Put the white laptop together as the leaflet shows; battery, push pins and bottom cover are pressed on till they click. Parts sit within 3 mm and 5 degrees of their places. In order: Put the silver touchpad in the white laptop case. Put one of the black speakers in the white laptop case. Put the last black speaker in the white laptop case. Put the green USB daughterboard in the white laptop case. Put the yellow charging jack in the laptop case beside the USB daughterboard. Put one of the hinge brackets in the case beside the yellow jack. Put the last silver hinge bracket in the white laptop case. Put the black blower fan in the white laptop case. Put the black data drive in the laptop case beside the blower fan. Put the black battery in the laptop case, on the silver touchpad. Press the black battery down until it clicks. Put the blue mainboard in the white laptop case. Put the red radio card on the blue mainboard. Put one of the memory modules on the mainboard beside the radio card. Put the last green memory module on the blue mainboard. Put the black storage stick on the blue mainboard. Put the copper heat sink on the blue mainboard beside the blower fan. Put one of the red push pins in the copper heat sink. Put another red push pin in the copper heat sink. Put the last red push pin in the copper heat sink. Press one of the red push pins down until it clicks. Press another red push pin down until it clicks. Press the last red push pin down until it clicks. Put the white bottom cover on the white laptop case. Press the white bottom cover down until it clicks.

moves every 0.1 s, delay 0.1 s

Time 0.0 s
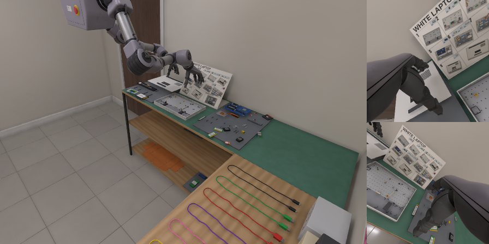C532 R523617569500600500568500573096t515488623i526605624m505606625r484606622l460602603e458561486 L489644679500600500432500427096t515512623i526395624m505394625r484394622l460398603e399564638

hold
L500500501
L498501504501499499500
L495501511503497497500
L492502518505494496500
L489502525508492494500
L485502530510492492500
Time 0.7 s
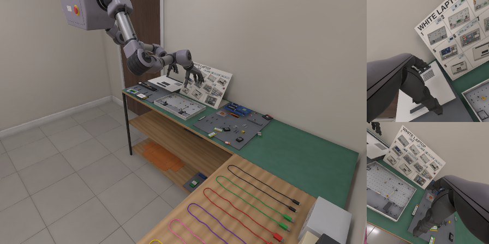C532 R523617569500600500568500573096t515488623i526605624m505606625r484606622l460602603e458561486 L487644684504600504436506424096t515512623i526395624m505394625r484394622l460398603e397566638

L481501533511491490500
L477499537513491488500
L475495538514493486500
L471492538515494485500
L467488535515497484500
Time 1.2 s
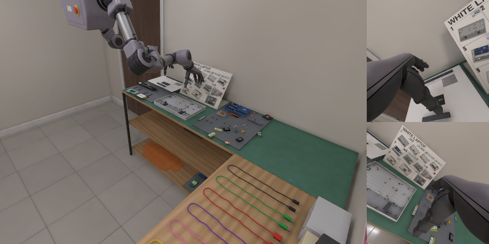C532 R523617569500600500568500573096t515488623i526605624m505606625r484606622l460602603e458561486 L477643703521594527452534419096t515512623i526395624m505394625r484394622l460398603e387574637

L465485529515500484500
L463483522514504484500
L462482514512508485500
L461483505510512488500e459514489
L462484496507516491500e458512487
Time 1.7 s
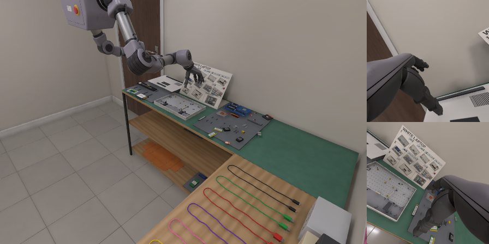C532 R523617569500600500568500573096t515488623i526605624m505606625r484606622l460602603e458561486 L460635718548574547465566433096t515512623i526395624m505394625r484394622l460398603e368583633

L460486488503518495500
L458490481499519499500
L456494476495519504500
L453498473492517509500
L452501473489513512500
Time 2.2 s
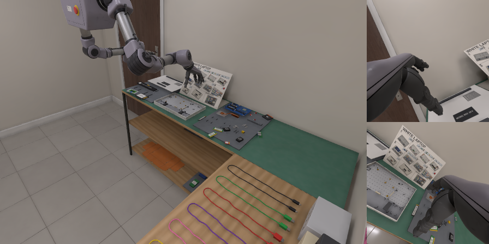C532 R523617569500600500568500573096t515488623i526605624m505606625r484606622l460602603e458561486 L438629710566570529449569449096t515512623i526395624m505394625r484394622l460398603e343588626

L448502473488510516500
L446501476488505518500
L447499479488501519500
L446496482489497520500
L449492486491493519500
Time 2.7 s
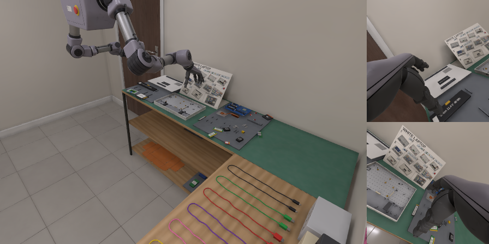C532 R523617569500600500568500573096t515488623i526605624m505606625r484606622l460602603e458561486 L408630696544590503425538446096t515512623i526395624m505394625r484394622l460398603e319585619

L452488488493490518500
L457486491495488516500
L460484493497487514500
L466483495499488512500
L471483496500488510500
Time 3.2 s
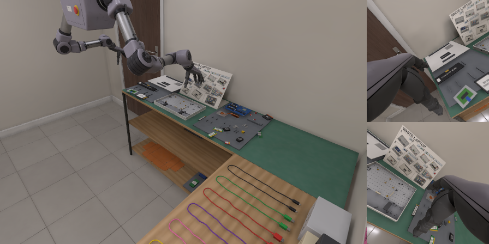C532 R523617569500600500568500573096t515488623i526605624m505606625r484606622l460602603e458561486 L382623690514599497430508429096t515512623i526395624m505394625r484394622l460398603e302578615

L476484498501489508500
L481486498501491506500
L486489499501493504500
L492493499501496502500
L496496500500498501500
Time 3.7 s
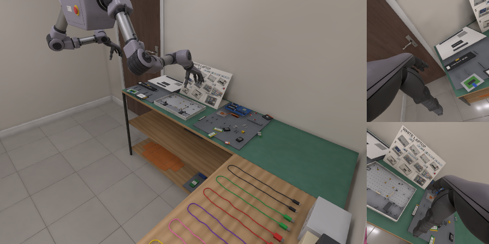C532 R523617569500600500568500573096t515488623i526605624m505606625r484606622l460602603e458561486 L369615689501600500444500417096t515512623i526395624m505394625r484394622l460398603e294573614

hold
L500500500
hold
hold
B500499500
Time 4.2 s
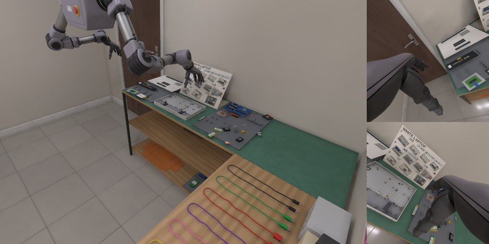C532 R523617569500600500568500573096t515488623i526605624m505606625r484606622l460602603e458561486 L368614689500600500446500416096t515512623i526395624m505394625r484394622l460398603e293573614

B502494500
B504486500
B506478500
B508470500
B511462501
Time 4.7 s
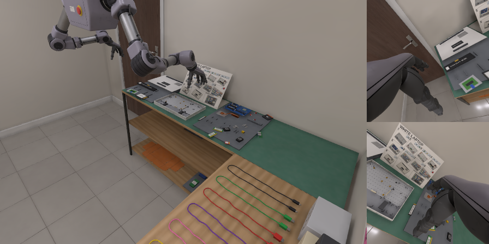C532 R529617565500600500568500573096t515488623i526605624m505606625r484606622l460602603e462561483 L374614685500600500446500416096t515512623i526395624m505394625r484394622l460398603e298573612

B513456501
B514450501
B515444500
B516442500
B518438501
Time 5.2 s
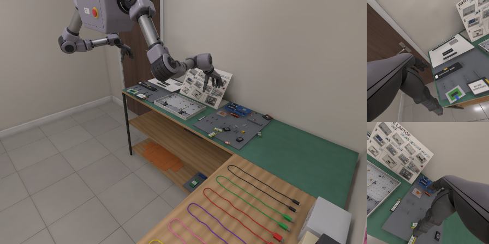C532 R554617553500600500568500573096t515488623i526605624m505606625r484606622l460602603e486561471 L399614672500600500446500416096t515512623i526395624m505394625r484394622l460398603e321572600

B519434501
B519432501
B518434501
B518435501
B518436501
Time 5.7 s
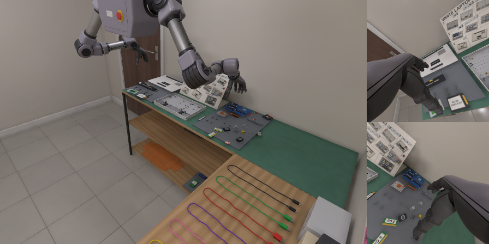C532 R588617536500600500568500574096t515488623i526605624m505606625r484606622l460602603e519561455 L432614655500600500446500416096t515512623i526395624m505394625r484394622l460398603e354573582

B518438501
B517440500
B515446500
B514451501
B512456501
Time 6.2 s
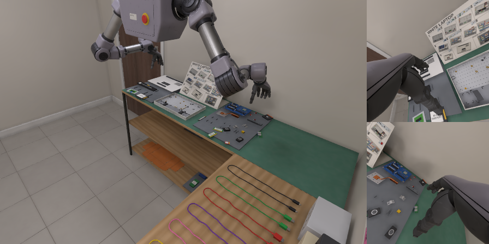C532 R618617521500600500568500574096t515488623i526605624m505606625r484606622l460602603e550561439 L462614640500600500446500416096t515512623i526395624m505394625r484394622l460398603e385573567

B510463500
B508471500
B507478500
B504486500
B502494500
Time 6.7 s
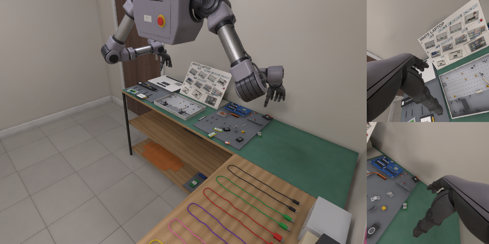C532 R634617514500600500567500574096t515488623i526605624m505606625r484606622l460602603e568561430 L477614632500600500446500416096t515512623i526395624m505394625r484394622l460398603e402573558

hold
hold
hold
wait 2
R500501500 L500501500
R500506500e500506500 L500506500e500506500
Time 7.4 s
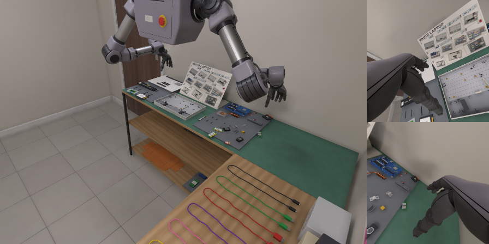C532 R634617514500600500567500574096t515488623i526605624m505606625r484606622l460602603e569561430 L478614632500600500446500416096t515512623i526395624m505394625r484394622l460398603e404573557

R500513500e501513500 L500513500e500513500
R500519500e500519500 L500519500e500519500
R500524500e498523502 L500523500e502521498
R500525500e496525503 L500525500e503522497
R500522500e498522502 L500523500e501521498
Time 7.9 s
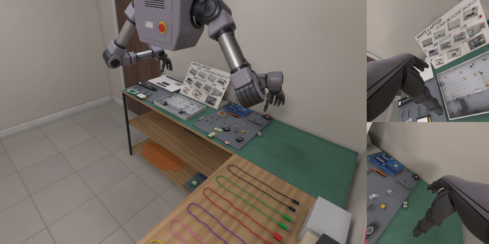C532 R634626513500600500567500574096t515488623i526605624m505606625r484606622l460602603e569569431 L478622632500600500446500416096t515512623i526395624m505394625r484394622l460398603e404580557

R500519500e500520500 L500520500e500520500
R500520500e500520500 L500520500e500521500
R500520500e500520500 L500520500e500520500
R500519500e501519500 L500518500e500519500
R500520500e500520500 L500519500e500520500
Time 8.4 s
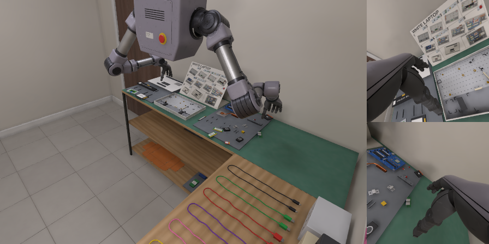C532 R634637514500600500567500574096t515488623i526605624m505606625r484606622l460602603e568581431 L478634632500600500446500416096t515512623i526395624m505394625r484394622l460398603e405591556

R500519500e501520499 L500520500e499520501
R500519500e501519499 L500519500e499520501
R500518500e502519498 L500518500e499520501
R500514500e504515496 L500514500e497518503
R500507500e504507497 L500507500e497510503
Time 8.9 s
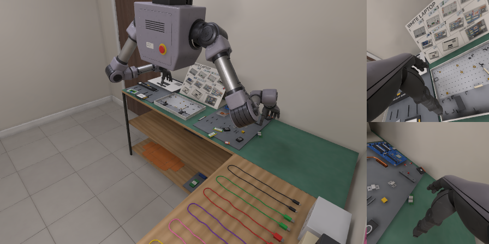C532 R634648514500600500567500574096t515488623i526605624m505606625r484606622l460602603e569592431 L478644632500600500447500415096t515512623i526395624m505394625r484394622l460398603e404602556

hold
hold
hold
hold
hold
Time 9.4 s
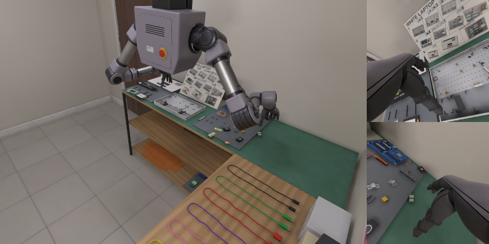C532 R634650514500600500567500574096t515488623i526605624m505606625r484606622l460602603e569593430 L478646632500600500446500416096t515512623i526395624m505394625r484394622l460398603e404605557

Lm500503500
Lm500520498r501513501l501503502
Lm500547483r503539494l505524506
Li500501500m500555459r505560468l511555493
Lm500538455r503550451l512559464
Lm500514468r501523454l507535452
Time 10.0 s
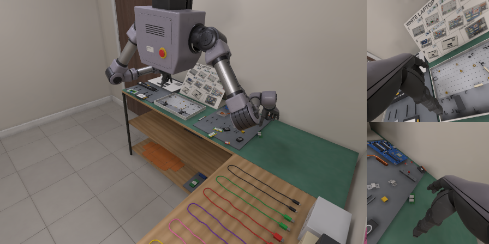C532 R634650514500600500567500574096t515488623i526605624m505606625r484606622l460602603e569593430 L478646632500600500446500416074t515512623i526396625m505450596r488448602l470442604e404605557

R500500500 Lm500503487
Ll500500489
Lt500499500i500503501r500500497l500499496
R497494500 L495497503500497500500t500496501i499508501
R492487500500501500500 L487492507500492500500t500493501i499511501
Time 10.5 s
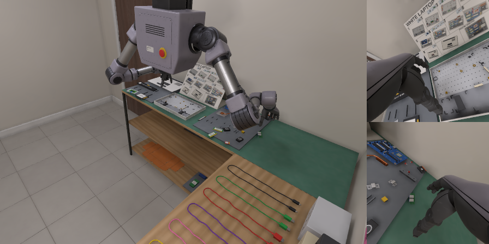C532 R634649514500600500568500574096t515488623i526605624m505606625r484606622l460602603e569593430 L478646632500600500447500415069t515511623i526397625m505457575r489460566l473463560e404605557

R479486500500504500500 L473497513500483500500t500491501i499512500
R464491500500507500500 L460508520500475500500t500490501i499510500
R456494501500508500500 L453514524500471500500t500490500i499510500
R457495501500508500500 L453515525501470500500t500489500i499510500
R464497501500507500500 L454515525501469500500t500489500i499511500
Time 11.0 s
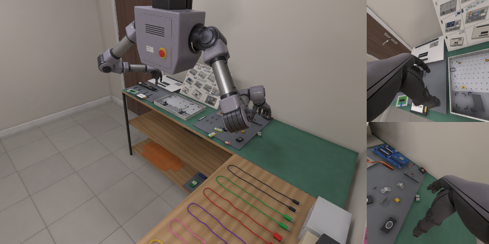C532 R618643514501600500575499566096t515488623i526605624m505606625r484606622l460602603e561594426 L459648642501600499484500401046t515497625i524416626m505457575r489460566l473462559e389591569

R470500500500505501500 L452516525500469500500t500489500i499511500
R480506500499503501500 L451516526500468501500t500490500i500505500
R491511500 L452515525500468501500t500491500i500505500
R499509500 L454515524500469500500t500501500i500502500
L452516525501469500500t501490498i499516496m500500498r500500499l500500499
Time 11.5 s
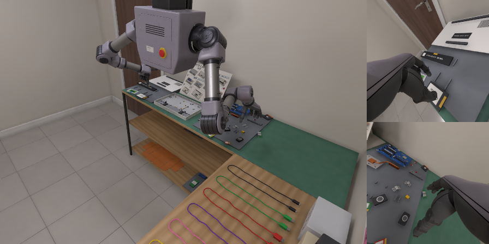C532 R607646514500600500579500561096t515488623i526605624m505606625r484606622l460602603e539605433 L433657655501600500542499409025t515482625i523428626m505457575r489460566l473462559e384581581

L453515524500470501500t500499500i500501500m500500499r500500501l500501500
L454516523500470501500t499497500r500500501
L454515524500470501500m500500501l500500501
R500501500 L455515523500470500500
L464516519500475500500t500499500
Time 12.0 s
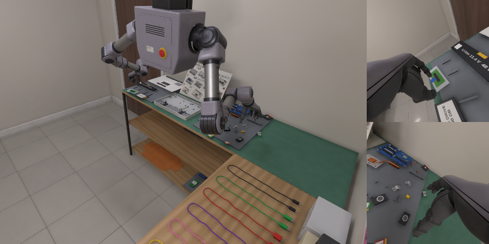C532 R607646514500600500579500561096t515488623i526605624m505606625r484606622l460602603e539605434 L408665669501600501584500446021t515479624i523430626m505457574r489460566l473463560e389583589

L476518512500483501500
L489516505500492501500
L497512501500497500500
L500507500
L501503500
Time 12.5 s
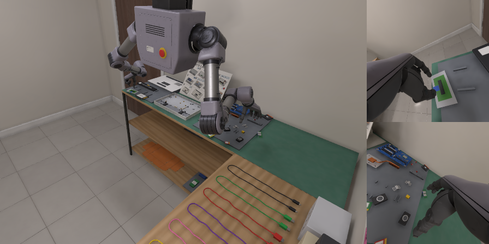C532 R607646514500600500579500561096t515488623i526605624m505606625r484606622l460602603e539605434 L398672674501600501594499466020t515478624i523429626m505457574r489460566l473462560e398592592

hold
L501501499
hold
hold
hold
L501509503
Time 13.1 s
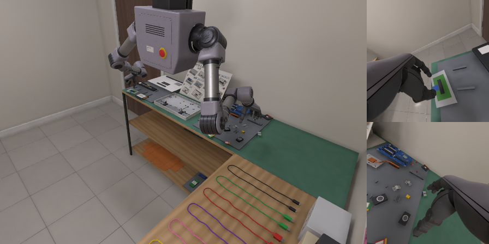C532 R607646514500600500579500561096t515488623i526605624m505606625r484606622l460602603e539605434 L398673674501600501594500466020t515478624i523429626m505457574r489460566l473462560e399592592

L502517505
L504518504
L502515502500500501500
L501513501
L500511500
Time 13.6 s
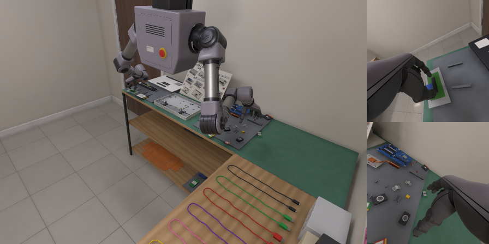C532 R607646514500600500579500561096t515488623i526605624m505606625r484606622l460602603e539605434 L399681676500600500594500466020t515478624i523429626m505457574r489460566l473462560e407599592

L500507500
R500500500
Li500499500
Lt501498500i500501500
Lt501495500i500505500
Li500504500
Lt501494500i500505500
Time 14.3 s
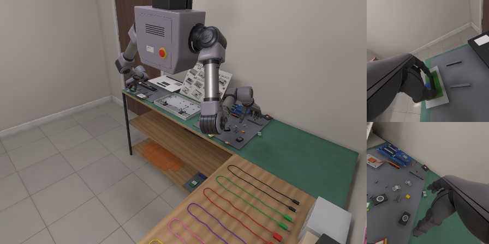C532 R607647514500600500579500561096t515488623i526605624m505606625r484606622l460602603e539605434 L399683676500600501594500466020t514478624i523430626m505457574r489460566l473462560e410601592

Lt500494500i499506500
hold
Lt500495500i499506500
Lt501495499i500505499r500500499l500500499
Lt501490497i499510496m500500497r500500497l500500498
Lt502484495i499515494l500500497
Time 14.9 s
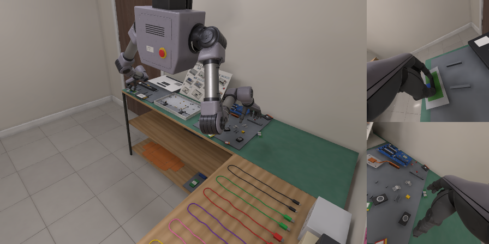C532 R607647514500600500579500561096t515488623i526605624m505606625r484606622l460602603e539605434 L399682676500600501594501466014t515474625i522435626m505457574r489460566l473462559e409601592

Lm500500497r500500497
Lm500500497r500500497l500500498
Lm500500497r500500497l500500498
hold
Lm500500497r500500497l500500498
L501502498
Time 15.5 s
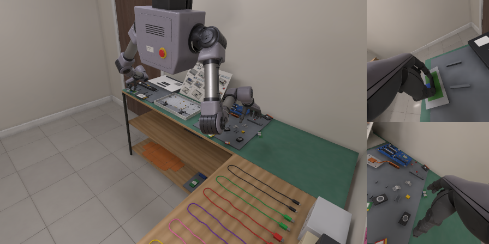C532 R607647514500600500579500561096t515488623i526605624m505606625r484606622l460602603e539605434 L399682676500600501594501466014t515474624i522434626m505457568r489460560l473462555e410601592

Lm500500497r500499497l500499498
hold
L501501498m500500497r500499498l500499498
L501497498
L500491499
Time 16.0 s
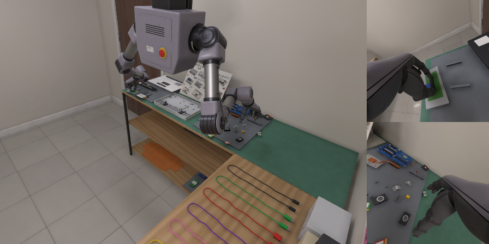C532 R607646514500600500579500561096t515488623i526605624m505606625r484606622l460602603e539605434 L399682676500600501594500466014t515474624i522434626m505456564r488458557l473461552e409601592

L499483501m500499499r500499499l500499499
L499477501
L500479500
L501484500
L501491500
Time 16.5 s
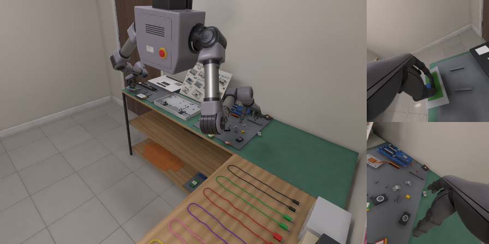C532 R607646514500600500579500561096t515488623i526605624m505606625r484606622l460602603e539605434 L399673676500600501594500466014t515474624i522434626m505455563r488457555l472460551e402595592

hold
hold
hold
L503493498499503500500t502482495i499518494
L506487495499507500500t502478493i498522492
L511489492500512500500
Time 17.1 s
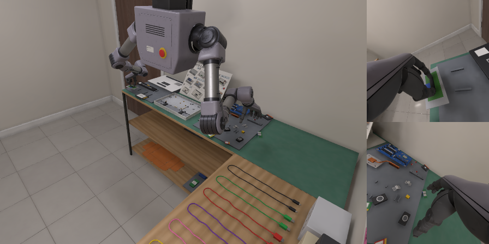C532 R607646514500600500579500561096t515488623i526605624m505606625r484606622l460602603e539605434 L400671675500600500593500464014t514474624i522434626m505455563r488457555l472460551e399592593

L516497488500517499500t503477493
L518501486500518499500i498523491
L518501487500518500500
L518500487500519500500
L518500486500519499500
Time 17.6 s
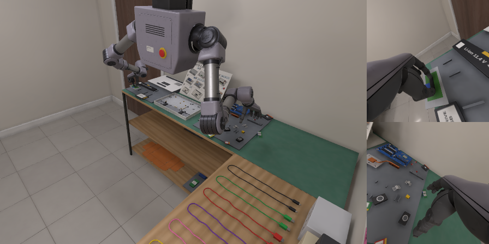C532 R607646514500600500579500561096t515488623i526605624m505606625r484606622l460602603e539605434 L408668669500600500579500439014t514474624i522434626m505455563r488457555l472460551e391586587

L517501487500518499500
L518501487500518499500
L519501486500519499500
L518501486500519500500
L518501487500519500500
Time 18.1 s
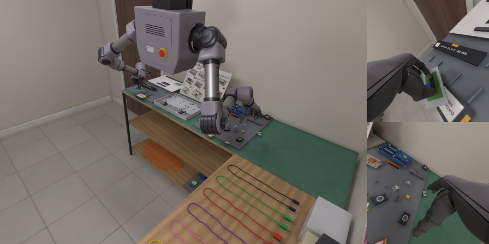C532 R607646514500600500579500561096t515488623i526605624m505606625r484606622l460602603e539605434 L418668662500600500552500415014t514474624i522434626m505455563r488457555l472460551e386583581

L518501487500518499500
L518500486500519499500
L517500487500518499500
L518501487500518499500
L519501487500519500500
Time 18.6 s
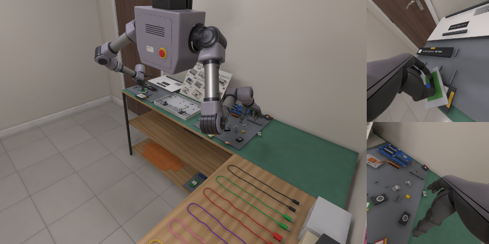C532 R607646514500600500579500561096t515488623i526605624m505606625r484606622l460602603e539605434 L428669654501600500520500402014t514474624i522434626m505455563r488457555l472460551e383581576

L518501486500519500500
L518500486500518499500
L518500487500519499500
L518501487499519500500
L518501487499518500500
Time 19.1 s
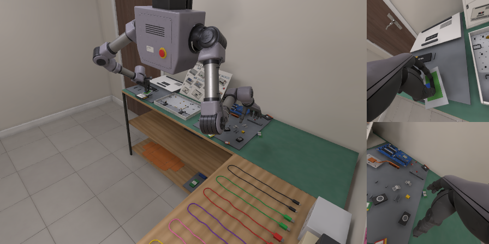C532 R607646514500600500579500561096t515488623i526605624m505606625r484606622l460602603e539605434 L438669647501600500484500401014t514474624i522434626m505455563r488457555l472460551e382581572

L519500487500518499500
L518500487500518499500
L517500487500518499500
L516500488500517499500
L516500488500517500500
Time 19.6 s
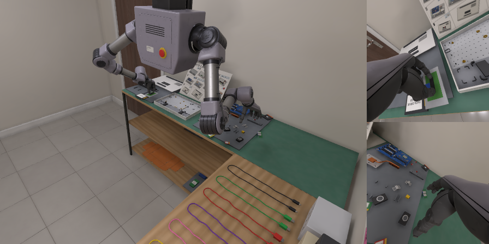C532 R607646514500600500579500561096t515488623i526605624m505606625r484606622l460602603e539605434 L448669639501600500451500413014t514474624i522434626m505455563r488457555l472460551e383583568

L516500489500516500500
L514501490499514500500
L508500493499509500500
hold
hold
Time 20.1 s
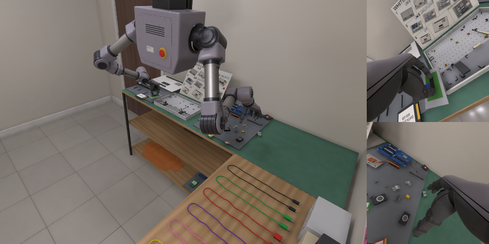C532 R607646514500600500579500561096t515488623i526605624m505606625r484606622l460602603e539605434 L455670634501600499430500428014t514474624i522434626m505455563r488457555l472460551e384585567

L500500500
L502500499500501500500
L507500496500506500500
L512500492500512499500
L515500489500515499500
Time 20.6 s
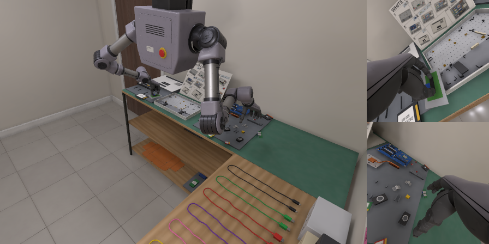C532 R607646514500600500579500561096t515488623i526605624m505606625r484606622l460602603e539605434 L456670633501600499428500431014t514474624i522434626m505455563r488457555l472460551e385585567

L515500489500515500500
L515501488500516500500
L515500489500516500500
L516500488499517500500
L518500487499518500500
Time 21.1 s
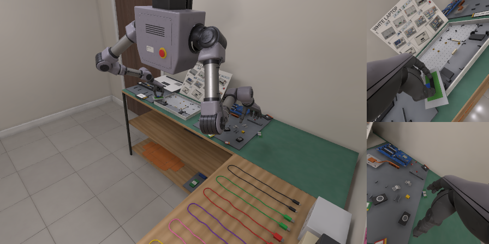C532 R607646514500600500579500561096t515488623i526605624m505606625r484606622l460602603e539605434 L464670627501600500411501455014t514474624i522434626m505455563r488457555l472460551e387589567

L518500487500519500500
L518500487500519500500
L519500486499519500500
L519500486499519500500
L519500487500519499500
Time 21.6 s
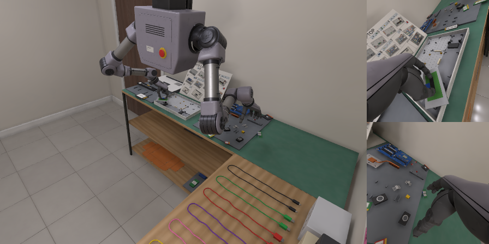C532 R607646514500600500579500561096t515488623i526605624m505606625r484606622l460602603e539605434 L474670619500600499401500488014t514474624i522434626m505455563r488457555l472460551e393596567

L518500487500519499500
L518501487499519500500
L518501487499518500500
L519500486500519500500
L518500486500519500500
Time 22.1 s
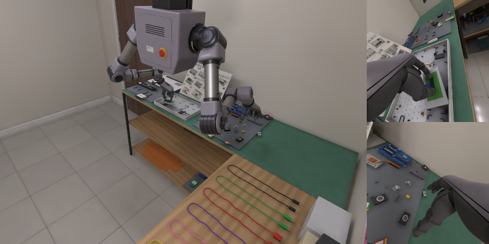C532 R607646514500600500579500561096t515488623i526605624m505606625r484606622l460602603e539605434 L484671612501600499403501524014t514474624i522434626m505455563r488457555l472460551e405606565

L518500487499518500500
L516502489499515501500
L511510492500511501500
L506517495500506500500
L502515498500503500500
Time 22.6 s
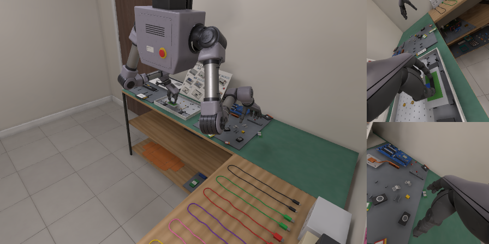C532 R607646514500600500579500561096t515488623i526605624m505606625r484606622l460602603e539605434 L493673605500600499414501551014t514474624i522434626m505455563r488457555l472460551e422615561

L500509500
L500505501
hold
hold
hold
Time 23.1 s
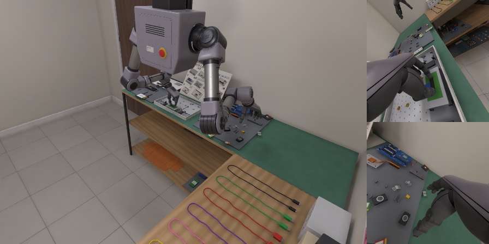C532 R607646514500600500579500561096t515488623i526605624m505606625r484606622l460602603e539605434 L493677605500600499416501554014t514474624i522434626m505455563r488457555l472460551e425616560

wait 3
L500501500500499500500
L500503500
L500504500499499500500
L500504500499499500500
L500504500499499500500
L500504500
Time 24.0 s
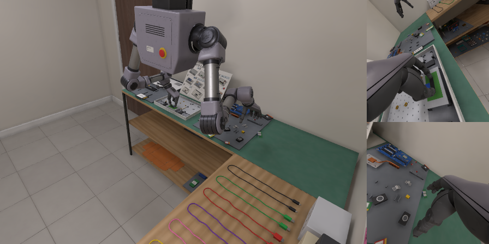C532 R607646514500600500579500561096t515488623i526605624m505606625r484606622l460602603e539605434 L493679605500600498415501552014t514474624i522434626m505455563r488457555l472460551e425616560

L500504500500499500500
L500504500
L500504500
L501503500
L500502500
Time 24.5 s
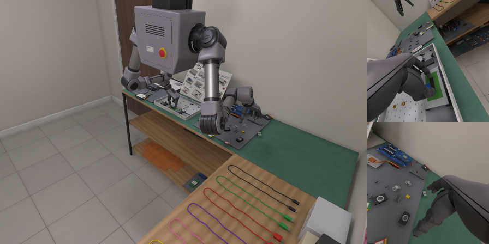C532 R607646514500600500579500561096t515488623i526605624m505606625r484606622l460602603e539605434 L493681605500600497414502551014t514474624i522434626m505455563r488457555l472460551e426616560

L500502500
L500502500
hold
L500500500
hold
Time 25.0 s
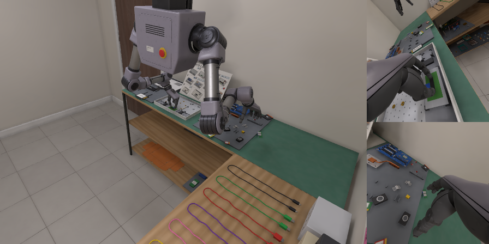C532 R607647514500600500579500561096t515488623i526605624m505606625r484606622l460602603e539605434 L493682605500600498414501551014t514474624i522434626m505455563r488457555l472460551e427616559

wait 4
Lt503479494i498521493m500500501r500500501
Lt502488497i499511496m500501504r500501504l500501503
Lt502500499i500499499m500501509r500501505l500501505
Lt502505500i501494500m500499508r500503507l501502508
Lt502506500i501493500m500500506r500502507
Lt501506500m500500504r500501505
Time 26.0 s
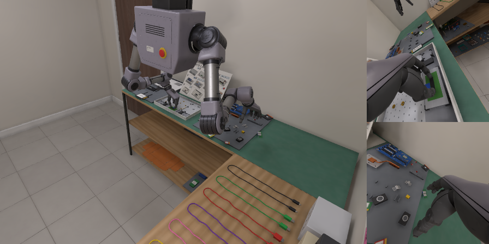C532 R607646514500600500579500561096t515488623i526605624m505606625r484606622l460602603e539605434 L493682605500600498414501551015t515475624i522433625m505456570r489459561l473462556e426616559

L499500500t500505500i500499500
Lt500502500
L500497500t500499500
L500492500
L500486500
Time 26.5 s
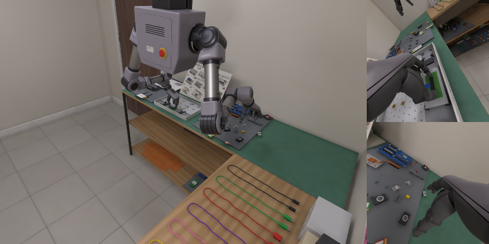C532 R607646514500600500579500561096t515488623i526605624m505606625r484606622l460602603e539605434 L493681605500600497414502551023t515481624i523428626m505456574r489460566l473463560e426616560

L500479500
L500478500
L500481500t499500500
L500488500
L500495500
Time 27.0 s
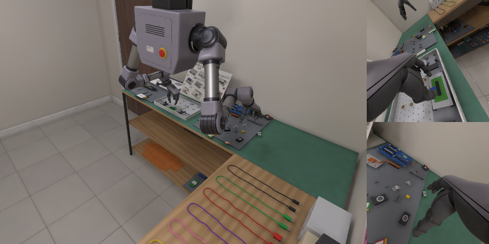C532 R607646514500600500579500561096t515488623i526605624m505606625r484606622l460602603e539605434 L493672605500600498414501551022t515479624i523428626m505456574r489460566l473463560e422615561

L500499500
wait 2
Rm500499500
Rm500488501r501494501l500499500
Rm500457488r503467498l504482506
Rm500442464r505439474l510452499
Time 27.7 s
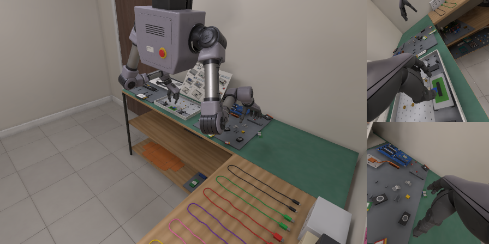C532 R607646514500600500579500561096t515488623i526605624m505598626r484602622l461600604e539605434 L493670605500600497414502551022t515479624i523428626m505456574r489460566l473463560e422615561

Ri500499500m500457455r504446453l512439473
Rm500481466r502472451l508459454
Rr500494471l502485460
Rm500498493
Rm500500496r500500496l500500494
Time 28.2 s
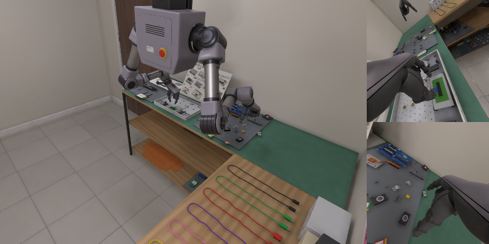C532 R607646514500600500579500561071t515488623i526604624m505543578r489540569l473537563e539605434 L493670605500600497414502551022t515479624i523428626m505456574r489460566l473463560e422615561

R500498500500498500500t500503501i499493501r500500498 L499496501500499500500
R500493500500495500500t500506501i499489501 L498487503500495500500
R500495500500489500500t500509501i499488501 L496481507500489500500
R499505500500480501500t500510500i499490500 L493482512500480500500
R499513500500474501500t500510500i499490500 L491484516500473500500
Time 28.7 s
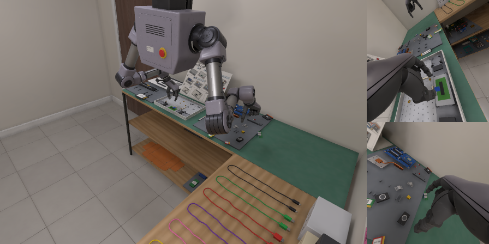C532 R607645514500600499571500571057t515496624i525592626m505543575r489540566l473537560e544601430 L492664607500600498409501540022t515479624i523428626m505456574r489460566l473463560e417612563

R500516499500472501500t500511500i499489500 L490484517501471500500
R500517500500472501500t500511500i499489500 L489484518501471500500
R500517500500471500500t500511500i499489500 L490484518501470500500
R499517500501471500500t500511500i499489500 L489484518501470500500
R500517499500471501500t500510500i499489500 L490485517501471500500
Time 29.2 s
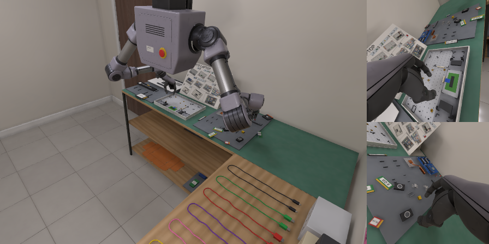C532 R606654514500600498525502597032t515512624i523575626m505543575r489540566l473537560e560590422 L486656617501600498401501487022t515479624i523428626m505456574r489460566l473463560e401603565

R500517500500471501500t500508500i500495500 L490484518501471500500
R500516501500472501500t500508500i500495500 L490484519501470501500
R500516500500473501500t500509500i500496500 L489484518501470501500
R500516499499473501500t500507498i499489497m500500499r500500499l500501499 L489484518501470501500
R500516500499477500500t500499500i500498500r500500499l500501500 L490486517500472501500
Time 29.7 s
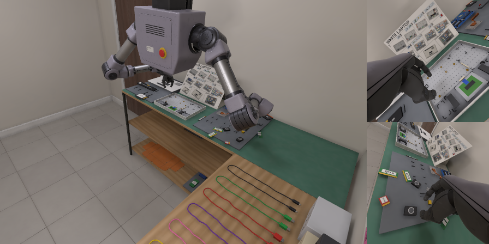C532 R606663513499600498473502596013t515526624i522564626m505543575r489540566l473537560e568593429 L481647626501600499422500437022t515479624i523428626m505456574r489460566l473463560e397600562

R500516501500484500500t500500501r500500501 L492490515500476501500
R499515500500490501500t500501501r500500501 L494497510501483501500
R500511499t500504499i500497499 L496507505501491501500
R500507500t500503500i500501500 L499511502
R500504500 L500507500
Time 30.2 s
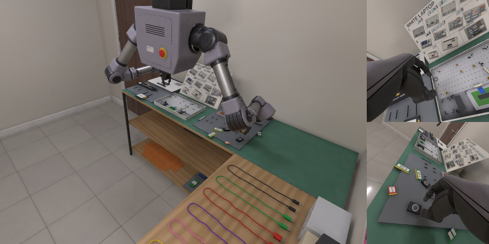C532 R606671513499600498452502588008t515529624i522561625m505544574r489540566l473538560e567601438 L478645632500600500446500416022t515479624i523428626m505456574r489460566l473463560e403604558

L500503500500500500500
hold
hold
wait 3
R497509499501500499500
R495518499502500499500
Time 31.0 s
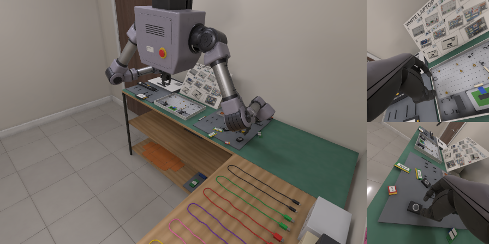C532 R606671514499600498453502588009t515530625i522564626m505544574r489540566l473538560e566602439 L478647632500600500446500416022t515479624i523428626m505456574r489460566l473463560e404605557

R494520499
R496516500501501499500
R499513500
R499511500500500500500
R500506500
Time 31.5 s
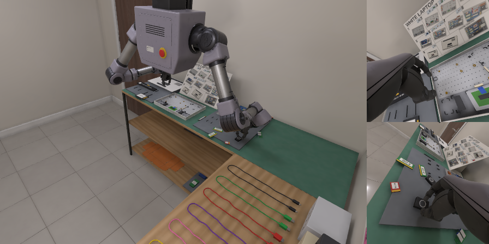C532 R604680513501600500453501589009t515530625i522564626m505544574r489540566l473538560e561606442 L478647632500600500446500416022t515479624i523428626m505456574r489460566l473463560e404605557

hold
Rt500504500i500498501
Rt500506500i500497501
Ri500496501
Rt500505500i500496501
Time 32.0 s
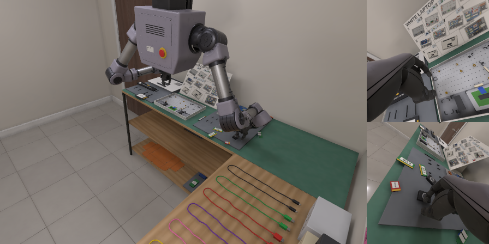C532 R604681513500600500453500588003t515533625i521559625m505544574r489540566l473538560e561606443 L478647632500600500446500416022t515479624i523428626m505456574r489460566l473463560e404605557

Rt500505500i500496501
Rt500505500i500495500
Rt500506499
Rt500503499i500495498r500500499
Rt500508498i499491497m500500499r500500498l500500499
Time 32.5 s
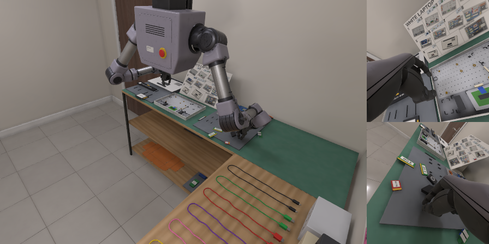C532 R604682513500600500453500588000t515540625i521552626m505544574r489540566l473538560e561607443 L478647632500600500446500416022t515479624i523428626m505456574r489460566l473463560e404605557

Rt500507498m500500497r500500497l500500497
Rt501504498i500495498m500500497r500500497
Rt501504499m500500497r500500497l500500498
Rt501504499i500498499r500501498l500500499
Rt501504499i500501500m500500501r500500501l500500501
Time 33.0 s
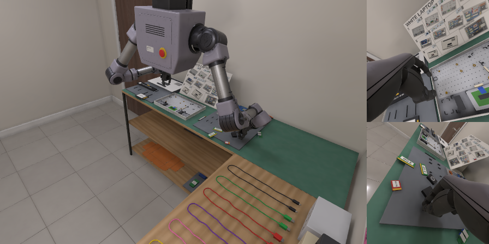C532 R604682513500600500453500588000t514539625i520548625m505544571r489540563l473538557e561607443 L478647632500600500446500416022t515479624i523428626m505456574r489460566l473463560e404605557

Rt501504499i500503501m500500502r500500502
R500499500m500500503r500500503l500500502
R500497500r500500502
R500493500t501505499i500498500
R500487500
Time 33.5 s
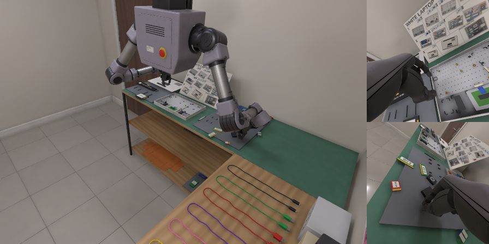C532 R604681513500600500453500588000t514540625i521550625m505544573r489540565l473538559e561606443 L478647632500600500446500416022t515479624i523428626m505456574r489460566l473463560e404605557

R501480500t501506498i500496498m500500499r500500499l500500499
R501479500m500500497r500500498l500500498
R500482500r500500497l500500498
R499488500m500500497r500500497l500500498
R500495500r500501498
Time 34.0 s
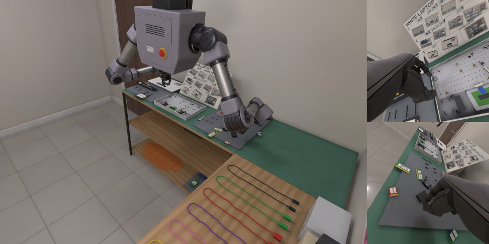C532 R604671513501600500453501588000t514542624i521551625m505544570r489540563l473538557e565601437 L478647632500600500446500416022t515479624i523428626m505456574r489460566l473463560e404605557

R500499500l500500499
Rm500500499
hold
R499496501500502500500t501502499i500498499
R498489504500507500500t500493500i500507501m500500502r500499502l500500501
R497488508501515500500t500483500i501517501m500500505r500499504l500500503
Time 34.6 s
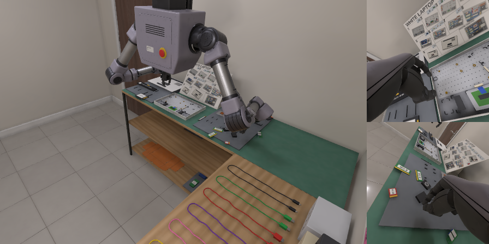C532 R604670514500600500454500589000t514542624i521551625m505544568r488541561l473538555e565600436 L478647632500600500446500416022t515479624i523428626m505456574r489460566l473463560e404605557

R494494513501524500500t500481500i502520500m500500506r500499505l500499504
R492499516501529499500i501514500
R491501517502530499500
R493503515502526499500t501498500i500501500
R495508511501519499500
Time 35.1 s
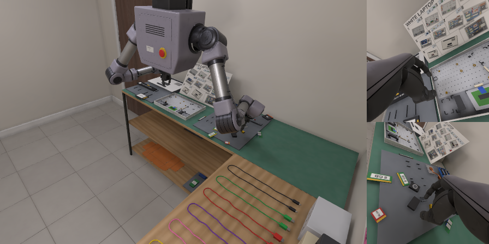C532 R601667520501600501496499600020t514522624i523571626m505544574r489540566l473537559e553604435 L478647632500600500446500416022t515479624i523428626m505456574r489460566l473463560e404605557

R497510507500511500500t501501501i500499500
R499510503500505500500
R501506500t500501500
R500503499
R500502500
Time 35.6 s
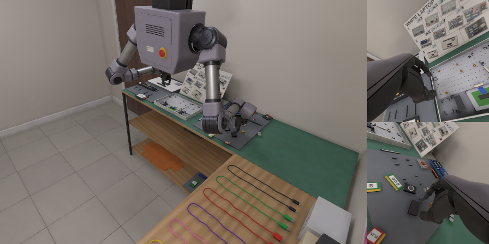C532 R600671524501600502515498599019t515523625i523571626m505544575r489540566l473537560e542609441 L478647632500600500446500416022t515479624i523428626m505456574r489460566l473463560e404605557

hold
hold
hold
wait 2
R497509502499500500500
R495518504498500501500
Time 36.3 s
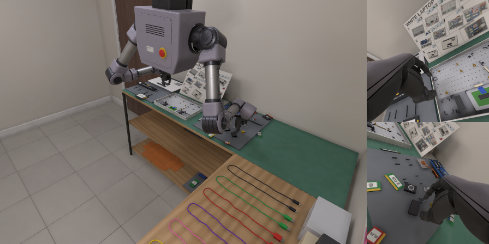C532 R600672524502600502515498599019t515523624i523570626m505544575r489540566l473537560e542609441 L478647632500600500446500416022t515479624i523428626m505456574r489460566l473463560e404605557

R495519505
R498515502
R500508500 L500500499
hold
hold
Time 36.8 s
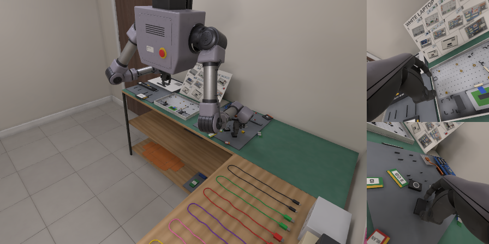C532 R598679525501600500515500599019t515523624i523570626m505544575r489540566l473537560e539613447 L478647632500600500446500416022t515479624i523428626m505456574r489460566l473463560e404605557

R500500500
hold
R500502500
R500504500
R500505500
R500505500
R500505500
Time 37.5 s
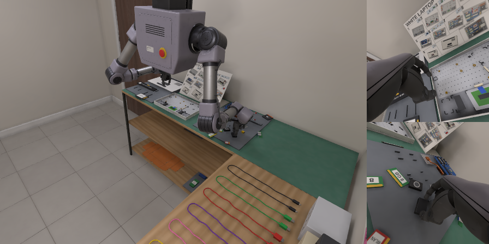C532 R598681525501600500515500599019t515523624i523570626m505544575r489540566l473537560e539613448 L478647632500600500446500416022t515479624i523428626m505456574r489460566l473463560e404605557

R500504500
R500500500
hold
R500500499
Ri500500499
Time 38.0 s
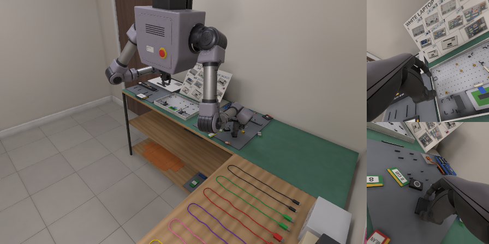C532 R598681525501600500515500599020t515522624i523570626m505544575r489540566l473537560e538613448 L478647632500600500446500416022t515479624i523428626m505456574r489460566l473463560e404605557

hold
Rt500500501
Ri500501500
R499501500500499501500t500504499i499496499m500500499r500500499
R499502500t501511497i499490498m500500497r500500497l500500498
Rt501514496i499486497
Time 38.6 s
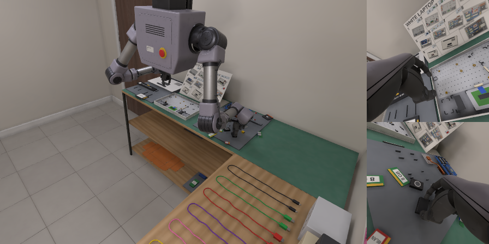C532 R598681525500600500514500599017t515524624i522569625m505544574r489540566l473537559e539613448 L478647632500600500446500416022t515479624i523428626m505456574r489460566l473463560e404605557

Rm500500497r500500497l500500497
Rm500500497r500500497
Rm500500497r500500497l500500498
Rm500500497r500500497l500500498
hold
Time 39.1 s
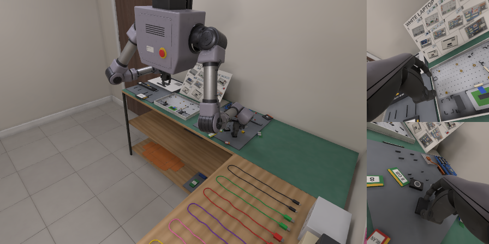C532 R598681525500600500514500599014t515526624i522567625m505544569r489540561l473537556e539613448 L478647632500600500446500416022t515479624i523428626m505456574r489460566l473463560e404605557

Rm500500497r500501497l500500498
hold
Rm500500497r500501498l500501498
R499500500
R499496500m500501498r500501499
R500490500m500501498l500501499
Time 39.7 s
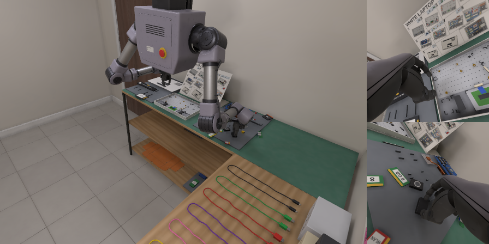C532 R598681525500600500514500599014t515526624i522567625m505544564r488541557l473538553e539613448 L478647632500600500446500416022t515479624i523428626m505456574r489460566l473463560e404605557

R501482500
R500478500
R500480499
R500485500r500501499l500501499
R500492500
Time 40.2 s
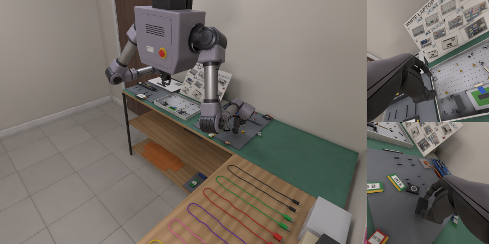C532 R598673525500600500514500599015t515526623i522567625m505545563r488542556l473539552e540611444 L478646632500600500446500416022t515479624i523428626m505456574r489460566l473463560e404605557

R500498500
hold
hold
R496498503503497498500t502514497i499487496 L506499495500505495500t500498500i500503500
R490495506506494495500t502518495i499483494 L513499490499510489500t500496500i499505500
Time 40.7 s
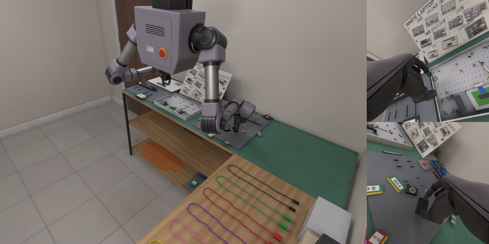C532 R598670525500600501514499599014t515526623i522567625m505545563r488543556l472540551e541611443 L478646632501600500445501416022t515479624i523428626m505456574r489460566l473463560e404605557

R484493509509492493500 L517498486499514485500i499505500
R483491512511490492500 L520498483498517481500t500496500i499505500
R483490512511489491500i499482494 L523497481498518479500t500497500
R482491512511488491500 L523498482498518479500t500497500
R482491511512488491500 L523498482498518480500t500497500i500501500
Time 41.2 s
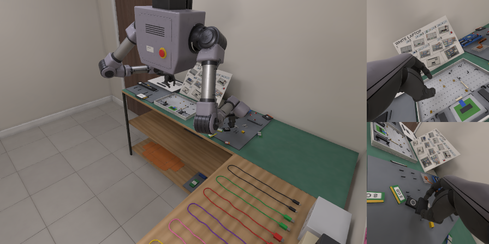C532 R590666531513597519495481598014t514527624i522567625m505545563r488543556l472540551e534609440 L490645623531595493426519435013t515474624i522436626m505456574r489460566l473463560e393596561

R482491512512489491500 L523498484498518481500t501496499i500506498m500500499l500500499
R483491512512489492500 L521499485497517482500t500500501i500501500m500501500l500500499
R483491512512489492500 L520499486496516483500t500499500i500501500m500501500
R484491511511489492500 L520499487496515484500t500493498i499506498m500500499r500500499l500500499
R483491511512488492500 L522498487495515484500t500499500i500498500m500499500r500500501l500500501
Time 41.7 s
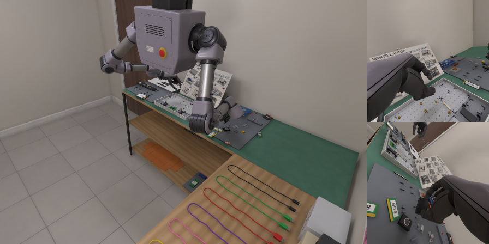C532 R581660539523587543470464588014t514527624i522567625m505545563r488543556l472540551e528607438 L502644613555580475419542458008t515471624i522438625m505457574r489460566l473463559e391593572

R483491512513488493500 L525497485491517483500r500500501l500500501
R484491512513488493500 L529497482488520481500m500500501
R484491512513488494500 L531497482486521481500
R483491512514488495500 L532498482484522483500
R483492512514488497500 L532499482483522484500
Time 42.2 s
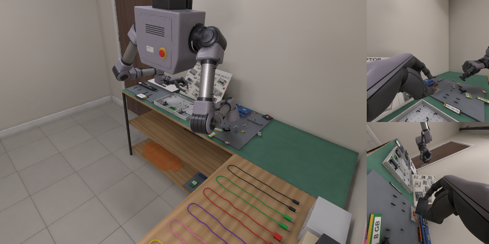C532 R571655546522571567447451569014t514527624i522567625m505545563r488543556l472540551e529606436 L517643603562552442425561474009t515471624i522436625m505456575r489460567l473463560e409606576

R483492513514487498500 L532499481482522485500
R485492513515487498500 L532499481482522485500
R485491513515488499500 L532499481483522486500
R485491513515488500500 L529499484486519488500
R484492513515487500500 L523499486488516490500
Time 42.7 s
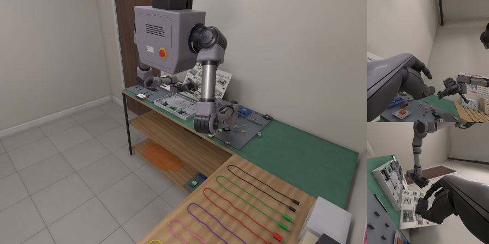C532 R562649554509549587432439542014t514527624i522567625m505545563r488543556l472540551e533609441 L533641591542513410435573480009t515471624i522436625m505457575r489460567l473463560e446618578

R484492513515487500500 L515499491492510493500
R485493513515487501500 L508499495496505497500
R484493514515487501500 L503500498499503499500
R484492514514488500500
R485492514514488500500 L501500500
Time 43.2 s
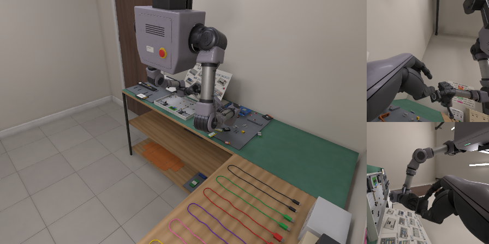C532 R553644562489523597426433507014t514527624i522567625m505545563r488543556l472540551e535615453 L538640588530500405439577481009t515471624i522436625m505457575r489460567l473463560e464617582

R485493513514488500500 L500500499500500500500
R487494512512489500500
R490495510510491500500
R494496507506494500500
R497498504503497500500
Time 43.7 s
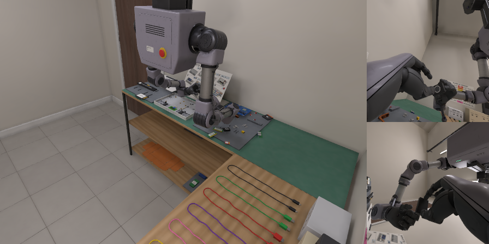C532 R545640568471500596427435478014t514527624i522567625m505545563r488543556l472540551e535620469 L538640588530500405439577481009t515471624i522436625m505457575r489460567l473463560e464617583

R498500501
hold
hold
hold
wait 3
L503500494
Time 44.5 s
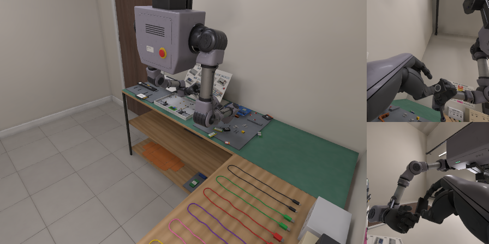C532 R545639569470499595428435476014t514527624i522567625m505545563r488543556l472540551e536620471 L538640588530500405439577481009t515471624i522436625m505457575r489460567l473463560e464617582

L505500489501501501500
L506501485501501502500
L506500486501501502500
L506500488502501501500
L505500490
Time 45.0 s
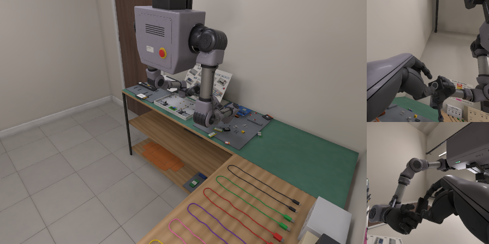C532 R544639569470499595428435476014t514527624i522567625m505545563r488543556l472540551e536620471 L541640581528502404437576483009t515471624i522436625m505457575r489460567l473463560e464618578

L503500494
hold
hold
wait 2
L500500498
L501500497
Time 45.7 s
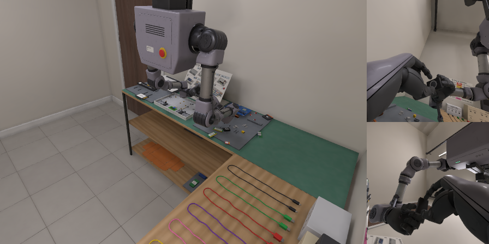C532 R545639569470499595428435476014t514527624i522567625m505545563r488543556l472540551e536620471 L542640579528503404437576484009t515471624i522436625m505457575r489460567l473463560e465619575

L501500497
L501500497
L501501497
L501501497
L501500497500501501500
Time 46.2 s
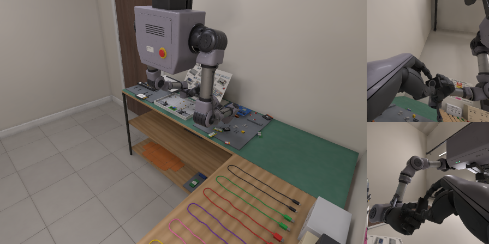C532 R545639569470499595428435476014t514526624i522567625m505545563r488543556l472540551e536620471 L542640578528503404437576484009t515471624i522436625m505457575r489460567l473463560e465619574

L500500500500500500500
hold
L499500501500500500500
hold
R500500500
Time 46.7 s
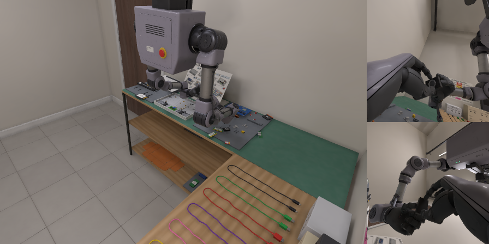C532 R545639569470499595428435476014t514527624i522567625m505545563r488543556l472540551e536620471 L542640577528503404437576484009t515471624i522436625m505457575r489460567l473463560e465619574

hold
Li500501501
L500500499
L501500498t500498500i500500501
Lt500495500i500500499
hold
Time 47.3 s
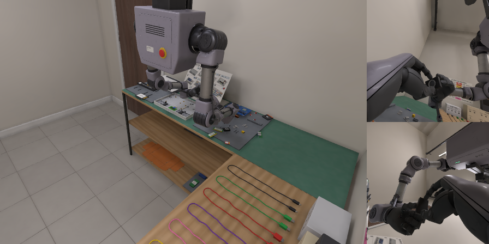C532 R545639568470499595428435476014t514526624i522567625m505545563r488543556l472540551e536620471 L542640577528503404437576484009t515470624i522436626m505457575r489460567l473463560e465619574

L500500499t500494500
Lt500495500
Lt500495500i500499500
Lt500494499
Lt500493499
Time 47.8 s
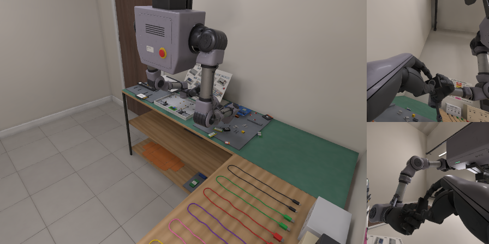C532 R545639568470499595428435476014t514527624i522567625m505545563r488543556l472540551e536620471 L542641577528503404436576484004t515465625i522435625m505457575r489460567l473463560e465619574

Lt501495498i500503499r500500499
Lt501490497i499509498m500500497r500500497l500500498
Lt502489496i499510497
Lt502488496m500500497r500500497l500500497
Lt502487496i499510497m500500497r500500497
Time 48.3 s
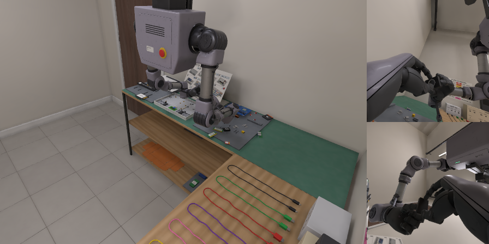C532 R545639568470499595428435476014t513527624i522567625m505545563r488543556l472540551e536620471 L542641577528503404436576484002t514463625i522437625m505456572r489460564l473463558e465619574

Lt502486495m500500497r500500497l500500498
Lt502485494i499512496m500500497r500500497l500500498
L501499499
Lt502485495m500500497r500499497l500500498
L501498499
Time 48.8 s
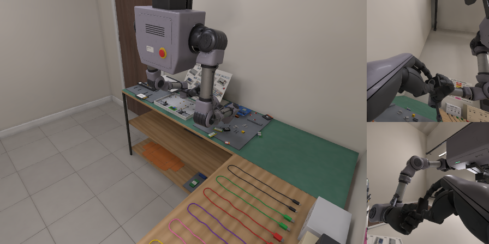C532 R545639568470499595428435476014t513527624i522567625m505545563r488543556l472540551e536620471 L542641577528503404436576484002t514463624i522437625m505456568r489460560l473463555e465619574

Lm500500497r500499498l500499498
hold
Lm500499498r500499499l500499498
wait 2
Rt504516496i499484495m500500501r500500501l500500501 Lm500499499r500499499l500499499
Rt503508498i499492498m500499505r500498504l500499504
Rt502498500i500501500m500498508r500500506l500499504
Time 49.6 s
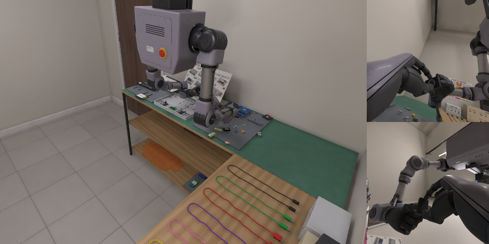C532 R545639568470499595428435476014t513527624i522567625m505545563r488543556l472540551e536620471 L542640577528503404436575484002t514464625i522438625m505455563r488458556l473461551e464619574

Rt502495501i500504501m500500506r500498508l501498506
Rt502494501i500505501m500500506r500498507l500499505
Rt502494501m500500505l500499504
Rt501495500i500504500
Rt501497500
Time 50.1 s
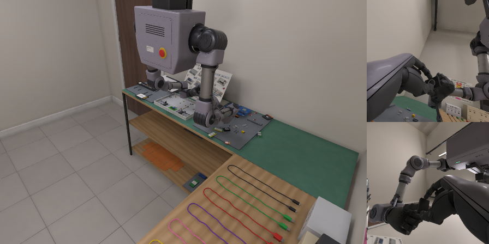C532 R545639568470499595428435476020t515522624i523572626m505543573r489540566l473538559e536620471 L542640577528503404437576484002t514463624i522437625m505455563r488457556l472460551e465619573

R501500496i500499500
R504500488
R506500481t500501500
R507501478t499502500
R506501480
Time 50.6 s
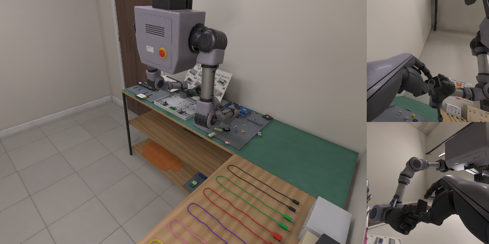C532 R546639564470499595427435477023t516519624i523572626m505543575r489540566l473537559e537619467 L542640577528503404437576484002t514463624i522437625m505455563r488457556l472460551e465619573

R505500484 L500500500
R504500489
hold
hold
hold
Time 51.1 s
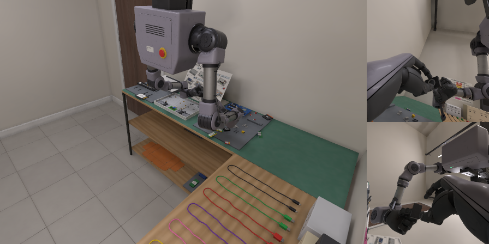C532 R548640556470499595428435477021t515521624i523572626m505543575r489540566l473537559e540618460 L542640577528503404437576484002t514463624i522437625m505455563r488457556l472460551e465619573

hold
R504493499497503500500
R509487497494508500500
R516490494488515500500
R523496493484521501500
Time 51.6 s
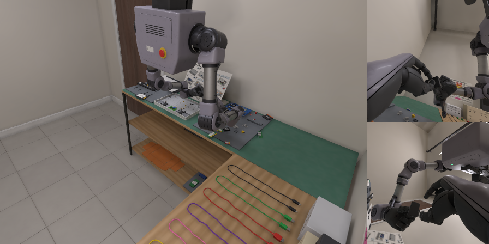C532 R550637556475504597426434483021t515521624i523572626m505543575r489540566l473537559e540616456 L542640577528503404437576484002t514463624i522437625m505455563r488457556l472460551e465619573

R526499492482524501500
R527500493481525501500
R526501492480526502500
R525501491481525503500
R522501490483523504500
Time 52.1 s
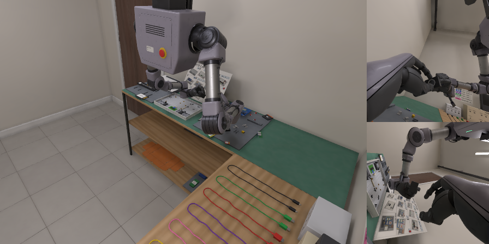C532 R566637552515537592432436537021t515521624i523571626m505543575r489540566l473537559e541605434 L542640577528503404437576484002t514463624i522437625m505455563r488457556l472460551e465619573

R520500490486521504500
R519500489487521506500
R519499487487522508500
R519500484486523509500
R520500481486525511500
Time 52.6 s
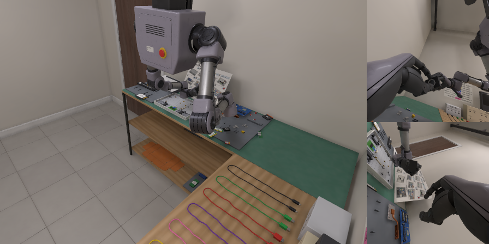C532 R578638545540563566461446575021t515521624i523571626m505543575r489540566l473537559e525602430 L542640577528503404437576484002t514463624i522437625m505455563r488457556l472460551e465619573

R521501480486526512500
R521501479487525513500
R522501479488526515500
R523502479490526516500
R524502479492526517500
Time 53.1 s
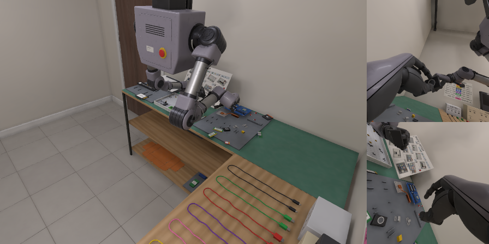C532 R589639533543586529511463592021t515521624i523571626m505543575r489540566l473537559e507605444 L542640577528503404437576484002t514463624i522437625m505455563r488457556l472460551e465619573

R524503477493525518500
R524503477495525518500
R525502477496526518500
R523502478496524517500
R521504480496521516500
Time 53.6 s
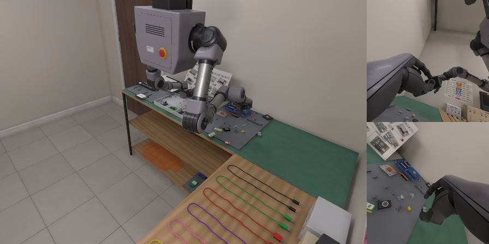C532 R601641521518598506561484578021t515521624i523571626m505543575r489540566l473537559e524607439 L542640577528503404437576484002t514463624i522437625m505455563r488457556l472460551e465619573

R517507483497518513500
R510511491498510507500
R503514498
R500510500
hold
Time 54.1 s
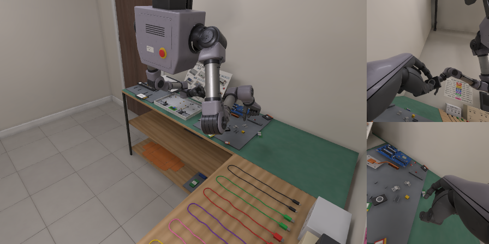C532 R607646514500600500579500561021t515521624i523571626m505543575r489540566l473537559e539605433 L542640577528503404437576484002t514463624i522437625m505455563r488457556l472460551e465619573

R500500499
hold
B500498500
B500489500
B500474500
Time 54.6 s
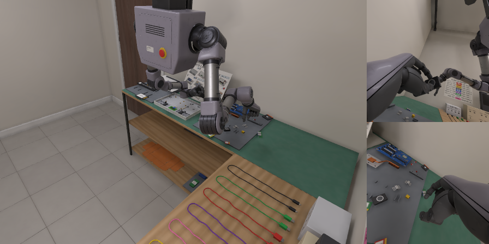C532 R607646514500600500579500561021t515521624i523571626m505543575r489540566l473537559e539605434 L542640577528503404437576484002t514463624i522437625m505455563r488457556l472460551e465619573

B500459501
B501448501
B501446501
B501448500
B500456500
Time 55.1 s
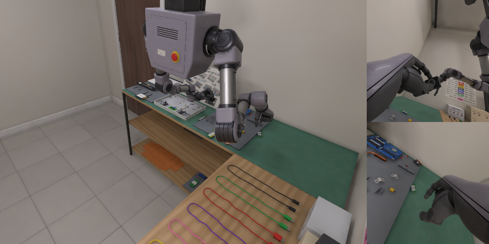C532 R624646499500600499579500561021t515521624i523571626m505543575r489540566l473537559e555605419 L559640562528503404437576484002t514463624i522437625m505455563r488457556l472460551e481619558

B500469501
B500485501
hold
hold
hold
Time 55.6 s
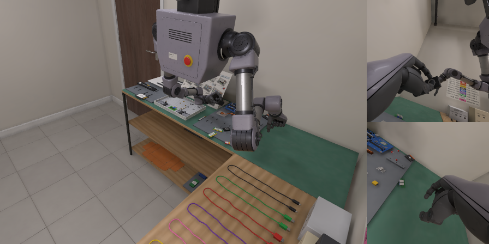C532 R634646490500600500579500561021t515521624i523571626m505543575r489540566l473537559e566605410 L570640553528503404437576484002t514463624i522437625m505455563r488457556l472460551e492619549

hold
hold
hold
L496495502503500501500
L491491505507500502500
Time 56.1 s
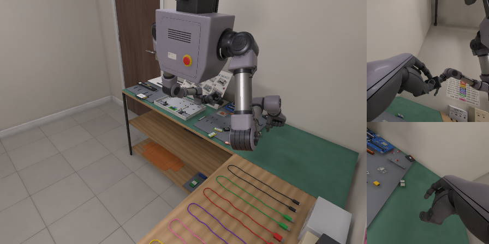C532 R634646490500600499579500561021t515521624i523571626m505543575r489540566l473537559e566605410 L569640553528503404437576484002t514463624i522437625m505455563r488457556l472460551e491619549

L484498509512500504500
L480507512516500506500
L478511513517500506500
L477512512518500506500
L477513512518500506500
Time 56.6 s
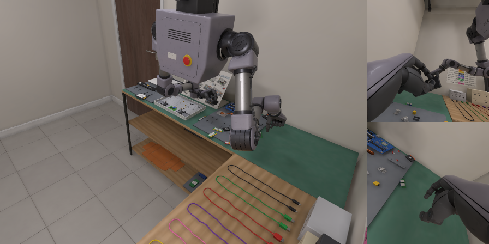C532 R634646490500600500579500561021t515521624i523571626m505543575r489540566l473537559e566605410 L560642558527528408431572501002t514463624i522437625m505455563r488457556l472460551e481620550

L477513512518500506500
L478512512518501506500
L478513512519501507500
L479513511518500506500
L478513511518500506500
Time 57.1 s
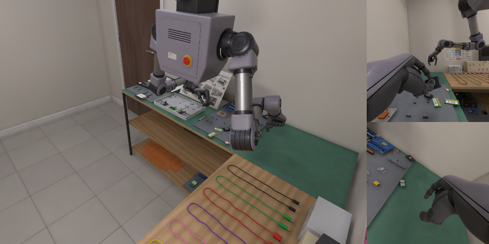C532 R634646490500600500579500561021t515521624i523571626m505543575r489540566l473537559e566605410 L548650565521561423423559525002t514463624i522437625m505455563r488457556l472460551e469618552

L477513511518500507500
L478513511518500506500
L479513511518500506500
L478513511518501507500
L478514510518501507500
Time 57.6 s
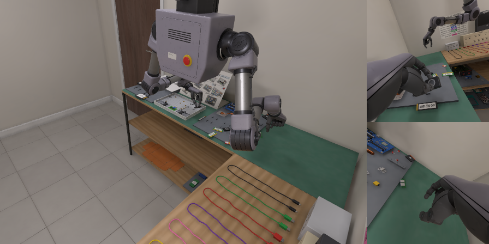C532 R634646490500600500579500561021t515521624i523571626m505543575r489540566l473537559e566605410 L535658573513585449417538542002t514463624i522437625m505455563r488457556l472460551e458616551

L478514510519500506500
L478514510519500506500
L479514510518500506500
L482514509516500505500
L484516507513500505500
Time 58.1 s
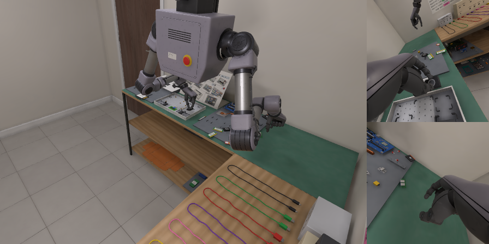C532 R634646490500600500579500561021t515521624i523571626m505543575r489540566l473537559e566605410 L523667580502598480414512550002t514463624i522437625m505455563r488457556l472460551e450615544

L490520504509500504500
L495523502
L499517501
L500510501501501500500
L500505500
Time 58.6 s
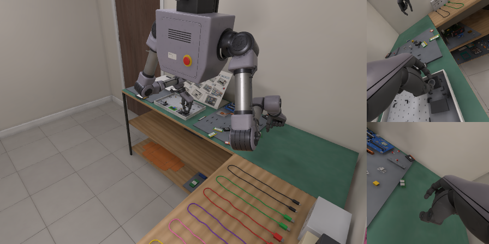C532 R634646490500600499579500561021t515521624i523571626m505543575r489540566l473537559e566605410 L518677583497600494414501551002t514463624i522437625m505455563r488457556l472460551e451615539

hold
hold
hold
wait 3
L500501501
L501503501
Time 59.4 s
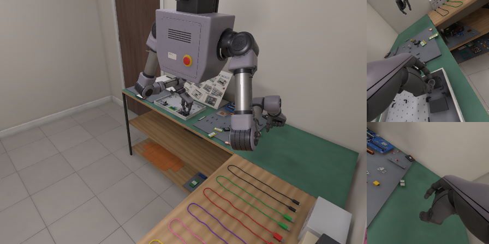C532 R634646490500600499579500561021t515521624i523571626m505543575r489540566l473537559e566605410 L518678583497600495415500552002t514463624i522437625m505455563r488457556l472460551e452616539

L501504501499500500500
L501503500
L500503500
L499503500
L500503500
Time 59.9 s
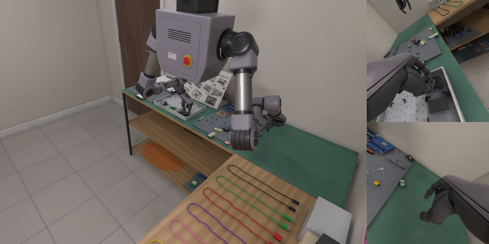C532 R634646490500600499579500561021t515521624i523571626m505543575r489540566l473537559e566605410 L518680583497600494415501552002t514463624i522437625m505455563r488457556l472460551e453616539

L500503500
L500500500
hold
hold
hold
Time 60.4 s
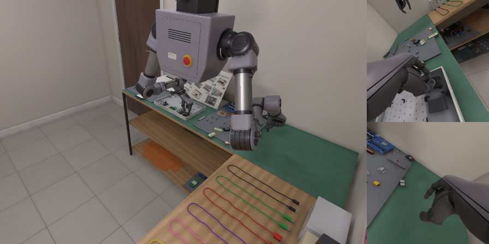C532 R634646490500600499579500561021t515521624i523571626m505543575r489540566l473537559e566605410 L518680583497600494415501552002t514463624i522436625m505455563r488457556l472460551e453616539

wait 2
Ll500499500
L500500501t502488496i499511497m500501501r500500501l500500501
Lt502497498i500506498m500501505r500502505l500501504
Lt501507500i500501500m500501507r500501505l501502507
Lt501509500i500499500m500502508r500502507l500500506
Lt500510501m500501507r500501506l500501505
Lt500505500
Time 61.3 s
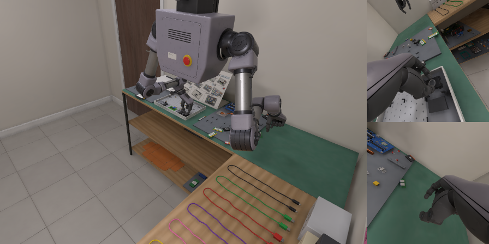C532 R634646490500600499579500561021t515521624i523571626m505543575r489540566l473537559e566605410 L518680583497600494415501552007t515469624i522436625m505457571r489459563l473461558e453616539

L500497500t500501500
L500492499
L500486499
L500481500
L500482501
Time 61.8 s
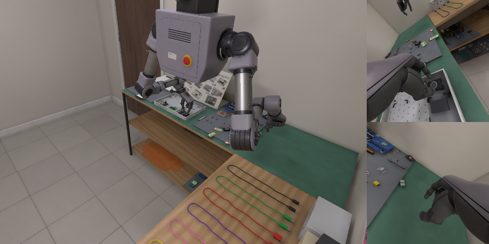C532 R634646490500600499579500561021t515521624i523571626m505543575r489540566l473537559e566605410 L518676583497600494415501552011t515472624i522435625m505457574r489460566l473462560e451616539

L499485501
L500491500
hold
hold
L500500500
hold
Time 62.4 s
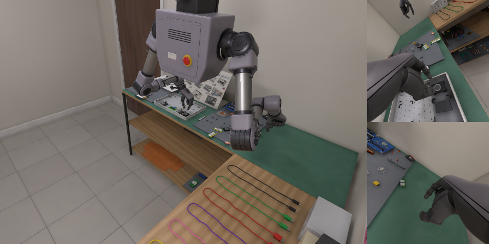C532 R634646490500600499579500561021t515521624i523571626m505543575r489540566l473537559e566605410 L518670583497600494415501552010t515472624i522435625m505457574r489460566l473462560e449614541

B502497498
B506488491
B511475483
B517463475
B521454469
B524448464
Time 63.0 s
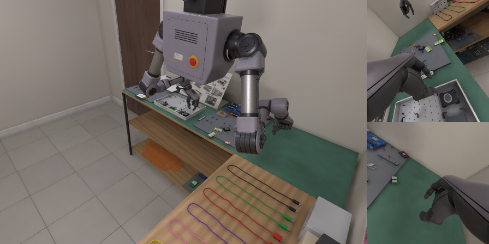C532 R643647481500600499582500558021t515521624i523571626m505543575r489540566l473537559e572605405 L532670580497600494417501556010t515472624i522435625m505457574r489460566l473462560e461614541

L501500499 B525445462
B525443461
B525445462
B522451466
B519459472
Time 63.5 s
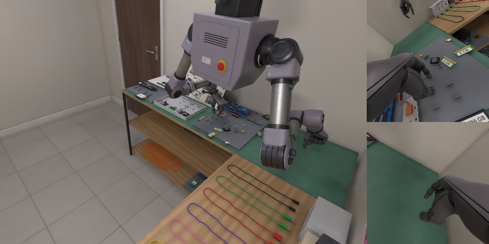C532 R672646452500600499589500545021t515521624i523571626m505543575r489540566l473537559e590605386 L576670565496600494426501567010t515472624i522435625m505457574r489460566l473462560e499614537

B514469479
B509480486
B504492494
hold
hold
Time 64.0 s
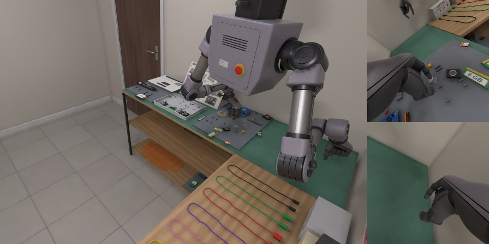C532 R685646435500600499592500539021t515521624i523571626m505543575r489540566l473537559e598605376 L597670555496600495431501572010t515472624i522435625m505457574r489460566l473462560e518614533

hold
hold
hold
hold
L498493494500504499500t500498500i500502500
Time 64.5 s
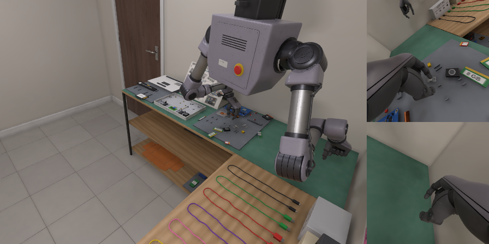C532 R684646436500600499592500539021t515521624i523571626m505543575r489540566l473537559e598605376 L596670556496600495431501572010t515472624i522435625m505457574r489460566l473462560e518614533

L495487486500510499500t501493498i500506498m500500499r500500499l500500499
L490490475501518498500t500498500i500501500m500499500r500501500l500500499
L488498467501524497500t500501501l500500501
L490505469500521497500m500500501r500500501l500500501
L493509479500515498500t500502500
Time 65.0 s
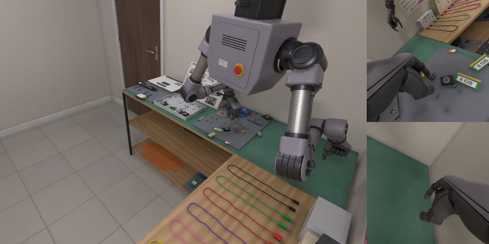C532 R684646436500600499592500539021t515521624i523571626m505543575r489540566l473537559e598605376 L592667546498600497451502587007t515469624i522438625m505456574r489460566l473462559e518616525

L496510490500508499500
L499508497
L500505500
L501502501
hold
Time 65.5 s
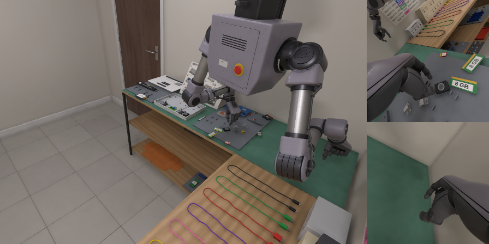C532 R684646436500600499592500539021t515521624i523571626m505543575r489540566l473537559e598605376 L590671540500600497463503593009t515471624i522437625m505457575r489460566l473462560e521617518

hold
hold
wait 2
L496509498501501500500
L493518497502501500500
L494519497502501500500
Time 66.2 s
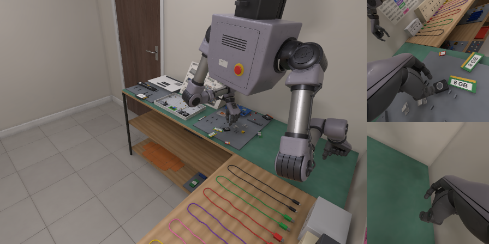C532 R684646436500600499592500539021t515521624i523571626m505543575r489540566l473537559e598605376 L590674540500600498464502593009t515471624i522437625m505457575r489460566l473462560e522617517

L496516499
L498514500501500500500
L499511499
L500506499
L500502500
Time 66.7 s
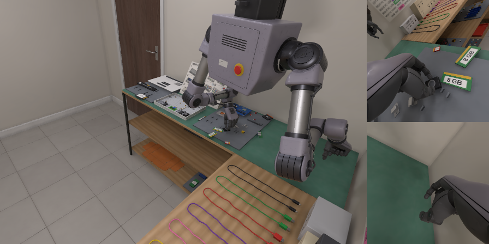C532 R684646436500600499592500539021t515521624i523571626m505543575r489540566l473537559e598605376 L588682539500600500464500593009t515471624i522437625m505457575r489460566l473462560e522617515

Lt500498500i500501500
Lt500496500i500504500
Lt500496500
Lt500495500i500505500
Lt500495500i500506500
Lt500495500i500507500
Lt500495500i499508499
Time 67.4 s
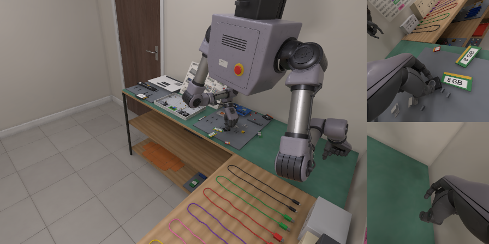C532 R684646436500600499592500539021t515521624i523571626m505543575r489540566l473537559e598605376 L588681539500600500464500593004t515467625i522439627m505457575r489460566l473462560e522617514

Lt500499500i499510499
Lt500495499i499507498m500500499
Lt501490497i499512495m500500497r500500498l500500498
Lt502484495i499515493r500500497
Lt502483494i499517492m500500497r500500497l500500497
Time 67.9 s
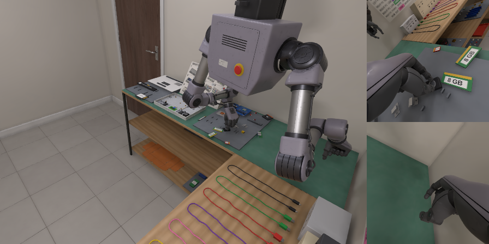C532 R684646436500600499592500539021t515521624i523571626m505543575r489540566l473537559e598605376 L588681539500600500464500593002t515467625i521443627m505456573r489460565l473462559e522617514

Lm500500497r500500497
Lm500500497r500500497l500500498
Lm500500497r500500497l500500498
hold
Lm500500497r500499497l500500498
L499502501
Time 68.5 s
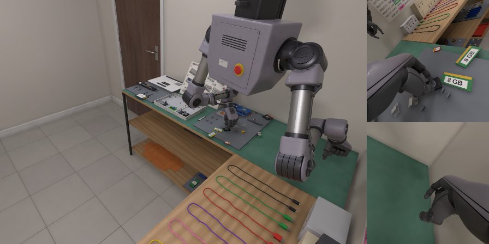C532 R684646436500600499592500539021t515521624i523571626m505543575r489540566l473537559e598605376 L588681539500600499464500593002t515467625i521442627m505456568r489460560l473462555e522617514

Lm500500497r500499497l500499498
hold
L499500501m500499498r500499498l500499498
L499497501
L500491500
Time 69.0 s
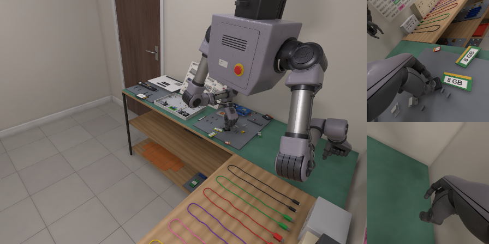C532 R684646436500600499592500539021t515521624i523571626m505543575r489540566l473537559e598605376 L588681539500600500464500593003t515467625i521442627m505456564r488458556l473461552e522617515

L500483499m500499499r500499500l500499499
L500479500
L500480501
L500484501
L500491500
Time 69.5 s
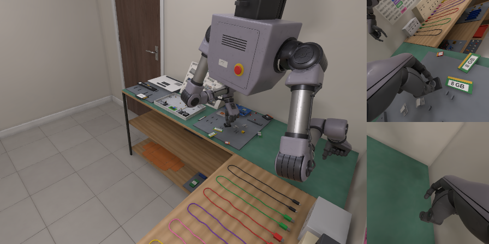C532 R684646436500600499592500539021t515521624i523571626m505543575r489540566l473537559e598605376 L588672539500600500464500593003t515467625i521442627m505455563r488457556l472460551e520616515

hold
hold
L505493505t502481493i498520491
L512486512500499500500t503477491i498524489
L522489524500498500500t503476491
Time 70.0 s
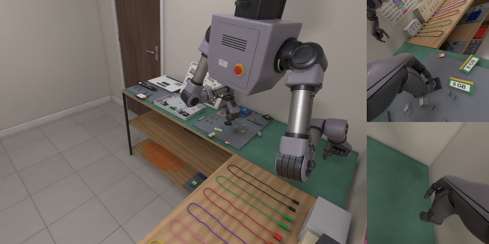C532 R684646436500600499592500539021t515521624i523571626m505543575r489540566l473537559e598605376 L589668541500600500464500593004t514467625i521443627m505455563r488457556l472460551e520616517

L531496533499497500500l500499500
L535499537499496500500
L536499537500496500500
L536499537500497500500
L536499538500497499500
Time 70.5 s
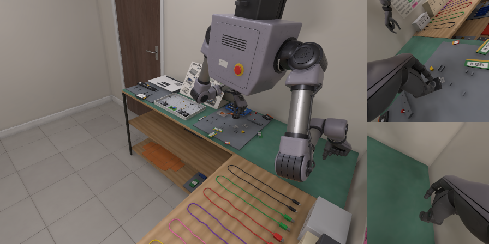C532 R684646436500600499592500539021t515521624i523571626m505543575r489540566l473537559e598605376 L607666559499600499458501591004t514467625i521443627m505455563r488457556l472459551e535619533

L535499538500497499500
L534499537500497500500
L531500532500497500500
L525502525500497499500
L514509514
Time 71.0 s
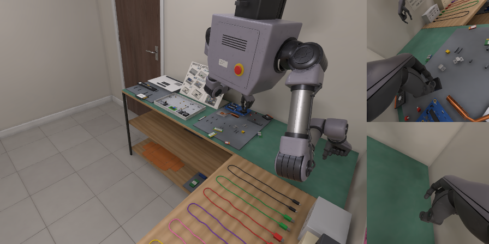C532 R684646436500600499592500539021t515521624i523571626m505543575r489540566l473537559e598605376 L625666578500600497454502589004t514467625i521443627m505455563r488457556l472459551e556615548

L504513505
L500510500
L500504500
L500501500501500500500
hold
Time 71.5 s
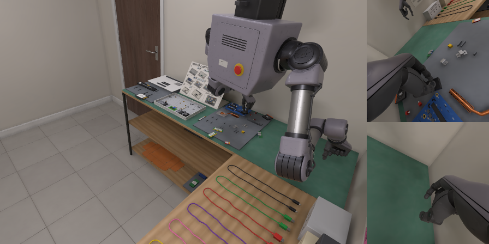C532 R684646436500600499592500539021t515521624i523571626m505543575r489540566l473537559e598605376 L627670580500600497453502588004t514467625i521443627m505455563r488457556l472459551e561614550

hold
B499501501
B498505504
B495513509
B491522516
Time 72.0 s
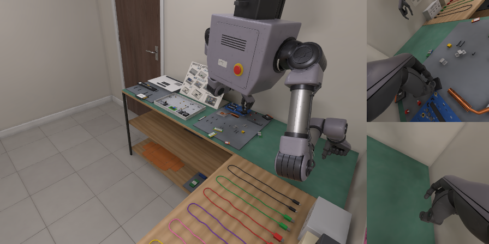C532 R683646438500600499592500540021t515521624i523571626m505543575r489540566l473537559e598605377 L625670581500600498452502588004t514467625i521443627m505455563r488457556l472459551e560614550

B487530524
B483538531
B480545536
B478551540
B475555544
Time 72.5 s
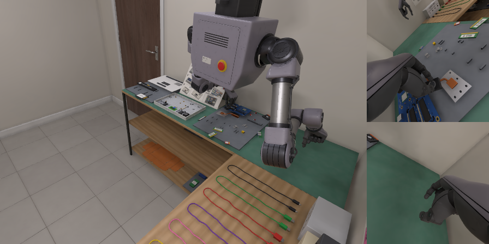C532 R668646462500600499587500549021t515521624i523571626m505543575r489540566l473537559e590605390 L594670598501600498443502582004t514467625i521443627m505455563r488457556l472459551e536614559

B473559547
B473560548
L501500499 B472562550
B472561549
B472561548
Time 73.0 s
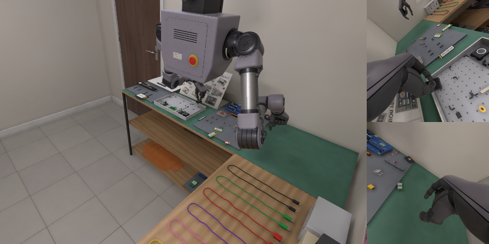C532 R636646498500600499577500564021t515521624i523571626m505543575r489540566l473537559e573605413 L539670618501600498429502570004t514467625i521443627m505455563r488457556l472459551e490614569

B474558546
B476553542
B479547538
B482541533
B485534527
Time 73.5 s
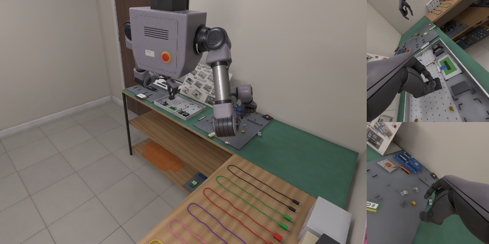C532 R601647524500600499565500576021t515521624i523571626m505543575r489540566l473537559e553605431 L486670627501600498418502558004t514467625i521443627m505455563r488457556l472459551e444614571

B489526521
B493518514
B496509507
hold
hold
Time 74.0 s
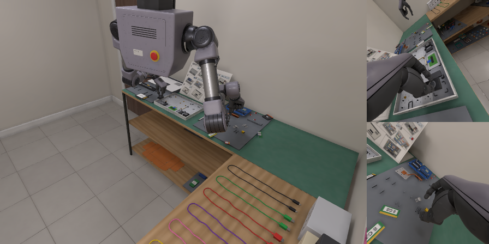C532 R588647532500600499561500580021t515521624i523571626m505543575r489540566l473537559e544605437 L467670629501600498415502553004t514467625i521443627m505455563r488457556l472459551e426614569

hold
hold
hold
hold
L500501500
L499505500
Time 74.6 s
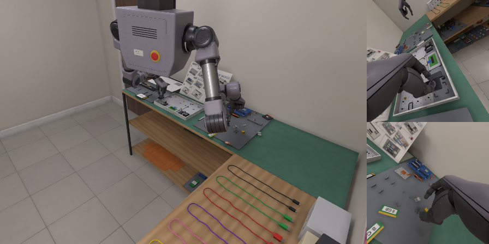C532 R589646532500600500561500579021t515521624i523571626m505543575r489540566l473537559e544605437 L468670629501600498415502553004t514467625i521443627m505455563r488457556l472459551e426614569

L499510499
L500513499
L500514500
L500511501
L500508500
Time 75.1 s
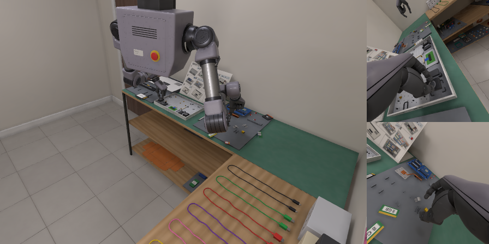C532 R589646532500600499561500579021t515521624i523571626m505543575r489540566l473537559e544605437 L468676628501600498415502553004t514467625i521443627m505455563r488457556l472459551e427614570

L500505500
hold
hold
L500500500
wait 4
L500502500499499500500
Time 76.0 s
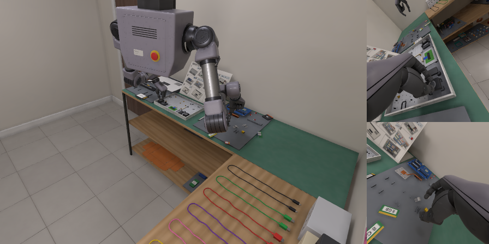C532 R589646532500600500561500579021t515521624i523571626m505543575r489540566l473537559e544605437 L468678628501600498415502553004t514467625i521443627m505455563r488457556l472459551e428614570

L500503500
L500503500
L500503500
L500503500
L501503500
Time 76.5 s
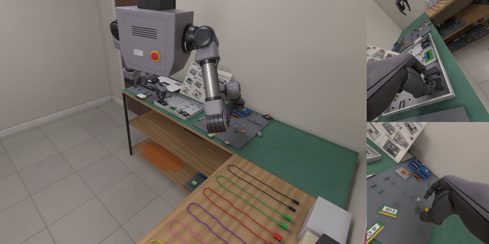C532 R589646532500600500561500580021t515521624i523571626m505543575r489540566l473537559e544605437 L468680628501600498415502552004t514467625i521443627m505455563r488457556l472459551e428614570

L500503500
L500502500
hold
L500501500
hold
L500500500
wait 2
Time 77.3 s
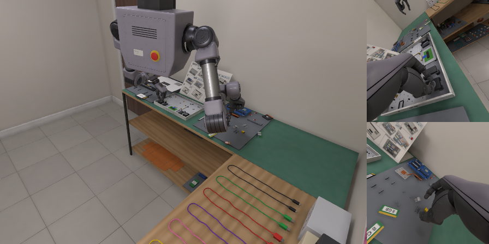C532 R589646532500600500561500579021t515521624i523571626m505543575r489540566l473537559e544605437 L468681628501600498415502552004t514467625i521443627m505455563r488457556l472459551e429613571

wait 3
Li498524489
Lt503481494i499518492m500501502r500501502l500501501
Lt502493497i500505496m500501506r500502506l500501504
Lt501503499i500494499m500501509r500501507l501502507
Lt501505499i501493499m500500506r500501506
L501500500t501505500i501492500m500500505r500501505l500501504
Lt500503500i500496500m500501503l500501502
Li500499500
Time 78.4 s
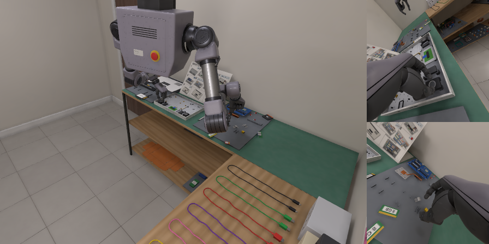C532 R589646532500600500561500579021t515521624i523571626m505543575r489540566l473537559e544605437 L468681628501600498415502552010t515471624i522436625m505456572r489459564l473462558e429613571

Lm500500501
L500495500
L500490500
L499484500
L500480500
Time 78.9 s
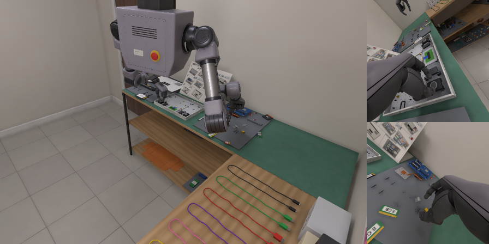C532 R589646532500600500561500579021t515521624i523571626m505543575r489540566l473537559e544605437 L468678628501600498415502552011t515472624i522435625m505456574r489460566l473463559e428614570

L500482500
L500486500
L499493500
L500498500
hold
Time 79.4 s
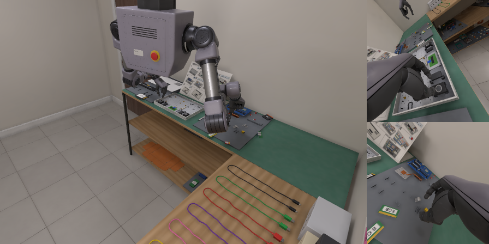C532 R589646532500600500561500580021t515521624i523571626m505543575r489540566l473537559e544605437 L468670628501600498415502552011t515472624i522435625m505456574r489460566l473463559e426614569

hold
R506496500501499500500t500501500i500498500 L497491499500496500500
R515494499501498500500t500504500i499494500 L494482497500491500500
R529503496502496499500 L489482494500482500500
R539515496504494499500t500504500i499495500 L483486492500474500500
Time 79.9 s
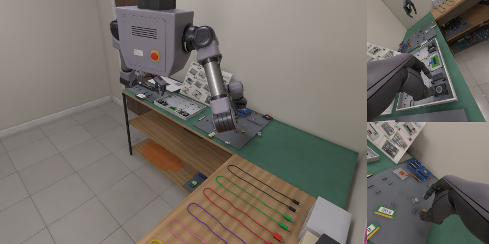C532 R594645532501600501559499581017t515523624i522568626m505543575r489540566l473537559e551601434 L467665628501600498410502544011t515472624i522435625m505456574r489460566l473463559e422614568

R544521495505493499500t500504500 L479487490500470500500
R544521496505493499500i499496499m500500499 L480487490500470500500
R545522496505493498500t501509498i499490497m500500498r500500498l500500498 L481486491500470500500
R546522496505493498500t500501500i500501500m500501500r500501500l500501500 L480486491500470500500
R546522496505493498500m500500501r500500501l500500501 L480486490500471500500
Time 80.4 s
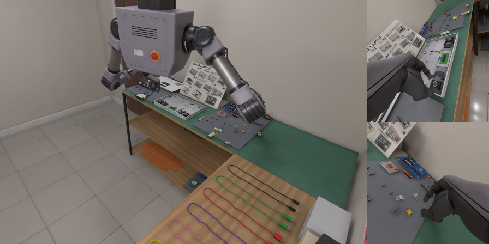C532 R618656529502600509547491588005t515531624i521558624m505543573r489540565l473537558e574585431 L456658623501600499401501489011t515472624i522435625m505456574r489460566l473463559e398613553

R545521496504493498500m500500501r500500501l500500501 L481486491500471500500
R544520496504494498500 L481486491500470500500
R540519496504495498500 L480487491500470501500
R529519497503496498500 L480487491500471501500
R519518499502497499500 L480486491500470501500
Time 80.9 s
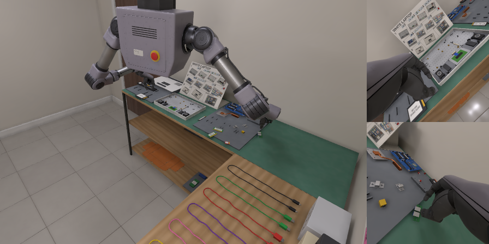C532 R641667527503598517537483591011t515528624i522564626m505543574r489540566l473538559e582587441 L445650618501600499421500438011t515472624i522435625m505456574r489460566l473463559e381606538

R508515500 L480486491500470501500
R503509500 L481487491500470501500
R500505499 L483490492500473501500
L486495493500479501500
R500501500 L491504496500487501500
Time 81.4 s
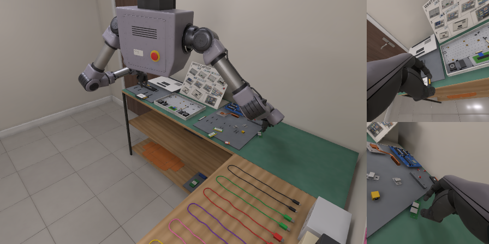C532 R644673527503598518535482592011t515528624i522564626m505543574r489540566l473538559e583591448 L435643613501600500463500407011t515472624i522435625m505456574r489460566l473463559e378603526

L496512498
L499511500
L500504500
hold
hold
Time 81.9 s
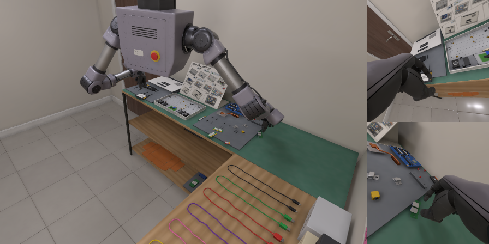C532 R644673527503598518535482592011t515528624i522564626m505543574r489540566l473538559e582591448 L434646612500600500470500405011t515472624i522435625m505456574r489460566l473463559e382605521

hold
R498509504
R495517507500500499500
R495518508
R497516505499500499500
R500513503
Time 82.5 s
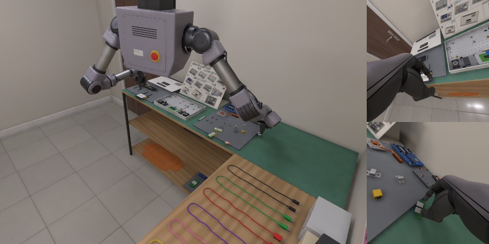C532 R642679530504598518535481592011t515528624i522564626m505543574r489540566l473538559e580596452 L434646613500600500470500405011t515472624i522435625m505456574r489460566l473463559e382605521

R500511502
R500507501
hold
hold
Rt500502500
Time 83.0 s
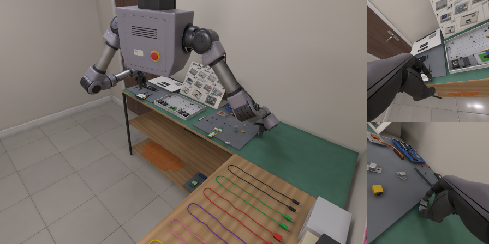C532 R643683531505598517535482592011t515528624i522565626m505543574r489540566l473538559e578599456 L434646612500600500470500405011t515472624i522435625m505456574r489460566l473463559e382605521

Rt500505500
hold
Rt500505500
Rt500506500
Rt500506500
Rt500507499
Rt500508499
Rt500508499
Rt500507500
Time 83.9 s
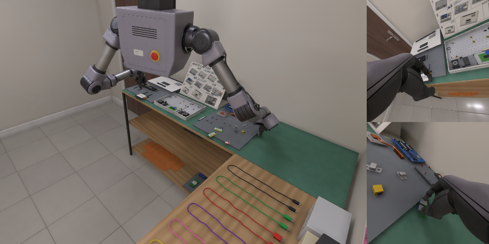C532 R643683530504598517535483592005t515534625i522565626m505543574r489540566l473538559e578599456 L434646612500600500470500405011t515472624i522435625m505456574r489460566l473463559e382605521

Rt500507499
Rt500507499i500498500
Rt500509497i499493498m500500499r500500499
Rt501514495i499488497m500500497r500500497l500500497
Rt502518493i499486495
Rm500500497r500500497
Rm500500497r500500497l500500498
Rm500500497r500500497l500500498
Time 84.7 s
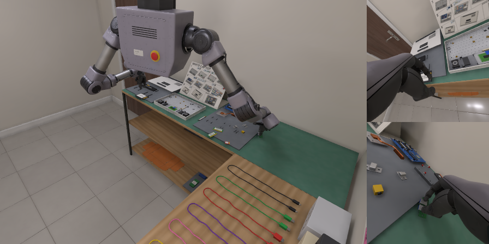C532 R643683530504598517535482592003t515535625i522563625m505544571r489540563l473538557e578599456 L434646612500600500470500405011t515472624i522435625m505456574r489460566l473463559e382605521

hold
Rm500500497r500501497l500500498
R499501502
Rm500500497r500501497l500501498
R499500502
R499496502m500500497r500501498l500501498
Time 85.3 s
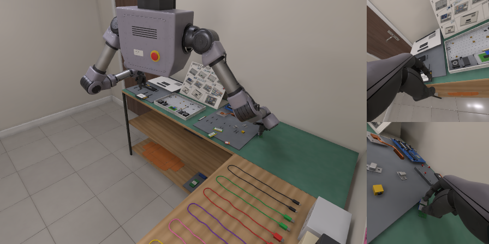C532 R643683530504598517535482592003t514535625i522563625m505544566r488541558l473538553e578599456 L434646612500600500470500405011t515472624i522435625m505456574r489460566l473463559e382605521

R500490501
R501482500
R501476499m500501499r500501500l500501499
R499477500
R499482500
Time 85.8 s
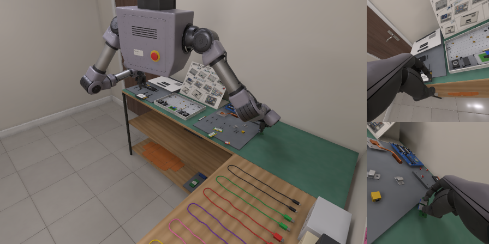C532 R643676531505598517535482592002t514536625i522564626m505544563r488542556l472539551e580596451 L434646612500600500470500405011t515472624i522435625m505456574r489460566l473463559e382605521

R500491500
R500497501
hold
hold
hold
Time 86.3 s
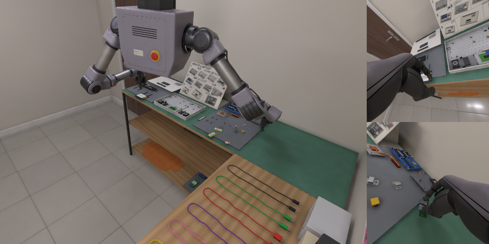C532 R642671531505598517535482592003t514536625i522564626m505545563r488543556l472540551e581593448 L434646612500600500470500405011t515472624i522435625m505456574r489460566l473463559e382605521

B499505504
B498514511
B497525520
B495535528
B493544534
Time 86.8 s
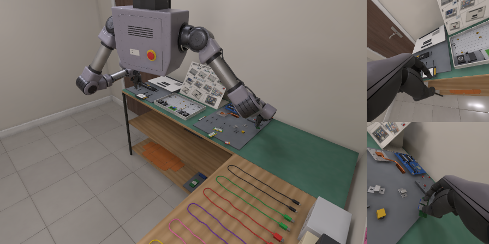C532 R634671540504598518531482594003t514536625i522564626m505545563r488543556l472540551e578593453 L422646613500600500474500403011t515472624i522435625m505456574r489460566l473463559e376605520

B492550539
B491557545
B490561548
B489565552
B489566553
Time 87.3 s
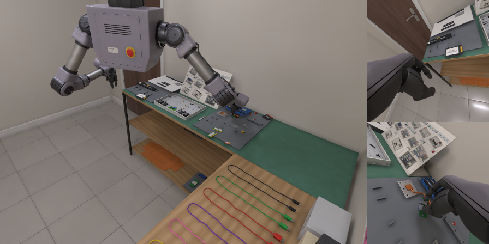C532 R596671574501598518515482597003t514536625i522564626m505545562r488543556l472540551e556593477 L376646611500600500490500400011t515472624i522435625m505456574r489460566l473463559e347605512

B489567554
B489565552
B489562549
B490558546
B491552542
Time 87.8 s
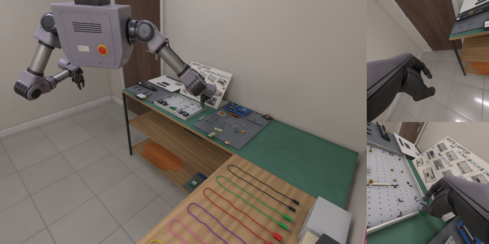C532 R545671605497598518496482598003t514536625i522564626m505545562r488543556l472540551e524593503 L321646599500600500510500400011t515472624i522435625m505456574r489460566l473463559e312605496

B493544536
B495535528
B496526521
B498518514
B499508506
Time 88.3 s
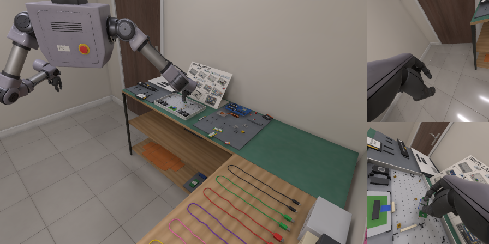C532 R513671619495598517485482597003t514536625i522564626m505545562r488543556l472540551e502593516 L291646587500600500521500402011t515472624i522435625m505456574r489460566l473463559e292605482

hold
hold
hold
hold
hold
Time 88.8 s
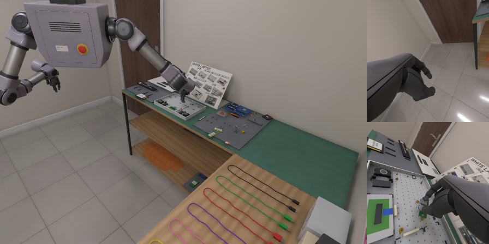C532 R512671619495598517484482597003t514536625i522564626m505545562r488543556l472540551e500593517 L290646586500600500521500402011t515472624i522435625m505456574r489460566l473463559e291605481

hold
R497494502500502500500t503520493i499483494
R494488504499505500500t503523491i498480492
R492491505498508501500t503524491i498479492
R490497507498509501500
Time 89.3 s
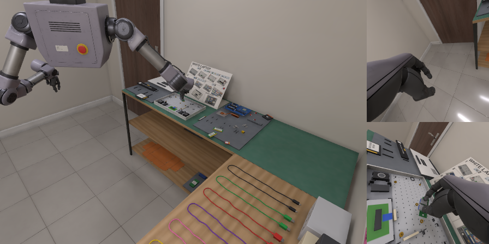C532 R510668620496599516489483598003t514537625i522564626m505545562r488543556l472540551e500593516 L290646586500600500522500402011t515472624i522435625m505456574r489460566l473463559e291605481

R487501508499510500500
R486502509499512500500
R485502509498513501500
R485501510498513501500
R483502512497515500500
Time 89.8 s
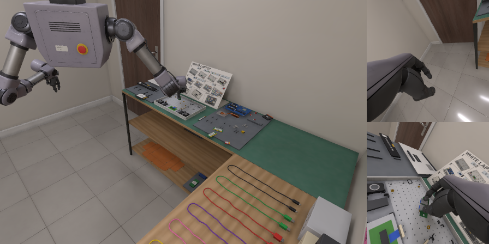C532 R503668625497599514511487599002t512538625i522565626m505545562r488543556l472540551e490601516 L290646586500600500522500402011t515472624i522435625m505456574r489460566l473463559e291605481

R481502513497517500500
R479502513497518501500
R480502513497518501500
R480502513497517500500
R480502513497517500500
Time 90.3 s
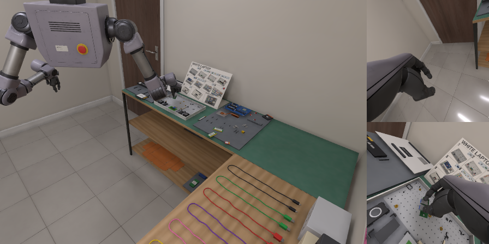C532 R493669632499600509542493591002t512538625i522565626m505545562r488543556l472540551e473613524 L290646586500600500522500402011t515472624i522435625m505456574r489460566l473463559e291605481

R480503513496518501500
R481503513496517501500
R481502514497517500500
R480502513497517500500
R482503512497515501500
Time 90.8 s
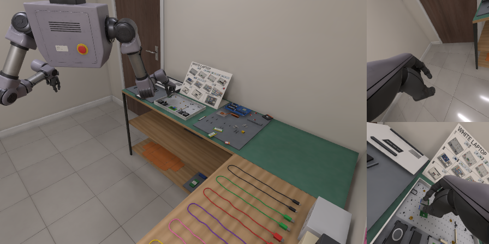C532 R482670639500600503569498572002t512538625i522565626m505545562r488543556l472540551e455618537 L290646586500600500522500402011t515472624i522435625m505456574r489460566l473463559e291605481

R486505510497513501500
R492512506498508500500
R495519502499504499500
R498517500
R499511500
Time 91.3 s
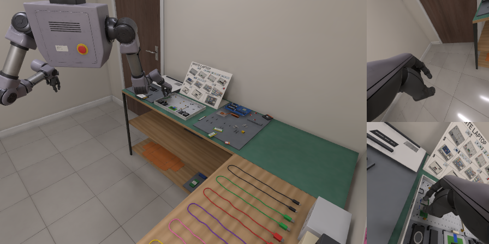C532 R476676642499600499580501560002t512538625i522565626m505545563r488543556l472540551e445617547 L290646586500600500522500402011t515472624i522435625m505456574r489460566l473463559e291605481

R501505500
hold
hold
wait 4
R499500501
R498501503
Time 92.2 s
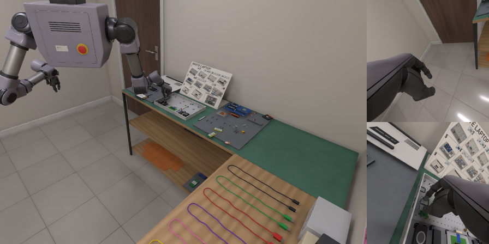C532 R477678642499600499580501560002t512538625i522565626m505545562r488543556l472540551e445617547 L290646586500600500522500402011t515472624i522435625m505456574r489460566l473463559e291605481

R498501504501500499500
R498501504
R498501503501500499500
R498502502
R499504500
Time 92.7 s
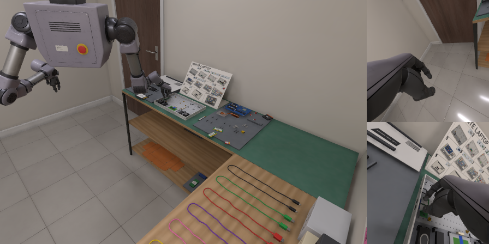C532 R476679644501600501580499560002t512538625i522565626m505545562r488543556l472540551e443616549 L290646586500600500522500402011t515472624i522435625m505456574r489460566l473463559e291605481

R500504500
R500503500
R500502500
R500503500
R500503500
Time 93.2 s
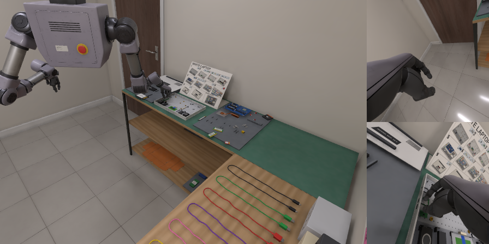C532 R475681644501600501580499560002t512538625i522565626m505545562r488543556l472540551e443616549 L290646586500600500522500402011t515472624i522435625m505456574r489460566l473463559e291605481

R500502500
R500500500
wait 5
Rt505520492i499481493m500500501l500500501
R501500499t504508496i499489496m500499505r500498504l500499504
Rt503495499i500498499m500498508r500498507l500499506
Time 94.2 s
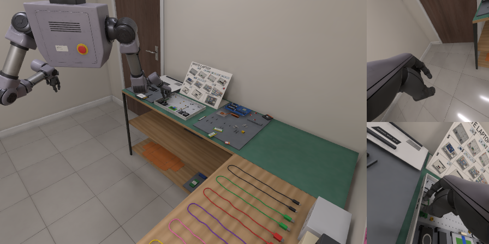C532 R475681644501600501580499560002t512537625i522564626m505544563r488543556l472540551e443616550 L290646586500600500522500402011t515472624i522435625m505456574r489460566l473463559e291605481

Rt502490500i500501500m500499508r500500507l500500506
R500500500t502491500i500502500m500500506r500499506l500499505
Rm500501504
Rt500498500
hold
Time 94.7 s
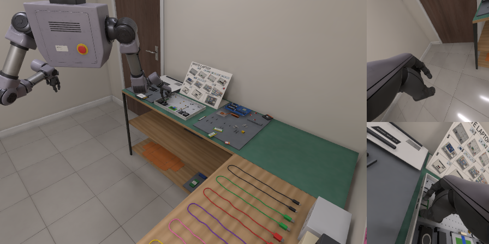C532 R476681644501600501580499560012t515527624i522565625m505543574r489540566l473538559e443616549 L290646586500600500521500402011t515472624i522435625m505456574r489460566l473463559e291605481

R500497500
R500492500
R500486500
R500481500
R500480500
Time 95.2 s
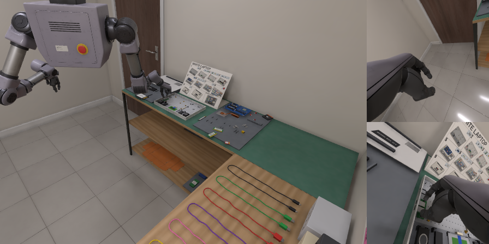C532 R476676644501600501580499560013t515527624i522565625m505544574r489540566l473538559e443617549 L290646586500600500522500402011t515472624i522435625m505456574r489460566l473463559e291605481

R500483500
R500489500
hold
hold
hold
B500499497
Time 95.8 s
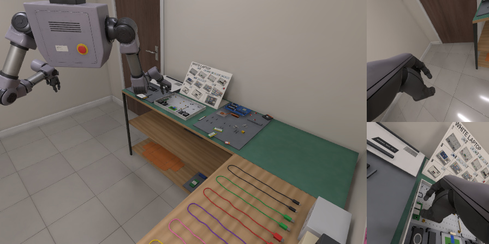C532 R476670644501600501580499560013t515527624i522565625m505544574r489540566l473538559e444617548 L290646586500600500521500402011t515472624i522435625m505456574r489460566l473463559e291605481

B502495490
B504490479
B506485466
R502499501 B508480456
B509475446
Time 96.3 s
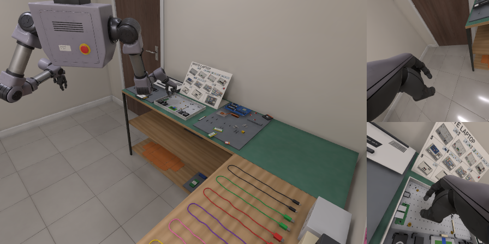C532 R490670638501600501585499553013t515527624i522565625m505544574r489540566l473538559e450617545 L301646595500600500514500401011t515472624i522435625m505456574r489460566l473463559e293605488

B510471439
B511469433
B511466427
B511465424
B512464421
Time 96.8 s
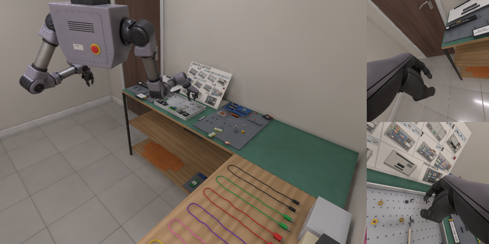C532 R535670613501600501595499531013t515527624i522565625m505544574r489540566l473538559e472617533 L341646618500600500489500401011t515472624i522435625m505456574r489460566l473463559e306605515

B512464422
B512465425
B511466428
B510470434
R498501500499500500500 B510473440
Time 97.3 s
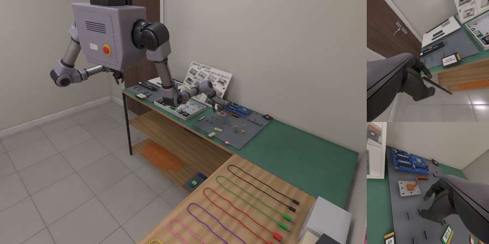C532 R578670570501600500600499503013t515527624i522565625m505544574r489540566l473538559e494617512 L392646630500600500461499408011t515472624i522435625m505456574r489460566l473463559e330605542

B508477450
B507482461
B505486470
B503491480
hold
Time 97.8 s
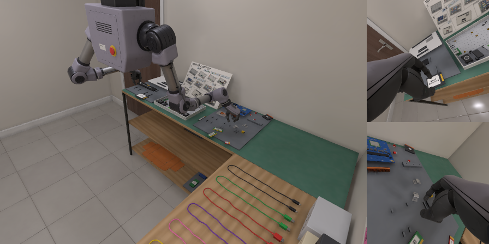C532 R595670542501600500599499487013t515527624i522565625m505544574r489540566l473538559e505617496 L422646631500600500447500415011t515472624i522435625m505456574r489460566l473463559e348605555

hold
hold
hold
hold
hold
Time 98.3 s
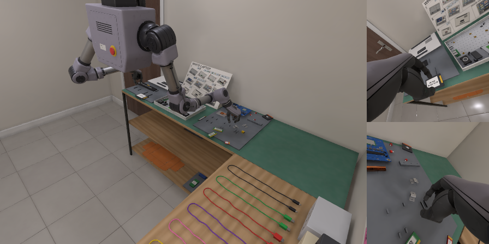C532 R595670541501600499599499486013t515527624i522565625m505544574r489540566l473538559e505617495 L423646631500600500447500415011t515472624i522435625m505456574r489460566l473463559e349605555

hold
R504493498500497500500t500503500i500499500
R511487495500492500500t501507499i500494499m500500499r500500499l500500499
R522492489500484500500t500502500i500499500m500500501r500500501l500499500
R531500484501476500500t500499500
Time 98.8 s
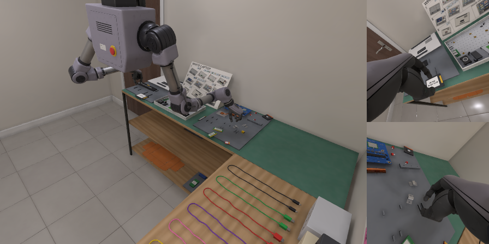C532 R599667540501600500600499495007t516531624i522562625m505544574r489540565l473538559e507617493 L423646631500600500447500415011t515472624i522435625m505456574r489460566l473463559e349605555

R535503482501474501500i500503501m500500501r500500501l500500501
R533503484501475501500
R525506488501481500500t500499500
R517510491501488499500
R507511496501494500500
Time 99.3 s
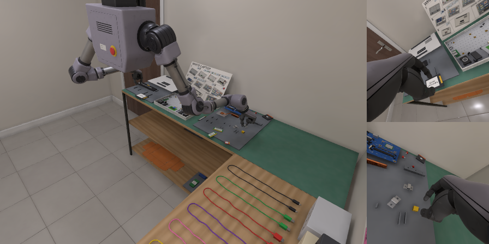C532 R615670531500600501593500536010t515529624i522565626m505544575r489540567l473538560e521611482 L423646630500600500447500415011t515472624i522435625m505456574r489460566l473463559e349605555

R502508499
R500505500
R500503500
hold
hold
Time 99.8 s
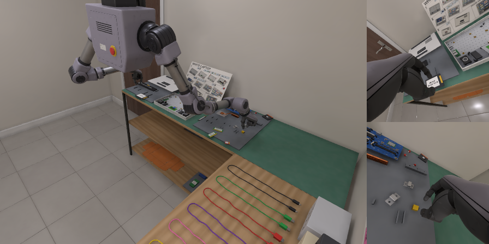C532 R616673531500600501592500539011t515529624i522565626m505544575r489540567l473538560e523610482 L423646631500600500447500415011t515472624i522435625m505456574r489460566l473463559e349605555

hold
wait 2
R498509503499500500500
R497518505
R497520506499500499500
R499516504499500499500
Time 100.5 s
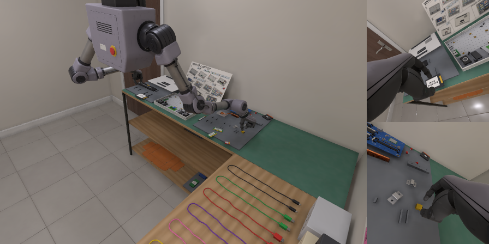C532 R615678532500600500592500539011t515529624i522565626m505544575r489540567l473538560e523611485 L423646631500600500447500415011t515472624i522435625m505456574r489460566l473463559e350605555

R499513501
R499511500
R499507500
hold
hold
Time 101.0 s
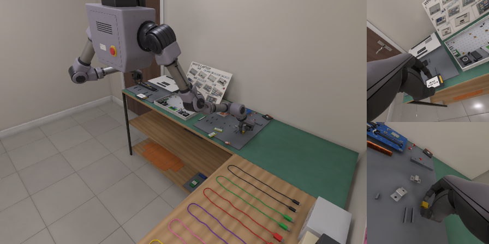C532 R615684533500600500592500539010t515529624i522564626m505544575r489540567l473538560e523610489 L423646631500600500447500415011t515472624i522435625m505456574r489460566l473463559e350605555

R500500500t500501500i500498500
Rt500505500i500494500
hold
Rt500504500i500493499
Rt500504500i500494499
Rt500501500i500498500
Rt501505498i500495498m500500498r500500499l500500499
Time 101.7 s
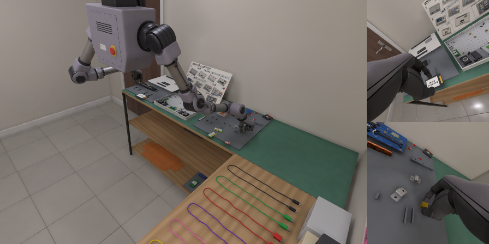C532 R615684533500600500592500539003t515533625i521558626m505544575r489540567l473538560e523610489 L423646631500600500447500415011t515472624i522435625m505456574r489460566l473463559e349605555

Rt501509497i499491496m500500497r500500497l500500497
R500500500t501511496i499489495m500500497
R500495500i499490496m500500497r500500497l500500497
R500489500t502511497m500500497r500500497l500500498
R500484500m500500497r500500497l500500498
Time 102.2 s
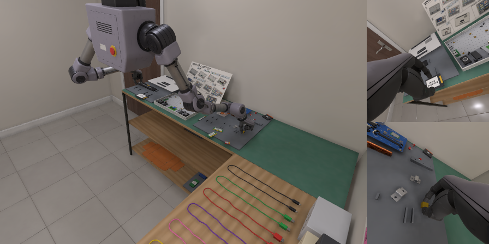C532 R615683533501600500592500539001t514534624i521557625m505544571r489540563l473538557e523610488 L423646631500600500447500415011t515472624i522435625m505456574r489460566l473463559e349605555

R500480500t503510497m500500497r500500497l500500498
R500481500
R500484500m500500497r500501497l500501498
R501491500
Rm500500497r500501498l500501498
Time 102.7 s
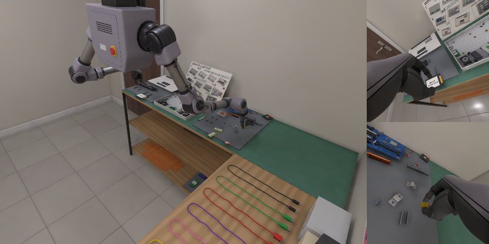C532 R614673533501600500592500539001t514534624i521557625m505544567r489540559l473538554e522611484 L423646631500600500447500415011t515472624i522435625m505456574r489460566l473463559e349605555

hold
Rm500501498r500501498l500501498
R499499499
R495493495
R489487487
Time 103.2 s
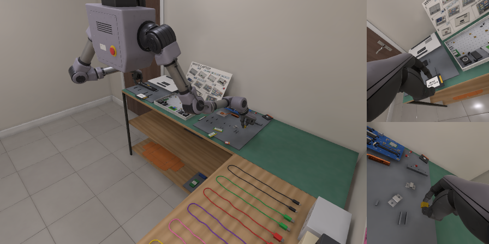C532 R614672533500600500592500539002t514534624i521557625m505545563r488542556l472540551e522611484 L423646631500600500447500415011t515472624i522435625m505456574r489460566l473463559e349605555

R479490475
R470496466
R469500466
R476502473
R487508484
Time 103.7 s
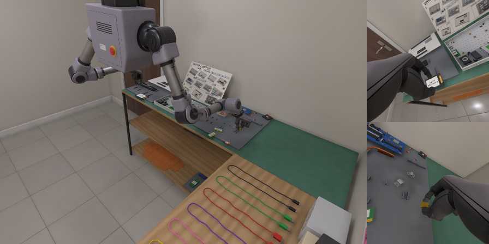C532 R601669518501600499592499539002t514534624i521557625m505545563r488542556l472540551e513613463 L423646630500600499447499415011t515472624i522435625m505456574r489460566l473463559e349605556

R494514493t504511497r500501500l500501500
R498510499
hold
hold
R500501500
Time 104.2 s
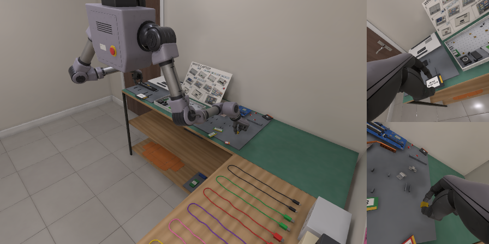C532 R599673515501600500592500539002t515534624i521557625m505545563r488543556l472540551e510613459 L423646631500600500447500415011t515472624i522435625m505456574r489460566l473463559e349605555

hold
R500500500 B500500504
B500500511
B500500519
B500500527
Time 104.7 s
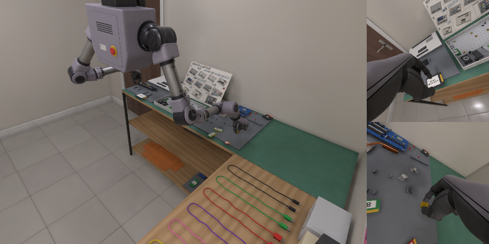C532 R599673519500600500591500541002t515534624i521557625m505545563r488543556l472540551e511613460 L420646630500600500448500414011t515472624i522435625m505456574r489460566l473463559e349605554

B500500535
B500500541
B500500548
B500500554
B500500560
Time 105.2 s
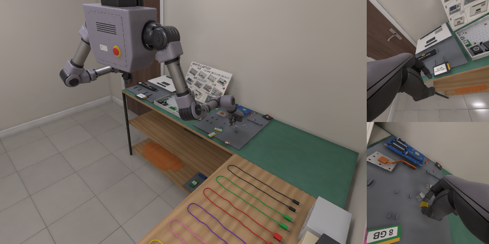C532 R596673544501600500584500554002t515534624i521557625m505545563r488543556l472540551e517613471 L403646627500600500462500408011t515472624i522435625m505456574r489460566l473463559e344605542

B500500566
B500500571
B500500573
B500499576
B500499580
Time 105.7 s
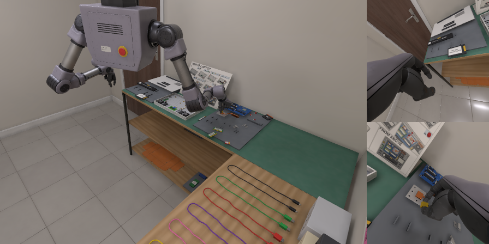C532 R582673585501600500567500574002t515534624i521557625m505545563r488543556l472540551e525613493 L374646615500600500487500401011t515472624i522435625m505456574r489460566l473463559e339605519

B500500582
B500500583
B500500583
B500500584
B500500582
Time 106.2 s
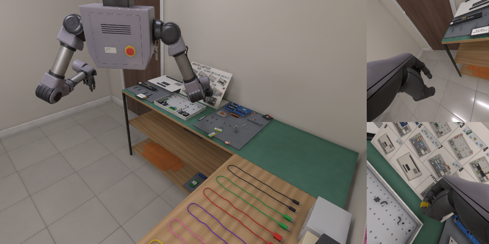C532 R553673627501600500541500591002t515534624i521557625m505545563r488543556l472540551e527613522 L346646591500600500519500402011t515472624i522435625m505456574r489460566l473463559e342605489

B500500578
B500500576
B500499572
B500499569
B500500564
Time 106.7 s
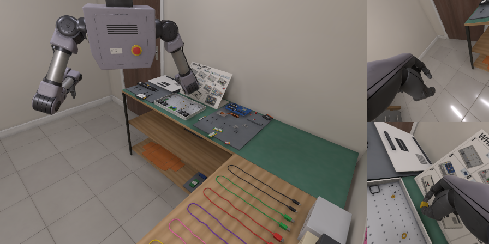C532 R515673656501600500513500599002t515534624i521557625m505545563r488543556l472540551e520613549 L327646562500600500546500411011t515472624i522435625m505456574r489460566l473463559e353605463

B500500558
B500500554
B500500546
B500500540
B500500533
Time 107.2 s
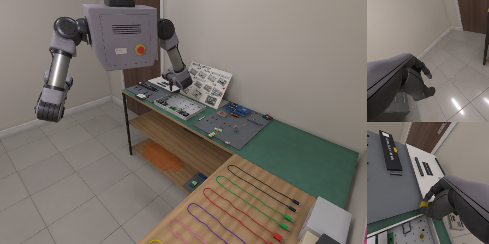C532 R484673670501600500492500600002t515534624i521557625m505545563r488543556l472540551e510613567 L319646539500600500563500423011t515472624i522435625m505456574r489460566l473463559e366605447

B500500525
B500500517
B500500510
hold
hold
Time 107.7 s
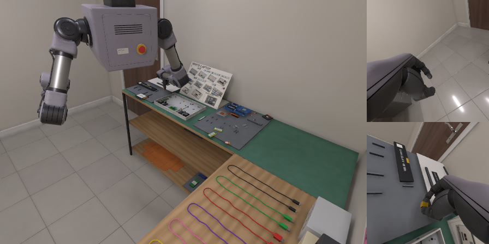C532 R472673673501600500485500599002t515534624i521557625m505545563r488543556l472540551e505613573 L317646531500600500569500427011t515472624i522435625m505456574r489460566l473463559e372605441

hold
hold
R500493499500497500500
R501487498500494500500
R504491497500489500500
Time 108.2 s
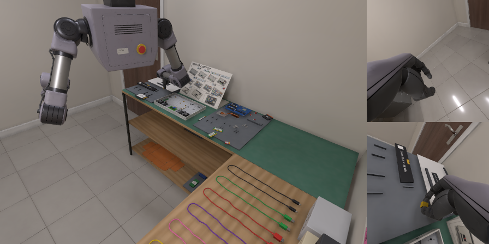C532 R472671672500600501482500598002t515534624i521557625m505545563r488543556l472540551e506612573 L317646531500600500569500427011t515472624i522435625m505456574r489460566l473463559e372605441

R505498495500484500500
R505500494500481500500
R504501494500482500500
R504501495500482501500
R504501494500482501500
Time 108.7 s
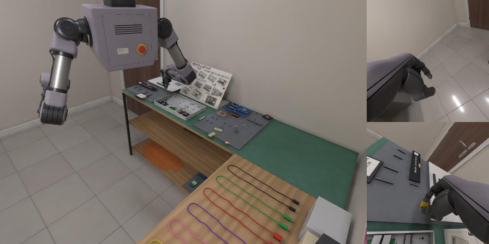C532 R475670670501600501453499588002t515534624i521557625m505545563r488543556l472540551e516607574 L317646531500600500569500427011t515472624i522435625m505456574r489460566l473463559e372605441

R505501495500482500500
R505501495500482500500t501511497i499490497
R505501494500481501500
R505501494499482500500
R505501494499482500500
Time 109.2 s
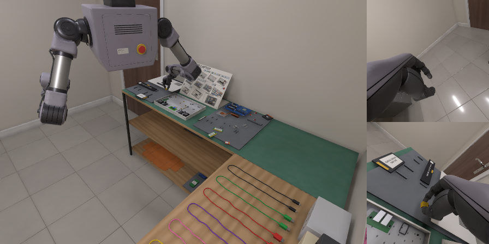C532 R477671666500600502426499567001t514535624i521558626m505545563r488543556l472540551e524601578 L317646531500600500569500427011t515472624i522435625m505456574r489460566l473463559e372605441

R504501495500482500500
R505502495500482500500
R504501494499482500500
R504501494500481500500
R505501495500481501500t504510497i499489496
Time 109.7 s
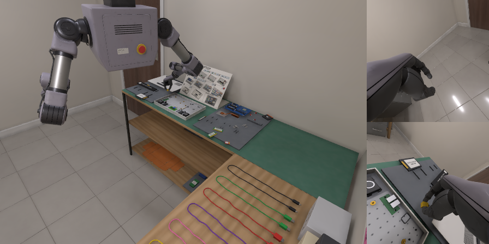C532 R480671663500600501408500538001t514535624i521558626m505545563r488543556l472540551e527596583 L317646531500600500569500427011t515472624i522435625m505456574r489460566l473463559e372605441

R505501495499482501500
R504500495500482500500
R504501494500482500500
R504501494500482500500
R504501495500482500500
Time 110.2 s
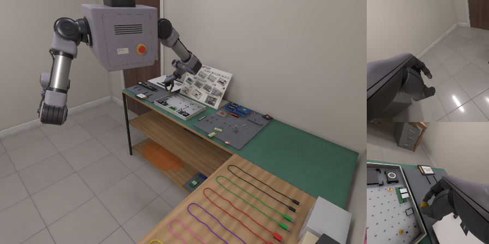C532 R482672660499600502400499504002t515535624i521558626m505545563r488543556l472540551e525595588 L317646531500600500569500427011t515472624i522435625m505456574r489460566l473463559e372605441

R505502495499481500500
R505502494499481500500
R504501494500482500500
R504501494500482500500
R504502495500483499500
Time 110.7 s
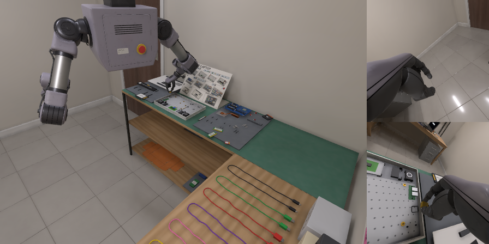C532 R484673657498600501405498470002t515535624i521558626m505545563r488543556l472540551e520596593 L317646531500600500569500427011t515472624i522435625m505456574r489460566l473463559e372605441

R504502495500484499500
R503505496499486500500
R502513498499491500500
R501519499500496499500
R500517498500498499500
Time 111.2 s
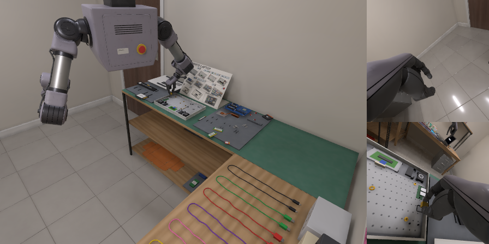C532 R486677655498600500415498447002t515535624i521558626m505545563r488543556l472540551e512598597 L317646531500600500569500427011t515472624i522435625m505456574r489460566l473463559e372605441

R500510499
R500504501
R501502501
hold
hold
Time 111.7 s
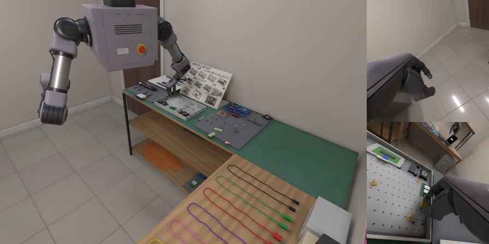C532 R486681655498600500416499447002t515535624i521558626m505545563r488543556l472540551e508600598 L317646531500600500569500427011t515472624i522435625m505456574r489460566l473463559e372605441

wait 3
R499500500
R497501501
R496502502500499500500
R496502502
R497502502500499500500
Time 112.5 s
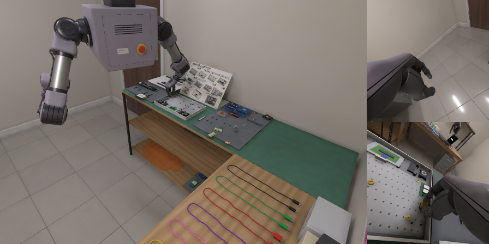C532 R485681655498600500416499446002t515535624i521558626m505545563r488543556l472540551e506600599 L317646531500600500569500427011t515472624i522435625m505456574r489460566l473463559e372605441

R499503501
R499503501
R500503500
R500503500
R499504500
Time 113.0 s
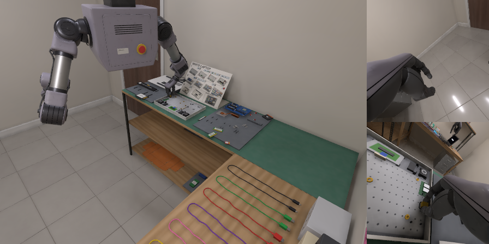C532 R485683656498600500416499445002t515535624i521558626m505545563r488543556l472540551e504600600 L317646531500600500569500427011t515472624i522435625m505456574r489460566l473463559e372605441

R500500500
hold
hold
R499500500
hold
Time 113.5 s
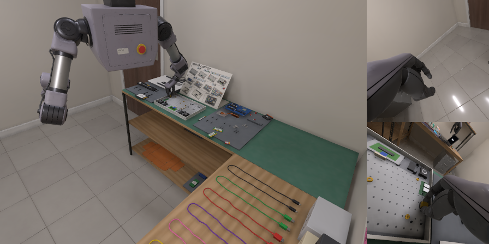C532 R484683656498600500416499445002t516535624i521558626m505545563r488543556l472540551e504600600 L317646531500600500569500427011t515472624i522435625m505456574r489460566l473463559e372605441

hold
hold
hold
hold
R499500499500499499500t501510497
hold
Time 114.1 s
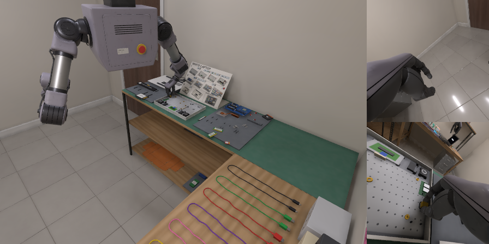C532 R484683656498600500416499445002t515534624i521558626m505545563r488543556l472540551e504600600 L317646531500600500569500427011t515472624i522435625m505456574r489460566l473463559e372605441

hold
R500502500
R500503500
R499503500
R500500500
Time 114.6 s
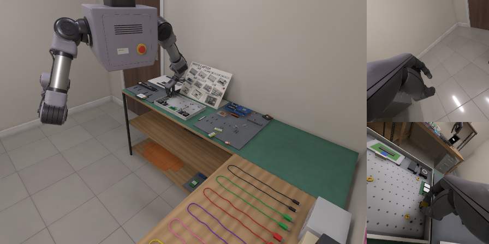C532 R484683656499600500417499445002t515534624i521557626m505545563r488543556l472540551e503600601 L317646531500600500569500427011t515472624i522435625m505456574r489460566l473463559e372605441

hold
hold
hold
hold
hold
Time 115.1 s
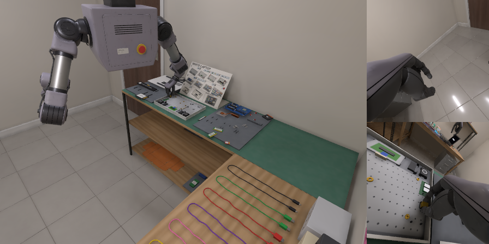C532 R484683656499600500417499445002t515534624i521557626m505545563r488543556l472540551e503600601 L317646531500600500569500427011t515472624i522435625m505456574r489460566l473463559e372605441

hold
R499501499
R499501499499501501500
R500501500499503501500
hold
R499501500500495500500
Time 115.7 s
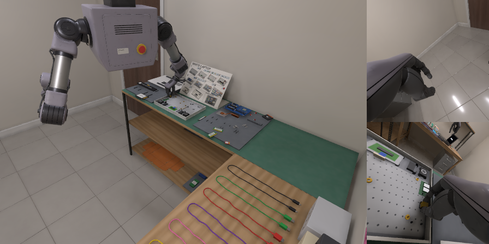C532 R484683656498600499415498447002t514534624i521557626m505545563r488543556l472540551e503600601 L317646531500600500569500427011t515472624i522435625m505456574r489460566l473463559e372605441

R499501500500493500500
R498501500500503500500
R498501499500507500500
R499501499500498500500
R498501499500493500500
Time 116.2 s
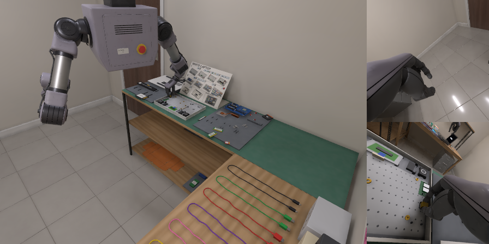C532 R484683656499600500415499447002t514534624i521557626m505545563r488543556l472540551e503600601 L318646531500600500569500427011t515472624i522435625m505456574r489460566l473463559e372605441

R499501499500502500500
R500502498500507500500
R501502498500498500500
R500502499500493501500
R500502500500500501500
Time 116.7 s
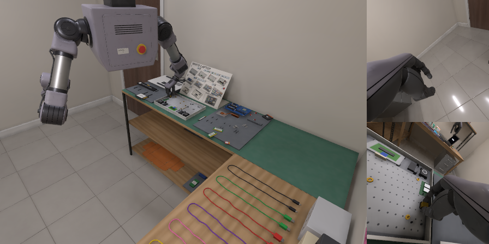C532 R484683656499600500418499443002t514534624i521557626m505545563r488543556l472540551e503600601 L317646531500600500569500427011t515472624i522435625m505456574r489460566l473463559e372605441

R500502500500506500500
R499502499500503500500
R499502499500498500500
hold
R499503499t503511497
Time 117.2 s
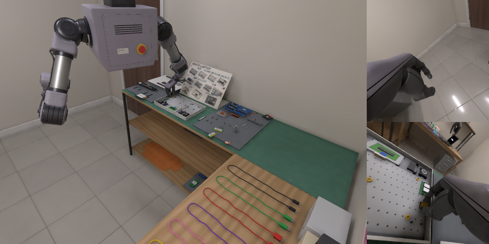C532 R484683656498600500416498445002t514534624i521557626m505545563r488543556l472540551e503600601 L317646531500600500569500427011t515472624i522435625m505456574r489460566l473463559e372605441

hold
hold
R500500499
hold
hold
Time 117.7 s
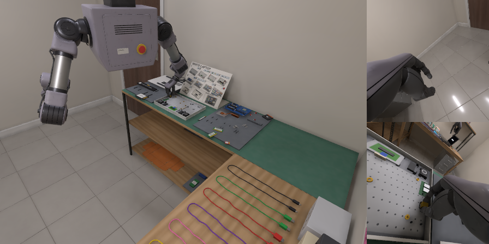C532 R484683656498600500416498445002t515534624i521557626m505545563r488543556l472540551e503600601 L317646531500600500569500427011t515472624i522435625m505456574r489460566l473463559e372605441

R499501500
hold
R500500500
hold
hold
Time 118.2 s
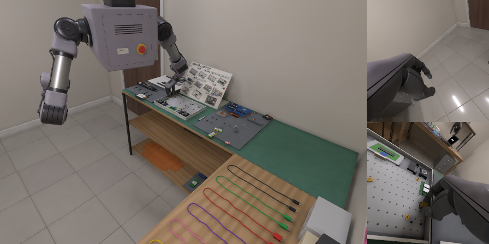C532 R484683656498600500416498445002t515534624i521557626m505545563r488543556l472540551e503600601 L317646531500600500569500427011t515472624i522435625m505456574r489460566l473463559e372605441

hold
Rt502507498i500494498
Rt500501500i500499500
Rt500499500i500501500
hold
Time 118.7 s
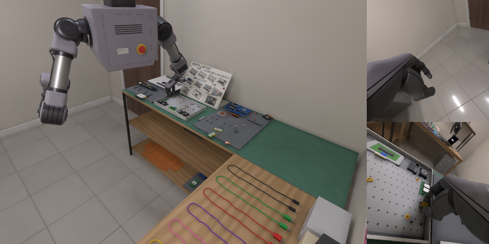C532 R484683656498600500417498445003t515533624i521558626m505545563r488543556l472540551e503600601 L317646531500600500569500427011t515472624i522435625m505456574r489460566l473463559e372605441

Rt500499500
Rt500499500i500501500
Rt500497500i500503500
hold
Rt500497500
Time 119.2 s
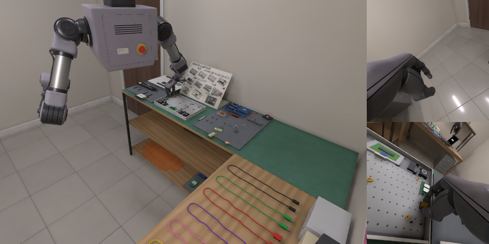C532 R484683656498600500417498445007t514531624i522561626m505545563r488543556l472540551e503600601 L317646531500600500569500427011t515472624i522435625m505456574r489460566l473463559e372605441

Rt500499500i500502500m500499502r500499502l500499502
R500498500t500501500i500501500m500499506r500498506l501498505
R499494499m500498507r500497507l501497506
R500487500m500499507r500498506l500498505
R500479500m500500505r500499504l500500504
R500475500r500500503l500500502
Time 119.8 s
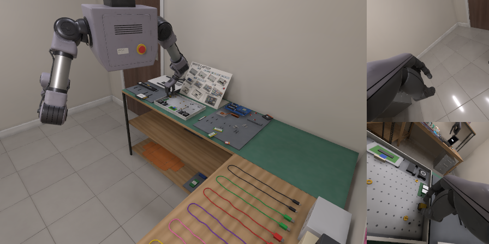C532 R484680656498600500417498445007t515530624i522563626m505543571r489540563l473537557e506600599 L317646531500600500569500427011t515472624i522435625m505456574r489460566l473463559e372605441

R500479499m500501502
R500486499l500500501
R500493500
hold
hold
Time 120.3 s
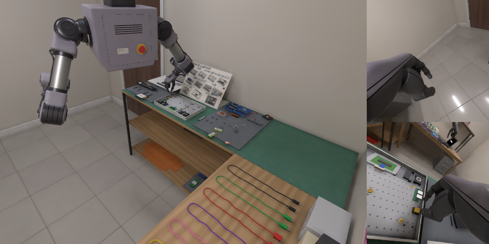C532 R484671656498600500417499445008t515530624i522563626m505544574r489540566l473538559e513597597 L317646531500600500569500427011t515472624i522435625m505456574r489460566l473463559e372605441

hold
B499500496
B497500487
B494501475
B491502464
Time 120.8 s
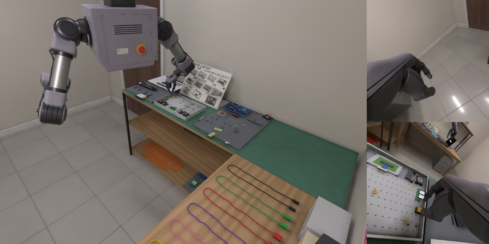C532 R488671654498600500415498447008t515530624i522563626m505544574r489540566l473538560e515597595 L318646533500600500567500426011t515472624i522435625m505456574r489460566l473463559e371605442

B489502454
B487502445
B485503437
B484503431
B483504426
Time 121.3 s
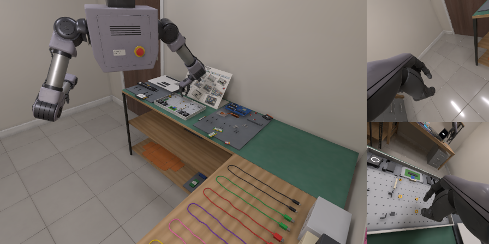C532 R518671633498600500406498465008t515530624i522563626m505544574r489540566l473538560e531597573 L327646550500600500550500414011t515472624i522435625m505456574r489460566l473463559e362605449

B482504424
B482504421
B482504423
B483504425
B483503429
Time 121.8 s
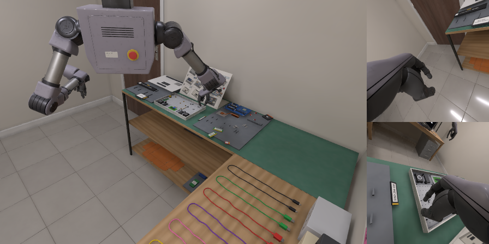C532 R552671595498600501400498494008t515530624i522563626m505544574r489540566l473538560e547597533 L345646569500600499523499403011t515472624i522435625m505456574r489460566l473463559e349605463

B484503433
B486502440
B489502449
B490502458
B492502469
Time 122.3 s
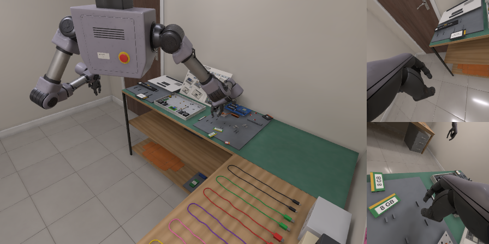C532 R570671558498600501401498517008t515530624i522563626m505544574r489540566l473538560e552597498 L363646581500600500501500400011t515472624i522435625m505456574r489460566l473463559e343605477

B495501480
B498500490
hold
hold
hold
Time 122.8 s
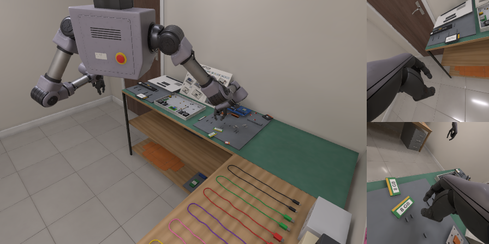C532 R573671550498600501402498522008t515530624i522563626m505544574r489540566l473538560e551597488 L368646583500600500496500400011t515472624i522435625m505456574r489460566l473463559e341605481

hold
hold
R504493500500504500500t501502500i500498500
R509487500500509500500t501504499i500495498l500500499
R518489499500517500500t500501500i500498500l500499500
R524496499500525500500t500501500i500498500l500499500
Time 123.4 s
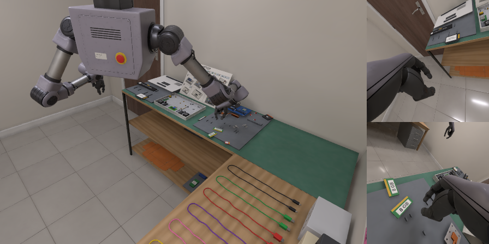C532 R575668550499600501404498528005t515532624i522560625m505544574r489540566l473538559e553595486 L367646583500600500496500400011t515472624i522435625m505456574r489460566l473463559e341605481

R527500498500529500500t500504499i499495499m500500498r500500499l500500499
R527500499501530499500t500500501i500501500m500499500r500500501l500501500
R528500499501530499500t500499501m500500501
R528500499500529499500m500500501r500500501l500500501
R528500499500530499500t500499500
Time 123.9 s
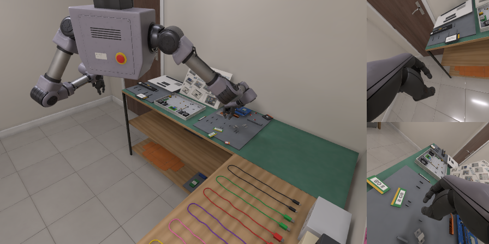C532 R589667549500600501431499572003t515533624i522559625m505543574r489540566l473538559e559589477 L368646583500600500496500400011t515472624i522435625m505456574r489460566l473463559e341605481

R528500499501530499500
R527500499501528499500
R525501499501526499500
R520505500501521499500
R513510499500514499500
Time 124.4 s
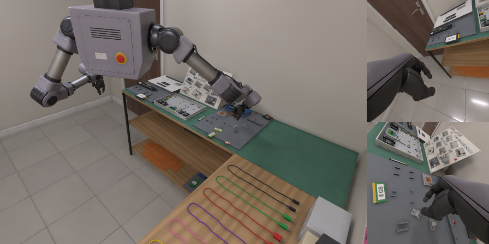C532 R604667549501600501477499597005t515532624i522561625m505544574r489540566l473538560e561585471 L368646583500600500496500400011t515472624i522435625m505456574r489460566l473463559e341605481

R506511500500507499500
R501509500
R500505500
hold
hold
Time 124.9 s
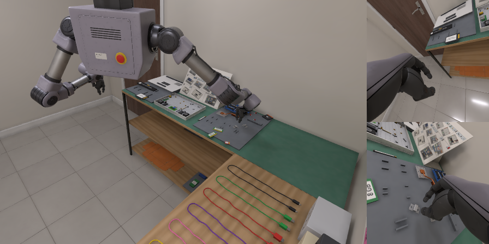C532 R607671549502600501490499599005t515532624i522561625m505544574r489540566l473538560e559588473 L367646583500600500496500400011t515472624i522435625m505456574r489460566l473463559e341605481

R500500500
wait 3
R498509501499502501500
R496517501499504502500
R496519501499504502500
R498515501
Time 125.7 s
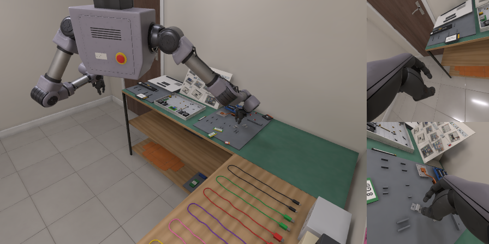C532 R607675549501600500493500600005t515532624i522561625m505544574r489540566l473538560e558590475 L368646583500600500496500400011t515472624i522435625m505456574r489460566l473463559e341605481

R500513501
R500511500
R500506500500501500500
hold
hold
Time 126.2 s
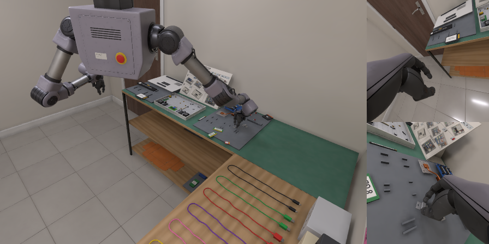C532 R606681549500600500495500600005t515532624i522561625m505544574r489540566l473538560e555594480 L367646583500600500496500400011t515472624i522435625m505456574r489460566l473463559e341605481

Ri500499500
Ri500495500
hold
Rt501508498i500494498m500500499r500500499l500500499
Rm500500497r500500497l500500498
Rt501510498i500494497l500500497
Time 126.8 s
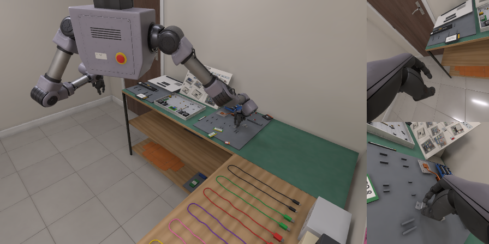C532 R606681549500600500495500600003t515533624i521558626m505544574r489540566l473538560e555594480 L368646583500600500496500400011t515472624i522435625m505456574r489460566l473463559e341605481

Ri499495498m500500497r500500497
Rt500507498i499494498m500500497r500501497l500500498
Rt500508497i499493497m500500497l500501498
Rt500509497i499491497m500500497r500501498
Ri499490496r500501498l500501498
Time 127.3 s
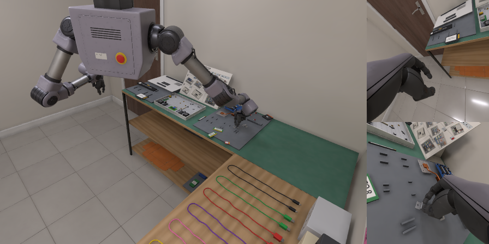C532 R606681549500600500495500600000t515538623i521555624m505544569r489541561l473538555e555594480 L368646583500600500496500400011t515472624i522435625m505456574r489460566l473463559e341605481

Rt501511496i499489496m500500498
Rt501512496i499489495r500500498l500501498
R499500500t501513495i499488494m500501498r500500498
Rt502514495i499486494m500501498
R500496500t502516494r500501499l500500499
R500491500i499484493m500500498r500501499
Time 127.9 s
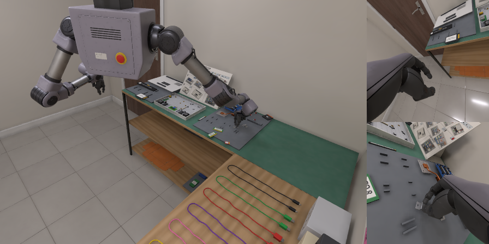C532 R606681549500600500495500600000t515538624i521555624m505545565r488542558l472539553e555594480 L368646583500600500496500400011t515472624i522435625m505456574r489460566l473463559e341605481

R501483500
R500478500t502516493r500500499l500501499
R500479500
R500485500
R500492500
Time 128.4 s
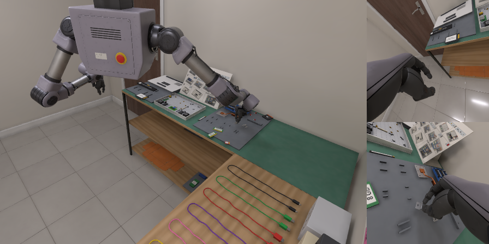C532 R606672549500600500495500600000t515538623i521555625m505545563r488542556l472540551e558589473 L368646583500600500496500400011t515472624i522435625m505456574r489460566l473463559e341605481

hold
hold
hold
B501501504
B503502514
R499500501 B505505528
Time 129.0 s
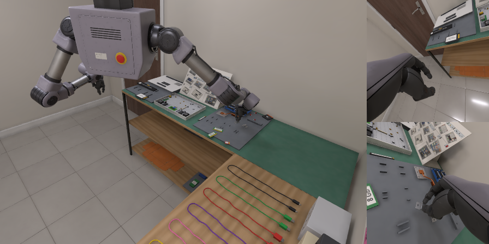C532 R606670550500600500495500600000t515539623i521555625m505545563r488542556l472540551e559588472 L367646582500600500496500400011t515472624i522435625m505456574r489460566l473463559e341605481

B507508542
B509510554
B511512562
B512513569
B512514572
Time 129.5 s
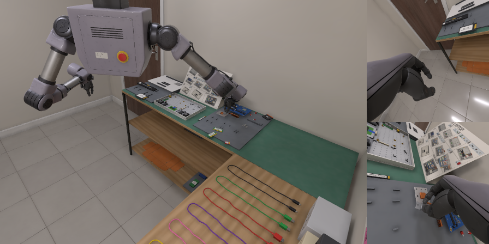C532 R589670582500600500478500598000t515539623i521555625m505545563r488542556l472540551e556588498 L348646575500600500513500401011t515472624i522435625m505456574r489460566l473463559e339605470

B512514572
B512513568
B511511562
B509509552
B507507541
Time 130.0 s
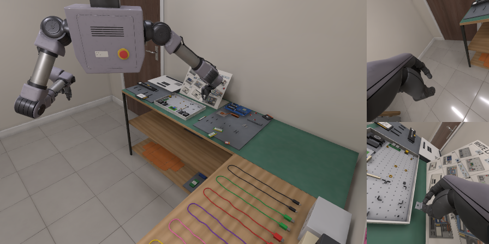C532 R552670627500600500454500589000t515539623i521555625m505545563r488542556l472540551e543588536 L322646557500600500538500408011t515472624i522435625m505456574r489460566l473463559e341605453

B504505528
B502503512
hold
hold
hold
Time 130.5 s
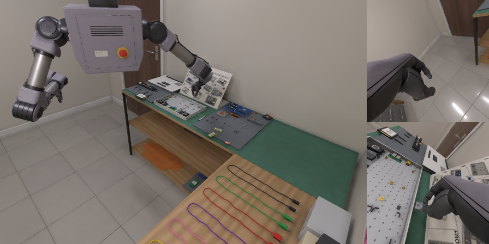C532 R537671639500600500446500584000t515539623i521555625m505545563r488542556l472540551e536588548 L314646548500600500546500411011t515472624i522435625m505456574r489460566l473463559e342605447

hold
hold
R497493502500503500500t502519493i498481491r500501499
R494487503500507500500t503521491i499480489
R491491504500510500500i498479489
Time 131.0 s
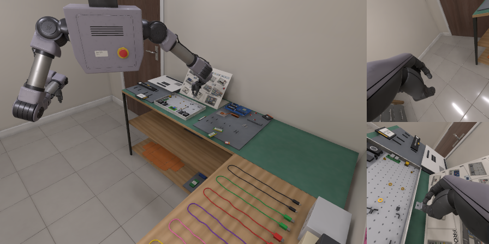C532 R537668639500600500449500586000t515539623i521555625m505545563r488543556l472540551e537587547 L314646549500600500546500411011t515472624i522435625m505456574r489460566l473463559e342605447

R488498506500511500500
R486501506500512500500
R486501507501513500500
R487501507501514500500
R486501507500514500500
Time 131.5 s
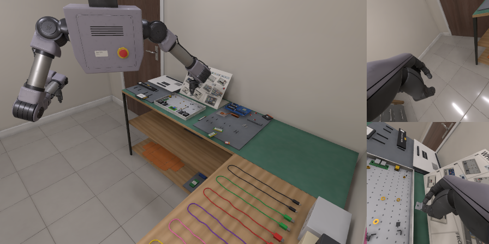C532 R530667642500600500469500595000t515538623i521555625m505545563r488543555l472540551e535591544 L314646549500600500546500411011t515472624i522435625m505456574r489460566l473463559e342605447

R484502508500515500500
R484502508500516500500
R483501508501518500500
R482501509501519499500
R481502509500518499500
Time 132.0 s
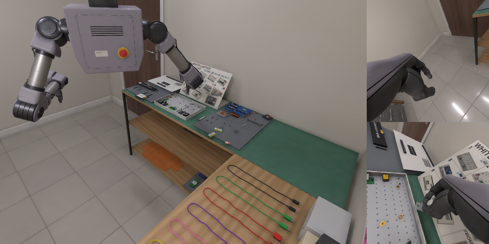C532 R522668647500600500500500600000t515538623i521555625m505545563r488543555l472540551e524601543 L314646549500600500546500411011t515472624i522435625m505456574r489460566l473463559e342605447

R481502510500518500500
R481502510501519500500
R481502509500519499500
R480502509500519499500
R481502510500519500500
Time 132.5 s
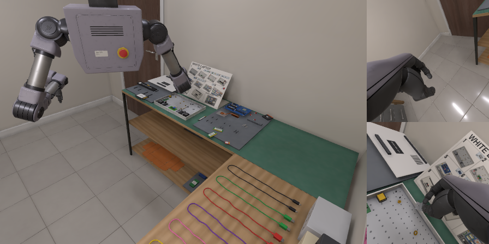C532 R511669652500600501535499594000t515538623i521555625m505545563r488543555l472540551e508610547 L314646548500600500546500411011t515472624i522435625m505456574r489460566l473463559e343605447

R481502510500519500500
R481501509500519499500
R481501509500519499500
R481502509500518500500
R482502509500518500500
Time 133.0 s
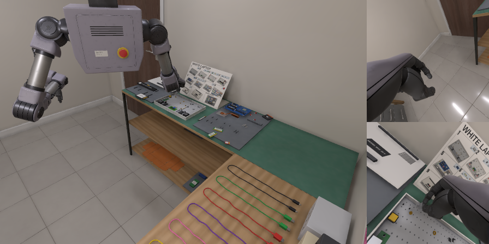C532 R501670657500600501566499575000t515538623i521555625m505545563r488543555l472540551e490614555 L314646548500600500546500411011t515472624i522435625m505456574r489460566l473463559e343605447

R485503508500516499500
R489510506500511499500
R493517503500506500500
R497516500
R500510500
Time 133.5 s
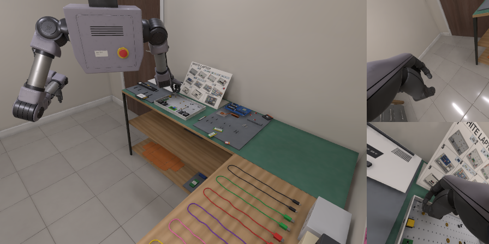C532 R495675660501600501580499560000t515538623i521555625m505545563r488543555l472540551e477611564 L314646549500600500546500411011t515472624i522435625m505456574r489460566l473463559e342605447

R501505500
R500502500
R500501500
hold
hold
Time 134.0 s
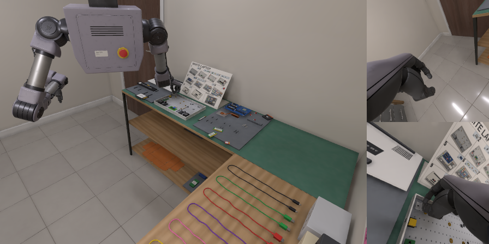C532 R495677660501600501580499560000t515538623i521555625m505545563r488543555l472540551e477611565 L314646549500600500546500411011t515472624i522435625m505456574r489460566l473463559e342605447

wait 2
R500500501500501500500
R501502502
R501503502499501499500
R501503501
R500503501
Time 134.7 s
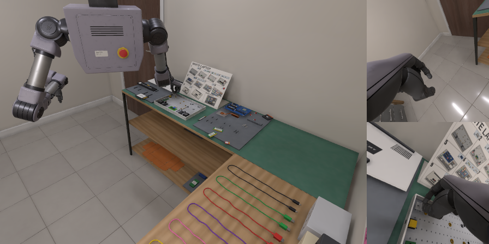C532 R495678661502600500581499559000t515538623i521555625m505545563r488543555l472540551e476610566 L314646549500600500546500411011t515472624i522435625m505456574r489460566l473463559e342605447

R500504500
R500503501
R499502501
R499502501
R500502501
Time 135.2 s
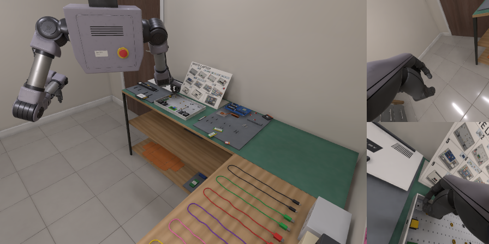C532 R495680661502600500581499559000t514538623i521555625m505545563r488543555l472540551e475610567 L314646549500600500546500411011t515472624i522435625m505456574r489460566l473463559e342605447

R500502501
R500502500
R500502500
hold
R500500500
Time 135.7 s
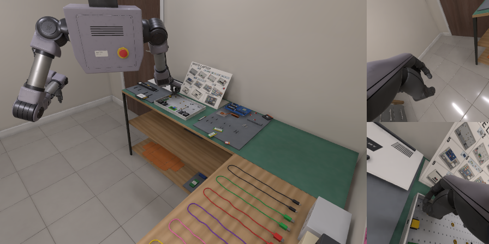C532 R495681661502600500581499559000t514538623i521555624m505545563r488543555l472540551e475610568 L314646548500600500546500411011t515472624i522435625m505456574r489460566l473463559e342605447

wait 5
Rl500500499
Rt503517493i499484492m500500501r500499502l500499501
Rt502506498i500494498m500499506r500499505l500499504
Rt501497501i500503501m500501508r500497507l501498508
Rt501495501i501505501m500499509r500499506
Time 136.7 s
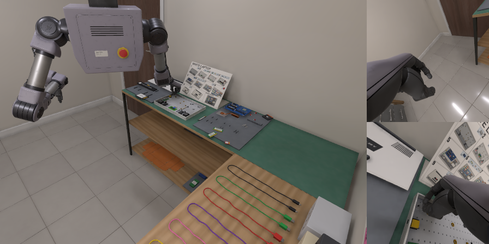C532 R495681661502600500581499559000t514538623i521555625m505544565r488542558l472539553e475610568 L314646549500600500546500411011t515472624i522435625m505456574r489460566l473463559e342605447

Rt501494501i501506501m500500506r500499505
Rt500494501r500499504
Ri500501500m500500501
R500500500t500497500
R500496500
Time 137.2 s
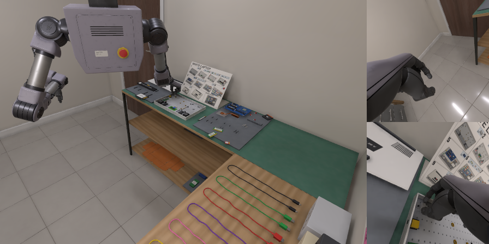C532 R495681661502600500581499559005t515532625i522560626m505544574r489540566l473538559e475610568 L314646549500600500546500411011t515472624i522435625m505456574r489460566l473463559e342605447

R500491500t500501500
R500485500t500502500
R500480500
R500481500
R500486500
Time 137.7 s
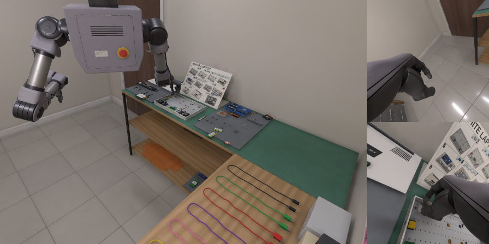C532 R495674661502600500581499559004t515532625i522560625m505544574r489540566l473538559e477611566 L314646549500600500546500411011t515472624i522435625m505456574r489460566l473463559e342605447

R501492500
hold
hold
hold
hold
B495496494
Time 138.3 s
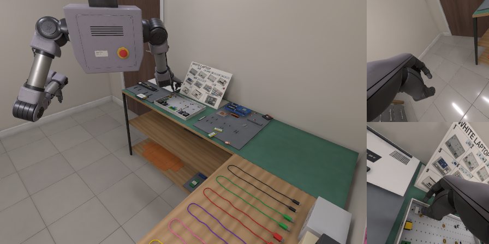C532 R495670661502600500581499559004t515533624i522560625m505544574r489540566l473538559e477611565 L314646549500600500546500411011t515472624i522435625m505456574r489460566l473463559e342605447

B484488480
B471480465
B462473454
B456469447
R500500500 B454469446
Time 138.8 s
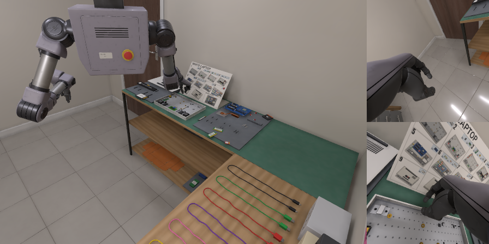C532 R521670646502600500586499551004t515533624i522560625m505544574r489540566l473538559e494611552 L330646550500600500538500407011t515472624i522435625m505456574r489460566l473463559e348605447

B458471450
B467477460
B478485473
B492494489
hold
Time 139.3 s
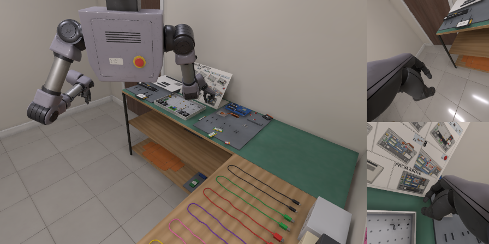C532 R563670611502600500593499536004t515533624i522560625m505544574r489540566l473538559e520611523 L359647548500600499522499402011t515472624i522435625m505456574r489460566l473463559e360605444

hold
hold
hold
hold
hold
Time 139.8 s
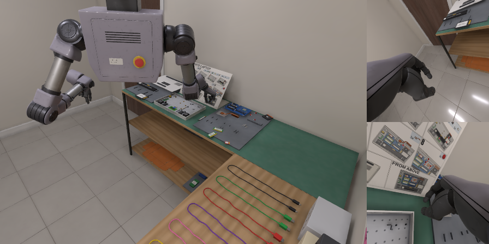C532 R563670611502600499593499536004t515533624i522560625m505544574r489540566l473538559e520611523 L359646549500600500522500402011t515472624i522435625m505456574r489460566l473463559e359605444

hold
R505493495i500501500
R512487488500499500500
R524490477500497500500
R534497468500496501500
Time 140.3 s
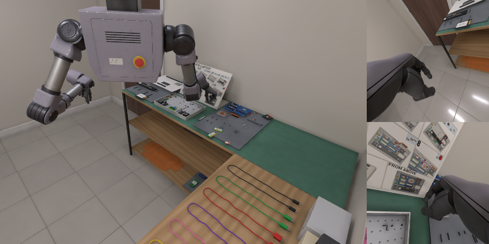C532 R565667609502600500593499536005t515533624i522561625m505544574r489540566l473538559e523612520 L358646549500600500522500402011t515472624i522435625m505456574r489460566l473463559e359605444

R538500464500496501500
R538500464500496501500
R537500465500497501500
R537500465501497501500
R538500464501496500500
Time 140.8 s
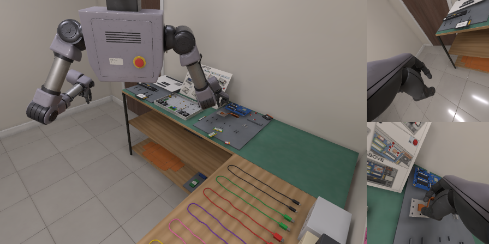C532 R584667590500600500590500543005t515533624i522561625m505544574r489540566l473538559e543611500 L359646549500600500522500402011t515472624i522435625m505456574r489460566l473463559e359605444

R538500464500496500500
R538500464500496501500
R537500465500497501500
R538500464500497501500
R538500464500496501500
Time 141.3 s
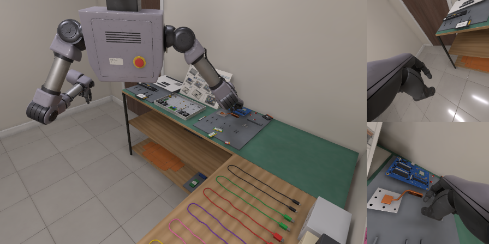C532 R605667571500600500587500549005t515533624i522561625m505544574r489540566l473538559e564597481 L359646549500600500522500402011t515472624i522435625m505456574r489460566l473463559e359605444

R537499466501496500500
R534500468501497500500
R526505475500498501500
R517510484500498500500
R508511492500499500500
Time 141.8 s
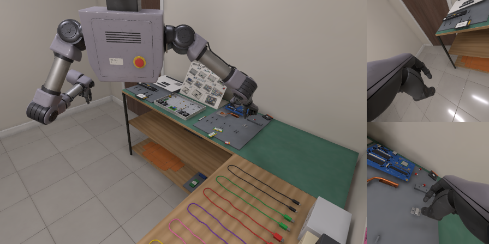C532 R623668553498600501584501554005t515533624i522561625m505544574r489540566l473538559e577580471 L359646549500600500522500402011t515472624i522435625m505456574r489460566l473463559e359605444

R502508497
R500504500
R500502500
hold
hold
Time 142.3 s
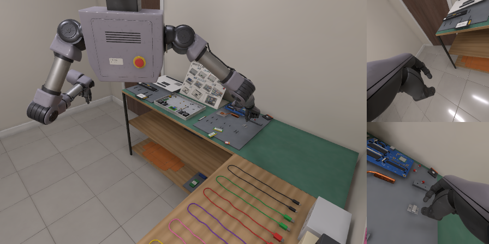C532 R625671551498600501584501555005t515533624i522561625m505544574r489540566l473538559e575583471 L359646549500600500522500402011t515472624i522435625m505456574r489460566l473463559e360605444

hold
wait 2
R497509503499501499500
R495517506499502499500
R493518507500502499500
R496516504
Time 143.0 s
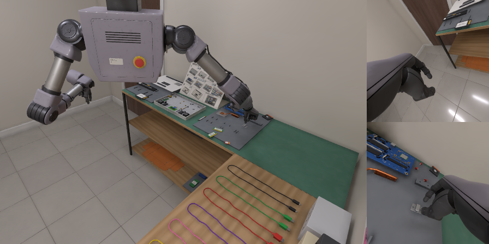C532 R624676553499600500585501553005t515533624i522561625m505544574r489540566l473538559e571588473 L358646549500600500522500402011t515472624i522435625m505456574r489460566l473463559e360605444

R499513501500501499500
R500511500
R500506500
hold
hold
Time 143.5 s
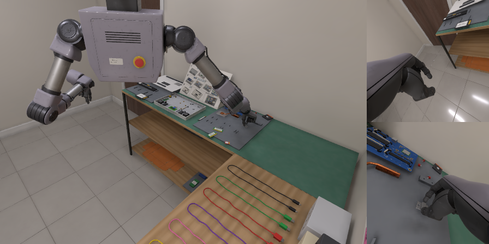C532 R623681553500600500585500553005t515532624i522561625m505544574r489540566l473538559e566595477 L359646549500600500522500402011t515472624i522435625m505456574r489460566l473463559e360605444

Ri500499500
Ri500495500
hold
Rt500502500i500499500
R500501500t501509498i500495498m500500498r500500499
Rm500500497r500500497l500500498
Rt501509498i500493498m500500497
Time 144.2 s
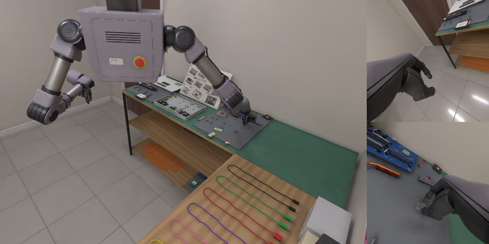C532 R623681553500600500585500553003t515533625i521558626m505544574r489540566l473538559e566595477 L359646549500600500522500402011t515472624i522435625m505456574r489460566l473463559e360605444

Rt501506498i500495498m500500497r500500497l500500498
Rt501507498i500495498m500500497r500501498l500500498
Rt501508497i500494497m500500497r500501498
Rt501509497i500493497r500501498l500501498
Rt501510497i499491497m500500498r500501498l500501498
Rt501511496i499490496m500500498r500501498
hold
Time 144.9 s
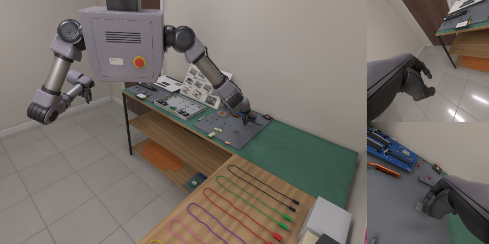C532 R623681553500600500585500553000t515538624i521555624m505544567r488541560l473539554e566595477 L359646549500600500522500402011t515472624i522435625m505456574r489460566l473463559e360605444

Rt501514495i499489495m500501498r500500498l500500499
Ri499487494r500500498l500501498
Rt502516494m500501498r500501498
R499500499t502517493i499485493
R499499499
R500496500
R501491501
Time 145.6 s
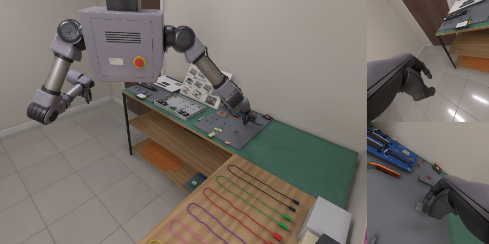C532 R623681553500600500585500552000t515538623i521555624m505545564r488543557l472540552e566595476 L359646549500600500522500402011t515472624i522435625m505456574r489460566l473463559e360605444

R501483500m500500499r500500499l500500499
R501478499
R500480500
R499485501
R499492500
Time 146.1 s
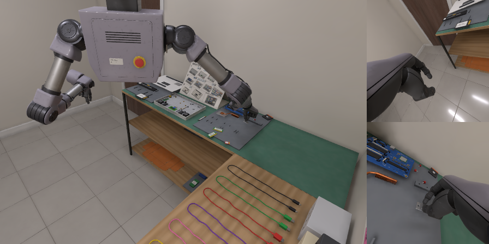C532 R623672553501600500585499552000t515538623i521555624m505545563r488543556l472540551e572587473 L359646549500600500522500402011t515472624i522435625m505456574r489460566l473463559e359605444

hold
hold
hold
R494493505t503519492i499482491
R487487511t503521491i498480490m500500499
R475491521499499500500t503522491
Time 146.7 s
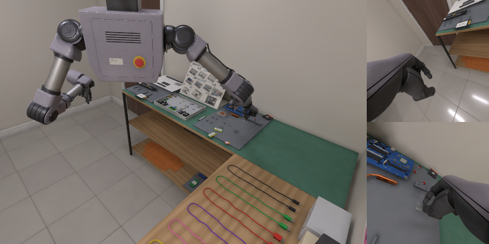C532 R622669554500600500585500552000t515538623i521555624m505545563r488543556l472540551e575584472 L359646549500600500522500402011t515472624i522435625m505456574r489460566l473463559e360605444

R464498529499498500500i498480489
R458502533
R458503533500498501500t503522490
R459502533
R459502532500499500500
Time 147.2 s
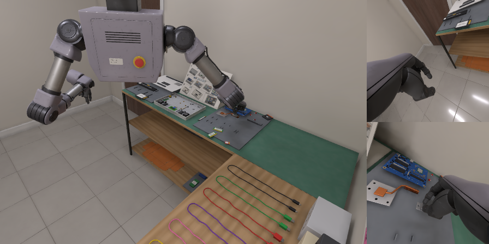C532 R604668569500600500584500555000t515538624i521555624m505545562r488543556l472540551e565596478 L359646549500600500522500402011t515472624i522435625m505456574r489460566l473463559e360605444

R458502533500498500500
R458503533
R458502533500498500500
R459502532
R460502532500499500500
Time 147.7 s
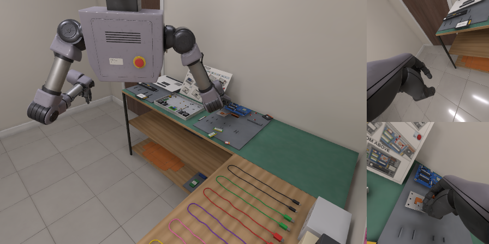C532 R581669587500600499582501557000t514538623i521555624m505545562r488543556l472540551e545611492 L359646549500600500522500402011t515472624i522435625m505456574r489460566l473463559e360605444

R458502533500498500500
R459502532
R459503532500499500500
R463503529500499500500
R469505525501498500500
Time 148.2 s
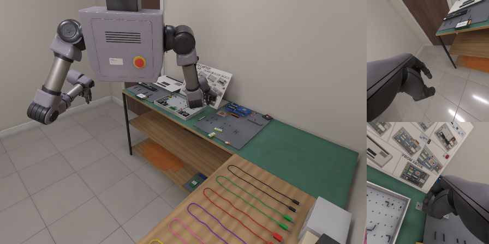C532 R559670604500600499581501559000t514539623i521555624m505545562r488543556l472540551e524615510 L359646549500600500522500402011t515472624i522435625m505456574r489460566l473463559e360605444

R482512515
R491518506
R496516502
R499510501
R501505500
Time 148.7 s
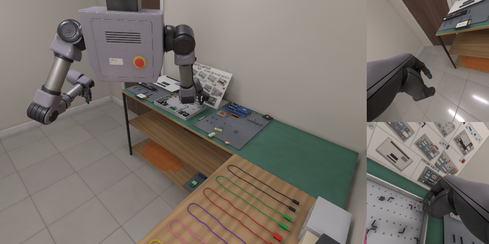C532 R549676612500600499580500560000t514539623i521555624m505545562r488543556l472540551e515614518 L359646549500600500522500402011t515472624i522435625m505456574r489460566l473463559e360605444

R501502499
hold
hold
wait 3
R500501500
R500501500499501500500
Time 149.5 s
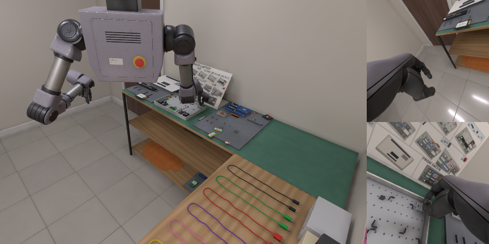C532 R549678612500600500580500560000t514539623i521555624m505545562r488543556l472540551e515614518 L359646549500600500522500402011t515472624i522435625m505456574r489460566l473463559e360605444

R499501500499502500500
R499501500500502500500
R499502500500502500500
R500503500
R500503500
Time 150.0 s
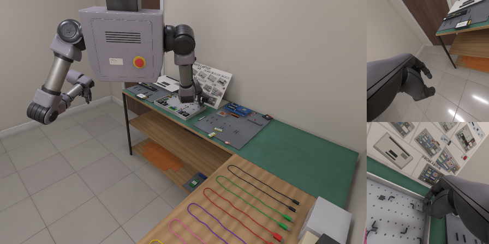C532 R549679612500600499582501558000t514539623i521555624m505545562r488543556l472540551e515614519 L359646549500600500522500402011t515472624i522435625m505456574r489460566l473463559e360605444

R500503500
R500504500
R500503500
R500502500
R500502500
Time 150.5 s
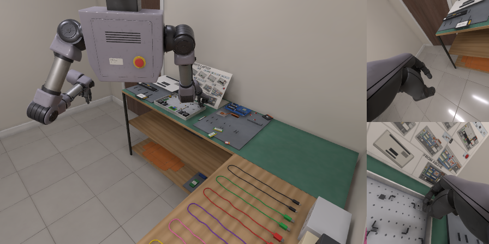C532 R549680612500600499581501558000t514539623i521555624m505545562r488543556l472540551e514614519 L359646549500600500522500402011t515472624i522435625m505456574r489460566l473463559e360605444

R500502500
hold
R500500500
hold
hold
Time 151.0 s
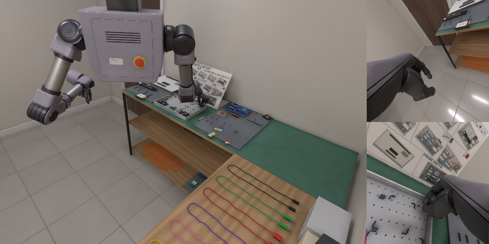C532 R549681612500600499582501558000t514538624i521554624m505545562r488543556l472540551e514614520 L359646549500600500522500402011t515472624i522435625m505456574r489460566l473463559e360605444

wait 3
R499500500t503520491i498482491m500500501
Rt502512496i499490496m500499505r500499503l500499503
Rt501500500i500501500m500499509r500498508l501497506
R500500500t501495501i501505501m500501508r500499507l501498506
Rt501494501i501506501m500500506r500499506l500499505
Rt501494501i501506502m500499504r500499503
R500498500t500495501i500502501r500499502l500500502
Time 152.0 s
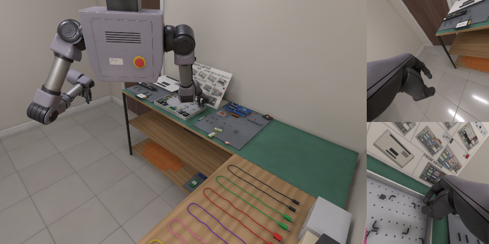C532 R549680612500600499582501558002t515534624i522560625m505544573r489541565l473537558e514614520 L359646549500600500522500402011t515472624i522435625m505456574r489460566l473463559e360605444

R500493500m500500501
R500487500t500499500
R500482500t500502500
R500481500i500499500
R500484500
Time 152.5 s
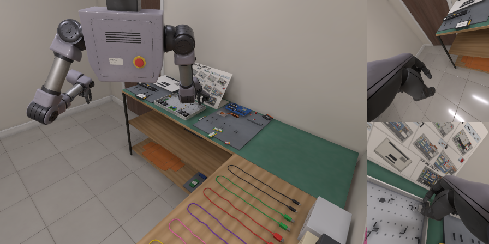C532 R549674612500600499582501558005t515532625i522561626m505544574r489540566l473537560e515614518 L359646549500600500522500402011t515472624i522435625m505456574r489460566l473463559e360605444

R500489500
hold
hold
hold
hold
R499489493500497500500
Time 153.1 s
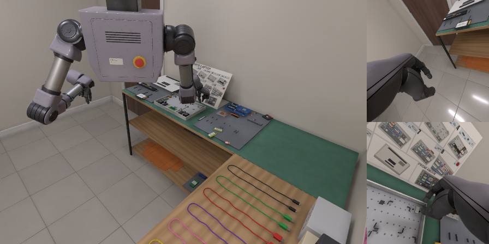C532 R549670612500600499582501558004t515533625i522560626m505544574r489540566l473537560e515614517 L359646549500600500522500402011t515472624i522435625m505456574r489460566l473463559e360605444

R496479484500493500500
R492478470500487500500
R488479458500482500500
R487479451500479500500
R487479451500479501500
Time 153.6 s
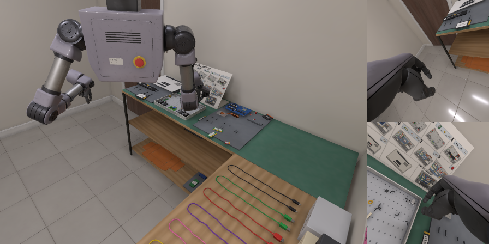C532 R546661600501600500570500572004t515533625i522560626m505544574r489540566l473537560e518618501 L359646549500600500522500402011t515472624i522435625m505456574r489460566l473463559e359605444

R487478452500479501500
R486478451499479501500
R487479451499479501500
R488479452500479501500
R488481457500481501500
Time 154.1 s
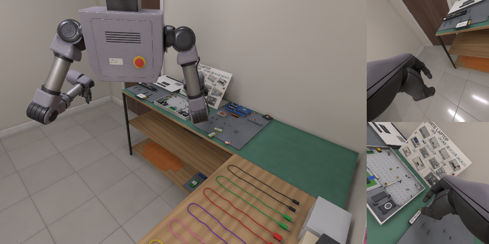C532 R538649573501600500537500593004t515533625i522560626m505544574r489540566l473537560e530616470 L358646549500600500522500402011t515472624i522435625m505456574r489460566l473463559e359605444

R489486464500484501500
R493499477499489501500
R497510489
R499510498500499501500
R499505500
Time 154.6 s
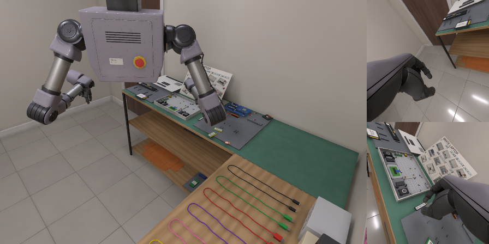C532 R534645557501600500513500599004t515533625i522560626m505544574r489540566l473537560e543605453 L359646549500600500522500402011t515472624i522435625m505456574r489460566l473463559e359605444

hold
hold
hold
B501496496
B503490489
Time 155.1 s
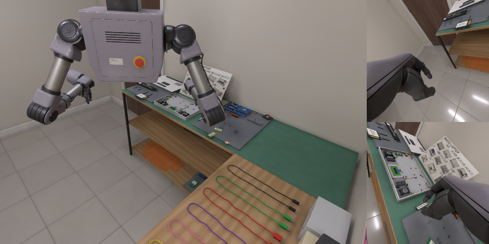C532 R534646557500600500513500599004t515533625i522560626m505544574r489540566l473537560e542605452 L359646549500600500522500402011t515472624i522435625m505456574r489460566l473463559e360605444

B506482481
B508475473
B510468465
B511462458
B513455452
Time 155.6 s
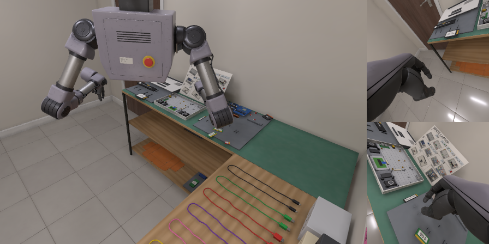C532 R554646553500600500523500597004t515533625i522560626m505544574r489540566l473537560e551605449 L379646562500600500512500401011t515472624i522435625m505456574r489460566l473463559e368605455

B514450446
B515446441
B516441436
B517438433
B518433429
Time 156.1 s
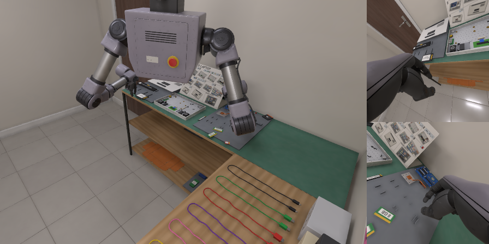C532 R598646536500600500543500590004t515533625i522560626m505544574r489540566l473537560e571605436 L429646583500600500490500400011t515472624i522435625m505456574r489460566l473463559e394605480

B518431426
B518433427
B518431426
B518432427
B518433427
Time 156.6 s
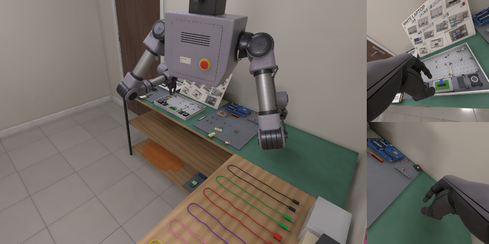C532 R647646502500600500567500575004t515533625i522560626m505544574r489540566l473537560e594605412 L498646594500600500463499407011t515472624i522435625m505456574r489460566l473463559e436605504

B517436430
B516438433
B516441437
B515446442
B514452447
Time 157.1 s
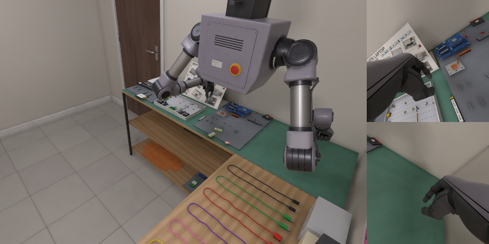C532 R683646458500600500583500555004t515533625i522560626m505544574r489540566l473537560e608605385 L562646585500600500440499420011t515472624i522435625m505456574r489460566l473463559e479605515

B512457453
B511462459
B509469467
B508477474
B506483481
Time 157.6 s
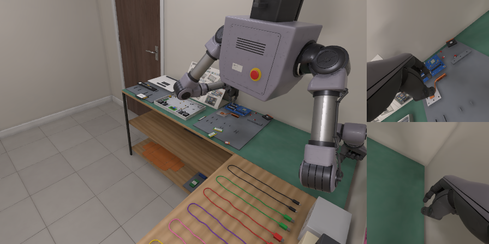C532 R698646428500600500591500541004t515533625i522560626m505544574r489540566l473537560e613605366 L599646572500600500429499430011t515472624i522435625m505456574r489460566l473463559e508605516

B503491489
hold
hold
hold
hold
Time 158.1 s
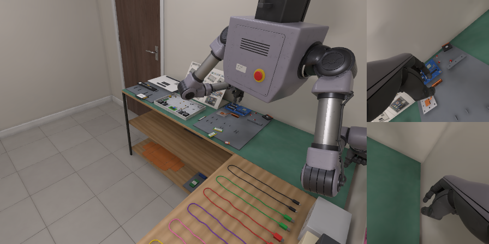C532 R700646423500600500592500539004t515533625i522560626m505544574r489540566l473537560e614605362 L604646570500600500427500432011t515472624i522435625m505456574r489460566l473463559e514605516

hold
hold
L505495501502504500500t500503500i500498500
L511491501504508501500t500506500i501494500
L521498503508516502500t500509500i501491500
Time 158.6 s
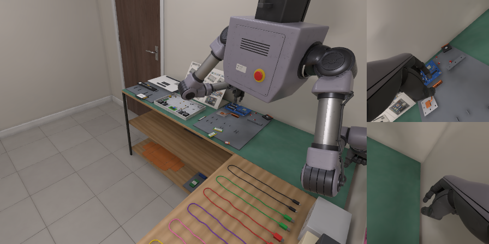C532 R700646423500600500592500539004t515533625i522560626m505544574r489540566l473537560e614605363 L606645570500600502424501435013t515474624i522434625m505456574r489460566l473463559e515605516

L530509504512522503500t500510500i501489500
L535514504513525503500t500511500i501489500
L535515504513526503500t500511500i501489500
L533515505514527503500t500510500i501491500
L533515505514527503500
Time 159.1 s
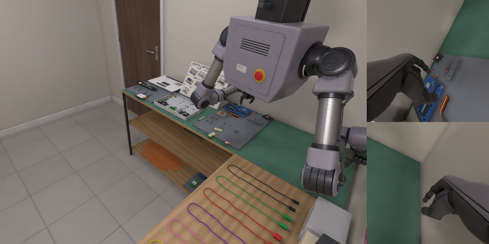C532 R700646423500600500592500539004t515533625i522560626m505544574r489540566l473537560e613605363 L623650573500597524404506474038t515489624i524417625m505456574r489460566l473463559e533615510

L533515505514526501500
L532514505514526499500
L532515506513527497500
L532516506513527496500
L531515506512526494500
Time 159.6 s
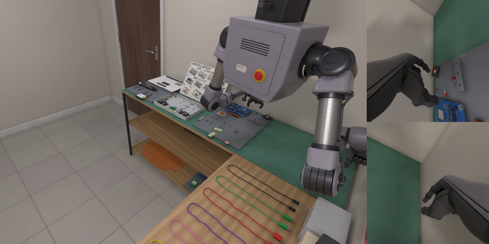C532 R700646423500600500592500539004t515533625i522560626m505544574r489540566l473537560e613605363 L642658577518588544403507525044t515494624i524413625m505456574r489460566l473463559e548619511

L530515506511526493500
L529515508511526492500
L530515508511526491500
L530516507511526492500
L527515507510524493500
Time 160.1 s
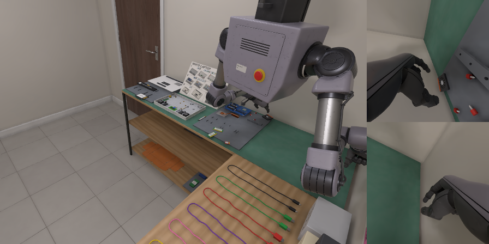C532 R700646423500600500592500539004t515533625i522560626m505544574r489540566l473537560e613605363 L660666580552572545428508569044t515494624i524413625m505456574r489460566l473463559e557619524

L520515506507518494500
L513515505504512496500
L506513502502506498500
L501509500
L499505499
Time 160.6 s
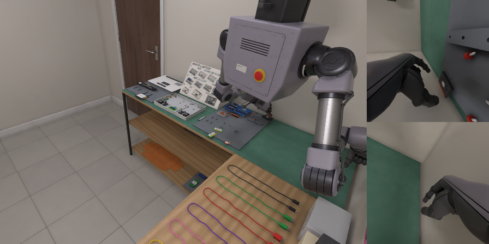C532 R700646423500600500592500539004t515533625i522560626m505544574r489540566l473537560e613605363 L669673582568563538447506585044t515494624i524413625m505456574r489460566l473463559e569616534

L499503500
hold
L500500500
hold
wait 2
L504509502500500501500
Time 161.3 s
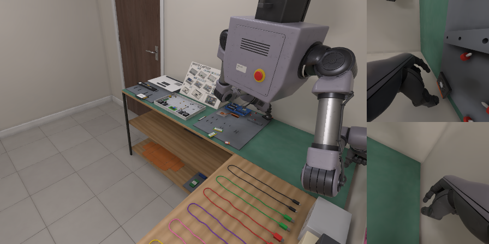C532 R700646423500600500592500539004t515533625i522560626m505544574r489540566l473537560e614605363 L669674582567563538447506585044t515494624i524413625m505456574r489460566l473463559e569616534

L508517505
L510517506
L509514505499500501500
L508512504
L508509504
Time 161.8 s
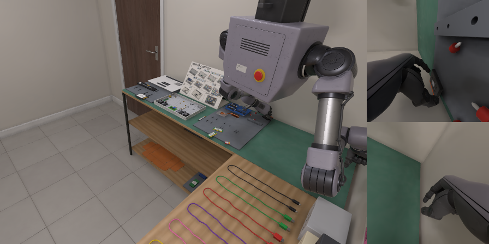C532 R700646423500600500592500539004t515533625i522560626m505544574r489540566l473537560e614605363 L673682584567565537447506585044t515494624i524413625m505456574r489460566l473463559e578613537

hold
L501501501
hold
Lt500497500i500503500
Lt500493500i499506500
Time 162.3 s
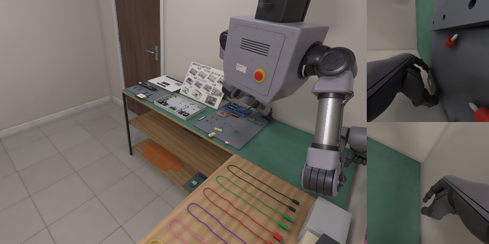C532 R700646423500600500592500539004t515533625i522560626m505544574r489540566l473537560e614605363 L674684585566565537447506585044t515494624i524413625m505456574r489460566l473463559e582612539

hold
Li499506500
Lt500498500
Lt501490499i499512499m500500498r500500498l500500498
Lt501481498i498519497m500500497r500500497
Lt501478498i498521497m500500497r500500497l500500497
L500499500t502478497i498523496m500500497r500500497
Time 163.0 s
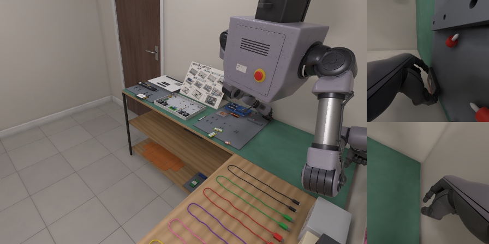C532 R700646423500600500592500539004t515533625i522560626m505544574r489540566l473537560e614605363 L674684585566565537447506585036t514488624i524419625m505456572r489460564l473462558e582612539

L500493500m500500497r500500497l500500498
L500486500t504478497m500500497r500500497l500500498
L499477501m500500497r500500497l500500498
L500470500
L500472500m500500497r500499497l500499498
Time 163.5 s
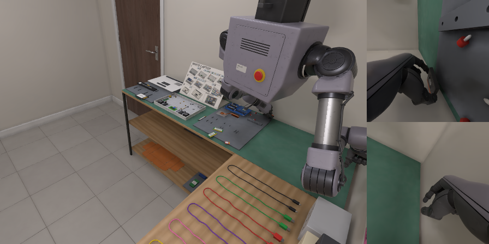C532 R700646423500600500592500539004t515533625i522560626m505544574r489540566l473537560e614605363 L674678585566565537447505585035t513488624i524419625m505456568r489460560l473463554e579613538

L501479500
L500489500t504478497m500500497l500499498
L500496500m500499498r500499499
hold
Lm500499499r500498499l500499499
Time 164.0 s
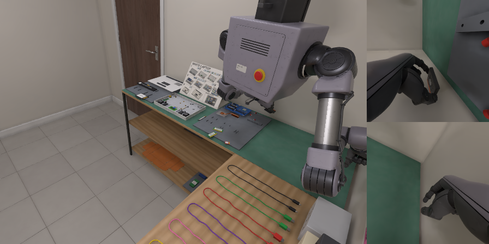C532 R700646423500600500592500539004t515533625i522560626m505544574r489540566l473537560e614605363 L674668585566565537447506585035t514488624i524419625m505456563r488458556l473461552e575614537

L499499500
L494492496
L486487491
L473491483
L462497475
L457499471
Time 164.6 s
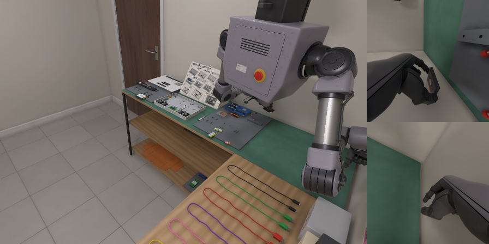C532 R700646423500600500592500539004t515533625i522560626m505544574r489540566l473537560e614605362 L668664581566565537447505585036t514488624i524419625m505455563r488457556l472460551e565616533

L458499472
L464501476
L470504481t505477496l500499500
L482509489
L493513495
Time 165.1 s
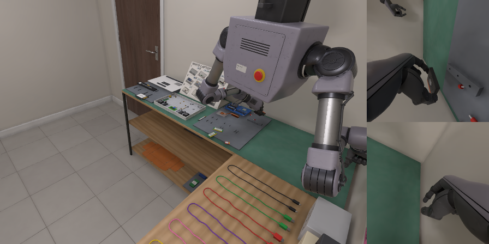C532 R700646423500600500592500539004t515533625i522560626m505544574r489540566l473537560e614605362 L647665568566565537447505585036t514488624i524419625m505455563r488457556l472460551e540616525

L500510499
hold
hold
Lt502478497
B500501501
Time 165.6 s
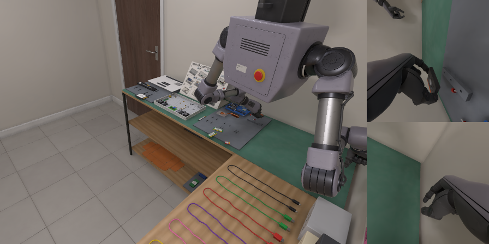C532 R700646423500600500592500539004t515533625i522560626m505544574r489540566l473537560e614605363 L645669566566565537447506585036t515488624i524419625m505455563r488457556l472460551e540616524

B498506506
B496515515
B493527526
B489538536
B486546545
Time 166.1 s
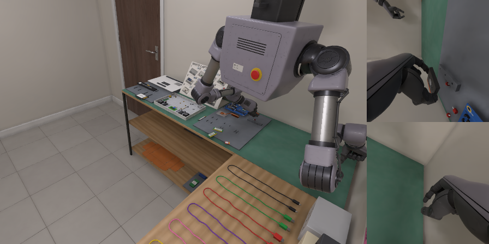C532 R697646432500600500590500543004t515533625i522560626m505544574r489540566l473537560e613605368 L636669573565565540444506582036t514488624i524419625m505455563r488457556l472460551e532616526

B484552551
B482557556
B481561560
B480562561
B480563562
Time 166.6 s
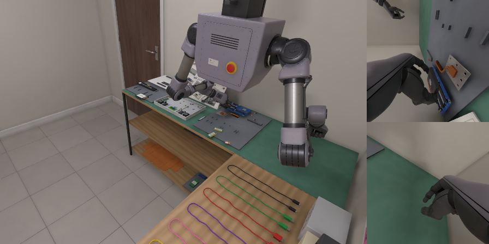C532 R674646473500600500580500560004t515533625i522560626m505544574r489540566l473537560e605605394 L587669599556565552429505570036t514488624i524419625m505455563r488457556l472460551e494615533

B481559559
B483554554
B485549549
B488541541
B491531531
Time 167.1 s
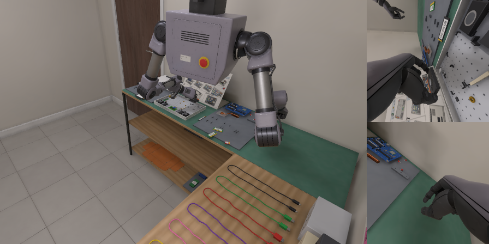C532 R641646511500600500565500576004t515533625i522560626m505544574r489540566l473537560e590605419 L528669616543565562415506553036t514488624i524419625m505455563r488457556l472460551e453615531

B494521520
B497510510
hold
hold
hold
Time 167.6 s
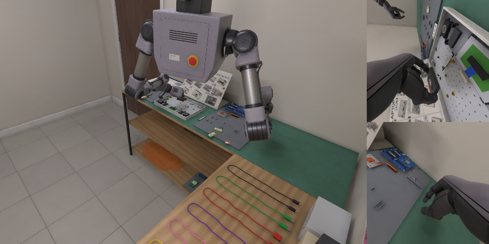C532 R629646522500600500560500580004t515533625i522560626m505544574r489540566l473537560e585605426 L509669618539565565412506547036t514488624i524419625m505455563r488457556l472460551e440615528

hold
hold
Lt504477497
hold
hold
L506494499500502500500
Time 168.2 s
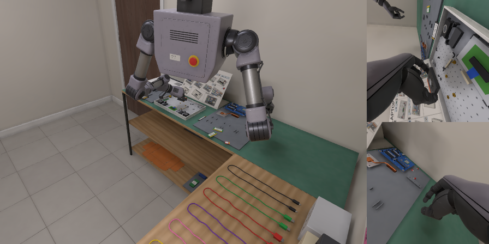C532 R629646521500600500560500580004t515533625i522560626m505544574r489540566l473537560e585605426 L510669618539565565412506547036t515488624i524419625m505455563r488457556l472460551e440616528

L514489499500504499500
L528494498499507499500
L540502497499510499500
L541507497499511498500
L533510497499509498500
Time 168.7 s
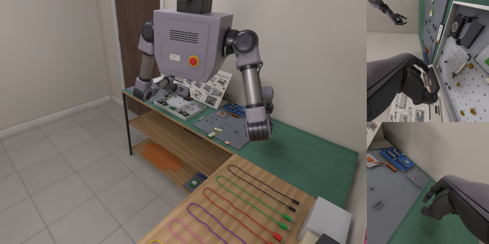C532 R629646521500600500560500580004t515533625i522560626m505544574r489540566l473537560e585605426 L524667617548565560418507557036t515488624i524419625m505455563r488457556l472460551e450618530

L522515498499506499500
L513519498499504500500
L506521499
L501522500
L500517500
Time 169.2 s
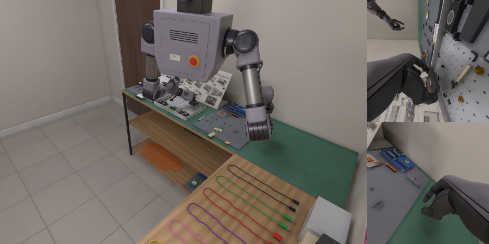C532 R629646521500600500560500580004t515533625i522560626m505544574r489540566l473537560e585605426 L533677615554565554424509564036t515488624i524419625m505455563r488457556l472460551e462620535

L500509500
L499504500
L499502500
L500501500
hold
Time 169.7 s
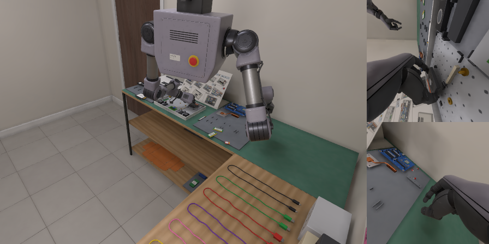C532 R629646521500600500560500580004t515533625i522560626m505544574r489540566l473537560e585605426 L533681615553565554424509564036t515488624i524419625m505455563r488457556l472460551e463620537

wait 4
L499501499
L499502499501500499500
L499503499
L500503499
L500503499
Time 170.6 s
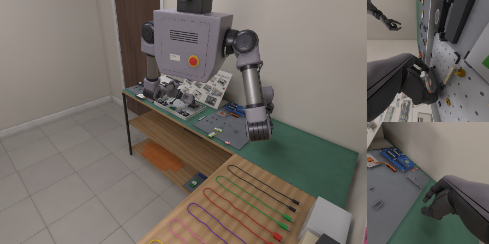C532 R629646521500600500560500580004t515533625i522560626m505544574r489540566l473537560e585605426 L533682615554564555424509564036t515488624i524419625m505455563r488457556l472460551e463620537

hold
L500502500
L500503500
L500503500
L500499500
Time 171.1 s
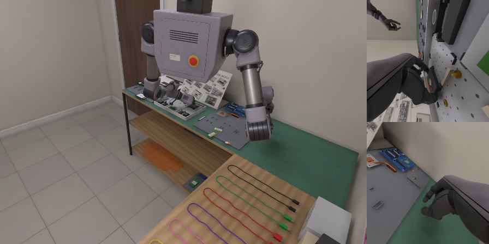C532 R629646521500600500560500580004t515533625i522560626m505544574r489540566l473537560e585605426 L533683615554564555424509564036t514488624i524419625m505455563r488457556l472460551e463620537

hold
hold
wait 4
L501500500
L501500500499500501500
L501500501498500502500
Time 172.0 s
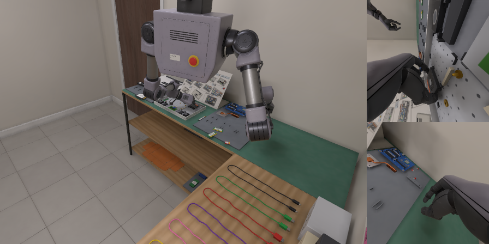C532 R629646521500600500560500580004t515533625i522560626m505544574r489540566l473537560e585605426 L533683615554564555424509564036t515488624i524419625m505455563r488457556l472460551e463620537

L501499501498501502500
L501499500499501502500
hold
L501500500499500501500
L500501500
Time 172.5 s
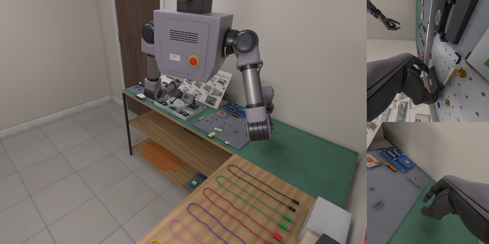C532 R629646521500600500560500580004t515533625i522560626m505544574r489540566l473537560e585605426 L533682615552567553424508564036t515488625i524419625m505455563r488457556l472460551e465620537

L500502500
L500503500
L500500500
hold
hold
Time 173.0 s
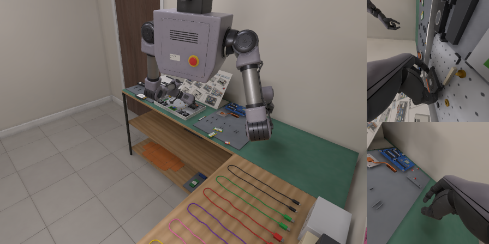C532 R629646521500600500560500580004t515533625i522560626m505544574r489540566l473537560e585605426 L533683615552568553424508564036t515488624i524419625m505455563r488457556l472460551e465620537

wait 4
L501500501499501501500
L500500501498502501500
L500500501498503501500
L500500501498504502500
L500500501498504502500
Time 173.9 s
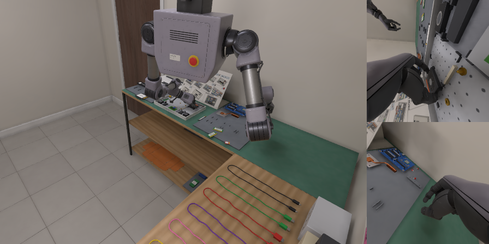C532 R629646521500600500560500580004t515533625i522560626m505544574r489540566l473537560e585605426 L533682615552570550426508566036t515488625i524419625m505455563r488457556l472460551e465619539

L500500501498503501500
L500501501
L500501500499502500500
L500501500500501500500
L500501501500498501500
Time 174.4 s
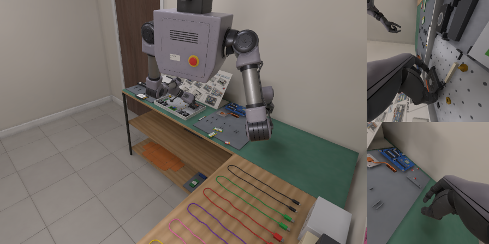C532 R629646521500600500560500580004t515533625i522560626m505544574r489540566l473537560e585605426 L533682615553571546428509569035t515487624i524419625m505455563r488457556l472460551e466619541

L499501501500499500500
L498501501500503500500
L498501500500502500500
L499501499499498500500
L499501499499499500500
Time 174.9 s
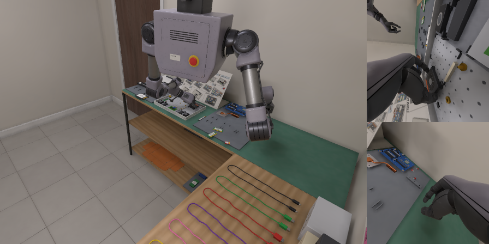C532 R630646521500600500560500580004t515533625i522560626m505544574r489540566l473537560e585605426 L533683615552571547428508569035t514487625i524418626m505455563r488457556l472460551e466619541

L499501499500503500500
L500501499500502500500
L501502499500498500500
hold
L500502500499502500500
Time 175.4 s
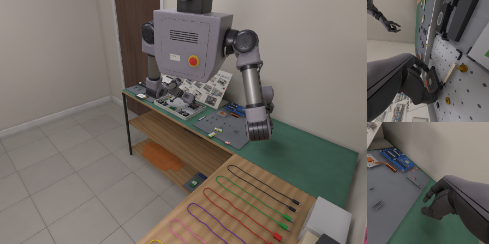C532 R629646521500600500560500580004t515533625i522560626m505544574r489540566l473537560e585605426 L533683615552571547427508568035t514487624i524419626m505455563r488457556l472460551e466619541

hold
L499502500500500500500
hold
L500503500
hold
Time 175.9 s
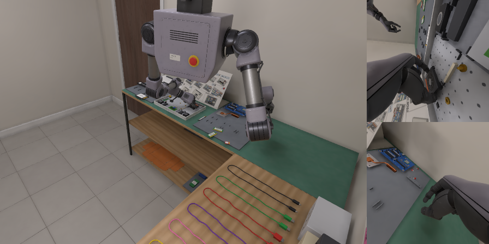C532 R629646521500600500560500580004t515533625i522560626m505544574r489540566l473537560e585605426 L533683615552571547428508568035t514487624i524418626m505455563r488457556l472460551e466619541

hold
L500500500t506479497
hold
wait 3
L500500500
hold
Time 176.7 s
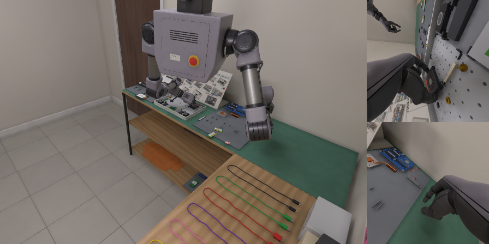C532 R629646521500600500560500580004t515533625i522560626m505544574r489540566l473537560e585605426 L533683615552571547428508569035t514487625i524419626m505455563r488457556l472460551e466619541

hold
hold
L500500500
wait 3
Lt502485498i498517498
Lt501496500i500505500
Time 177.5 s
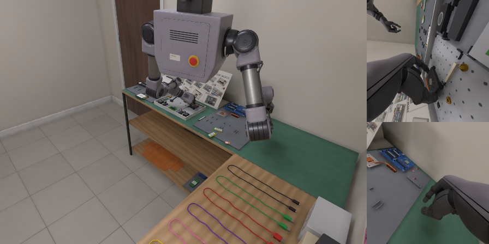C532 R629646521500600500560500580004t515533625i522560626m505544574r489540566l473537560e585605426 L533682615552571547428508569035t515487625i524419626m505455563r488457556l472460551e466619541

Lt500501500i500499500
hold
Li500499500
Lt501501500
Lt500503500i500498500
Lt500503500i500497500
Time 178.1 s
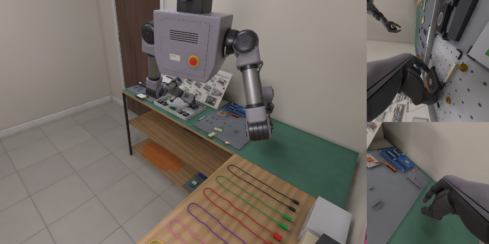C532 R629646521500600500560500580004t515533625i522560626m505544574r489540566l473537560e585605426 L533682615552571546428508569040t515490625i524416626m505455563r488457556l472460551e466619541

L500499500t500502500i500498500
L500496500t500501500i500501500m500501505r500502504l500502504
L499491499i500501500m500502507r500503506l501503505
L499482499m500502507r500502507l501502506
L500477500m500500506r500501506l500501505
L501479501m500500504
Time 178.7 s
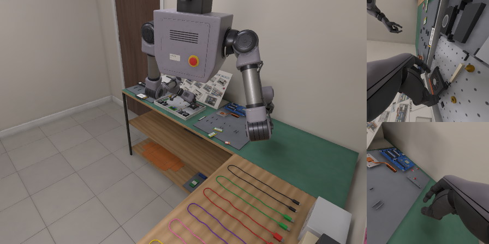C532 R629646521500600500560500580004t515533625i522560626m505544574r489540566l473537560e585605426 L533678615552571546428508569041t515492625i524415626m505457569r489459561l473462556e465619540

L500485501m500499503r500500503
L500492500
Lm500500501r500500501
hold
hold
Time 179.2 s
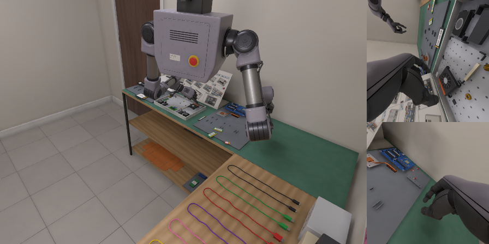C532 R629646521500600500560500580004t515533625i522560626m505544574r489540566l473537560e585605426 L533671615552571546428508569042t515492625i524415626m505456574r489460566l473463559e464619538

L500511500503500499500t500502500i500498500
L501522499506500497500
L501523498506500497500
L501518499505499498500
L500514500503499498500
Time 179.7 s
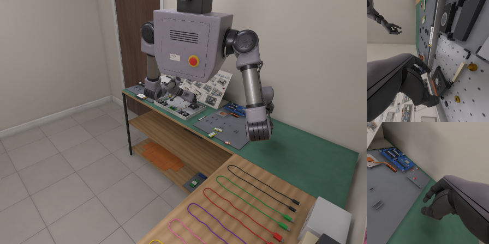C532 R629646521500600500560500580004t515533625i522560626m505544574r489540566l473537560e585605426 L534679615555566551428506569044t515494625i524413626m505457574r489460566l473463559e464620538

L500511499501500499500
L500506500
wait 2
Li500501500
Lt500497500i499504500
hold
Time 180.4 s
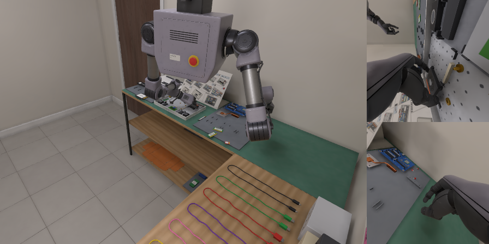C532 R629646521500600500560500580004t515533625i522560626m505544574r489540566l473537560e585605426 L534683615555564553428506569044t515494625i524413626m505457574r489460566l473463559e465619539

Li499504500
Lt500498500i499505500
Lt500498500
Lt500498500i500500499
Lt501495500i500507499m500500499r500500499
Lt501486499i499515498m500500497r500500497l500500498
Lt501479498i498522497
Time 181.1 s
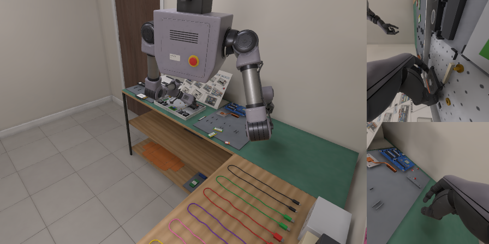C532 R629646521500600500560500580004t515533625i522560626m505544574r489540566l473537560e585605426 L534683615555564553428506569037t515491625i524420625m505457574r489460566l473463559e465619539

Lm500500497r500500497l500500497
Lt502478497i498522496m500500497r500500497
Lt503478497m500500497l500500498
L498500500500498500500m500500497r500500497l500500498
L497500499500496500500m500500497l500500498
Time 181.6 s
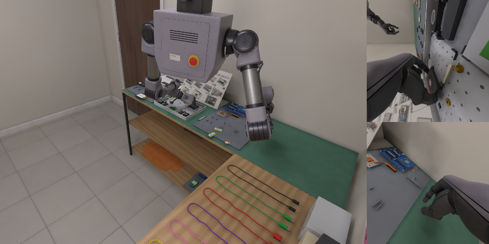C532 R629646521500600500560500580004t515533625i522560626m505544574r489540566l473537560e585605426 L534683615555564553428506569035t514489624i523421626m505456569r489460561l473462555e465620539

L497500499500495500500m500500497r500499497l500499498
L497501499500496500500
L497502499i498523495m500500497r500499498l500499498
L498502499
L499502500500500501500
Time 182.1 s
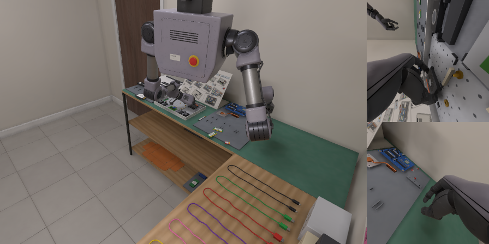C532 R630646521500600500560500580004t515533625i522560626m505544574r489540566l473537560e585605426 L533683615552564556423506564035t514489624i523420626m505456564r488458557l473461552e464620536

Lm500499499r500499499l500499499
hold
hold
L500500500500500500500
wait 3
Lt503487499i499514498
Lt501498500i500502500
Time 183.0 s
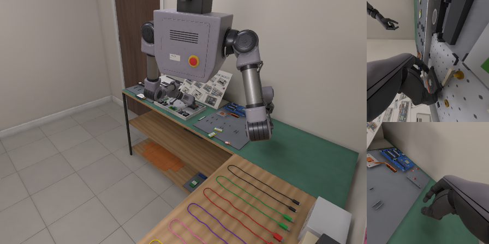C532 R629646521500600500560500580004t515533625i522560626m505544574r489540566l473537560e585605426 L533683615552564556423506564036t514489624i523421626m505455563r488457556l472460551e464620536

Lt500501500i500499500
hold
Lt499500500i500499500
Lt499501500
Lt499503500i500497500
Lt500503500i500497500
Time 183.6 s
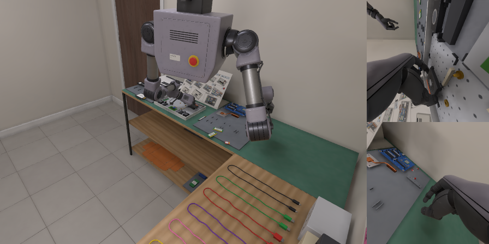C532 R629646521500600500560500580004t515533625i522560626m505544574r489540566l473537560e585605426 L533683615552564556423506564040t513492624i524418626m505455563r488457556l472460551e464620536

L500498500t500501500i500496500
L499494500t500499500
L499487500t501499500m500501504r500501504l500501503
L500479500m500502507r500501505l500502505
L500475500m500501509r500501505l501502505
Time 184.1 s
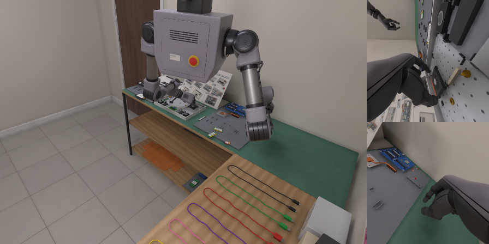C532 R629646521500600500560500580004t515533625i522560626m505544574r489540566l473537560e585605426 L533679615552565556423506564043t514493624i524414626m505456565r488458558l473461553e463620535

L500479500r500501505l500501505
L500486500t501499500i500501500m500499504r500501505
L501493501
Lm500500502l500500501
Lm500500501
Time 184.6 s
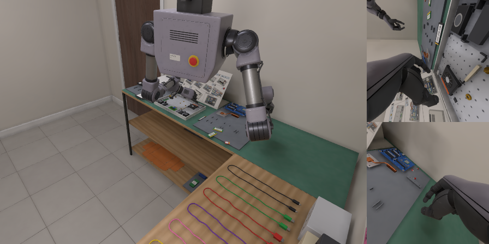C532 R629646521500600500560500580004t515533625i522560626m505544574r489540566l473537560e585605426 L533671615552564556423506564042t515492624i524415626m505456573r489460565l473463559e461620532

hold
L497497501500499501500t500499500i500502500
L491490503498495501500
L480488506495490501500t500493500i499508500m500500499r500500499l500500499
L464492510492484503500t500499500i500501500m500500501r500500501l500500501
L454496514490479504500t500498500i500503500m500500501r500500501l500500501
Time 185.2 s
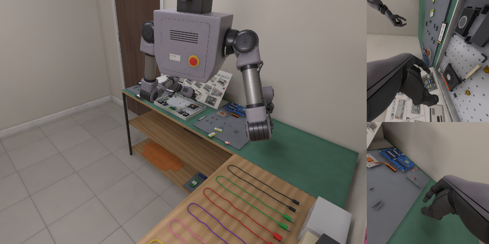C532 R630646521500600500560500580004t515533625i522560626m505544574r489540566l473537560e585605426 L528667616546567558418507557038t515490624i524418626m505457574r489460565l473463559e458620531

L451498516489477503500t500502500i500497500
L451499517489476503500
L450499517489476504500
L451499516490477503500
L450499517489476502500
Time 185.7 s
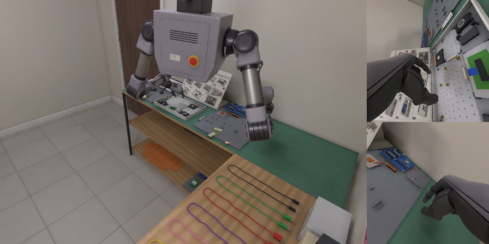C532 R629646521500600500560500580004t515533625i522560626m505544574r489540566l473537560e585605426 L501667625517582555402509517038t515490624i524418626m505457575r489460566l473463560e439615531

L450499517489477502500
L449499518489477501500
L449499518489476499500
L448499518489476497500
L448500517490477496500
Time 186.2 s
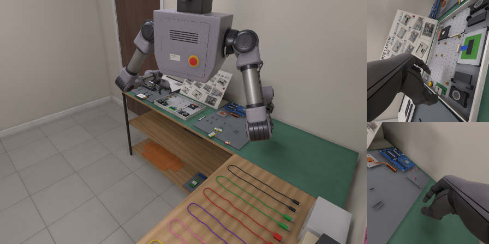C532 R629646521500600500560500580004t515533625i522560626m505544574r489540566l473537560e585605426 L473666634495592539404506472038t515490624i524418626m505457575r489460566l473463560e423606537

L447500518490476495500
L449499518490476494500
L448499518490477494500
L447499518490477494500
L450499517491478494500
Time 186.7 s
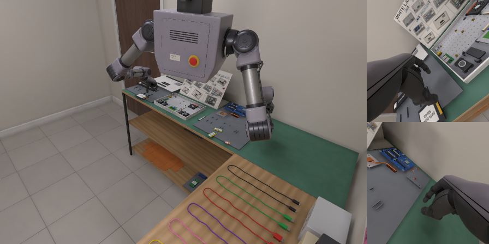C532 R629646521500600500560500580004t515533625i522560626m505544574r489540566l473537560e585605426 L444666643492598516427505432038t515490624i524418626m505457575r489460566l473463560e410593546

L455502515492480495500
L467507511494485497500
L480510507496491498500
L492510503498496499500
L498507500
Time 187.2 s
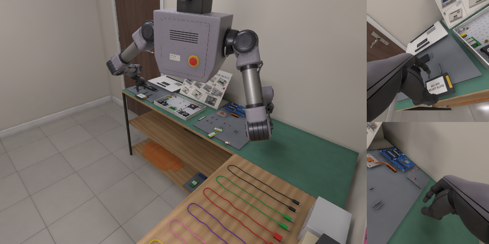C532 R629646521500600500560500580004t515533625i522560626m505544574r489540566l473537560e585605426 L423669650499600501452500412038t515490624i524418626m505457575r489460566l473463560e410589554

L500504499
L500502500501500501500
hold
hold
hold
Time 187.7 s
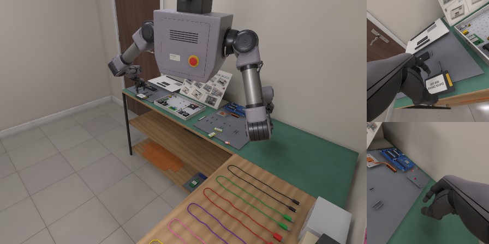C532 R629646521500600500560500580004t515533625i522560626m505544574r489540566l473537560e585605426 L423671650498600501453500412038t515490624i524418626m505457575r489460566l473463560e412591554

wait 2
L500510506499502499500
L501519511499503499500
L504521511499503499500
L502520508499502499500
L500517505
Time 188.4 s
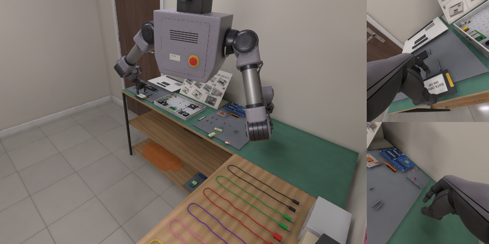C532 R629646521500600500560500580004t515533625i522560626m505544574r489540566l473537560e585605426 L424677653500600500450500414038t515490624i524418626m505457575r489460566l473463560e420595560

L500513502
L501508500500501501500
hold
L499501499500500500500
Lt500498500
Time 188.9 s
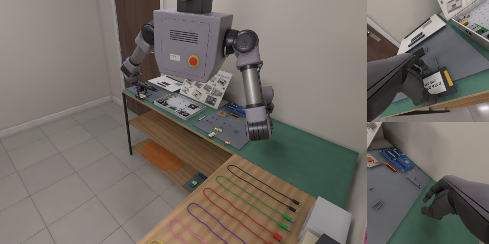C532 R629646521500600500560500580004t515533625i522560626m505544574r489540566l473537560e585605426 L424683654500600499448499414039t515491624i524417626m505457575r489460566l473463560e426596566

Lt500495500
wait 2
Li500499500
Lt500497500
hold
L500501500t500497500
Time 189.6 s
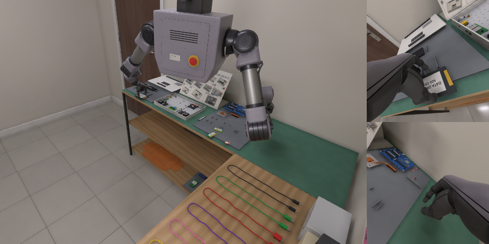C532 R629646521500600500560500580004t515533625i522560626m505544574r489540566l473537560e585605426 L424683654500600499448499414036t515487624i524416626m505457575r489460566l473463560e426596566

Lt500497500
Lt500497500
Lt500493499i499508499m500500498r500500499l500500499
Lt501484498i499518498m500500497r500500497l500500497
Lt502475495i498525496m500500497
Lm500500497r500500497l500500497
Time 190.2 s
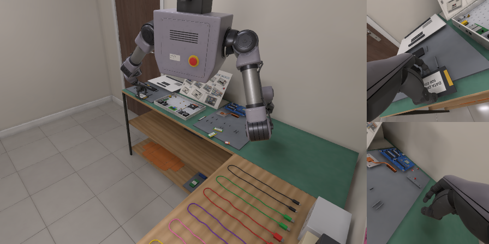C532 R629646521500600500560500580004t515533625i522560626m505544574r489540566l473537560e585605426 L424683654500600499448499414034t515487624i524418625m505456573r489460565l473463559e426596566

Lm500500497r500500497l500500498
Lm500500497r500500497l500500498
Lm500500497r500500497l500500498
hold
Lm500500497r500499497l500499498
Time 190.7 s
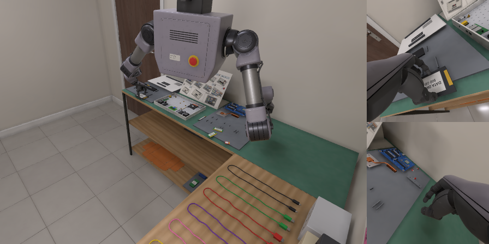C532 R629646521500600500560500580004t515533625i522560626m505544574r489540566l473537560e585605426 L424683654500600499448500414032t515485624i523421625m505456568r489459560l473463554e426596566

L500500500
L500499500m500500497r500499498l500499498
L500496500
L500490500m500499498r500499498l500499499
L499482500
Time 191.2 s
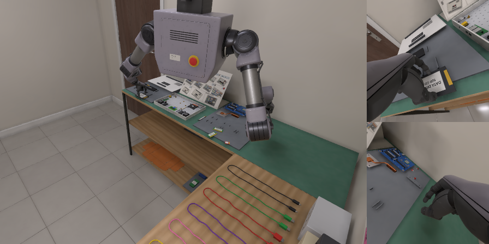C532 R629646521500600500560500580004t515533625i522560626m505544574r489540566l473537560e585605426 L424682654500600499449500414031t514484624i523420626m505456564r488458557l473461552e425596565

L500477500
L500479500t502478496r500499500l500499499
L501484500
L501491500
hold
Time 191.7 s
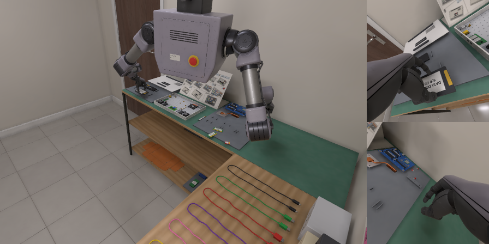C532 R629646521500600500560500580004t515533625i522560626m505544574r489540566l473537560e585605426 L424672654500600499449499414032t514484624i523420626m505455563r488457556l472460551e417593560

hold
hold
L499493497500503500500t503472493i498526494
L499487492500507500500t504471493i498527494
L499489484500512500500
L501496479500517500500t504471493
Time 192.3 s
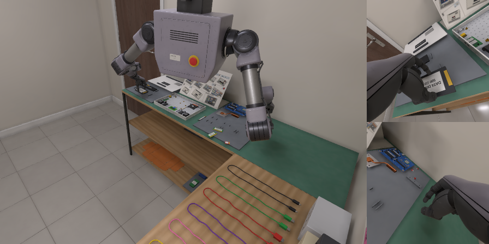C532 R629646521500600500560500580004t515533625i522560626m505544574r489540566l473537560e585605426 L424669653500600500444500417032t513484624i523420626m505455563r488457556l472460551e413590559

L501500476500519500500i498528493
L501500476499519499500
L500499476499519499500
L500499477500519499500
L500500476500519499500
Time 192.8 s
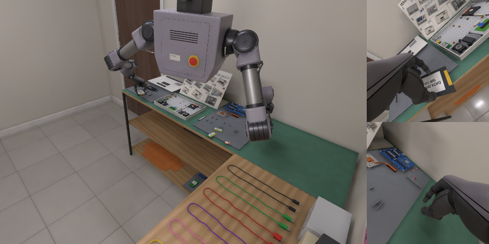C532 R629646521500600500560500580004t515533625i522560626m505544574r489540566l473537560e585605426 L424668640500600500420499440031t514484624i524420626m505455563r488457556l472460551e405583556

L500500476499520500500
L501499476499520500500
L501499477500519499500
L500500476500519499500
L500500476499519500500
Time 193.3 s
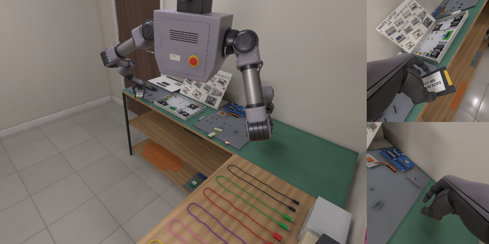C532 R629646521500600500560500580004t515533625i522560626m505544574r489540566l473537560e585605426 L424667627500600500404500473031t514484624i524420626m505455563r488457556l472460551e401578554

L500499476499519500500
L501499477500519500500
L500500477500519500500
L500500477499518500500
L500499477499518500500
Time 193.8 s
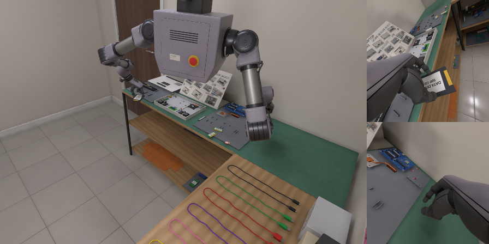C532 R629646521500600500560500580004t515533625i522560626m505544574r489540566l473537560e585605426 L424667614500600500400500508031t514484624i524420626m505455563r488457556l472460551e399574553

L501499477499519500500
L501500476499519500500
L500500476500519500500
L500499477500519499500
L500499477499519500500
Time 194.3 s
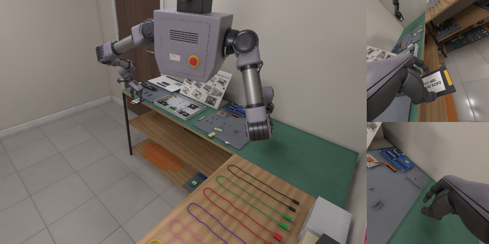C532 R629646521500600500560500580004t515533625i522560626m505544574r489540566l473537560e585605426 L425667601500600500410500543031t514484624i524420626m505455563r488457556l472460551e396571551

L501499476499519500500
L501500476499518500500
L500500476499519500500
L500499476500519500500
L501499477500519500500
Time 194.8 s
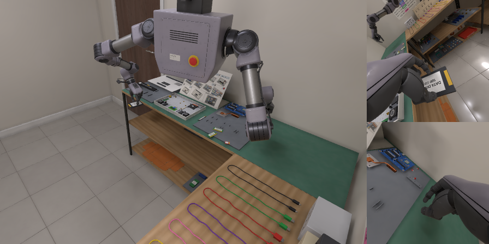C532 R629646521500600500560500580004t515533625i522560626m505544574r489540566l473537560e585605426 L425667588500600500431500572031t514484624i524420626m505455563r488457556l472460551e394569548

L500499477499519500500
L501500476499518500500
L501500475500519500500
L501499476500519500500
L500499477500519500500
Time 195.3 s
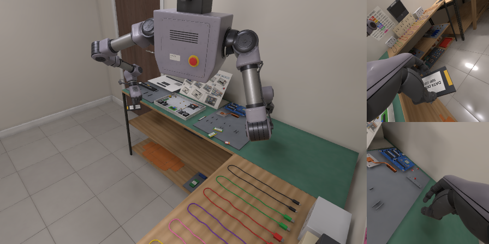C532 R629646521500600500560500580004t515533625i522560626m505544574r489540566l473537560e585605426 L425667575500600500461500592031t514484624i524420626m505455563r488457556l472460551e392567545

L500499477499518500500
L501500477499518500500
L501500479500517500500
L500502483500514500500
L500509490500508500500
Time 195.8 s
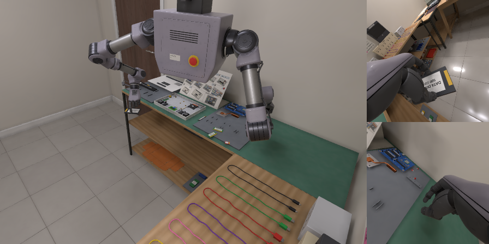C532 R629646521500600500560500580004t515533625i522560626m505544574r489540566l473537560e585605426 L425667563500600500495500600031t514484624i524420626m505455563r488457556l472460551e391568538

L501514495500503500500
L501510498
hold
L499500501
hold
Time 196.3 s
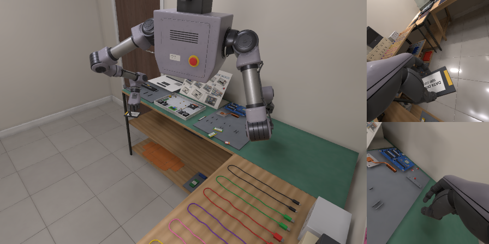C532 R629646521500600500560500580004t515533625i522560626m505544574r489540566l473537560e585605426 L425671560500600500502500600031t514484624i524420626m505455563r488457556l472460551e395577530

B500500499
B504496492
B510489480
B517481465
B523474451
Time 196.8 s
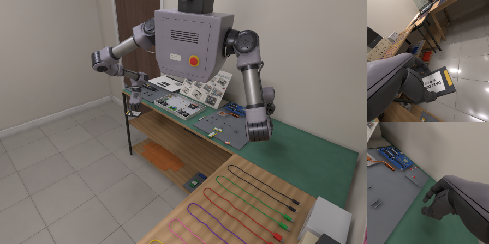C532 R632647519500600500562500578004t515533625i522560626m505544574r489540566l473537560e586605425 L429671563500600500505500600031t514484624i524420626m505455563r488457556l472460551e398577534

B528469441
B532465434
B534462429
B533461428
B533461428
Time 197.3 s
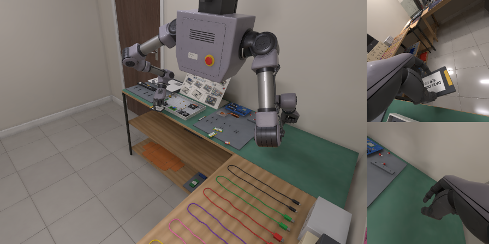C532 R659646497500600500578500562004t515533625i522560626m505544574r489540566l473537560e592605415 L471671585500600500527500596031t514484624i524420626m505455563r488457556l472460551e434577563

B531465434
B528469442
B523474452
B517481464
B510489478
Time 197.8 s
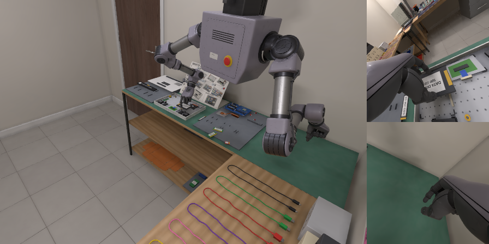C532 R681646467500600500591500542004t515533625i522560626m505544574r489540566l473537560e596605403 L519671597500600500549500587031t514484624i524420626m505455563r488457556l472460551e477577585

hold
hold
hold
hold
hold
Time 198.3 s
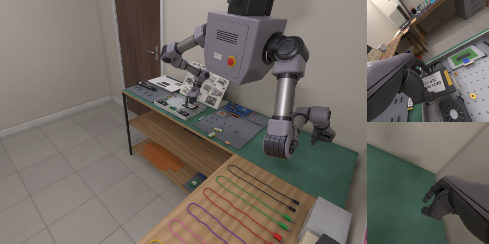C532 R683646462500600500592500539004t515533625i522560626m505544574r489540566l473537560e596605402 L526671598500600500552500585031t514484624i524420626m505455563r488457556l472460551e484577587

hold
L500508501
L501516501
L502515499
L501509499500501500500
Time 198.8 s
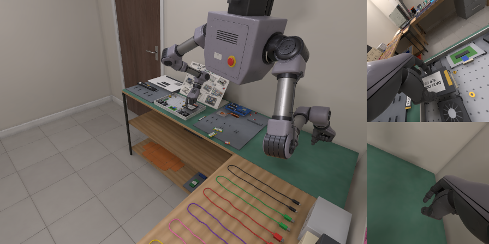C532 R683646462500600500592500539004t515533625i522560626m505544574r489540566l473537560e596605402 L526675598500600499552501585031t514484624i524420626m505455563r488457556l472460551e486582583

L499504501
hold
L500500500
hold
hold
hold
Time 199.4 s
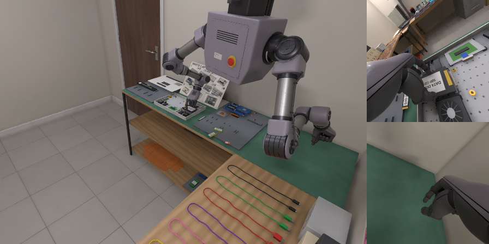C532 R683646462500600500592500539004t515533625i522560626m505544574r489540566l473537560e597605402 L526678598500600499553501585031t514484624i524420626m505455563r488457556l472460551e487586580

hold
L500501500
L500503501501499500500
L500505501
L499505501
L499505500
L500504500
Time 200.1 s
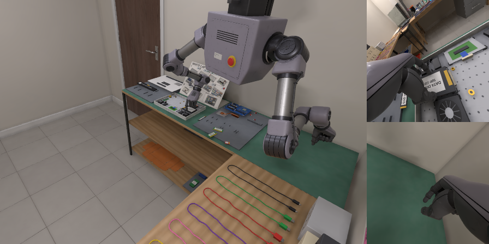C532 R683646462500600500592500539004t515533625i522560626m505544574r489540566l473537560e597605402 L526679599500600500552500585031t514484624i524420626m505455563r488457556l472460551e488588578

L500504500
L500503500
L500503500
L500503500
hold
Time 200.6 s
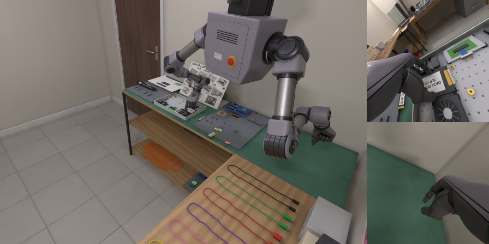C532 R683646462500600500592500539004t515533625i522560626m505544574r489540566l473537560e597605402 L526682598500600500552500585031t514484624i524420626m505455563r488457556l472460551e489590577

L500499500
hold
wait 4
Lt504472493i498527494
Lt503480496i498520496m500500502r500501503l500501502
Lt502495499i499508499m500500506r500501505l501502505
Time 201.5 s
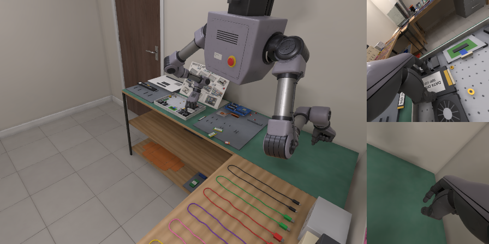C532 R683646462500600500592500539004t515533625i522560626m505544574r489540566l473537560e597605402 L526682598500600500552500585031t513484624i524420626m505455563r488457556l472460551e489591576

Lt502504500i500499500m500503509r500503507l500501505
Lt502505500m500501508r500501506l500501505
L500500501t501505500m500500505r500501505l500501504
Lt500503500r500501503l500501503
Lt500501500
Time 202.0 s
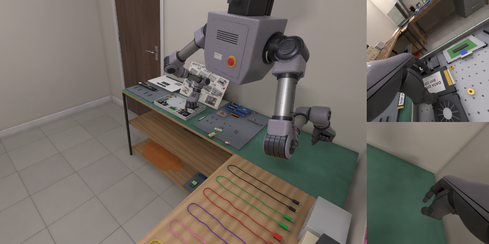C532 R683646462500600500592500539004t515533625i522560626m505544574r489540566l473537560e597605402 L526682599500600500552500585035t515488624i524419626m505457573r489459564l473462558e489591576

L500499500
L500494500
L500488500
L499481501
L500477501
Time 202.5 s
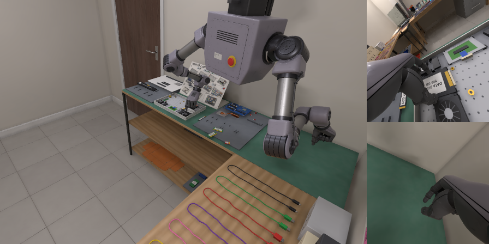C532 R683646462500600500592500539004t515533625i522560626m505544574r489540566l473537560e597605402 L526679599500600500552500585036t515489624i524419626m505457574r489460566l473463559e488588579

L500480500
L500486499
hold
L500498500
hold
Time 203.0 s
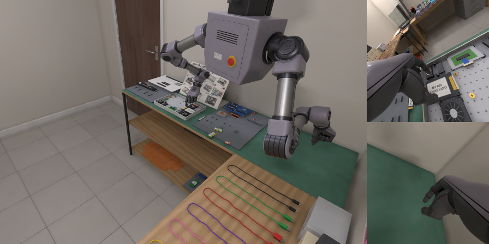C532 R683646462500600500592500539004t515533625i522560626m505544574r489540566l473537560e597605401 L526670599500600501552500585036t515489624i524419626m505457574r489460566l473463559e484575589

hold
hold
Lt500503501i500496501m500500506
Lt500510501i501488501m500497523
Lt500518500i502482500m500474543
Lt500519498i502484499m500450542
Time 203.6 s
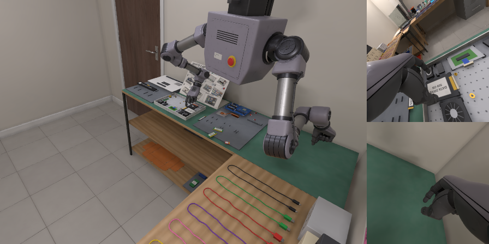C532 R683646462500600500592500539004t515533625i522560626m505544574r489540566l473537560e597605402 L526670598500600500552500585043t515493625i524413627m505457583r489460566l473463559e484575589

Li501488497m500442525
Lm500465506
Lm500483500
hold
hold
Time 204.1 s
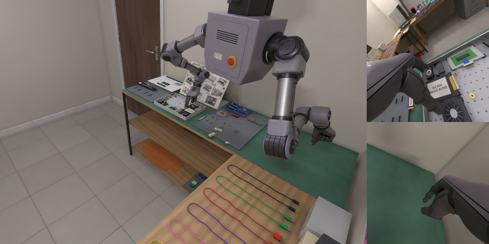C532 R683646462500600500592500539004t515533625i522560626m505544574r489540566l473537560e597605402 L526670598500600500552500585096t515512623i526398626m505397625r489460566l473463559e484575589

B500502503
B501507510
B502515521
B502523534
B503530545
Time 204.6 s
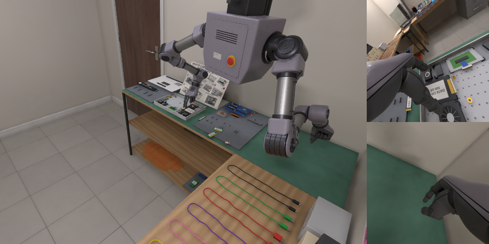C532 R683646468500600500591500541004t515533625i522560626m505544574r489540566l473537560e598605405 L521670599500600500549500587096t515512623i526398626m505394625r489460566l473463559e480575589

B503537554
B503542560
B504546567
B504549572
B503553577
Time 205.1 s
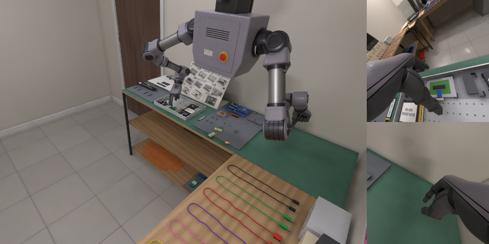C532 R674646510500600500580500559004t515533625i522560626m505544574r489540566l473537560e605605431 L489670605500600500530500595096t515512623i526398626m505394625r489460566l473463559e451574586

B503553577
B503552577
B503550574
B503549571
B503546567
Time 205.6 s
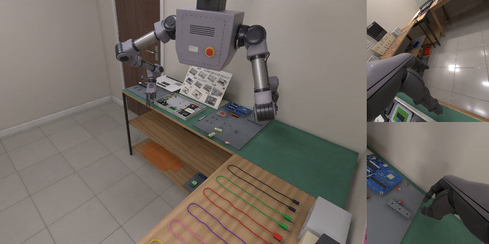C532 R649646564500600500560500580004t515533625i522560626m505544574r489540566l473537560e605605468 L444670602500600500501500600096t515512623i526398626m505394625r489460566l473463559e413574572

B503540559
B503535551
B503528541
L501500500 B502520530
B502513519
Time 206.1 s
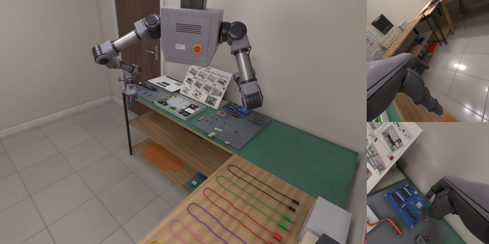C532 R620646598500600500541500591004t515533625i522560626m505544574r489540566l473537560e598605495 L412670591500600500480500598096t515512623i526398626m505394625r489460566l473463559e388574556

B501505508
hold
hold
hold
hold
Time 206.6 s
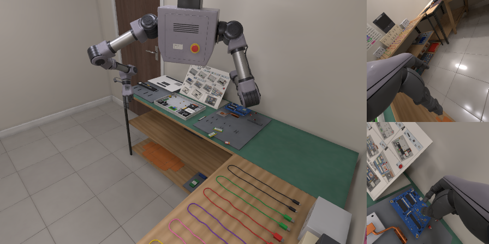C532 R616646602500600500538500592004t515533625i522560626m505544574r489540566l473537560e597605499 L408670588500600500476500597096t515512623i526398626m505394625r489460566l473463559e385574552

hold
hold
hold
L501493508500496500500t500493501i500501500m500503500
L503487518500490499500t500489501i500504500m500506500
L504490535501481499500t500488501i499506499m500509500
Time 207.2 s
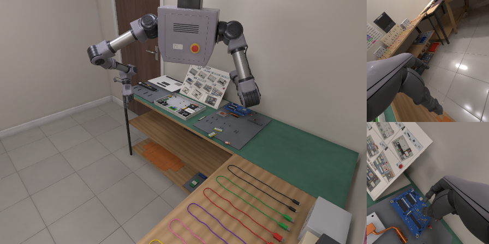C532 R616646602500600500538500592004t515533625i522560626m505544574r489540566l473537560e597605499 L408669589500600500474500597096t515510623i525400626m505395625r489460566l473463559e384573554

L507497547501473499500t500489500i500505498m500510500
L510500553501469498500t500489500m500511500
L509500554501469497500t500494500i500504499m500511500
L508500553501470498500t500496500i500505500m500505500
L508501555501469498500i499506500m500505500
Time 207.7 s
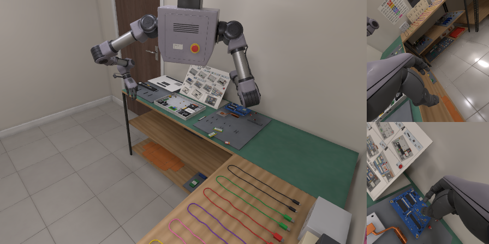C532 R615646602500600500538500592004t515533625i522560626m505544574r489540566l473537560e597605499 L412667614502600501433500574068t515492624i525409625m505411625r489460566l473463559e385577566

L509501554501469498500t500496500i500502500m500501500
L509501554502469499500t500487499i500505500m500506499r500499498l500500499
L509501554502469500500t500499500i500502500m500501500r500499500l500500501
L509501554502470500500t500504500r500500501l500500501
L508501554502470500500
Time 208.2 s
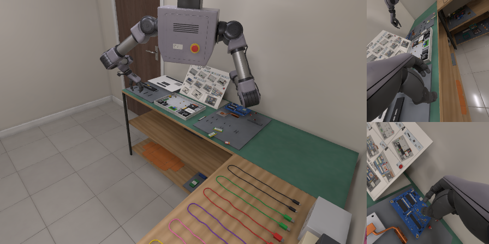C532 R615646602500600500538500592004t515533625i522560626m505544574r489540566l473537560e597605499 L417667643503600504403502524052t515484624i524416625m505417625r489459565l473463559e394589576

L508501553503469500500
L509501553503469500500
L509501553503470501500
L509501553503470501500
L509501554503469501500
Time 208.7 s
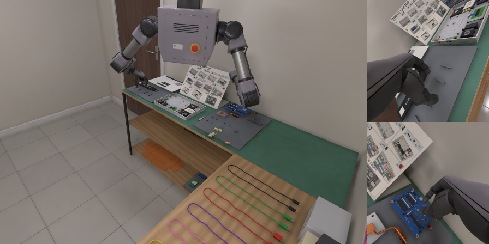C532 R615646602500600500538500592004t515533625i522560626m505544574r489540566l473537560e597605499 L422667673500600508405503468060t515491624i524416625m505415625r489460566l473463560e406598587

L508501552503470501500
L508501550503471501500
L507505539502477501500
L504510526502485502500
L501511512501493502500
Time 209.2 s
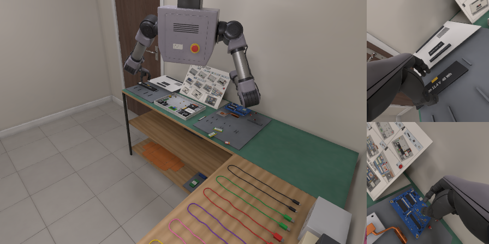C532 R616646602500600500538500592004t515533625i522560626m505544574r489540566l473537560e597605499 L426668699496599510434505425060t515491624i524416625m505415625r489460566l473462560e423604600

L500509502
hold
L500503499
hold
hold
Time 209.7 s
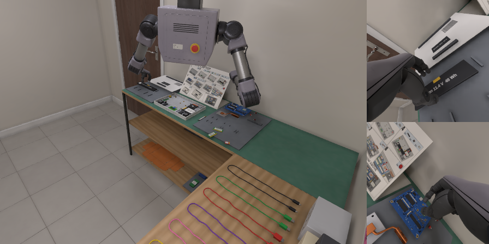C532 R615646602500600500538500592004t515533625i522560626m505544574r489540566l473537560e597605499 L427672702494599510439505421060t515491624i524416625m505415625r489460566l473462560e428605603

L499500500
hold
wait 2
L503509499499499501500
L505518499498499502500
L506520500
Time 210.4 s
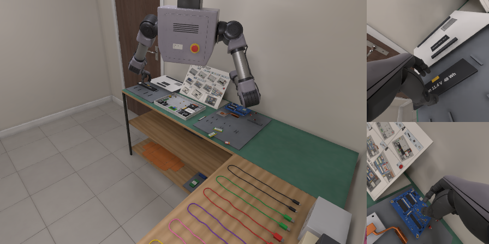C532 R615646602500600500538500592004t515533625i522560626m505544574r489540566l473537560e597605499 L427674702493599509440503420060t515491624i524416625m505415625r489460566l473462560e429605603

L503516501499500501500
L500513500
L500511500
L500507500
hold
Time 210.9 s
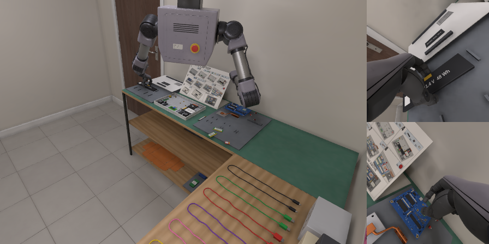C532 R615646602500600500538500592004t515533625i522560626m505544574r489540566l473537560e597605499 L428682702492599508440501420060t515491624i524416625m505415625r489460566l473462560e433604608

hold
Lt500498500i500502500m500502500
Lt500495500i499505500m500505500
Lt500495500m500505500
Lt500495500i500505500m500501500
Lt500496500i500505500
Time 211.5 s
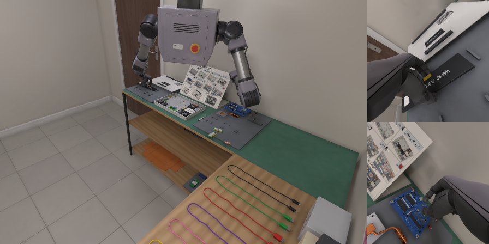C532 R616646602500600500538500592004t515533625i522560626m505544574r489540566l473537560e597605499 L428682702492599508440501420052t515486624i523421625m505418626r489460566l473462560e434604608

Lt500501500i500501500
Lt501488499i500506500m500508499r500500498l500500499
Lt502474495i499513498m500514497r500500497l500500497
L500499500t503463490i499518497m500520495r500500497
L499495499t503467490i498520496r500500497l500500497
L498490499t504466489i498524495m500520494r500500497l500500498
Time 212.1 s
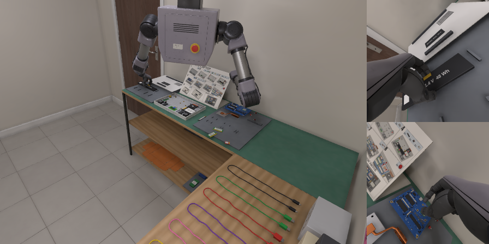C532 R616646602500600500538500592004t515533625i522560626m505544574r489540566l473537560e597605499 L429682702492599508440502420046t514482624i523421626m505420625r489460563l473462557e434604608

L499483500t504465489i498523495r500500497l500500498
L500478501r500500497l500500498
L500479501m500518495r500499497l500500498
L500484500
L500491500i498521495r500499498l500499498
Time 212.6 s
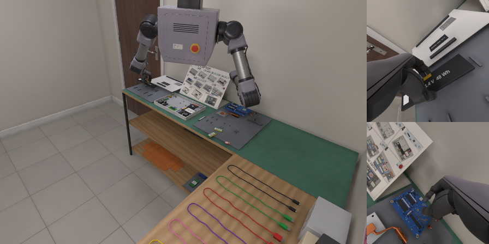C532 R615646602500600500538500592004t515533625i522560626m505544574r489540566l473537560e597605499 L428673702492599508440501420046t514483624i523422625m505422625r488459558l473462554e430605604

hold
hold
Lt505463488m500517495r500499499l500499499
hold
hold
Lr500499499l500499499 B498496500
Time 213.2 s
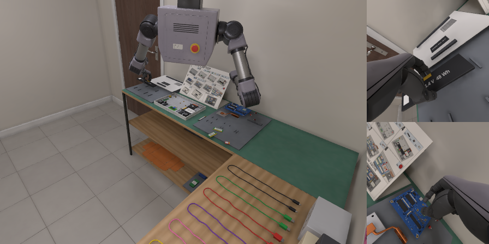C532 R615646602500600500538500592004t515533625i522560626m505544574r489540566l473537560e597605499 L428672702492599508440501420046t515483624i523422625m505422625r488458556l472461552e429605603

B492487500
B485473500
B478461500
B474454501
B472451501
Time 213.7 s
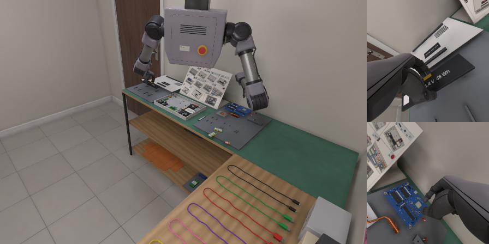C532 R626646593500600500538500592004t515533625i522560626m505544574r489540566l473537560e605605491 L439672692492599508440501420046t515483624i523422625m505422625r488457555l472460551e438605595

B474454500
L500499501 B478463500
B485474500
B493488500
hold
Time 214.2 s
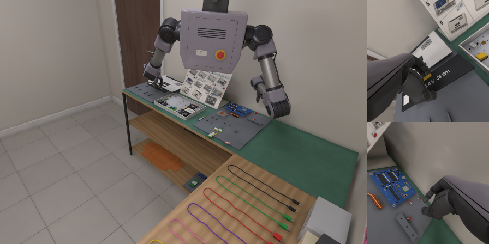C532 R644646577500600500538500593004t515533625i522560626m505544574r489540566l473537560e625605474 L457672676492599508440501420046t515483624i523422625m505422625r488457555l472460551e457605578

hold
hold
hold
hold
hold
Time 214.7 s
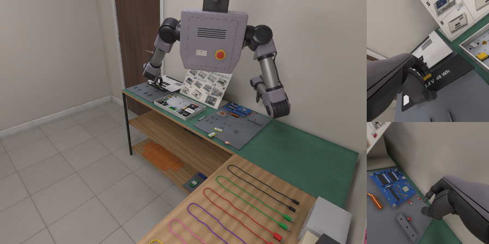C532 R643646577500600500538500593004t515533625i522560626m505544574r489540566l473537560e625605474 L456672677492599508440501420046t515483624i523422625m505422625r488457555l472460551e457605578

L502492496
L506487489
L512491476500501499500
L519498463
L522503455499501499500
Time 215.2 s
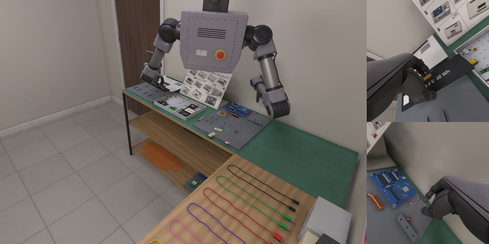C532 R643646577500600500538500593004t515533625i522560626m505544574r489540566l473537560e625605474 L460668669492599508439502421046t515483624i523422625m505422625r488457555l472460551e454608570

L525504452499502498500
L525503452499502498500
L525503452499501498500
L525503452499501498500
L524503453499502498500
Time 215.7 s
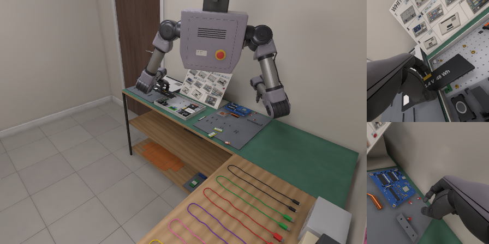C532 R643646577500600500538500593004t515533625i522560626m505544574r489540566l473537560e625605474 L473670643495600507438502422046t515483624i523422625m505422625r488457555l472460551e452613544

L524502453499502498500
L525503452
L524503453499501498500
L523503455498502498500
L520503461
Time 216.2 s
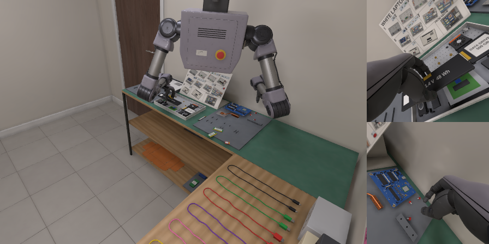C532 R643646577500600500538500593004t515533625i522560626m505544574r489540566l473537560e625605474 L487671617498600506436503424046t515483624i523422625m505422625r488457555l472460551e458613520

L516505469499501499500
L511510480
L504515491
L501512498
L500506500
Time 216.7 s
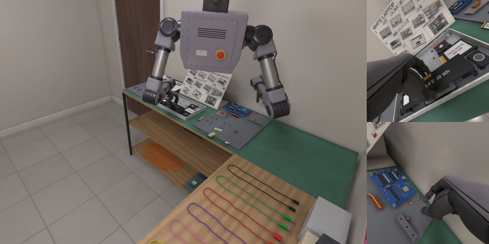C532 R643646577500600500538500593004t515533625i522560626m505544574r489540566l473537560e625605474 L493677605499600505435503424046t515483624i523422625m505422625r488457555l472460551e467612507

L500503501
L500501501
hold
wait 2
Lt506463488m500516496
hold
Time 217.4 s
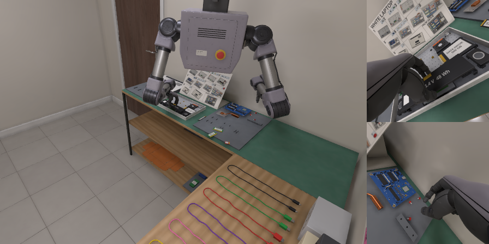C532 R643646577500600500538500593004t515533625i522560626m505544574r489540566l473537560e625605474 L493678605499600505435503424046t515483624i523422625m505422625r488457555l472460551e467612508

hold
L500500500501500500500
L500501500502500499500
L500502500502501499500
L500502500503501499500
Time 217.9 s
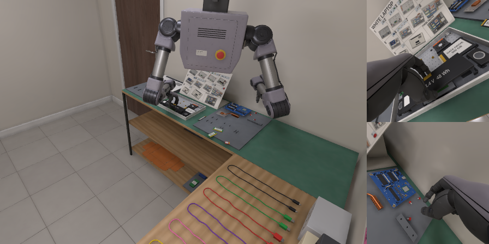C532 R643646577500600500538500593004t515533625i522560626m505544574r489540566l473537560e625605474 L493679605500600506435504424046t517483625i523422625m505422625r488457555l472460551e467612507

L500502500503500498500
Lt503463488i498522495
L500501500501500500500
L500501501
L500501500
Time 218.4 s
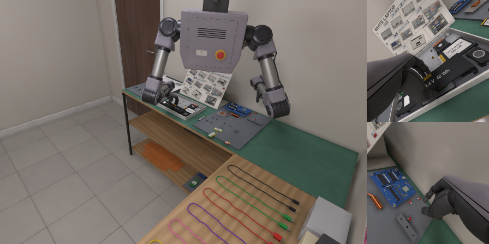C532 R643646577500600500538500593004t515533625i522560626m505544574r489540566l473537560e625605474 L493680605502600510434508425046t516483624i523422625m505422625r488457555l472460551e466611506

L500501500
hold
L502500499
L501500499500500499500
L501501499
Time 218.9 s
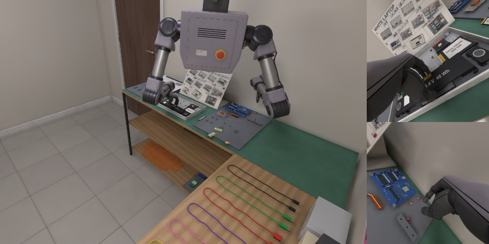C532 R643646577500600500538500593004t515533625i522560626m505544574r489540566l473537560e625605474 L493680605501599510434508425046t515483624i523422625m505422625r488457555l472460551e467612506

L500502499499500499500
hold
hold
L499501498500501499500
hold
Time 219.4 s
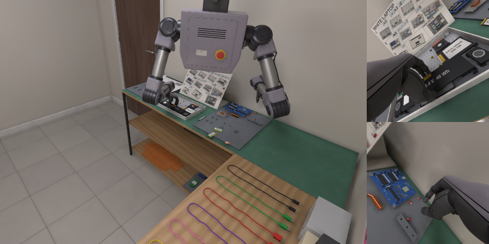C532 R643646577500600500538500593004t515533625i522560626m505544574r489540566l473537560e625605474 L493681605502600509434508425046t515482624i523422625m505421626r488457555l472460551e467612507

L499502498499500500500
L500501499499500501500
L500501500
L500501500500500500500
hold
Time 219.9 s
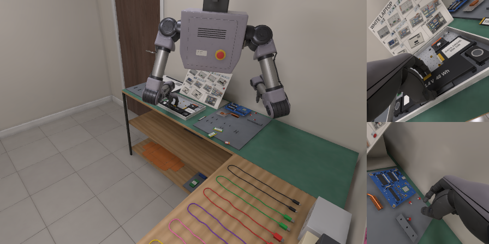C532 R643646577500600500538500593004t515533625i522560626m505544574r489540566l473537560e625605474 L493681605501600507434506425046t515482624i523422626m505421626r488457555l472460551e467612508

hold
L500499500500500500500
hold
hold
hold
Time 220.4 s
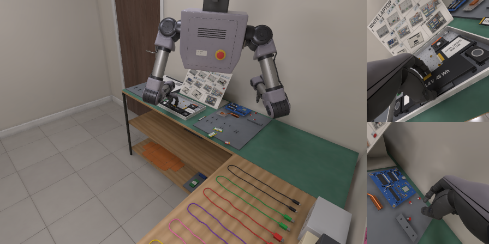C532 R643646577500600500538500593004t515533625i522560626m505544574r489540566l473537560e625605474 L493681605500600506434504425046t515482624i523422625m505421626r488457555l472460551e467612508

L500501500t504469491i499519496m500515496
Lt501487498i499508499m500506499
Lt500501500i500499500m500499500
hold
Lt500501500
Lt500501500i500499500m500499500
Lt500503500i500498500m500498500
Lt500507500i500495500m500495500r500501502l500501502
Lt500508500i500497500m500497500r500502506l500501504
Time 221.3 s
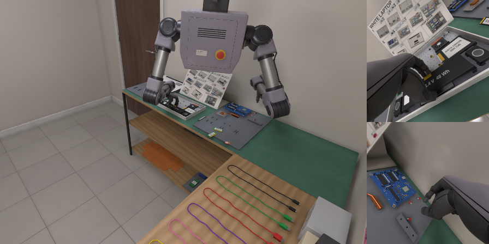C532 R643646577500600500538500593004t515533625i522560626m505544574r489540566l473537560e625605474 L493681605500600506434505425050t515483624i524419626m505418626r488457555l472460551e467612508

Lt500508500i500499500m500500499r500503507l500501504
L499500498t500508500i500502500m500502499r500502506l500501505
L499497499499500500500t500508500i500503500m500503500r500501505l500501504
L499493499498500500500t500509500m500502500r500500503l500501504
L500491500497501500500
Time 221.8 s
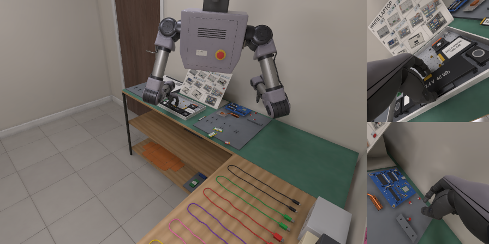C532 R643646577500600500538500593004t515533625i522560626m505544574r489540566l473537560e625605474 L493681605501600506434505425053t515485624i524417626m505417625r489460564l473462557e467612508

L500493501495502501500t500508500
L500496502t500505500
Lt500497500
Lt500494500
Lt500498500i500501500m500501500r500500501
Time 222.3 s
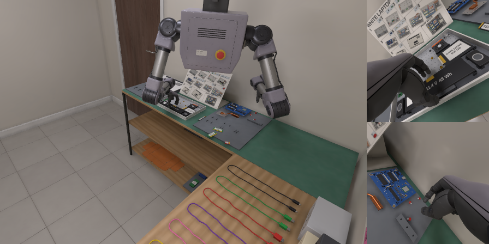C532 R643646577500600500538500593004t515533625i522560626m505544574r489540566l473537560e625605474 L493678605500600500433500426060t515493624i524419626m505419625r489460565l473462559e466613510

Lt500497500i500504500m500504500
Lt500494500i499508500m500508500
Lt500491500i499510500m500510500
Lt500489500i499511500m500511500
Lt500489500i499506500m500505500
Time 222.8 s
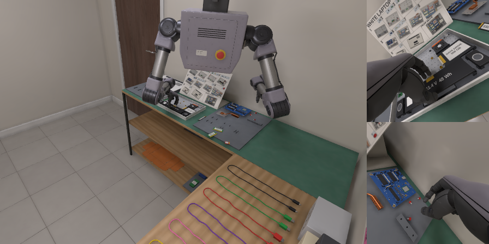C532 R643646577500600500538500593004t515533625i522560626m505544574r489540566l473537560e625605474 L493678605500600500433500426043t515485624i523426626m505426625r489460566l473462559e466613510

Lt500497500m500501500
Lt501490498i499507498m500506498r500500498l500500499
Lt499500500i500501500m500502500r500500499l500501500
Lt500498500l500500501
Lt500491498i500504499m500504499l500500499
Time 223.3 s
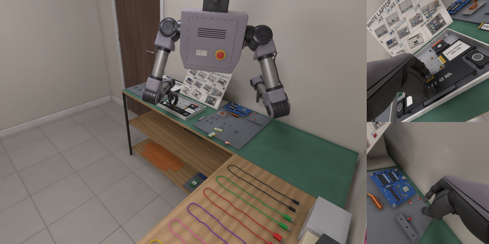C532 R643646577500600500538500593004t515533625i522560626m505544574r489540566l473537560e625605474 L493678605500600500433500426022t516472623i522436625m505435624r489460565l473463559e466613510

Lt500501500i500499500m500499500r500500501l500499500
Lt500501501
Lm500497501l500500501
Li500499500
hold
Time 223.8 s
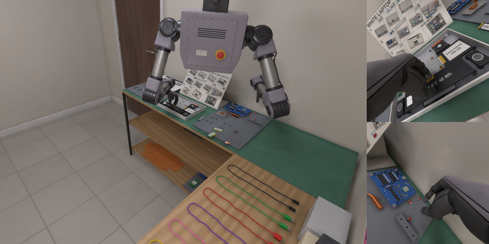C532 R643646577500600500538500593004t515533625i522560626m505544574r489540566l473537560e625605474 L493678605500600500433500426024t515473624i522433625m505433625r489460566l473462560e466613510

L500503500
L500506500
L500507500
L500508499
L500510498
L500512498
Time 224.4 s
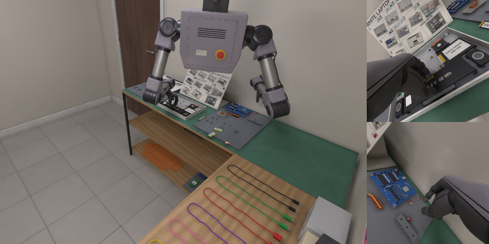C532 R643646577500600500538500593004t515533625i522560626m505544574r489540566l473537560e625605474 L493679605500600500433500426025t516473624i522434625m505433625r489460566l473462560e467613511

L500512498t499499500
hold
L500507498t498500500i500499500
L501499498t499495499i500501500m500502499r500500499l500500499
L501488499t500490498i500504500m500504499r500500497l500500497
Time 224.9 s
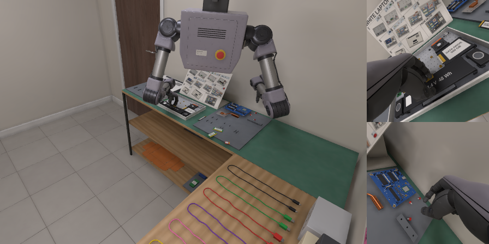C532 R643647577500600500538500593004t515533625i522560626m505544574r489540566l473537560e625605474 L493679605499600500433499426025t515473624i522434625m505434625r489460566l473462560e467613511

L500475500t501487497i500506499m500506498
L499473500t500503501i500498500m500498501r500500501l500500501
L500478500t499508502
L501487500
L500495500
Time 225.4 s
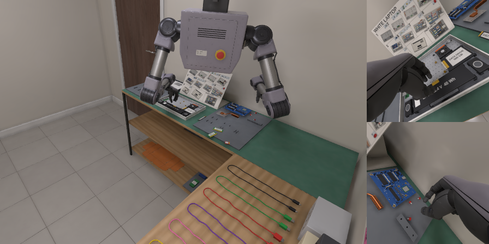C532 R643646577500600500538500593004t515533625i522560626m505544574r489540566l473537560e625605474 L493668605500600500433500426021t515471624i522434625m505434625r489460566l473462559e464612509

hold
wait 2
Rt500497500i500505501m500500502
Rt499485502i502519503m500503518
Rt499469501i503533501m500517538
Rt500462499i503536498m500550546
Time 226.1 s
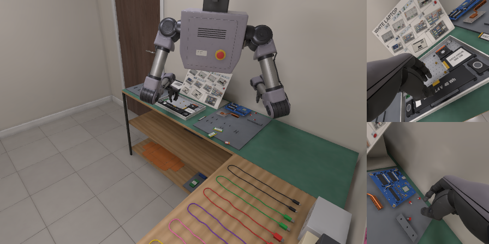C532 R643646577500600500538500593012t515529625i522567628m505543580r489540566l473537560e625605474 L493668605500600500433500426024t515473624i522433625m505434625r489460566l473462559e463612509

Rt501470496i503527495m500554531
Rm500540510
Rm500520500
Ri500501500
Rt500499500
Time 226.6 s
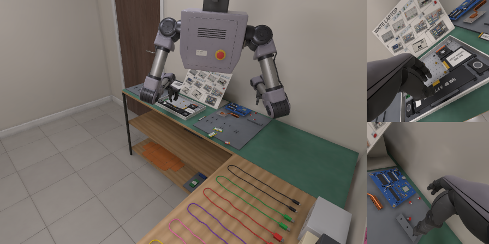C532 R643646577500600500538500593096t515489623i526606624m505602625r489540566l473537560e625605474 L493668605500600500433500426024t515473624i522433625m505434625r489460566l473462559e463612509

R499499502500499500500t500508502i499493502m500497500 L499498501500499500500
R497496507500495500500t500512502i499489501m500493500 L496488502500496500500
R495496516500489499500t500514501i499488500m500490500 L490477504500491500500
R491506529500480498500t500512500i499490500m500489500 L480472508499482500500
R487517540500473498500t500510500i499491500m500489500 L472470512499474500500
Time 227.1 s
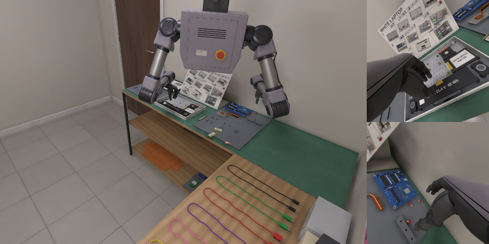C532 R642645581501600500530500595082t515500625i525594626m505599625r489540566l473537560e625607477 L491662606500600500438500422024t515473624i522433625m505434625r489460566l473462559e460610509

R485522545501470499500t500510500i499490500m500489500 L468467515500470500500
R486523546501469498500t500510500i499489500m500489500 L469468514500470500500
R486522544500469498500t499511500i499489500m500489500 L473473512500474500500
R485521543501469498500t500510500i499489500m500489500 L478481510500479501500
R487522543501469498500t500509500i499489500m500489500 L486496506500487501500
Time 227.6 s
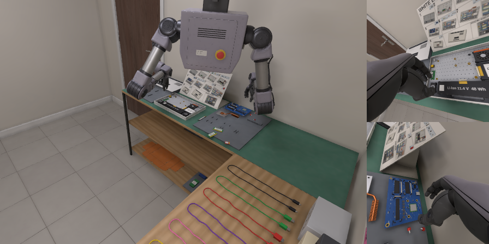C532 R635656604504600501476500597049t515516625i523578626m505581625r489540566l473537560e619617503 L476646613501600499484500401024t515473624i522433625m505434625r489460566l473462559e446604512

R489521539501473498500t500508500i499494500m500489500 L495509502500495500500
R491519528501480499500t500503500i500495500m500495500 L499509500
R494518517500487499500t500504500m500496500
R497514508500494499500t500506498i500495499m500497499l500500499 L500501499
R499509503t500501500i500499500m500498500l500501500
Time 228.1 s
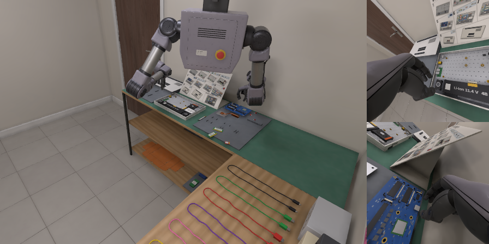C532 R629668622505600504437500577027t515526625i522567626m505568625r489540566l473537560e616618528 L472646615500600500496500400024t515473624i522433625m505434625r489460566l473462559e446605513

Rt500499500
R501502499t500498500
hold
Rl500499500
hold
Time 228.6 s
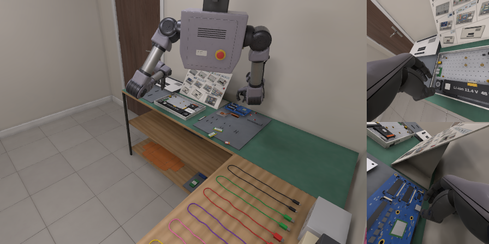C532 R629670622506600505436500577024t515527624i522566626m505566625r489540566l473538560e615618529 L472647614500600500496500400024t515473624i522433625m505434625r489460566l473462559e446605513

Rt500500501
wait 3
R500501500
R498509499
R496517499
R496519499500500501500
R498516500
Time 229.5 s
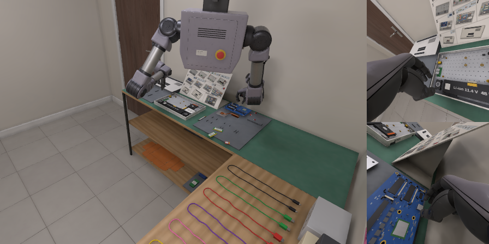C532 R629674622506600504436500577024t515527625i522566626m505566625r489540566l473537560e614618529 L472647614500600500496500400024t515473624i522433625m505434625r489460566l473462559e446605513

R500514500
R500511500
R500506500
hold
Rt499503500i500498500m500498500
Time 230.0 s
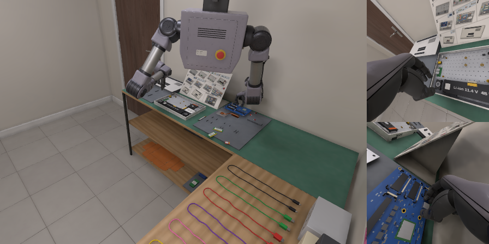C532 R628680622505600505436500577024t516527625i522566625m505566625r489540566l473537560e614618530 L472647614500600500496500400024t515473624i522433625m505434625r489460566l473462559e446605513

R499503499t499506500i499494500m500495500 L500500500
Rm500495500
Rt500507500i499494500m500495500
Rt500508499i499494500m500495500
Rt500508499i499494500m500499500
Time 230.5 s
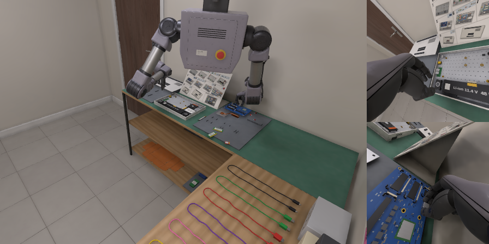C532 R628680622505600505436500577015t515531625i522560626m505561626r489540566l473537560e613618530 L472647614500600500496500400024t515473624i522433625m505434625r489460566l473462559e446605513

Rt501511497i500495498m500496498
Rt503527490i499489495m500489494r500500498l500501498
Rt506540480i499482491m500482490r500500497l500500497
Rt507543477i498479490m500480489r500500497
R499502499i498478490m500480489r500500497l500500498
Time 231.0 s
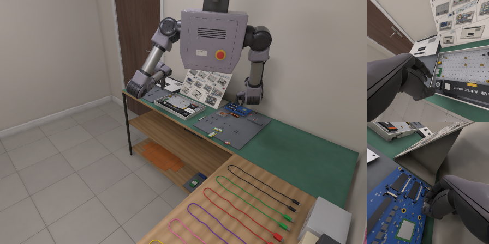C532 R628680622505600505436500577010t514534625i521558625m505560625r489540564l473538557e613618530 L472647614500600500496500400024t515473624i522433625m505434625r489460566l473462559e446605513

R499498499r500500497l500500498
R500494500r500500497l500500498
R500487501
R501483501r500501497l500501498
R500484500
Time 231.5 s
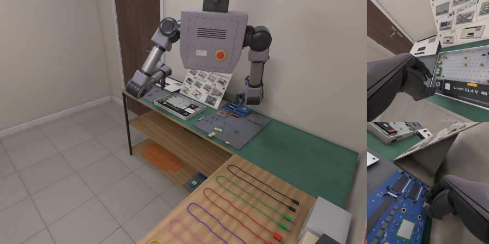C532 R628676622505600505436499577010t514534625i521558626m505560625r489540559l473537555e614618530 L472647614500600500496500400024t515473624i522433625m505434625r489460566l473462559e446605513

R500487499
Ri498477489r500501498l500501498
R500498500
hold
R500499500
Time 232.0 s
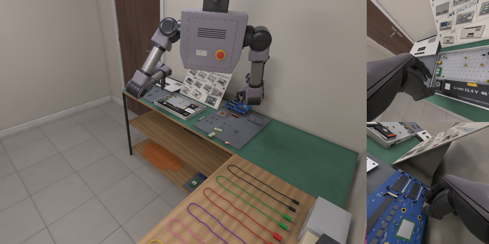C532 R628672622505600505436500577010t514534625i521558626m505560625r488542556l472539552e614618528 L472647614500600500496500400024t515473624i522433625m505434625r489460566l473462559e446605513

R500498500t508541478r500501500l500501499
R500492497
R498487491
R496490478
R493496465
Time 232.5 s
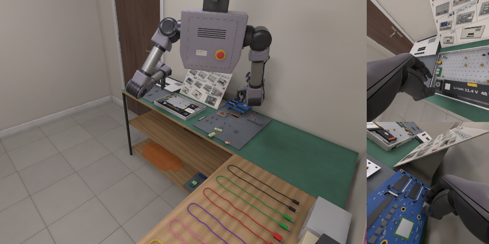C532 R627668619505600505436499577009t515534625i521558626m505559625r488543556l472540551e614618526 L472647615500600500496500400024t515473624i522433625m505434625r489460566l473462559e446605513

R491500456
R490499452
R490499452
R491499453
R491499456
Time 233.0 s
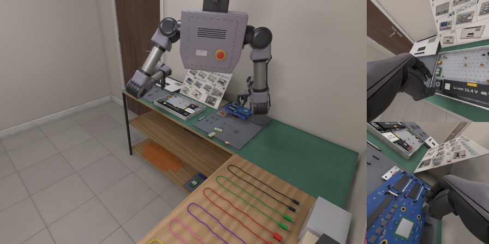C532 R622668595505600505436499577009t515534625i521558626m505559625r488543556l472540551e614618502 L472647614500600499496499400024t515473624i522433625m505434625r489460566l473462559e446605513

R492500463
R494503470
R496506478
R498509488
R499511496m500481491
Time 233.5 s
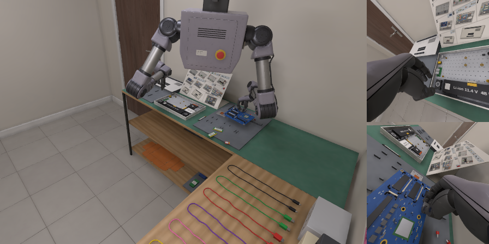C532 R619669578505600505436500577009t515534625i521558626m505559625r488543556l472540551e615612482 L472647614500600499496499400024t515473624i522433625m505434625r489460566l473462559e446605513

hold
R500502500499500500500
hold
hold
hold
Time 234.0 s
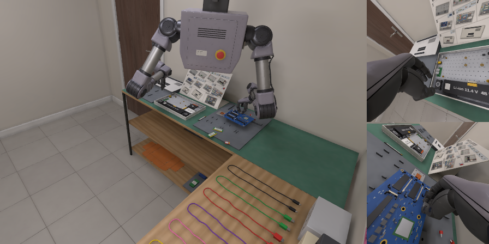C532 R619672577505600504436500577009t515534625i521558626m505559625r488543556l472540551e614612481 L472647614500600500496500400024t515473624i522433625m505434625r489460566l473462559e446605513

B499504500
B498512500
B497521500
B496529500
B495537500
B493544500
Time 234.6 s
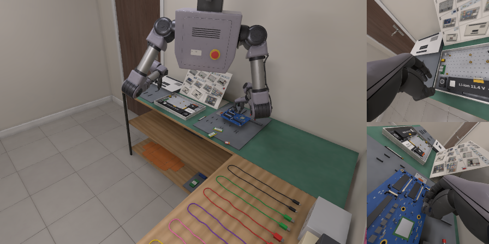C532 R611672578505600504436500577009t515534625i521558626m505559625r488543556l472540551e606612482 L464647615500600500496500400024t515473624i522433625m505434625r489460566l473462559e438605513

B492550500
B492556500
B491561500
B490565500
B490566500
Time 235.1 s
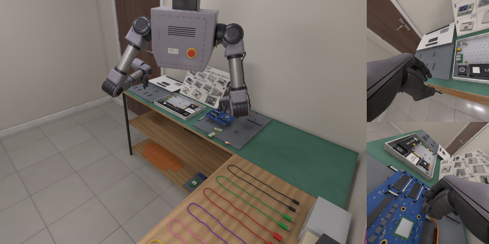C532 R582672580505600504436500577009t515534625i521558626m505559625r488543556l472540551e577612484 L435647617500600500496500400024t515473624i522433625m505434625r489460566l473462559e409605515

B490567500
B490569500
R498500500 B490568500
B490566500
B490563500
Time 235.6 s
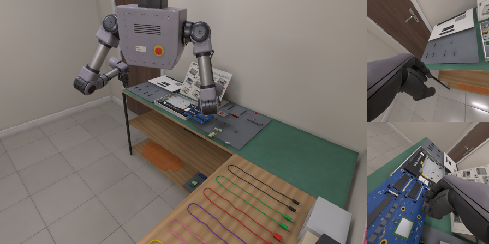C532 R544672582505600504436500577009t515534625i521558626m505559625r488543556l472540551e539612486 L397647619500600500496500400024t515473624i522433625m505434625r489460566l473462559e371605518

B491561500
B492557500
B493551500
B493543500
B494536500
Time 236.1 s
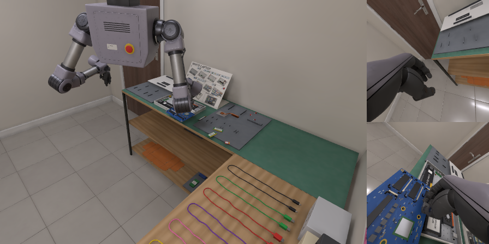C532 R511672585505600504436500577009t515534625i521558626m505559625r488543556l472540551e506612489 L364647622500600500496500400024t515473624i522433625m505434625r489460566l473462559e339605520

B496529500
Rt506541478i498476488m500482491 B497521500
B498513500
hold
hold
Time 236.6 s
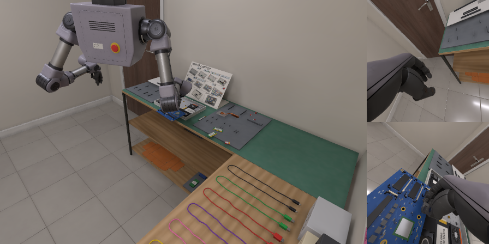C532 R497672585505600504436500577009t515534625i521558626m505559625r488543556l472540551e492612489 L350647622500600500496500400024t515473624i522433625m505434625r489460566l473462559e324605521

hold
hold
hold
hold
R500498501
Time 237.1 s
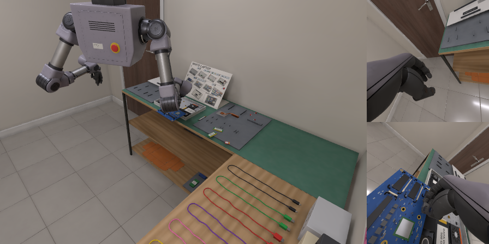C532 R497672585505600504436500577009t514534625i521558626m505559625r488543556l472540551e492612489 L350647622500600500496500400024t515473624i522433625m505434625r489460566l473462559e324605521

R501493504
R502488509
R505491522499499501500
R508498535
R510501546499499502500
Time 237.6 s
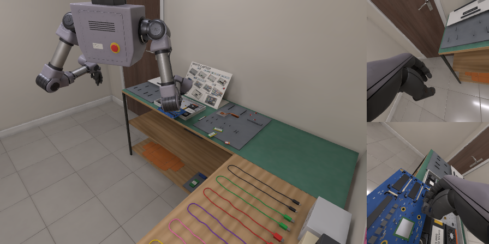C532 R498669590505600504435500576009t514534625i521558626m505559625r488543556l472540551e493614494 L350647622500600500496500400024t515473624i522433625m505434625r489460566l473462559e324605521

R511502549499499502500
R512502550499499502500
R511503550
R510502549499499501500
R510502548499499501500
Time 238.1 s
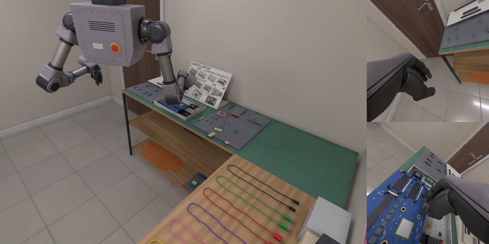C532 R504670616501600502434499575009t514534625i521558626m505559625r488543556l472540551e495619523 L350647622500600500496500400024t515473624i522433625m505434625r489460566l473462559e324605521

R510502544499499501500
R510502540499500501500
R508504534499500501500
R506508527
R503513514
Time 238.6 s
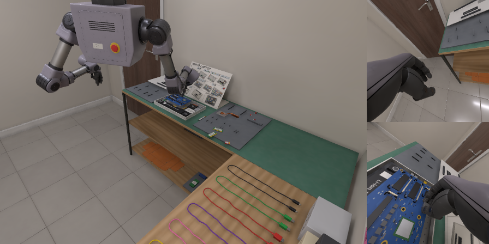C532 R509672639498600500433499574009t514534625i521558626m505559625r488543556l472540551e497614550 L350647622500600500496500400024t515473624i522433625m505434625r489460566l473462559e324605521

R501516505
R500512500
R500506500
R500503500
hold
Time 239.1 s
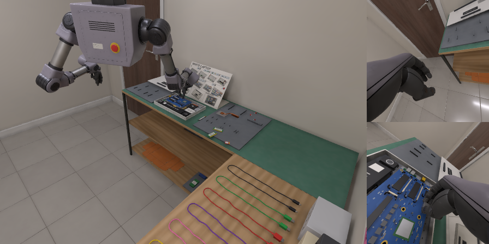C532 R510678643499600500433499574009t514534625i521558626m505559625r488543556l472540551e497612556 L350647622500600500496500400024t515473624i522433625m505434625r489460566l473462559e324605521

hold
hold
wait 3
R500500501500499500500
R500500501500498500500
R499499501500498500500
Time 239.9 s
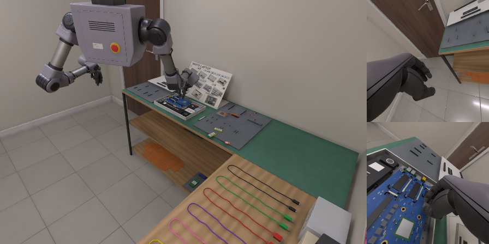C532 R510679643499600500433499574009t514534625i521558626m505559625r488543556l472540551e497612556 L350647622500600500496500400024t515473624i522433625m505434625r489460566l473462559e324605521

R499499501500498500500
hold
hold
hold
R501500500
R501502500499500500500
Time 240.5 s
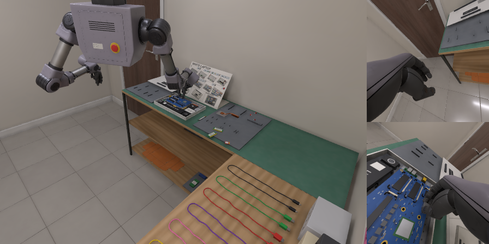C532 R510679643499600500431499572009t514534625i521558626m505559625r488543556l472540551e497611557 L350647622500600500496500400024t515473624i522433625m505434625r489460566l473462559e324605521

R500503500
R499504501
R500504500
R500503500
R500502500
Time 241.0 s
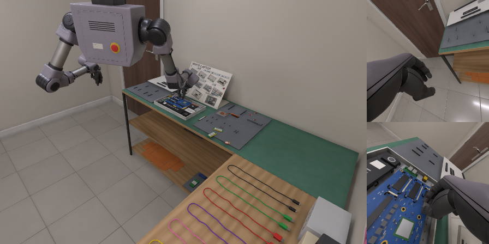C532 R510681643499600499430500572009t514534625i521558626m505559625r488543556l472540551e497611558 L350647622500600500496500400024t515473624i522433625m505434625r489460566l473462559e324605521

R500502500
R500502500
hold
R500500500
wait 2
R500501500t503522492i499487495m500491496
Rt500499500i500499500m500499500
Ri500501500m500501500
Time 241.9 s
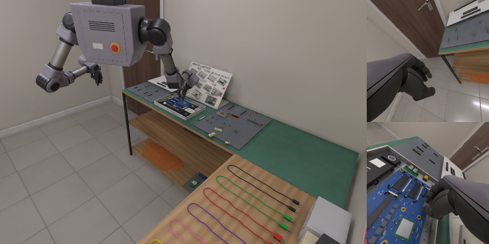C532 R510682643499600499431500572010t514534625i521558626m505559625r488543556l472540551e496611558 L350647622500600500496500400024t515473624i522433625m505434625r489460566l473462559e324605521

hold
Rt500501500i500501500m500501500
Rt500500499i500501500m500501500
Rt500496500i500505500m500505500
Rt500495499i500505499m500506499r500498505l500499504
Rm500504500r500499505l501497505
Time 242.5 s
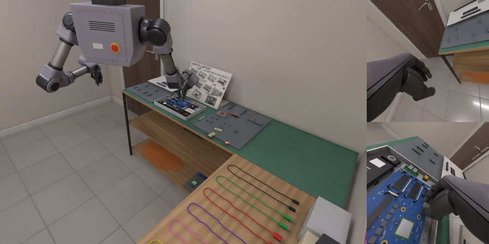C532 R510682643499600499431500572016t515531625i522561626m505563625r488543556l472540551e496611559 L350647622500600500496500400024t515473624i522433625m505434625r489460566l473462559e324605521

Ri500501500m500500501r500499505l501498506
R500497500t501500500r500499506l500499506
R500491500t501503500m500500499l500500504
R500484500t501510498i500496499m500496498r500499502l500500501
R500479500t501517496i499492498m500493497r500500497l500500497
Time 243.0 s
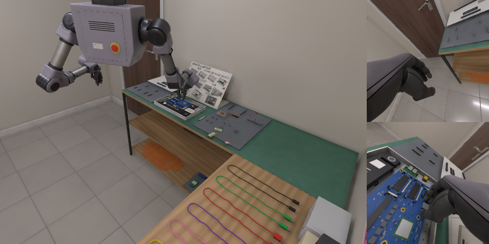C532 R510680643499600499431500572022t515528624i522565626m505565626r489540565l473537559e497611558 L350647622500600500496500400024t515473624i522433625m505434625r489460566l473462559e324605521

R500478500t500499501i500499500m500501501r500500501l500500501
R500482500t499493502i500503501m500502502l500500501
R500489500
hold
Ri500501500
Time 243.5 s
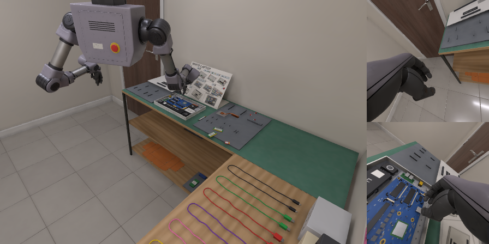C532 R510671643499600499431500572018t515531624i522563625m505564626r489540566l473537559e497612555 L350647622500600500496500400024t515473624i522433625m505434625r489460566l473462559e324605521

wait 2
Rt500499500i500502500m500500499
Rt500490502i501512502m500491493
Rt500476502i503526502m500481476
Rt500465500i503532500m500483462
Rt501469497i503527497m500492462
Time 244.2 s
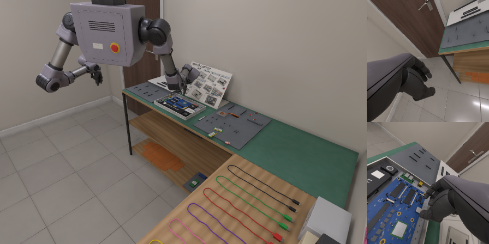C532 R510670643499600499431500572031t515519626i523577628m505553616r489540566l473537559e497612555 L350647622500600500496500400024t515473624i522433625m505434625r489460566l473462559e324605521

Rm500497477
Rt500492498
Rm500499495
Ri500501500
B501500498
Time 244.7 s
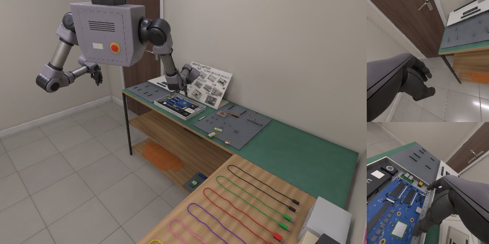C532 R510670643499600499431500572070t515488623i526604625m505543577r489540566l473537559e497612555 L350647622500600500496500400024t515473624i522433625m505434625r489460566l473462559e324605521

B503501492
B507502482
B511503473
B514504464
B518504456
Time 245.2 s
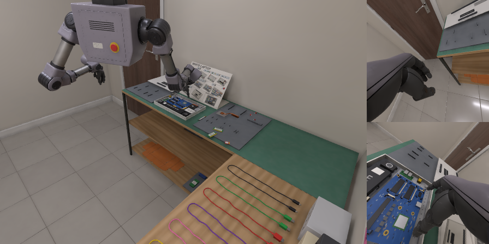C532 R515671641499600499434500575071t515488623i526605625m505543575r489540566l473537559e498612554 L355647628500600500491500400024t515473624i522433625m505434625r489460566l473462559e324605528

B521505448
B524506441
B526506435
B528507430
B529507427
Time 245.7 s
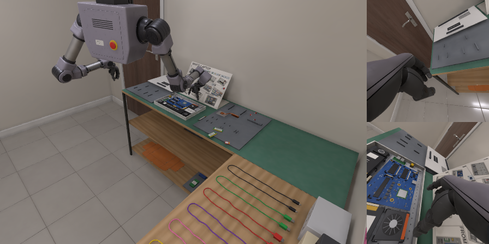C532 R537671631499600500451500587071t515488623i526605625m505543575r489540566l473537559e503612549 L378647652500600499471499404024t515473624i522433625m505434625r489460566l473462559e327605560

R500500500 B530507424
B532507421
B532507420
B532507419
B532507421
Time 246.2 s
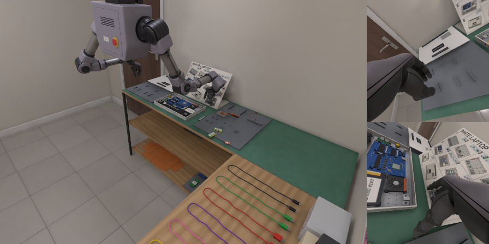C532 R564670610499600500479499598071t515488623i526605625m505543575r489540566l473537559e507612541 L418647676500600500444499417024t515473624i522433625m505434625r489460566l473462559e342605603

B531507423
B530507426
B528507431
B525506437
B522505443
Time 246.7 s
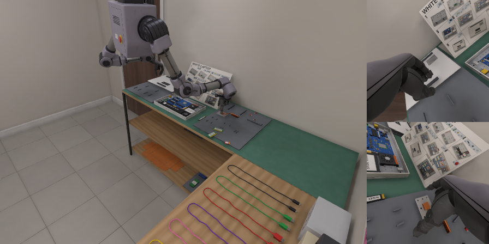C532 R583670582499600501508499600071t515488623i526605625m505543575r489540566l473537559e509612532 L462647687500600500423499437024t515473624i522433625m505434625r489460566l473462559e369605639

B520505449
B517505457
B514504465
B511503473
B507502483
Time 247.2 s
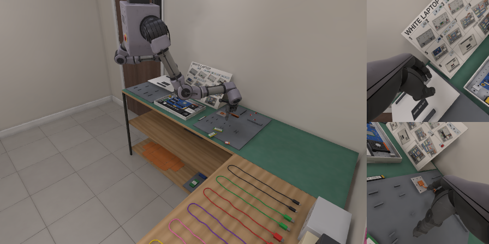C532 R591670562499600501526499597071t515488623i526605625m505543575r489540566l473537559e509612527 L491647687500600500412499452024t515473624i522433625m505434625r489460566l473462559e390605657

B503501492
hold
hold
hold
hold
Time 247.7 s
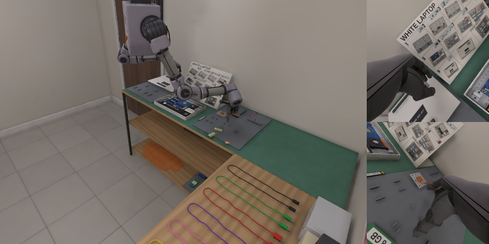C532 R592670558499600501529500596071t515488623i526605625m505543575r489540566l473537559e509612526 L495647686500600500411499455024t515473624i522433625m505434625r489460566l473462559e394605660

R499493497500505500500t500507502i500498501
R498487494500511500500t500511501i499494501
R497491488500520500500t500513501i499491501
R497498484500527500500t500511500i499490500
R496501483500531500500t500510500i499490500
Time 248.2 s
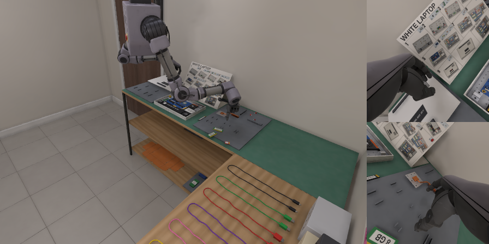C532 R591667555499600501545500590057t515498625i525598626m505543575r489540566l473537559e504614523 L496647687500600499411500455024t515473624i522433625m505434625r489460566l473462559e394605660

R496501483499532500500t500511500i499490500
R496501483499532500500t500511500i499490500
R496501483499531500500t500511500i499490500
R496501483499531500500t500510500i499490500
R496501483499532499500t500508500i499489500
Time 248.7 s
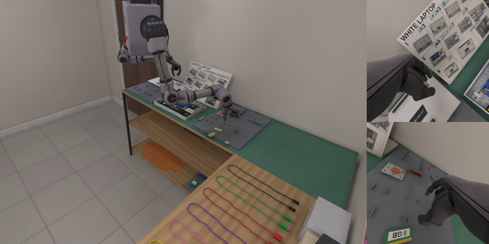C532 R589667545499600501587501550033t515515625i524582626m505543575r489540566l473537559e489619521 L496647687500600499411500455024t515473624i522433625m505434625r489460566l473462559e394605660

R496501483499531499500t500507500i499489500
R495501482499532500500t500508500i499489500
R496501482499532501500t500509500i500494500
R496502483499532501500t500504500i500494500
R496502482499532500500i500498500
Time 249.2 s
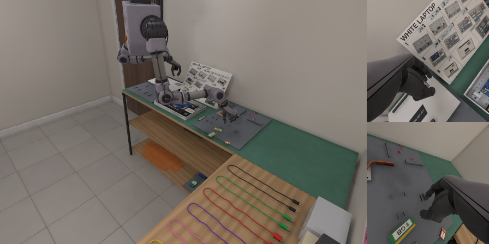C532 R587667536499600501600501492012t515527625i522566626m505543575r489540566l473537559e482620526 L496647687500600500411500455024t515473624i522433625m505434625r489460566l473462559e394605660

R496501482499532500500t500508498i499490497m500500498r500500499l500500499
R496501483499531501500t500501500i500498500m500500499r500499500l500500501
R496501483499532501500t500504499i499495499r500500499l500500501
R496501482499533501500t500498501i500503501m500500501r500500501
R496501482499532501500
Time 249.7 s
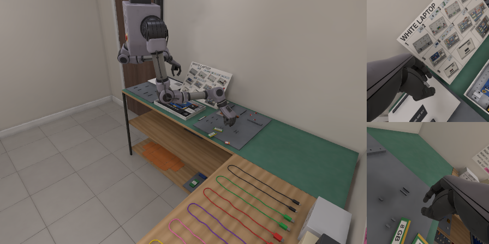C532 R584668526500600501578501438004t515532624i522559625m505543574r489540566l473537560e484620529 L496647687500600500411500455024t515473624i522433625m505434625r489460566l473462559e394605660

R497501482499532501500
R497501482500532501500
R496501482500533502500
R496501482500532502500
R496500483500531501500
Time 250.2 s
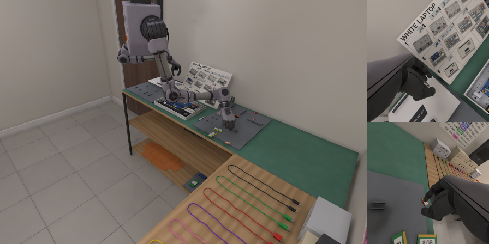C532 R582668516500600502528502404006t515531625i522561625m505543574r489540567l473537560e493618530 L496647687500600500411500455024t515473624i522433625m505434625r489460566l473462559e394605660

R496500482499532501500
R496501483500531502500
R497501484500529502500
R498505487500523501500
R498509492500515501500
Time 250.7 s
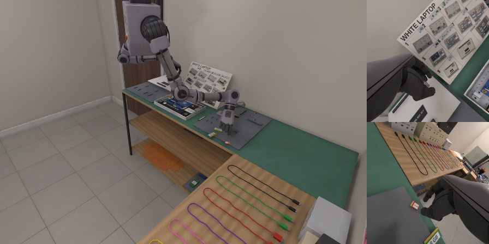C532 R580669507500600502471502404006t515531625i522561625m505543574r489540567l473537560e506613527 L496647687500600500411500455024t515473624i522433625m505434625r489460566l473462559e394605660

R498510496500508501500
R500508499
R500505500
hold
R500501500
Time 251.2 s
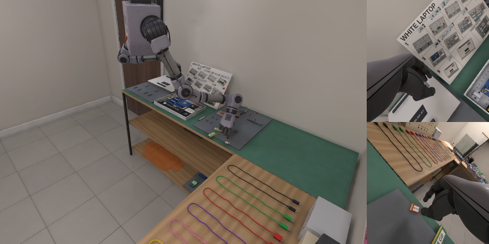C532 R580673505499600502457502410006t515531625i522561625m505543574r489540567l473537560e510611527 L496647687500600500411500455024t515473624i522433625m505434625r489460566l473462559e394605660

hold
hold
hold
hold
R502509500499500499500
R504518499
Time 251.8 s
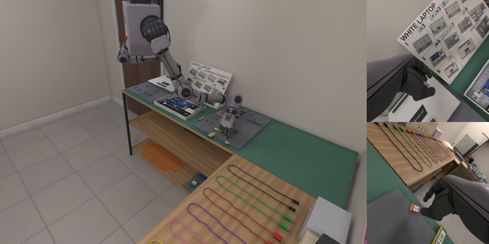C532 R580673505500600502457501410006t515531625i522561625m505543574r489540567l473537560e510611527 L496647687500600500411500455024t515473624i522433625m505434625r489460566l473462559e394605660

R504519500
R503515499499500500500
R501513499
R500511500
R500507500
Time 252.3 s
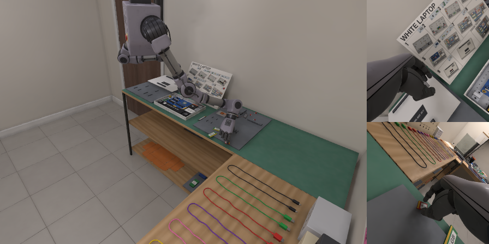C532 R581683504500600500457500410006t515531625i522561625m505543574r489540567l473537560e514609529 L496647687500600500411500455024t515473624i522433625m505434625r489460566l473462559e394605660

R500502500
hold
Rt500504499i500498499
Rt501509498i500493498m500500498r500500498l500500498
Rm500500497r500500497
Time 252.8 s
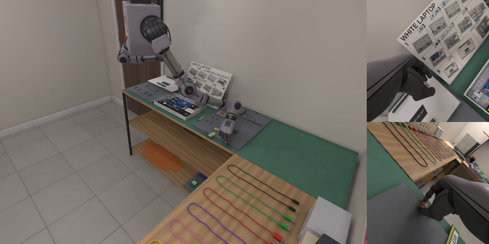C532 R581684504500600500457500410005t515532624i522561625m505543574r489540567l473537560e515609530 L496647687500600500411500455024t515473624i522433625m505434625r489460566l473462559e394605660

Rm500500497r500500497l500500497
Rt501505498i500495498m500500497r500500497
Rt500505498m500500497r500500497l500500498
Rt500506498i499494498m500500497r500500497l500500498
R500500500t500507498i499493498m500500497r500500497l500500498
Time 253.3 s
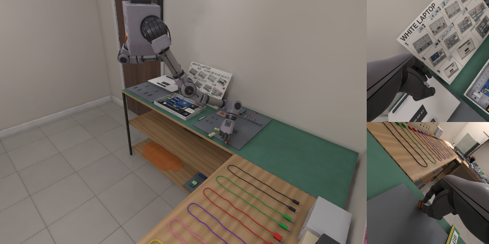C532 R581683504500600500457500410000t515538623i521558624m505543569r489540561l473538556e515609530 L496647686500600500411500455024t515473624i522433625m505434625r489460566l473462559e394605660

R500499500t501508498i499492497m500500497l500500498
R500496500m500500497r500501498l500501498
R500490500m500500497r500501498l500501498
R500483500m500501498r500501498l500501498
R500479500m500501498r500501498
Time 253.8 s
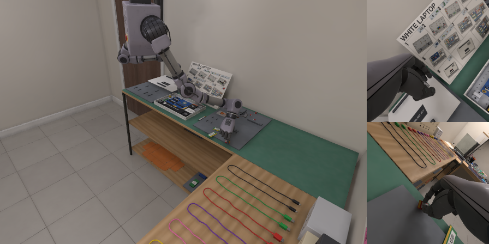C532 R581680504500600500458500409000t515538624i521557624m505544564r488541558l473538553e514609529 L496647687500600500411500455024t515473624i522433625m505434625r489460566l473462559e394605660

R500480500
R500485500t501509497i499491497m500501499r500501499l500501499
R500492500t501510496i499491496r500501499
Rl500501499
R500500500
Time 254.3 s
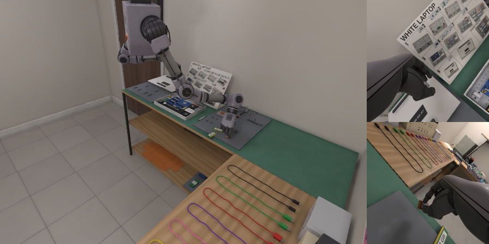C532 R581672504500600500457500410000t515538623i521557624m505545563r488543556l472540551e511611528 L496647687500600500411500455024t515473624i522433625m505434625r489460566l473462559e394605660

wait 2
B499500504
B496500511
B494501519
B491501527
B489501534
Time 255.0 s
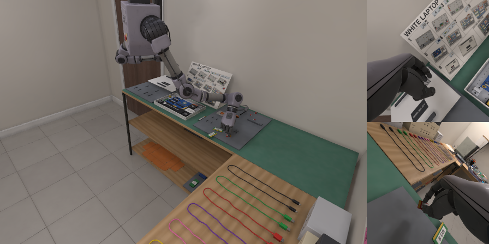C532 R582672510500600500461500408000t515538623i521557624m505545563r488543555l472540551e512611529 L489647688500600499413500451024t515473624i522433625m505434625r489460566l473462559e390605658

B487501541
B485501547
B483502554
B481502560
B479501566
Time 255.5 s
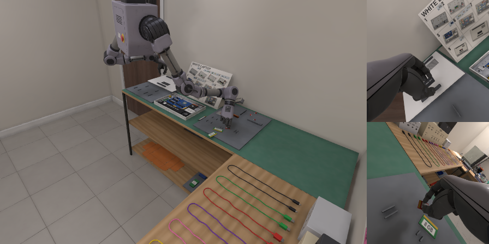C532 R585672533500600500478500402000t515538623i521557624m505545563r488543555l472540551e512611539 L462647692500600499423500436024t515473624i522433625m505434625r489460566l473462559e371605646

B478501570
R500500499500500499500 B476501574
R500500500 B475502577
B475502579
B474501581
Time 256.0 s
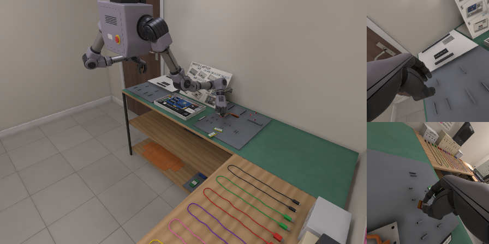C532 R580672570500600500506500400000t515538623i521557624m505545563r488543555l472540551e508611555 L417647689500600499443500418024t515473624i522433625m505434625r489460566l473462559e343605620

B474501581
B474501582
B474502583
B474502583
B474501580
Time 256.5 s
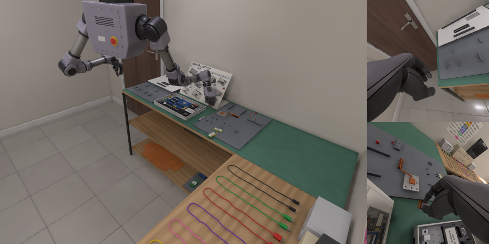C532 R563672607500600500536500407000t515538623i521557624m505545563r488543555l472540551e499611571 L371647670501600499472500404024t515473624i522433625m505434625r489460566l473462559e322605582

B475501577
B476501574
B478502569
B479502566
B482501558
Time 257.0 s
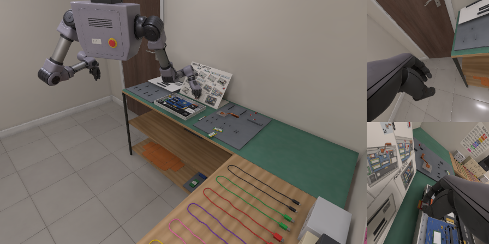C532 R538672635500600500561500421000t515538623i521557624m505545563r488543555l472540551e486611583 L336647642501600500500500400024t515473624i522433625m505434625r489460566l473462559e314605543

B484501552
B485501547
B487501540
B489501533
B492501526
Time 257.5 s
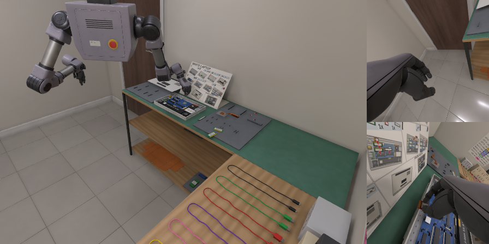C532 R518673649500600500574500433000t515538623i521557624m505545563r488543555l472540551e476611588 L319647619501600500518500402024t515473624i522433625m505434625r489460566l473462559e315605516

B495501519
B497501510
hold
hold
R500500500
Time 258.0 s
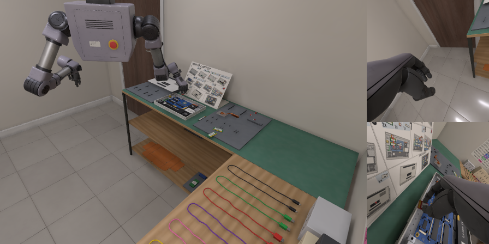C532 R512672652500600501578500437000t515538623i521557624m505545563r488543555l472540551e473611589 L315647612500600500522500403024t515473624i522433625m505434625r489460566l473462559e316605507

hold
hold
hold
hold
R499493500500497500500t502512495i499488495
R498487499500494500500t503516494i499485494
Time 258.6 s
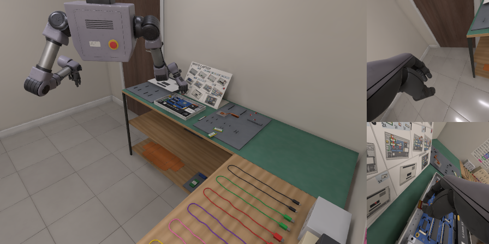C532 R512672652500600501578500437000t515538623i521557624m505545563r488543555l472540551e473611589 L315647613500600500522500403024t515473624i522433625m505434625r489460566l473462559e316605508

R497491499500489500500i499484493
R496499498500484500500
R494502498500482500500
R494502498500481500500
R495502499500482500500
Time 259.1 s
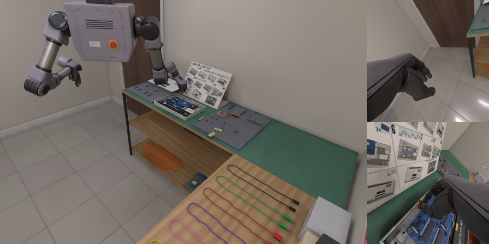C532 R510669651500600500591500460000t515538623i521557624m505545563r488543555l472540551e472614582 L315647613500600500522499403024t515473624i522433625m505434625r489460566l473462559e316605508

R495502499500482500500
R495502498500482499500
R495502498500482500500
R495502498500481500500
R495502499501482500500
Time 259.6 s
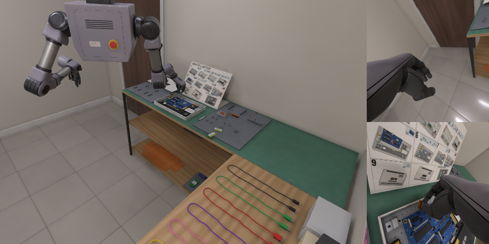C532 R507670650500600500600500493000t515538623i521557624m505545563r488543555l472540551e470618572 L315647613500600500522500403024t515473624i522433625m505434625r489460566l473462559e316605508

R495502498501482500500
R495502498500482500500
R495502498500482500500
R495502499501482500500
R495502499501482500500
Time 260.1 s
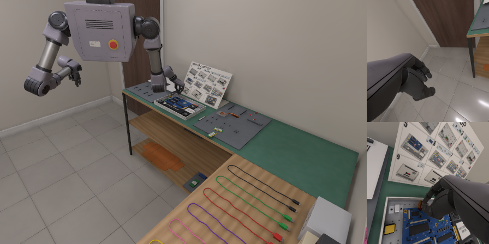C532 R504671649500600500596500528000t515538623i521557624m505545563r488543555l472540551e470620562 L315647613500600500522500403024t515473624i522433625m505434625r489460566l473462559e316605508

R495502498500482500500
R495502498500483500500
R496503499500484500500
R497508499500488500500
R498514499500493500500
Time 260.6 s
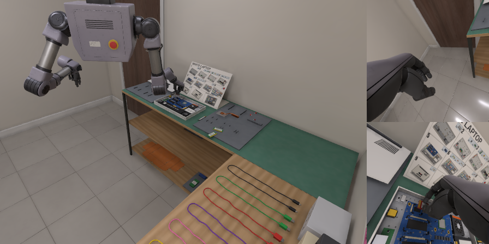C532 R502673649501600500582499557000t515538623i521557624m505545563r488543555l472540551e472620554 L315647613500600500522500403024t515473624i522433625m505434625r489460566l473462559e316605508

R498514499
R499509500501499501500
R500505500
hold
hold
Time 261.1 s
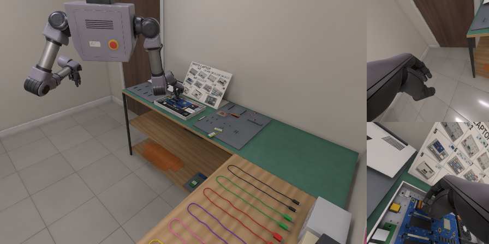C532 R501678648500600501580499561000t515538623i521557624m505545563r488543555l472540551e472620552 L315647613500600500522500403024t515473624i522433625m505434625r489460566l473462559e316605508

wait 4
R500501500
R501502500500500499500
R501503500
R501504500500500499500
R501503500
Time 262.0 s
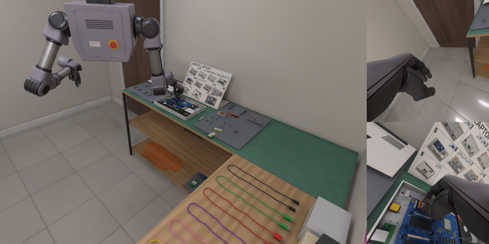C532 R502679649501600501580499560000t515538623i521557624m505545563r488543555l472540551e472620552 L315647613500600500522500403024t515473624i522433625m505434625r489460566l473462559e316605508

R500502500
R500502501
R500503500
R500503500
R500503500
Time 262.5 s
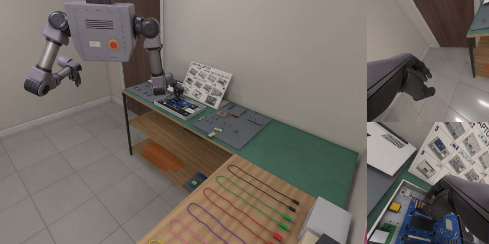C532 R502681649502600501580498560000t515538623i521557624m505545563r488543555l472540551e472620553 L315647613500600500522500403024t515473624i522433625m505434625r489460566l473462559e316605508

R500500500
hold
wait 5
Rt502514494i499486494m500500501r500500501l500500501
Rt501505498i499494498m500499505r500499505l500499504
Rt500496501i500502501m500499508r500500507l501498506
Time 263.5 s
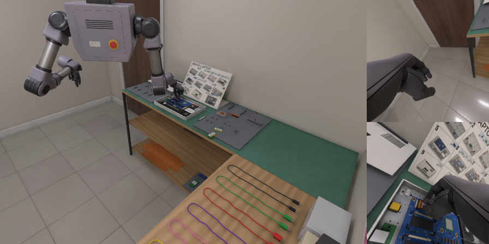C532 R502681649502600501580498560000t515538623i521557624m505545563r488543556l472540551e472620553 L315647613500600500522500403024t515473624i522433625m505434625r489460566l473462559e316605508

Rt500493501i500505501m500501507r500498508l500499505
Rt500492501i500506501m500500506r500498506l500499505
Rt500493501m500499504
R500497500t500498500i500501500
R500492500t500501500
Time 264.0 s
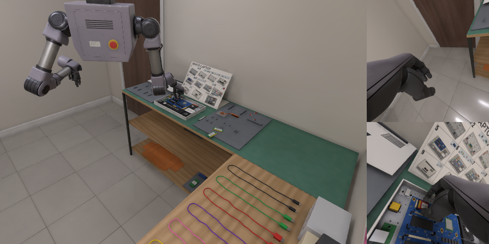C532 R502681649502600501580498560008t515530624i522562625m505544574r489540566l473538559e472620553 L315647613500600500522500403024t515473624i522433625m505434625r489460566l473462559e316605508

R500485500
R500480500
R500480500
R500484500
R500490500
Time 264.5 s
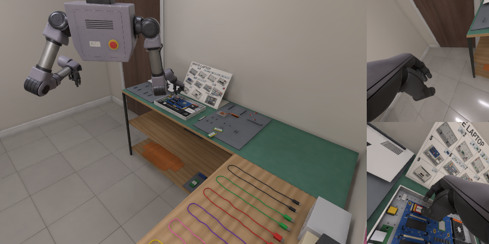C532 R502672649502600501580498560007t515531624i522562625m505543574r489540566l473538560e473620551 L315647613500600500522500403024t515473624i522433625m505434625r489460566l473462559e316605508

hold
hold
hold
B500499496
B498497485
B496494471
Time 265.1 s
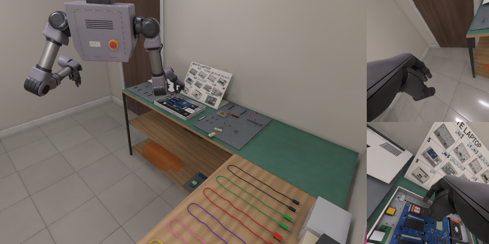C532 R503670648502600501580498560007t515531624i522562625m505543574r489540566l473538560e473620551 L316647614500600500521500402024t515473624i522433625m505434625r489460566l473462559e316605508

B494491458
B493489446
B492487436
B490485429
B490485426
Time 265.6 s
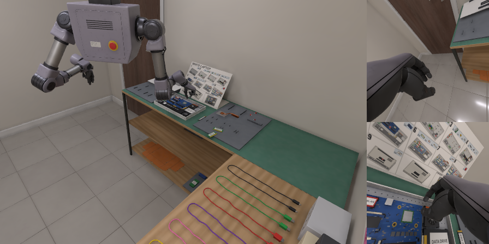C532 R528670624502600501590498543007t515531624i522562625m505543574r489540566l473538560e480620537 L337647626500600500503500400024t515473624i522433625m505434625r489460566l473462559e318605521

B490485427
B491486433
B492487438
B493490447
B494492459
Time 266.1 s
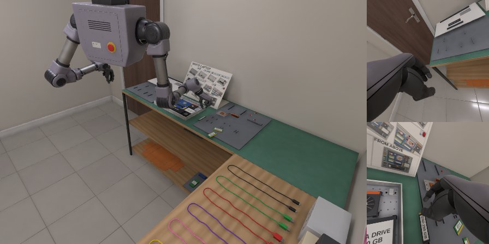C532 R554670584502600500598498519007t515531624i522562625m505543574r489540566l473538560e485620512 L371647635500600499477499403024t515473624i522433625m505434625r489460566l473462559e325605539

B496494472
B498497486
hold
hold
hold
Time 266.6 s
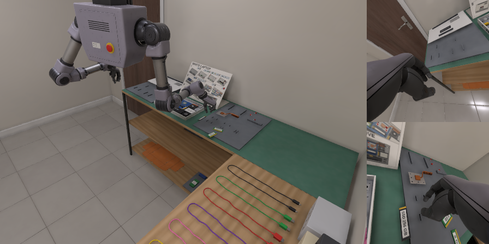C532 R559670572502600500599498512007t515531624i522562625m505543574r489540566l473538560e485620503 L379647636500600500470500405024t515473624i522433625m505434625r489460566l473462559e328605545

hold
hold
hold
R503493494500496500500t500497500i500503500
R507488486500491500500t500496500i500504500
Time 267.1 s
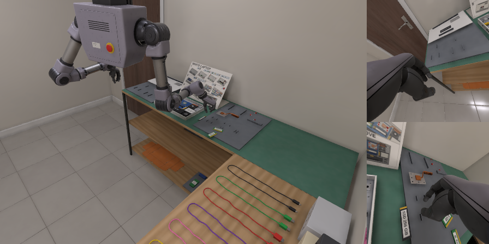C532 R559670572502600500599498513007t515531624i522562625m505543574r489540566l473538560e485620503 L379647636500600500470500405024t515473624i522433625m505434625r489460566l473462559e327605545

R513492471500482500500
R518499460501474500500
R521502454501471500500
R521502455501471500500
R520502457501471500500
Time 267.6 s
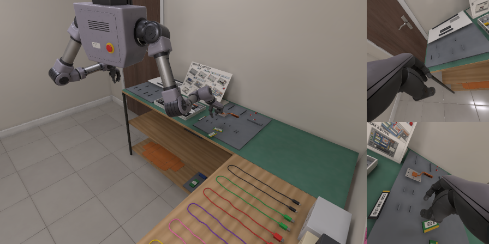C532 R567668554502600501586498552012t515527624i522566625m505543574r489540566l473538560e499610476 L379647636500600499470499405024t515473624i522433625m505434625r489460566l473462559e327605545

R518502460501473501500
R515506468501479501500
R511510479501487500500
R504511490501494500500
R501508497500498500500
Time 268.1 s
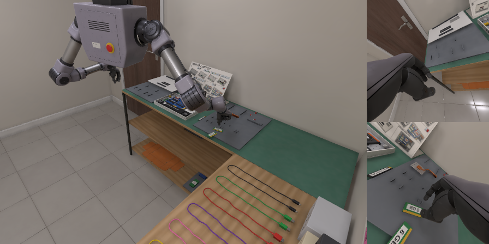C532 R575671537501600503560497580012t515527624i522566625m505543574r489540566l473538560e518587456 L379647636500600499470500405024t515473624i522433625m505434625r489460566l473462559e327605545

R500504500
R500502500
hold
hold
R501500500
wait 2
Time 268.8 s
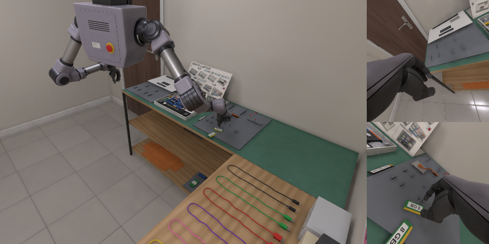C532 R575673537501600503560497580012t515527624i522566625m505543574r489540566l473538560e518589457 L379647636500600500470500405024t515473624i522433625m505434625r489460566l473462559e327605545

hold
R498509503499500501500
R497518505498500501500
R495519505498500501500
R497516503
R499514501
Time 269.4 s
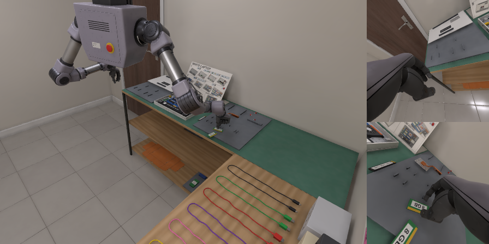C532 R574679538500600501560500580012t515527624i522566625m505543574r489540566l473538560e514595461 L379647637500600500470500405024t515473624i522433625m505434625r489460566l473462559e328605545

R500511501
R500507500
hold
hold
Ri500499500
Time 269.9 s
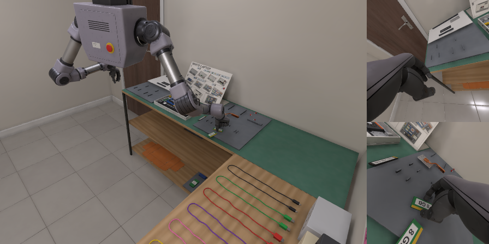C532 R574684539500600500560500580012t515527624i522566625m505543574r489540566l473538560e512599464 L379647636500600500470500405024t515473624i522433625m505434625r489460566l473462559e327605545

Ri500496500
hold
Ri500498500
Rt501506499i500496499r500500499l500500499
Rt501508498i500495498m500500497r500500498l500500498
Ri500494498r500500497l500500497
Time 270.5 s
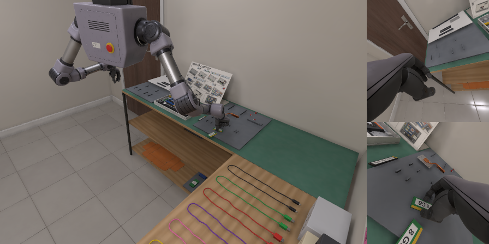C532 R574683539500600500560500580009t515529624i522562625m505543574r489540565l473538559e512599464 L379647636500600499470500405024t515473624i522433625m505434625r489460566l473462559e327605545

Rt500506499i499495499m500500497r500500497
Rt500506499i500495499m500500497r500500497l500500498
Rt500507498i499494498m500500497r500500497l500500498
Rt500508498i499493497m500500497l500500498
Rt500509498i499492497m500500497r500501498l500500498
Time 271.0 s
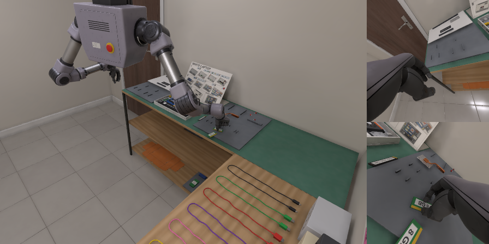C532 R574683539500600500560500580004t515532623i522560625m505544569r489540561l473538555e512599464 L379647636500600500470500405024t515473624i522433625m505434625r489460566l473462559e327605545

R499500500t501510497i499490497m500500497r500501498l500501498
R499496500m500500497r500501498l500501498
R500490500i499490496r500501498l500501498
R501483500t501510497m500501498r500501498
R501479500
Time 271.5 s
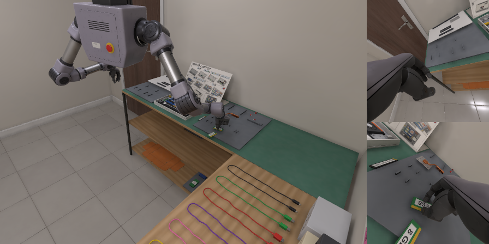C532 R573680539500600500560500580004t515533624i522560625m505544564r488542558l473539552e512597463 L379647636500600499470500405024t515473624i522433625m505434625r489460566l473462559e327605545

R500480500r500501499l500501499
R500484500
R500491500500500501500
hold
hold
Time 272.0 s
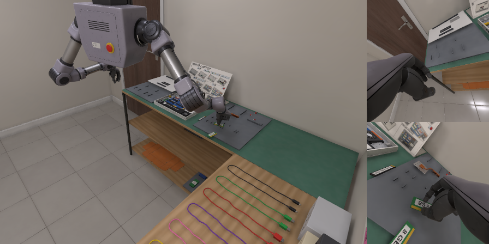C532 R574672539499600500560500580005t515533624i522560624m505545563r488543556l472540551e518590458 L379647636500600499470500405024t515473624i522433625m505434625r489460566l473462559e327605545

hold
R500500500 B500500501
B500500506
B500500516
B500500527
B500500538
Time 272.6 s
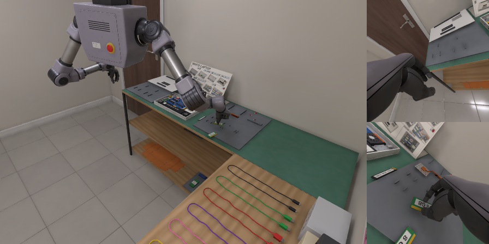C532 R573672544499600500557500582005t515533624i522560624m505545563r488543556l472540551e519590460 L376647635500600499473500404024t515473624i522433625m505434625r489460566l473462559e327605543

B500500548
B500500558
B500500564
B500500570
B500500575
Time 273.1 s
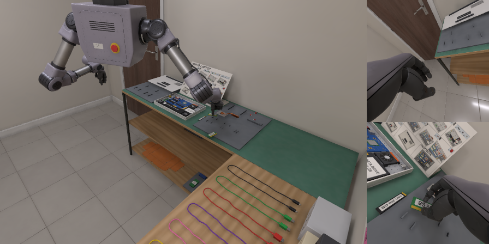C532 R566673575499600500539500592005t515533624i522560624m505545563r488543556l472540551e530590480 L354647623500600500493500400024t515473624i522433625m505434625r489460566l473462559e325605525

B500500576
B500500578
B500500576
B500500576
B500499571
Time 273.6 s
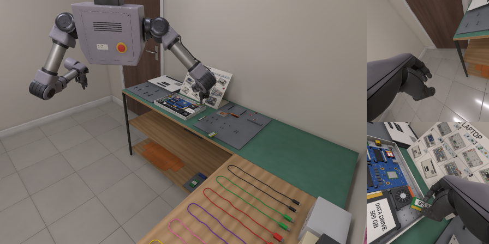C532 R545673614500600500511500599005t515533624i522560624m505545563r488543556l472540551e538590513 L329647600501600500522500403024t515473624i522433625m505434625r489460566l473462559e329605498

B500499564
B500500557
B500500548
B500500539
B500500528
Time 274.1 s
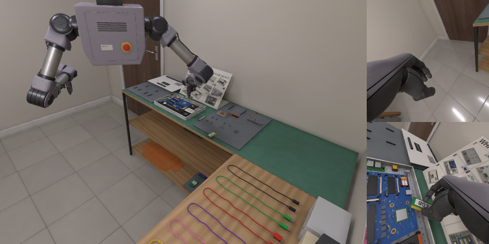C532 R523673640500600499489501599005t515533624i522560624m505545563r488543556l472540551e538590541 L314647578501600500543500410024t515473624i522433625m505434625r489460566l473462559e338605477

B500500515
hold
hold
hold
hold
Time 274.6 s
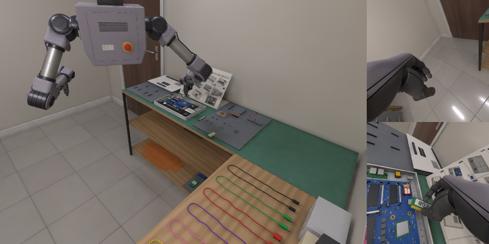C532 R519672643500600500485500599005t515533624i522560624m505545563r488543556l472540551e537590547 L313647574501600500547500412024t515473624i522433625m505434625r489460566l473462559e341605473

R499494500500497500500
R498488500500494500500t502516494i499485494
R497490500500491500500t502517494i499484493
R495496500500488500500
R494500499500487500500
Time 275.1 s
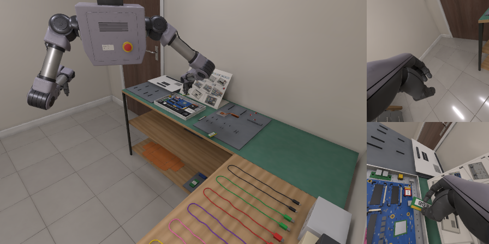C532 R518669643500600500475500597004t515533624i522560624m505545563r488543556l472540551e540585549 L313647574501600500547500412024t515473624i522433625m505434625r489460566l473462559e341605473

R495500499500487501500
R495500500500487501500
R495500500500487500500
R495501499500487500500
R496501499500487500500
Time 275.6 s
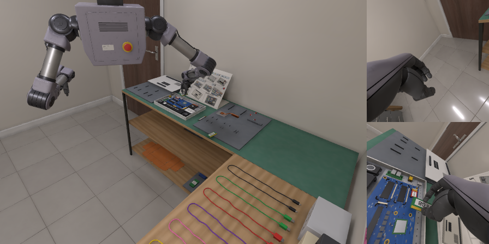C532 R514669643500600500452500588004t515533624i522560624m505545563r488543556l472540551e542582552 L313647574500600500547500412024t515473624i522433625m505434625r489460566l473462559e341605473

R496500500500487500500
R495500500499488500500
R495501500499487500500
R495501499500486500500
R495500499500486500500
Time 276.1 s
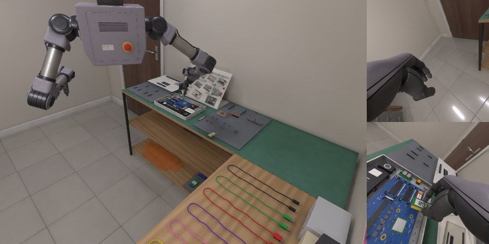C532 R512670643500600500432500573004t515533624i522560624m505545563r488543556l472540551e543581557 L313647574500600500547500412024t515473624i522433625m505434625r489460566l473462559e341605473

R495501500500485500500
R493501500500483501500
R492501499500482501500
R493501499500481500500
R494501499499481500500
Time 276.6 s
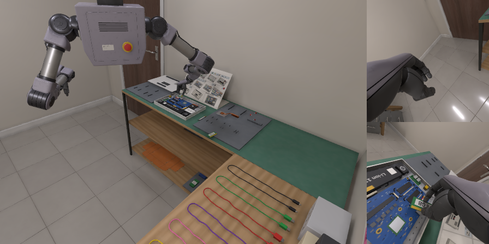C532 R508670642499600500413499548004t515533624i522560624m505545563r488543556l472540551e541583562 L313647574500600500547500412024t515473624i522433625m505434625r489460566l473462559e341605473

R493501500499482500500
R493501500500481500500
R493501499500481500500
R493501499500482500500
R493501499499482500500
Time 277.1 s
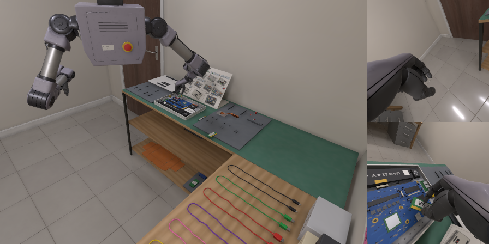C532 R505671642499600500401499515004t515533624i522560624m505545563r488543556l472540551e535590567 L313647574500600500547500412024t515473624i522433625m505434625r489460566l473462559e341605473

R493501500499482500500
R493501500500482500500
R493501499500481500500
R493501499500481500500
R492501500500482500500
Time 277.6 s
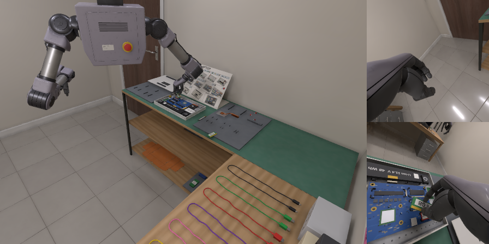C532 R501672642499600500402499479004t515533624i522560624m505545563r488543556l472540551e526597574 L313647574500600500547500412024t515473624i522433625m505434625r489460566l473462559e341605473

R493501500499482499500
R493501500499481499500
R493501499500482500500
R494502499500484500500
R495509499500488499500
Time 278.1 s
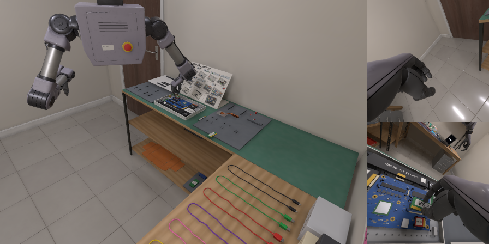C532 R497672641499600500415499448004t515533624i522560624m505545563r488543556l472540551e516602580 L313647574500600500547500412024t515473624i522433625m505434625r489460566l473462559e341605473

R496514500500493499500
R498513500500496500500
R500509500
R501505501
R500502500
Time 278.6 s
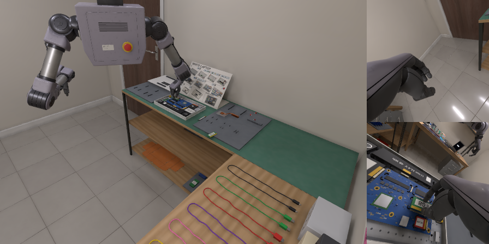C532 R496678641499600500421499439004t515533624i522560624m505545563r488543556l472540551e508605584 L313647574500600500547500412024t515473624i522433625m505434625r489460566l473462559e341605473

hold
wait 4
R500501500
R500502499499501500500
R499502499
R499502499
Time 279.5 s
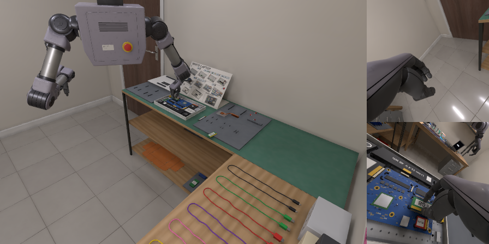C532 R496679641499600499420499440004t515533624i522560624m505545563r488543556l472540551e508605584 L313647574500600500547500412024t515473624i522433625m505434625r489460566l473462559e341605473

R499503499500501500500
R500503499
R500503499
R500503500
R500503500
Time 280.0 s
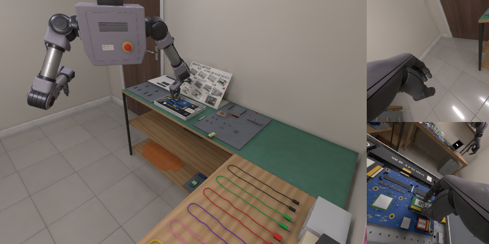C532 R495680641499600499419499441004t515533624i522560624m505545563r488543556l472540551e507606584 L313647574500600500547500412024t515473624i522433625m505434625r489460566l473462559e341605473

R500502500
R500501500
R500500500
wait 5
Rt502516494i499485494
Rt501509497i499492497m500499504r500499503l500499503
Rt500499500i500501500m500500507r500497507l501497506
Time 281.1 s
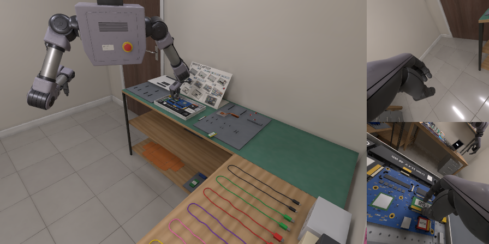C532 R495681641499600499419499441004t515533624i522560624m505545563r488543556l472540551e507606584 L313647574500600500547500412024t515473624i522433625m505434625r489460566l473462559e341605473

Rt500495501i500505501m500499510r500499506l501498506
Rt500494501i500506501r500499506l500499505
Rt500494501r500500504l500500503
R501498500t500496501
R500493500t500499500i500500501
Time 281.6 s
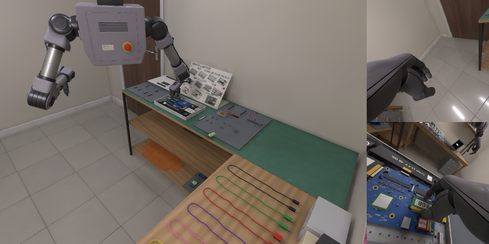C532 R495681641499600499419499441011t515528624i522565625m505543574r489540565l473537559e507606584 L313647574500600500547500412024t515473624i522433625m505434625r489460566l473462559e341605473

R500487500t500501500i500499500
R500481500i500499500
R500479500
R500483500499500500500
R500489500
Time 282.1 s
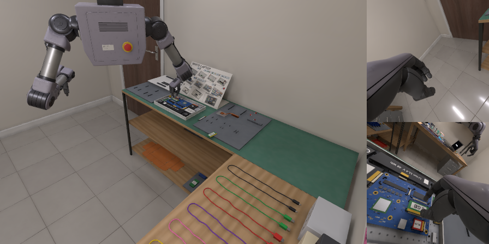C532 R496673641500600499419499441012t515527625i522565626m505543574r489540566l473537559e512604582 L313647574501600500547500412024t515473624i522433625m505434625r489460566l473462559e341605473

hold
hold
hold
hold
B499499495
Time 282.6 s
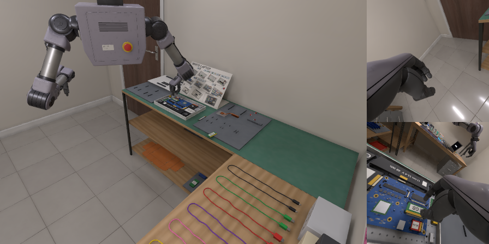C532 R496670641500600498419499441012t515527625i522565626m505543574r489540566l473537559e513603582 L313647574500600500547500412024t515473624i522433625m505434625r489460566l473462559e341605473

B497496485
B494493473
B492490462
B490487452
B488485444
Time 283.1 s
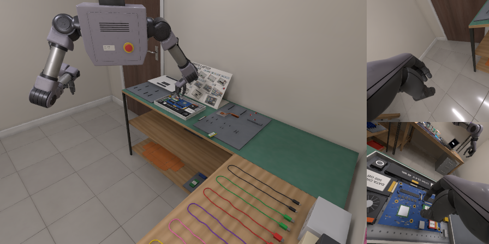C532 R510670632499600498414498448012t515527625i522565626m505543574r489540566l473537559e520603573 L322647582500600500538499408024t515473624i522433625m505434625r489460566l473462559e341605478

B485483436
B484482429
R500500499 B483481424
B482481422
B482480423
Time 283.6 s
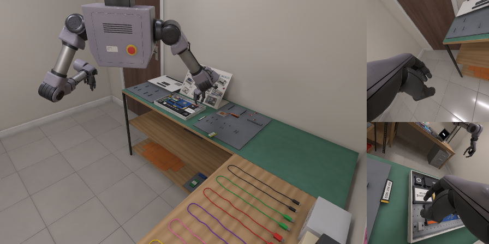C532 R546670599499600498404498472012t515527625i522565626m505543574r489540566l473537559e540603542 L351647600500600499513499401024t515473624i522433625m505434625r489460566l473462559e343605494

B483480423
B484481425
B484483429
B485484435
B488486444
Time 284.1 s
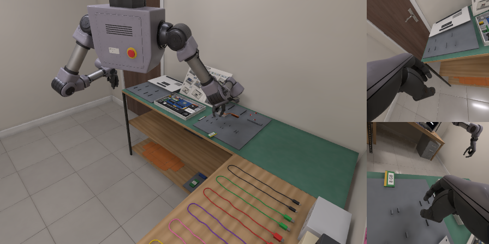C532 R574670555498600499400498500012t515527625i522565626m505543574r489540566l473537559e552603501 L387647610500600499485499401024t515473624i522433625m505434625r489460566l473462559e349605511

B490488452
B492490461
B494492472
B497495483
hold
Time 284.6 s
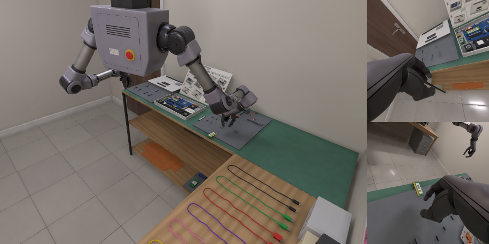C532 R583670529498600499401498515012t515527625i522565626m505543574r489540566l473537559e554603475 L407647611500600499470499404024t515473624i522433625m505434625r489460566l473462559e355605519

hold
hold
hold
hold
hold
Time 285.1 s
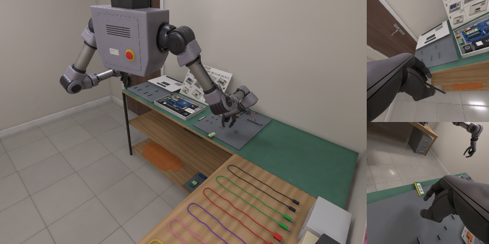C532 R583670528498600499401498516012t515527625i522565626m505543574r489540566l473537559e554603474 L407647611500600499470500405024t515473624i522433625m505434625r489460566l473462559e355605520

R496493499500505500500
R492488499500511500500i500501500
R486492496500520500500
R479499496501528500500
R475502496502532501500
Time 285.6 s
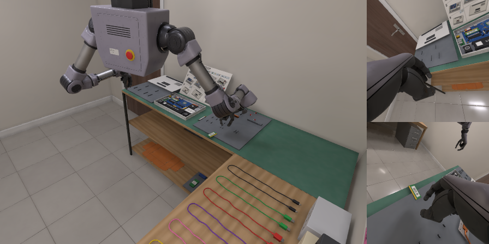C532 R579667528499600499407499537012t515527625i522566626m505543574r489540566l473537559e555601464 L407647612500600499470500405024t515473624i522433625m505434625r489460566l473462559e355605520

R475503496502533501500
R477503496501531501500
R477503497501530501500
R482507497502524500500
R488511498502516500500
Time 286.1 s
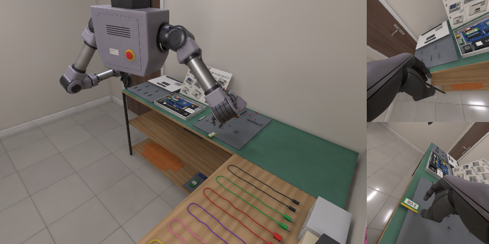C532 R566669526498600501442498581012t515527625i522566626m505543574r489540566l473537559e551592441 L407647611500600499470499405024t515473624i522433625m505434625r489460566l473462559e355605520

R494510500501508500500
R498508500
R500505500
R500502500
hold
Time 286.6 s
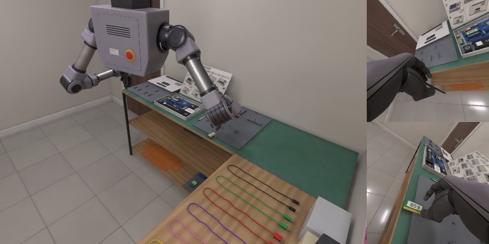C532 R564673526498600503451497587012t515527625i522566626m505543574r489540566l473537559e545594438 L407647611500600499470500405024t515473624i522433625m505434625r489460566l473462559e355605520

hold
R500500500
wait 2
R498509501499500499500
R496518502498500499500
R494520502
R497516501499500499500
R499513500
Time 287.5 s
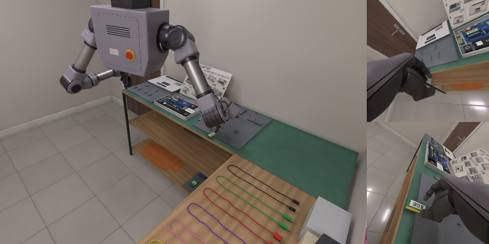C532 R562679526499600501451499587012t515527625i522566626m505543574r489540566l473537559e540600441 L407647612500600500470500405024t515473624i522433625m505434625r489460566l473462559e355605520

R499512500
hold
R500502500
Rt500503500i500497500
Rt500501500
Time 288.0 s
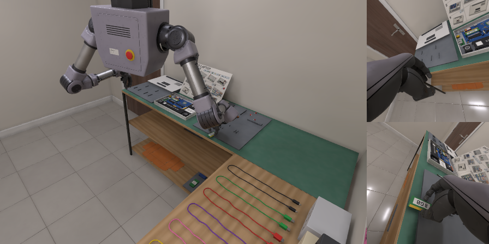C532 R562684526500600500451500587012t515527625i522566626m505543574r489540566l473537559e536603444 L407647611500600500470500405024t515473624i522433625m505434625r489460566l473462559e355605520

R500500500t501506498i500494498m500500499r500500499
Rt501508498i500493498m500500497r500500497l500501498
Rt501509498i500493498l500500498
Ri499494499m500500497r500500497l500500497
Rt500506498i499494498m500500497r500500497
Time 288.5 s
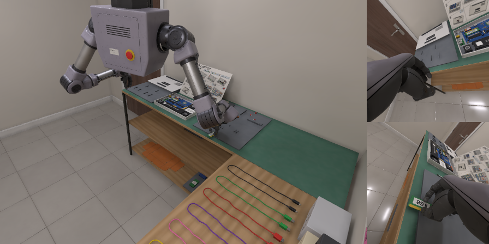C532 R562683526500600500451500587004t515533623i522560625m505543571r489540563l473538557e537603444 L407647611500600499470500405024t515473624i522433625m505434625r489460566l473462559e355605520

Rt500508498i499493498m500500497l500500498
Rt501509498i500492497m500500497r500500497l500500498
Rt501510497i499491497m500500497l500500498
R500500500
R500496500t501511496i499490496m500500497r500501498l500501498
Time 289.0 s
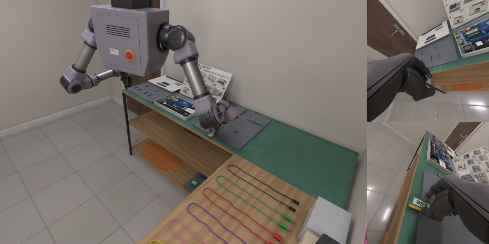C532 R562683526500600500451500587004t515533624i522560625m505543567r489540559l473537554e537603444 L407647611500600500470500405024t515473624i522433625m505434625r489460566l473462559e355605520

R500491500
R501483499
R501478500t501511497m500501499r500501498l500501499
R500479500
R499485500
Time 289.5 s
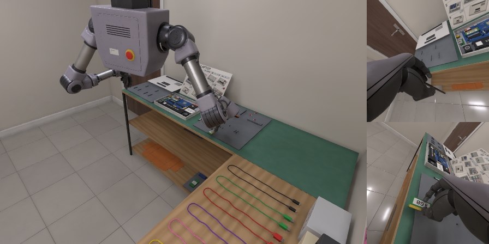C532 R562675526500600500451500587004t515533623i522560625m505544564r488542556l473539552e540599440 L407647611500600499470500405024t515473624i522433625m505434625r489460566l473462559e355605520

R499492500m500501499r500501500l500501499
hold
hold
hold
B500499502
B500497509
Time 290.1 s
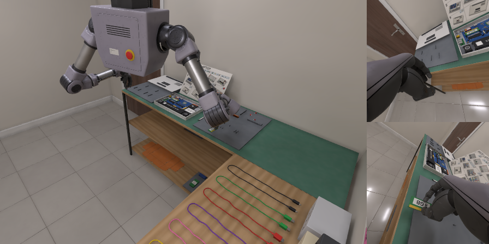C532 R562672526500600500451500587005t515533624i522560625m505545563r488543556l472540551e543596438 L407647611500600499470500405024t515473624i522433625m505434625r489460566l473462559e355605520

B500494518
B500490527
B500487535
B501483544
B501480553
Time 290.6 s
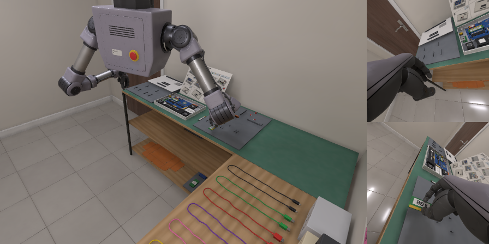C532 R563673533500600500444500583005t515533624i522560625m505545563r488543556l472540551e551596444 L402647606500600499477500403024t515473624i522433625m505434625r489460566l473462559e358605511

B501478560
B501476566
B502474570
B502472574
B502472577
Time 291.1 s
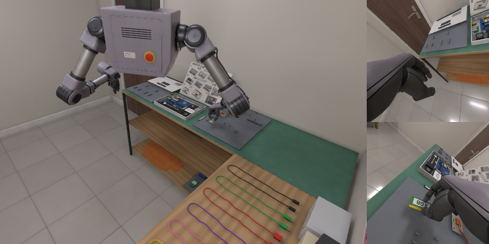C532 R564673555500600500426500568005t515533624i522560625m505545563r488543556l472540551e573596465 L390647588501600500501500400024t515473624i522433625m505434625r489460566l473462559e369605485

B502471580
R500500500 B502470582
B502470580
B502471578
B502472576
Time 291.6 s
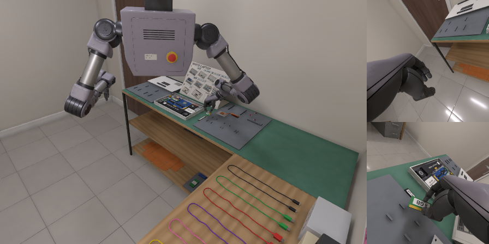C532 R558673581500600500410500543005t515533624i522560625m505545563r488543556l472540551e593596499 L382647562501600500531500405024t515473624i522433625m505434625r489460566l473462559e392605457

B502473573
B502475570
B501477563
B501479558
B501481550
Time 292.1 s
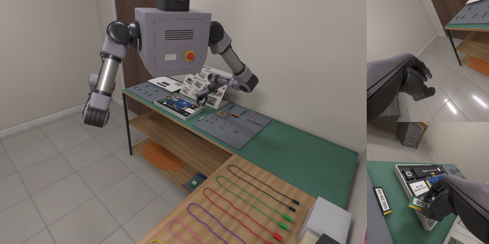C532 R545673603500600500401500517005t515533624i522560625m505545563r488543556l472540551e601596533 L381647537501600500555500416024t515473624i522433625m505434625r489460566l473462559e419605439

B501485541
B500488534
B500491525
B500494515
hold
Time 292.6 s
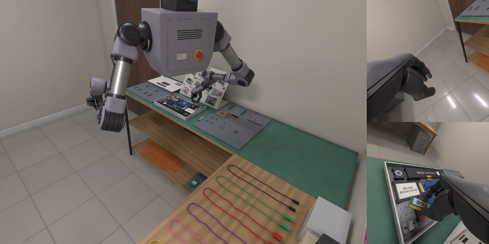C532 R536673613500600500400500502005t515533624i522560625m505545563r488543556l472540551e602596552 L384647523501600500567500426024t515473624i522433625m505434625r489460566l473462559e436605432

hold
hold
hold
hold
R493493503500497500500t502516494i499485493
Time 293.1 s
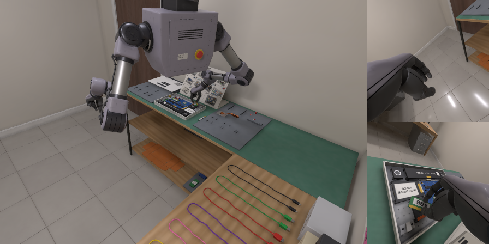C532 R536673614500600500400500501005t515533624i522560625m505545563r488543556l472540551e602596553 L384647523501600500568500426024t515473624i522433625m505434625r489460566l473462559e437605432

R483488507500494500500t502518494i499483493
R468492513500489500500
R457500517500484500500
R450503519500481500500
R450503520499481500500
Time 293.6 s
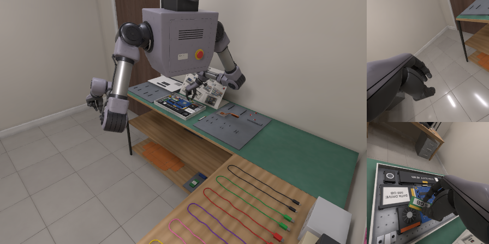C532 R523670619499600500401500485004t514533624i522560625m505545563r488543556l472540551e587607557 L384647523500600500568500426024t515473624i522433625m505434625r489460566l473462559e438605432

R451503520499481500500
R451503520500482500500
R452503519500482500500
R457504516500484499500
R469509512500488499500
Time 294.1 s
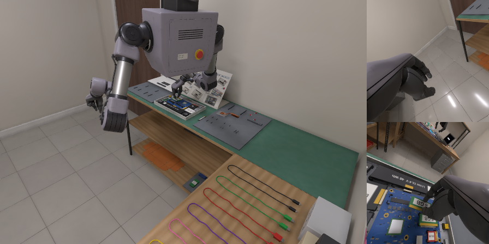C532 R497672630499600499413498452004t514533624i522560625m505545563r488543556l472540551e548615572 L384647523500600500568500426024t515473624i522433625m505434625r489460566l473462559e438605432

R481514507501493500500
R493513503501497500500
R498509500
R500505500
hold
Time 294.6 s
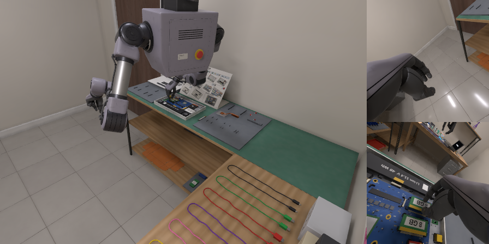C532 R487678633499600499420499441004t514533624i522560625m505545563r488543556l472540551e533612579 L384647523500600500568500426024t515473624i522433625m505434625r489460566l473462559e438605432

R501501500
hold
R500500500
hold
hold
hold
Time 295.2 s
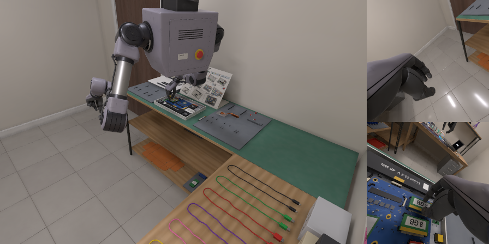C532 R487678634499600499419499441004t514533624i522560625m505545563r488543556l472540551e533612579 L384647523501600500568500426024t515473624i522433625m505434625r489460566l473462559e437605432

R500501500
R500503500499500500500
R499504500
R499503501
R500503500
R501503500
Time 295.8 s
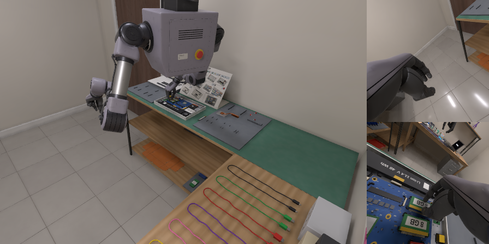C532 R487679634499600498419499441004t514533624i522560625m505545563r488543556l472540551e532611580 L384647523500600500568500426024t515473624i522433625m505434625r489460566l473462559e437605432

R500503500
R500503500
R500502500
R500500500
hold
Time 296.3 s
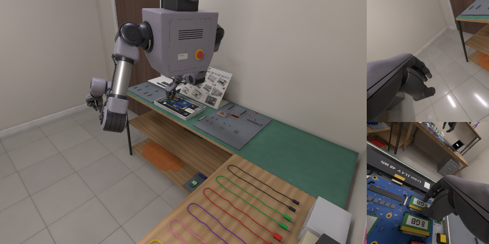C532 R487681634499600499419499441004t514533624i522560625m505545563r488543556l472540551e532611580 L384647523501600500568500426024t515473624i522433625m505434625r489460566l473462559e437605432

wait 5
Rt502512496i499488496m500499503r500499502l500499502
Rt501502499i500497499m500498507r500499505l501498505
Rt501495501i501504501m500499507r500497507l501498506
Rt501494501i501505501m500500506r500498507l500498506
Rt501494501i501506501m500500506r500499505l500500504
Rt500497500i500503500m500500504r500500503
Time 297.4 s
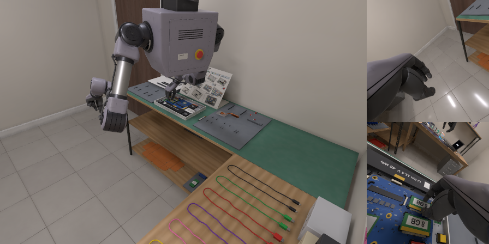C532 R487681634499600499419499441008t515530624i522563625m505544570r489540563l473537557e532611580 L384647523501600500568500426024t515473624i522433625m505434625r489460566l473462559e437605432

Rt500499500
R500499500
R500495500i500499500
R500489500
R500483500
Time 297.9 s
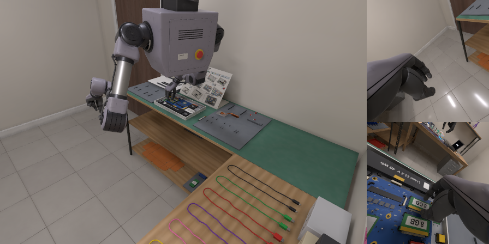C532 R487679634499600499419499441012t515527624i522565626m505544574r489540566l473538560e532611580 L384647523501600500568500426024t515473624i522433625m505434625r489460566l473462559e437605432

R500480500
R500482500
R500487500
R500493500
R500498500
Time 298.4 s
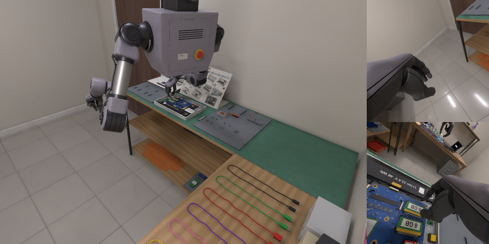C532 R487670634499600499419499441012t515527624i522565626m505544574r489540566l473538560e534612578 L384647523501600500568500426024t515473624i522433625m505434625r489460566l473462559e437605432

hold
hold
R506493495500504498500t500504500i500497500
R513487488501510497500t500504499i500497499
R525493476502519495500t500511497i499490497m500500498r500500498l500500498
R536500467503527493500t500501500i500499500m500500501r500499500l500499500
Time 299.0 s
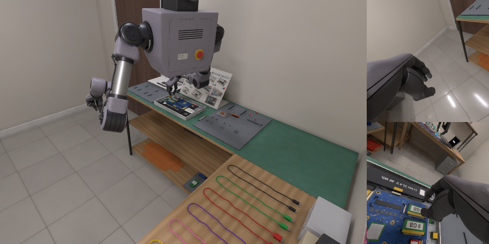C532 R491667630503600500413502450007t515531624i522562625m505544574r489540566l473538559e539614574 L384647523501600500568500426024t515473624i522433625m505434625r489460566l473462559e437605432

R540503463504530492500t500504499i500496499m500500499r500500499l500500499
R539502463504531492500t501510497i499491497m500500497r500500498l500500498
R539501463503531492500t500498501i500502501m500500501r500500501l500500501
R540502463502530492500t500502500i500498500m500499500r500501500l500500501
R541503464500531491500t499492503i501508503m500500502r500500502l500500502
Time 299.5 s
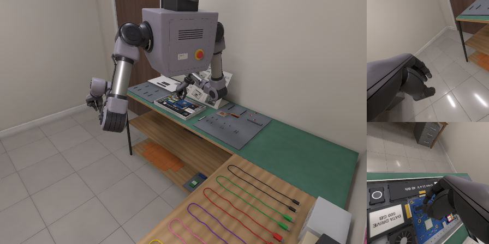C532 R513667610518598500402518504000t516537623i521556624m505543573r489540565l473537558e563618544 L384647523501600500567499426024t515473624i522433625m505434625r489460566l473462559e437605432

R540503464499531491500
R539502465499530491500
R540503465498530491500t500498500
R539503467497529491500
R536503469497527492500
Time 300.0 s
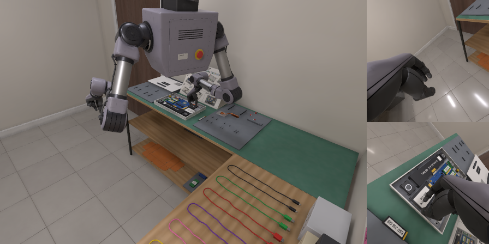C532 R535669590529594483424533556006t515532625i522561626m505543574r489540566l473538560e578610518 L384647522501600500567499426024t515473624i522433625m505434625r489460566l473462559e437605432

R529507475498522493500
R520511483499515495500
R509511492499507498500
R502508498
R500505500
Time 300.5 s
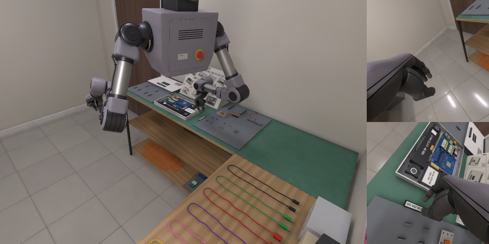C532 R546673580530591472446541574006t515531624i522561626m505543574r489540566l473538560e583603507 L384647523501600500568500426024t515473624i522433625m505434625r489460566l473462559e437605432

hold
hold
hold
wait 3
R499510499497500497500
R499519498495500494500
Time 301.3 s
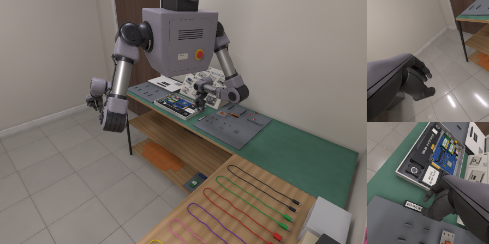C532 R546674580530591472446541574006t515531624i522561626m505543574r489540566l473538560e583603507 L384647523501600500568500426024t515473624i522433625m505434625r489460566l473462559e437605432

R499521497494500494500
R501518496495500496500
R504515496
R504512496
R503507497
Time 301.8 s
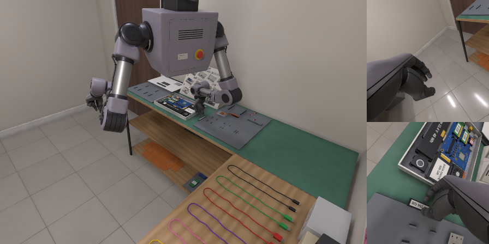C532 R547683578537586464450551570006t515531624i522562626m505543574r489540566l473538560e575608509 L384647523500600500568500426024t515473624i522433625m505434625r489460566l473462559e438605432

hold
R501501499500500499500
Rt500502500i500499500
Rt500503500
Rt501505499i500496499r500500499l500500499
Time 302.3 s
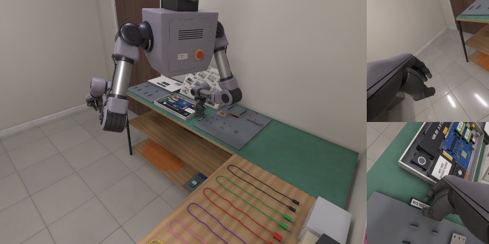C532 R547685578538586464450551570005t515532624i522560625m505543574r489540566l473538560e575608509 L384647523500600500568500426024t515473624i522433625m505434625r489460566l473462559e437605432

Rt501510497i499492497m500500497r500500497l500500498
Rt501514495i499487495l500500497
Rt501511496m500500497r500500497
Rm500500497r500500497l500500498
Rm500500497r500500497l500500498
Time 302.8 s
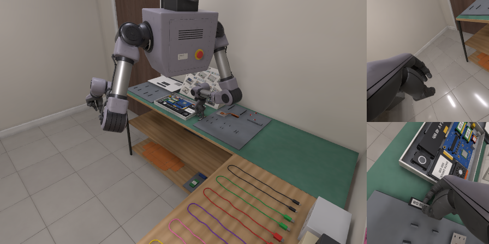C532 R547685577538585464450551570000t515537623i521556624m505544571r489540563l473538557e575608509 L384647523501600500568500426024t515473624i522433625m505434625r489460566l473462559e437605432

Rm500500497r500500497l500500498
Rm500500497r500501497l500500498
hold
R500499500m500500497r500501498l500501498
R500498500
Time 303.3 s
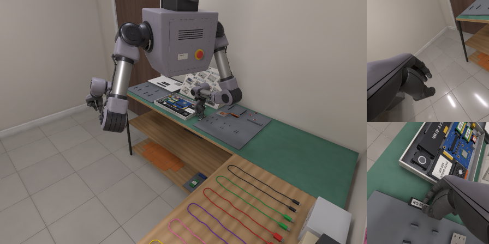C532 R547685577538585464450551570000t515537623i521556624m505544566r488541558l473538554e575608509 L384647523501600500568500426024t515473624i522433625m505434625r489460566l473462559e437605432

R500495500m500501497r500501498l500501498
R500490500
R500482500
R500476500r500501499l500501499
R500477500
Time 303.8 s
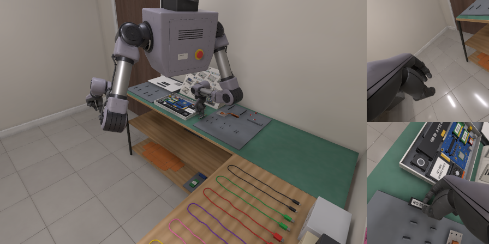C532 R547680577538586465450551570000t515537623i521556624m505545563r488542556l473539552e576607508 L384647523501600500568500426024t515473624i522433625m505434625r489460566l473462559e437605432

R500482500
R500490500
hold
hold
hold
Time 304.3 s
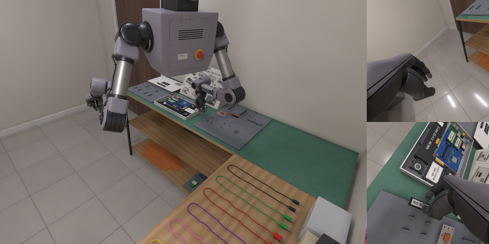C532 R547672577538586464450551570000t515537623i521556624m505545563r488543555l472540551e578606508 L384647523501600500568500426024t515473624i522433625m505434625r489460566l473462559e437605432

R497493502500497501500t502516494i499484493l500501500
R494487505500493503500t502517493i499483492
R489491510501488504500t502518493
R485498514502485505500
R482501514502483507500
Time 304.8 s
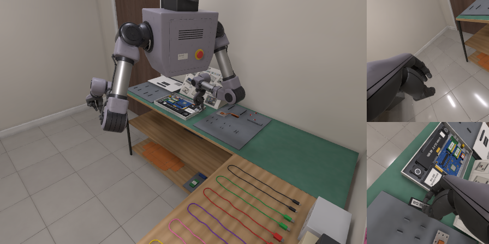C532 R544669581538588471439548563000t515537623i521556624m505545563r488543555l472541551e579606510 L384647523501600500568500426024t515473624i522433625m505434625r489460566l473462559e437605432

R483501514502483507500
R484501515502482506500
R484501515502482507500
R484501515502483507500
R484501515502483507500
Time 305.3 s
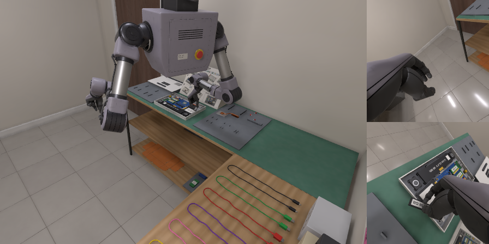C532 R535670589534593487416537540000t515537623i521556624m505545563r488543555l472541551e577610517 L384647523500600500568500426024t515473624i522433625m505434625r489460566l473462559e438605432

R484501515501483507500
R484501515501483507500
R484501515500483507500
R484501515500483507500
R484501516499483507500
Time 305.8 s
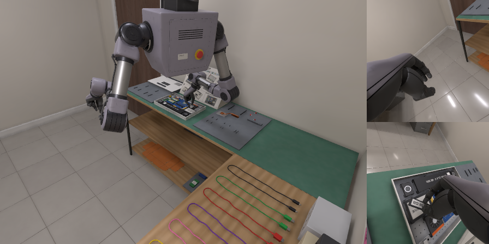C532 R525671598525597498404525511000t515537623i521556624m505545563r488543555l472541551e577613528 L384647523500600500568500426024t515473624i522433625m505434625r489460566l473462559e438605432

R484501516499482506500
R484501516498483506500
R484501515497483507500
R485501516497483506500
R484501517497483506500
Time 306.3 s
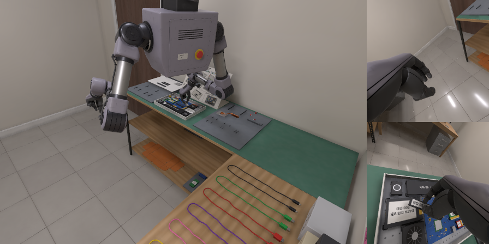C532 R516671607513599501404513477000t515537623i521556624m505545563r488543555l472541551e572616543 L384647523500600500568500426024t515473624i522433625m505434625r489460566l473462559e438605432

R483501516497483507500
R484502516497483506500
R485502516497483506500
R486502514498484505500
R490508510499489504500
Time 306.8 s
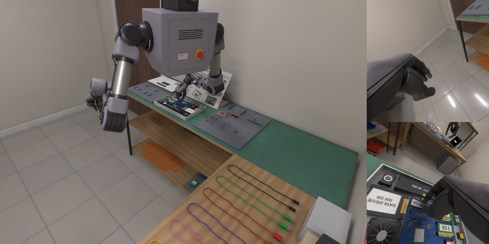C532 R507673616501600498415500447000t515537623i521556624m505545563r488543555l472541551e561617559 L384647523500600500568500426024t515473624i522433625m505434625r489460566l473462559e438605432

R493514506499493503500
R497513502
R500509501
R501505500
R500502500
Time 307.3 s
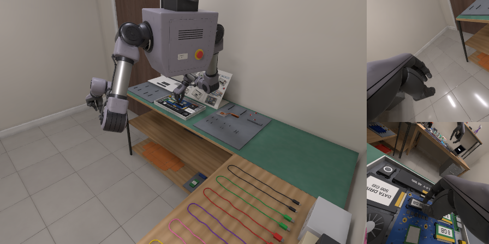C532 R505678618498600497421497439000t515537623i521556624m505545563r488543555l472541551e554617565 L384647523500600500568500426024t515473624i522433625m505434625r489460566l473462559e438605432

hold
hold
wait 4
R500501501500500499500
R500502501500501499500
R499503501
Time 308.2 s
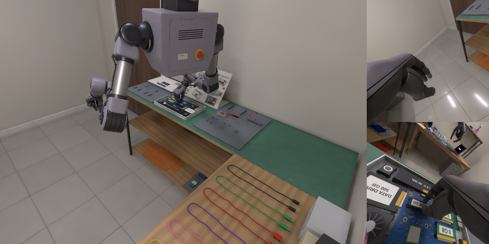C532 R505679618499600497420498440000t515537623i521556624m505545563r488543555l472541551e553617565 L384647523501600500568500426024t515473624i522433625m505434625r489460566l473462559e437605432

R500503500500501499500
R500502500
R500502500
R500502500
R500502500
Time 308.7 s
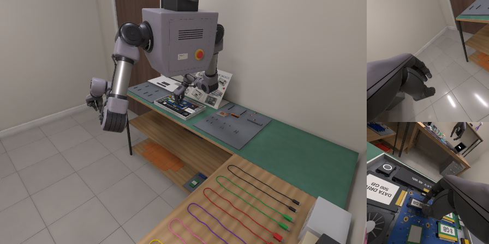C532 R505680618500600497419498441000t515537623i521556624m505545563r488543555l472541551e553617565 L384647523501600500568500426024t515473624i522433625m505434625r489460566l473462559e437605432

R500503500
hold
R500500500
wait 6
Rt502515494i499486493m500500501r500500501l500499501
Rt501507498i499494498m500499505r500499505l500498504
Rt500498500i500503500m500498508r501496507l501498506
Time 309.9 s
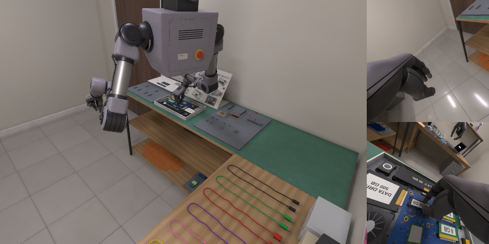C532 R505681618500600497419498441000t515537623i521556624m505545563r488543555l472540551e552617565 L384647523501600500568500426024t515473624i522433625m505434625r489460566l473462559e437605432

Rt500495501i500505501m500500506r500497507l500500506
Rt500494501i500506501m500500506r500499506l500499505
Ri500504501m500500504
R500497500m500500503
R500492500
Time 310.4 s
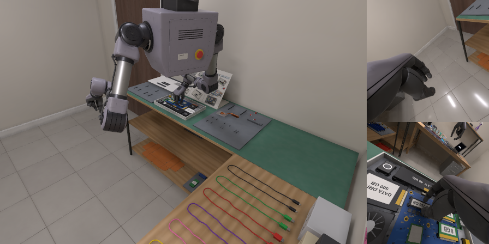C532 R505681618500600497419498441005t515532624i522561625m505543573r489540565l473538559e552617565 L384647523501600500568500426024t515473624i522433625m505434625r489460566l473462559e437605432

R500485500t500501500
R500479500i500499500
R500480500
R501484500
R500491500
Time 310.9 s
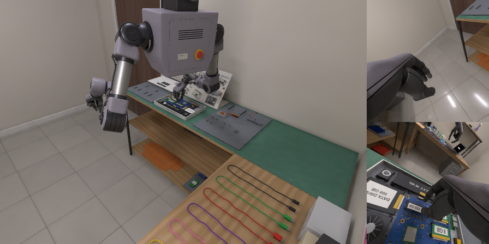C532 R505672618500600498419499441005t515532624i522561625m505543574r489540566l473538560e555617564 L384647523501600500568500426024t515473624i522433625m505434625r489460566l473462559e437605432

hold
hold
hold
Rt500499500i500501500
Rt500494501i501508502
Rt500480503i502523503
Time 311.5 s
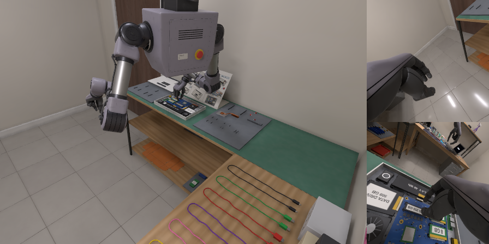C532 R505670618500600497419498441006t515532624i522561626m505543574r489540566l473538560e556617565 L384647523501600500568500426024t515473624i522433625m505434625r489460566l473462559e437605432

Rt500466501i503535501
Rt500464497i503534497
Rt500475496
hold
hold
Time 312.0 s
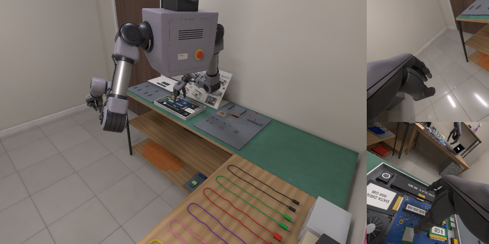C532 R505670618500600497419498441068t515490624i526603625m505543574r489540566l473538560e556617565 L384647523501600500568500426024t515473624i522433625m505434625r489460566l473462559e437605432

hold
B499499500
B495491500
B487478500
B480465500
R506500500 B476458501
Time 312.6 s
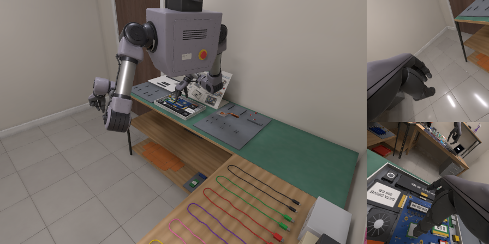C532 R511670619500600497420498441071t515488623i526605625m505543574r489540566l473538560e561617565 L391646523501600500567500426024t515473624i522433625m505434625r489460566l473462559e442605432

B476458501
B480466501
B488479500
hold
hold
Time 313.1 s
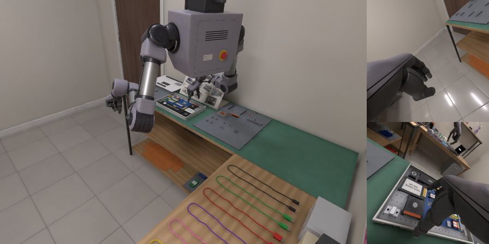C532 R533670620500600497420498441071t515488623i526605625m505543574r489540566l473538560e583617566 L412647524501600500568500426024t515473624i522433625m505434625r489460566l473462559e465605433

hold
hold
hold
hold
hold
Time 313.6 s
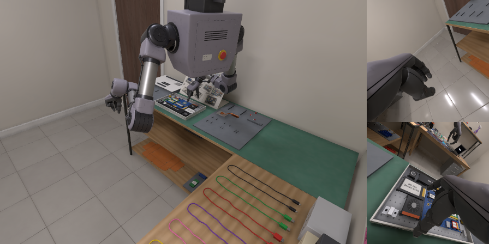C532 R531670620500600497420498441071t515488623i526605625m505543574r489540566l473538560e582617566 L411647524501600500568500426024t515473624i522433625m505434625r489460566l473462559e464605433

R506493497t501502501i500497501
R515487493t500506501i499494501
R529491486t500509501i499491501
R540500480500500500500t500511501i499491500
R546503477t500511500i499491498
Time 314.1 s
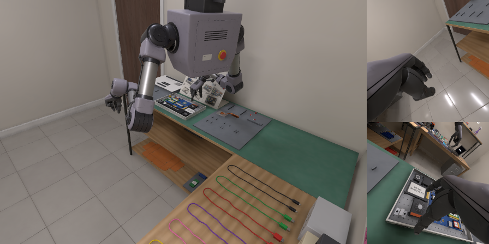C532 R540667615500600498420499441060t515494624i525596626m505543574r489540566l473538560e592615564 L411647524501600500568500426024t515473624i522433625m505434625r489460566l473462559e464605433

R547503477t500507500i499490493
R546502478501499500500i499490489
R545502478t500501496i500491487
R546503477t500505492i499491490
R546503477500500501500t500508488i499491495
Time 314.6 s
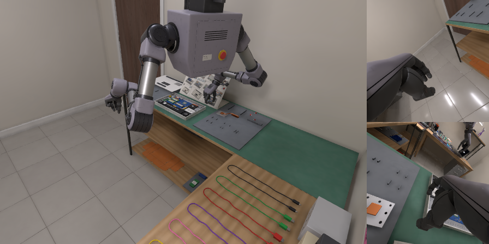C532 R565668602501600499420500440041t515505623i524579613m505543574r489540566l473538560e625599558 L411647524501600500568499426024t515473624i522433625m505434625r489460566l473462559e464605433

R545502478t500510487i500496499
R541503480t500510491i499496500
R532507485500500500500t500510496
R520510490t500501501i499496499
R509510494t500502500i500499500
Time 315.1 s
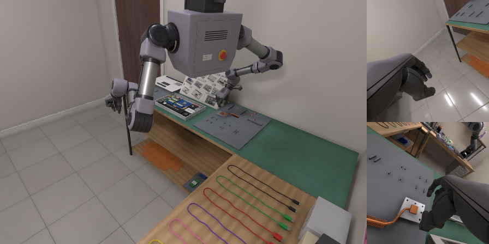C532 R586671592500600500420500440022t515520609i523571610m505543574r489540566l473538560e644572563 L411647524501600500568500426024t515473624i522433625m505434625r489460566l473462559e464605433

R503508498t500501499i500499500
R500505500t501507497i500495498m500500498r500500499l500500499
R500502501t500501499i500501500m500500501r500500501l500499500
R500501501t500501500m500500501l500500501
Rr500500501l500500501
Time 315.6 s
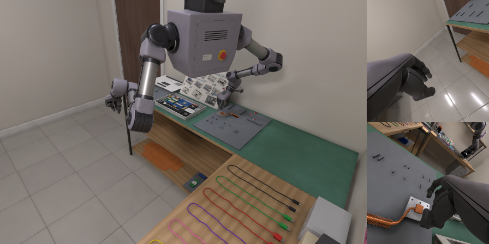C532 R588674591500600500420500440018t516523608i523568609m505543574r489540566l473537559e644574560 L411647524500600500568500426024t515473624i522433625m505434625r489460566l473462559e464605433

hold
hold
Rt500499500
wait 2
R502510499501500500500
R503520497
R501522496500500499500
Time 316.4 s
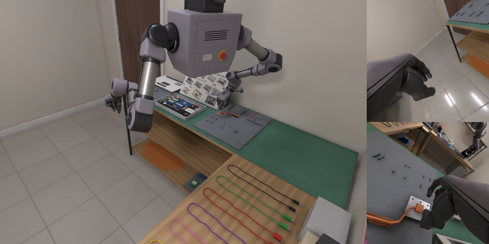C532 R588675592500600500420500440019t516522608i523570609m505544574r489540567l473537560e643576559 L411647524501600500568500426024t515473624i522433625m505434625r489460566l473462559e464605433

R501519498500499499500
R501515500
R501512500
R500507500
hold
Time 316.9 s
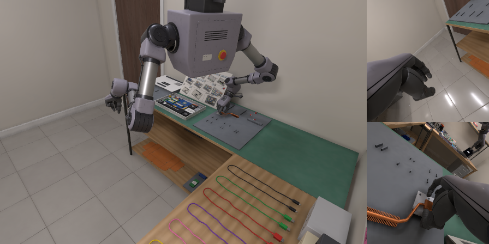C532 R589685590501600500421500439020t516522608i523570609m505544574r489540567l473537560e636588552 L411647524500600500568500426024t515473624i522433625m505434625r489460566l473462559e464605433

hold
Rt500502500i500499500
Rt500505500i500495500
hold
Ri500495500
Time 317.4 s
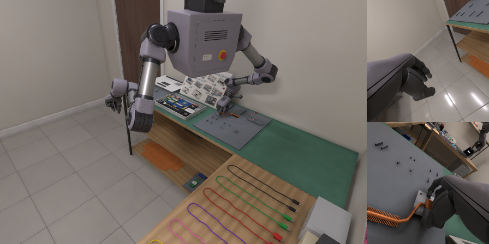C532 R589686590501600500421501439015t516525608i523568609m505544574r489540567l473537560e636589551 L411647524501600500568500426024t515473624i522433625m505434625r489460566l473462559e464605433

Ri500495500
Rt500501500i500495500
Ri500500501
Rt501508497i500492496m500500498r500500498l500500498
Rt502518492i499483489m500500497r500500497l500500497
Rt503525487i498477483m500500497r500500497
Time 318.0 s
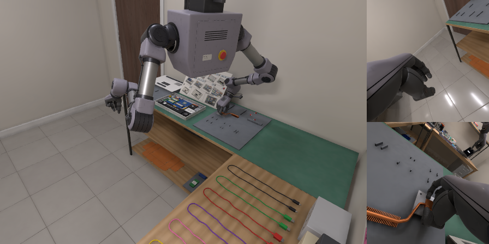C532 R589686590501600500421501439010t516528608i522563610m505544574r489540566l473537560e636589551 L411647524501600500568500426024t515473624i522433625m505434625r489460566l473462559e464605433

Rm500500497r500500497l500500497
R500495500t504526487i498475483m500500497r500500497
R500488500m500500497r500500497l500500498
R501479501t504526486m500500497r500500497l500500498
R501474500t504527485i498475482m500500497r500501497l500501498
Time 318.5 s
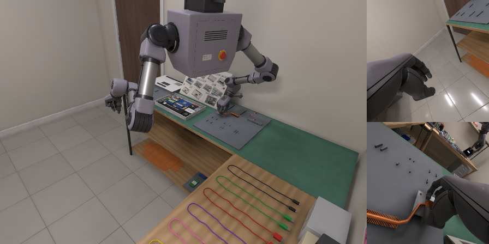C532 R588683590501600500421501439009t515529609i522562610m505544569r489540561l473537555e638586553 L411647524501600500568500426024t515473624i522433625m505434625r489460566l473462559e464605433

R500475500500500500500
R500481500t505527484m500500497r500501498l500501498
R500490499
hold
Rm500501498r500501499l500501499
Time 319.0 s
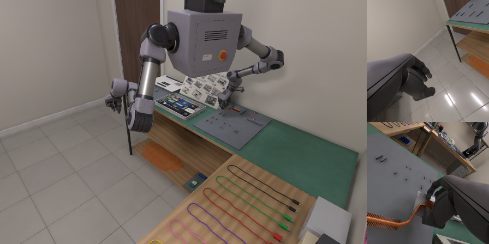C532 R589673590501600501421501439009t514529609i522561610m505544564r488541557l473539552e645571562 L411647524501600500568500426024t515473624i522433625m505434625r489460566l473462559e464605433

hold
R499499501
R495493503
R489488506
R476491513
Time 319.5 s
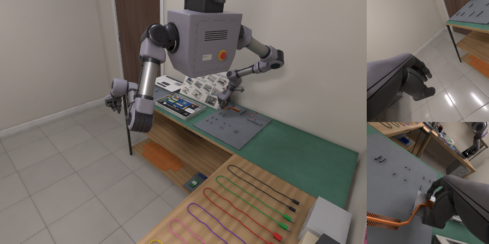C532 R588671591501600500420501439009t514529609i522562610m505545563r488542556l472540551e645570563 L411647524501600500568500426024t515473624i522433625m505434625r489460566l473462559e464605433

R463499519500501499500
R453503522
R451503524500501499500
R450503526500501499500
R450503526500501498500
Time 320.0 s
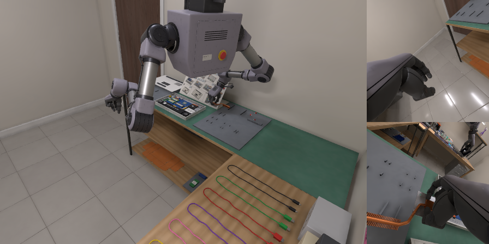C532 R568670601502600500420501440009t514529609i522562610m505545563r488542556l472540551e630594557 L411647524500600500568500426024t515473624i522433625m505434625r489460566l473462559e464605433

R450503525
R451503525501501499500
R451502525501502499500
R451502525
R452502524500501499500
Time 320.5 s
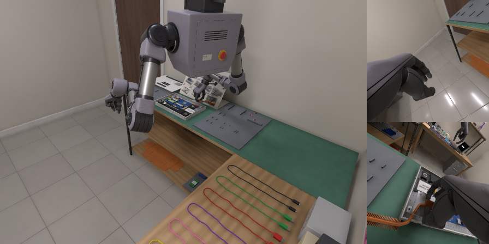C532 R541672615503600500418503442009t514529609i522562610m505545563r488542556l472540551e594615561 L411647524500600500568500426024t515473624i522433625m505434625r489460566l473462559e465605433

R455502522
R462503519501500499500
R469506516501500499500
R480511510501501499500
R492515504t507527483r500501499l500501499
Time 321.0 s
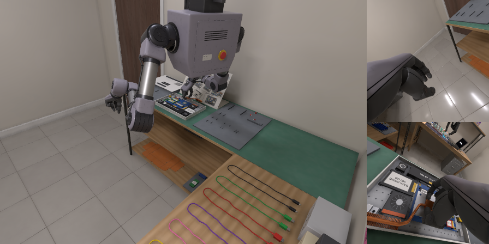C532 R519674626505600499418504443009t514529609i522562610m505545563r488542556l472540551e566616571 L411647524500600500568500426024t515473624i522433625m505434625r489460566l473462559e464605433

R499513501
R500507500
R500502500
R500501500
R500501500
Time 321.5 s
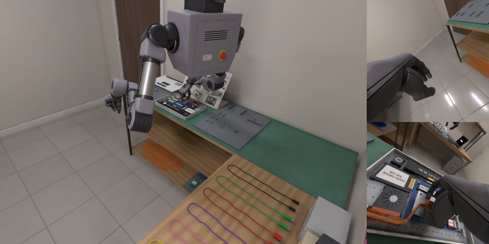C532 R517679627505600500418504443009t515529609i522562610m505545563r488543555l472540550e562615572 L411647524500600500568500426024t515473624i522433625m505434625r489460566l473462559e464605433

hold
hold
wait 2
R500500500500499500500
R500502500500498499500
R500503500500498499500
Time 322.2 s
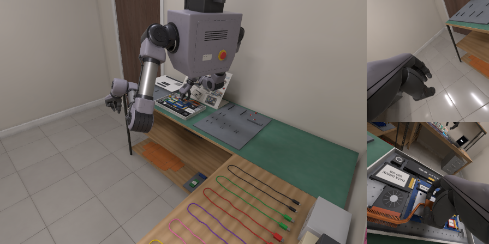C532 R517680627505600500418504443009t515529609i522562610m505545563r488543555l472540550e562615572 L411647524501600500568500426024t515473624i522433625m505434625r489460566l473462559e464605433

R500503500499497500500
R501503500499497500500
R501503501500498499500
R500503500
R499504500
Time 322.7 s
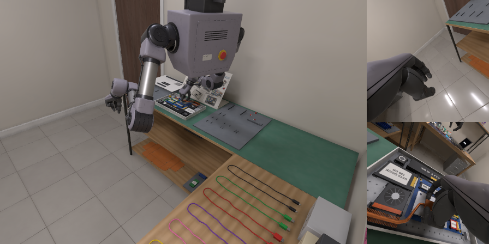C532 R517682627506600500421505439009t515529609i522562610m505545563r488543555l472540550e561615573 L411647524501600500568500426024t515473624i522433625m505434625r489460566l473462559e464605433

R500505500
R500504500
R500503500
R500503500
R500503500
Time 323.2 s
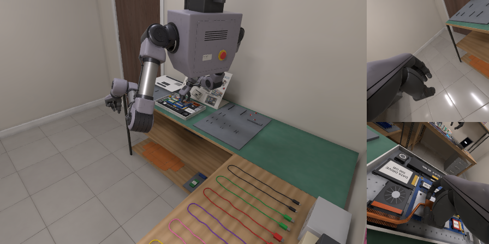C532 R517684627506600500421505439009t515529609i522562610m505545563r488543555l472540550e560614574 L411647524501600500568500426024t515473624i522433625m505434625r489460566l473462559e464605433

R500502500
R500501500
R500501500
hold
R500500500
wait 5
Rt504520490i498481488
Rt501506497i499494497
Rt500499500i500501500
hold
Rt500499500i500501500
Rt500499500i500501500
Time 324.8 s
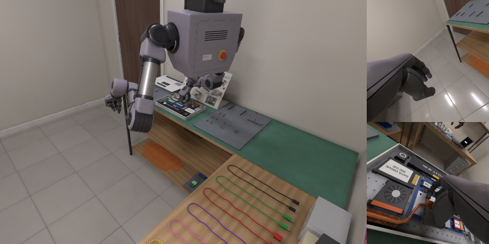C532 R517685628506600500421505439011t515528609i522563611m505545563r488543555l472540550e560614574 L411647524501600500568500426024t515473624i522433625m505434625r489460566l473462559e464605433

Rt500496500i500503500
Rt500494500i500506499m500499504r500499503l500499503
Rt500496500i500504499m500498507r500499505l500499504
Rt501500500m500499508r500499505l500499504
R500498500t500502500m500500506r500499505l500499505
R500492500m500501504r500499505
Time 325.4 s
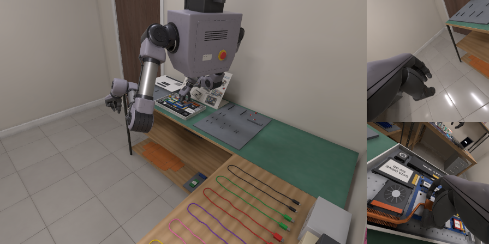C532 R517685627506600500421505439017t515524609i523568610m505543570r488542561l473539555e559614574 L411647524501600500568500426024t515473624i522433625m505434625r489460566l473462559e464605433

R500485500i500499500m500500503r500499504l500499504
R500476500m500500502r500499503l500499502
R500471500
R500475500
R500482500
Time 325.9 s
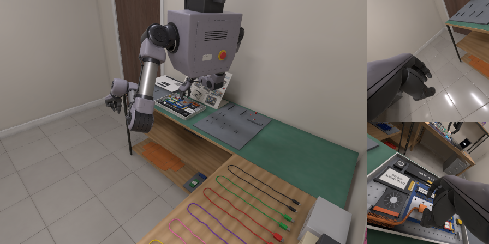C532 R517673627506600500421505439015t515525609i523567610m505543574r489540566l473538559e562615572 L411647524501600500568500426024t515473624i522433625m505434625r489460566l473462559e464605433

R500491500
hold
hold
hold
B499503494
B496509480
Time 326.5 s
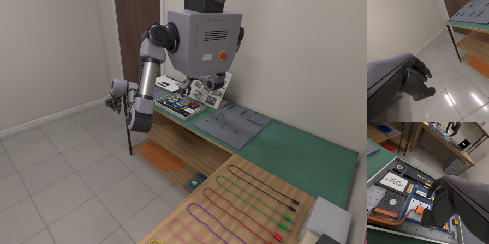C532 R517670627506600500421505439015t515525609i523567610m505543574r489540566l473538559e562615572 L411647524501600500568500426024t515473624i522433625m505434625r489460566l473462559e464605433

B493517463
B491525448
B490529441
B490529440
B492525448
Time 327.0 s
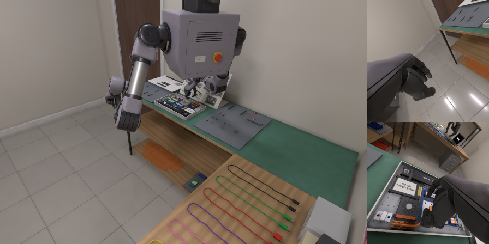C532 R528670619506600499413505451015t515525609i523567610m505543574r489540566l473538559e565615558 L408647532500600500556500417024t515473624i522433625m505434625r489460566l473462559e448605435

B494517463
B497508481
hold
hold
hold
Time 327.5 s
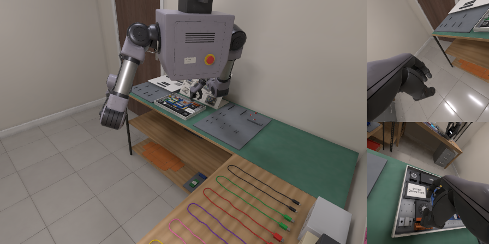C532 R537670612506600498408505462015t515525609i523567610m505543574r489540566l473538559e566615547 L407647540500600500546499411024t515473624i522433625m505434625r489460566l473462559e435605438

hold
hold
hold
R506493499500505500500t500502500i500498500
R514487497500511500500t500500499i500499500
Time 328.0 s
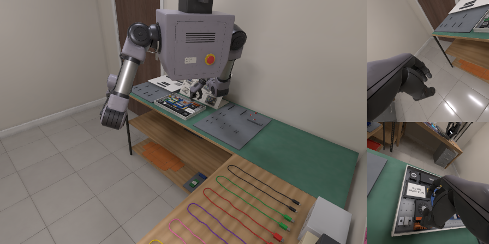C532 R537670612506600498407505463015t515525609i523567610m505543574r489540566l473538559e566615547 L407647540500600500546500411024t515473624i522433625m505434625r489460566l473462559e436605438

R528491495500520500500t501506498i500494498m500500499r500500499l500500499
R538499493501527501500t501500500i500499500m500500501r500499500l500500501
R542502492501531501500t501500500i500499500m500500501r500500501
R542502491500532501500t500507498i499493497m500500498r500500499l500500499
R541502492500532501500t499500500i500500501m500500499r500501500l500500499
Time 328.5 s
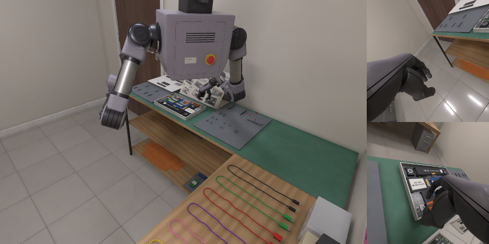C532 R554667609505600497400505507011t516527608i522564609m505543575r489540566l473538560e589616535 L408647539501600500546499411024t515473624i522433625m505434625r489460566l473462559e435605438

R542502492501532501500t500502500i500499500
R542502491501532501500t500497501i501504502m500500501r500500501l500500501
R542502491501532500500t500499501m500500501
R542502492502531500500
R542502492502531500500
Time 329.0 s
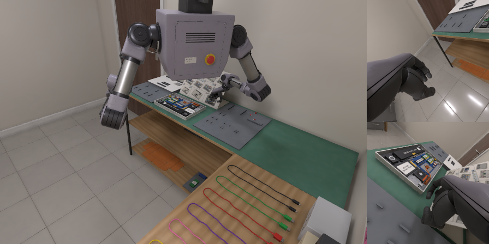C532 R577668604501600495422504563009t516529608i522564609m505543574r489540566l473538559e617604518 L407647540501600500546500411024t515473624i522433625m505434625r489460566l473462559e435605438

R542502492501531500500
R541502492501532499500
R541502492501531499500
R541502492502531499500
R544502492502532499500
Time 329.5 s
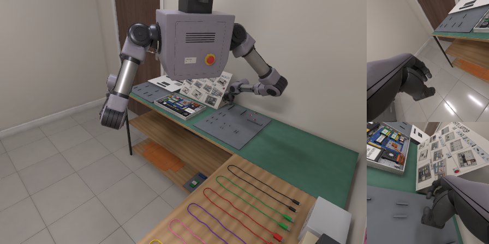C532 R599668600498600497470503595010t516529608i522564610m505543574r489540566l473538560e631590507 L407647540501600500546500411024t515473624i522433625m505434625r489460566l473462559e435605438

R543503491501532499500
R542503492501532498500
R542502492501532498500
R543502491500532498500
R543502492500532498500
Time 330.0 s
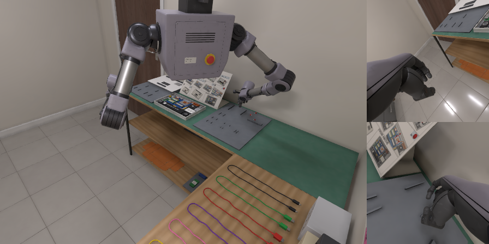C532 R621669595498600499529502596010t516529608i522564610m505543574r489540566l473538560e637581504 L407647540501600500546500411024t515473624i522433625m505434625r489460566l473462559e435605438

R543502492501533498500
R541502492500531498500
R535506493500526499500
R527510495500520499500
R515517497500512499500
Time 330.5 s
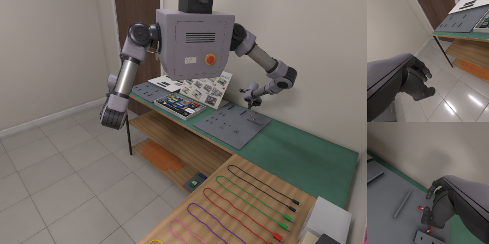C532 R642671591499600500574501567010t516529608i522564610m505543574r489540566l473538560e639578506 L408647540501600500546500411024t515473624i522433625m505434625r489460566l473462559e435605438

R506522498500505499500
R500519499
R499511500
R501505500
hold
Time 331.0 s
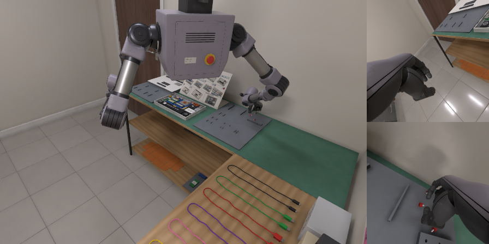C532 R644680590500600500579500561010t516529608i522564610m505543574r489540566l473538560e631589504 L407647540500600500546500411024t515473624i522433625m505434625r489460566l473462559e436605438

hold
hold
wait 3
R500507503500502500500
R499513505500503500500
R498514505500502500500
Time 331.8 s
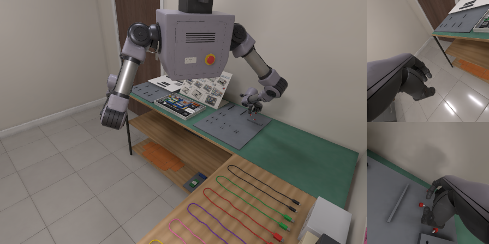C532 R645682591500600500580500560010t516529608i522564610m505543574r489540566l473538560e630591504 L408647539500600500546500411024t515473624i522433625m505434625r489460566l473462559e435605438

R499512503
R500511501500501500500
R499509500
R499505500
hold
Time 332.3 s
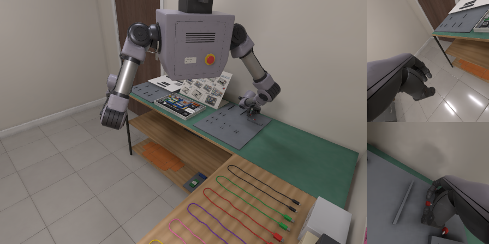C532 R644688592500600500581500559010t516529608i522564610m505543574r489540566l473538560e623598506 L407647540500600500546500411024t515473624i522433625m505434625r489460566l473462559e436605438

hold
Rt500503500i500498500
Rt500506500i500495500
hold
Ri500495500
Rt500502500i500495500
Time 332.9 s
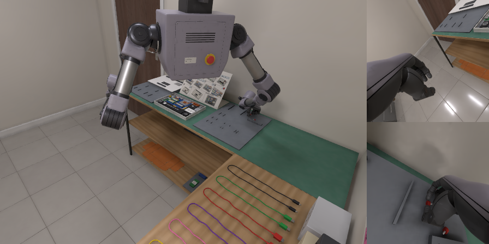C532 R644688592500600500581500559003t516534608i522560610m505543574r489540566l473538560e623598506 L407647540500600500546500411024t515473624i522433625m505434625r489460566l473462559e435605438

Ri500495500
Rt500499499i500499499r500500499
R500501500t501502497i500497497m500500498r500500497l500500498
R500500500t501505496i500496496m500500497
R500496500m500500497r500500497l500500497
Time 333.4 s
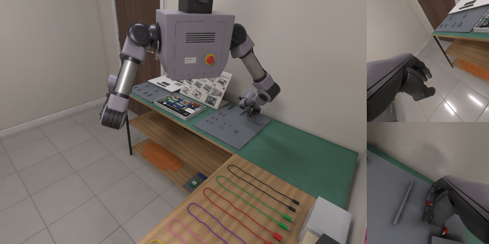C532 R644688592500600500581500559001t515533608i522557609m505543574r489540565l473538559e623598506 L407647540500600500546500411024t515473624i522433625m505434625r489460566l473462559e435605438

R500492500t501506498i500495498m500500497r500500497
R500491500m500500497r500500497l500500498
R500492500t501505499m500500497r500500497l500500498
R500495500t501505499i500494498m500500497r500501497l500500498
hold
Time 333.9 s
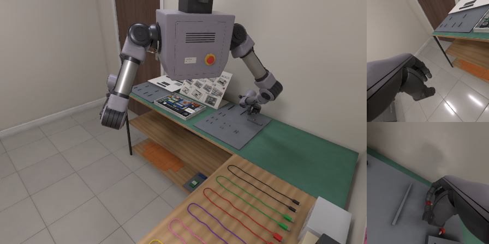C532 R644684592500600500581500559000t516535607i522556609m505543569r489540560l473538555e626595506 L407647540501600500546500411024t515473624i522433625m505434625r489460566l473462559e435605438

Rt501506498m500500497r500501497l500501498
hold
Rm500500497r500501498l500501498
R495500497500504500500
R489500494500510500500
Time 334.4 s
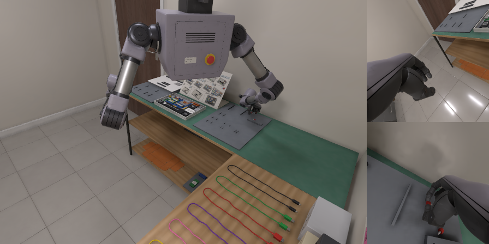C532 R644684592500600500581500559000t515535608i522556610m505543564r488542556l473539553e626595506 L407647540500600500546500411024t515473624i522433625m505434625r489460566l473462559e435605438

R483500492500514500500i499494497m500502499r500501500l500501499
R480500491500517499500
R479500490500518499500
R479500489499518500500
R479500489499518500500
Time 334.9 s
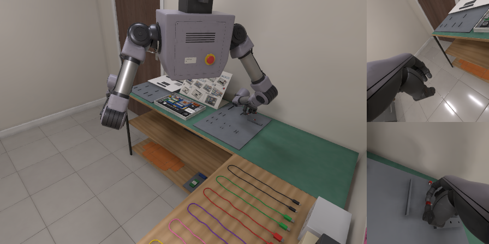C532 R635684587501600500594499535001t515535608i522556610m505545563r488543556l472540551e618601503 L407647540500600500546500411024t515473624i522433625m505434625r489460566l473462559e436605438

R479500490500518500500
R478500490500518500500
R479500490499518500500
R480500490499518500500
R479500489500519500500
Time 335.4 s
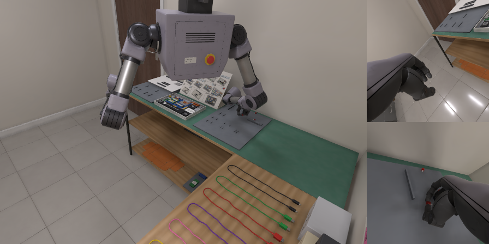C532 R624684582500600500600500502001t515535608i522556610m505545563r488543556l472540551e607609504 L407647540500600500546500411024t515473624i522433625m505434625r489460566l473462559e436605438

R479500489500519500500
R480500490500517500500
R484500492499514500500
R487501494499511500500
R492504496500507500500
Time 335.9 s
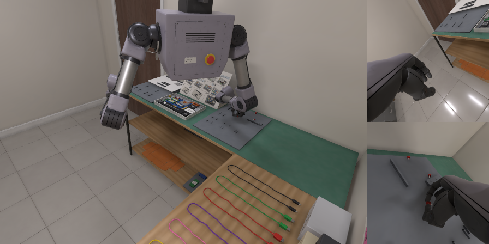C532 R613684576500600500595500470001t515535608i522556610m505545563r488543556l472540551e596614505 L407647540500600500546500411024t515473624i522433625m505434625r489460566l473462559e436605438

R496507498500504500500i500493496
R498509499
R499509500t501505499i499495497
R500506499t501502499i500498499
Rt500500499i500501500
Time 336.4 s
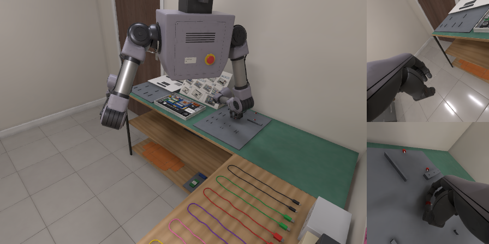C532 R610687575500600500593500463001t515535608i522555610m505545563r488543556l472540551e592616506 L407647540500600500546500411024t515473624i522433625m505434625r489460566l473462559e435605438

Rt500499500
Rt500499500i500501500
Rt500499500i500501500
Rt500497500i500503500
Rt501494500i501507499m500499503r500499503l500499502
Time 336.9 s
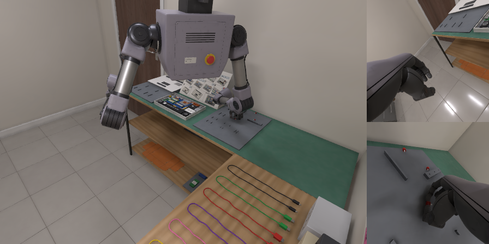C532 R611688575500600500593500463003t515533608i522558610m505545563r488543556l472540551e592616506 L407647540500600500546500411024t515473624i522433625m505434625r489460566l473462559e435605438

Rm500498507r500499505l500499504
Rt500498500m500498507r500499505l500499504
R500498500i500501500m500499507r500499505l500499505
R500489500500498500500m500500505r500499505l500499504
R500481501501495500500r500499504l500499503
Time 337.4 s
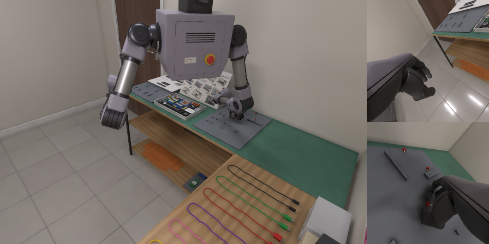C532 R611687575500600500593500463010t515528608i522564609m505543571r488542562l473538556e592616506 L407647540500600500546500411024t515473624i522433625m505434625r489460566l473462559e435605438

R501485501502486501500
R501494501503476502500r500499501l500500501
R501500500504472503500
R501500500505471503500
R502500501505470503500
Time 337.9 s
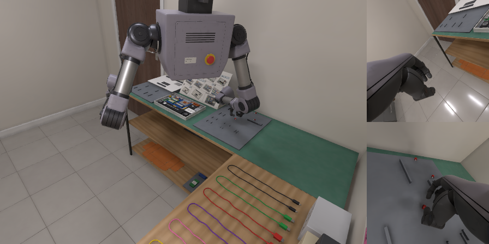C532 R611682576497600504600503493010t515528608i522564609m505543574r489540566l473538559e598612497 L407647539501600500546500411024t515473624i522433625m505434625r489460566l473462559e435605438

R502500502505470503500m500500501
R501500502505470503500
R501500501505473503500
R500500500503483502500
R500500500
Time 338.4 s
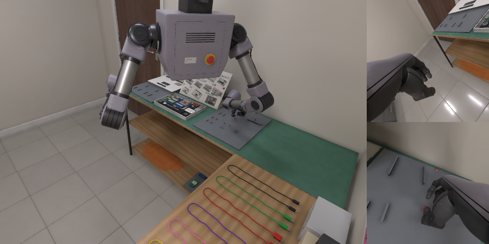C532 R611682577489599508588506546010t515528608i522564609m505543575r489540566l473538559e610602486 L407647540501600500546499411024t515473624i522433625m505434625r489460566l473462559e435605438

hold
hold
hold
hold
R501500501501487502500
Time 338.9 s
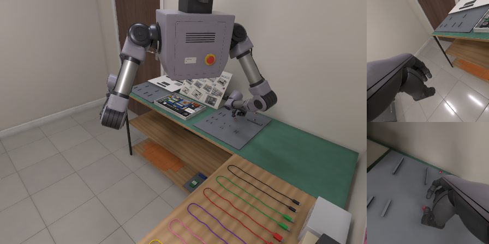C532 R611682576488599508586506551010t515528608i522564609m505543575r489540566l473538559e611601485 L407647540500600500546500411024t515473624i522433625m505434625r489460566l473462559e435605438

R502500502502475504500
R504499502502472504500
R502499502502471505500
R500500503501470506500
R502500503500470506500
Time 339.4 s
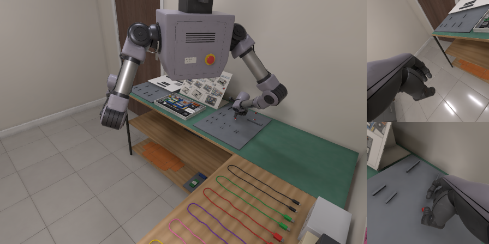C532 R611682577479598504559509580010t515528608i522564609m505543575r489540566l473538559e623591486 L407647540501600500546500411024t515473624i522433625m505434625r489460566l473462559e435605438

R502499503500471505500
R501499503501471505500
R501500503500474505500
R501500503499477504500
R501500503499479504500
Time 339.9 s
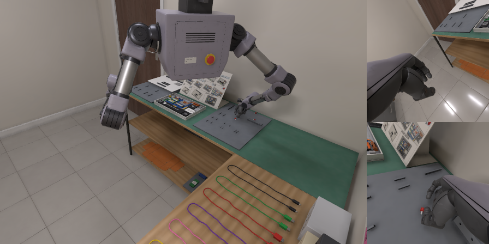C532 R612682578471595491508512599010t515528608i522564609m505543575r489540566l473538559e635581496 L407647539501600500546500411024t515473624i522433625m505434625r489460566l473462559e435605438

R501500502498479503500
R500500502497478503500
R499499503497478503500
R499499503496475503500
R499499503495472503500
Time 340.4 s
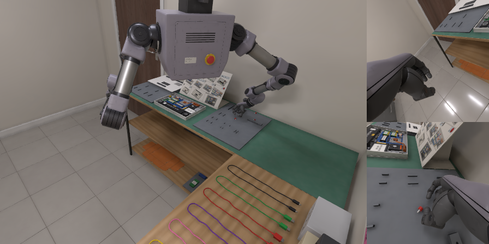C532 R612682579472593477468514594010t515528608i522564609m505543575r489540566l473538559e641575512 L407647540500600500546500411024t515473624i522433625m505434625r489460566l473462559e436605438

R499499504495470504500
R499500503495469504500
R498500502495470503500
R498500502495472502500
R499501502495475502500
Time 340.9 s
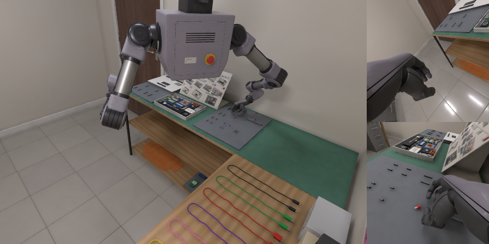C532 R612681580485590458424516562010t515528608i522564609m505543575r489540566l473538559e635585524 L407647540500600500546500411024t515473624i522433625m505434625r489460566l473462559e436605438

R499501501496480502500
R499501500497486501500
R500500500498493500500
R500500500498497499500
hold
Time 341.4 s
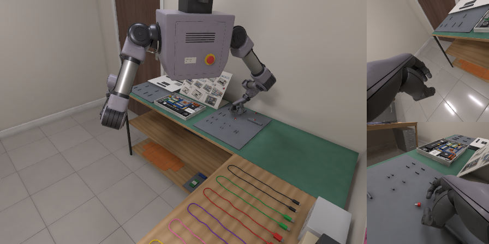C532 R612682581496587451407516535010t515528608i522564609m505543575r489540566l473538559e626594532 L407647540500600500546500411024t515473624i522433625m505434625r489460566l473462559e436605438

hold
hold
hold
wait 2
R498505494501502500500
R496509489501504501500
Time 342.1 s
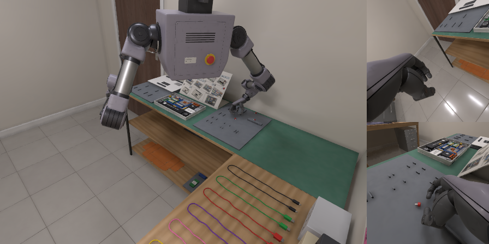C532 R612682581498586450407517533010t515528608i522564609m505543575r489540566l473538559e625595532 L407647540500600500546500411024t515473624i522433625m505434625r489460566l473462559e435605438

R497510488500503501500
R498510491500502500500
R498509494
R499508495
R499505497
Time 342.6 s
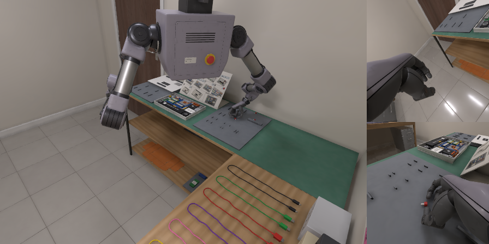C532 R610687576495587450409516538010t515528608i522564609m505543575r489540566l473538559e625596528 L407647540500600500546500411024t515473624i522433625m505434625r489460566l473462559e435605438

hold
Ri500500501
Rt501501501i500499501
Rt500505501i499496501
Rt500505500i499495500
Ri500495500
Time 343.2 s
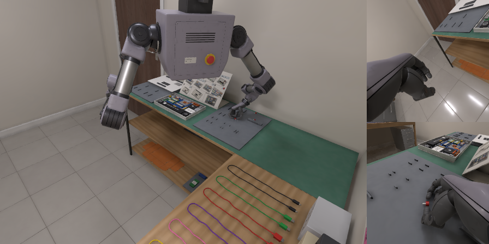C532 R610688575495587451409516538008t515530609i522563610m505543575r489540566l473538559e624596528 L407647540500600500546500411024t515473624i522433625m505434625r489460566l473462559e435605438

Rt500503500i499495500
Ri499495500
Rt500502500i499495500
Rt501500499i500499499m500500499
Rt501503497i500497497m500500498r500500498l500500499
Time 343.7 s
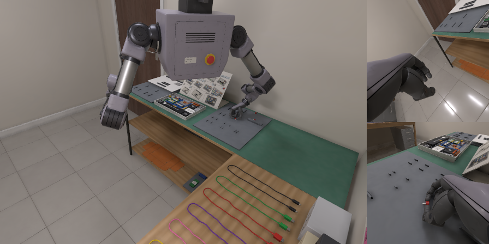C532 R610688575495587451409516538001t515534609i522556610m505543575r489540566l473538559e624596528 L407647540500600500546500411024t515473624i522433625m505434625r489460566l473462559e435605438

Rt501506497i499495496m500500497r500500497l500500497
Rt501506497m500500497r500500497
R501495500t501506498i500494498m500500497r500500497l500500498
R501489500t501506498m500500497r500500497l500500498
R501483500t501507498m500500497r500500497l500500498
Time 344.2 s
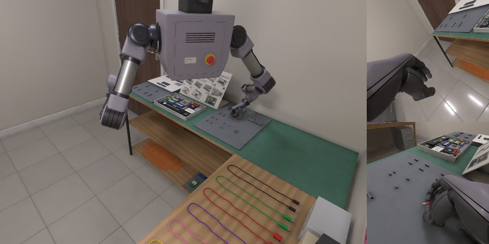C532 R610687575495587450409516538000t515534608i522555609m505543571r489540562l473538557e625596528 L407647540500600500546500411024t515473624i522433625m505434625r489460566l473462559e435605438

R500477500m500500497r500500497l500500498
R500474500t502507497m500500497r500501497l500501498
R500473500t502506497m500500497l500501498
R500477500m500500497r500501498l500501498
R500484500t502507497r500501499l500501498
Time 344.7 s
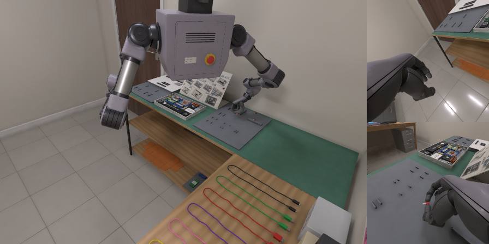C532 R610675575495587451409517537000t515535608i522555610m505543566r488541558l473539553e635584526 L407647540501600500546500411024t515473624i522433625m505434625r489460566l473462559e435605438

R499491499m500501498r500501499
Rr500501499l500501499
R500500500
Rt502506497r500501499
Rt501504498i500497498r500501500
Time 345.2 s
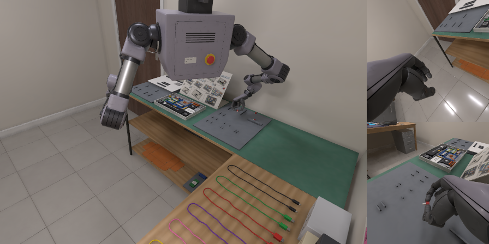C532 R610670575495587451409516538000t515535608i522555610m505544563r488542556l472540551e639579527 L407647539500600500546500411024t515473624i522433625m505434625r489460566l473462559e435605438

Rt501503499i500498499m500500502r500500502l500500501
R496497502502500500500l500499502
R490490506504499501500m500500503r500499502
R480488513509498501500t501503498r500499502
R466494521515497502500
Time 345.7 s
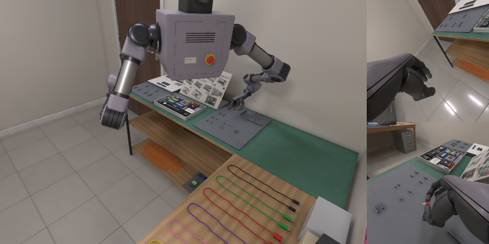C532 R608668576495588453408515537000t515534609i522555610m505544565r488542558l472539553e640577527 L407647539500600500546500411024t515473624i522433625m505434625r489460566l473462559e435605438

R457499525518496502500i500497498
R455501526518496502500t501504498
R456501527519496502500t501505498i500496498m500500499r500500499
R456501527519496502500m500500498r500501498l500501499
R456501526519496502500t501506498i499495498
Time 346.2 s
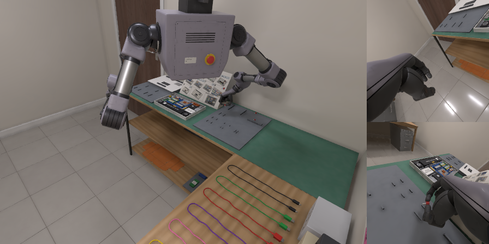C532 R587667591494598482406501533000t515534608i522555609m505544566r488542559l473539553e634587523 L407647540500600500546500411024t515473624i522433625m505434625r489460566l473462559e436605438

R455502527520495503500t502507497i500494497m500500498r500501498l500501498
R456502527519495502500
R457502526519496502500
R456502526519496502500
R457503526519496502500
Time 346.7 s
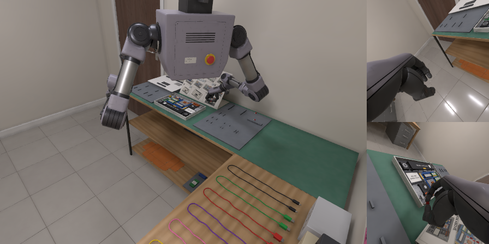C532 R563668607490598517403487523000t515535608i522555609m505544563r488543556l472540551e612607520 L407647540500600500546500411024t515473624i522433625m505434625r489460566l473462559e436605438

R458502526519496502500
R457502526519496502500
R456503527519496502500
R457503526519496502500
R458503526519496502500
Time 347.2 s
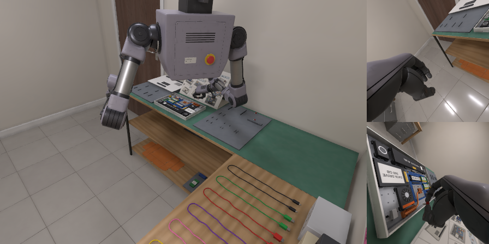C532 R539669623484586549403477508000t515535608i522555609m505544563r488543556l472540551e586618523 L407647540500600500546500411024t515473624i522433625m505434625r489460566l473462559e436605438

R458503526518496502500
R461505525517497502500
R467508521515497501500
R478514514510498501500
R489520507505499501500
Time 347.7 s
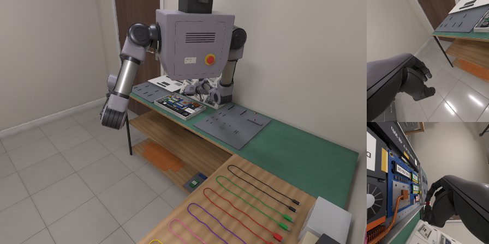C532 R517671638478565572404474493000t515535608i522555609m505544563r488543556l472540551e568620531 L407647540500600500546500411024t515473624i522433625m505434625r489460566l473462559e436605438

R497520502
R500514500
R501507500
R501504500
hold
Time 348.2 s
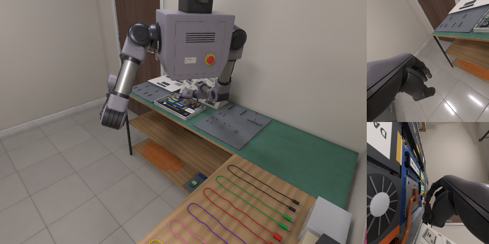C532 R514679640477562575404474492000t515535608i522555609m505544563r488543556l472540551e566618537 L407647540500600500546500411024t515473624i522433625m505434625r489460566l473462559e435605438

hold
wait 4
R500501499
R500503498501499499500
R500504498
R499503498
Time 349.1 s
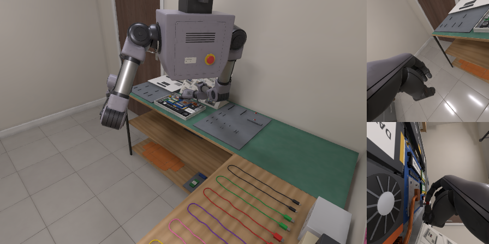C532 R514680640477561575404475491000t515535608i522555609m505544563r488543556l472540551e566618537 L407647540500600500546500411024t515473624i522433625m505434625r489460566l473462559e435605438

R500503499
R500503499
R500502500
R500502500
R500502500
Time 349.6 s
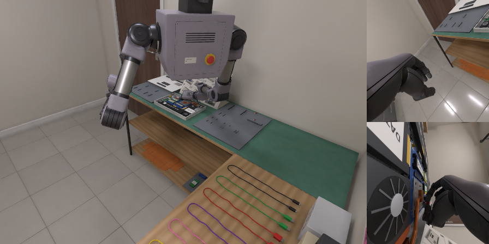C532 R514682639477561575404475490000t515535608i522555609m505544563r488543556l472540551e566618537 L407647540500600500546500411024t515473624i522433625m505434625r489460566l473462559e435605438

R500502500
R500502500
hold
hold
hold
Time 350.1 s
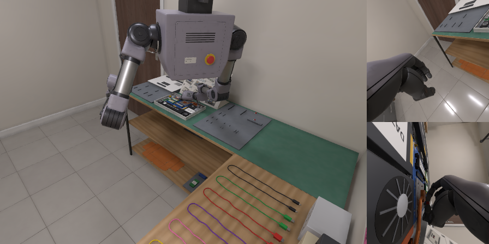C532 R514683639476561575404475490000t515535608i522555609m505544563r488543556l472540551e566618538 L407647540500600500546500411024t515473624i522433625m505434625r489460566l473462559e435605438

Rt501504499i500497499
Rt500501500i500499500
Rt500499500i500501500
hold
Rt500499499i500501499
Rt500499500i500501500
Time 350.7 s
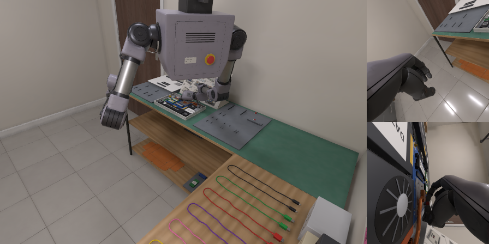C532 R514683639476561575404475490002t515533609i522556610m505544563r488543556l472540551e566618538 L407647540500600500546500411024t515473624i522433625m505434625r489460566l473462559e435605438

Rt500496500i500504500
hold
Rt500498500i500504500m500499503r500499503l500499502
Rt501501500m500500506r500498506l500499504
R500498500m500499507r500498507l500499504
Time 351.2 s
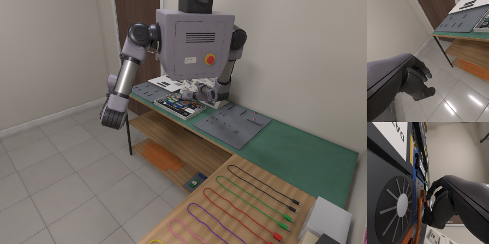C532 R514683639476561575404475490007t515530608i522561610m505544565r488542558l472540552e566618538 L407647540500600500546500411024t515473624i522433625m505434625r489460566l473462559e435605438

R500494500m500500506r500499505l500499505
R500486500m500500505r500499504l500499504
R500477500l500499504
R500475500
R499479500
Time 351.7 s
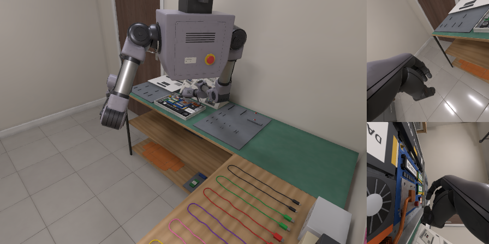C532 R514675639476561575404475490006t515531608i522562610m505544574r489540566l473538559e566619535 L407647540501600500546500411024t515473624i522433625m505434625r489460566l473462559e435605438

R499485500
hold
hold
hold
hold
R502492495t500498500i500502500
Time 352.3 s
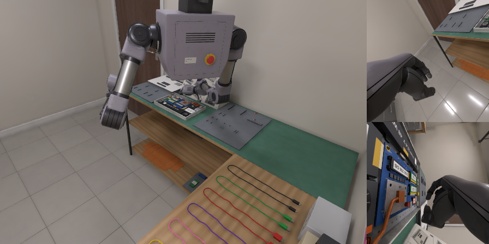C532 R514670639476561575404475490006t515531608i522562610m505544574r489540566l473538560e566619532 L407647540500600500546500411024t515473624i522433625m505434625r489460566l473462559e435605438

R504486487
R509491472t500498500i500502500
R513497461
R515499454
R514499456
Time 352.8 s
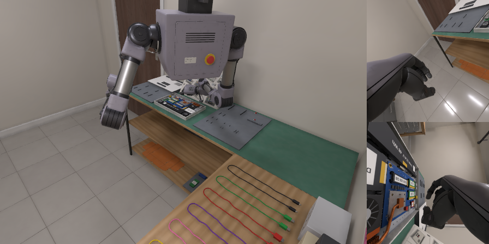C532 R517666628477562575404475491010t515529608i522564610m505544574r489540566l473538560e570621520 L407647540501600500546500411024t515473624i522433625m505434625r489460566l473462559e435605438

R512501463
R509504472
R506509484
R502513495
R500509500
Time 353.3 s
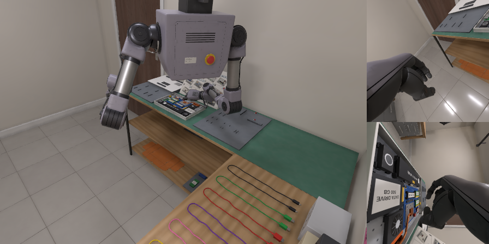C532 R523668610477561575404475491010t515529608i522564610m505544574r489540566l473538560e577619503 L407647539501600500546499411024t515473624i522433625m505434625r489460566l473462559e435605438

R500503500
hold
hold
B500499499
B496492493
B490480481
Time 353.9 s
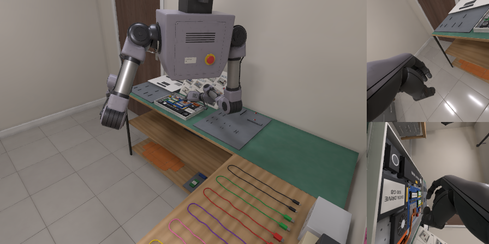C532 R523670610477561575404475491010t515529608i522564610m505544574r489540566l473538560e577619504 L407647540500600500546500411024t515473624i522433625m505434625r489460566l473462559e436605438

R504501499500500499500 B483468468
B477457458
R502500499 B474451452
B473450451
B475453453
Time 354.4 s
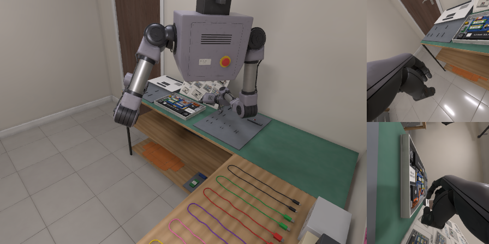C532 R559670604487562578403475503010t515529608i522564610m505544574r489540566l473538560e598619492 L435647549501600500535499406024t515473624i522433625m505434625r489460566l473462559e450605445

B479460460
B484470469
B491484483
hold
hold
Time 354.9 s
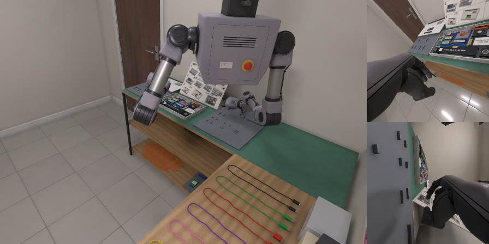C532 R595670592497562579404475515010t515529608i522564610m505544574r489540566l473538560e619619476 L466647554500600499522499402024t515473624i522433625m505434625r489460566l473462559e466605449

hold
hold
hold
hold
hold
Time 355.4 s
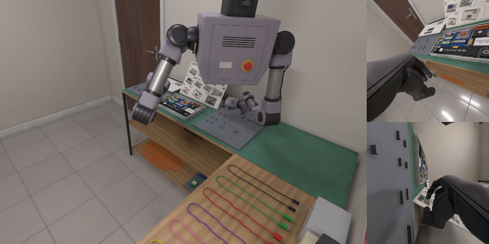C532 R594670593497561579404475516010t515529608i522564610m505544574r489540566l473538560e619619476 L464647554500600500522500402024t515473624i522433625m505434625r489460566l473462559e465605449

R506493501499504501500
R513488502498508501500
R525492503497515502500
R535498504495522503500
R541501505494527504500
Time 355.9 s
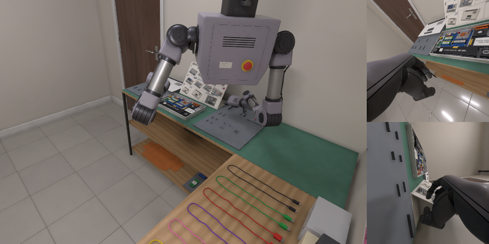C532 R603667594508565576409474532010t515529608i522564610m505544574r489540566l473538560e619619474 L464647554500600500522500402024t515473624i522433625m505434625r489460566l473462559e466605449

R541502505494527504500
R539502505495525503500
R537501506495524503500
R534501505496523503500
R533501505496522503500
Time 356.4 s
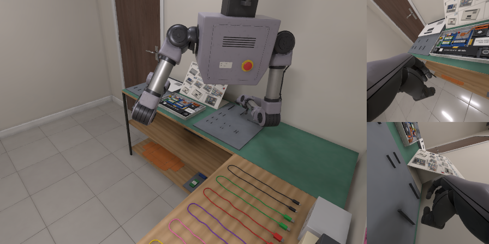C532 R625668596534574558436473572010t515529608i522564610m505544574r489540566l473538560e617619473 L465647554500600500522500402024t515473624i522433625m505434625r489460566l473462559e466605449

R531501505496521502500
R532502506495521502500
R537502507495523503500
R543502508495526503500
R539504507495524502500
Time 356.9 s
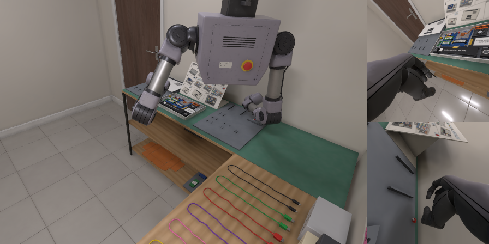C532 R645670598548581534472478593010t515529608i522564610m505544574r489540566l473538560e622619480 L464647554500600500522500402024t515473624i522433625m505434625r489460566l473462559e466605449

R529509505496519502500
R516516502497511501500
R507520500499504500500
R502517500
R500510500
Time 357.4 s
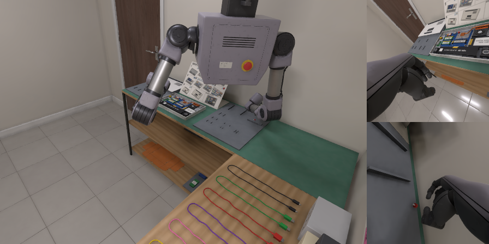C532 R656677599551584518495482598010t515529608i522564610m505544574r489540566l473538560e626620489 L464647554500600500522500402024t515473624i522433625m505434625r489460566l473462559e466605449

R500505500
R500503500
hold
hold
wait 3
R504506502
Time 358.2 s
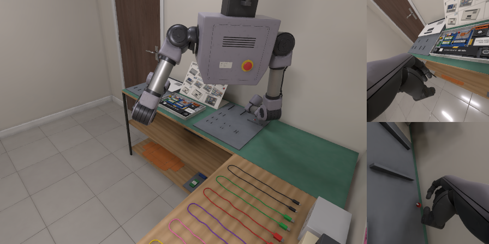C532 R656679599552584518495482598010t515529608i522564610m505544574r489540566l473538560e626620490 L465647554500600500522500402024t515473624i522433625m505434625r489460566l473462559e466605449

R507511504499501500500
R507512505
R504511503
R502511500
R500510500
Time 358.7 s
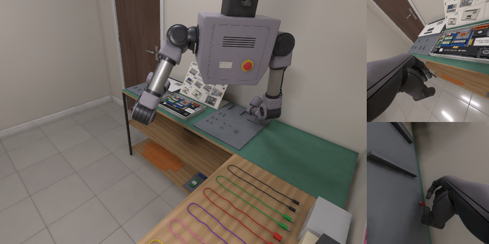C532 R659684600552584517496483598010t515529608i522564610m505544574r489540566l473538560e627619493 L465647554500600500522500402024t515473624i522433625m505434625r489460566l473462559e466605449

R500506501
hold
hold
Rt501503500i500498500
Rt500506501i499495500
hold
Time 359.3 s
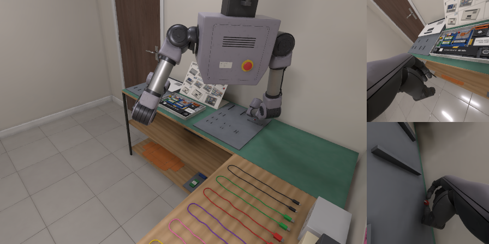C532 R659687600552584517496483598010t515529608i522564610m505544574r489540566l473538560e627619495 L465647554500600500522500402024t515473624i522433625m505434625r489460566l473462559e466605449

Ri500495500
Rt501502500i500495500
R500500500t501502500i500495500
Rt501498499i500499499
Rt501501498i500498498l500500499
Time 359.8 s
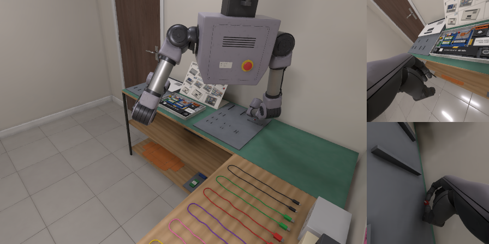C532 R659687601552584517495483598001t515534609i522557610m505544574r489540566l473538560e627619495 L465647554500600500522500402024t515473624i522433625m505434625r489460566l473462559e466605449

Rt501505497i500496497m500500497r500500498l500500497
Rt501504498r500500497
R500499500t500503499i500498499m500500497r500500497l500500498
R500495500m500500497r500500497l500500498
R500492500m500500497r500500497l500500498
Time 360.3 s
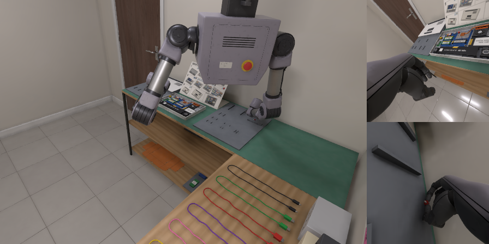C532 R659687600552584517496483598001t515534608i522556609m505544571r489540563l473538557e627619495 L465647554500600500522500402024t515473624i522433625m505434625r489460566l473462559e466605449

R500491500m500500497r500501498
R500492500
Rr500501499l500501499
hold
hold
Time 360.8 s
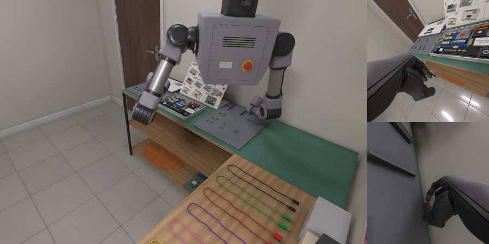C532 R659683600552584517495483598001t515534608i522556609m505544567r488541560l473538555e627619493 L465647554500600500522500402024t515473624i522433625m505434625r489460566l473462559e466605449

hold
R500499501
R499499501
hold
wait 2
R490499495
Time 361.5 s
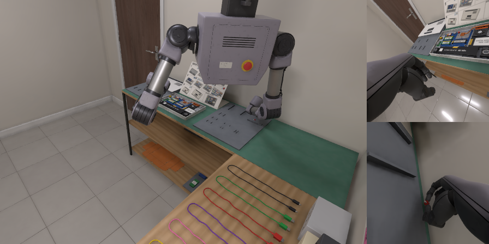C532 R658683601552584517496483598001t515534608i522556609m505544567r488541560l473539554e627619493 L465647554500600500522500402024t515473624i522433625m505434625r489460566l473462559e466605449

R479499489
R471500483
R468500482
R473500485501500500500
R480501489
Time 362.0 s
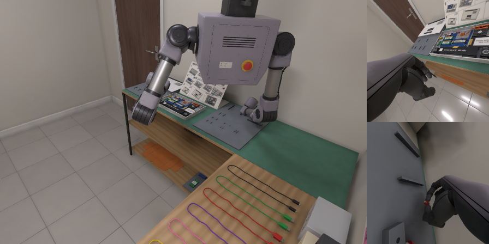C532 R645682594552584517496483598001t515534608i522556609m505544567r488541560l473539554e619620486 L465647554500600500522500402024t515473624i522433625m505434625r489460566l473462559e466605449

R489504494i500497499m500500499
R494508497
R498509499
R500509500t500502500i500498500
R500505500t500501500i500499500
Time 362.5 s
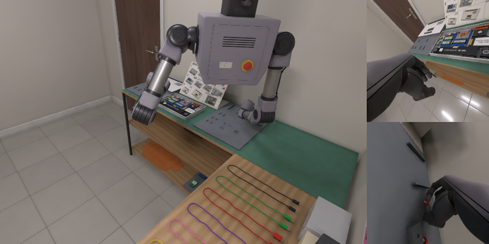C532 R641685591552584518496482598001t515534608i522556609m505544566r488541560l473539554e615620484 L464647554500600500522500402024t515473624i522433625m505434625r489460566l473462559e466605449

Rt500499500i500500499
R500500500i500501499
Rt500499499
Rt500499499i500502500
Rt500497500i500504500
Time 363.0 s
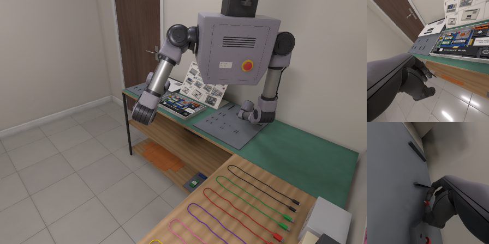C532 R641686591552584518496482598003t515532608i522557609m505544566r488541560l473539554e616620484 L465647554500600500522500402024t515473624i522433625m505434625r489460566l473462559e466605449

Rt501495500i501507500m500500503r500500502l500499502
R500500500t501497501m500500505r500499504l500499503
Ri500503501m500500506r500499505l500499504
R500498500
R501490500499500502500m500500503r500500502l500500502
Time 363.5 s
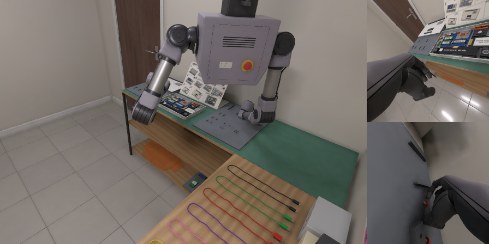C532 R641686591552584518496482598010t515529608i522564609m505544572r489540564l473538558e616620484 L465647554500600500522500402024t515473624i522433625m505434625r489460566l473462559e466605449

R502483500498500506500
R504487501495500513500r500500501l500500501
R505494501493500519500
R505498502492500523500
R505499502490500526500
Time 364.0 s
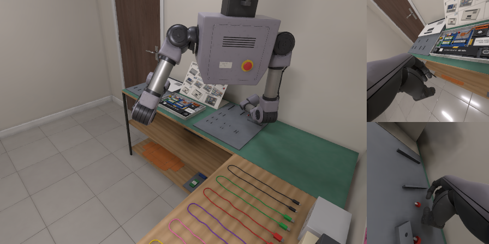C532 R642681591531594511499489599010t515529609i522564610m505544574r489540566l473538559e618620483 L464647554500600500522500402024t515473624i522433625m505434625r489460566l473462559e465605449

R505499502490500528500
R505499502490500529500
R506500501490500528500
R506500502490500528500
R506501502491500525500
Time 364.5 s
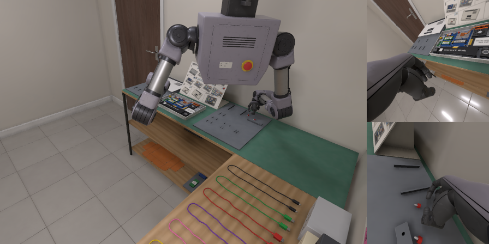C532 R643682591480598493499507600010t515529609i522564610m505544574r489540566l473538559e640616491 L465647554501600500522500402024t515473624i522433625m505434625r489460566l473462559e465605449

R506500502493501521500
R504501501495501515500
R503500500497500509500
R501500500498500505500
hold
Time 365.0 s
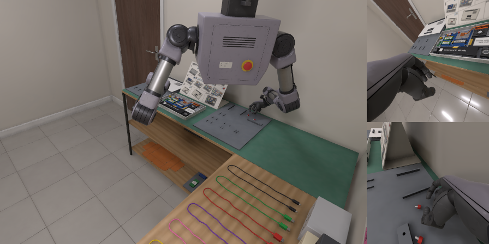C532 R644681592453587484495515599010t515529609i522564610m505544574r489540566l473538559e651611499 L464647554500600500522500402024t515473624i522433625m505434625r489460566l473462559e466605449

R500501500
hold
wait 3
R496504498500503500500
R492508496500505500500
R490511495500505500500
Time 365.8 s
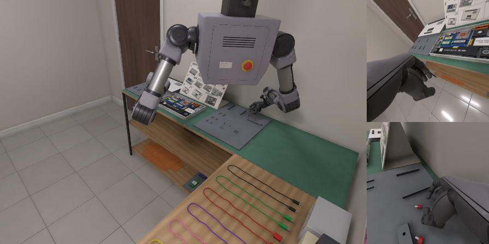C532 R643682591452587485497516599010t515529609i522564610m505544574r489540566l473538559e651611499 L465647554500600500522500402024t515473624i522433625m505434625r489460566l473462559e466605449

R491511497500504500500
R494509499
R495508499
R497505499
hold
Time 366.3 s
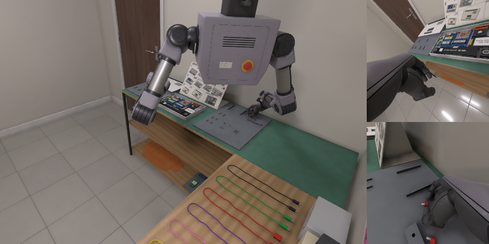C532 R639687590452587487503516599010t515529609i522564610m505544574r489540566l473538559e646613498 L465647554500600500522500402024t515473624i522433625m505434625r489460566l473462559e466605449

hold
Rt500504500i500496500
Rt500505500i499495500
Ri500495500
Rt500503500i500495500
Rt500502500i500495500
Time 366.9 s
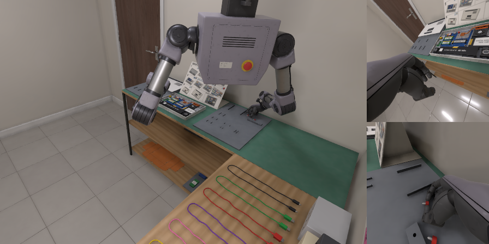C532 R639688590452587487503516599003t515533609i522559610m505544574r489540566l473538559e646613498 L465647554500600500522500402024t515473624i522433625m505434625r489460566l473462559e466605449

Rt500503500i499495500
Rt500500499i500498499
Rt501503497i500497497m500500498r500500498l500500498
Rt501506496i499495495m500500497r500500497
Ri500495497m500500497l500500497
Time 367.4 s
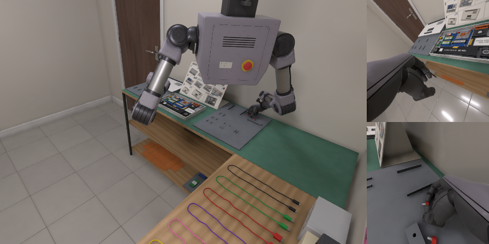C532 R639688590452587487503516599001t515533608i522555610m505544573r489540565l473538559e646613498 L465647554500600500522500402024t515473624i522433625m505434625r489460566l473462559e466605449

R500498500t501507498i499494498m500500497r500500497
R500493500m500500497r500500497l500500498
R500486500m500500497l500500498
R500480500m500500497r500500497l500500498
R500475500
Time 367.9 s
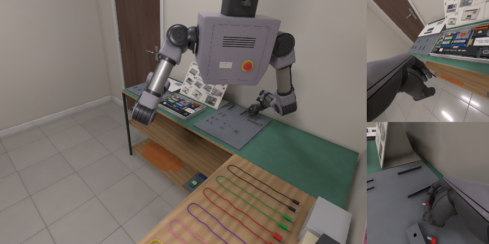C532 R639684590452587487503516599000t515534608i522555610m505544568r489540560l473538555e647613496 L464647554500600500522500402024t515473624i522433625m505434625r489460566l473462559e466605449

R500472500t502507497m500500497r500501497l500501498
R500475500
R500481500
R500488500m500501498r500501499l500501498
hold
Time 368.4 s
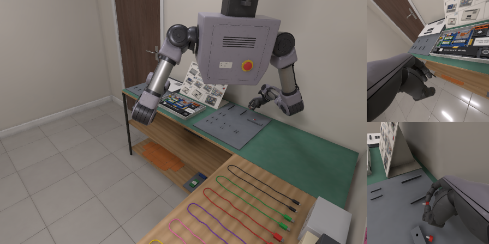C532 R639672590452587487503516599000t515534609i522555610m505544565r488541557l473539553e653610492 L465647554500600500522500402024t515473624i522433625m505434625r489460566l473462559e466605449

hold
hold
hold
R501492493
R501486485
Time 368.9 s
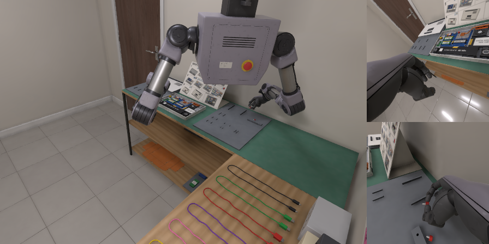C532 R639670590452587487503516599000t515534609i522555610m505545563r488542556l472539551e654610492 L464647554500600500522500402024t515473624i522433625m505434625r489460566l473462559e466605449

R502490475
R501498471
R500508479
R500513491
R500509499
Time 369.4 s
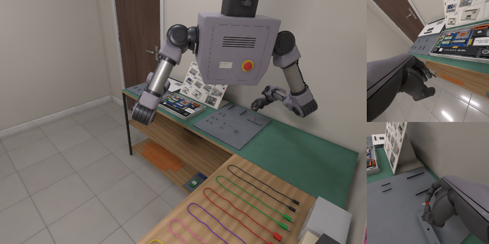C532 R639669578452587487503516599000t515534609i522555610m505545563r488542556l472539551e661604481 L465647554500600500522499402024t515473624i522433625m505434625r489460566l473462559e465605449

R500504500
hold
R500500500
B500501500
B502505502
B505512505
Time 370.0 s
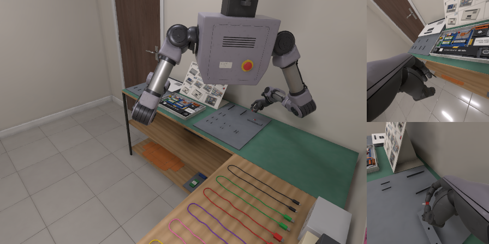C532 R639670578452587487503516599000t515534609i522555610m505545563r488542556l472539551e659605481 L464647554500600500522500402024t515473624i522433625m505434625r489460566l473462559e465605449

B508521508
B511529510
B515537513
B517544516
B519551519
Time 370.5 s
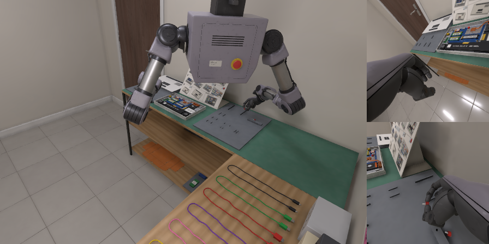C532 R623670585452587486500516599000t515534609i522555610m505545563r488542556l472539551e647605488 L450647555500600500525500403024t515473624i522433625m505434625r489460566l473462559e454605450

B521556521
B523560522
B523561522
B524564523
B523563523
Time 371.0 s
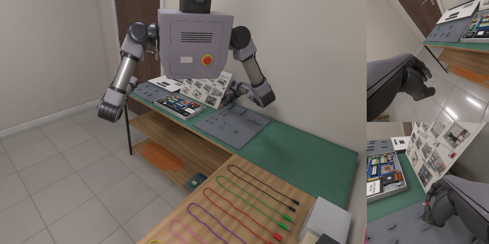C532 R583670600453587482492516598000t515534609i522555610m505545563r488542556l472539551e614605505 L412647556501600500533500405024t515473624i522433625m505434625r489460566l473462559e424605452

B523563523
B523563523
B522558522
B521554520
B519549518
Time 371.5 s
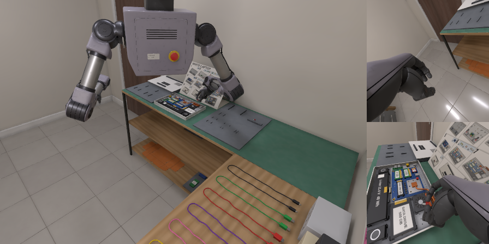C532 R536670612455587478483516597000t515534609i522555610m505545563r488542556l472539551e576605520 L370647554500600500541500409024t515473624i522433625m505434625r489460566l473462559e392605451

B516544516
B513536513
B511528510
B508520508
B505511505
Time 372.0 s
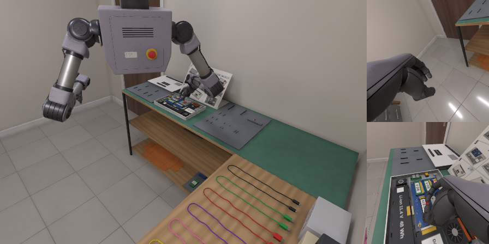C532 R507670617456587475478516596000t515534609i522555610m505545563r488542556l472539551e551605528 L344647550500600500546500411024t515473624i522433625m505434625r489460566l473462559e371605448

hold
hold
hold
hold
hold
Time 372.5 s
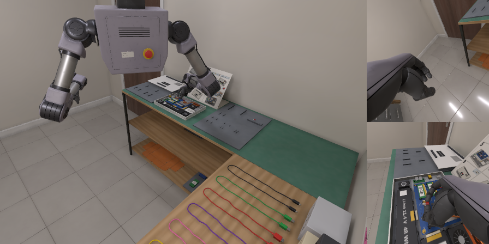C532 R503670618457587475477516596000t515534609i522555610m505545563r488542556l472539551e548605529 L341647549501600500547500412024t515473624i522433625m505434625r489460566l473462559e369605448

hold
R500493501502500497500
R500487502504500494500
R500490503506499490500
R501497503508499486500
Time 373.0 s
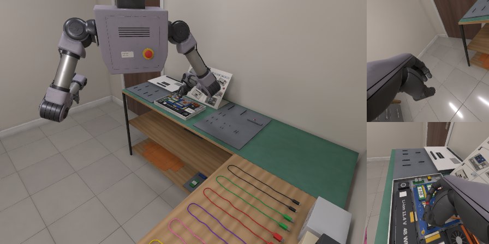C532 R503667619460589478478514596000t515534609i522555610m505545563r488542556l472539551e548605528 L340647549500600500547500412024t515473624i522433625m505434625r489460566l473462559e369605448

R500500504509500485500
R500502504509500484500
R500502504510499483500
R500502504510499483500
R500502504510499483500
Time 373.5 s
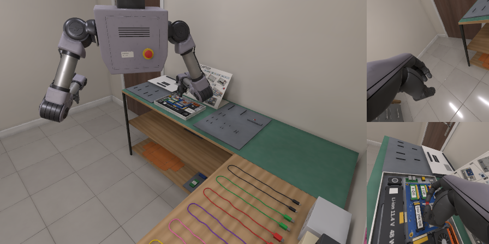C532 R505667621487599493479504598000t515534609i522555610m505545563r488542556l472539551e536612522 L340647549500600500547500412024t515473624i522433625m505434625r489460566l473462559e369605448

R500502505510499483500
R500502505510499484500
R500503504510499484500
R501503504510500484500
R501503504510500484500
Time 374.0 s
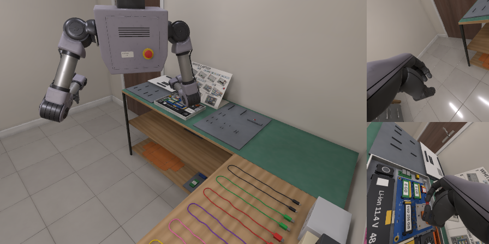C532 R506668624518598511477493597000t515534609i522554610m505545563r488542556l472539551e519618516 L340647549500600500547500412024t515473624i522433625m505434625r489460566l473462559e369605448

R500503504509499485500
R500503504508499485500
R501503504508500486500
R501503503508500488500
R501502503507499488500
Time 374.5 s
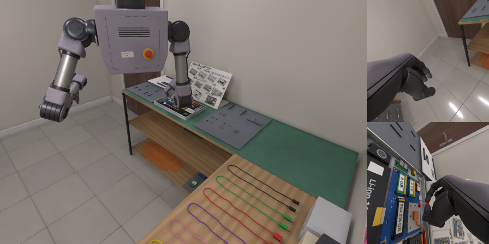C532 R507669627544586526473485595000t515534609i522554610m505545563r488542556l472539551e509619514 L340647549500600500547500412024t515473624i522433625m505434625r489460566l473462559e369605448

R501502503507499488500
R501503504507499489500
R501504503507499490500
R501506503506499490500
R501510503506500491500
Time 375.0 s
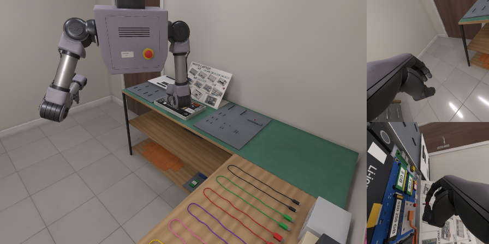C532 R508670629561570537468479592000t515534609i522554610m505545563r488542556l472539551e508619514 L340647549500600500547500412024t515473624i522433625m505434625r489460566l473462559e369605448

R501517503504500494500
R501522501
R500518500500499499500
R500511500
R500505500
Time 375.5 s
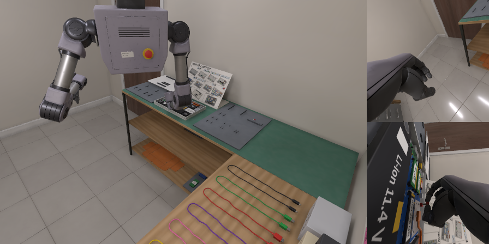C532 R509679630567562541466477591000t515534609i522554610m505545563r488542556l472539551e509620519 L341647549500600500547500412024t515473624i522433625m505434625r489460566l473462559e369605448

hold
R500500500
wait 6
R501500500
hold
hold
hold
R500501499501500500500
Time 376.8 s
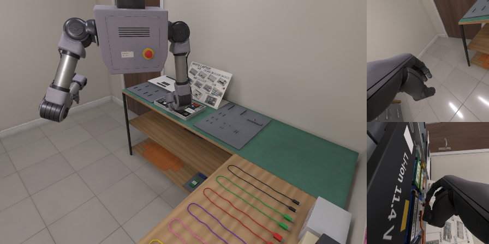C532 R509680630567562541465477591000t515534609i522554610m505545563r488542556l472539551e509620520 L340647549500600500547500412024t515473624i522433625m505434625r489460566l473462559e369605448

R500502500502501501500
R500503500
R499502501501500501500
R499502500
R500503500
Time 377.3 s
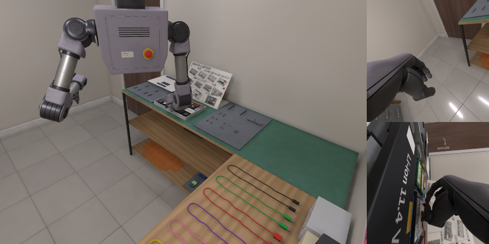C532 R509681630566562542466475591000t515534609i522554610m505545563r488542556l472539551e509620520 L340647549500600500547500412024t515473624i522433625m505434625r489460566l473462559e369605448

R500503500
R500502501501500500500
R500502500
R500502500
R500502500
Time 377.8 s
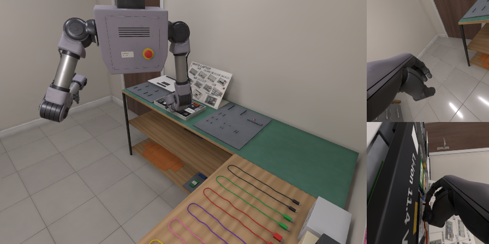C532 R509682630566561543466474590000t515534609i522554610m505545563r488542556l472539551e509620521 L340647549500600500547500412024t515473624i522433625m505434625r489460566l473462559e369605448

hold
hold
hold
Rt501504498i500497499
Rt500501500i500499500
Rt500499500i500501500
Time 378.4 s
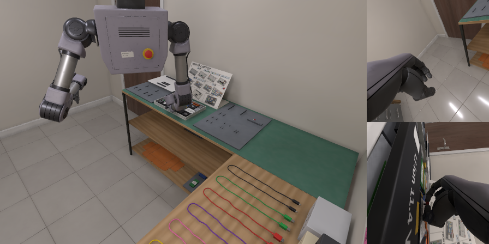C532 R509683630566562543466474590001t515534609i522555610m505545563r488542556l472539551e509620521 L340647549500600500547500412024t515473624i522433625m505434625r489460566l473462559e369605448

Rt500499500
Rt500499499i500501499
Rt500499500i500501500
Rt500495500i500505500
Rt500496500i500504500
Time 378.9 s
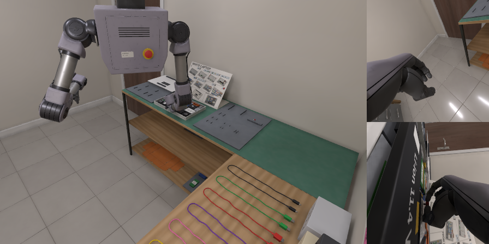C532 R509683630566562543466474590004t515532609i522557610m505545563r488542556l472539551e509620521 L340647549500600500547500412024t515473624i522433625m505434625r489460566l473462559e369605448

Rt500498500i500504500m500499502r500499502l500499502
Rt500501500m500499506r500499505l500499504
R500498500t500502500m500498507r500498506l500499505
R500494500t501502500m500499507r500499506l500499505
R500487500m500500505r500500505l500499504
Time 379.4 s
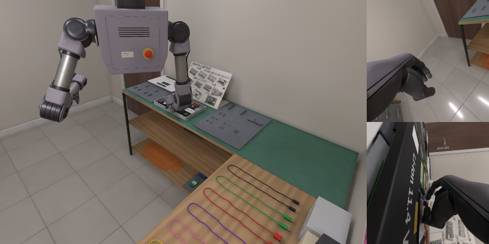C532 R509682630566562543466474590007t515530609i522561610m505543569r489540562l473538555e509620521 L340647549500600500547500412024t515473624i522433625m505434625r489460566l473462559e369605448

R500478500r500500503l500500503
R500475500m500501502l500500502
R500479500r500500501
R500486500
R500494500
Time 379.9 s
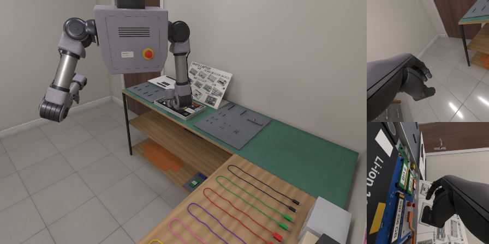C532 R509671631566562543466474590006t516531609i522562610m505544574r489540566l473538559e509620516 L340647549501600500547500412024t515473624i522433625m505434625r489460566l473462559e369605448

hold
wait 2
Rt499497504i500505506
Rt499486512i501518514
Rt499470515i503533515
Rt500463510i503532508
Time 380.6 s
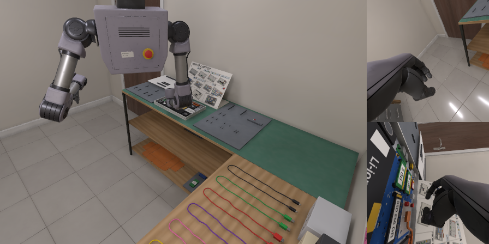C532 R509670630566562543466474590015t515527614i523569618m505544574r489540566l473538560e509619516 L340647549500600500547500412024t515473624i522433625m505434625r489460566l473462559e369605448

Rt501472503i502523500
hold
Rt500495499
hold
R500499499t500502501i500498501
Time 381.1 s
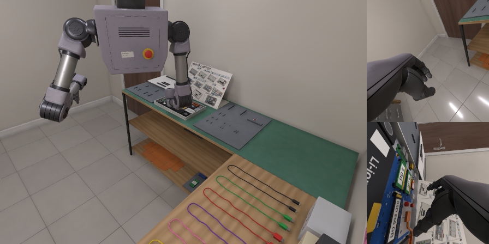C532 R509670631566562543466474590071t515488623i526604625m505544574r489540566l473538560e509619516 L340647549500600500547500412024t515473624i522433625m505434625r489460566l473462559e369605448

R502492494t500506501i500495501
R504487487t500509501i499492501
R509490473t500511501i499491500
R513496461t500510501i499490500
R515499456t500507500i499490499
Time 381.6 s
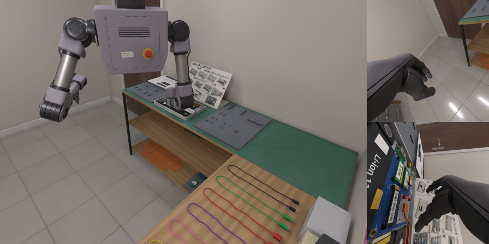C532 R512666622566562543466474590055t515498625i525594626m505544574r489540566l473538560e512618509 L340647550501600500547500412024t515473624i522433625m505434625r489460566l473462559e369605448

R515499456i499490500
R512501464t500501498i499490500
R509504472t500505499i499490500
R506509483t500508500i499489500
R502513494t500510500i499489500
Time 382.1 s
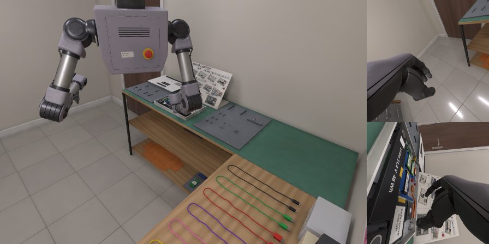C532 R518667602566562543466474590039t515507624i523577626m505544574r489540566l473538560e520610491 L341647549501600500547499412024t515473624i522433625m505434625r489460566l473462559e369605448

R500510500t500511500i499490500
R500503501t500510500i500495500
Rt500509500i500497500
Rt500509500
Rt500501500i500495499
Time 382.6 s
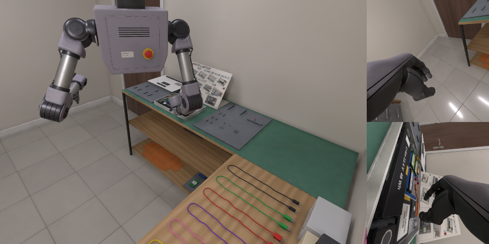C532 R518670602566561543466474590018t515522624i522566626m505544574r489540566l473538560e521610492 L341647549500600500547500412024t515473624i522433625m505434625r489460566l473462559e369605448

Rt499500500i500499500 B500498497
Rt500502500i500501500 B502492487
Ri500499500 B504485472
Rt501507498i500494498m500500499r500500498l500500499 B507477458
Rt500502500i500501500m500500501r500499500l500500501 B508470446
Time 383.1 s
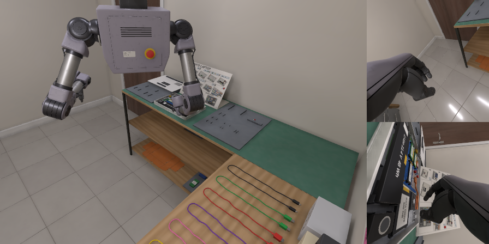C532 R527670600569562539472474592013t515526624i522564625m505544574r489540566l473538560e523610491 L347647558500600500541500409024t515473624i522433625m505434625r489460566l473462559e370605453

Rr500500501l500500501 B509466437
Rm500500501r500500501l500500501 B510462430
B510461428
Rl500500499 B510460427
B509462430
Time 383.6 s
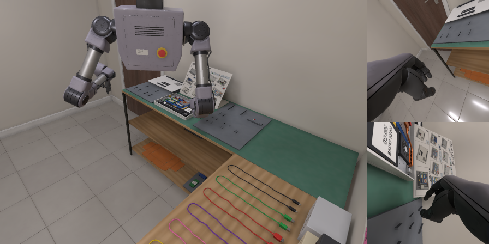C532 R568670587576562521495474596012t515527624i522566625m505544575r489540566l473538560e536610483 L383647591500600500518499402024t515473624i522433625m505434625r489460566l473462559e378605483

B508466437
B507472448
B506478459
B505485472
B502493486
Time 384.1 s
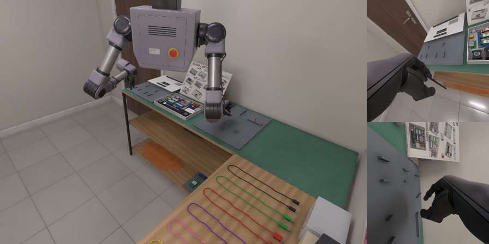C532 R598670569579562505515474595012t515527624i522566625m505544575r489540566l473538559e545610472 L417647611500600499497499400024t515473624i522433625m505434625r489460566l473462559e392605508

hold
hold
hold
hold
hold
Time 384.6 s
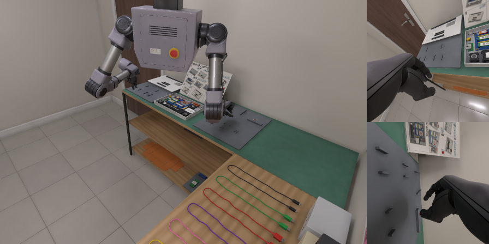C532 R599670567579562503516474595012t515527624i522566625m505544575r489540566l473538559e546610471 L419647612500600500496500400024t515473624i522433625m505434625r489460566l473462559e393605510

hold
R506493501498497503500
R514487502496494506500
R525490502494489511500
R531497503493486514500
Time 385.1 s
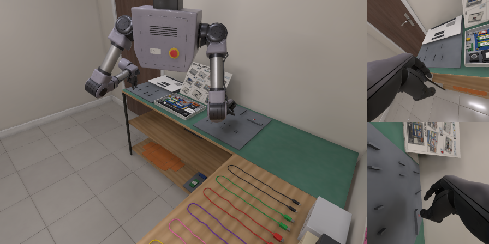C532 R603667568574567506512479597012t515527624i522566625m505544575r489540566l473538559e550609469 L419647612500600500496500400024t515473624i522433625m505434625r489460566l473462559e393605510

R533499505492485515500
R531500505492486514500
R529501505493487514500
R529501505493487514500
R528501505493487513500
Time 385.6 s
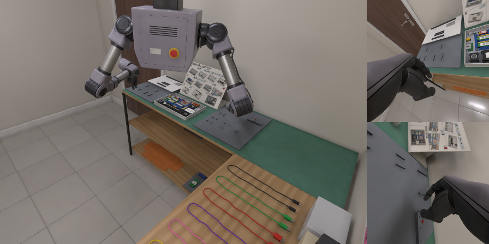C532 R620668571550585512489492599012t515527624i522566625m505544575r489540566l473538559e577600468 L419647612500600500496500400024t515473624i522433625m505434625r489460566l473462559e393605510

R527501505493488513500
R525501504493489512500
R523502503493489511500
R524502503493489511500
R525502504493490512500
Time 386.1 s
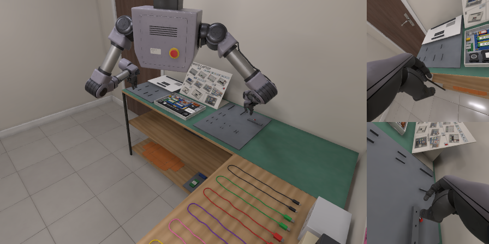C532 R633669573528595510467500594012t515527624i522566625m505544575r489540566l473538559e604586477 L419647612500600500496500400024t515473624i522433625m505434625r489460566l473462559e393605510

R528502505492488514500
R532501506492486515500
R526503507494487514500
R516512505495491511500
R506516503497495506500
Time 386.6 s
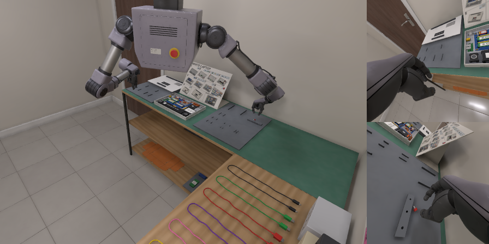C532 R647671575504600502447500585012t515527624i522566625m505544575r489540566l473538559e612586499 L419647612500600500496500400024t515473624i522433625m505434625r489460566l473462559e393605510

R500513501
R499508499
R500504499499500500500
hold
hold
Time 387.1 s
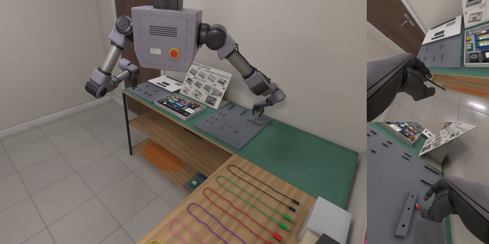C532 R648676576500600500444500583012t515527624i522566625m505544575r489540566l473538559e610591510 L419647612500600500496500400024t515473624i522433625m505434625r489460566l473462559e393605510

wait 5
R499501500
hold
hold
R500501500
R498506499
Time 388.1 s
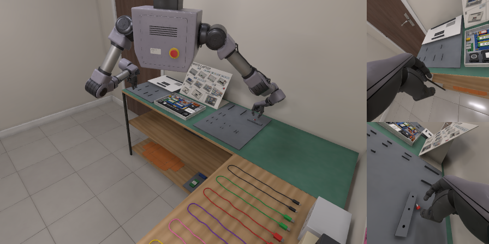C532 R648676575500600500444500583012t515527624i522566625m505544575r489540566l473538559e610591510 L419647612500600500496500400024t515473624i522433625m505434625r489460566l473462559e393605510

R497512498
R497514498
R499512499
R500510500
R500508500
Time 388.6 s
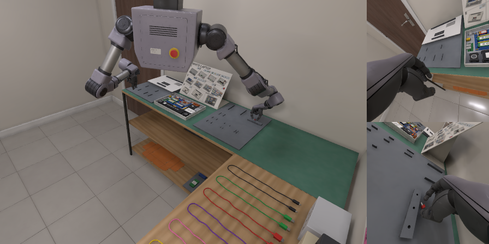C532 R647682575500600500444500583012t515527624i522566625m505544575r489540566l473538559e608593514 L419647612500600500496500400024t515473624i522433625m505434625r489460566l473462559e393605510

R500505500
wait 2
Rt500502500i500499500
Rt500505500i500495500
hold
Rt499505500i499495500
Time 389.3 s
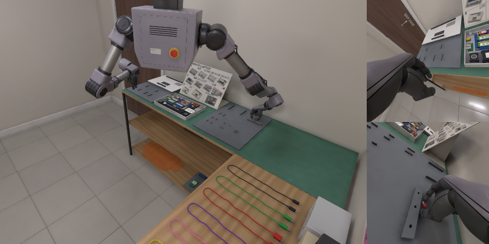C532 R647684575500600500444500583011t516529625i522565626m505544575r489540566l473538559e607594516 L419647612500600500496500400024t515473624i522433625m505434625r489460566l473462559e393605510

Rt499505500i499494500
Rt500505500
Rt500505500i499493500
Rt500505500i499492499
Rt500503499i499494498m500500499
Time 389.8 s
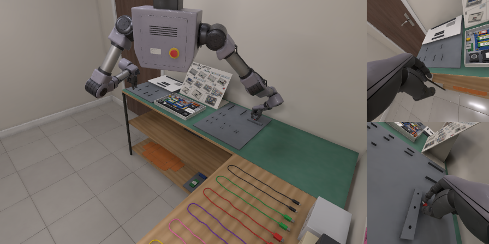C532 R647683575500600500444500583001t515535625i522560627m505544575r489540566l473538559e607594516 L419647612500600500496500400024t515473624i522433625m505434625r489460566l473462559e393605510

Rt501507497i499490495m500500497r500500498l500500498
Rt502509496i499489495r500500497
Rt502509497i499492497m500500497r500500497l500500497
Rt502505499i500497500m500500497r500500497
R500497500t501504499m500500497r500500497l500500498
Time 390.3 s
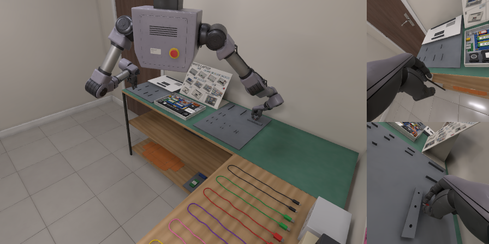C532 R647684575500600500444500583000t514538624i521555625m505544572r489540563l473538557e607594516 L419647612500600500496500400024t515473624i522433625m505434625r489460566l473462559e393605510

R500493500m500500497r500501498l500501498
R500491500
R500491500
R500494500
hold
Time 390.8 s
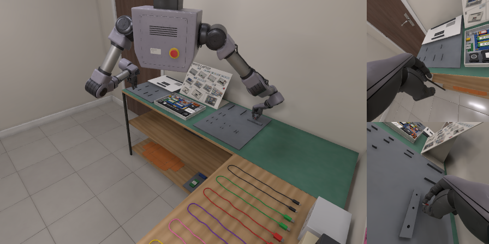C532 R647680575500600500444500583000t514538624i521555626m505544568r489541561l473538554e608593512 L419647612500600500496500400024t515473624i522433625m505434625r489460566l473462559e393605510

hold
R490500506
R481500512
R475501516
R473500517
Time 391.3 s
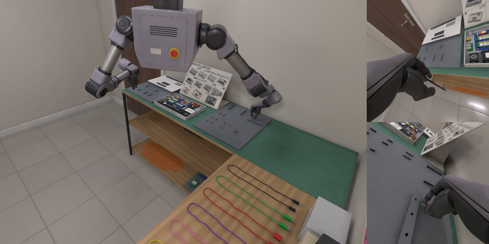C532 R643680577500600500444500583000t514538624i521555626m505544568r489541561l473538554e607594510 L419647612500600500496500400024t515473624i522433625m505434625r489460566l473462559e393605510

R474500517
R477501515
R485504510
R492507504
R498508501
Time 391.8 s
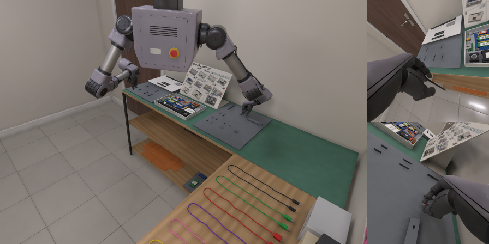C532 R630681585500600500444500583000t514538624i521555626m505544568r489541561l473538554e602599509 L419647612500600500496500400024t515473624i522433625m505434625r489460566l473462559e393605510

R500507500t501503500i500497499
R500504500t500501500i500499500
R500502500t500500499i500501500
Rt500499500
Rt500499500i500501500
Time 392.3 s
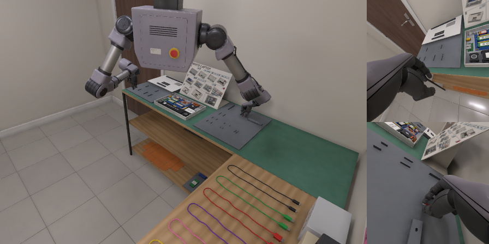C532 R630683586500600500444500583000t514537624i521556626m505544568r489541561l473538554e600600511 L419647612500600500496500400024t515473624i522433625m505434625r489460566l473462559e393605510

Rt500498500i500501500
Rt500497500i500503500
Rt501493500i501508499m500500502r500500502l500500502
Rt501492500i501509499m500500504r500499503l500499503
Ri501506500m500500505r500499504l500499504
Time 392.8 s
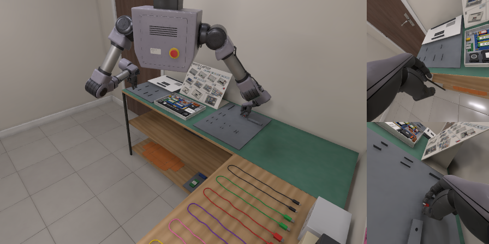C532 R630684586500600500444500583004t514533624i522560626m505544568r489541561l473538555e600600511 L419647612500600500496500400024t515473624i522433625m505434625r489460566l473462559e393605510

Rm500500504
Rr500500502l500500502
R500499500
R500494500m500500501r500500501
R500489500
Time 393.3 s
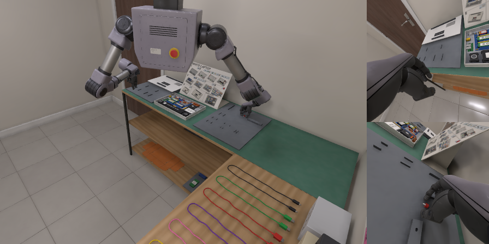C532 R630683586500600500444500583012t515527624i522566626m505544574r489540566l473538559e600600511 L419647612500600500496500400024t515473624i522433625m505434625r489460566l473462559e393605510

R501486500
R500485500
R500488500
R500491500
R500495500
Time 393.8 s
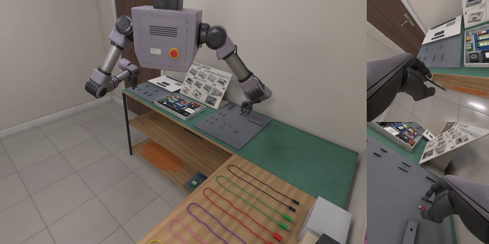C532 R630676586500600500444500583012t515527624i522566626m505544574r489540566l473538559e603598506 L419647612500600500496500400024t515473624i522433625m505434625r489460566l473462559e393605510

hold
hold
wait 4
R500489500500502500500t500502501i500498500
R500481500500507500500t500502500i499496499
R500486500500517500500t500500501i500498500
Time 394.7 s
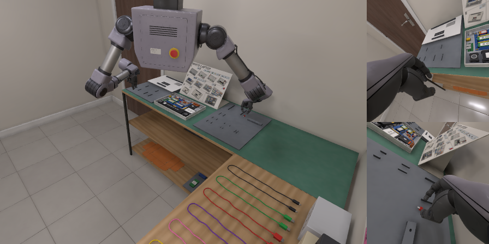C532 R630674586500600500445500584012t515528624i522566626m505544574r489540566l473538559e604596504 L419647612500600500496500400024t515473624i522433625m505434625r489460566l473462559e393605510

R499495500500526500500t500501500
R498500499500530500500
R499501500501530500500
R499501501501530500500
R499500501500530500500
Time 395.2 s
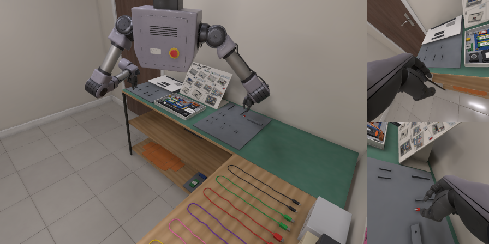C532 R630670586500600500488500599009t515529625i522564626m505544574r489540566l473538559e603595492 L419647612500600500496500400024t515473624i522433625m505434625r489460566l473462559e393605510

R499500500500531499500
R499501500500531499500
R499501500500531499500
R499501500500531499500
R499501500500530499500
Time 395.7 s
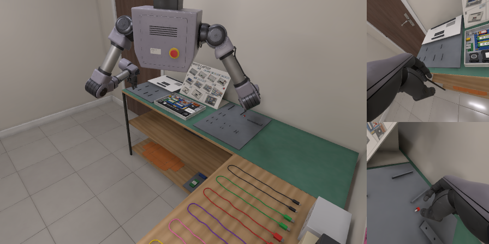C532 R629670586499600500544500590009t515529624i522564626m505544574r489540566l473538559e591603489 L419647612500600500496500400024t515473624i522433625m505434625r489460566l473462559e393605510

R499501501500530499500
R500501500499531499500
R499501500499531500500
R499501500499530500500
R499501500499531499500
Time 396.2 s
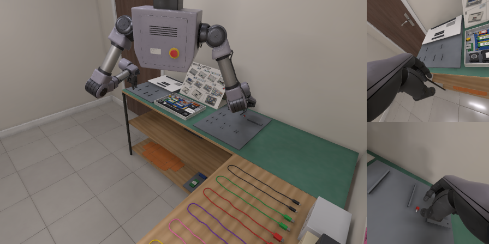C532 R629670586499600501585500552009t515529624i522564626m505544574r489540566l473538559e579612496 L419647612500600500496500400024t515473624i522433625m505434625r489460566l473462559e393605510

R499500501499531499500
R499501500499530500500
R500501500499531500500
R499500500499531500500
R498500501499530500500
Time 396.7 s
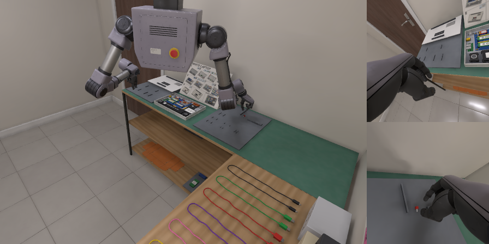C532 R629670586500600501600500497009t515529624i522564626m505544574r489540566l473538559e571617511 L419647612500600500496500400024t515473624i522433625m505434625r489460566l473462559e393605510

R499500500499531500500
R499500501499531500500
R499500501499530501500
R499501500499530501500
R499500500499530500500
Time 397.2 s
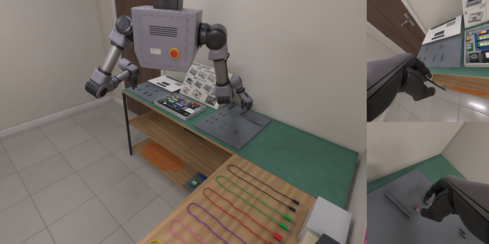C532 R628670586500600501582501443009t515529624i522564626m505544574r489540566l473538559e570616527 L419647612500600500496500400024t515473624i522433625m505434625r489460566l473462559e393605510

R499500500499529500500
R499501500499526501500
R500507500499519501500
R500513500500511500500
R499513500500506500500
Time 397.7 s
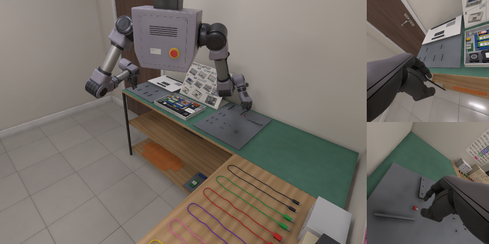C532 R628671586500600500545500411009t515529624i522564626m505544574r489540566l473538559e573611540 L419647612500600500496500400024t515473624i522433625m505434625r489460566l473462559e393605510

R499509500
R500504501
R500502500
hold
hold
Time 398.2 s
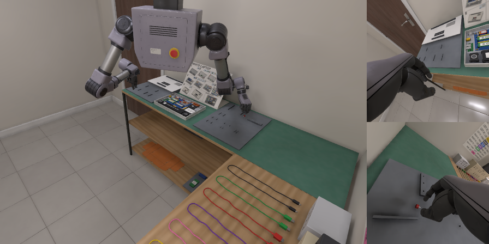C532 R628676586500600500540500409009t515529624i522564626m505544574r489540566l473538559e573610543 L419647612500600500496500400024t515473624i522433625m505434625r489460566l473462559e393605510

hold
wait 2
R500489500500497500500
R501480500500492500500
R502485500500483500500
R502496500500474500500
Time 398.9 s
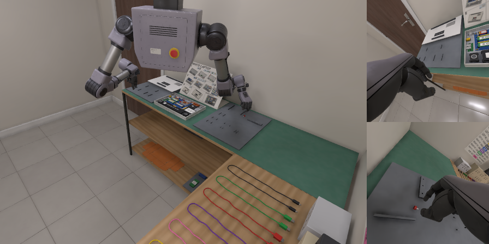C532 R628670586500600500549500413009t515529624i522564626m505544574r489540566l473538559e573611540 L419647612500600500496500400024t515473624i522433625m505434625r489460566l473462559e393605510

R501500500500470500500
R501500500500469500500
R501500501500469500500
R502501501500469500500
R502501500501468500500
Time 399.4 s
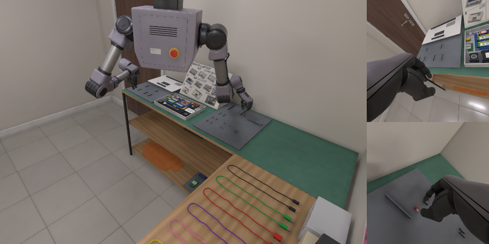C532 R629670586500600499588500452009t515529624i522564626m505544574r489540566l473538559e570616527 L419647612500600500496500400024t515473624i522433625m505434625r489460566l473462559e393605510

R502500500501469500500
R502500500501470500500
R502500501501469500500
R502500500501469500500
R502500500501469500500
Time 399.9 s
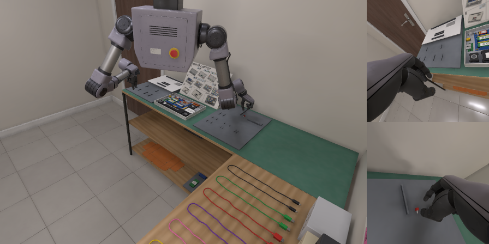C532 R630670587500600499600500509009t515529624i522564626m505544574r489540566l473538559e572616511 L419647612500600500496500400024t515473624i522433625m505434625r489460566l473462559e393605510

R502500501501469500500
R502500501500469500500
R502500500500470501500
R503500500501469501500
R503500500501470501500
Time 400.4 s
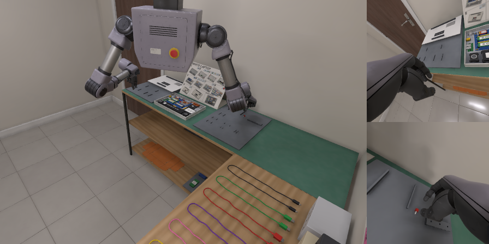C532 R631670587501600499578500563009t515529624i522564626m505544574r489540566l473538559e580611497 L419647612500600500496500400024t515473624i522433625m505434625r489460566l473462559e393605510

R502499501501470501500
R502499501501469501500
R503500500500470501500
R503500500500470501500
R502500501500470501500
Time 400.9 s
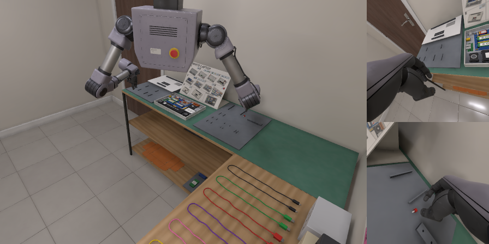C532 R632670587501600500530500595009t515529624i522564626m505544574r489540566l473538559e593602491 L419647612500600499496500400024t515473624i522433625m505434625r489460566l473462559e393605510

R503499501500469501500
R503499501500469501500
R502499501500470501500
R502501501500472501500
R502507501500480501500
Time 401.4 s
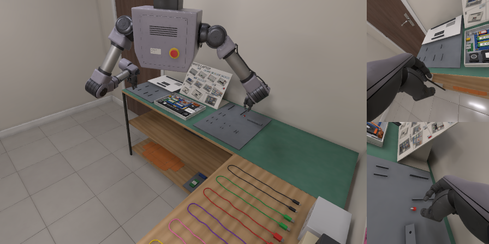C532 R633670588501600500474500597009t515529624i522564626m505544574r489540566l473538559e604595496 L419647612500600500496500400024t515473624i522433625m505434625r489460566l473462559e393605510

R501512500500488501500
R499513499499494501500
R499509500
R500505501
R501502500
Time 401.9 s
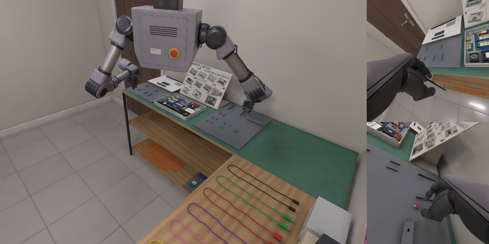C532 R633675588500600500459500591009t515529624i522564626m505544574r489540566l473538559e603597505 L419647612500600500496500400024t515473624i522433625m505434625r489460566l473462559e393605510

hold
hold
R500500500
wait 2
R500489500500503500500
R500480500500508500500
R500486498500517500500
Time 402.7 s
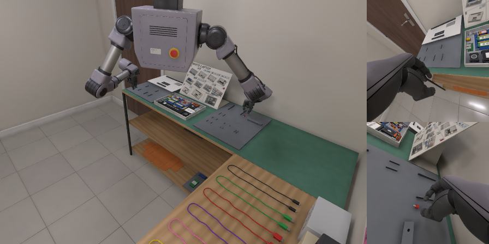C532 R633674588500600500461500592009t515529624i522564626m505544574r489540566l473538559e604596503 L419647612500600500496500400024t515473624i522433625m505434625r489460566l473462559e393605510

R498496499500526500500
R496500499500530500500
R497500500501531500500
R498500500501531499500
R498500500501531499500
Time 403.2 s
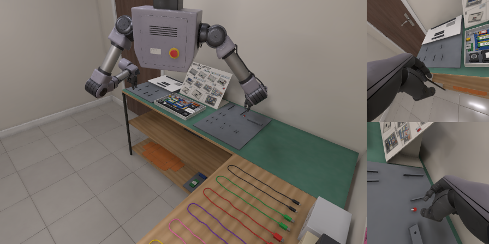C532 R632670587499600499505501600009t515529624i522564626m505544574r489540566l473538559e600597493 L419647612500600500496500400024t515473624i522433625m505434625r489460566l473462559e393605510

R498501500500532500500
R498501500500532500500
R498501500500531499500
R498501499500531499500
R498501499500532499500
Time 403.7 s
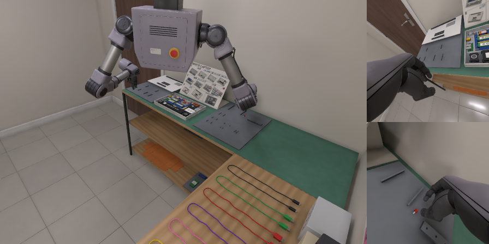C532 R631670587499600500559500581009t515529624i522564626m505544574r489540566l473538559e588606492 L419647612500600500496500400024t515473624i522433625m505434625r489460566l473462559e393605510

R498501499499531499500
R498501500499532500500
R498501500499531500500
R498501500499531500500
R498500500499531500500
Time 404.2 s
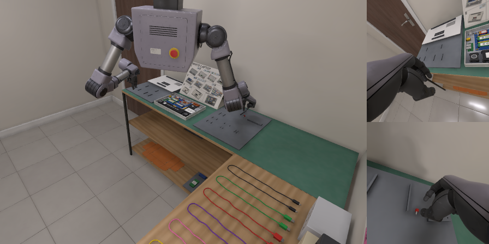C532 R630670587500600501594500534009t515529624i522564626m505544574r489540566l473538559e576614502 L419647612500600500496500400024t515473624i522433625m505434625r489460566l473462559e393605510

R498500500499531500500
R498501499499531500500
R498501499499531500500
R498501500499531500500
R498500500499531500500
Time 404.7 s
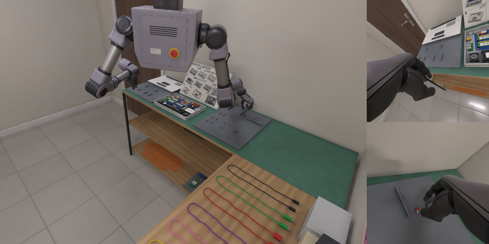C532 R629670586500600501597500476009t515529624i522564626m505544574r489540566l473538559e570617517 L419647612500600500496500400024t515473624i522433625m505434625r489460566l473462559e393605510

R497500500499531501500
R497500499499531501500
R498500500499531501500
R498501500499530501500
R498501500499527500500
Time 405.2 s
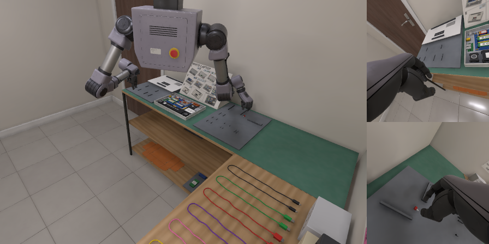C532 R628670586500600501567501426009t515529624i522564626m505544574r489540566l473538559e571614533 L419647612500600500496500400024t515473624i522433625m505434625r489460566l473462559e393605510

R499507499499520500500
R499513500500512501500
R499513500500506501500
R500509500
R500505500
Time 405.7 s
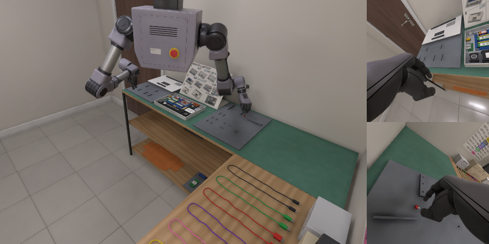C532 R628675586500600500540500408009t515529624i522564626m505544574r489540566l473538559e573610542 L419647612500600500496500400024t515473624i522433625m505434625r489460566l473462559e393605510

hold
hold
hold
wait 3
R503507501500498500500
R506514501500496499500
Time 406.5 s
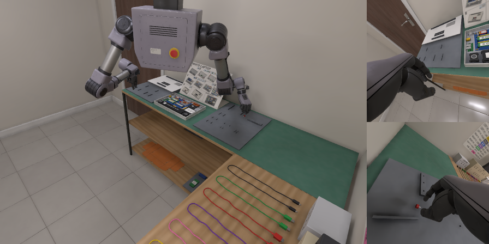C532 R628676586500600500540500408009t515529624i522564626m505544574r489540566l473538559e573610543 L419647612500600500496500400024t515473624i522433625m505434625r489460566l473462559e393605510

R505514501
R503511500500498500500
R501509500
R500509500
R500506500
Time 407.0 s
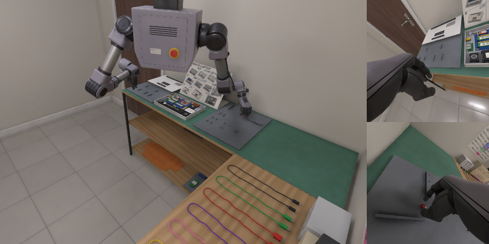C532 R630682586500600500544500410009t515529624i522564626m505544574r489540566l473538559e573609546 L419647612500600500496500400024t515473624i522433625m505434625r489460566l473462559e393605510

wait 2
Rt500502500i500498500
Rt500505500i499495500
R500501500
Rt500506500i499493500
Rt500505500i499493499
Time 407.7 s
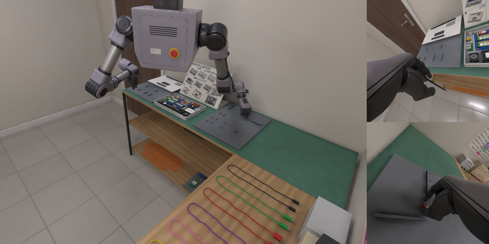C532 R630684586500600500544500410005t515533625i522562626m505544574r489540566l473538559e573609546 L419647612500600500496500400024t515473624i522433625m505434625r489460566l473462559e393605510

Rt500505500i499492499
Rt500505500i499490499
Rt500503499i499493498
Rt501507497i499489495m500500498r500500498l500500499
Rt502509496i499487494m500500497r500500497l500500497
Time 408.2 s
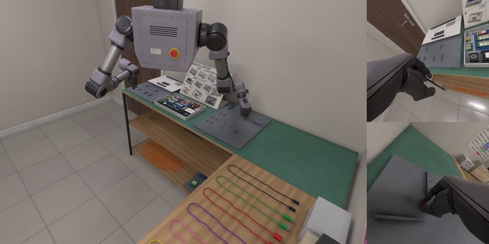C532 R630683586501600500544499410000t514537625i521559628m505544574r489540566l473538559e573609546 L419647612500600500496500400024t515473624i522433625m505434625r489460566l473462559e393605510

Ri499488495m500500497r500500497
Rt502510497i499488496m500500497r500500497l500500498
R499500501t502509498m500500497r500500497l500500498
R499497501m500500497r500500497l500500498
R499494500
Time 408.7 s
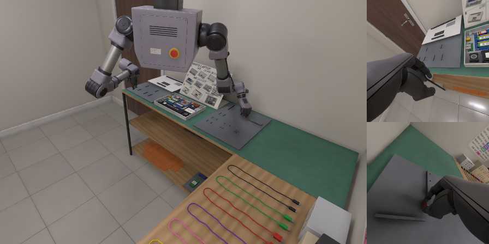C532 R630684586501600500544500410000t513538624i521557626m505544570r489540561l473538556e573609547 L419647612500600500496500400024t515473624i522433625m505434625r489460566l473462559e393605510

R500491500t503510497m500500497r500501497l500501498
R501491500
Rt504510497m500500497r500501498l500501498
R500498500
Rm500501498r500501499l500501498
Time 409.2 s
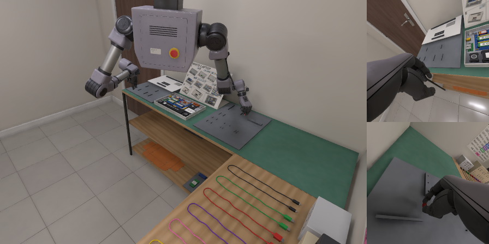C532 R630680586500600500544500410000t514537625i521557626m505544565r488541558l473539553e573610545 L419647612500600500496500400024t515473624i522433625m505434625r489460566l473462559e393605510

hold
R498500499
R489500495500502500500m500500499r500501499l500501500
R480501491500503500500
R480504491
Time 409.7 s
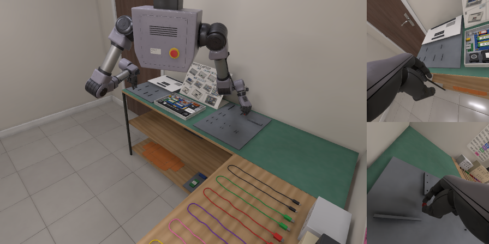C532 R628680585500600500543500410000t514537625i521557626m505545563r488542556l472540551e572611543 L419647612500600500496500400024t515473624i522433625m505434625r489460566l473462559e393605510

R487507494500501500500
R494508498500501500500
R498509499t502508498i499492498
R500506500t501503499i500497499
Rt500499500i500500499
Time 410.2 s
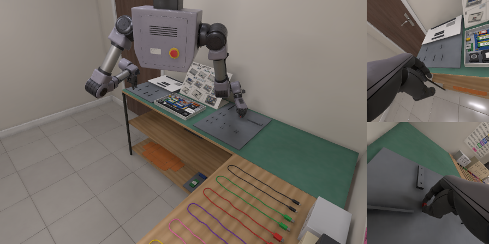C532 R622683583500600500541500409000t514537625i521557626m505545563r488543556l472540551e568613540 L419647612500600500496500400024t515473624i522433625m505434625r489460566l473462559e393605510

Ri500501500
Rt500499500i500501500
Ri500501500
Rt500497500i500504500
Rt501494500i501508500m500499503r500499503l500499502
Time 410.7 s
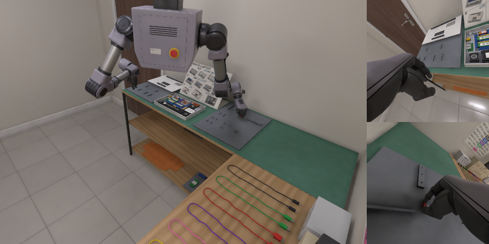C532 R622684583500600500541500409002t514535625i521558626m505545563r488543556l472540551e568613540 L419647612500600500496500400024t515473624i522433625m505434625r489460566l473462559e393605510

Rt502490499i501511499m500499507r500499505l500499504
R500500500t502490499i501510499m500499508r500499505l500499504
Rt501492499m500500506r500499505l500499504
Rt500499500i500499500m500500504r500499505l500499504
Rt500503501i500496501m500500503r500499504l500499503
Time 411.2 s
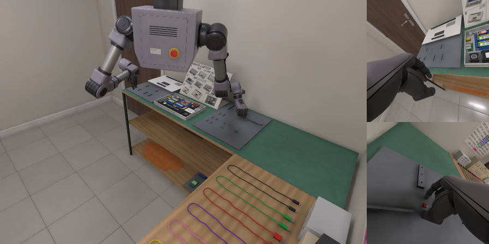C532 R622684583500600500541500409017t516524624i523570625m505543571r488541562l473539556e568613540 L419647612500600500496500400024t515473624i522433625m505434625r489460566l473462559e393605510

Rl500499502
hold
hold
R500499500t499501500
R500495500
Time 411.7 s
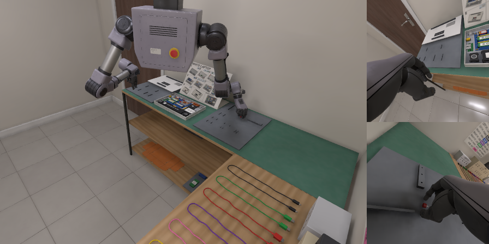C532 R622684583500600500541500409013t516527625i522566626m505543574r489540565l473538559e568613540 L419647612500600500496500400024t515473624i522433625m505434625r489460566l473462559e393605510

R500490500
R500486500
R500485500
R500488500
R500492500
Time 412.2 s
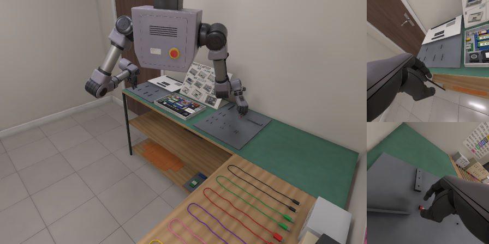C532 R622677583501600500541500409012t515527625i522566626m505543574r489540565l473538559e569614538 L419647612500600500496500400024t515473624i522433625m505434625r489460566l473462559e393605510

R500495500
hold
hold
hold
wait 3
R500493500
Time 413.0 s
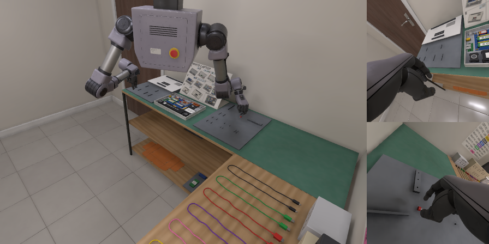C532 R622676583500600500541500409012t515527625i522566626m505543574r489540565l473538559e569614537 L419647612500600500496500400024t515473624i522433625m505434625r489460566l473462559e393605510

R500487500
R500487500
R500490500
R500495500
hold
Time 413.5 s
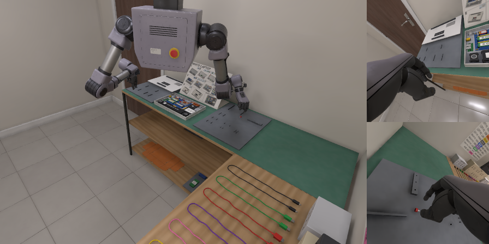C532 R622670583500600500541500409012t515527625i522566626m505543574r489540565l473538559e570614536 L419647612500600500496500400024t515473624i522433625m505434625r489460566l473462559e393605510

hold
Rt500499500i500502500
Rt500491501i501511502
Rt500477502i502525502
Rt500467499i503533499
Rt501470497i503526497
hold
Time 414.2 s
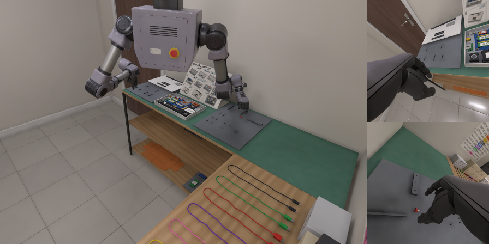C532 R622670583500600500541500409046t515506627i524591628m505543574r489540565l473538559e570614536 L419647612500600500496500400024t515473624i522433625m505434625r489460566l473462559e393605510

Rt500492498
hold
hold
R502493502500496500500t500503501i500497500
R504487505500490500500t500506501i499494500
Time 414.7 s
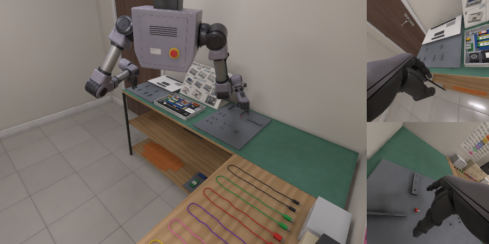C532 R622670583500600500542500409070t515488623i526602625m505543574r489540565l473538559e570614536 L419647612500600500496500400024t515473624i522433625m505434625r489460566l473462559e393605510

R507490509500480500500t500509501i499492500
R509498513500473500500t500510500i499493499
R509502515500470500500t500510499i500492497
R510502515500468500500t500511494i499491493
R511501515500468500500t500511489i499490489
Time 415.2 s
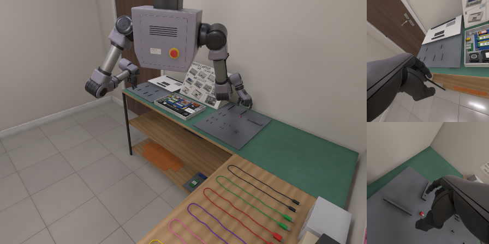C532 R626667589500600500577500436048t515503624i524588624m505543574r489540565l473538559e569615533 L419647612500600500496500400024t515473624i522433625m505434625r489460566l473462559e393605510

R511501514500469500500t500510486i499491487
R511502514501469499500t500510490i499491491
R511502515501468499500t500510495i499491496
R510502515501469500500t500511498i499490499
R510501515501469500500t500506499i499494499
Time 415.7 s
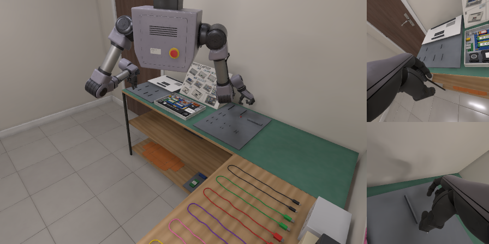C532 R632668597500600499600500490023t515520609i523572610m505543574r489540565l473538559e571616526 L419647612500600500496500400024t515473624i522433625m505434625r489460566l473462559e393605510

R509501512501469500500i499494500
R508501510501468500500i500496500
R505501506501469501500t500501500
R502501501501469501500t500502500
R498502495500468500500t500504500
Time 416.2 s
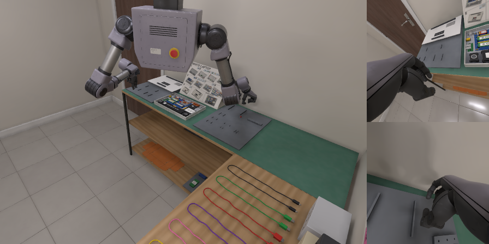C532 R636668603500600499588500547013t516525608i522564610m505543574r489540565l473538559e578614518 L419647612500600500496500400024t515473624i522433625m505434625r489460566l473462559e393605510

R495502490500468500500t500501499i500498499
R492501487501468501500t500501500i500500499
R491501485501469501500i500499500
R491501484501468501500t500501501i500501501
R491501484500468501500t500501500
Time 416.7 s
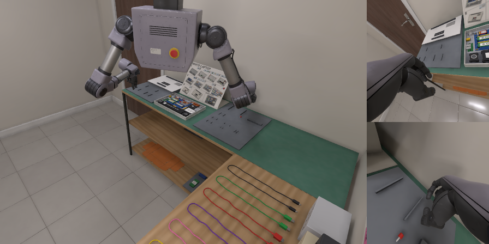C532 R633669596501600499546500589011t516528608i522563609m505543574r489540565l473538559e587609503 L419647612500600499496499400024t515473624i522433625m505434625r489460566l473462559e393605510

R490501484500469501500t500501500i500501500
R490501484500469502500
R490502483500469502500
R491502485500470501500
R492505487500474501500
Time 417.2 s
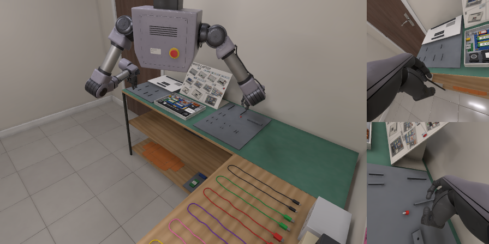C532 R627670588501600500490500599010t516528609i522564610m505543574r489540565l473538559e599598493 L419647612500600499496500400024t515473624i522433625m505434625r489460566l473462559e393605510

R494510489500479502500
R496517494500488502500
R498521498
R498518499
R500510500500500500500
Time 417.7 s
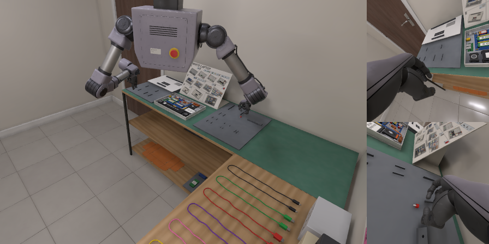C532 R625678584500600500465500594010t516528609i522564610m505543574r489540565l473538559e601598496 L419647612500600500496500400024t515473624i522433625m505434625r489460566l473462559e393605510

R501505500
hold
R500501500
hold
hold
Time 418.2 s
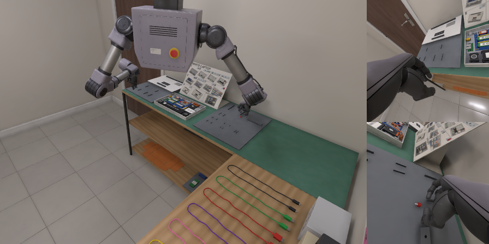C532 R625680584500600500465500594010t516528609i522564610m505543574r489540565l473538559e599599498 L419647612500600500496500400024t515473624i522433625m505434625r489460566l473462559e393605510

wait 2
R497507500500501500500
R494513499500502500500
R494514499500502500500
R497512499
R499511500
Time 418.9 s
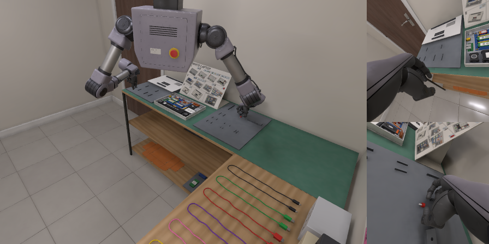C532 R623684584500600500467500594010t516528609i522564610m505543574r489540565l473538559e597602499 L419647612500600500496500400024t515473624i522433625m505434625r489460566l473462559e393605510

R499510500
hold
hold
R501500500
Rt500502500i500498500
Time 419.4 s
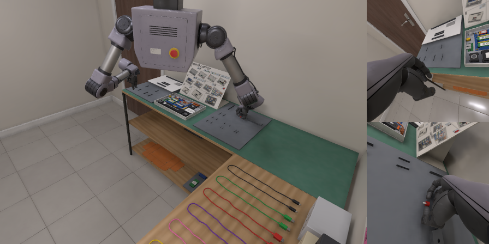C532 R623688584500600500467500594010t516528609i522564610m505543574r489540565l473538559e595604501 L419647612500600500496500400024t515473624i522433625m505434625r489460566l473462559e393605510

Rt500505500i500495500
hold
Ri500495500
Rt500502500i500495500
Rt500502500i500495500
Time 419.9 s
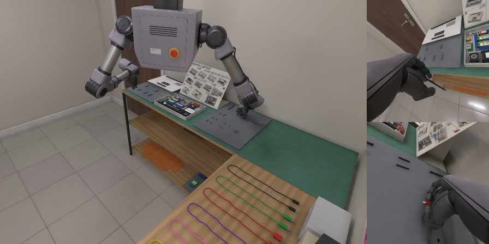C532 R623688584500600500467500594003t516533609i522558610m505543574r489540565l473538559e595604501 L419647612500600500496500400024t515473624i522433625m505434625r489460566l473462559e393605510

Rt500498500i500499500
Rt500501498i500498498
Rt501504497i500496496m500500497r500500497l500500498
Rt501507497i500495497
R500499500t501506498m500500497r500500497l500500497
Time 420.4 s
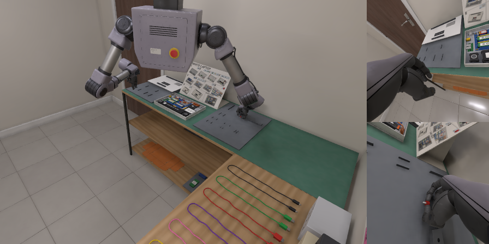C532 R623688584500600500467500594001t516533607i522556608m505543572r489540564l473538558e595604501 L419647612500600500496500400024t515473624i522433625m505434625r489460566l473462559e393605510

R500496500t501506498i500495498m500500497r500500497
R500492500i500494498m500500497l500500498
R500491500m500500497r500500497l500500498
R500492500t501506498m500500497r500501497l500500498
R500495500
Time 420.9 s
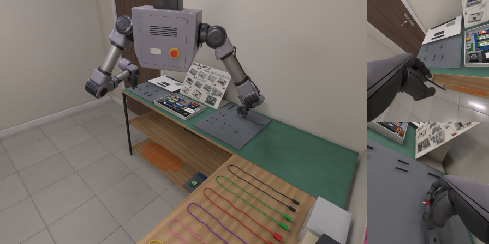C532 R623685584500600500467500594000t515534608i522555609m505543568r489540559l473538555e596603499 L419647612500600500496500400024t515473624i522433625m505434625r489460566l473462559e393605510

Rm500500497r500501498l500501498
R500500500
hold
R499500499m500501498r500501499l500501499
R492500495
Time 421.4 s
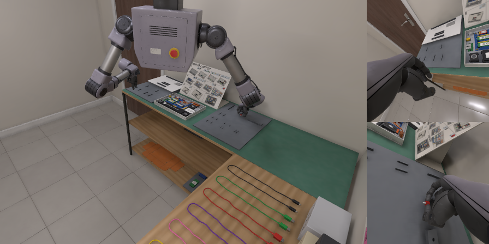C532 R623684584500600500467500594000t515534608i522555610m505543564r488542557l473539552e596602498 L419647612500600500496500400024t515473624i522433625m505434625r489460566l473462559e393605510

R486499491500499500500
R484500490500498500500i499494496m500501500l500501499
R487502492
R492505496
R496507498
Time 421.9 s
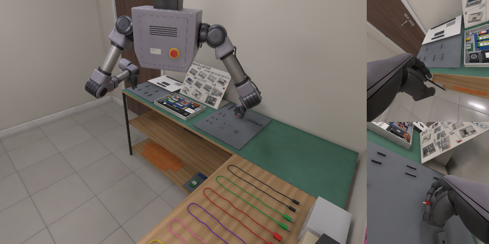C532 R616684580500600500465500594001t515534608i522555609m505545563r488543556l472540551e595602493 L419647612500600500496500400024t515473624i522433625m505434625r489460566l473462559e393605510

R498508499
R499507500t501504499i500495498
R500504500500499500500t500501499i500498499
Rt500499500i500501500
hold
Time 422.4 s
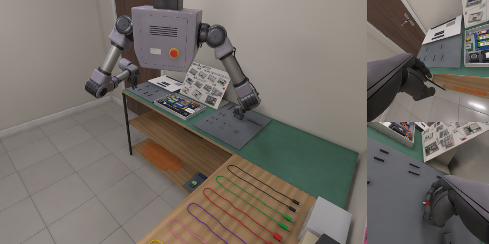C532 R616688580500600500464500593002t515534608i522555610m505545563r488543556l472540551e593603494 L419647612500600500496500400024t515473624i522433625m505434625r489460566l473462559e393605510

Ri500501500
Rt500499500i500501500
Rt500497500i500503500
Rt501493500i501508499m500499503r500499503l500499502
Rt501495500i501506500m500500506r500499505l500499504
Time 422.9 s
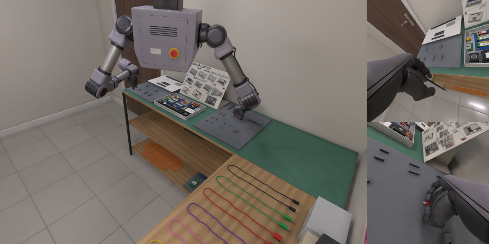C532 R616688580500600500464500593006t515531608i522559610m505545563r488543556l472540551e593603494 L419647612500600500496500400024t515473624i522433625m505434625r489460566l473462559e393605510

Rt500499500m500500506r500499505l500499504
R500499500m500500506r500499505l500499505
R500491500m500499505r500499505l500499504
R501483501498500502500m500499504l500499504
R504485503493500508500
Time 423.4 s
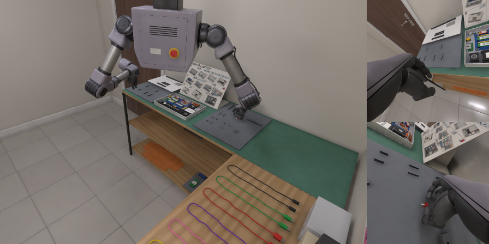C532 R616685580500600500464500593010t515529608i522564610m505544572r489540565l473538558e594603493 L419647612500600500496500400024t515473624i522433625m505434625r489460566l473462559e393605510

R507492505487501515500
R509496507485501518500
R509499506485500519500
R506501505487500516500
R504500504489500512500
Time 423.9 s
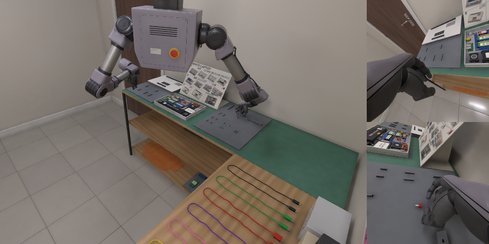C532 R619682581472593477463512592010t515529608i522564610m505544574r489540566l473538560e599602509 L419647612500600500496500400024t515473624i522433625m505434625r489460566l473462559e393605510

R502500502492499508500
R502500501496499505500
R501500501498500502500
hold
hold
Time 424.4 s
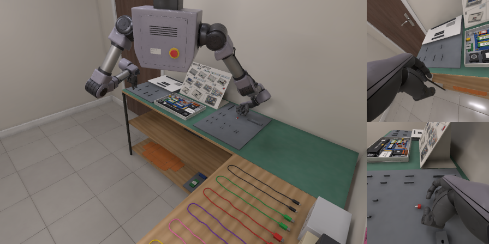C532 R619681582461587468461516591010t515529608i522564610m505544574r489540566l473538560e599600525 L419647612500600500496500400024t515473624i522433625m505434625r489460566l473462559e393605510

hold
hold
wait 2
R496505497
R493510494
R492511493500499500500
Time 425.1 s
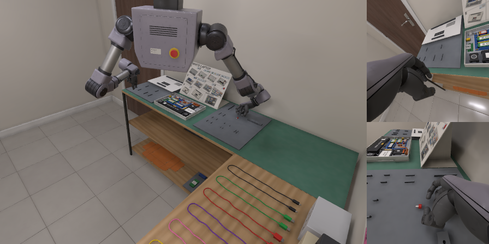C532 R618683581462587468461516591010t515529608i522564610m505544574r489540566l473538560e598601525 L419647612500600500496500400024t515473624i522433625m505434625r489460566l473462559e393605510

R494510494
R496509496
R496508497
hold
hold
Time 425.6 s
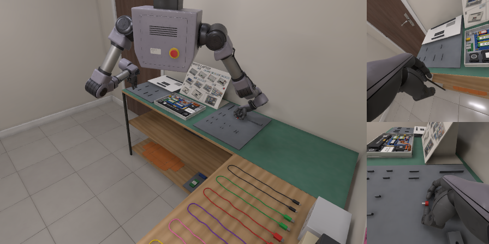C532 R615688578462587468461516590010t515529608i522564609m505544574r489540566l473538560e596603524 L419647612500600500496500400024t515473624i522433625m505434625r489460566l473462559e393605510

Rt500501500i500499500
Rt500505500i499495500
hold
Ri499495500
Rt500502500i499495500
R500500500t500502500i499495500
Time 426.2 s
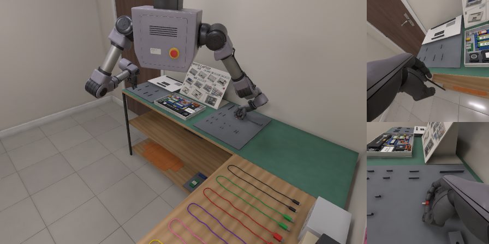C532 R615688578462587468461516590002t515533608i522558609m505544574r489540566l473538560e596603524 L419647612500600500496500400024t515473624i522433625m505434625r489460566l473462559e393605510

Rt500500501i500499500
Rt501500499i500499499
Rt501503497i500497497m500500498r500500498l500500498
Rt501506497i499495497m500500497r500500497
Rm500500497l500500497
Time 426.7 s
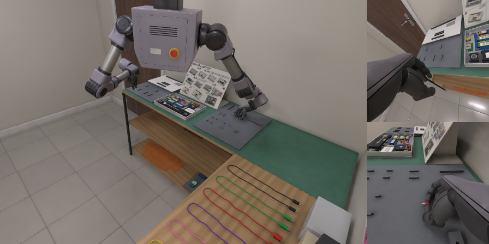C532 R615688578462587468461516590001t515534607i522555609m505544573r489540565l473538558e596603524 L419647612500600500496500400024t515473624i522433625m505434625r489460566l473462559e393605510

R500495500t501506498i500495498m500500497r500500497
R500490500i500494498m500500497r500500497l500500498
R501483499t501506498m500500497l500500498
R501477500m500500497r500501497l500500498
R500474500
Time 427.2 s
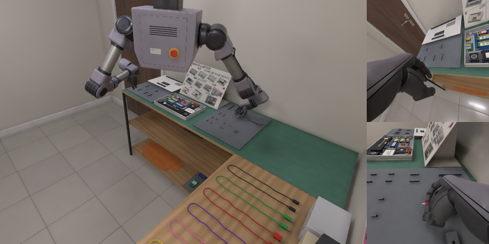C532 R616682578462587468461517590000t515534608i522555609m505544568r489541560l473538555e598602520 L419647612500600500496500400024t515473624i522433625m505434625r489460566l473462559e393605510

R500473500t501507497m500500497r500501497l500501498
R499478499
R500484500
R500491500m500501498r500501499l500501498
hold
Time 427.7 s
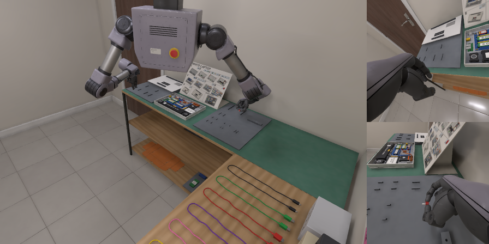C532 R615671578462587468461517590000t515534608i522555609m505544564r488542557l473539553e602598510 L419647612500600500496500400024t515473624i522433625m505434625r489460566l473462559e393605510

hold
R500500500500500501500t502505498i500496498l500501499
Rt501503499i500498499m500500501r500500501l500500501
Rm500500502r500499502
R500499500500500499500m500499503l500499502
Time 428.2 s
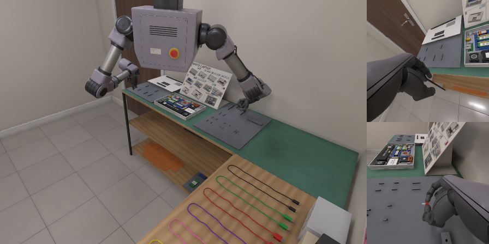C532 R615670578461586468460516590001t515534608i522555610m505545563r488543557l472540551e603598510 L419647612500600500496500400024t515473624i522433625m505434625r489460566l473462559e393605510

R500493500501501497500r500499502
R499488500503502494500
R497490500505502490500i500497499l500500501
R495495500507503487500t501504498
R494499500509504485500i500497498r500500499
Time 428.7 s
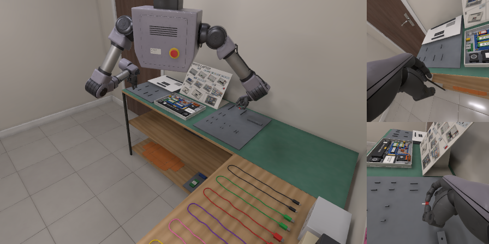C532 R615666579472592473465516592000t515534608i522555610m505544566r488541559l473539553e605595502 L419647612500600500496500400024t515473624i522433625m505434625r489460566l473462559e393605510

R495500500509504484500t501505498i500496498m500501499l500500499
R495500500508503485500t501506498i500495498r500501499
R494499501508503485500m500501498r500501498l500501498
R495499500508503486500t501507497i499494497
R495500500508503487500t501508496i499493496m500500498
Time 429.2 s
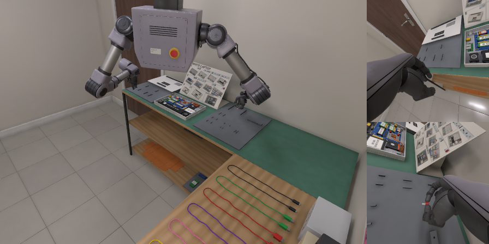C532 R613666580498599489475510596001t515534609i522555610m505545564r488542557l472540552e602593488 L419647612500600500496500400024t515473624i522433625m505434625r489460566l473462559e393605510

R496501501508503487500
R495500501507503487500r500501499l500500499
R495500500507503487500
R496501500507503487500
R496501500507503487500
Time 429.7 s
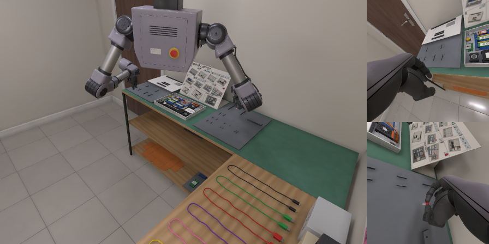C532 R612666580522598502482502598000t514534608i522554610m505545563r488543556l472540551e591599479 L419647612500600500496500400024t515473624i522433625m505434625r489460566l473462559e393605510

R496501501507503486500
R496501500507503487500
R496501500506503488500
R497501501506503488500
R497501501506503489500
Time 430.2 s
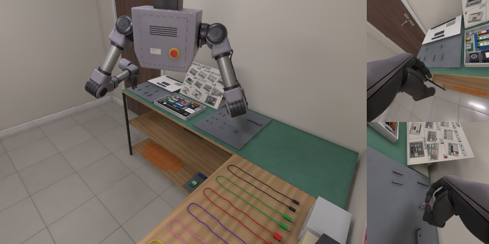C532 R611666581545589512487493599000t514534608i522554610m505545563r488543555l472540551e574607476 L419647612500600500496500400024t515473624i522433625m505434625r489460566l473462559e393605510

R496501500505502490500
R497501500505502490500
R498501501504502491500
R498501501504502493500
R499500501504501494500
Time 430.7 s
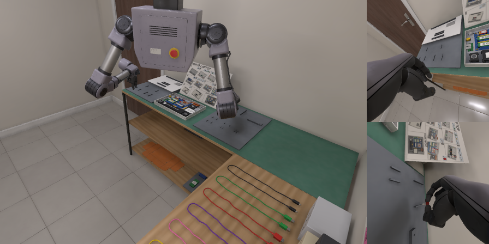C532 R609666582560578517490487599000t514534608i521554610m505545563r488543555l472540551e562610475 L419647612500600500496500400024t515473624i522433625m505434625r489460566l473462559e393605510

R499501500503501494500
R499501500503501494500
R498500501503501494500t503507497i500495497
R499501500503501494500t503505498i500497499
R499501500503501495500t503504498m500500502r500499502l500500502
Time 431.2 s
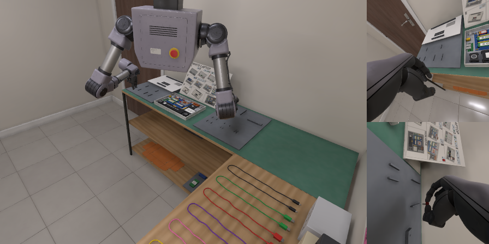C532 R609666582569570519490482598000t515534608i522554610m505545563r488543555l472540551e561610475 L419647612500600500496500400024t515473624i522433625m505434625r489460566l473462559e393605510

R499501501503501494500t502504498r500499503l500499502
R498503501504501494500m500499503r500499503l500499502
R498509501503501496500
R499514500l500500501
R500511500t501505498i500496498
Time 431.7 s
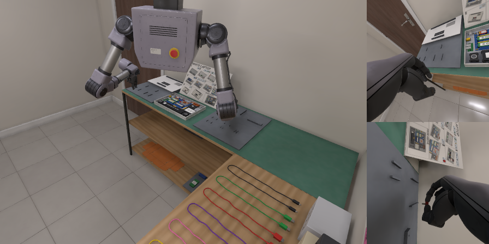C532 R608669582576562521491478597000t516534609i522555610m505544566r488542559l473539553e562610476 L419647612500600500496500400024t515473624i522433625m505434625r489460566l473462559e393605510

hold
hold
Rr500500499
B500501501
B500507504
B501517509
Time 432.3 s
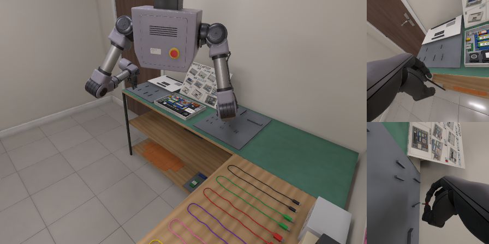C532 R608671582576562521490478597000t516534609i522555610m505544566r488542558l473539553e563611477 L419647612500600500496500400024t515473624i522433625m505434625r489460566l473462559e393605510

B502530516
B502542523
B502551528
B502558532
B502561534
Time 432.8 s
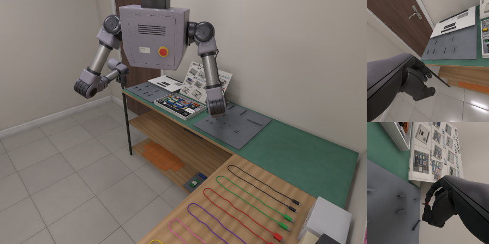C532 R586671595574562527484478596000t516534609i522555610m505544566r488542558l473539553e548611486 L396647611500600500503500400024t515473624i522433625m505434625r489460566l473462559e376605508

B502564536
B503563535
B503559533
B502553529
B501544524
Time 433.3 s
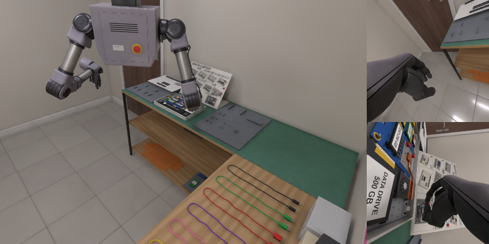C532 R541671614570562536472478593000t516534609i522555610m505544566r488542558l473539553e518611502 L350646606500600500516500401024t515473624i522433625m505434625r489460566l473462559e345605501

B501534519
B501523513
B501512507
hold
hold
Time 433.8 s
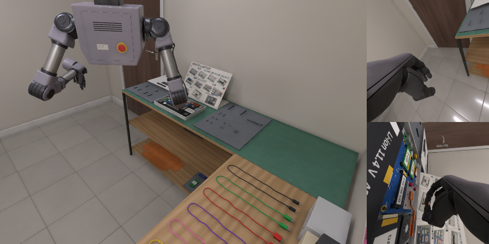C532 R518671621567562540466478591000t516534609i522555610m505544566r488542558l473539553e502611508 L328646601500600500522500402024t515473624i522433625m505434625r489460566l473462559e330605495

hold
hold
hold
hold
R501506500
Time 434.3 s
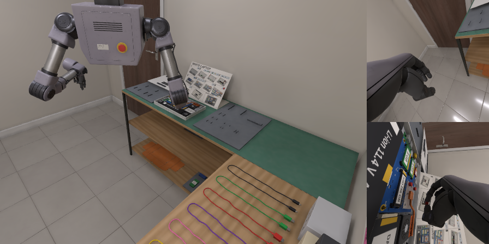C532 R519671621567562540466478591000t516534609i522555610m505544566r488542558l473539553e503611508 L329647601500600500522500402024t515473624i522433625m505434625r489460566l473462559e330605496

R501513500
R501517500
R500517499
R500513500
R500509500t500505498m500501499l500500499
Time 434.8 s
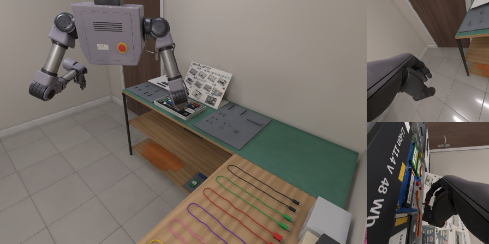C532 R519677621568562540466478591000t516534609i522555610m505544566r488542558l473539553e503612511 L329647601500600500522500402024t515473624i522433625m505434625r489460566l473462559e330605496

R500505500
hold
R500501500
hold
hold
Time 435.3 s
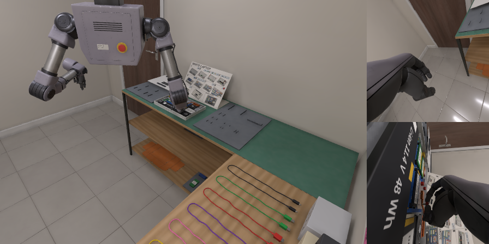C532 R519680621567562540466478591000t515534609i522555610m505545565r488542558l472539553e503612512 L329647601500600500522500402024t515473624i522433625m505434625r489460566l473462559e330605496

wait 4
R501500500
hold
hold
hold
R500501500501500500500
R501502499502500501500
R502502499502500501500
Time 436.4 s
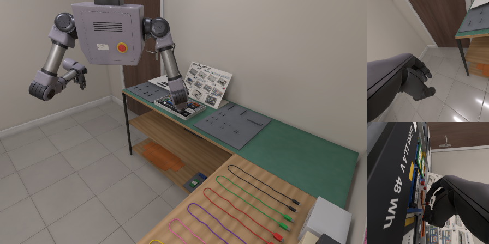C532 R520680621567562541465477591000t515534609i522555610m505545565r488542558l472539553e503612512 L329647601500600500522500402024t515473624i522433625m505434625r489460566l473462559e330605496

R501502499502500501500
R501502500
R501502500
R500502500
R500503500
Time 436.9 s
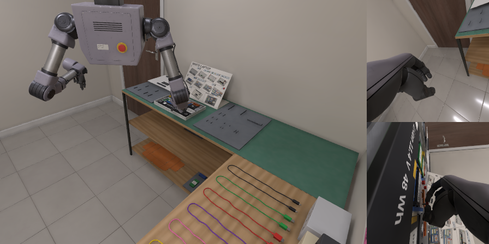C532 R520681621567561542466475590000t515534609i522555610m505545565r488542558l472539553e504612512 L329647601500600500522500402024t515473624i522433625m505434625r489460566l473462559e330605496

R500503501
R500502501
R500502500
hold
hold
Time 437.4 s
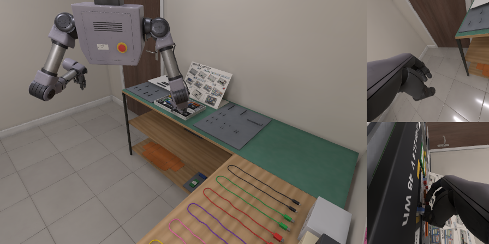C532 R520682621566561542466475590000t514534608i522555610m505545565r488542558l472539553e504612513 L329647601500600500522500402024t515473624i522433625m505434625r489460566l473462559e330605496

hold
Rt501503499i500498499
Rt499500500i500499500
Rt500499500i500501500
Rt500499500
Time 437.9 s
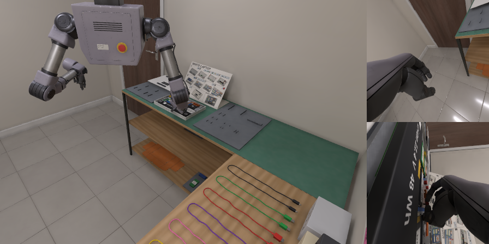C532 R520683621566562542466475590001t514534609i522555610m505545565r488542558l472539553e504612513 L329647601500600500522500402024t515473624i522433625m505434625r489460566l473462559e330605496

Rt500499500i500501500
Rt500498500i500502500
Rt500495500i500505500
Rt501496500m500500501r500500501l500500501
Rt501499500i500504500m500499505r500499504l500499503
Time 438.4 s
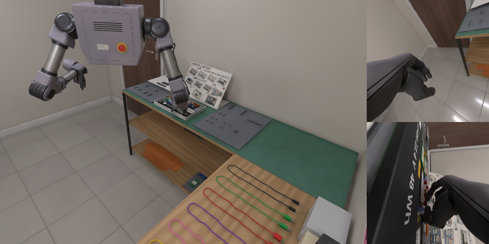C532 R520683621566562542466475590005t514531609i522558610m505545565r488542558l472539553e504612513 L329647601500600500522500402024t515473624i522433625m505434625r489460566l473462559e330605496

Rt501502500i500503500l500499504
R500497500r500499503
R500493500i500502500
R500487501m500500501r500499501
R500478500i500499500m500500503r500499502l500499502
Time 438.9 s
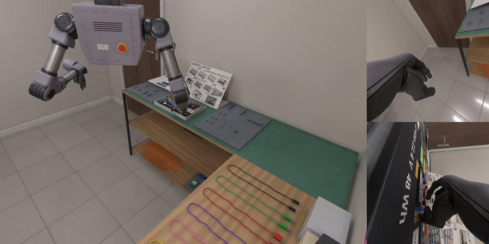C532 R520681621566562542466475590007t515531609i522562610m505544570r489541562l473538557e504612512 L329647601500600500522500402024t515473624i522433625m505434625r489460566l473462559e330605496

R500476500i500499500r500500503
R500479500m500500503r500500503l500500502
R500486500l500500501
R500494500l500500501
hold
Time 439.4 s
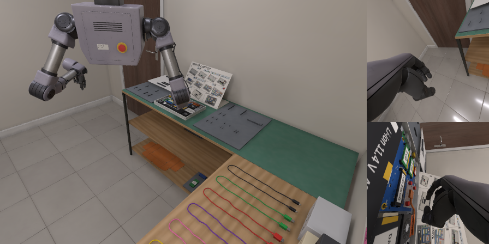C532 R520671621566562542466475590007t515531609i522562610m505544574r489540566l473538559e505610508 L329647601500600500522500402024t515473624i522433625m505434625r489460566l473462559e330605496

hold
Rt504502501i500504502m500500501
Rt524514502i502519509m500499515r500499507l500500501
Rt542531495i505553505m500529546r500508533l501499513
Rt542546481i507569489m500581544r497549553l496522540
Rt522553468i505553482m500601513r492593531l487566537
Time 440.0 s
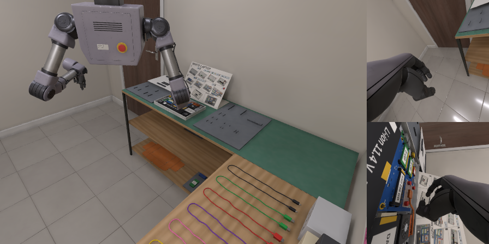C532 R520670621566561542466475590007t540544611i524586620m505545596r489539578l473536563e505610508 L329647601500600500522500402024t515473624i522433625m505434625r489460566l473462559e330605496

Rt498544470m500575485r492590499l483581510
Ri501509491m500531482l488558488
Rt491510494i500501500m500506495r499514490
Rt498494505i497479517m500480512r501495504l499503498
Rt495479512i494445529m500433515r504456517l504483510
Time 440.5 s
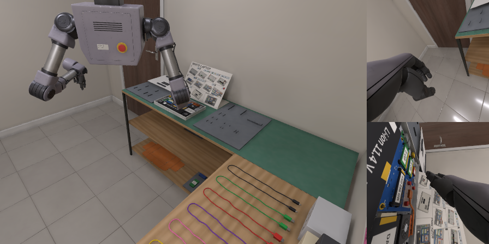C532 R520670621566562542466475590027t558602575i530640600m505647608r481639603l457618590e505610508 L329647601500600500522500402024t515473624i522433625m505434625r489460566l473462559e330605496

Rt485465512i492424522m500405482r508414497l513441509
Rt472457503i493431506m500424456r507415460l516424478
Rt470462494m500466457r503451451l511445460
Rt481478494l504479466
Ri500496499m500498493r500498491
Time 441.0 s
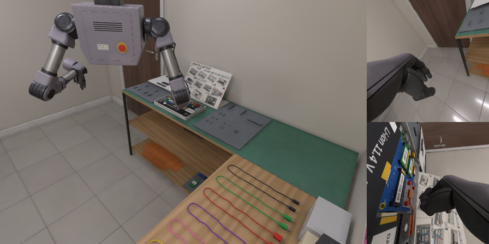C532 R520670621566562542466475590000t532556587i521550625m505545583r489541579l473540576e505610508 L329647601500600500522500402024t515473624i522433625m505434625r489460566l473462559e330605496

Rt493498496i500502501m500500496r500500494l500499494
R500499500498500503500t498498499m500500497l500500496
R501498500494500509500t498498499
R501498500492499512500t499499498
R501498499492499512500t499500498
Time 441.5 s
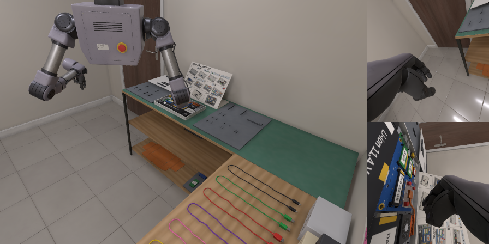C532 R520670621563567540467476591000t523544582i520548625m505543575r489540566l473537560e505610507 L329647601500600500522500402024t515473624i522433625m505434625r489460566l473462559e330605496

R501498499492500511500
R500499500492500512500t499500499
R500499500491499513500
R501499500488499516500
R501499500486498520500
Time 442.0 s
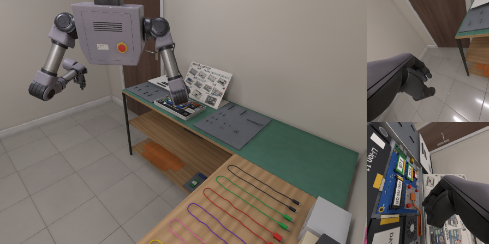C532 R520670621544585529470483594000t521544580i520547625m505543575r489540566l473537560e504610507 L329647601500600500522500402024t515473624i522433625m505434625r489460566l473462559e330605496

R500498501485498522500
R501499500484499522500
R501500500486499519500
R501501500490499515500
R501503500494500509500
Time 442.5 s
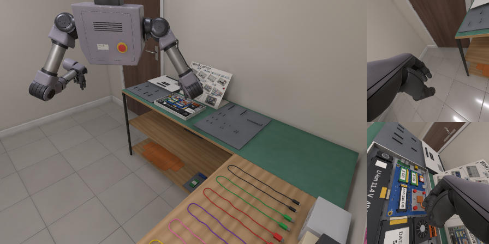C532 R519670620508599506471497596000t521544580i520547625m505543575r489540566l473537560e524603516 L329647601501600500522500402024t515473624i522433625m505434625r489460566l473462559e330605496

R501505500
R499505500
hold
hold
R501500500
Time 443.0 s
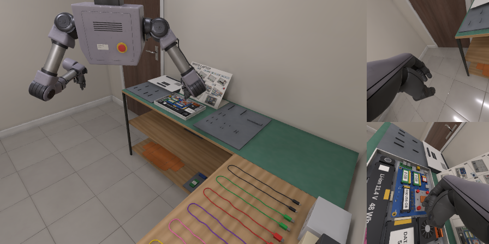C532 R519672619500600501471500596000t521544580i520547625m505543575r489540566l473537560e526602518 L329647601500600500522500402024t515473624i522433625m505434625r489460566l473462559e330605496

hold
hold
hold
R500508500500499501500
R501516500499499501500
R500516501
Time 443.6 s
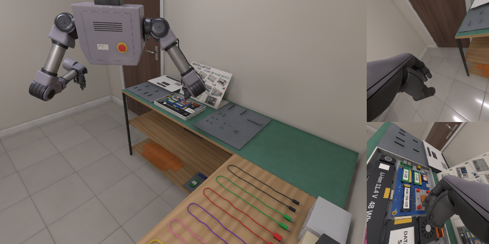C532 R519675619499600500470499595000t521544580i520547625m505543575r489540566l473537560e526602519 L329647601500600500522500402024t515473624i522433625m505434625r489460566l473462559e330605496

R500513500
R500510499
R500509499
R501510498
R501512496
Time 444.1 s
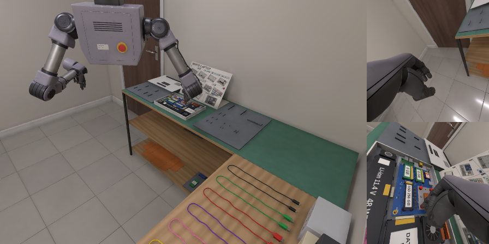C532 R519679620499600501470499595000t521544580i520544623m505543575r489540566l473537560e522605521 L329647601500600500522500402024t515473624i522433625m505434625r489460566l473462559e330605496

R502512494499500499500
R502510493
R502505494i501507503
R502498495i501507503
R501492497i501507503
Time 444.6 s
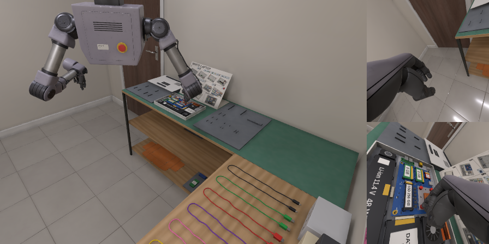C532 R519679620499600500470500595000t521544580i520545624m505543575r489540566l473537560e522605521 L329647601500600500522500402024t515473624i522433625m505434625r489460566l473462559e330605496

R500487499
R500490501i500499500
hold
Ri500499500
Ri500499500
R499500501
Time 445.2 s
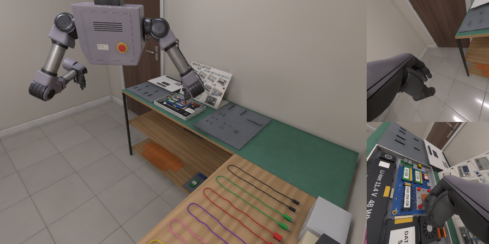C532 R519676620500600500470500595000t521544580i520548625m505543575r489540566l473537560e525603520 L329647601500600500522500402024t515473624i522433625m505434625r489460566l473462559e330605496

R492500507
R484500513
R479500518
R479501519
R484503515
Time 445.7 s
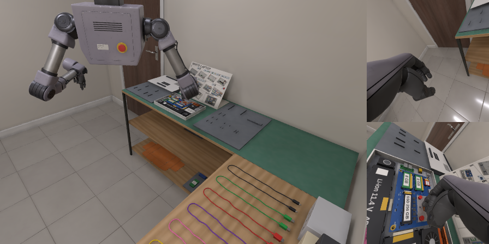C532 R512676626500600500470500595000t521544580i520547625m505543575r489540566l473537560e518608523 L329647601500600500522500402024t515473624i522433625m505434625r489460566l473462559e330605496

R489505510
R495507504500501500500
R498509501
R500509499
R500508499
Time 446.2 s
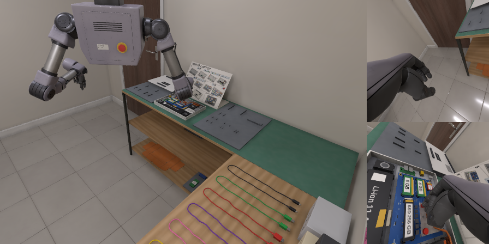C532 R508679630500600500471500596000t521544580i520546624m505543575r489540566l473537560e510613528 L329647601500600500522500402024t515473624i522433625m505434625r489460566l473462559e330605496

R501510497i500501500
R502512495
R502511495i500505502
Ri501507503
R502504494
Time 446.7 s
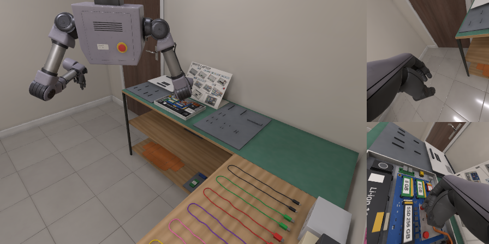C532 R508680631499600501471499596000t521544580i520541622m505543575r489540566l473537560e509614529 L329647601500600500522500402024t515473624i522433625m505434625r489460566l473462559e330605496

R502497494i501509503
R501491496i501507503
R500488500i500503501
R500490501i500498500
Ri500497499
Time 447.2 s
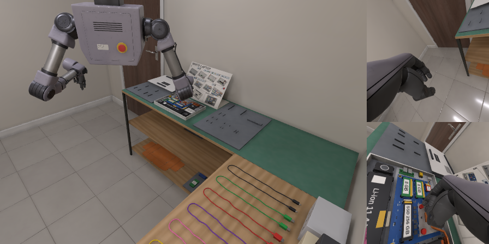C532 R508676629500600500471500596000t521544580i521550625m505543575r489540566l473537560e511613527 L329647601500600500522500402024t515473624i522433625m505434625r489460566l473462559e330605496

hold
hold
R508500509
R516501517
R518502520
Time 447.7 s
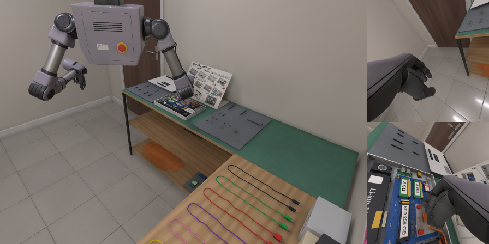C532 R510676632500600500471500596000t521544580i520548625m505543575r489540566l473537560e512612529 L329647600500600500522500402024t515473624i522433625m505434625r489460566l473462559e330605496

R514504516
R508507508
R503509502501499499500
R500510499
R500509499500500500500
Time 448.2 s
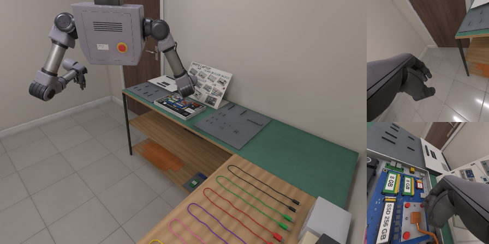C532 R516679637500600501470499595000t521544580i520547624m505543575r489540566l473537560e513612536 L329647601500600500522500402024t515473624i522433625m505434625r489460566l473462559e330605496

R500511498i500499500
R501513496
hold
R502510493i500506502
R502505493
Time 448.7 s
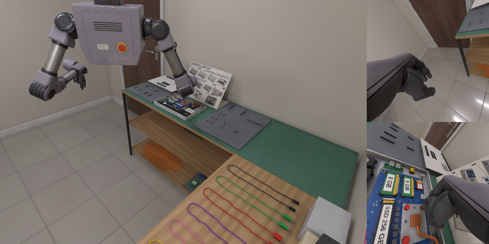C532 R515680639499600501470499596000t521543580i520541622m505543575r489540566l473537560e512612537 L329647601500600500522500402024t515473624i522433625m505434625r489460566l473462559e330605496

R501499495i501509503
R500491497i501509503
R500483499i500505502
R500477501i500503501
R500475501i500499500
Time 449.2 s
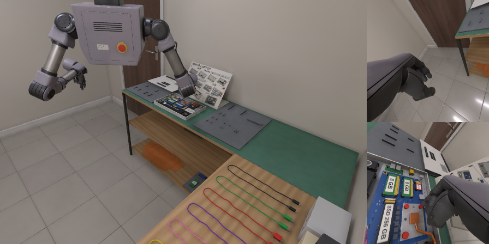C532 R516675637500600500471500596000t521544580i521549625m505543575r489540566l473537560e515612536 L329647601500600500522500402024t515473624i522433625m505434625r489460566l473462559e330605496

R500479500
R500485500
R499492500
hold
hold
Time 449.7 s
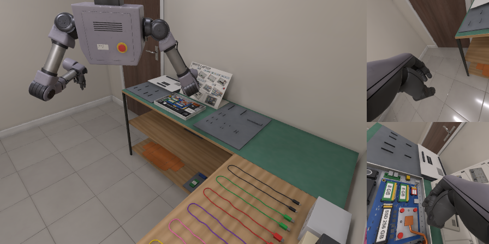C532 R515666637500600500470500596000t521544580i520546624m505543575r489540566l473537560e519609534 L329647601500600500522500402024t515473624i522433625m505434625r489460566l473462559e330605496

hold
Rt500501502i500504501
Rt500500515i502518505
Rt497484537i504539505
Rt495455541i505547502
Rt495446525i504542496
Rt497461506
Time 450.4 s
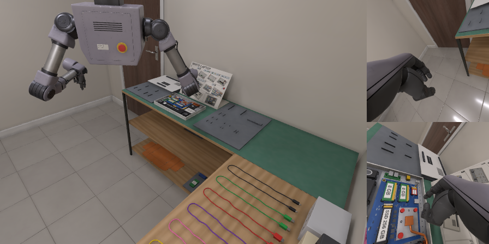C532 R515666637500600500470500596019t518528617i523581629m505543575r489540566l473537560e519609534 L329647601500600500522500402024t515473624i522433625m505434625r489460566l473462559e330605496

Rt499482498i501511497
hold
hold
B501500501
B507505508
B517514522
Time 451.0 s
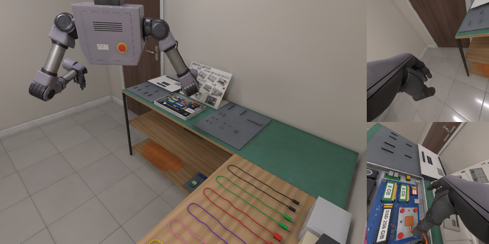C532 R515666637500600500470500596071t515488623i526605625m505543575r489540566l473537560e519609534 L329647601500600500522500402024t515473624i522433625m505434625r489460566l473462559e330605496

B529524538
B537531548
B542535555
B541534553
R501500498 B538531549
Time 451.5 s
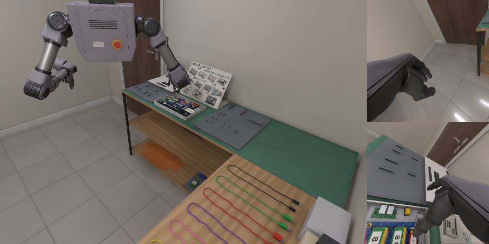C532 R484666665500600500457500590071t515488623i526605625m505543575r489540566l473537560e503609563 L305646602500600500536500407024t515473624i522433625m505434625r489460566l473462559e321605498

B529524537
B518515524
hold
hold
hold
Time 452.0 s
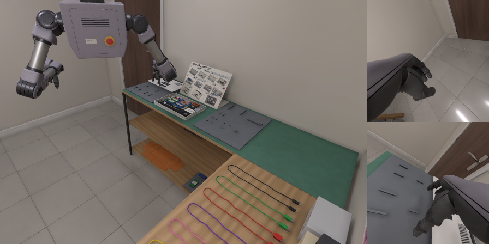C532 R454666684500600500446500584071t515488623i526605625m505543575r489540566l473537560e485609585 L283646600500600500547500412024t515473624i522433625m505434625r489460566l473462559e312605498

hold
hold
hold
hold
hold
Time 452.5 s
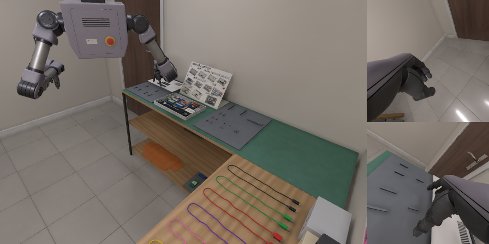C532 R456666683500600500447500585071t515488623i526605625m505543575r489540566l473537560e486609584 L285647599501600500547500411024t515473624i522433625m505434625r489460566l473462559e313605498

R500493502500504500500t500502501i500498501
R502488506500509500500t500505501i499494501
R503493511500518500500t500508501i499491501
R504500516500526500500t500510501i499491500
R503504517500529500500t500511501i499491499
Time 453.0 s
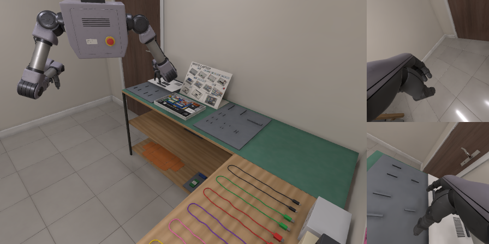C532 R456663686500600500460500592063t515492624i525598626m505543575r489540566l473537560e484610585 L285647600501600500547500411024t515473624i522433625m505434625r489460566l473462559e313605498

R504504518500530499500t500508500i499490494
R505504518500530499500i499490490
R504505518501530499500t500502496i500490486
R504505518501530499500t500505492i500491489
R504504518500530499500t500508488i499491494
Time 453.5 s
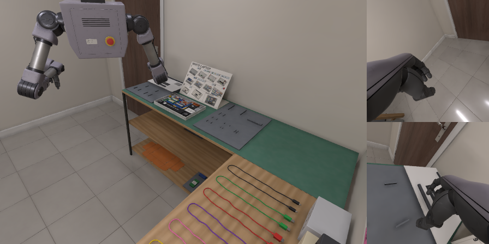C532 R459665695499600500514500599042t515504624i524580615m505543575r489540566l473537560e468616590 L285647600500600500547500411024t515473624i522433625m505434625r489460566l473462559e313605498

R504504518500529499500t500509487i499491499
R504504518500529499500t500509491i500495500
R504504517500529499500t500510496i500495500
R503504516500527499500t500510499i500495500
R502508512500521499500t500506499
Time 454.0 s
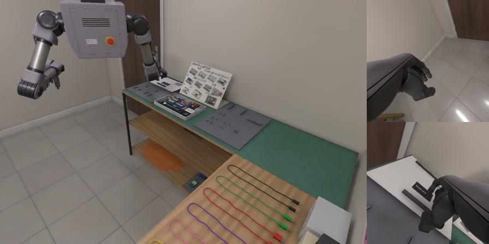C532 R461668704499600500564500577023t515518609i523569610m505543575r489540566l473537560e454616604 L285647599500600500547500411024t515473624i522433625m505434625r489460566l473462559e313605498

R502512509500514499500i500498500
R501512504500507500500t500501500
R500508501500502500500t500502500
R500505500
R500502500i500497499m500500499r500500499l500500499
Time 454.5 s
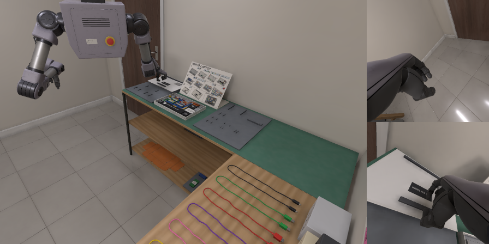C532 R462673708500600500580500560014t516525609i522565610m505543575r489540566l473537560e448613612 L285647600500600500547500411024t515473624i522433625m505434625r489460566l473462559e313605498

Ri500501500r500500499l500501500
Rt500501500i500501500r500500501
Rr500500501
Rm500500501
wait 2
R500509502
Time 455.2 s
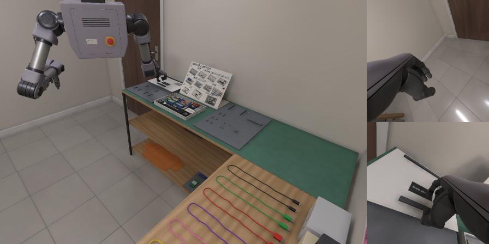C532 R462673708500600500580500560012t516527608i523565610m505543575r489540567l473538560e448613612 L285647599500600500547500411024t515473624i522433625m505434625r489460566l473462559e313605498

R500517504
R499519504
R499516503
R500513502
R500511500
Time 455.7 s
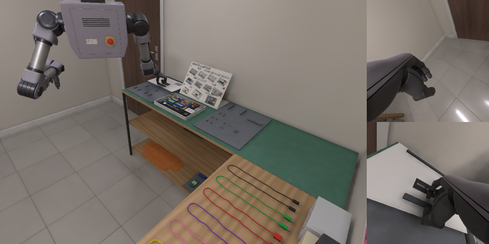C532 R462681710500600500580500560012t516527608i523565610m505543575r489540567l473538560e446612616 L285647599500600500547500411024t515473624i522433625m505434625r489460566l473462559e313605498

R500507499
hold
hold
R500500500500501500500t500502500i500498500
Rt500505500i500495500
hold
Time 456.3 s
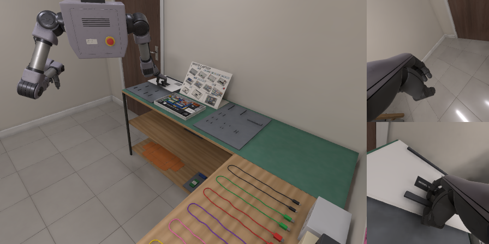C532 R462684710500600500580500560010t516528608i522564609m505543575r489540567l473538560e445611617 L285647599500600500547500411024t515473624i522433625m505434625r489460566l473462559e313605498

Ri500495500
Rt500502500i500495500
Rt500502500i500495500
Rt500498500i500499500
R500500500t501509495i499491494m500500498r500500498l500500499
Rt503519489i499483487m500500497r500500497l500500497
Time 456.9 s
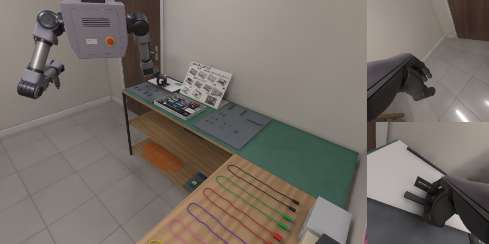C532 R462684710500600500580500560004t516532609i522558610m505543575r489540566l473538560e445611617 L285647600500600500547500411024t515473624i522433625m505434625r489460566l473462559e313605498

Rt504525485i498478483m500500497r500500497
Rm500500497r500500497l500500498
R500498500502500499500t504526485i498477482m500500497r500500497l500500498
R500497500503500498500m500500497r500500497l500500498
R500497500504500498500i498476481m500500497r500500497l500500498
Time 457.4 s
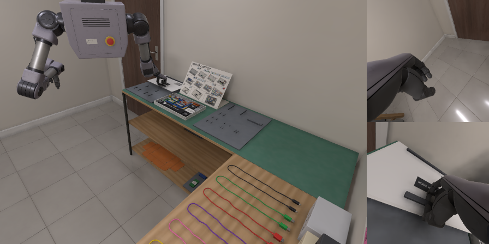C532 R462683710501600502580498560001t515534608i522557610m505544570r489540561l473538556e445611616 L285647600500600500547500411024t515473624i522433625m505434625r489460566l473462559e313605498

R500496500505500497500m500500497r500501497l500500498
R499495499506500497500
R499495500505500498500i498475479m500500497r500501498l500501498
R500493500504500498500
R500489501
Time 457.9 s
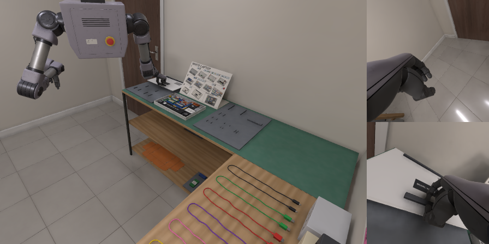C532 R462681710505599510580490559001t514535608i522557611m505544565r488541558l473539553e445613612 L285647599500600500547500411024t515473624i522433625m505434625r489460566l473462559e313605498

R500486501m500501498r500501499l500501498
R500486500
R501490500
hold
hold
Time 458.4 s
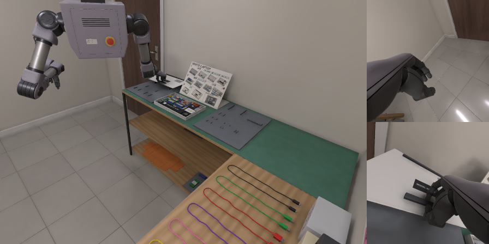C532 R462675710506599511580489559001t514535608i522557611m505545563r488542556l472540551e446614610 L285647599500600500547500411024t515473624i522433625m505434625r489460566l473462559e313605498

R500499501501500499500
hold
hold
R499490497501498499500
R498482492501495499500
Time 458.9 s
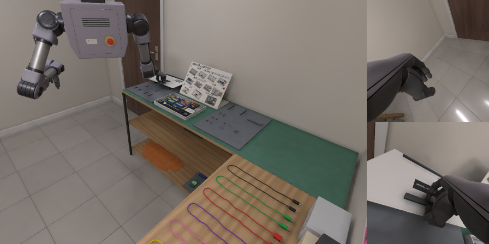C532 R462675710507599511580488559001t514535608i522557611m505545563r488542556l472540551e446614610 L285647599500600500547500411024t515473624i522433625m505434625r489460566l473462559e313605498

R498481483499491500500
R497483474498486500500
R495483468498483499500
R494482466498482499500t506524485i498475477r500501499
R494481466498481500500
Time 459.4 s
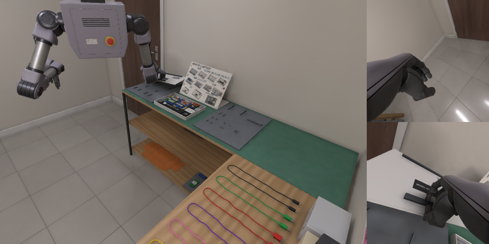C532 R460665697505599510564490576001t514535608i522557611m505545563r488542556l472540551e452618595 L285647599501600500547499411024t515473624i522433625m505434625r489460566l473462559e313605498

R494481466498481500500
R494481465498481500500
R494481465498481500500
R495481466498481500500
R494482466498481500500
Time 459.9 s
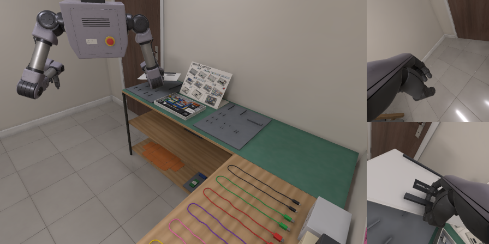C532 R456655678502600506533493594001t514535608i522557611m505545563r488543555l472540551e464618574 L285647599501600500546499411024t515473624i522433625m505434625r489460566l473462559e313605498

R494482466498481500500
R494482466498481500500
R494482468498482500500
R495485471498484501500
R496490476498486501500
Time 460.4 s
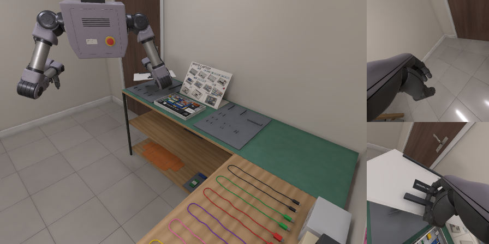C532 R453646660501600503499497600001t514535608i522557611m505545563r488543555l472540551e479611559 L285647599501600500547499411024t515473624i522433625m505434625r489460566l473462559e313605498

R497495482498489500500
R497503490
R499509496500498501500t507524486
R500508499
R501502501501500501500
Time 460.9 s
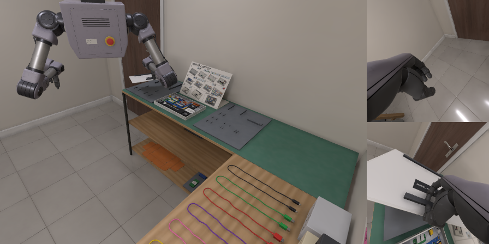C532 R451646653501600500486500599001t514535608i522557611m505545563r488543555l472540551e486605554 L285647599500600500547500411024t515473624i522433625m505434625r489460566l473462559e313605498

R500500501
hold
B499500499
B493501490
B481503473
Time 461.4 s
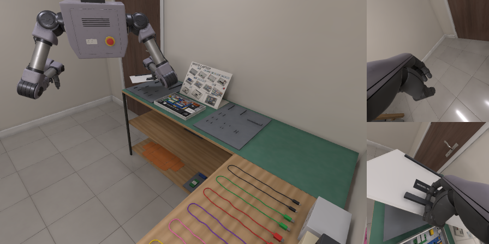C532 R452647653500600500486500599001t515535608i522557611m505545563r488543555l472540551e487605554 L285647600500600500546500411024t515473624i522433625m505434625r489460566l473462559e313605498

B469505456
B461507444
B459507440
Ri498474476 B461507443
B468506453
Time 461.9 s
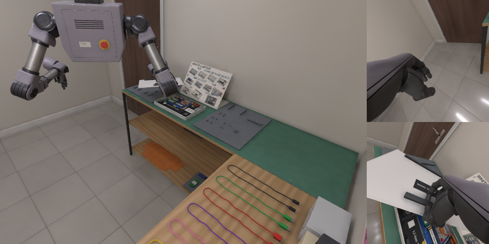C532 R471647621500600500505500600001t515535608i522557611m505545563r488543555l472540551e488605522 L298647600500600499529499404024t515473624i522433625m505434625r489460566l473462559e308605496

R499499501 B478504468
B491502486
hold
hold
hold
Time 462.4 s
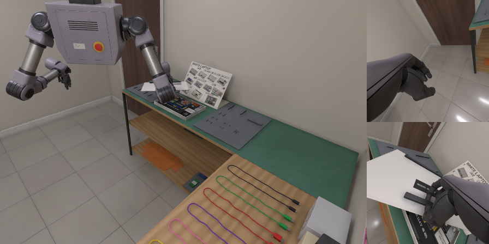C532 R478647608500600500512500599001t515535608i522557611m505545563r488543555l472540551e486605502 L303647600500600500522500402024t515473624i522433625m505434625r489460566l473462559e304605495

hold
hold
hold
R501494500501502500500
R503492499502505500500
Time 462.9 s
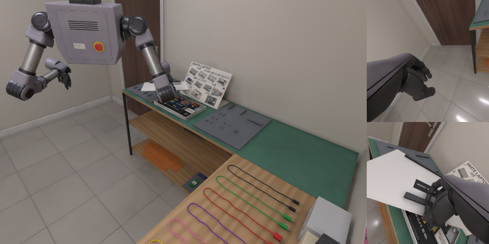C532 R478647608500600500513500599001t515535608i522557611m505545563r488543555l472540551e486605503 L303647600500600500522500402024t515473624i522433625m505434625r489460566l473462559e304605495

R506501498503509500500
R507513497503514500500
R508520496504517500500
R509522496505518500500
R510523495505518500500
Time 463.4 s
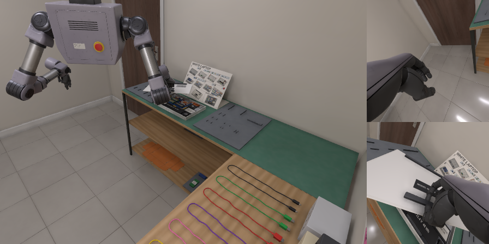C532 R481651606501600505536495593001t515535608i522557611m505545563r488543555l472540551e479607500 L303647600500600500522500402024t515473624i522433625m505434625r489460566l473462559e304605495

R510522496505519500500
R510522496504519500500
R509522496504518500500
R510522496505518500500
R509520496505517499500t507524487i499474475
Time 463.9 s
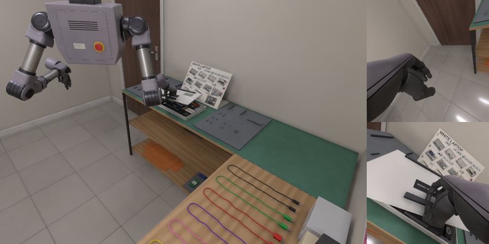C532 R487664604502599511565490575001t515535608i522557611m505545563r488543555l472540551e468610499 L303647600500600500522500402024t515473624i522433625m505434625r489460566l473462559e304605495

R508518496504515499500
R506516497503513500500
R505516499502509500500
R503516499501505499500
R501512499501502499500
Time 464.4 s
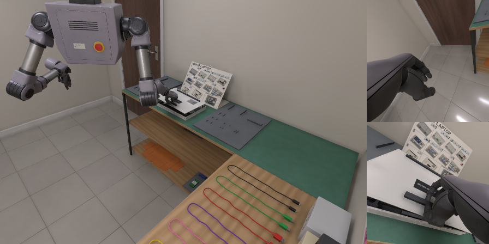C532 R490674603505599515581487557001t515534608i522557611m505545563r488543555l472540551e463612501 L303647600500600500522500402024t515473624i522433625m505434625r489460566l473462559e304605495

R500507500
R501502501
hold
hold
R500499500
hold
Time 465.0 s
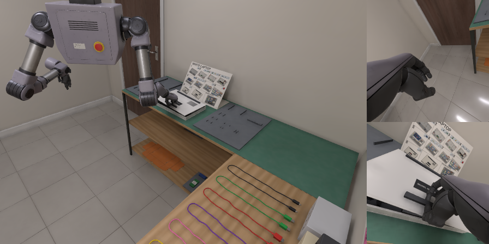C532 R490677603506599515581487557001t515534608i522557611m505545563r488543555l472540551e463613502 L303647600500600500522500402024t515473624i522433625m505434625r489460566l473462559e304605495

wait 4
R500499501
hold
hold
R500499500500500499500
hold
hold
R500500500
R501501500500499499500
R501501500500498499500
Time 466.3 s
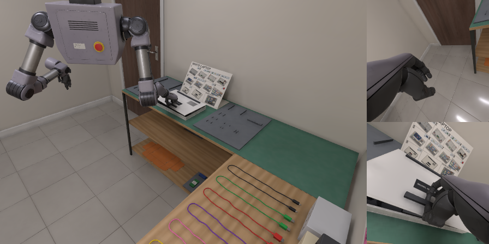C532 R490677603506599515581487557001t515534608i522557611m505545563r488543555l472540551e462613502 L303647600500600500522500402024t515473624i522433625m505434625r489460566l473462559e304605495

R501501500i499474474
R501501500500498499500
R501501500
R502501500500498500500
R501501500
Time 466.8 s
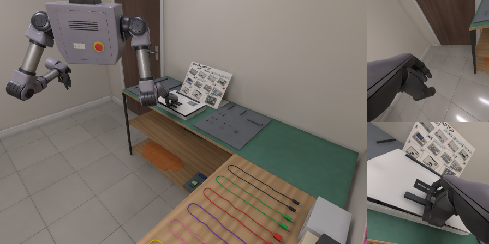C532 R491678603506599514579486559001t515534608i522557610m505545563r488543555l472540551e463613502 L303647600500600500522500402024t515473624i522433625m505434625r489460566l473462559e304605495

R501501500500499499500
R500502501500499499500
R500503501
R501503500
R500503500
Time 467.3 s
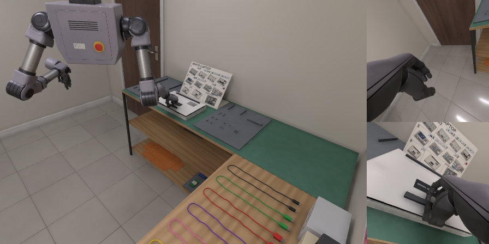C532 R491680603506599513578487561001t515534608i522557610m505545563r488543555l472540551e464613503 L303647600500600500522500402024t515473624i522433625m505434625r489460566l473462559e304605495

R500503500
R500503500
R501502500
R500502501
R500503501
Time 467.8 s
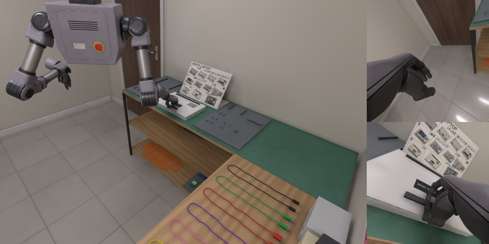C532 R491682603506599513578487561002t515534608i522557610m505545563r488543555l472540551e464613503 L303647600500600500522500402024t515473624i522433625m505434625r489460566l473462559e304605495

R500499501
hold
hold
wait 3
R500500501500500500500t504514494i499483487
Rt500501500i500498499
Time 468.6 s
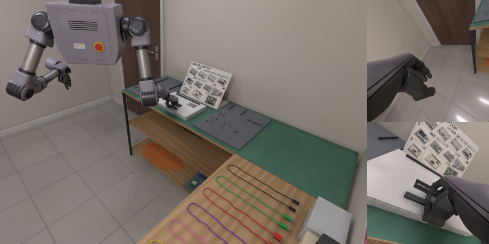C532 R491682603506599513578487561002t515534608i522557610m505545563r488543555l472540551e464613503 L303647600500600500522500402024t515473624i522433625m505434625r489460566l473462559e304605495

Rt500499500i500501500
hold
Rt500499500i500501500
Rt500499500i500501500
Rt500495500i500505499
Ri500504499
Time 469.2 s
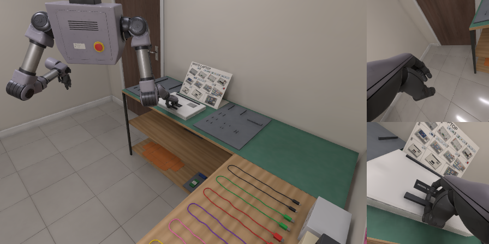C532 R491681603506599513578487561005t515532608i522559611m505545563r488543555l472540551e464613503 L303647600500600500522500402024t515473624i522433625m505434625r489460566l473462559e304605495

Rt501495500
hold
R500499500
R500495500t500498501
R500491500t500500501i500501500m500499502r500499502l500499502
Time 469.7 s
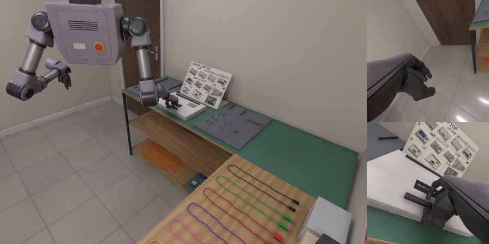C532 R491681603506599513578487561012t516527608i522563610m505545563r488543555l472540551e464613503 L303647600500600500522500402024t515473624i522433625m505434625r489460566l473462559e304605495

R500491500t500502500m500499506r500498506l500499504
R500493500t500503500m500498507r500497506l501498505
Rm500499507r500498506l500499505
R500499500m500500505r500499505l500499504
Rm500501504l500500503
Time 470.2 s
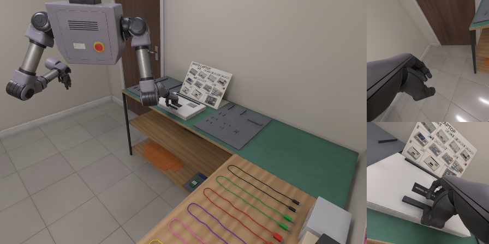C532 R491678603506599513578487561010t516528609i522564610m505542570r489540562l473538556e464613502 L303647600500600500522500402024t515473624i522433625m505434625r489460566l473462559e304605495

Rr500500502l500500502
R504500505499500500500
R513499514497500501500
R522499524495500502500
R528499532493501503500
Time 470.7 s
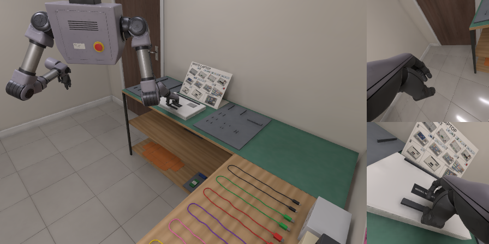C532 R493678605505599511578489561009t516529609i522564610m505543574r489540566l473538559e467613505 L303647600500600500522500402024t515473624i522433625m505434625r489460566l473462559e304605495

R528499531493501503500
R523499526494501502500
R514503516496500501500
R507508508498500501500
R502510502
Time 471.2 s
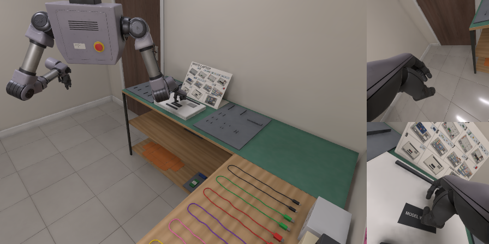C532 R506678619500600500579500561009t516529609i522564610m505543574r489540566l473538559e477615523 L303647600500600500522500402024t515473624i522433625m505434625r489460566l473462559e304605495

R500510500
R500510500
R499509500
R499510499
R498513498t500501501
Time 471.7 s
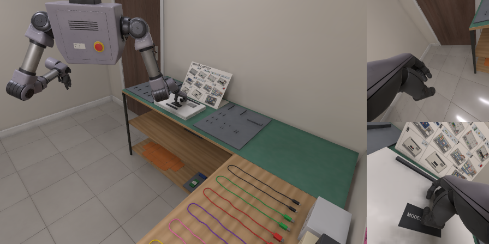C532 R507682620500600500579500561010t515528608i522563609m505543574r489540566l473538559e476616525 L303647600500600500522500402024t515473624i522433625m505434625r489460566l473462559e304605495

R498514497t500502501i500500501
Rt501505500i500497500m500500498r500500498l500500498
R498510498t501509499i499493498m500500497r500500497
R498504498t501512498i499490497m500500497l500500497
R499496498i499493498m500500497r500500497
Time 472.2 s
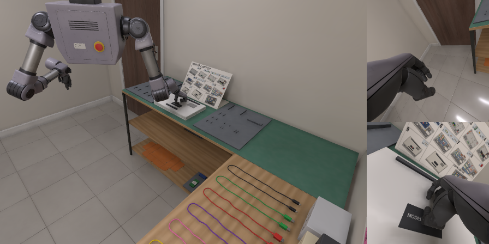C532 R507683620500600501579500561007t515530606i522560607m505544572r489540564l473538558e476616525 L303647600501600500522500402024t515473624i522433625m505434625r489460566l473462559e304605495

R501487499t501505500i500499500m500500497r500500497l500500498
R501479500t500491504i501510505m500500504r500500504l500500503
R500475500t499490504
R500476500
R500480500
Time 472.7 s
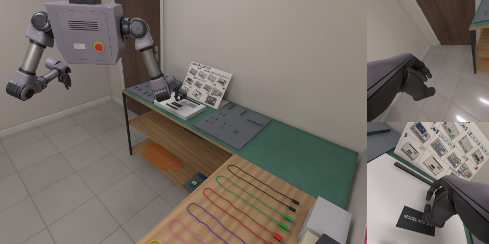C532 R507675620500600500579500561005t516532608i522561609m505543573r489540565l473538558e479615523 L303647600500600500522500402024t515473624i522433625m505434625r489460566l473462559e303605495

R500487500t500499500
R500494500
hold
hold
R491493497500493500500t500499500i500501500
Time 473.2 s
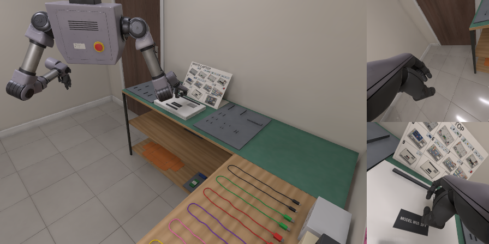C532 R507669619500600500579500561009t515529608i522563610m505544574r489540566l473538559e482613522 L303647600500600500522500402024t515473624i522433625m505434625r489460566l473462559e304605495

R481486493500486500500t500496500i500505500
R473480489500479500500t500492501i501508500
R468475487500474500500t500490502i501510500
R465471486500472500500t500489502i501510501
R465473486500473501500t500489505i501510506
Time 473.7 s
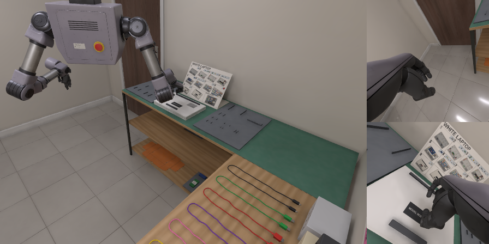C532 R496660615501600500558500582021t515522609i523571610m505544574r489540566l473538559e483611513 L303647600500600500522500402024t515473624i522433625m505434625r489460566l473462559e304605495

R467475487500474501500t500489509i501511510
R472478488499477501500t500489512i501511513
R479483491499483501500t500491509i501509509
R486489495500489501500t500490505i501509504
R492495497500494501500t500491502i501509501
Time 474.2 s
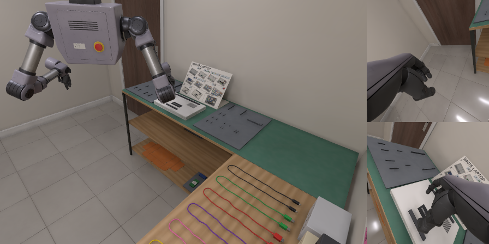C532 R480648609501600500518500598047t515504622i524590624m505544574r489540566l473538559e485606504 L303647600500600500522500402024t515473624i522433625m505434625r489460566l473462559e304605495

Rt500491500i501510500
R500500500t500491499i501509499
Rt500492498
Rt500495499
Ri500501500
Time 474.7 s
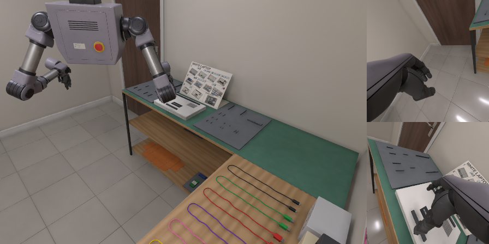C532 R478646608500600500513500599069t515490623i526604625m505544574r489540566l473538559e486605503 L303647600500600500522500402024t515473624i522433625m505434625r489460566l473462559e304605495

hold
hold
hold
hold
hold
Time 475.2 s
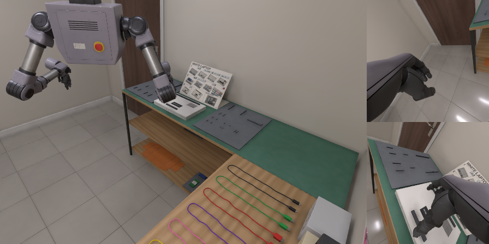C532 R478646608500600500513500599071t515488623i526605625m505544574r489540566l473538559e486605503 L303647600500600500522500402024t515473624i522433625m505434625r489460566l473462559e304605495

hold
hold
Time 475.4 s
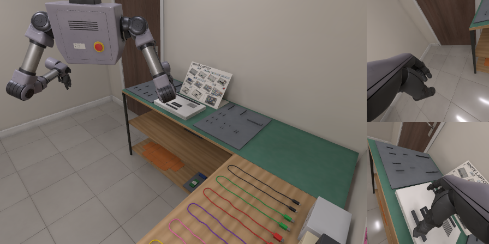C532 R478646608500600500513500599072t515488623i526605625m505544574r489540566l473538559e486605503 L303647600500600500522500402024t515473624i522433625m505434625r489460566l473462559e304605495

hold
hold
hold
hold
hold
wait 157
done
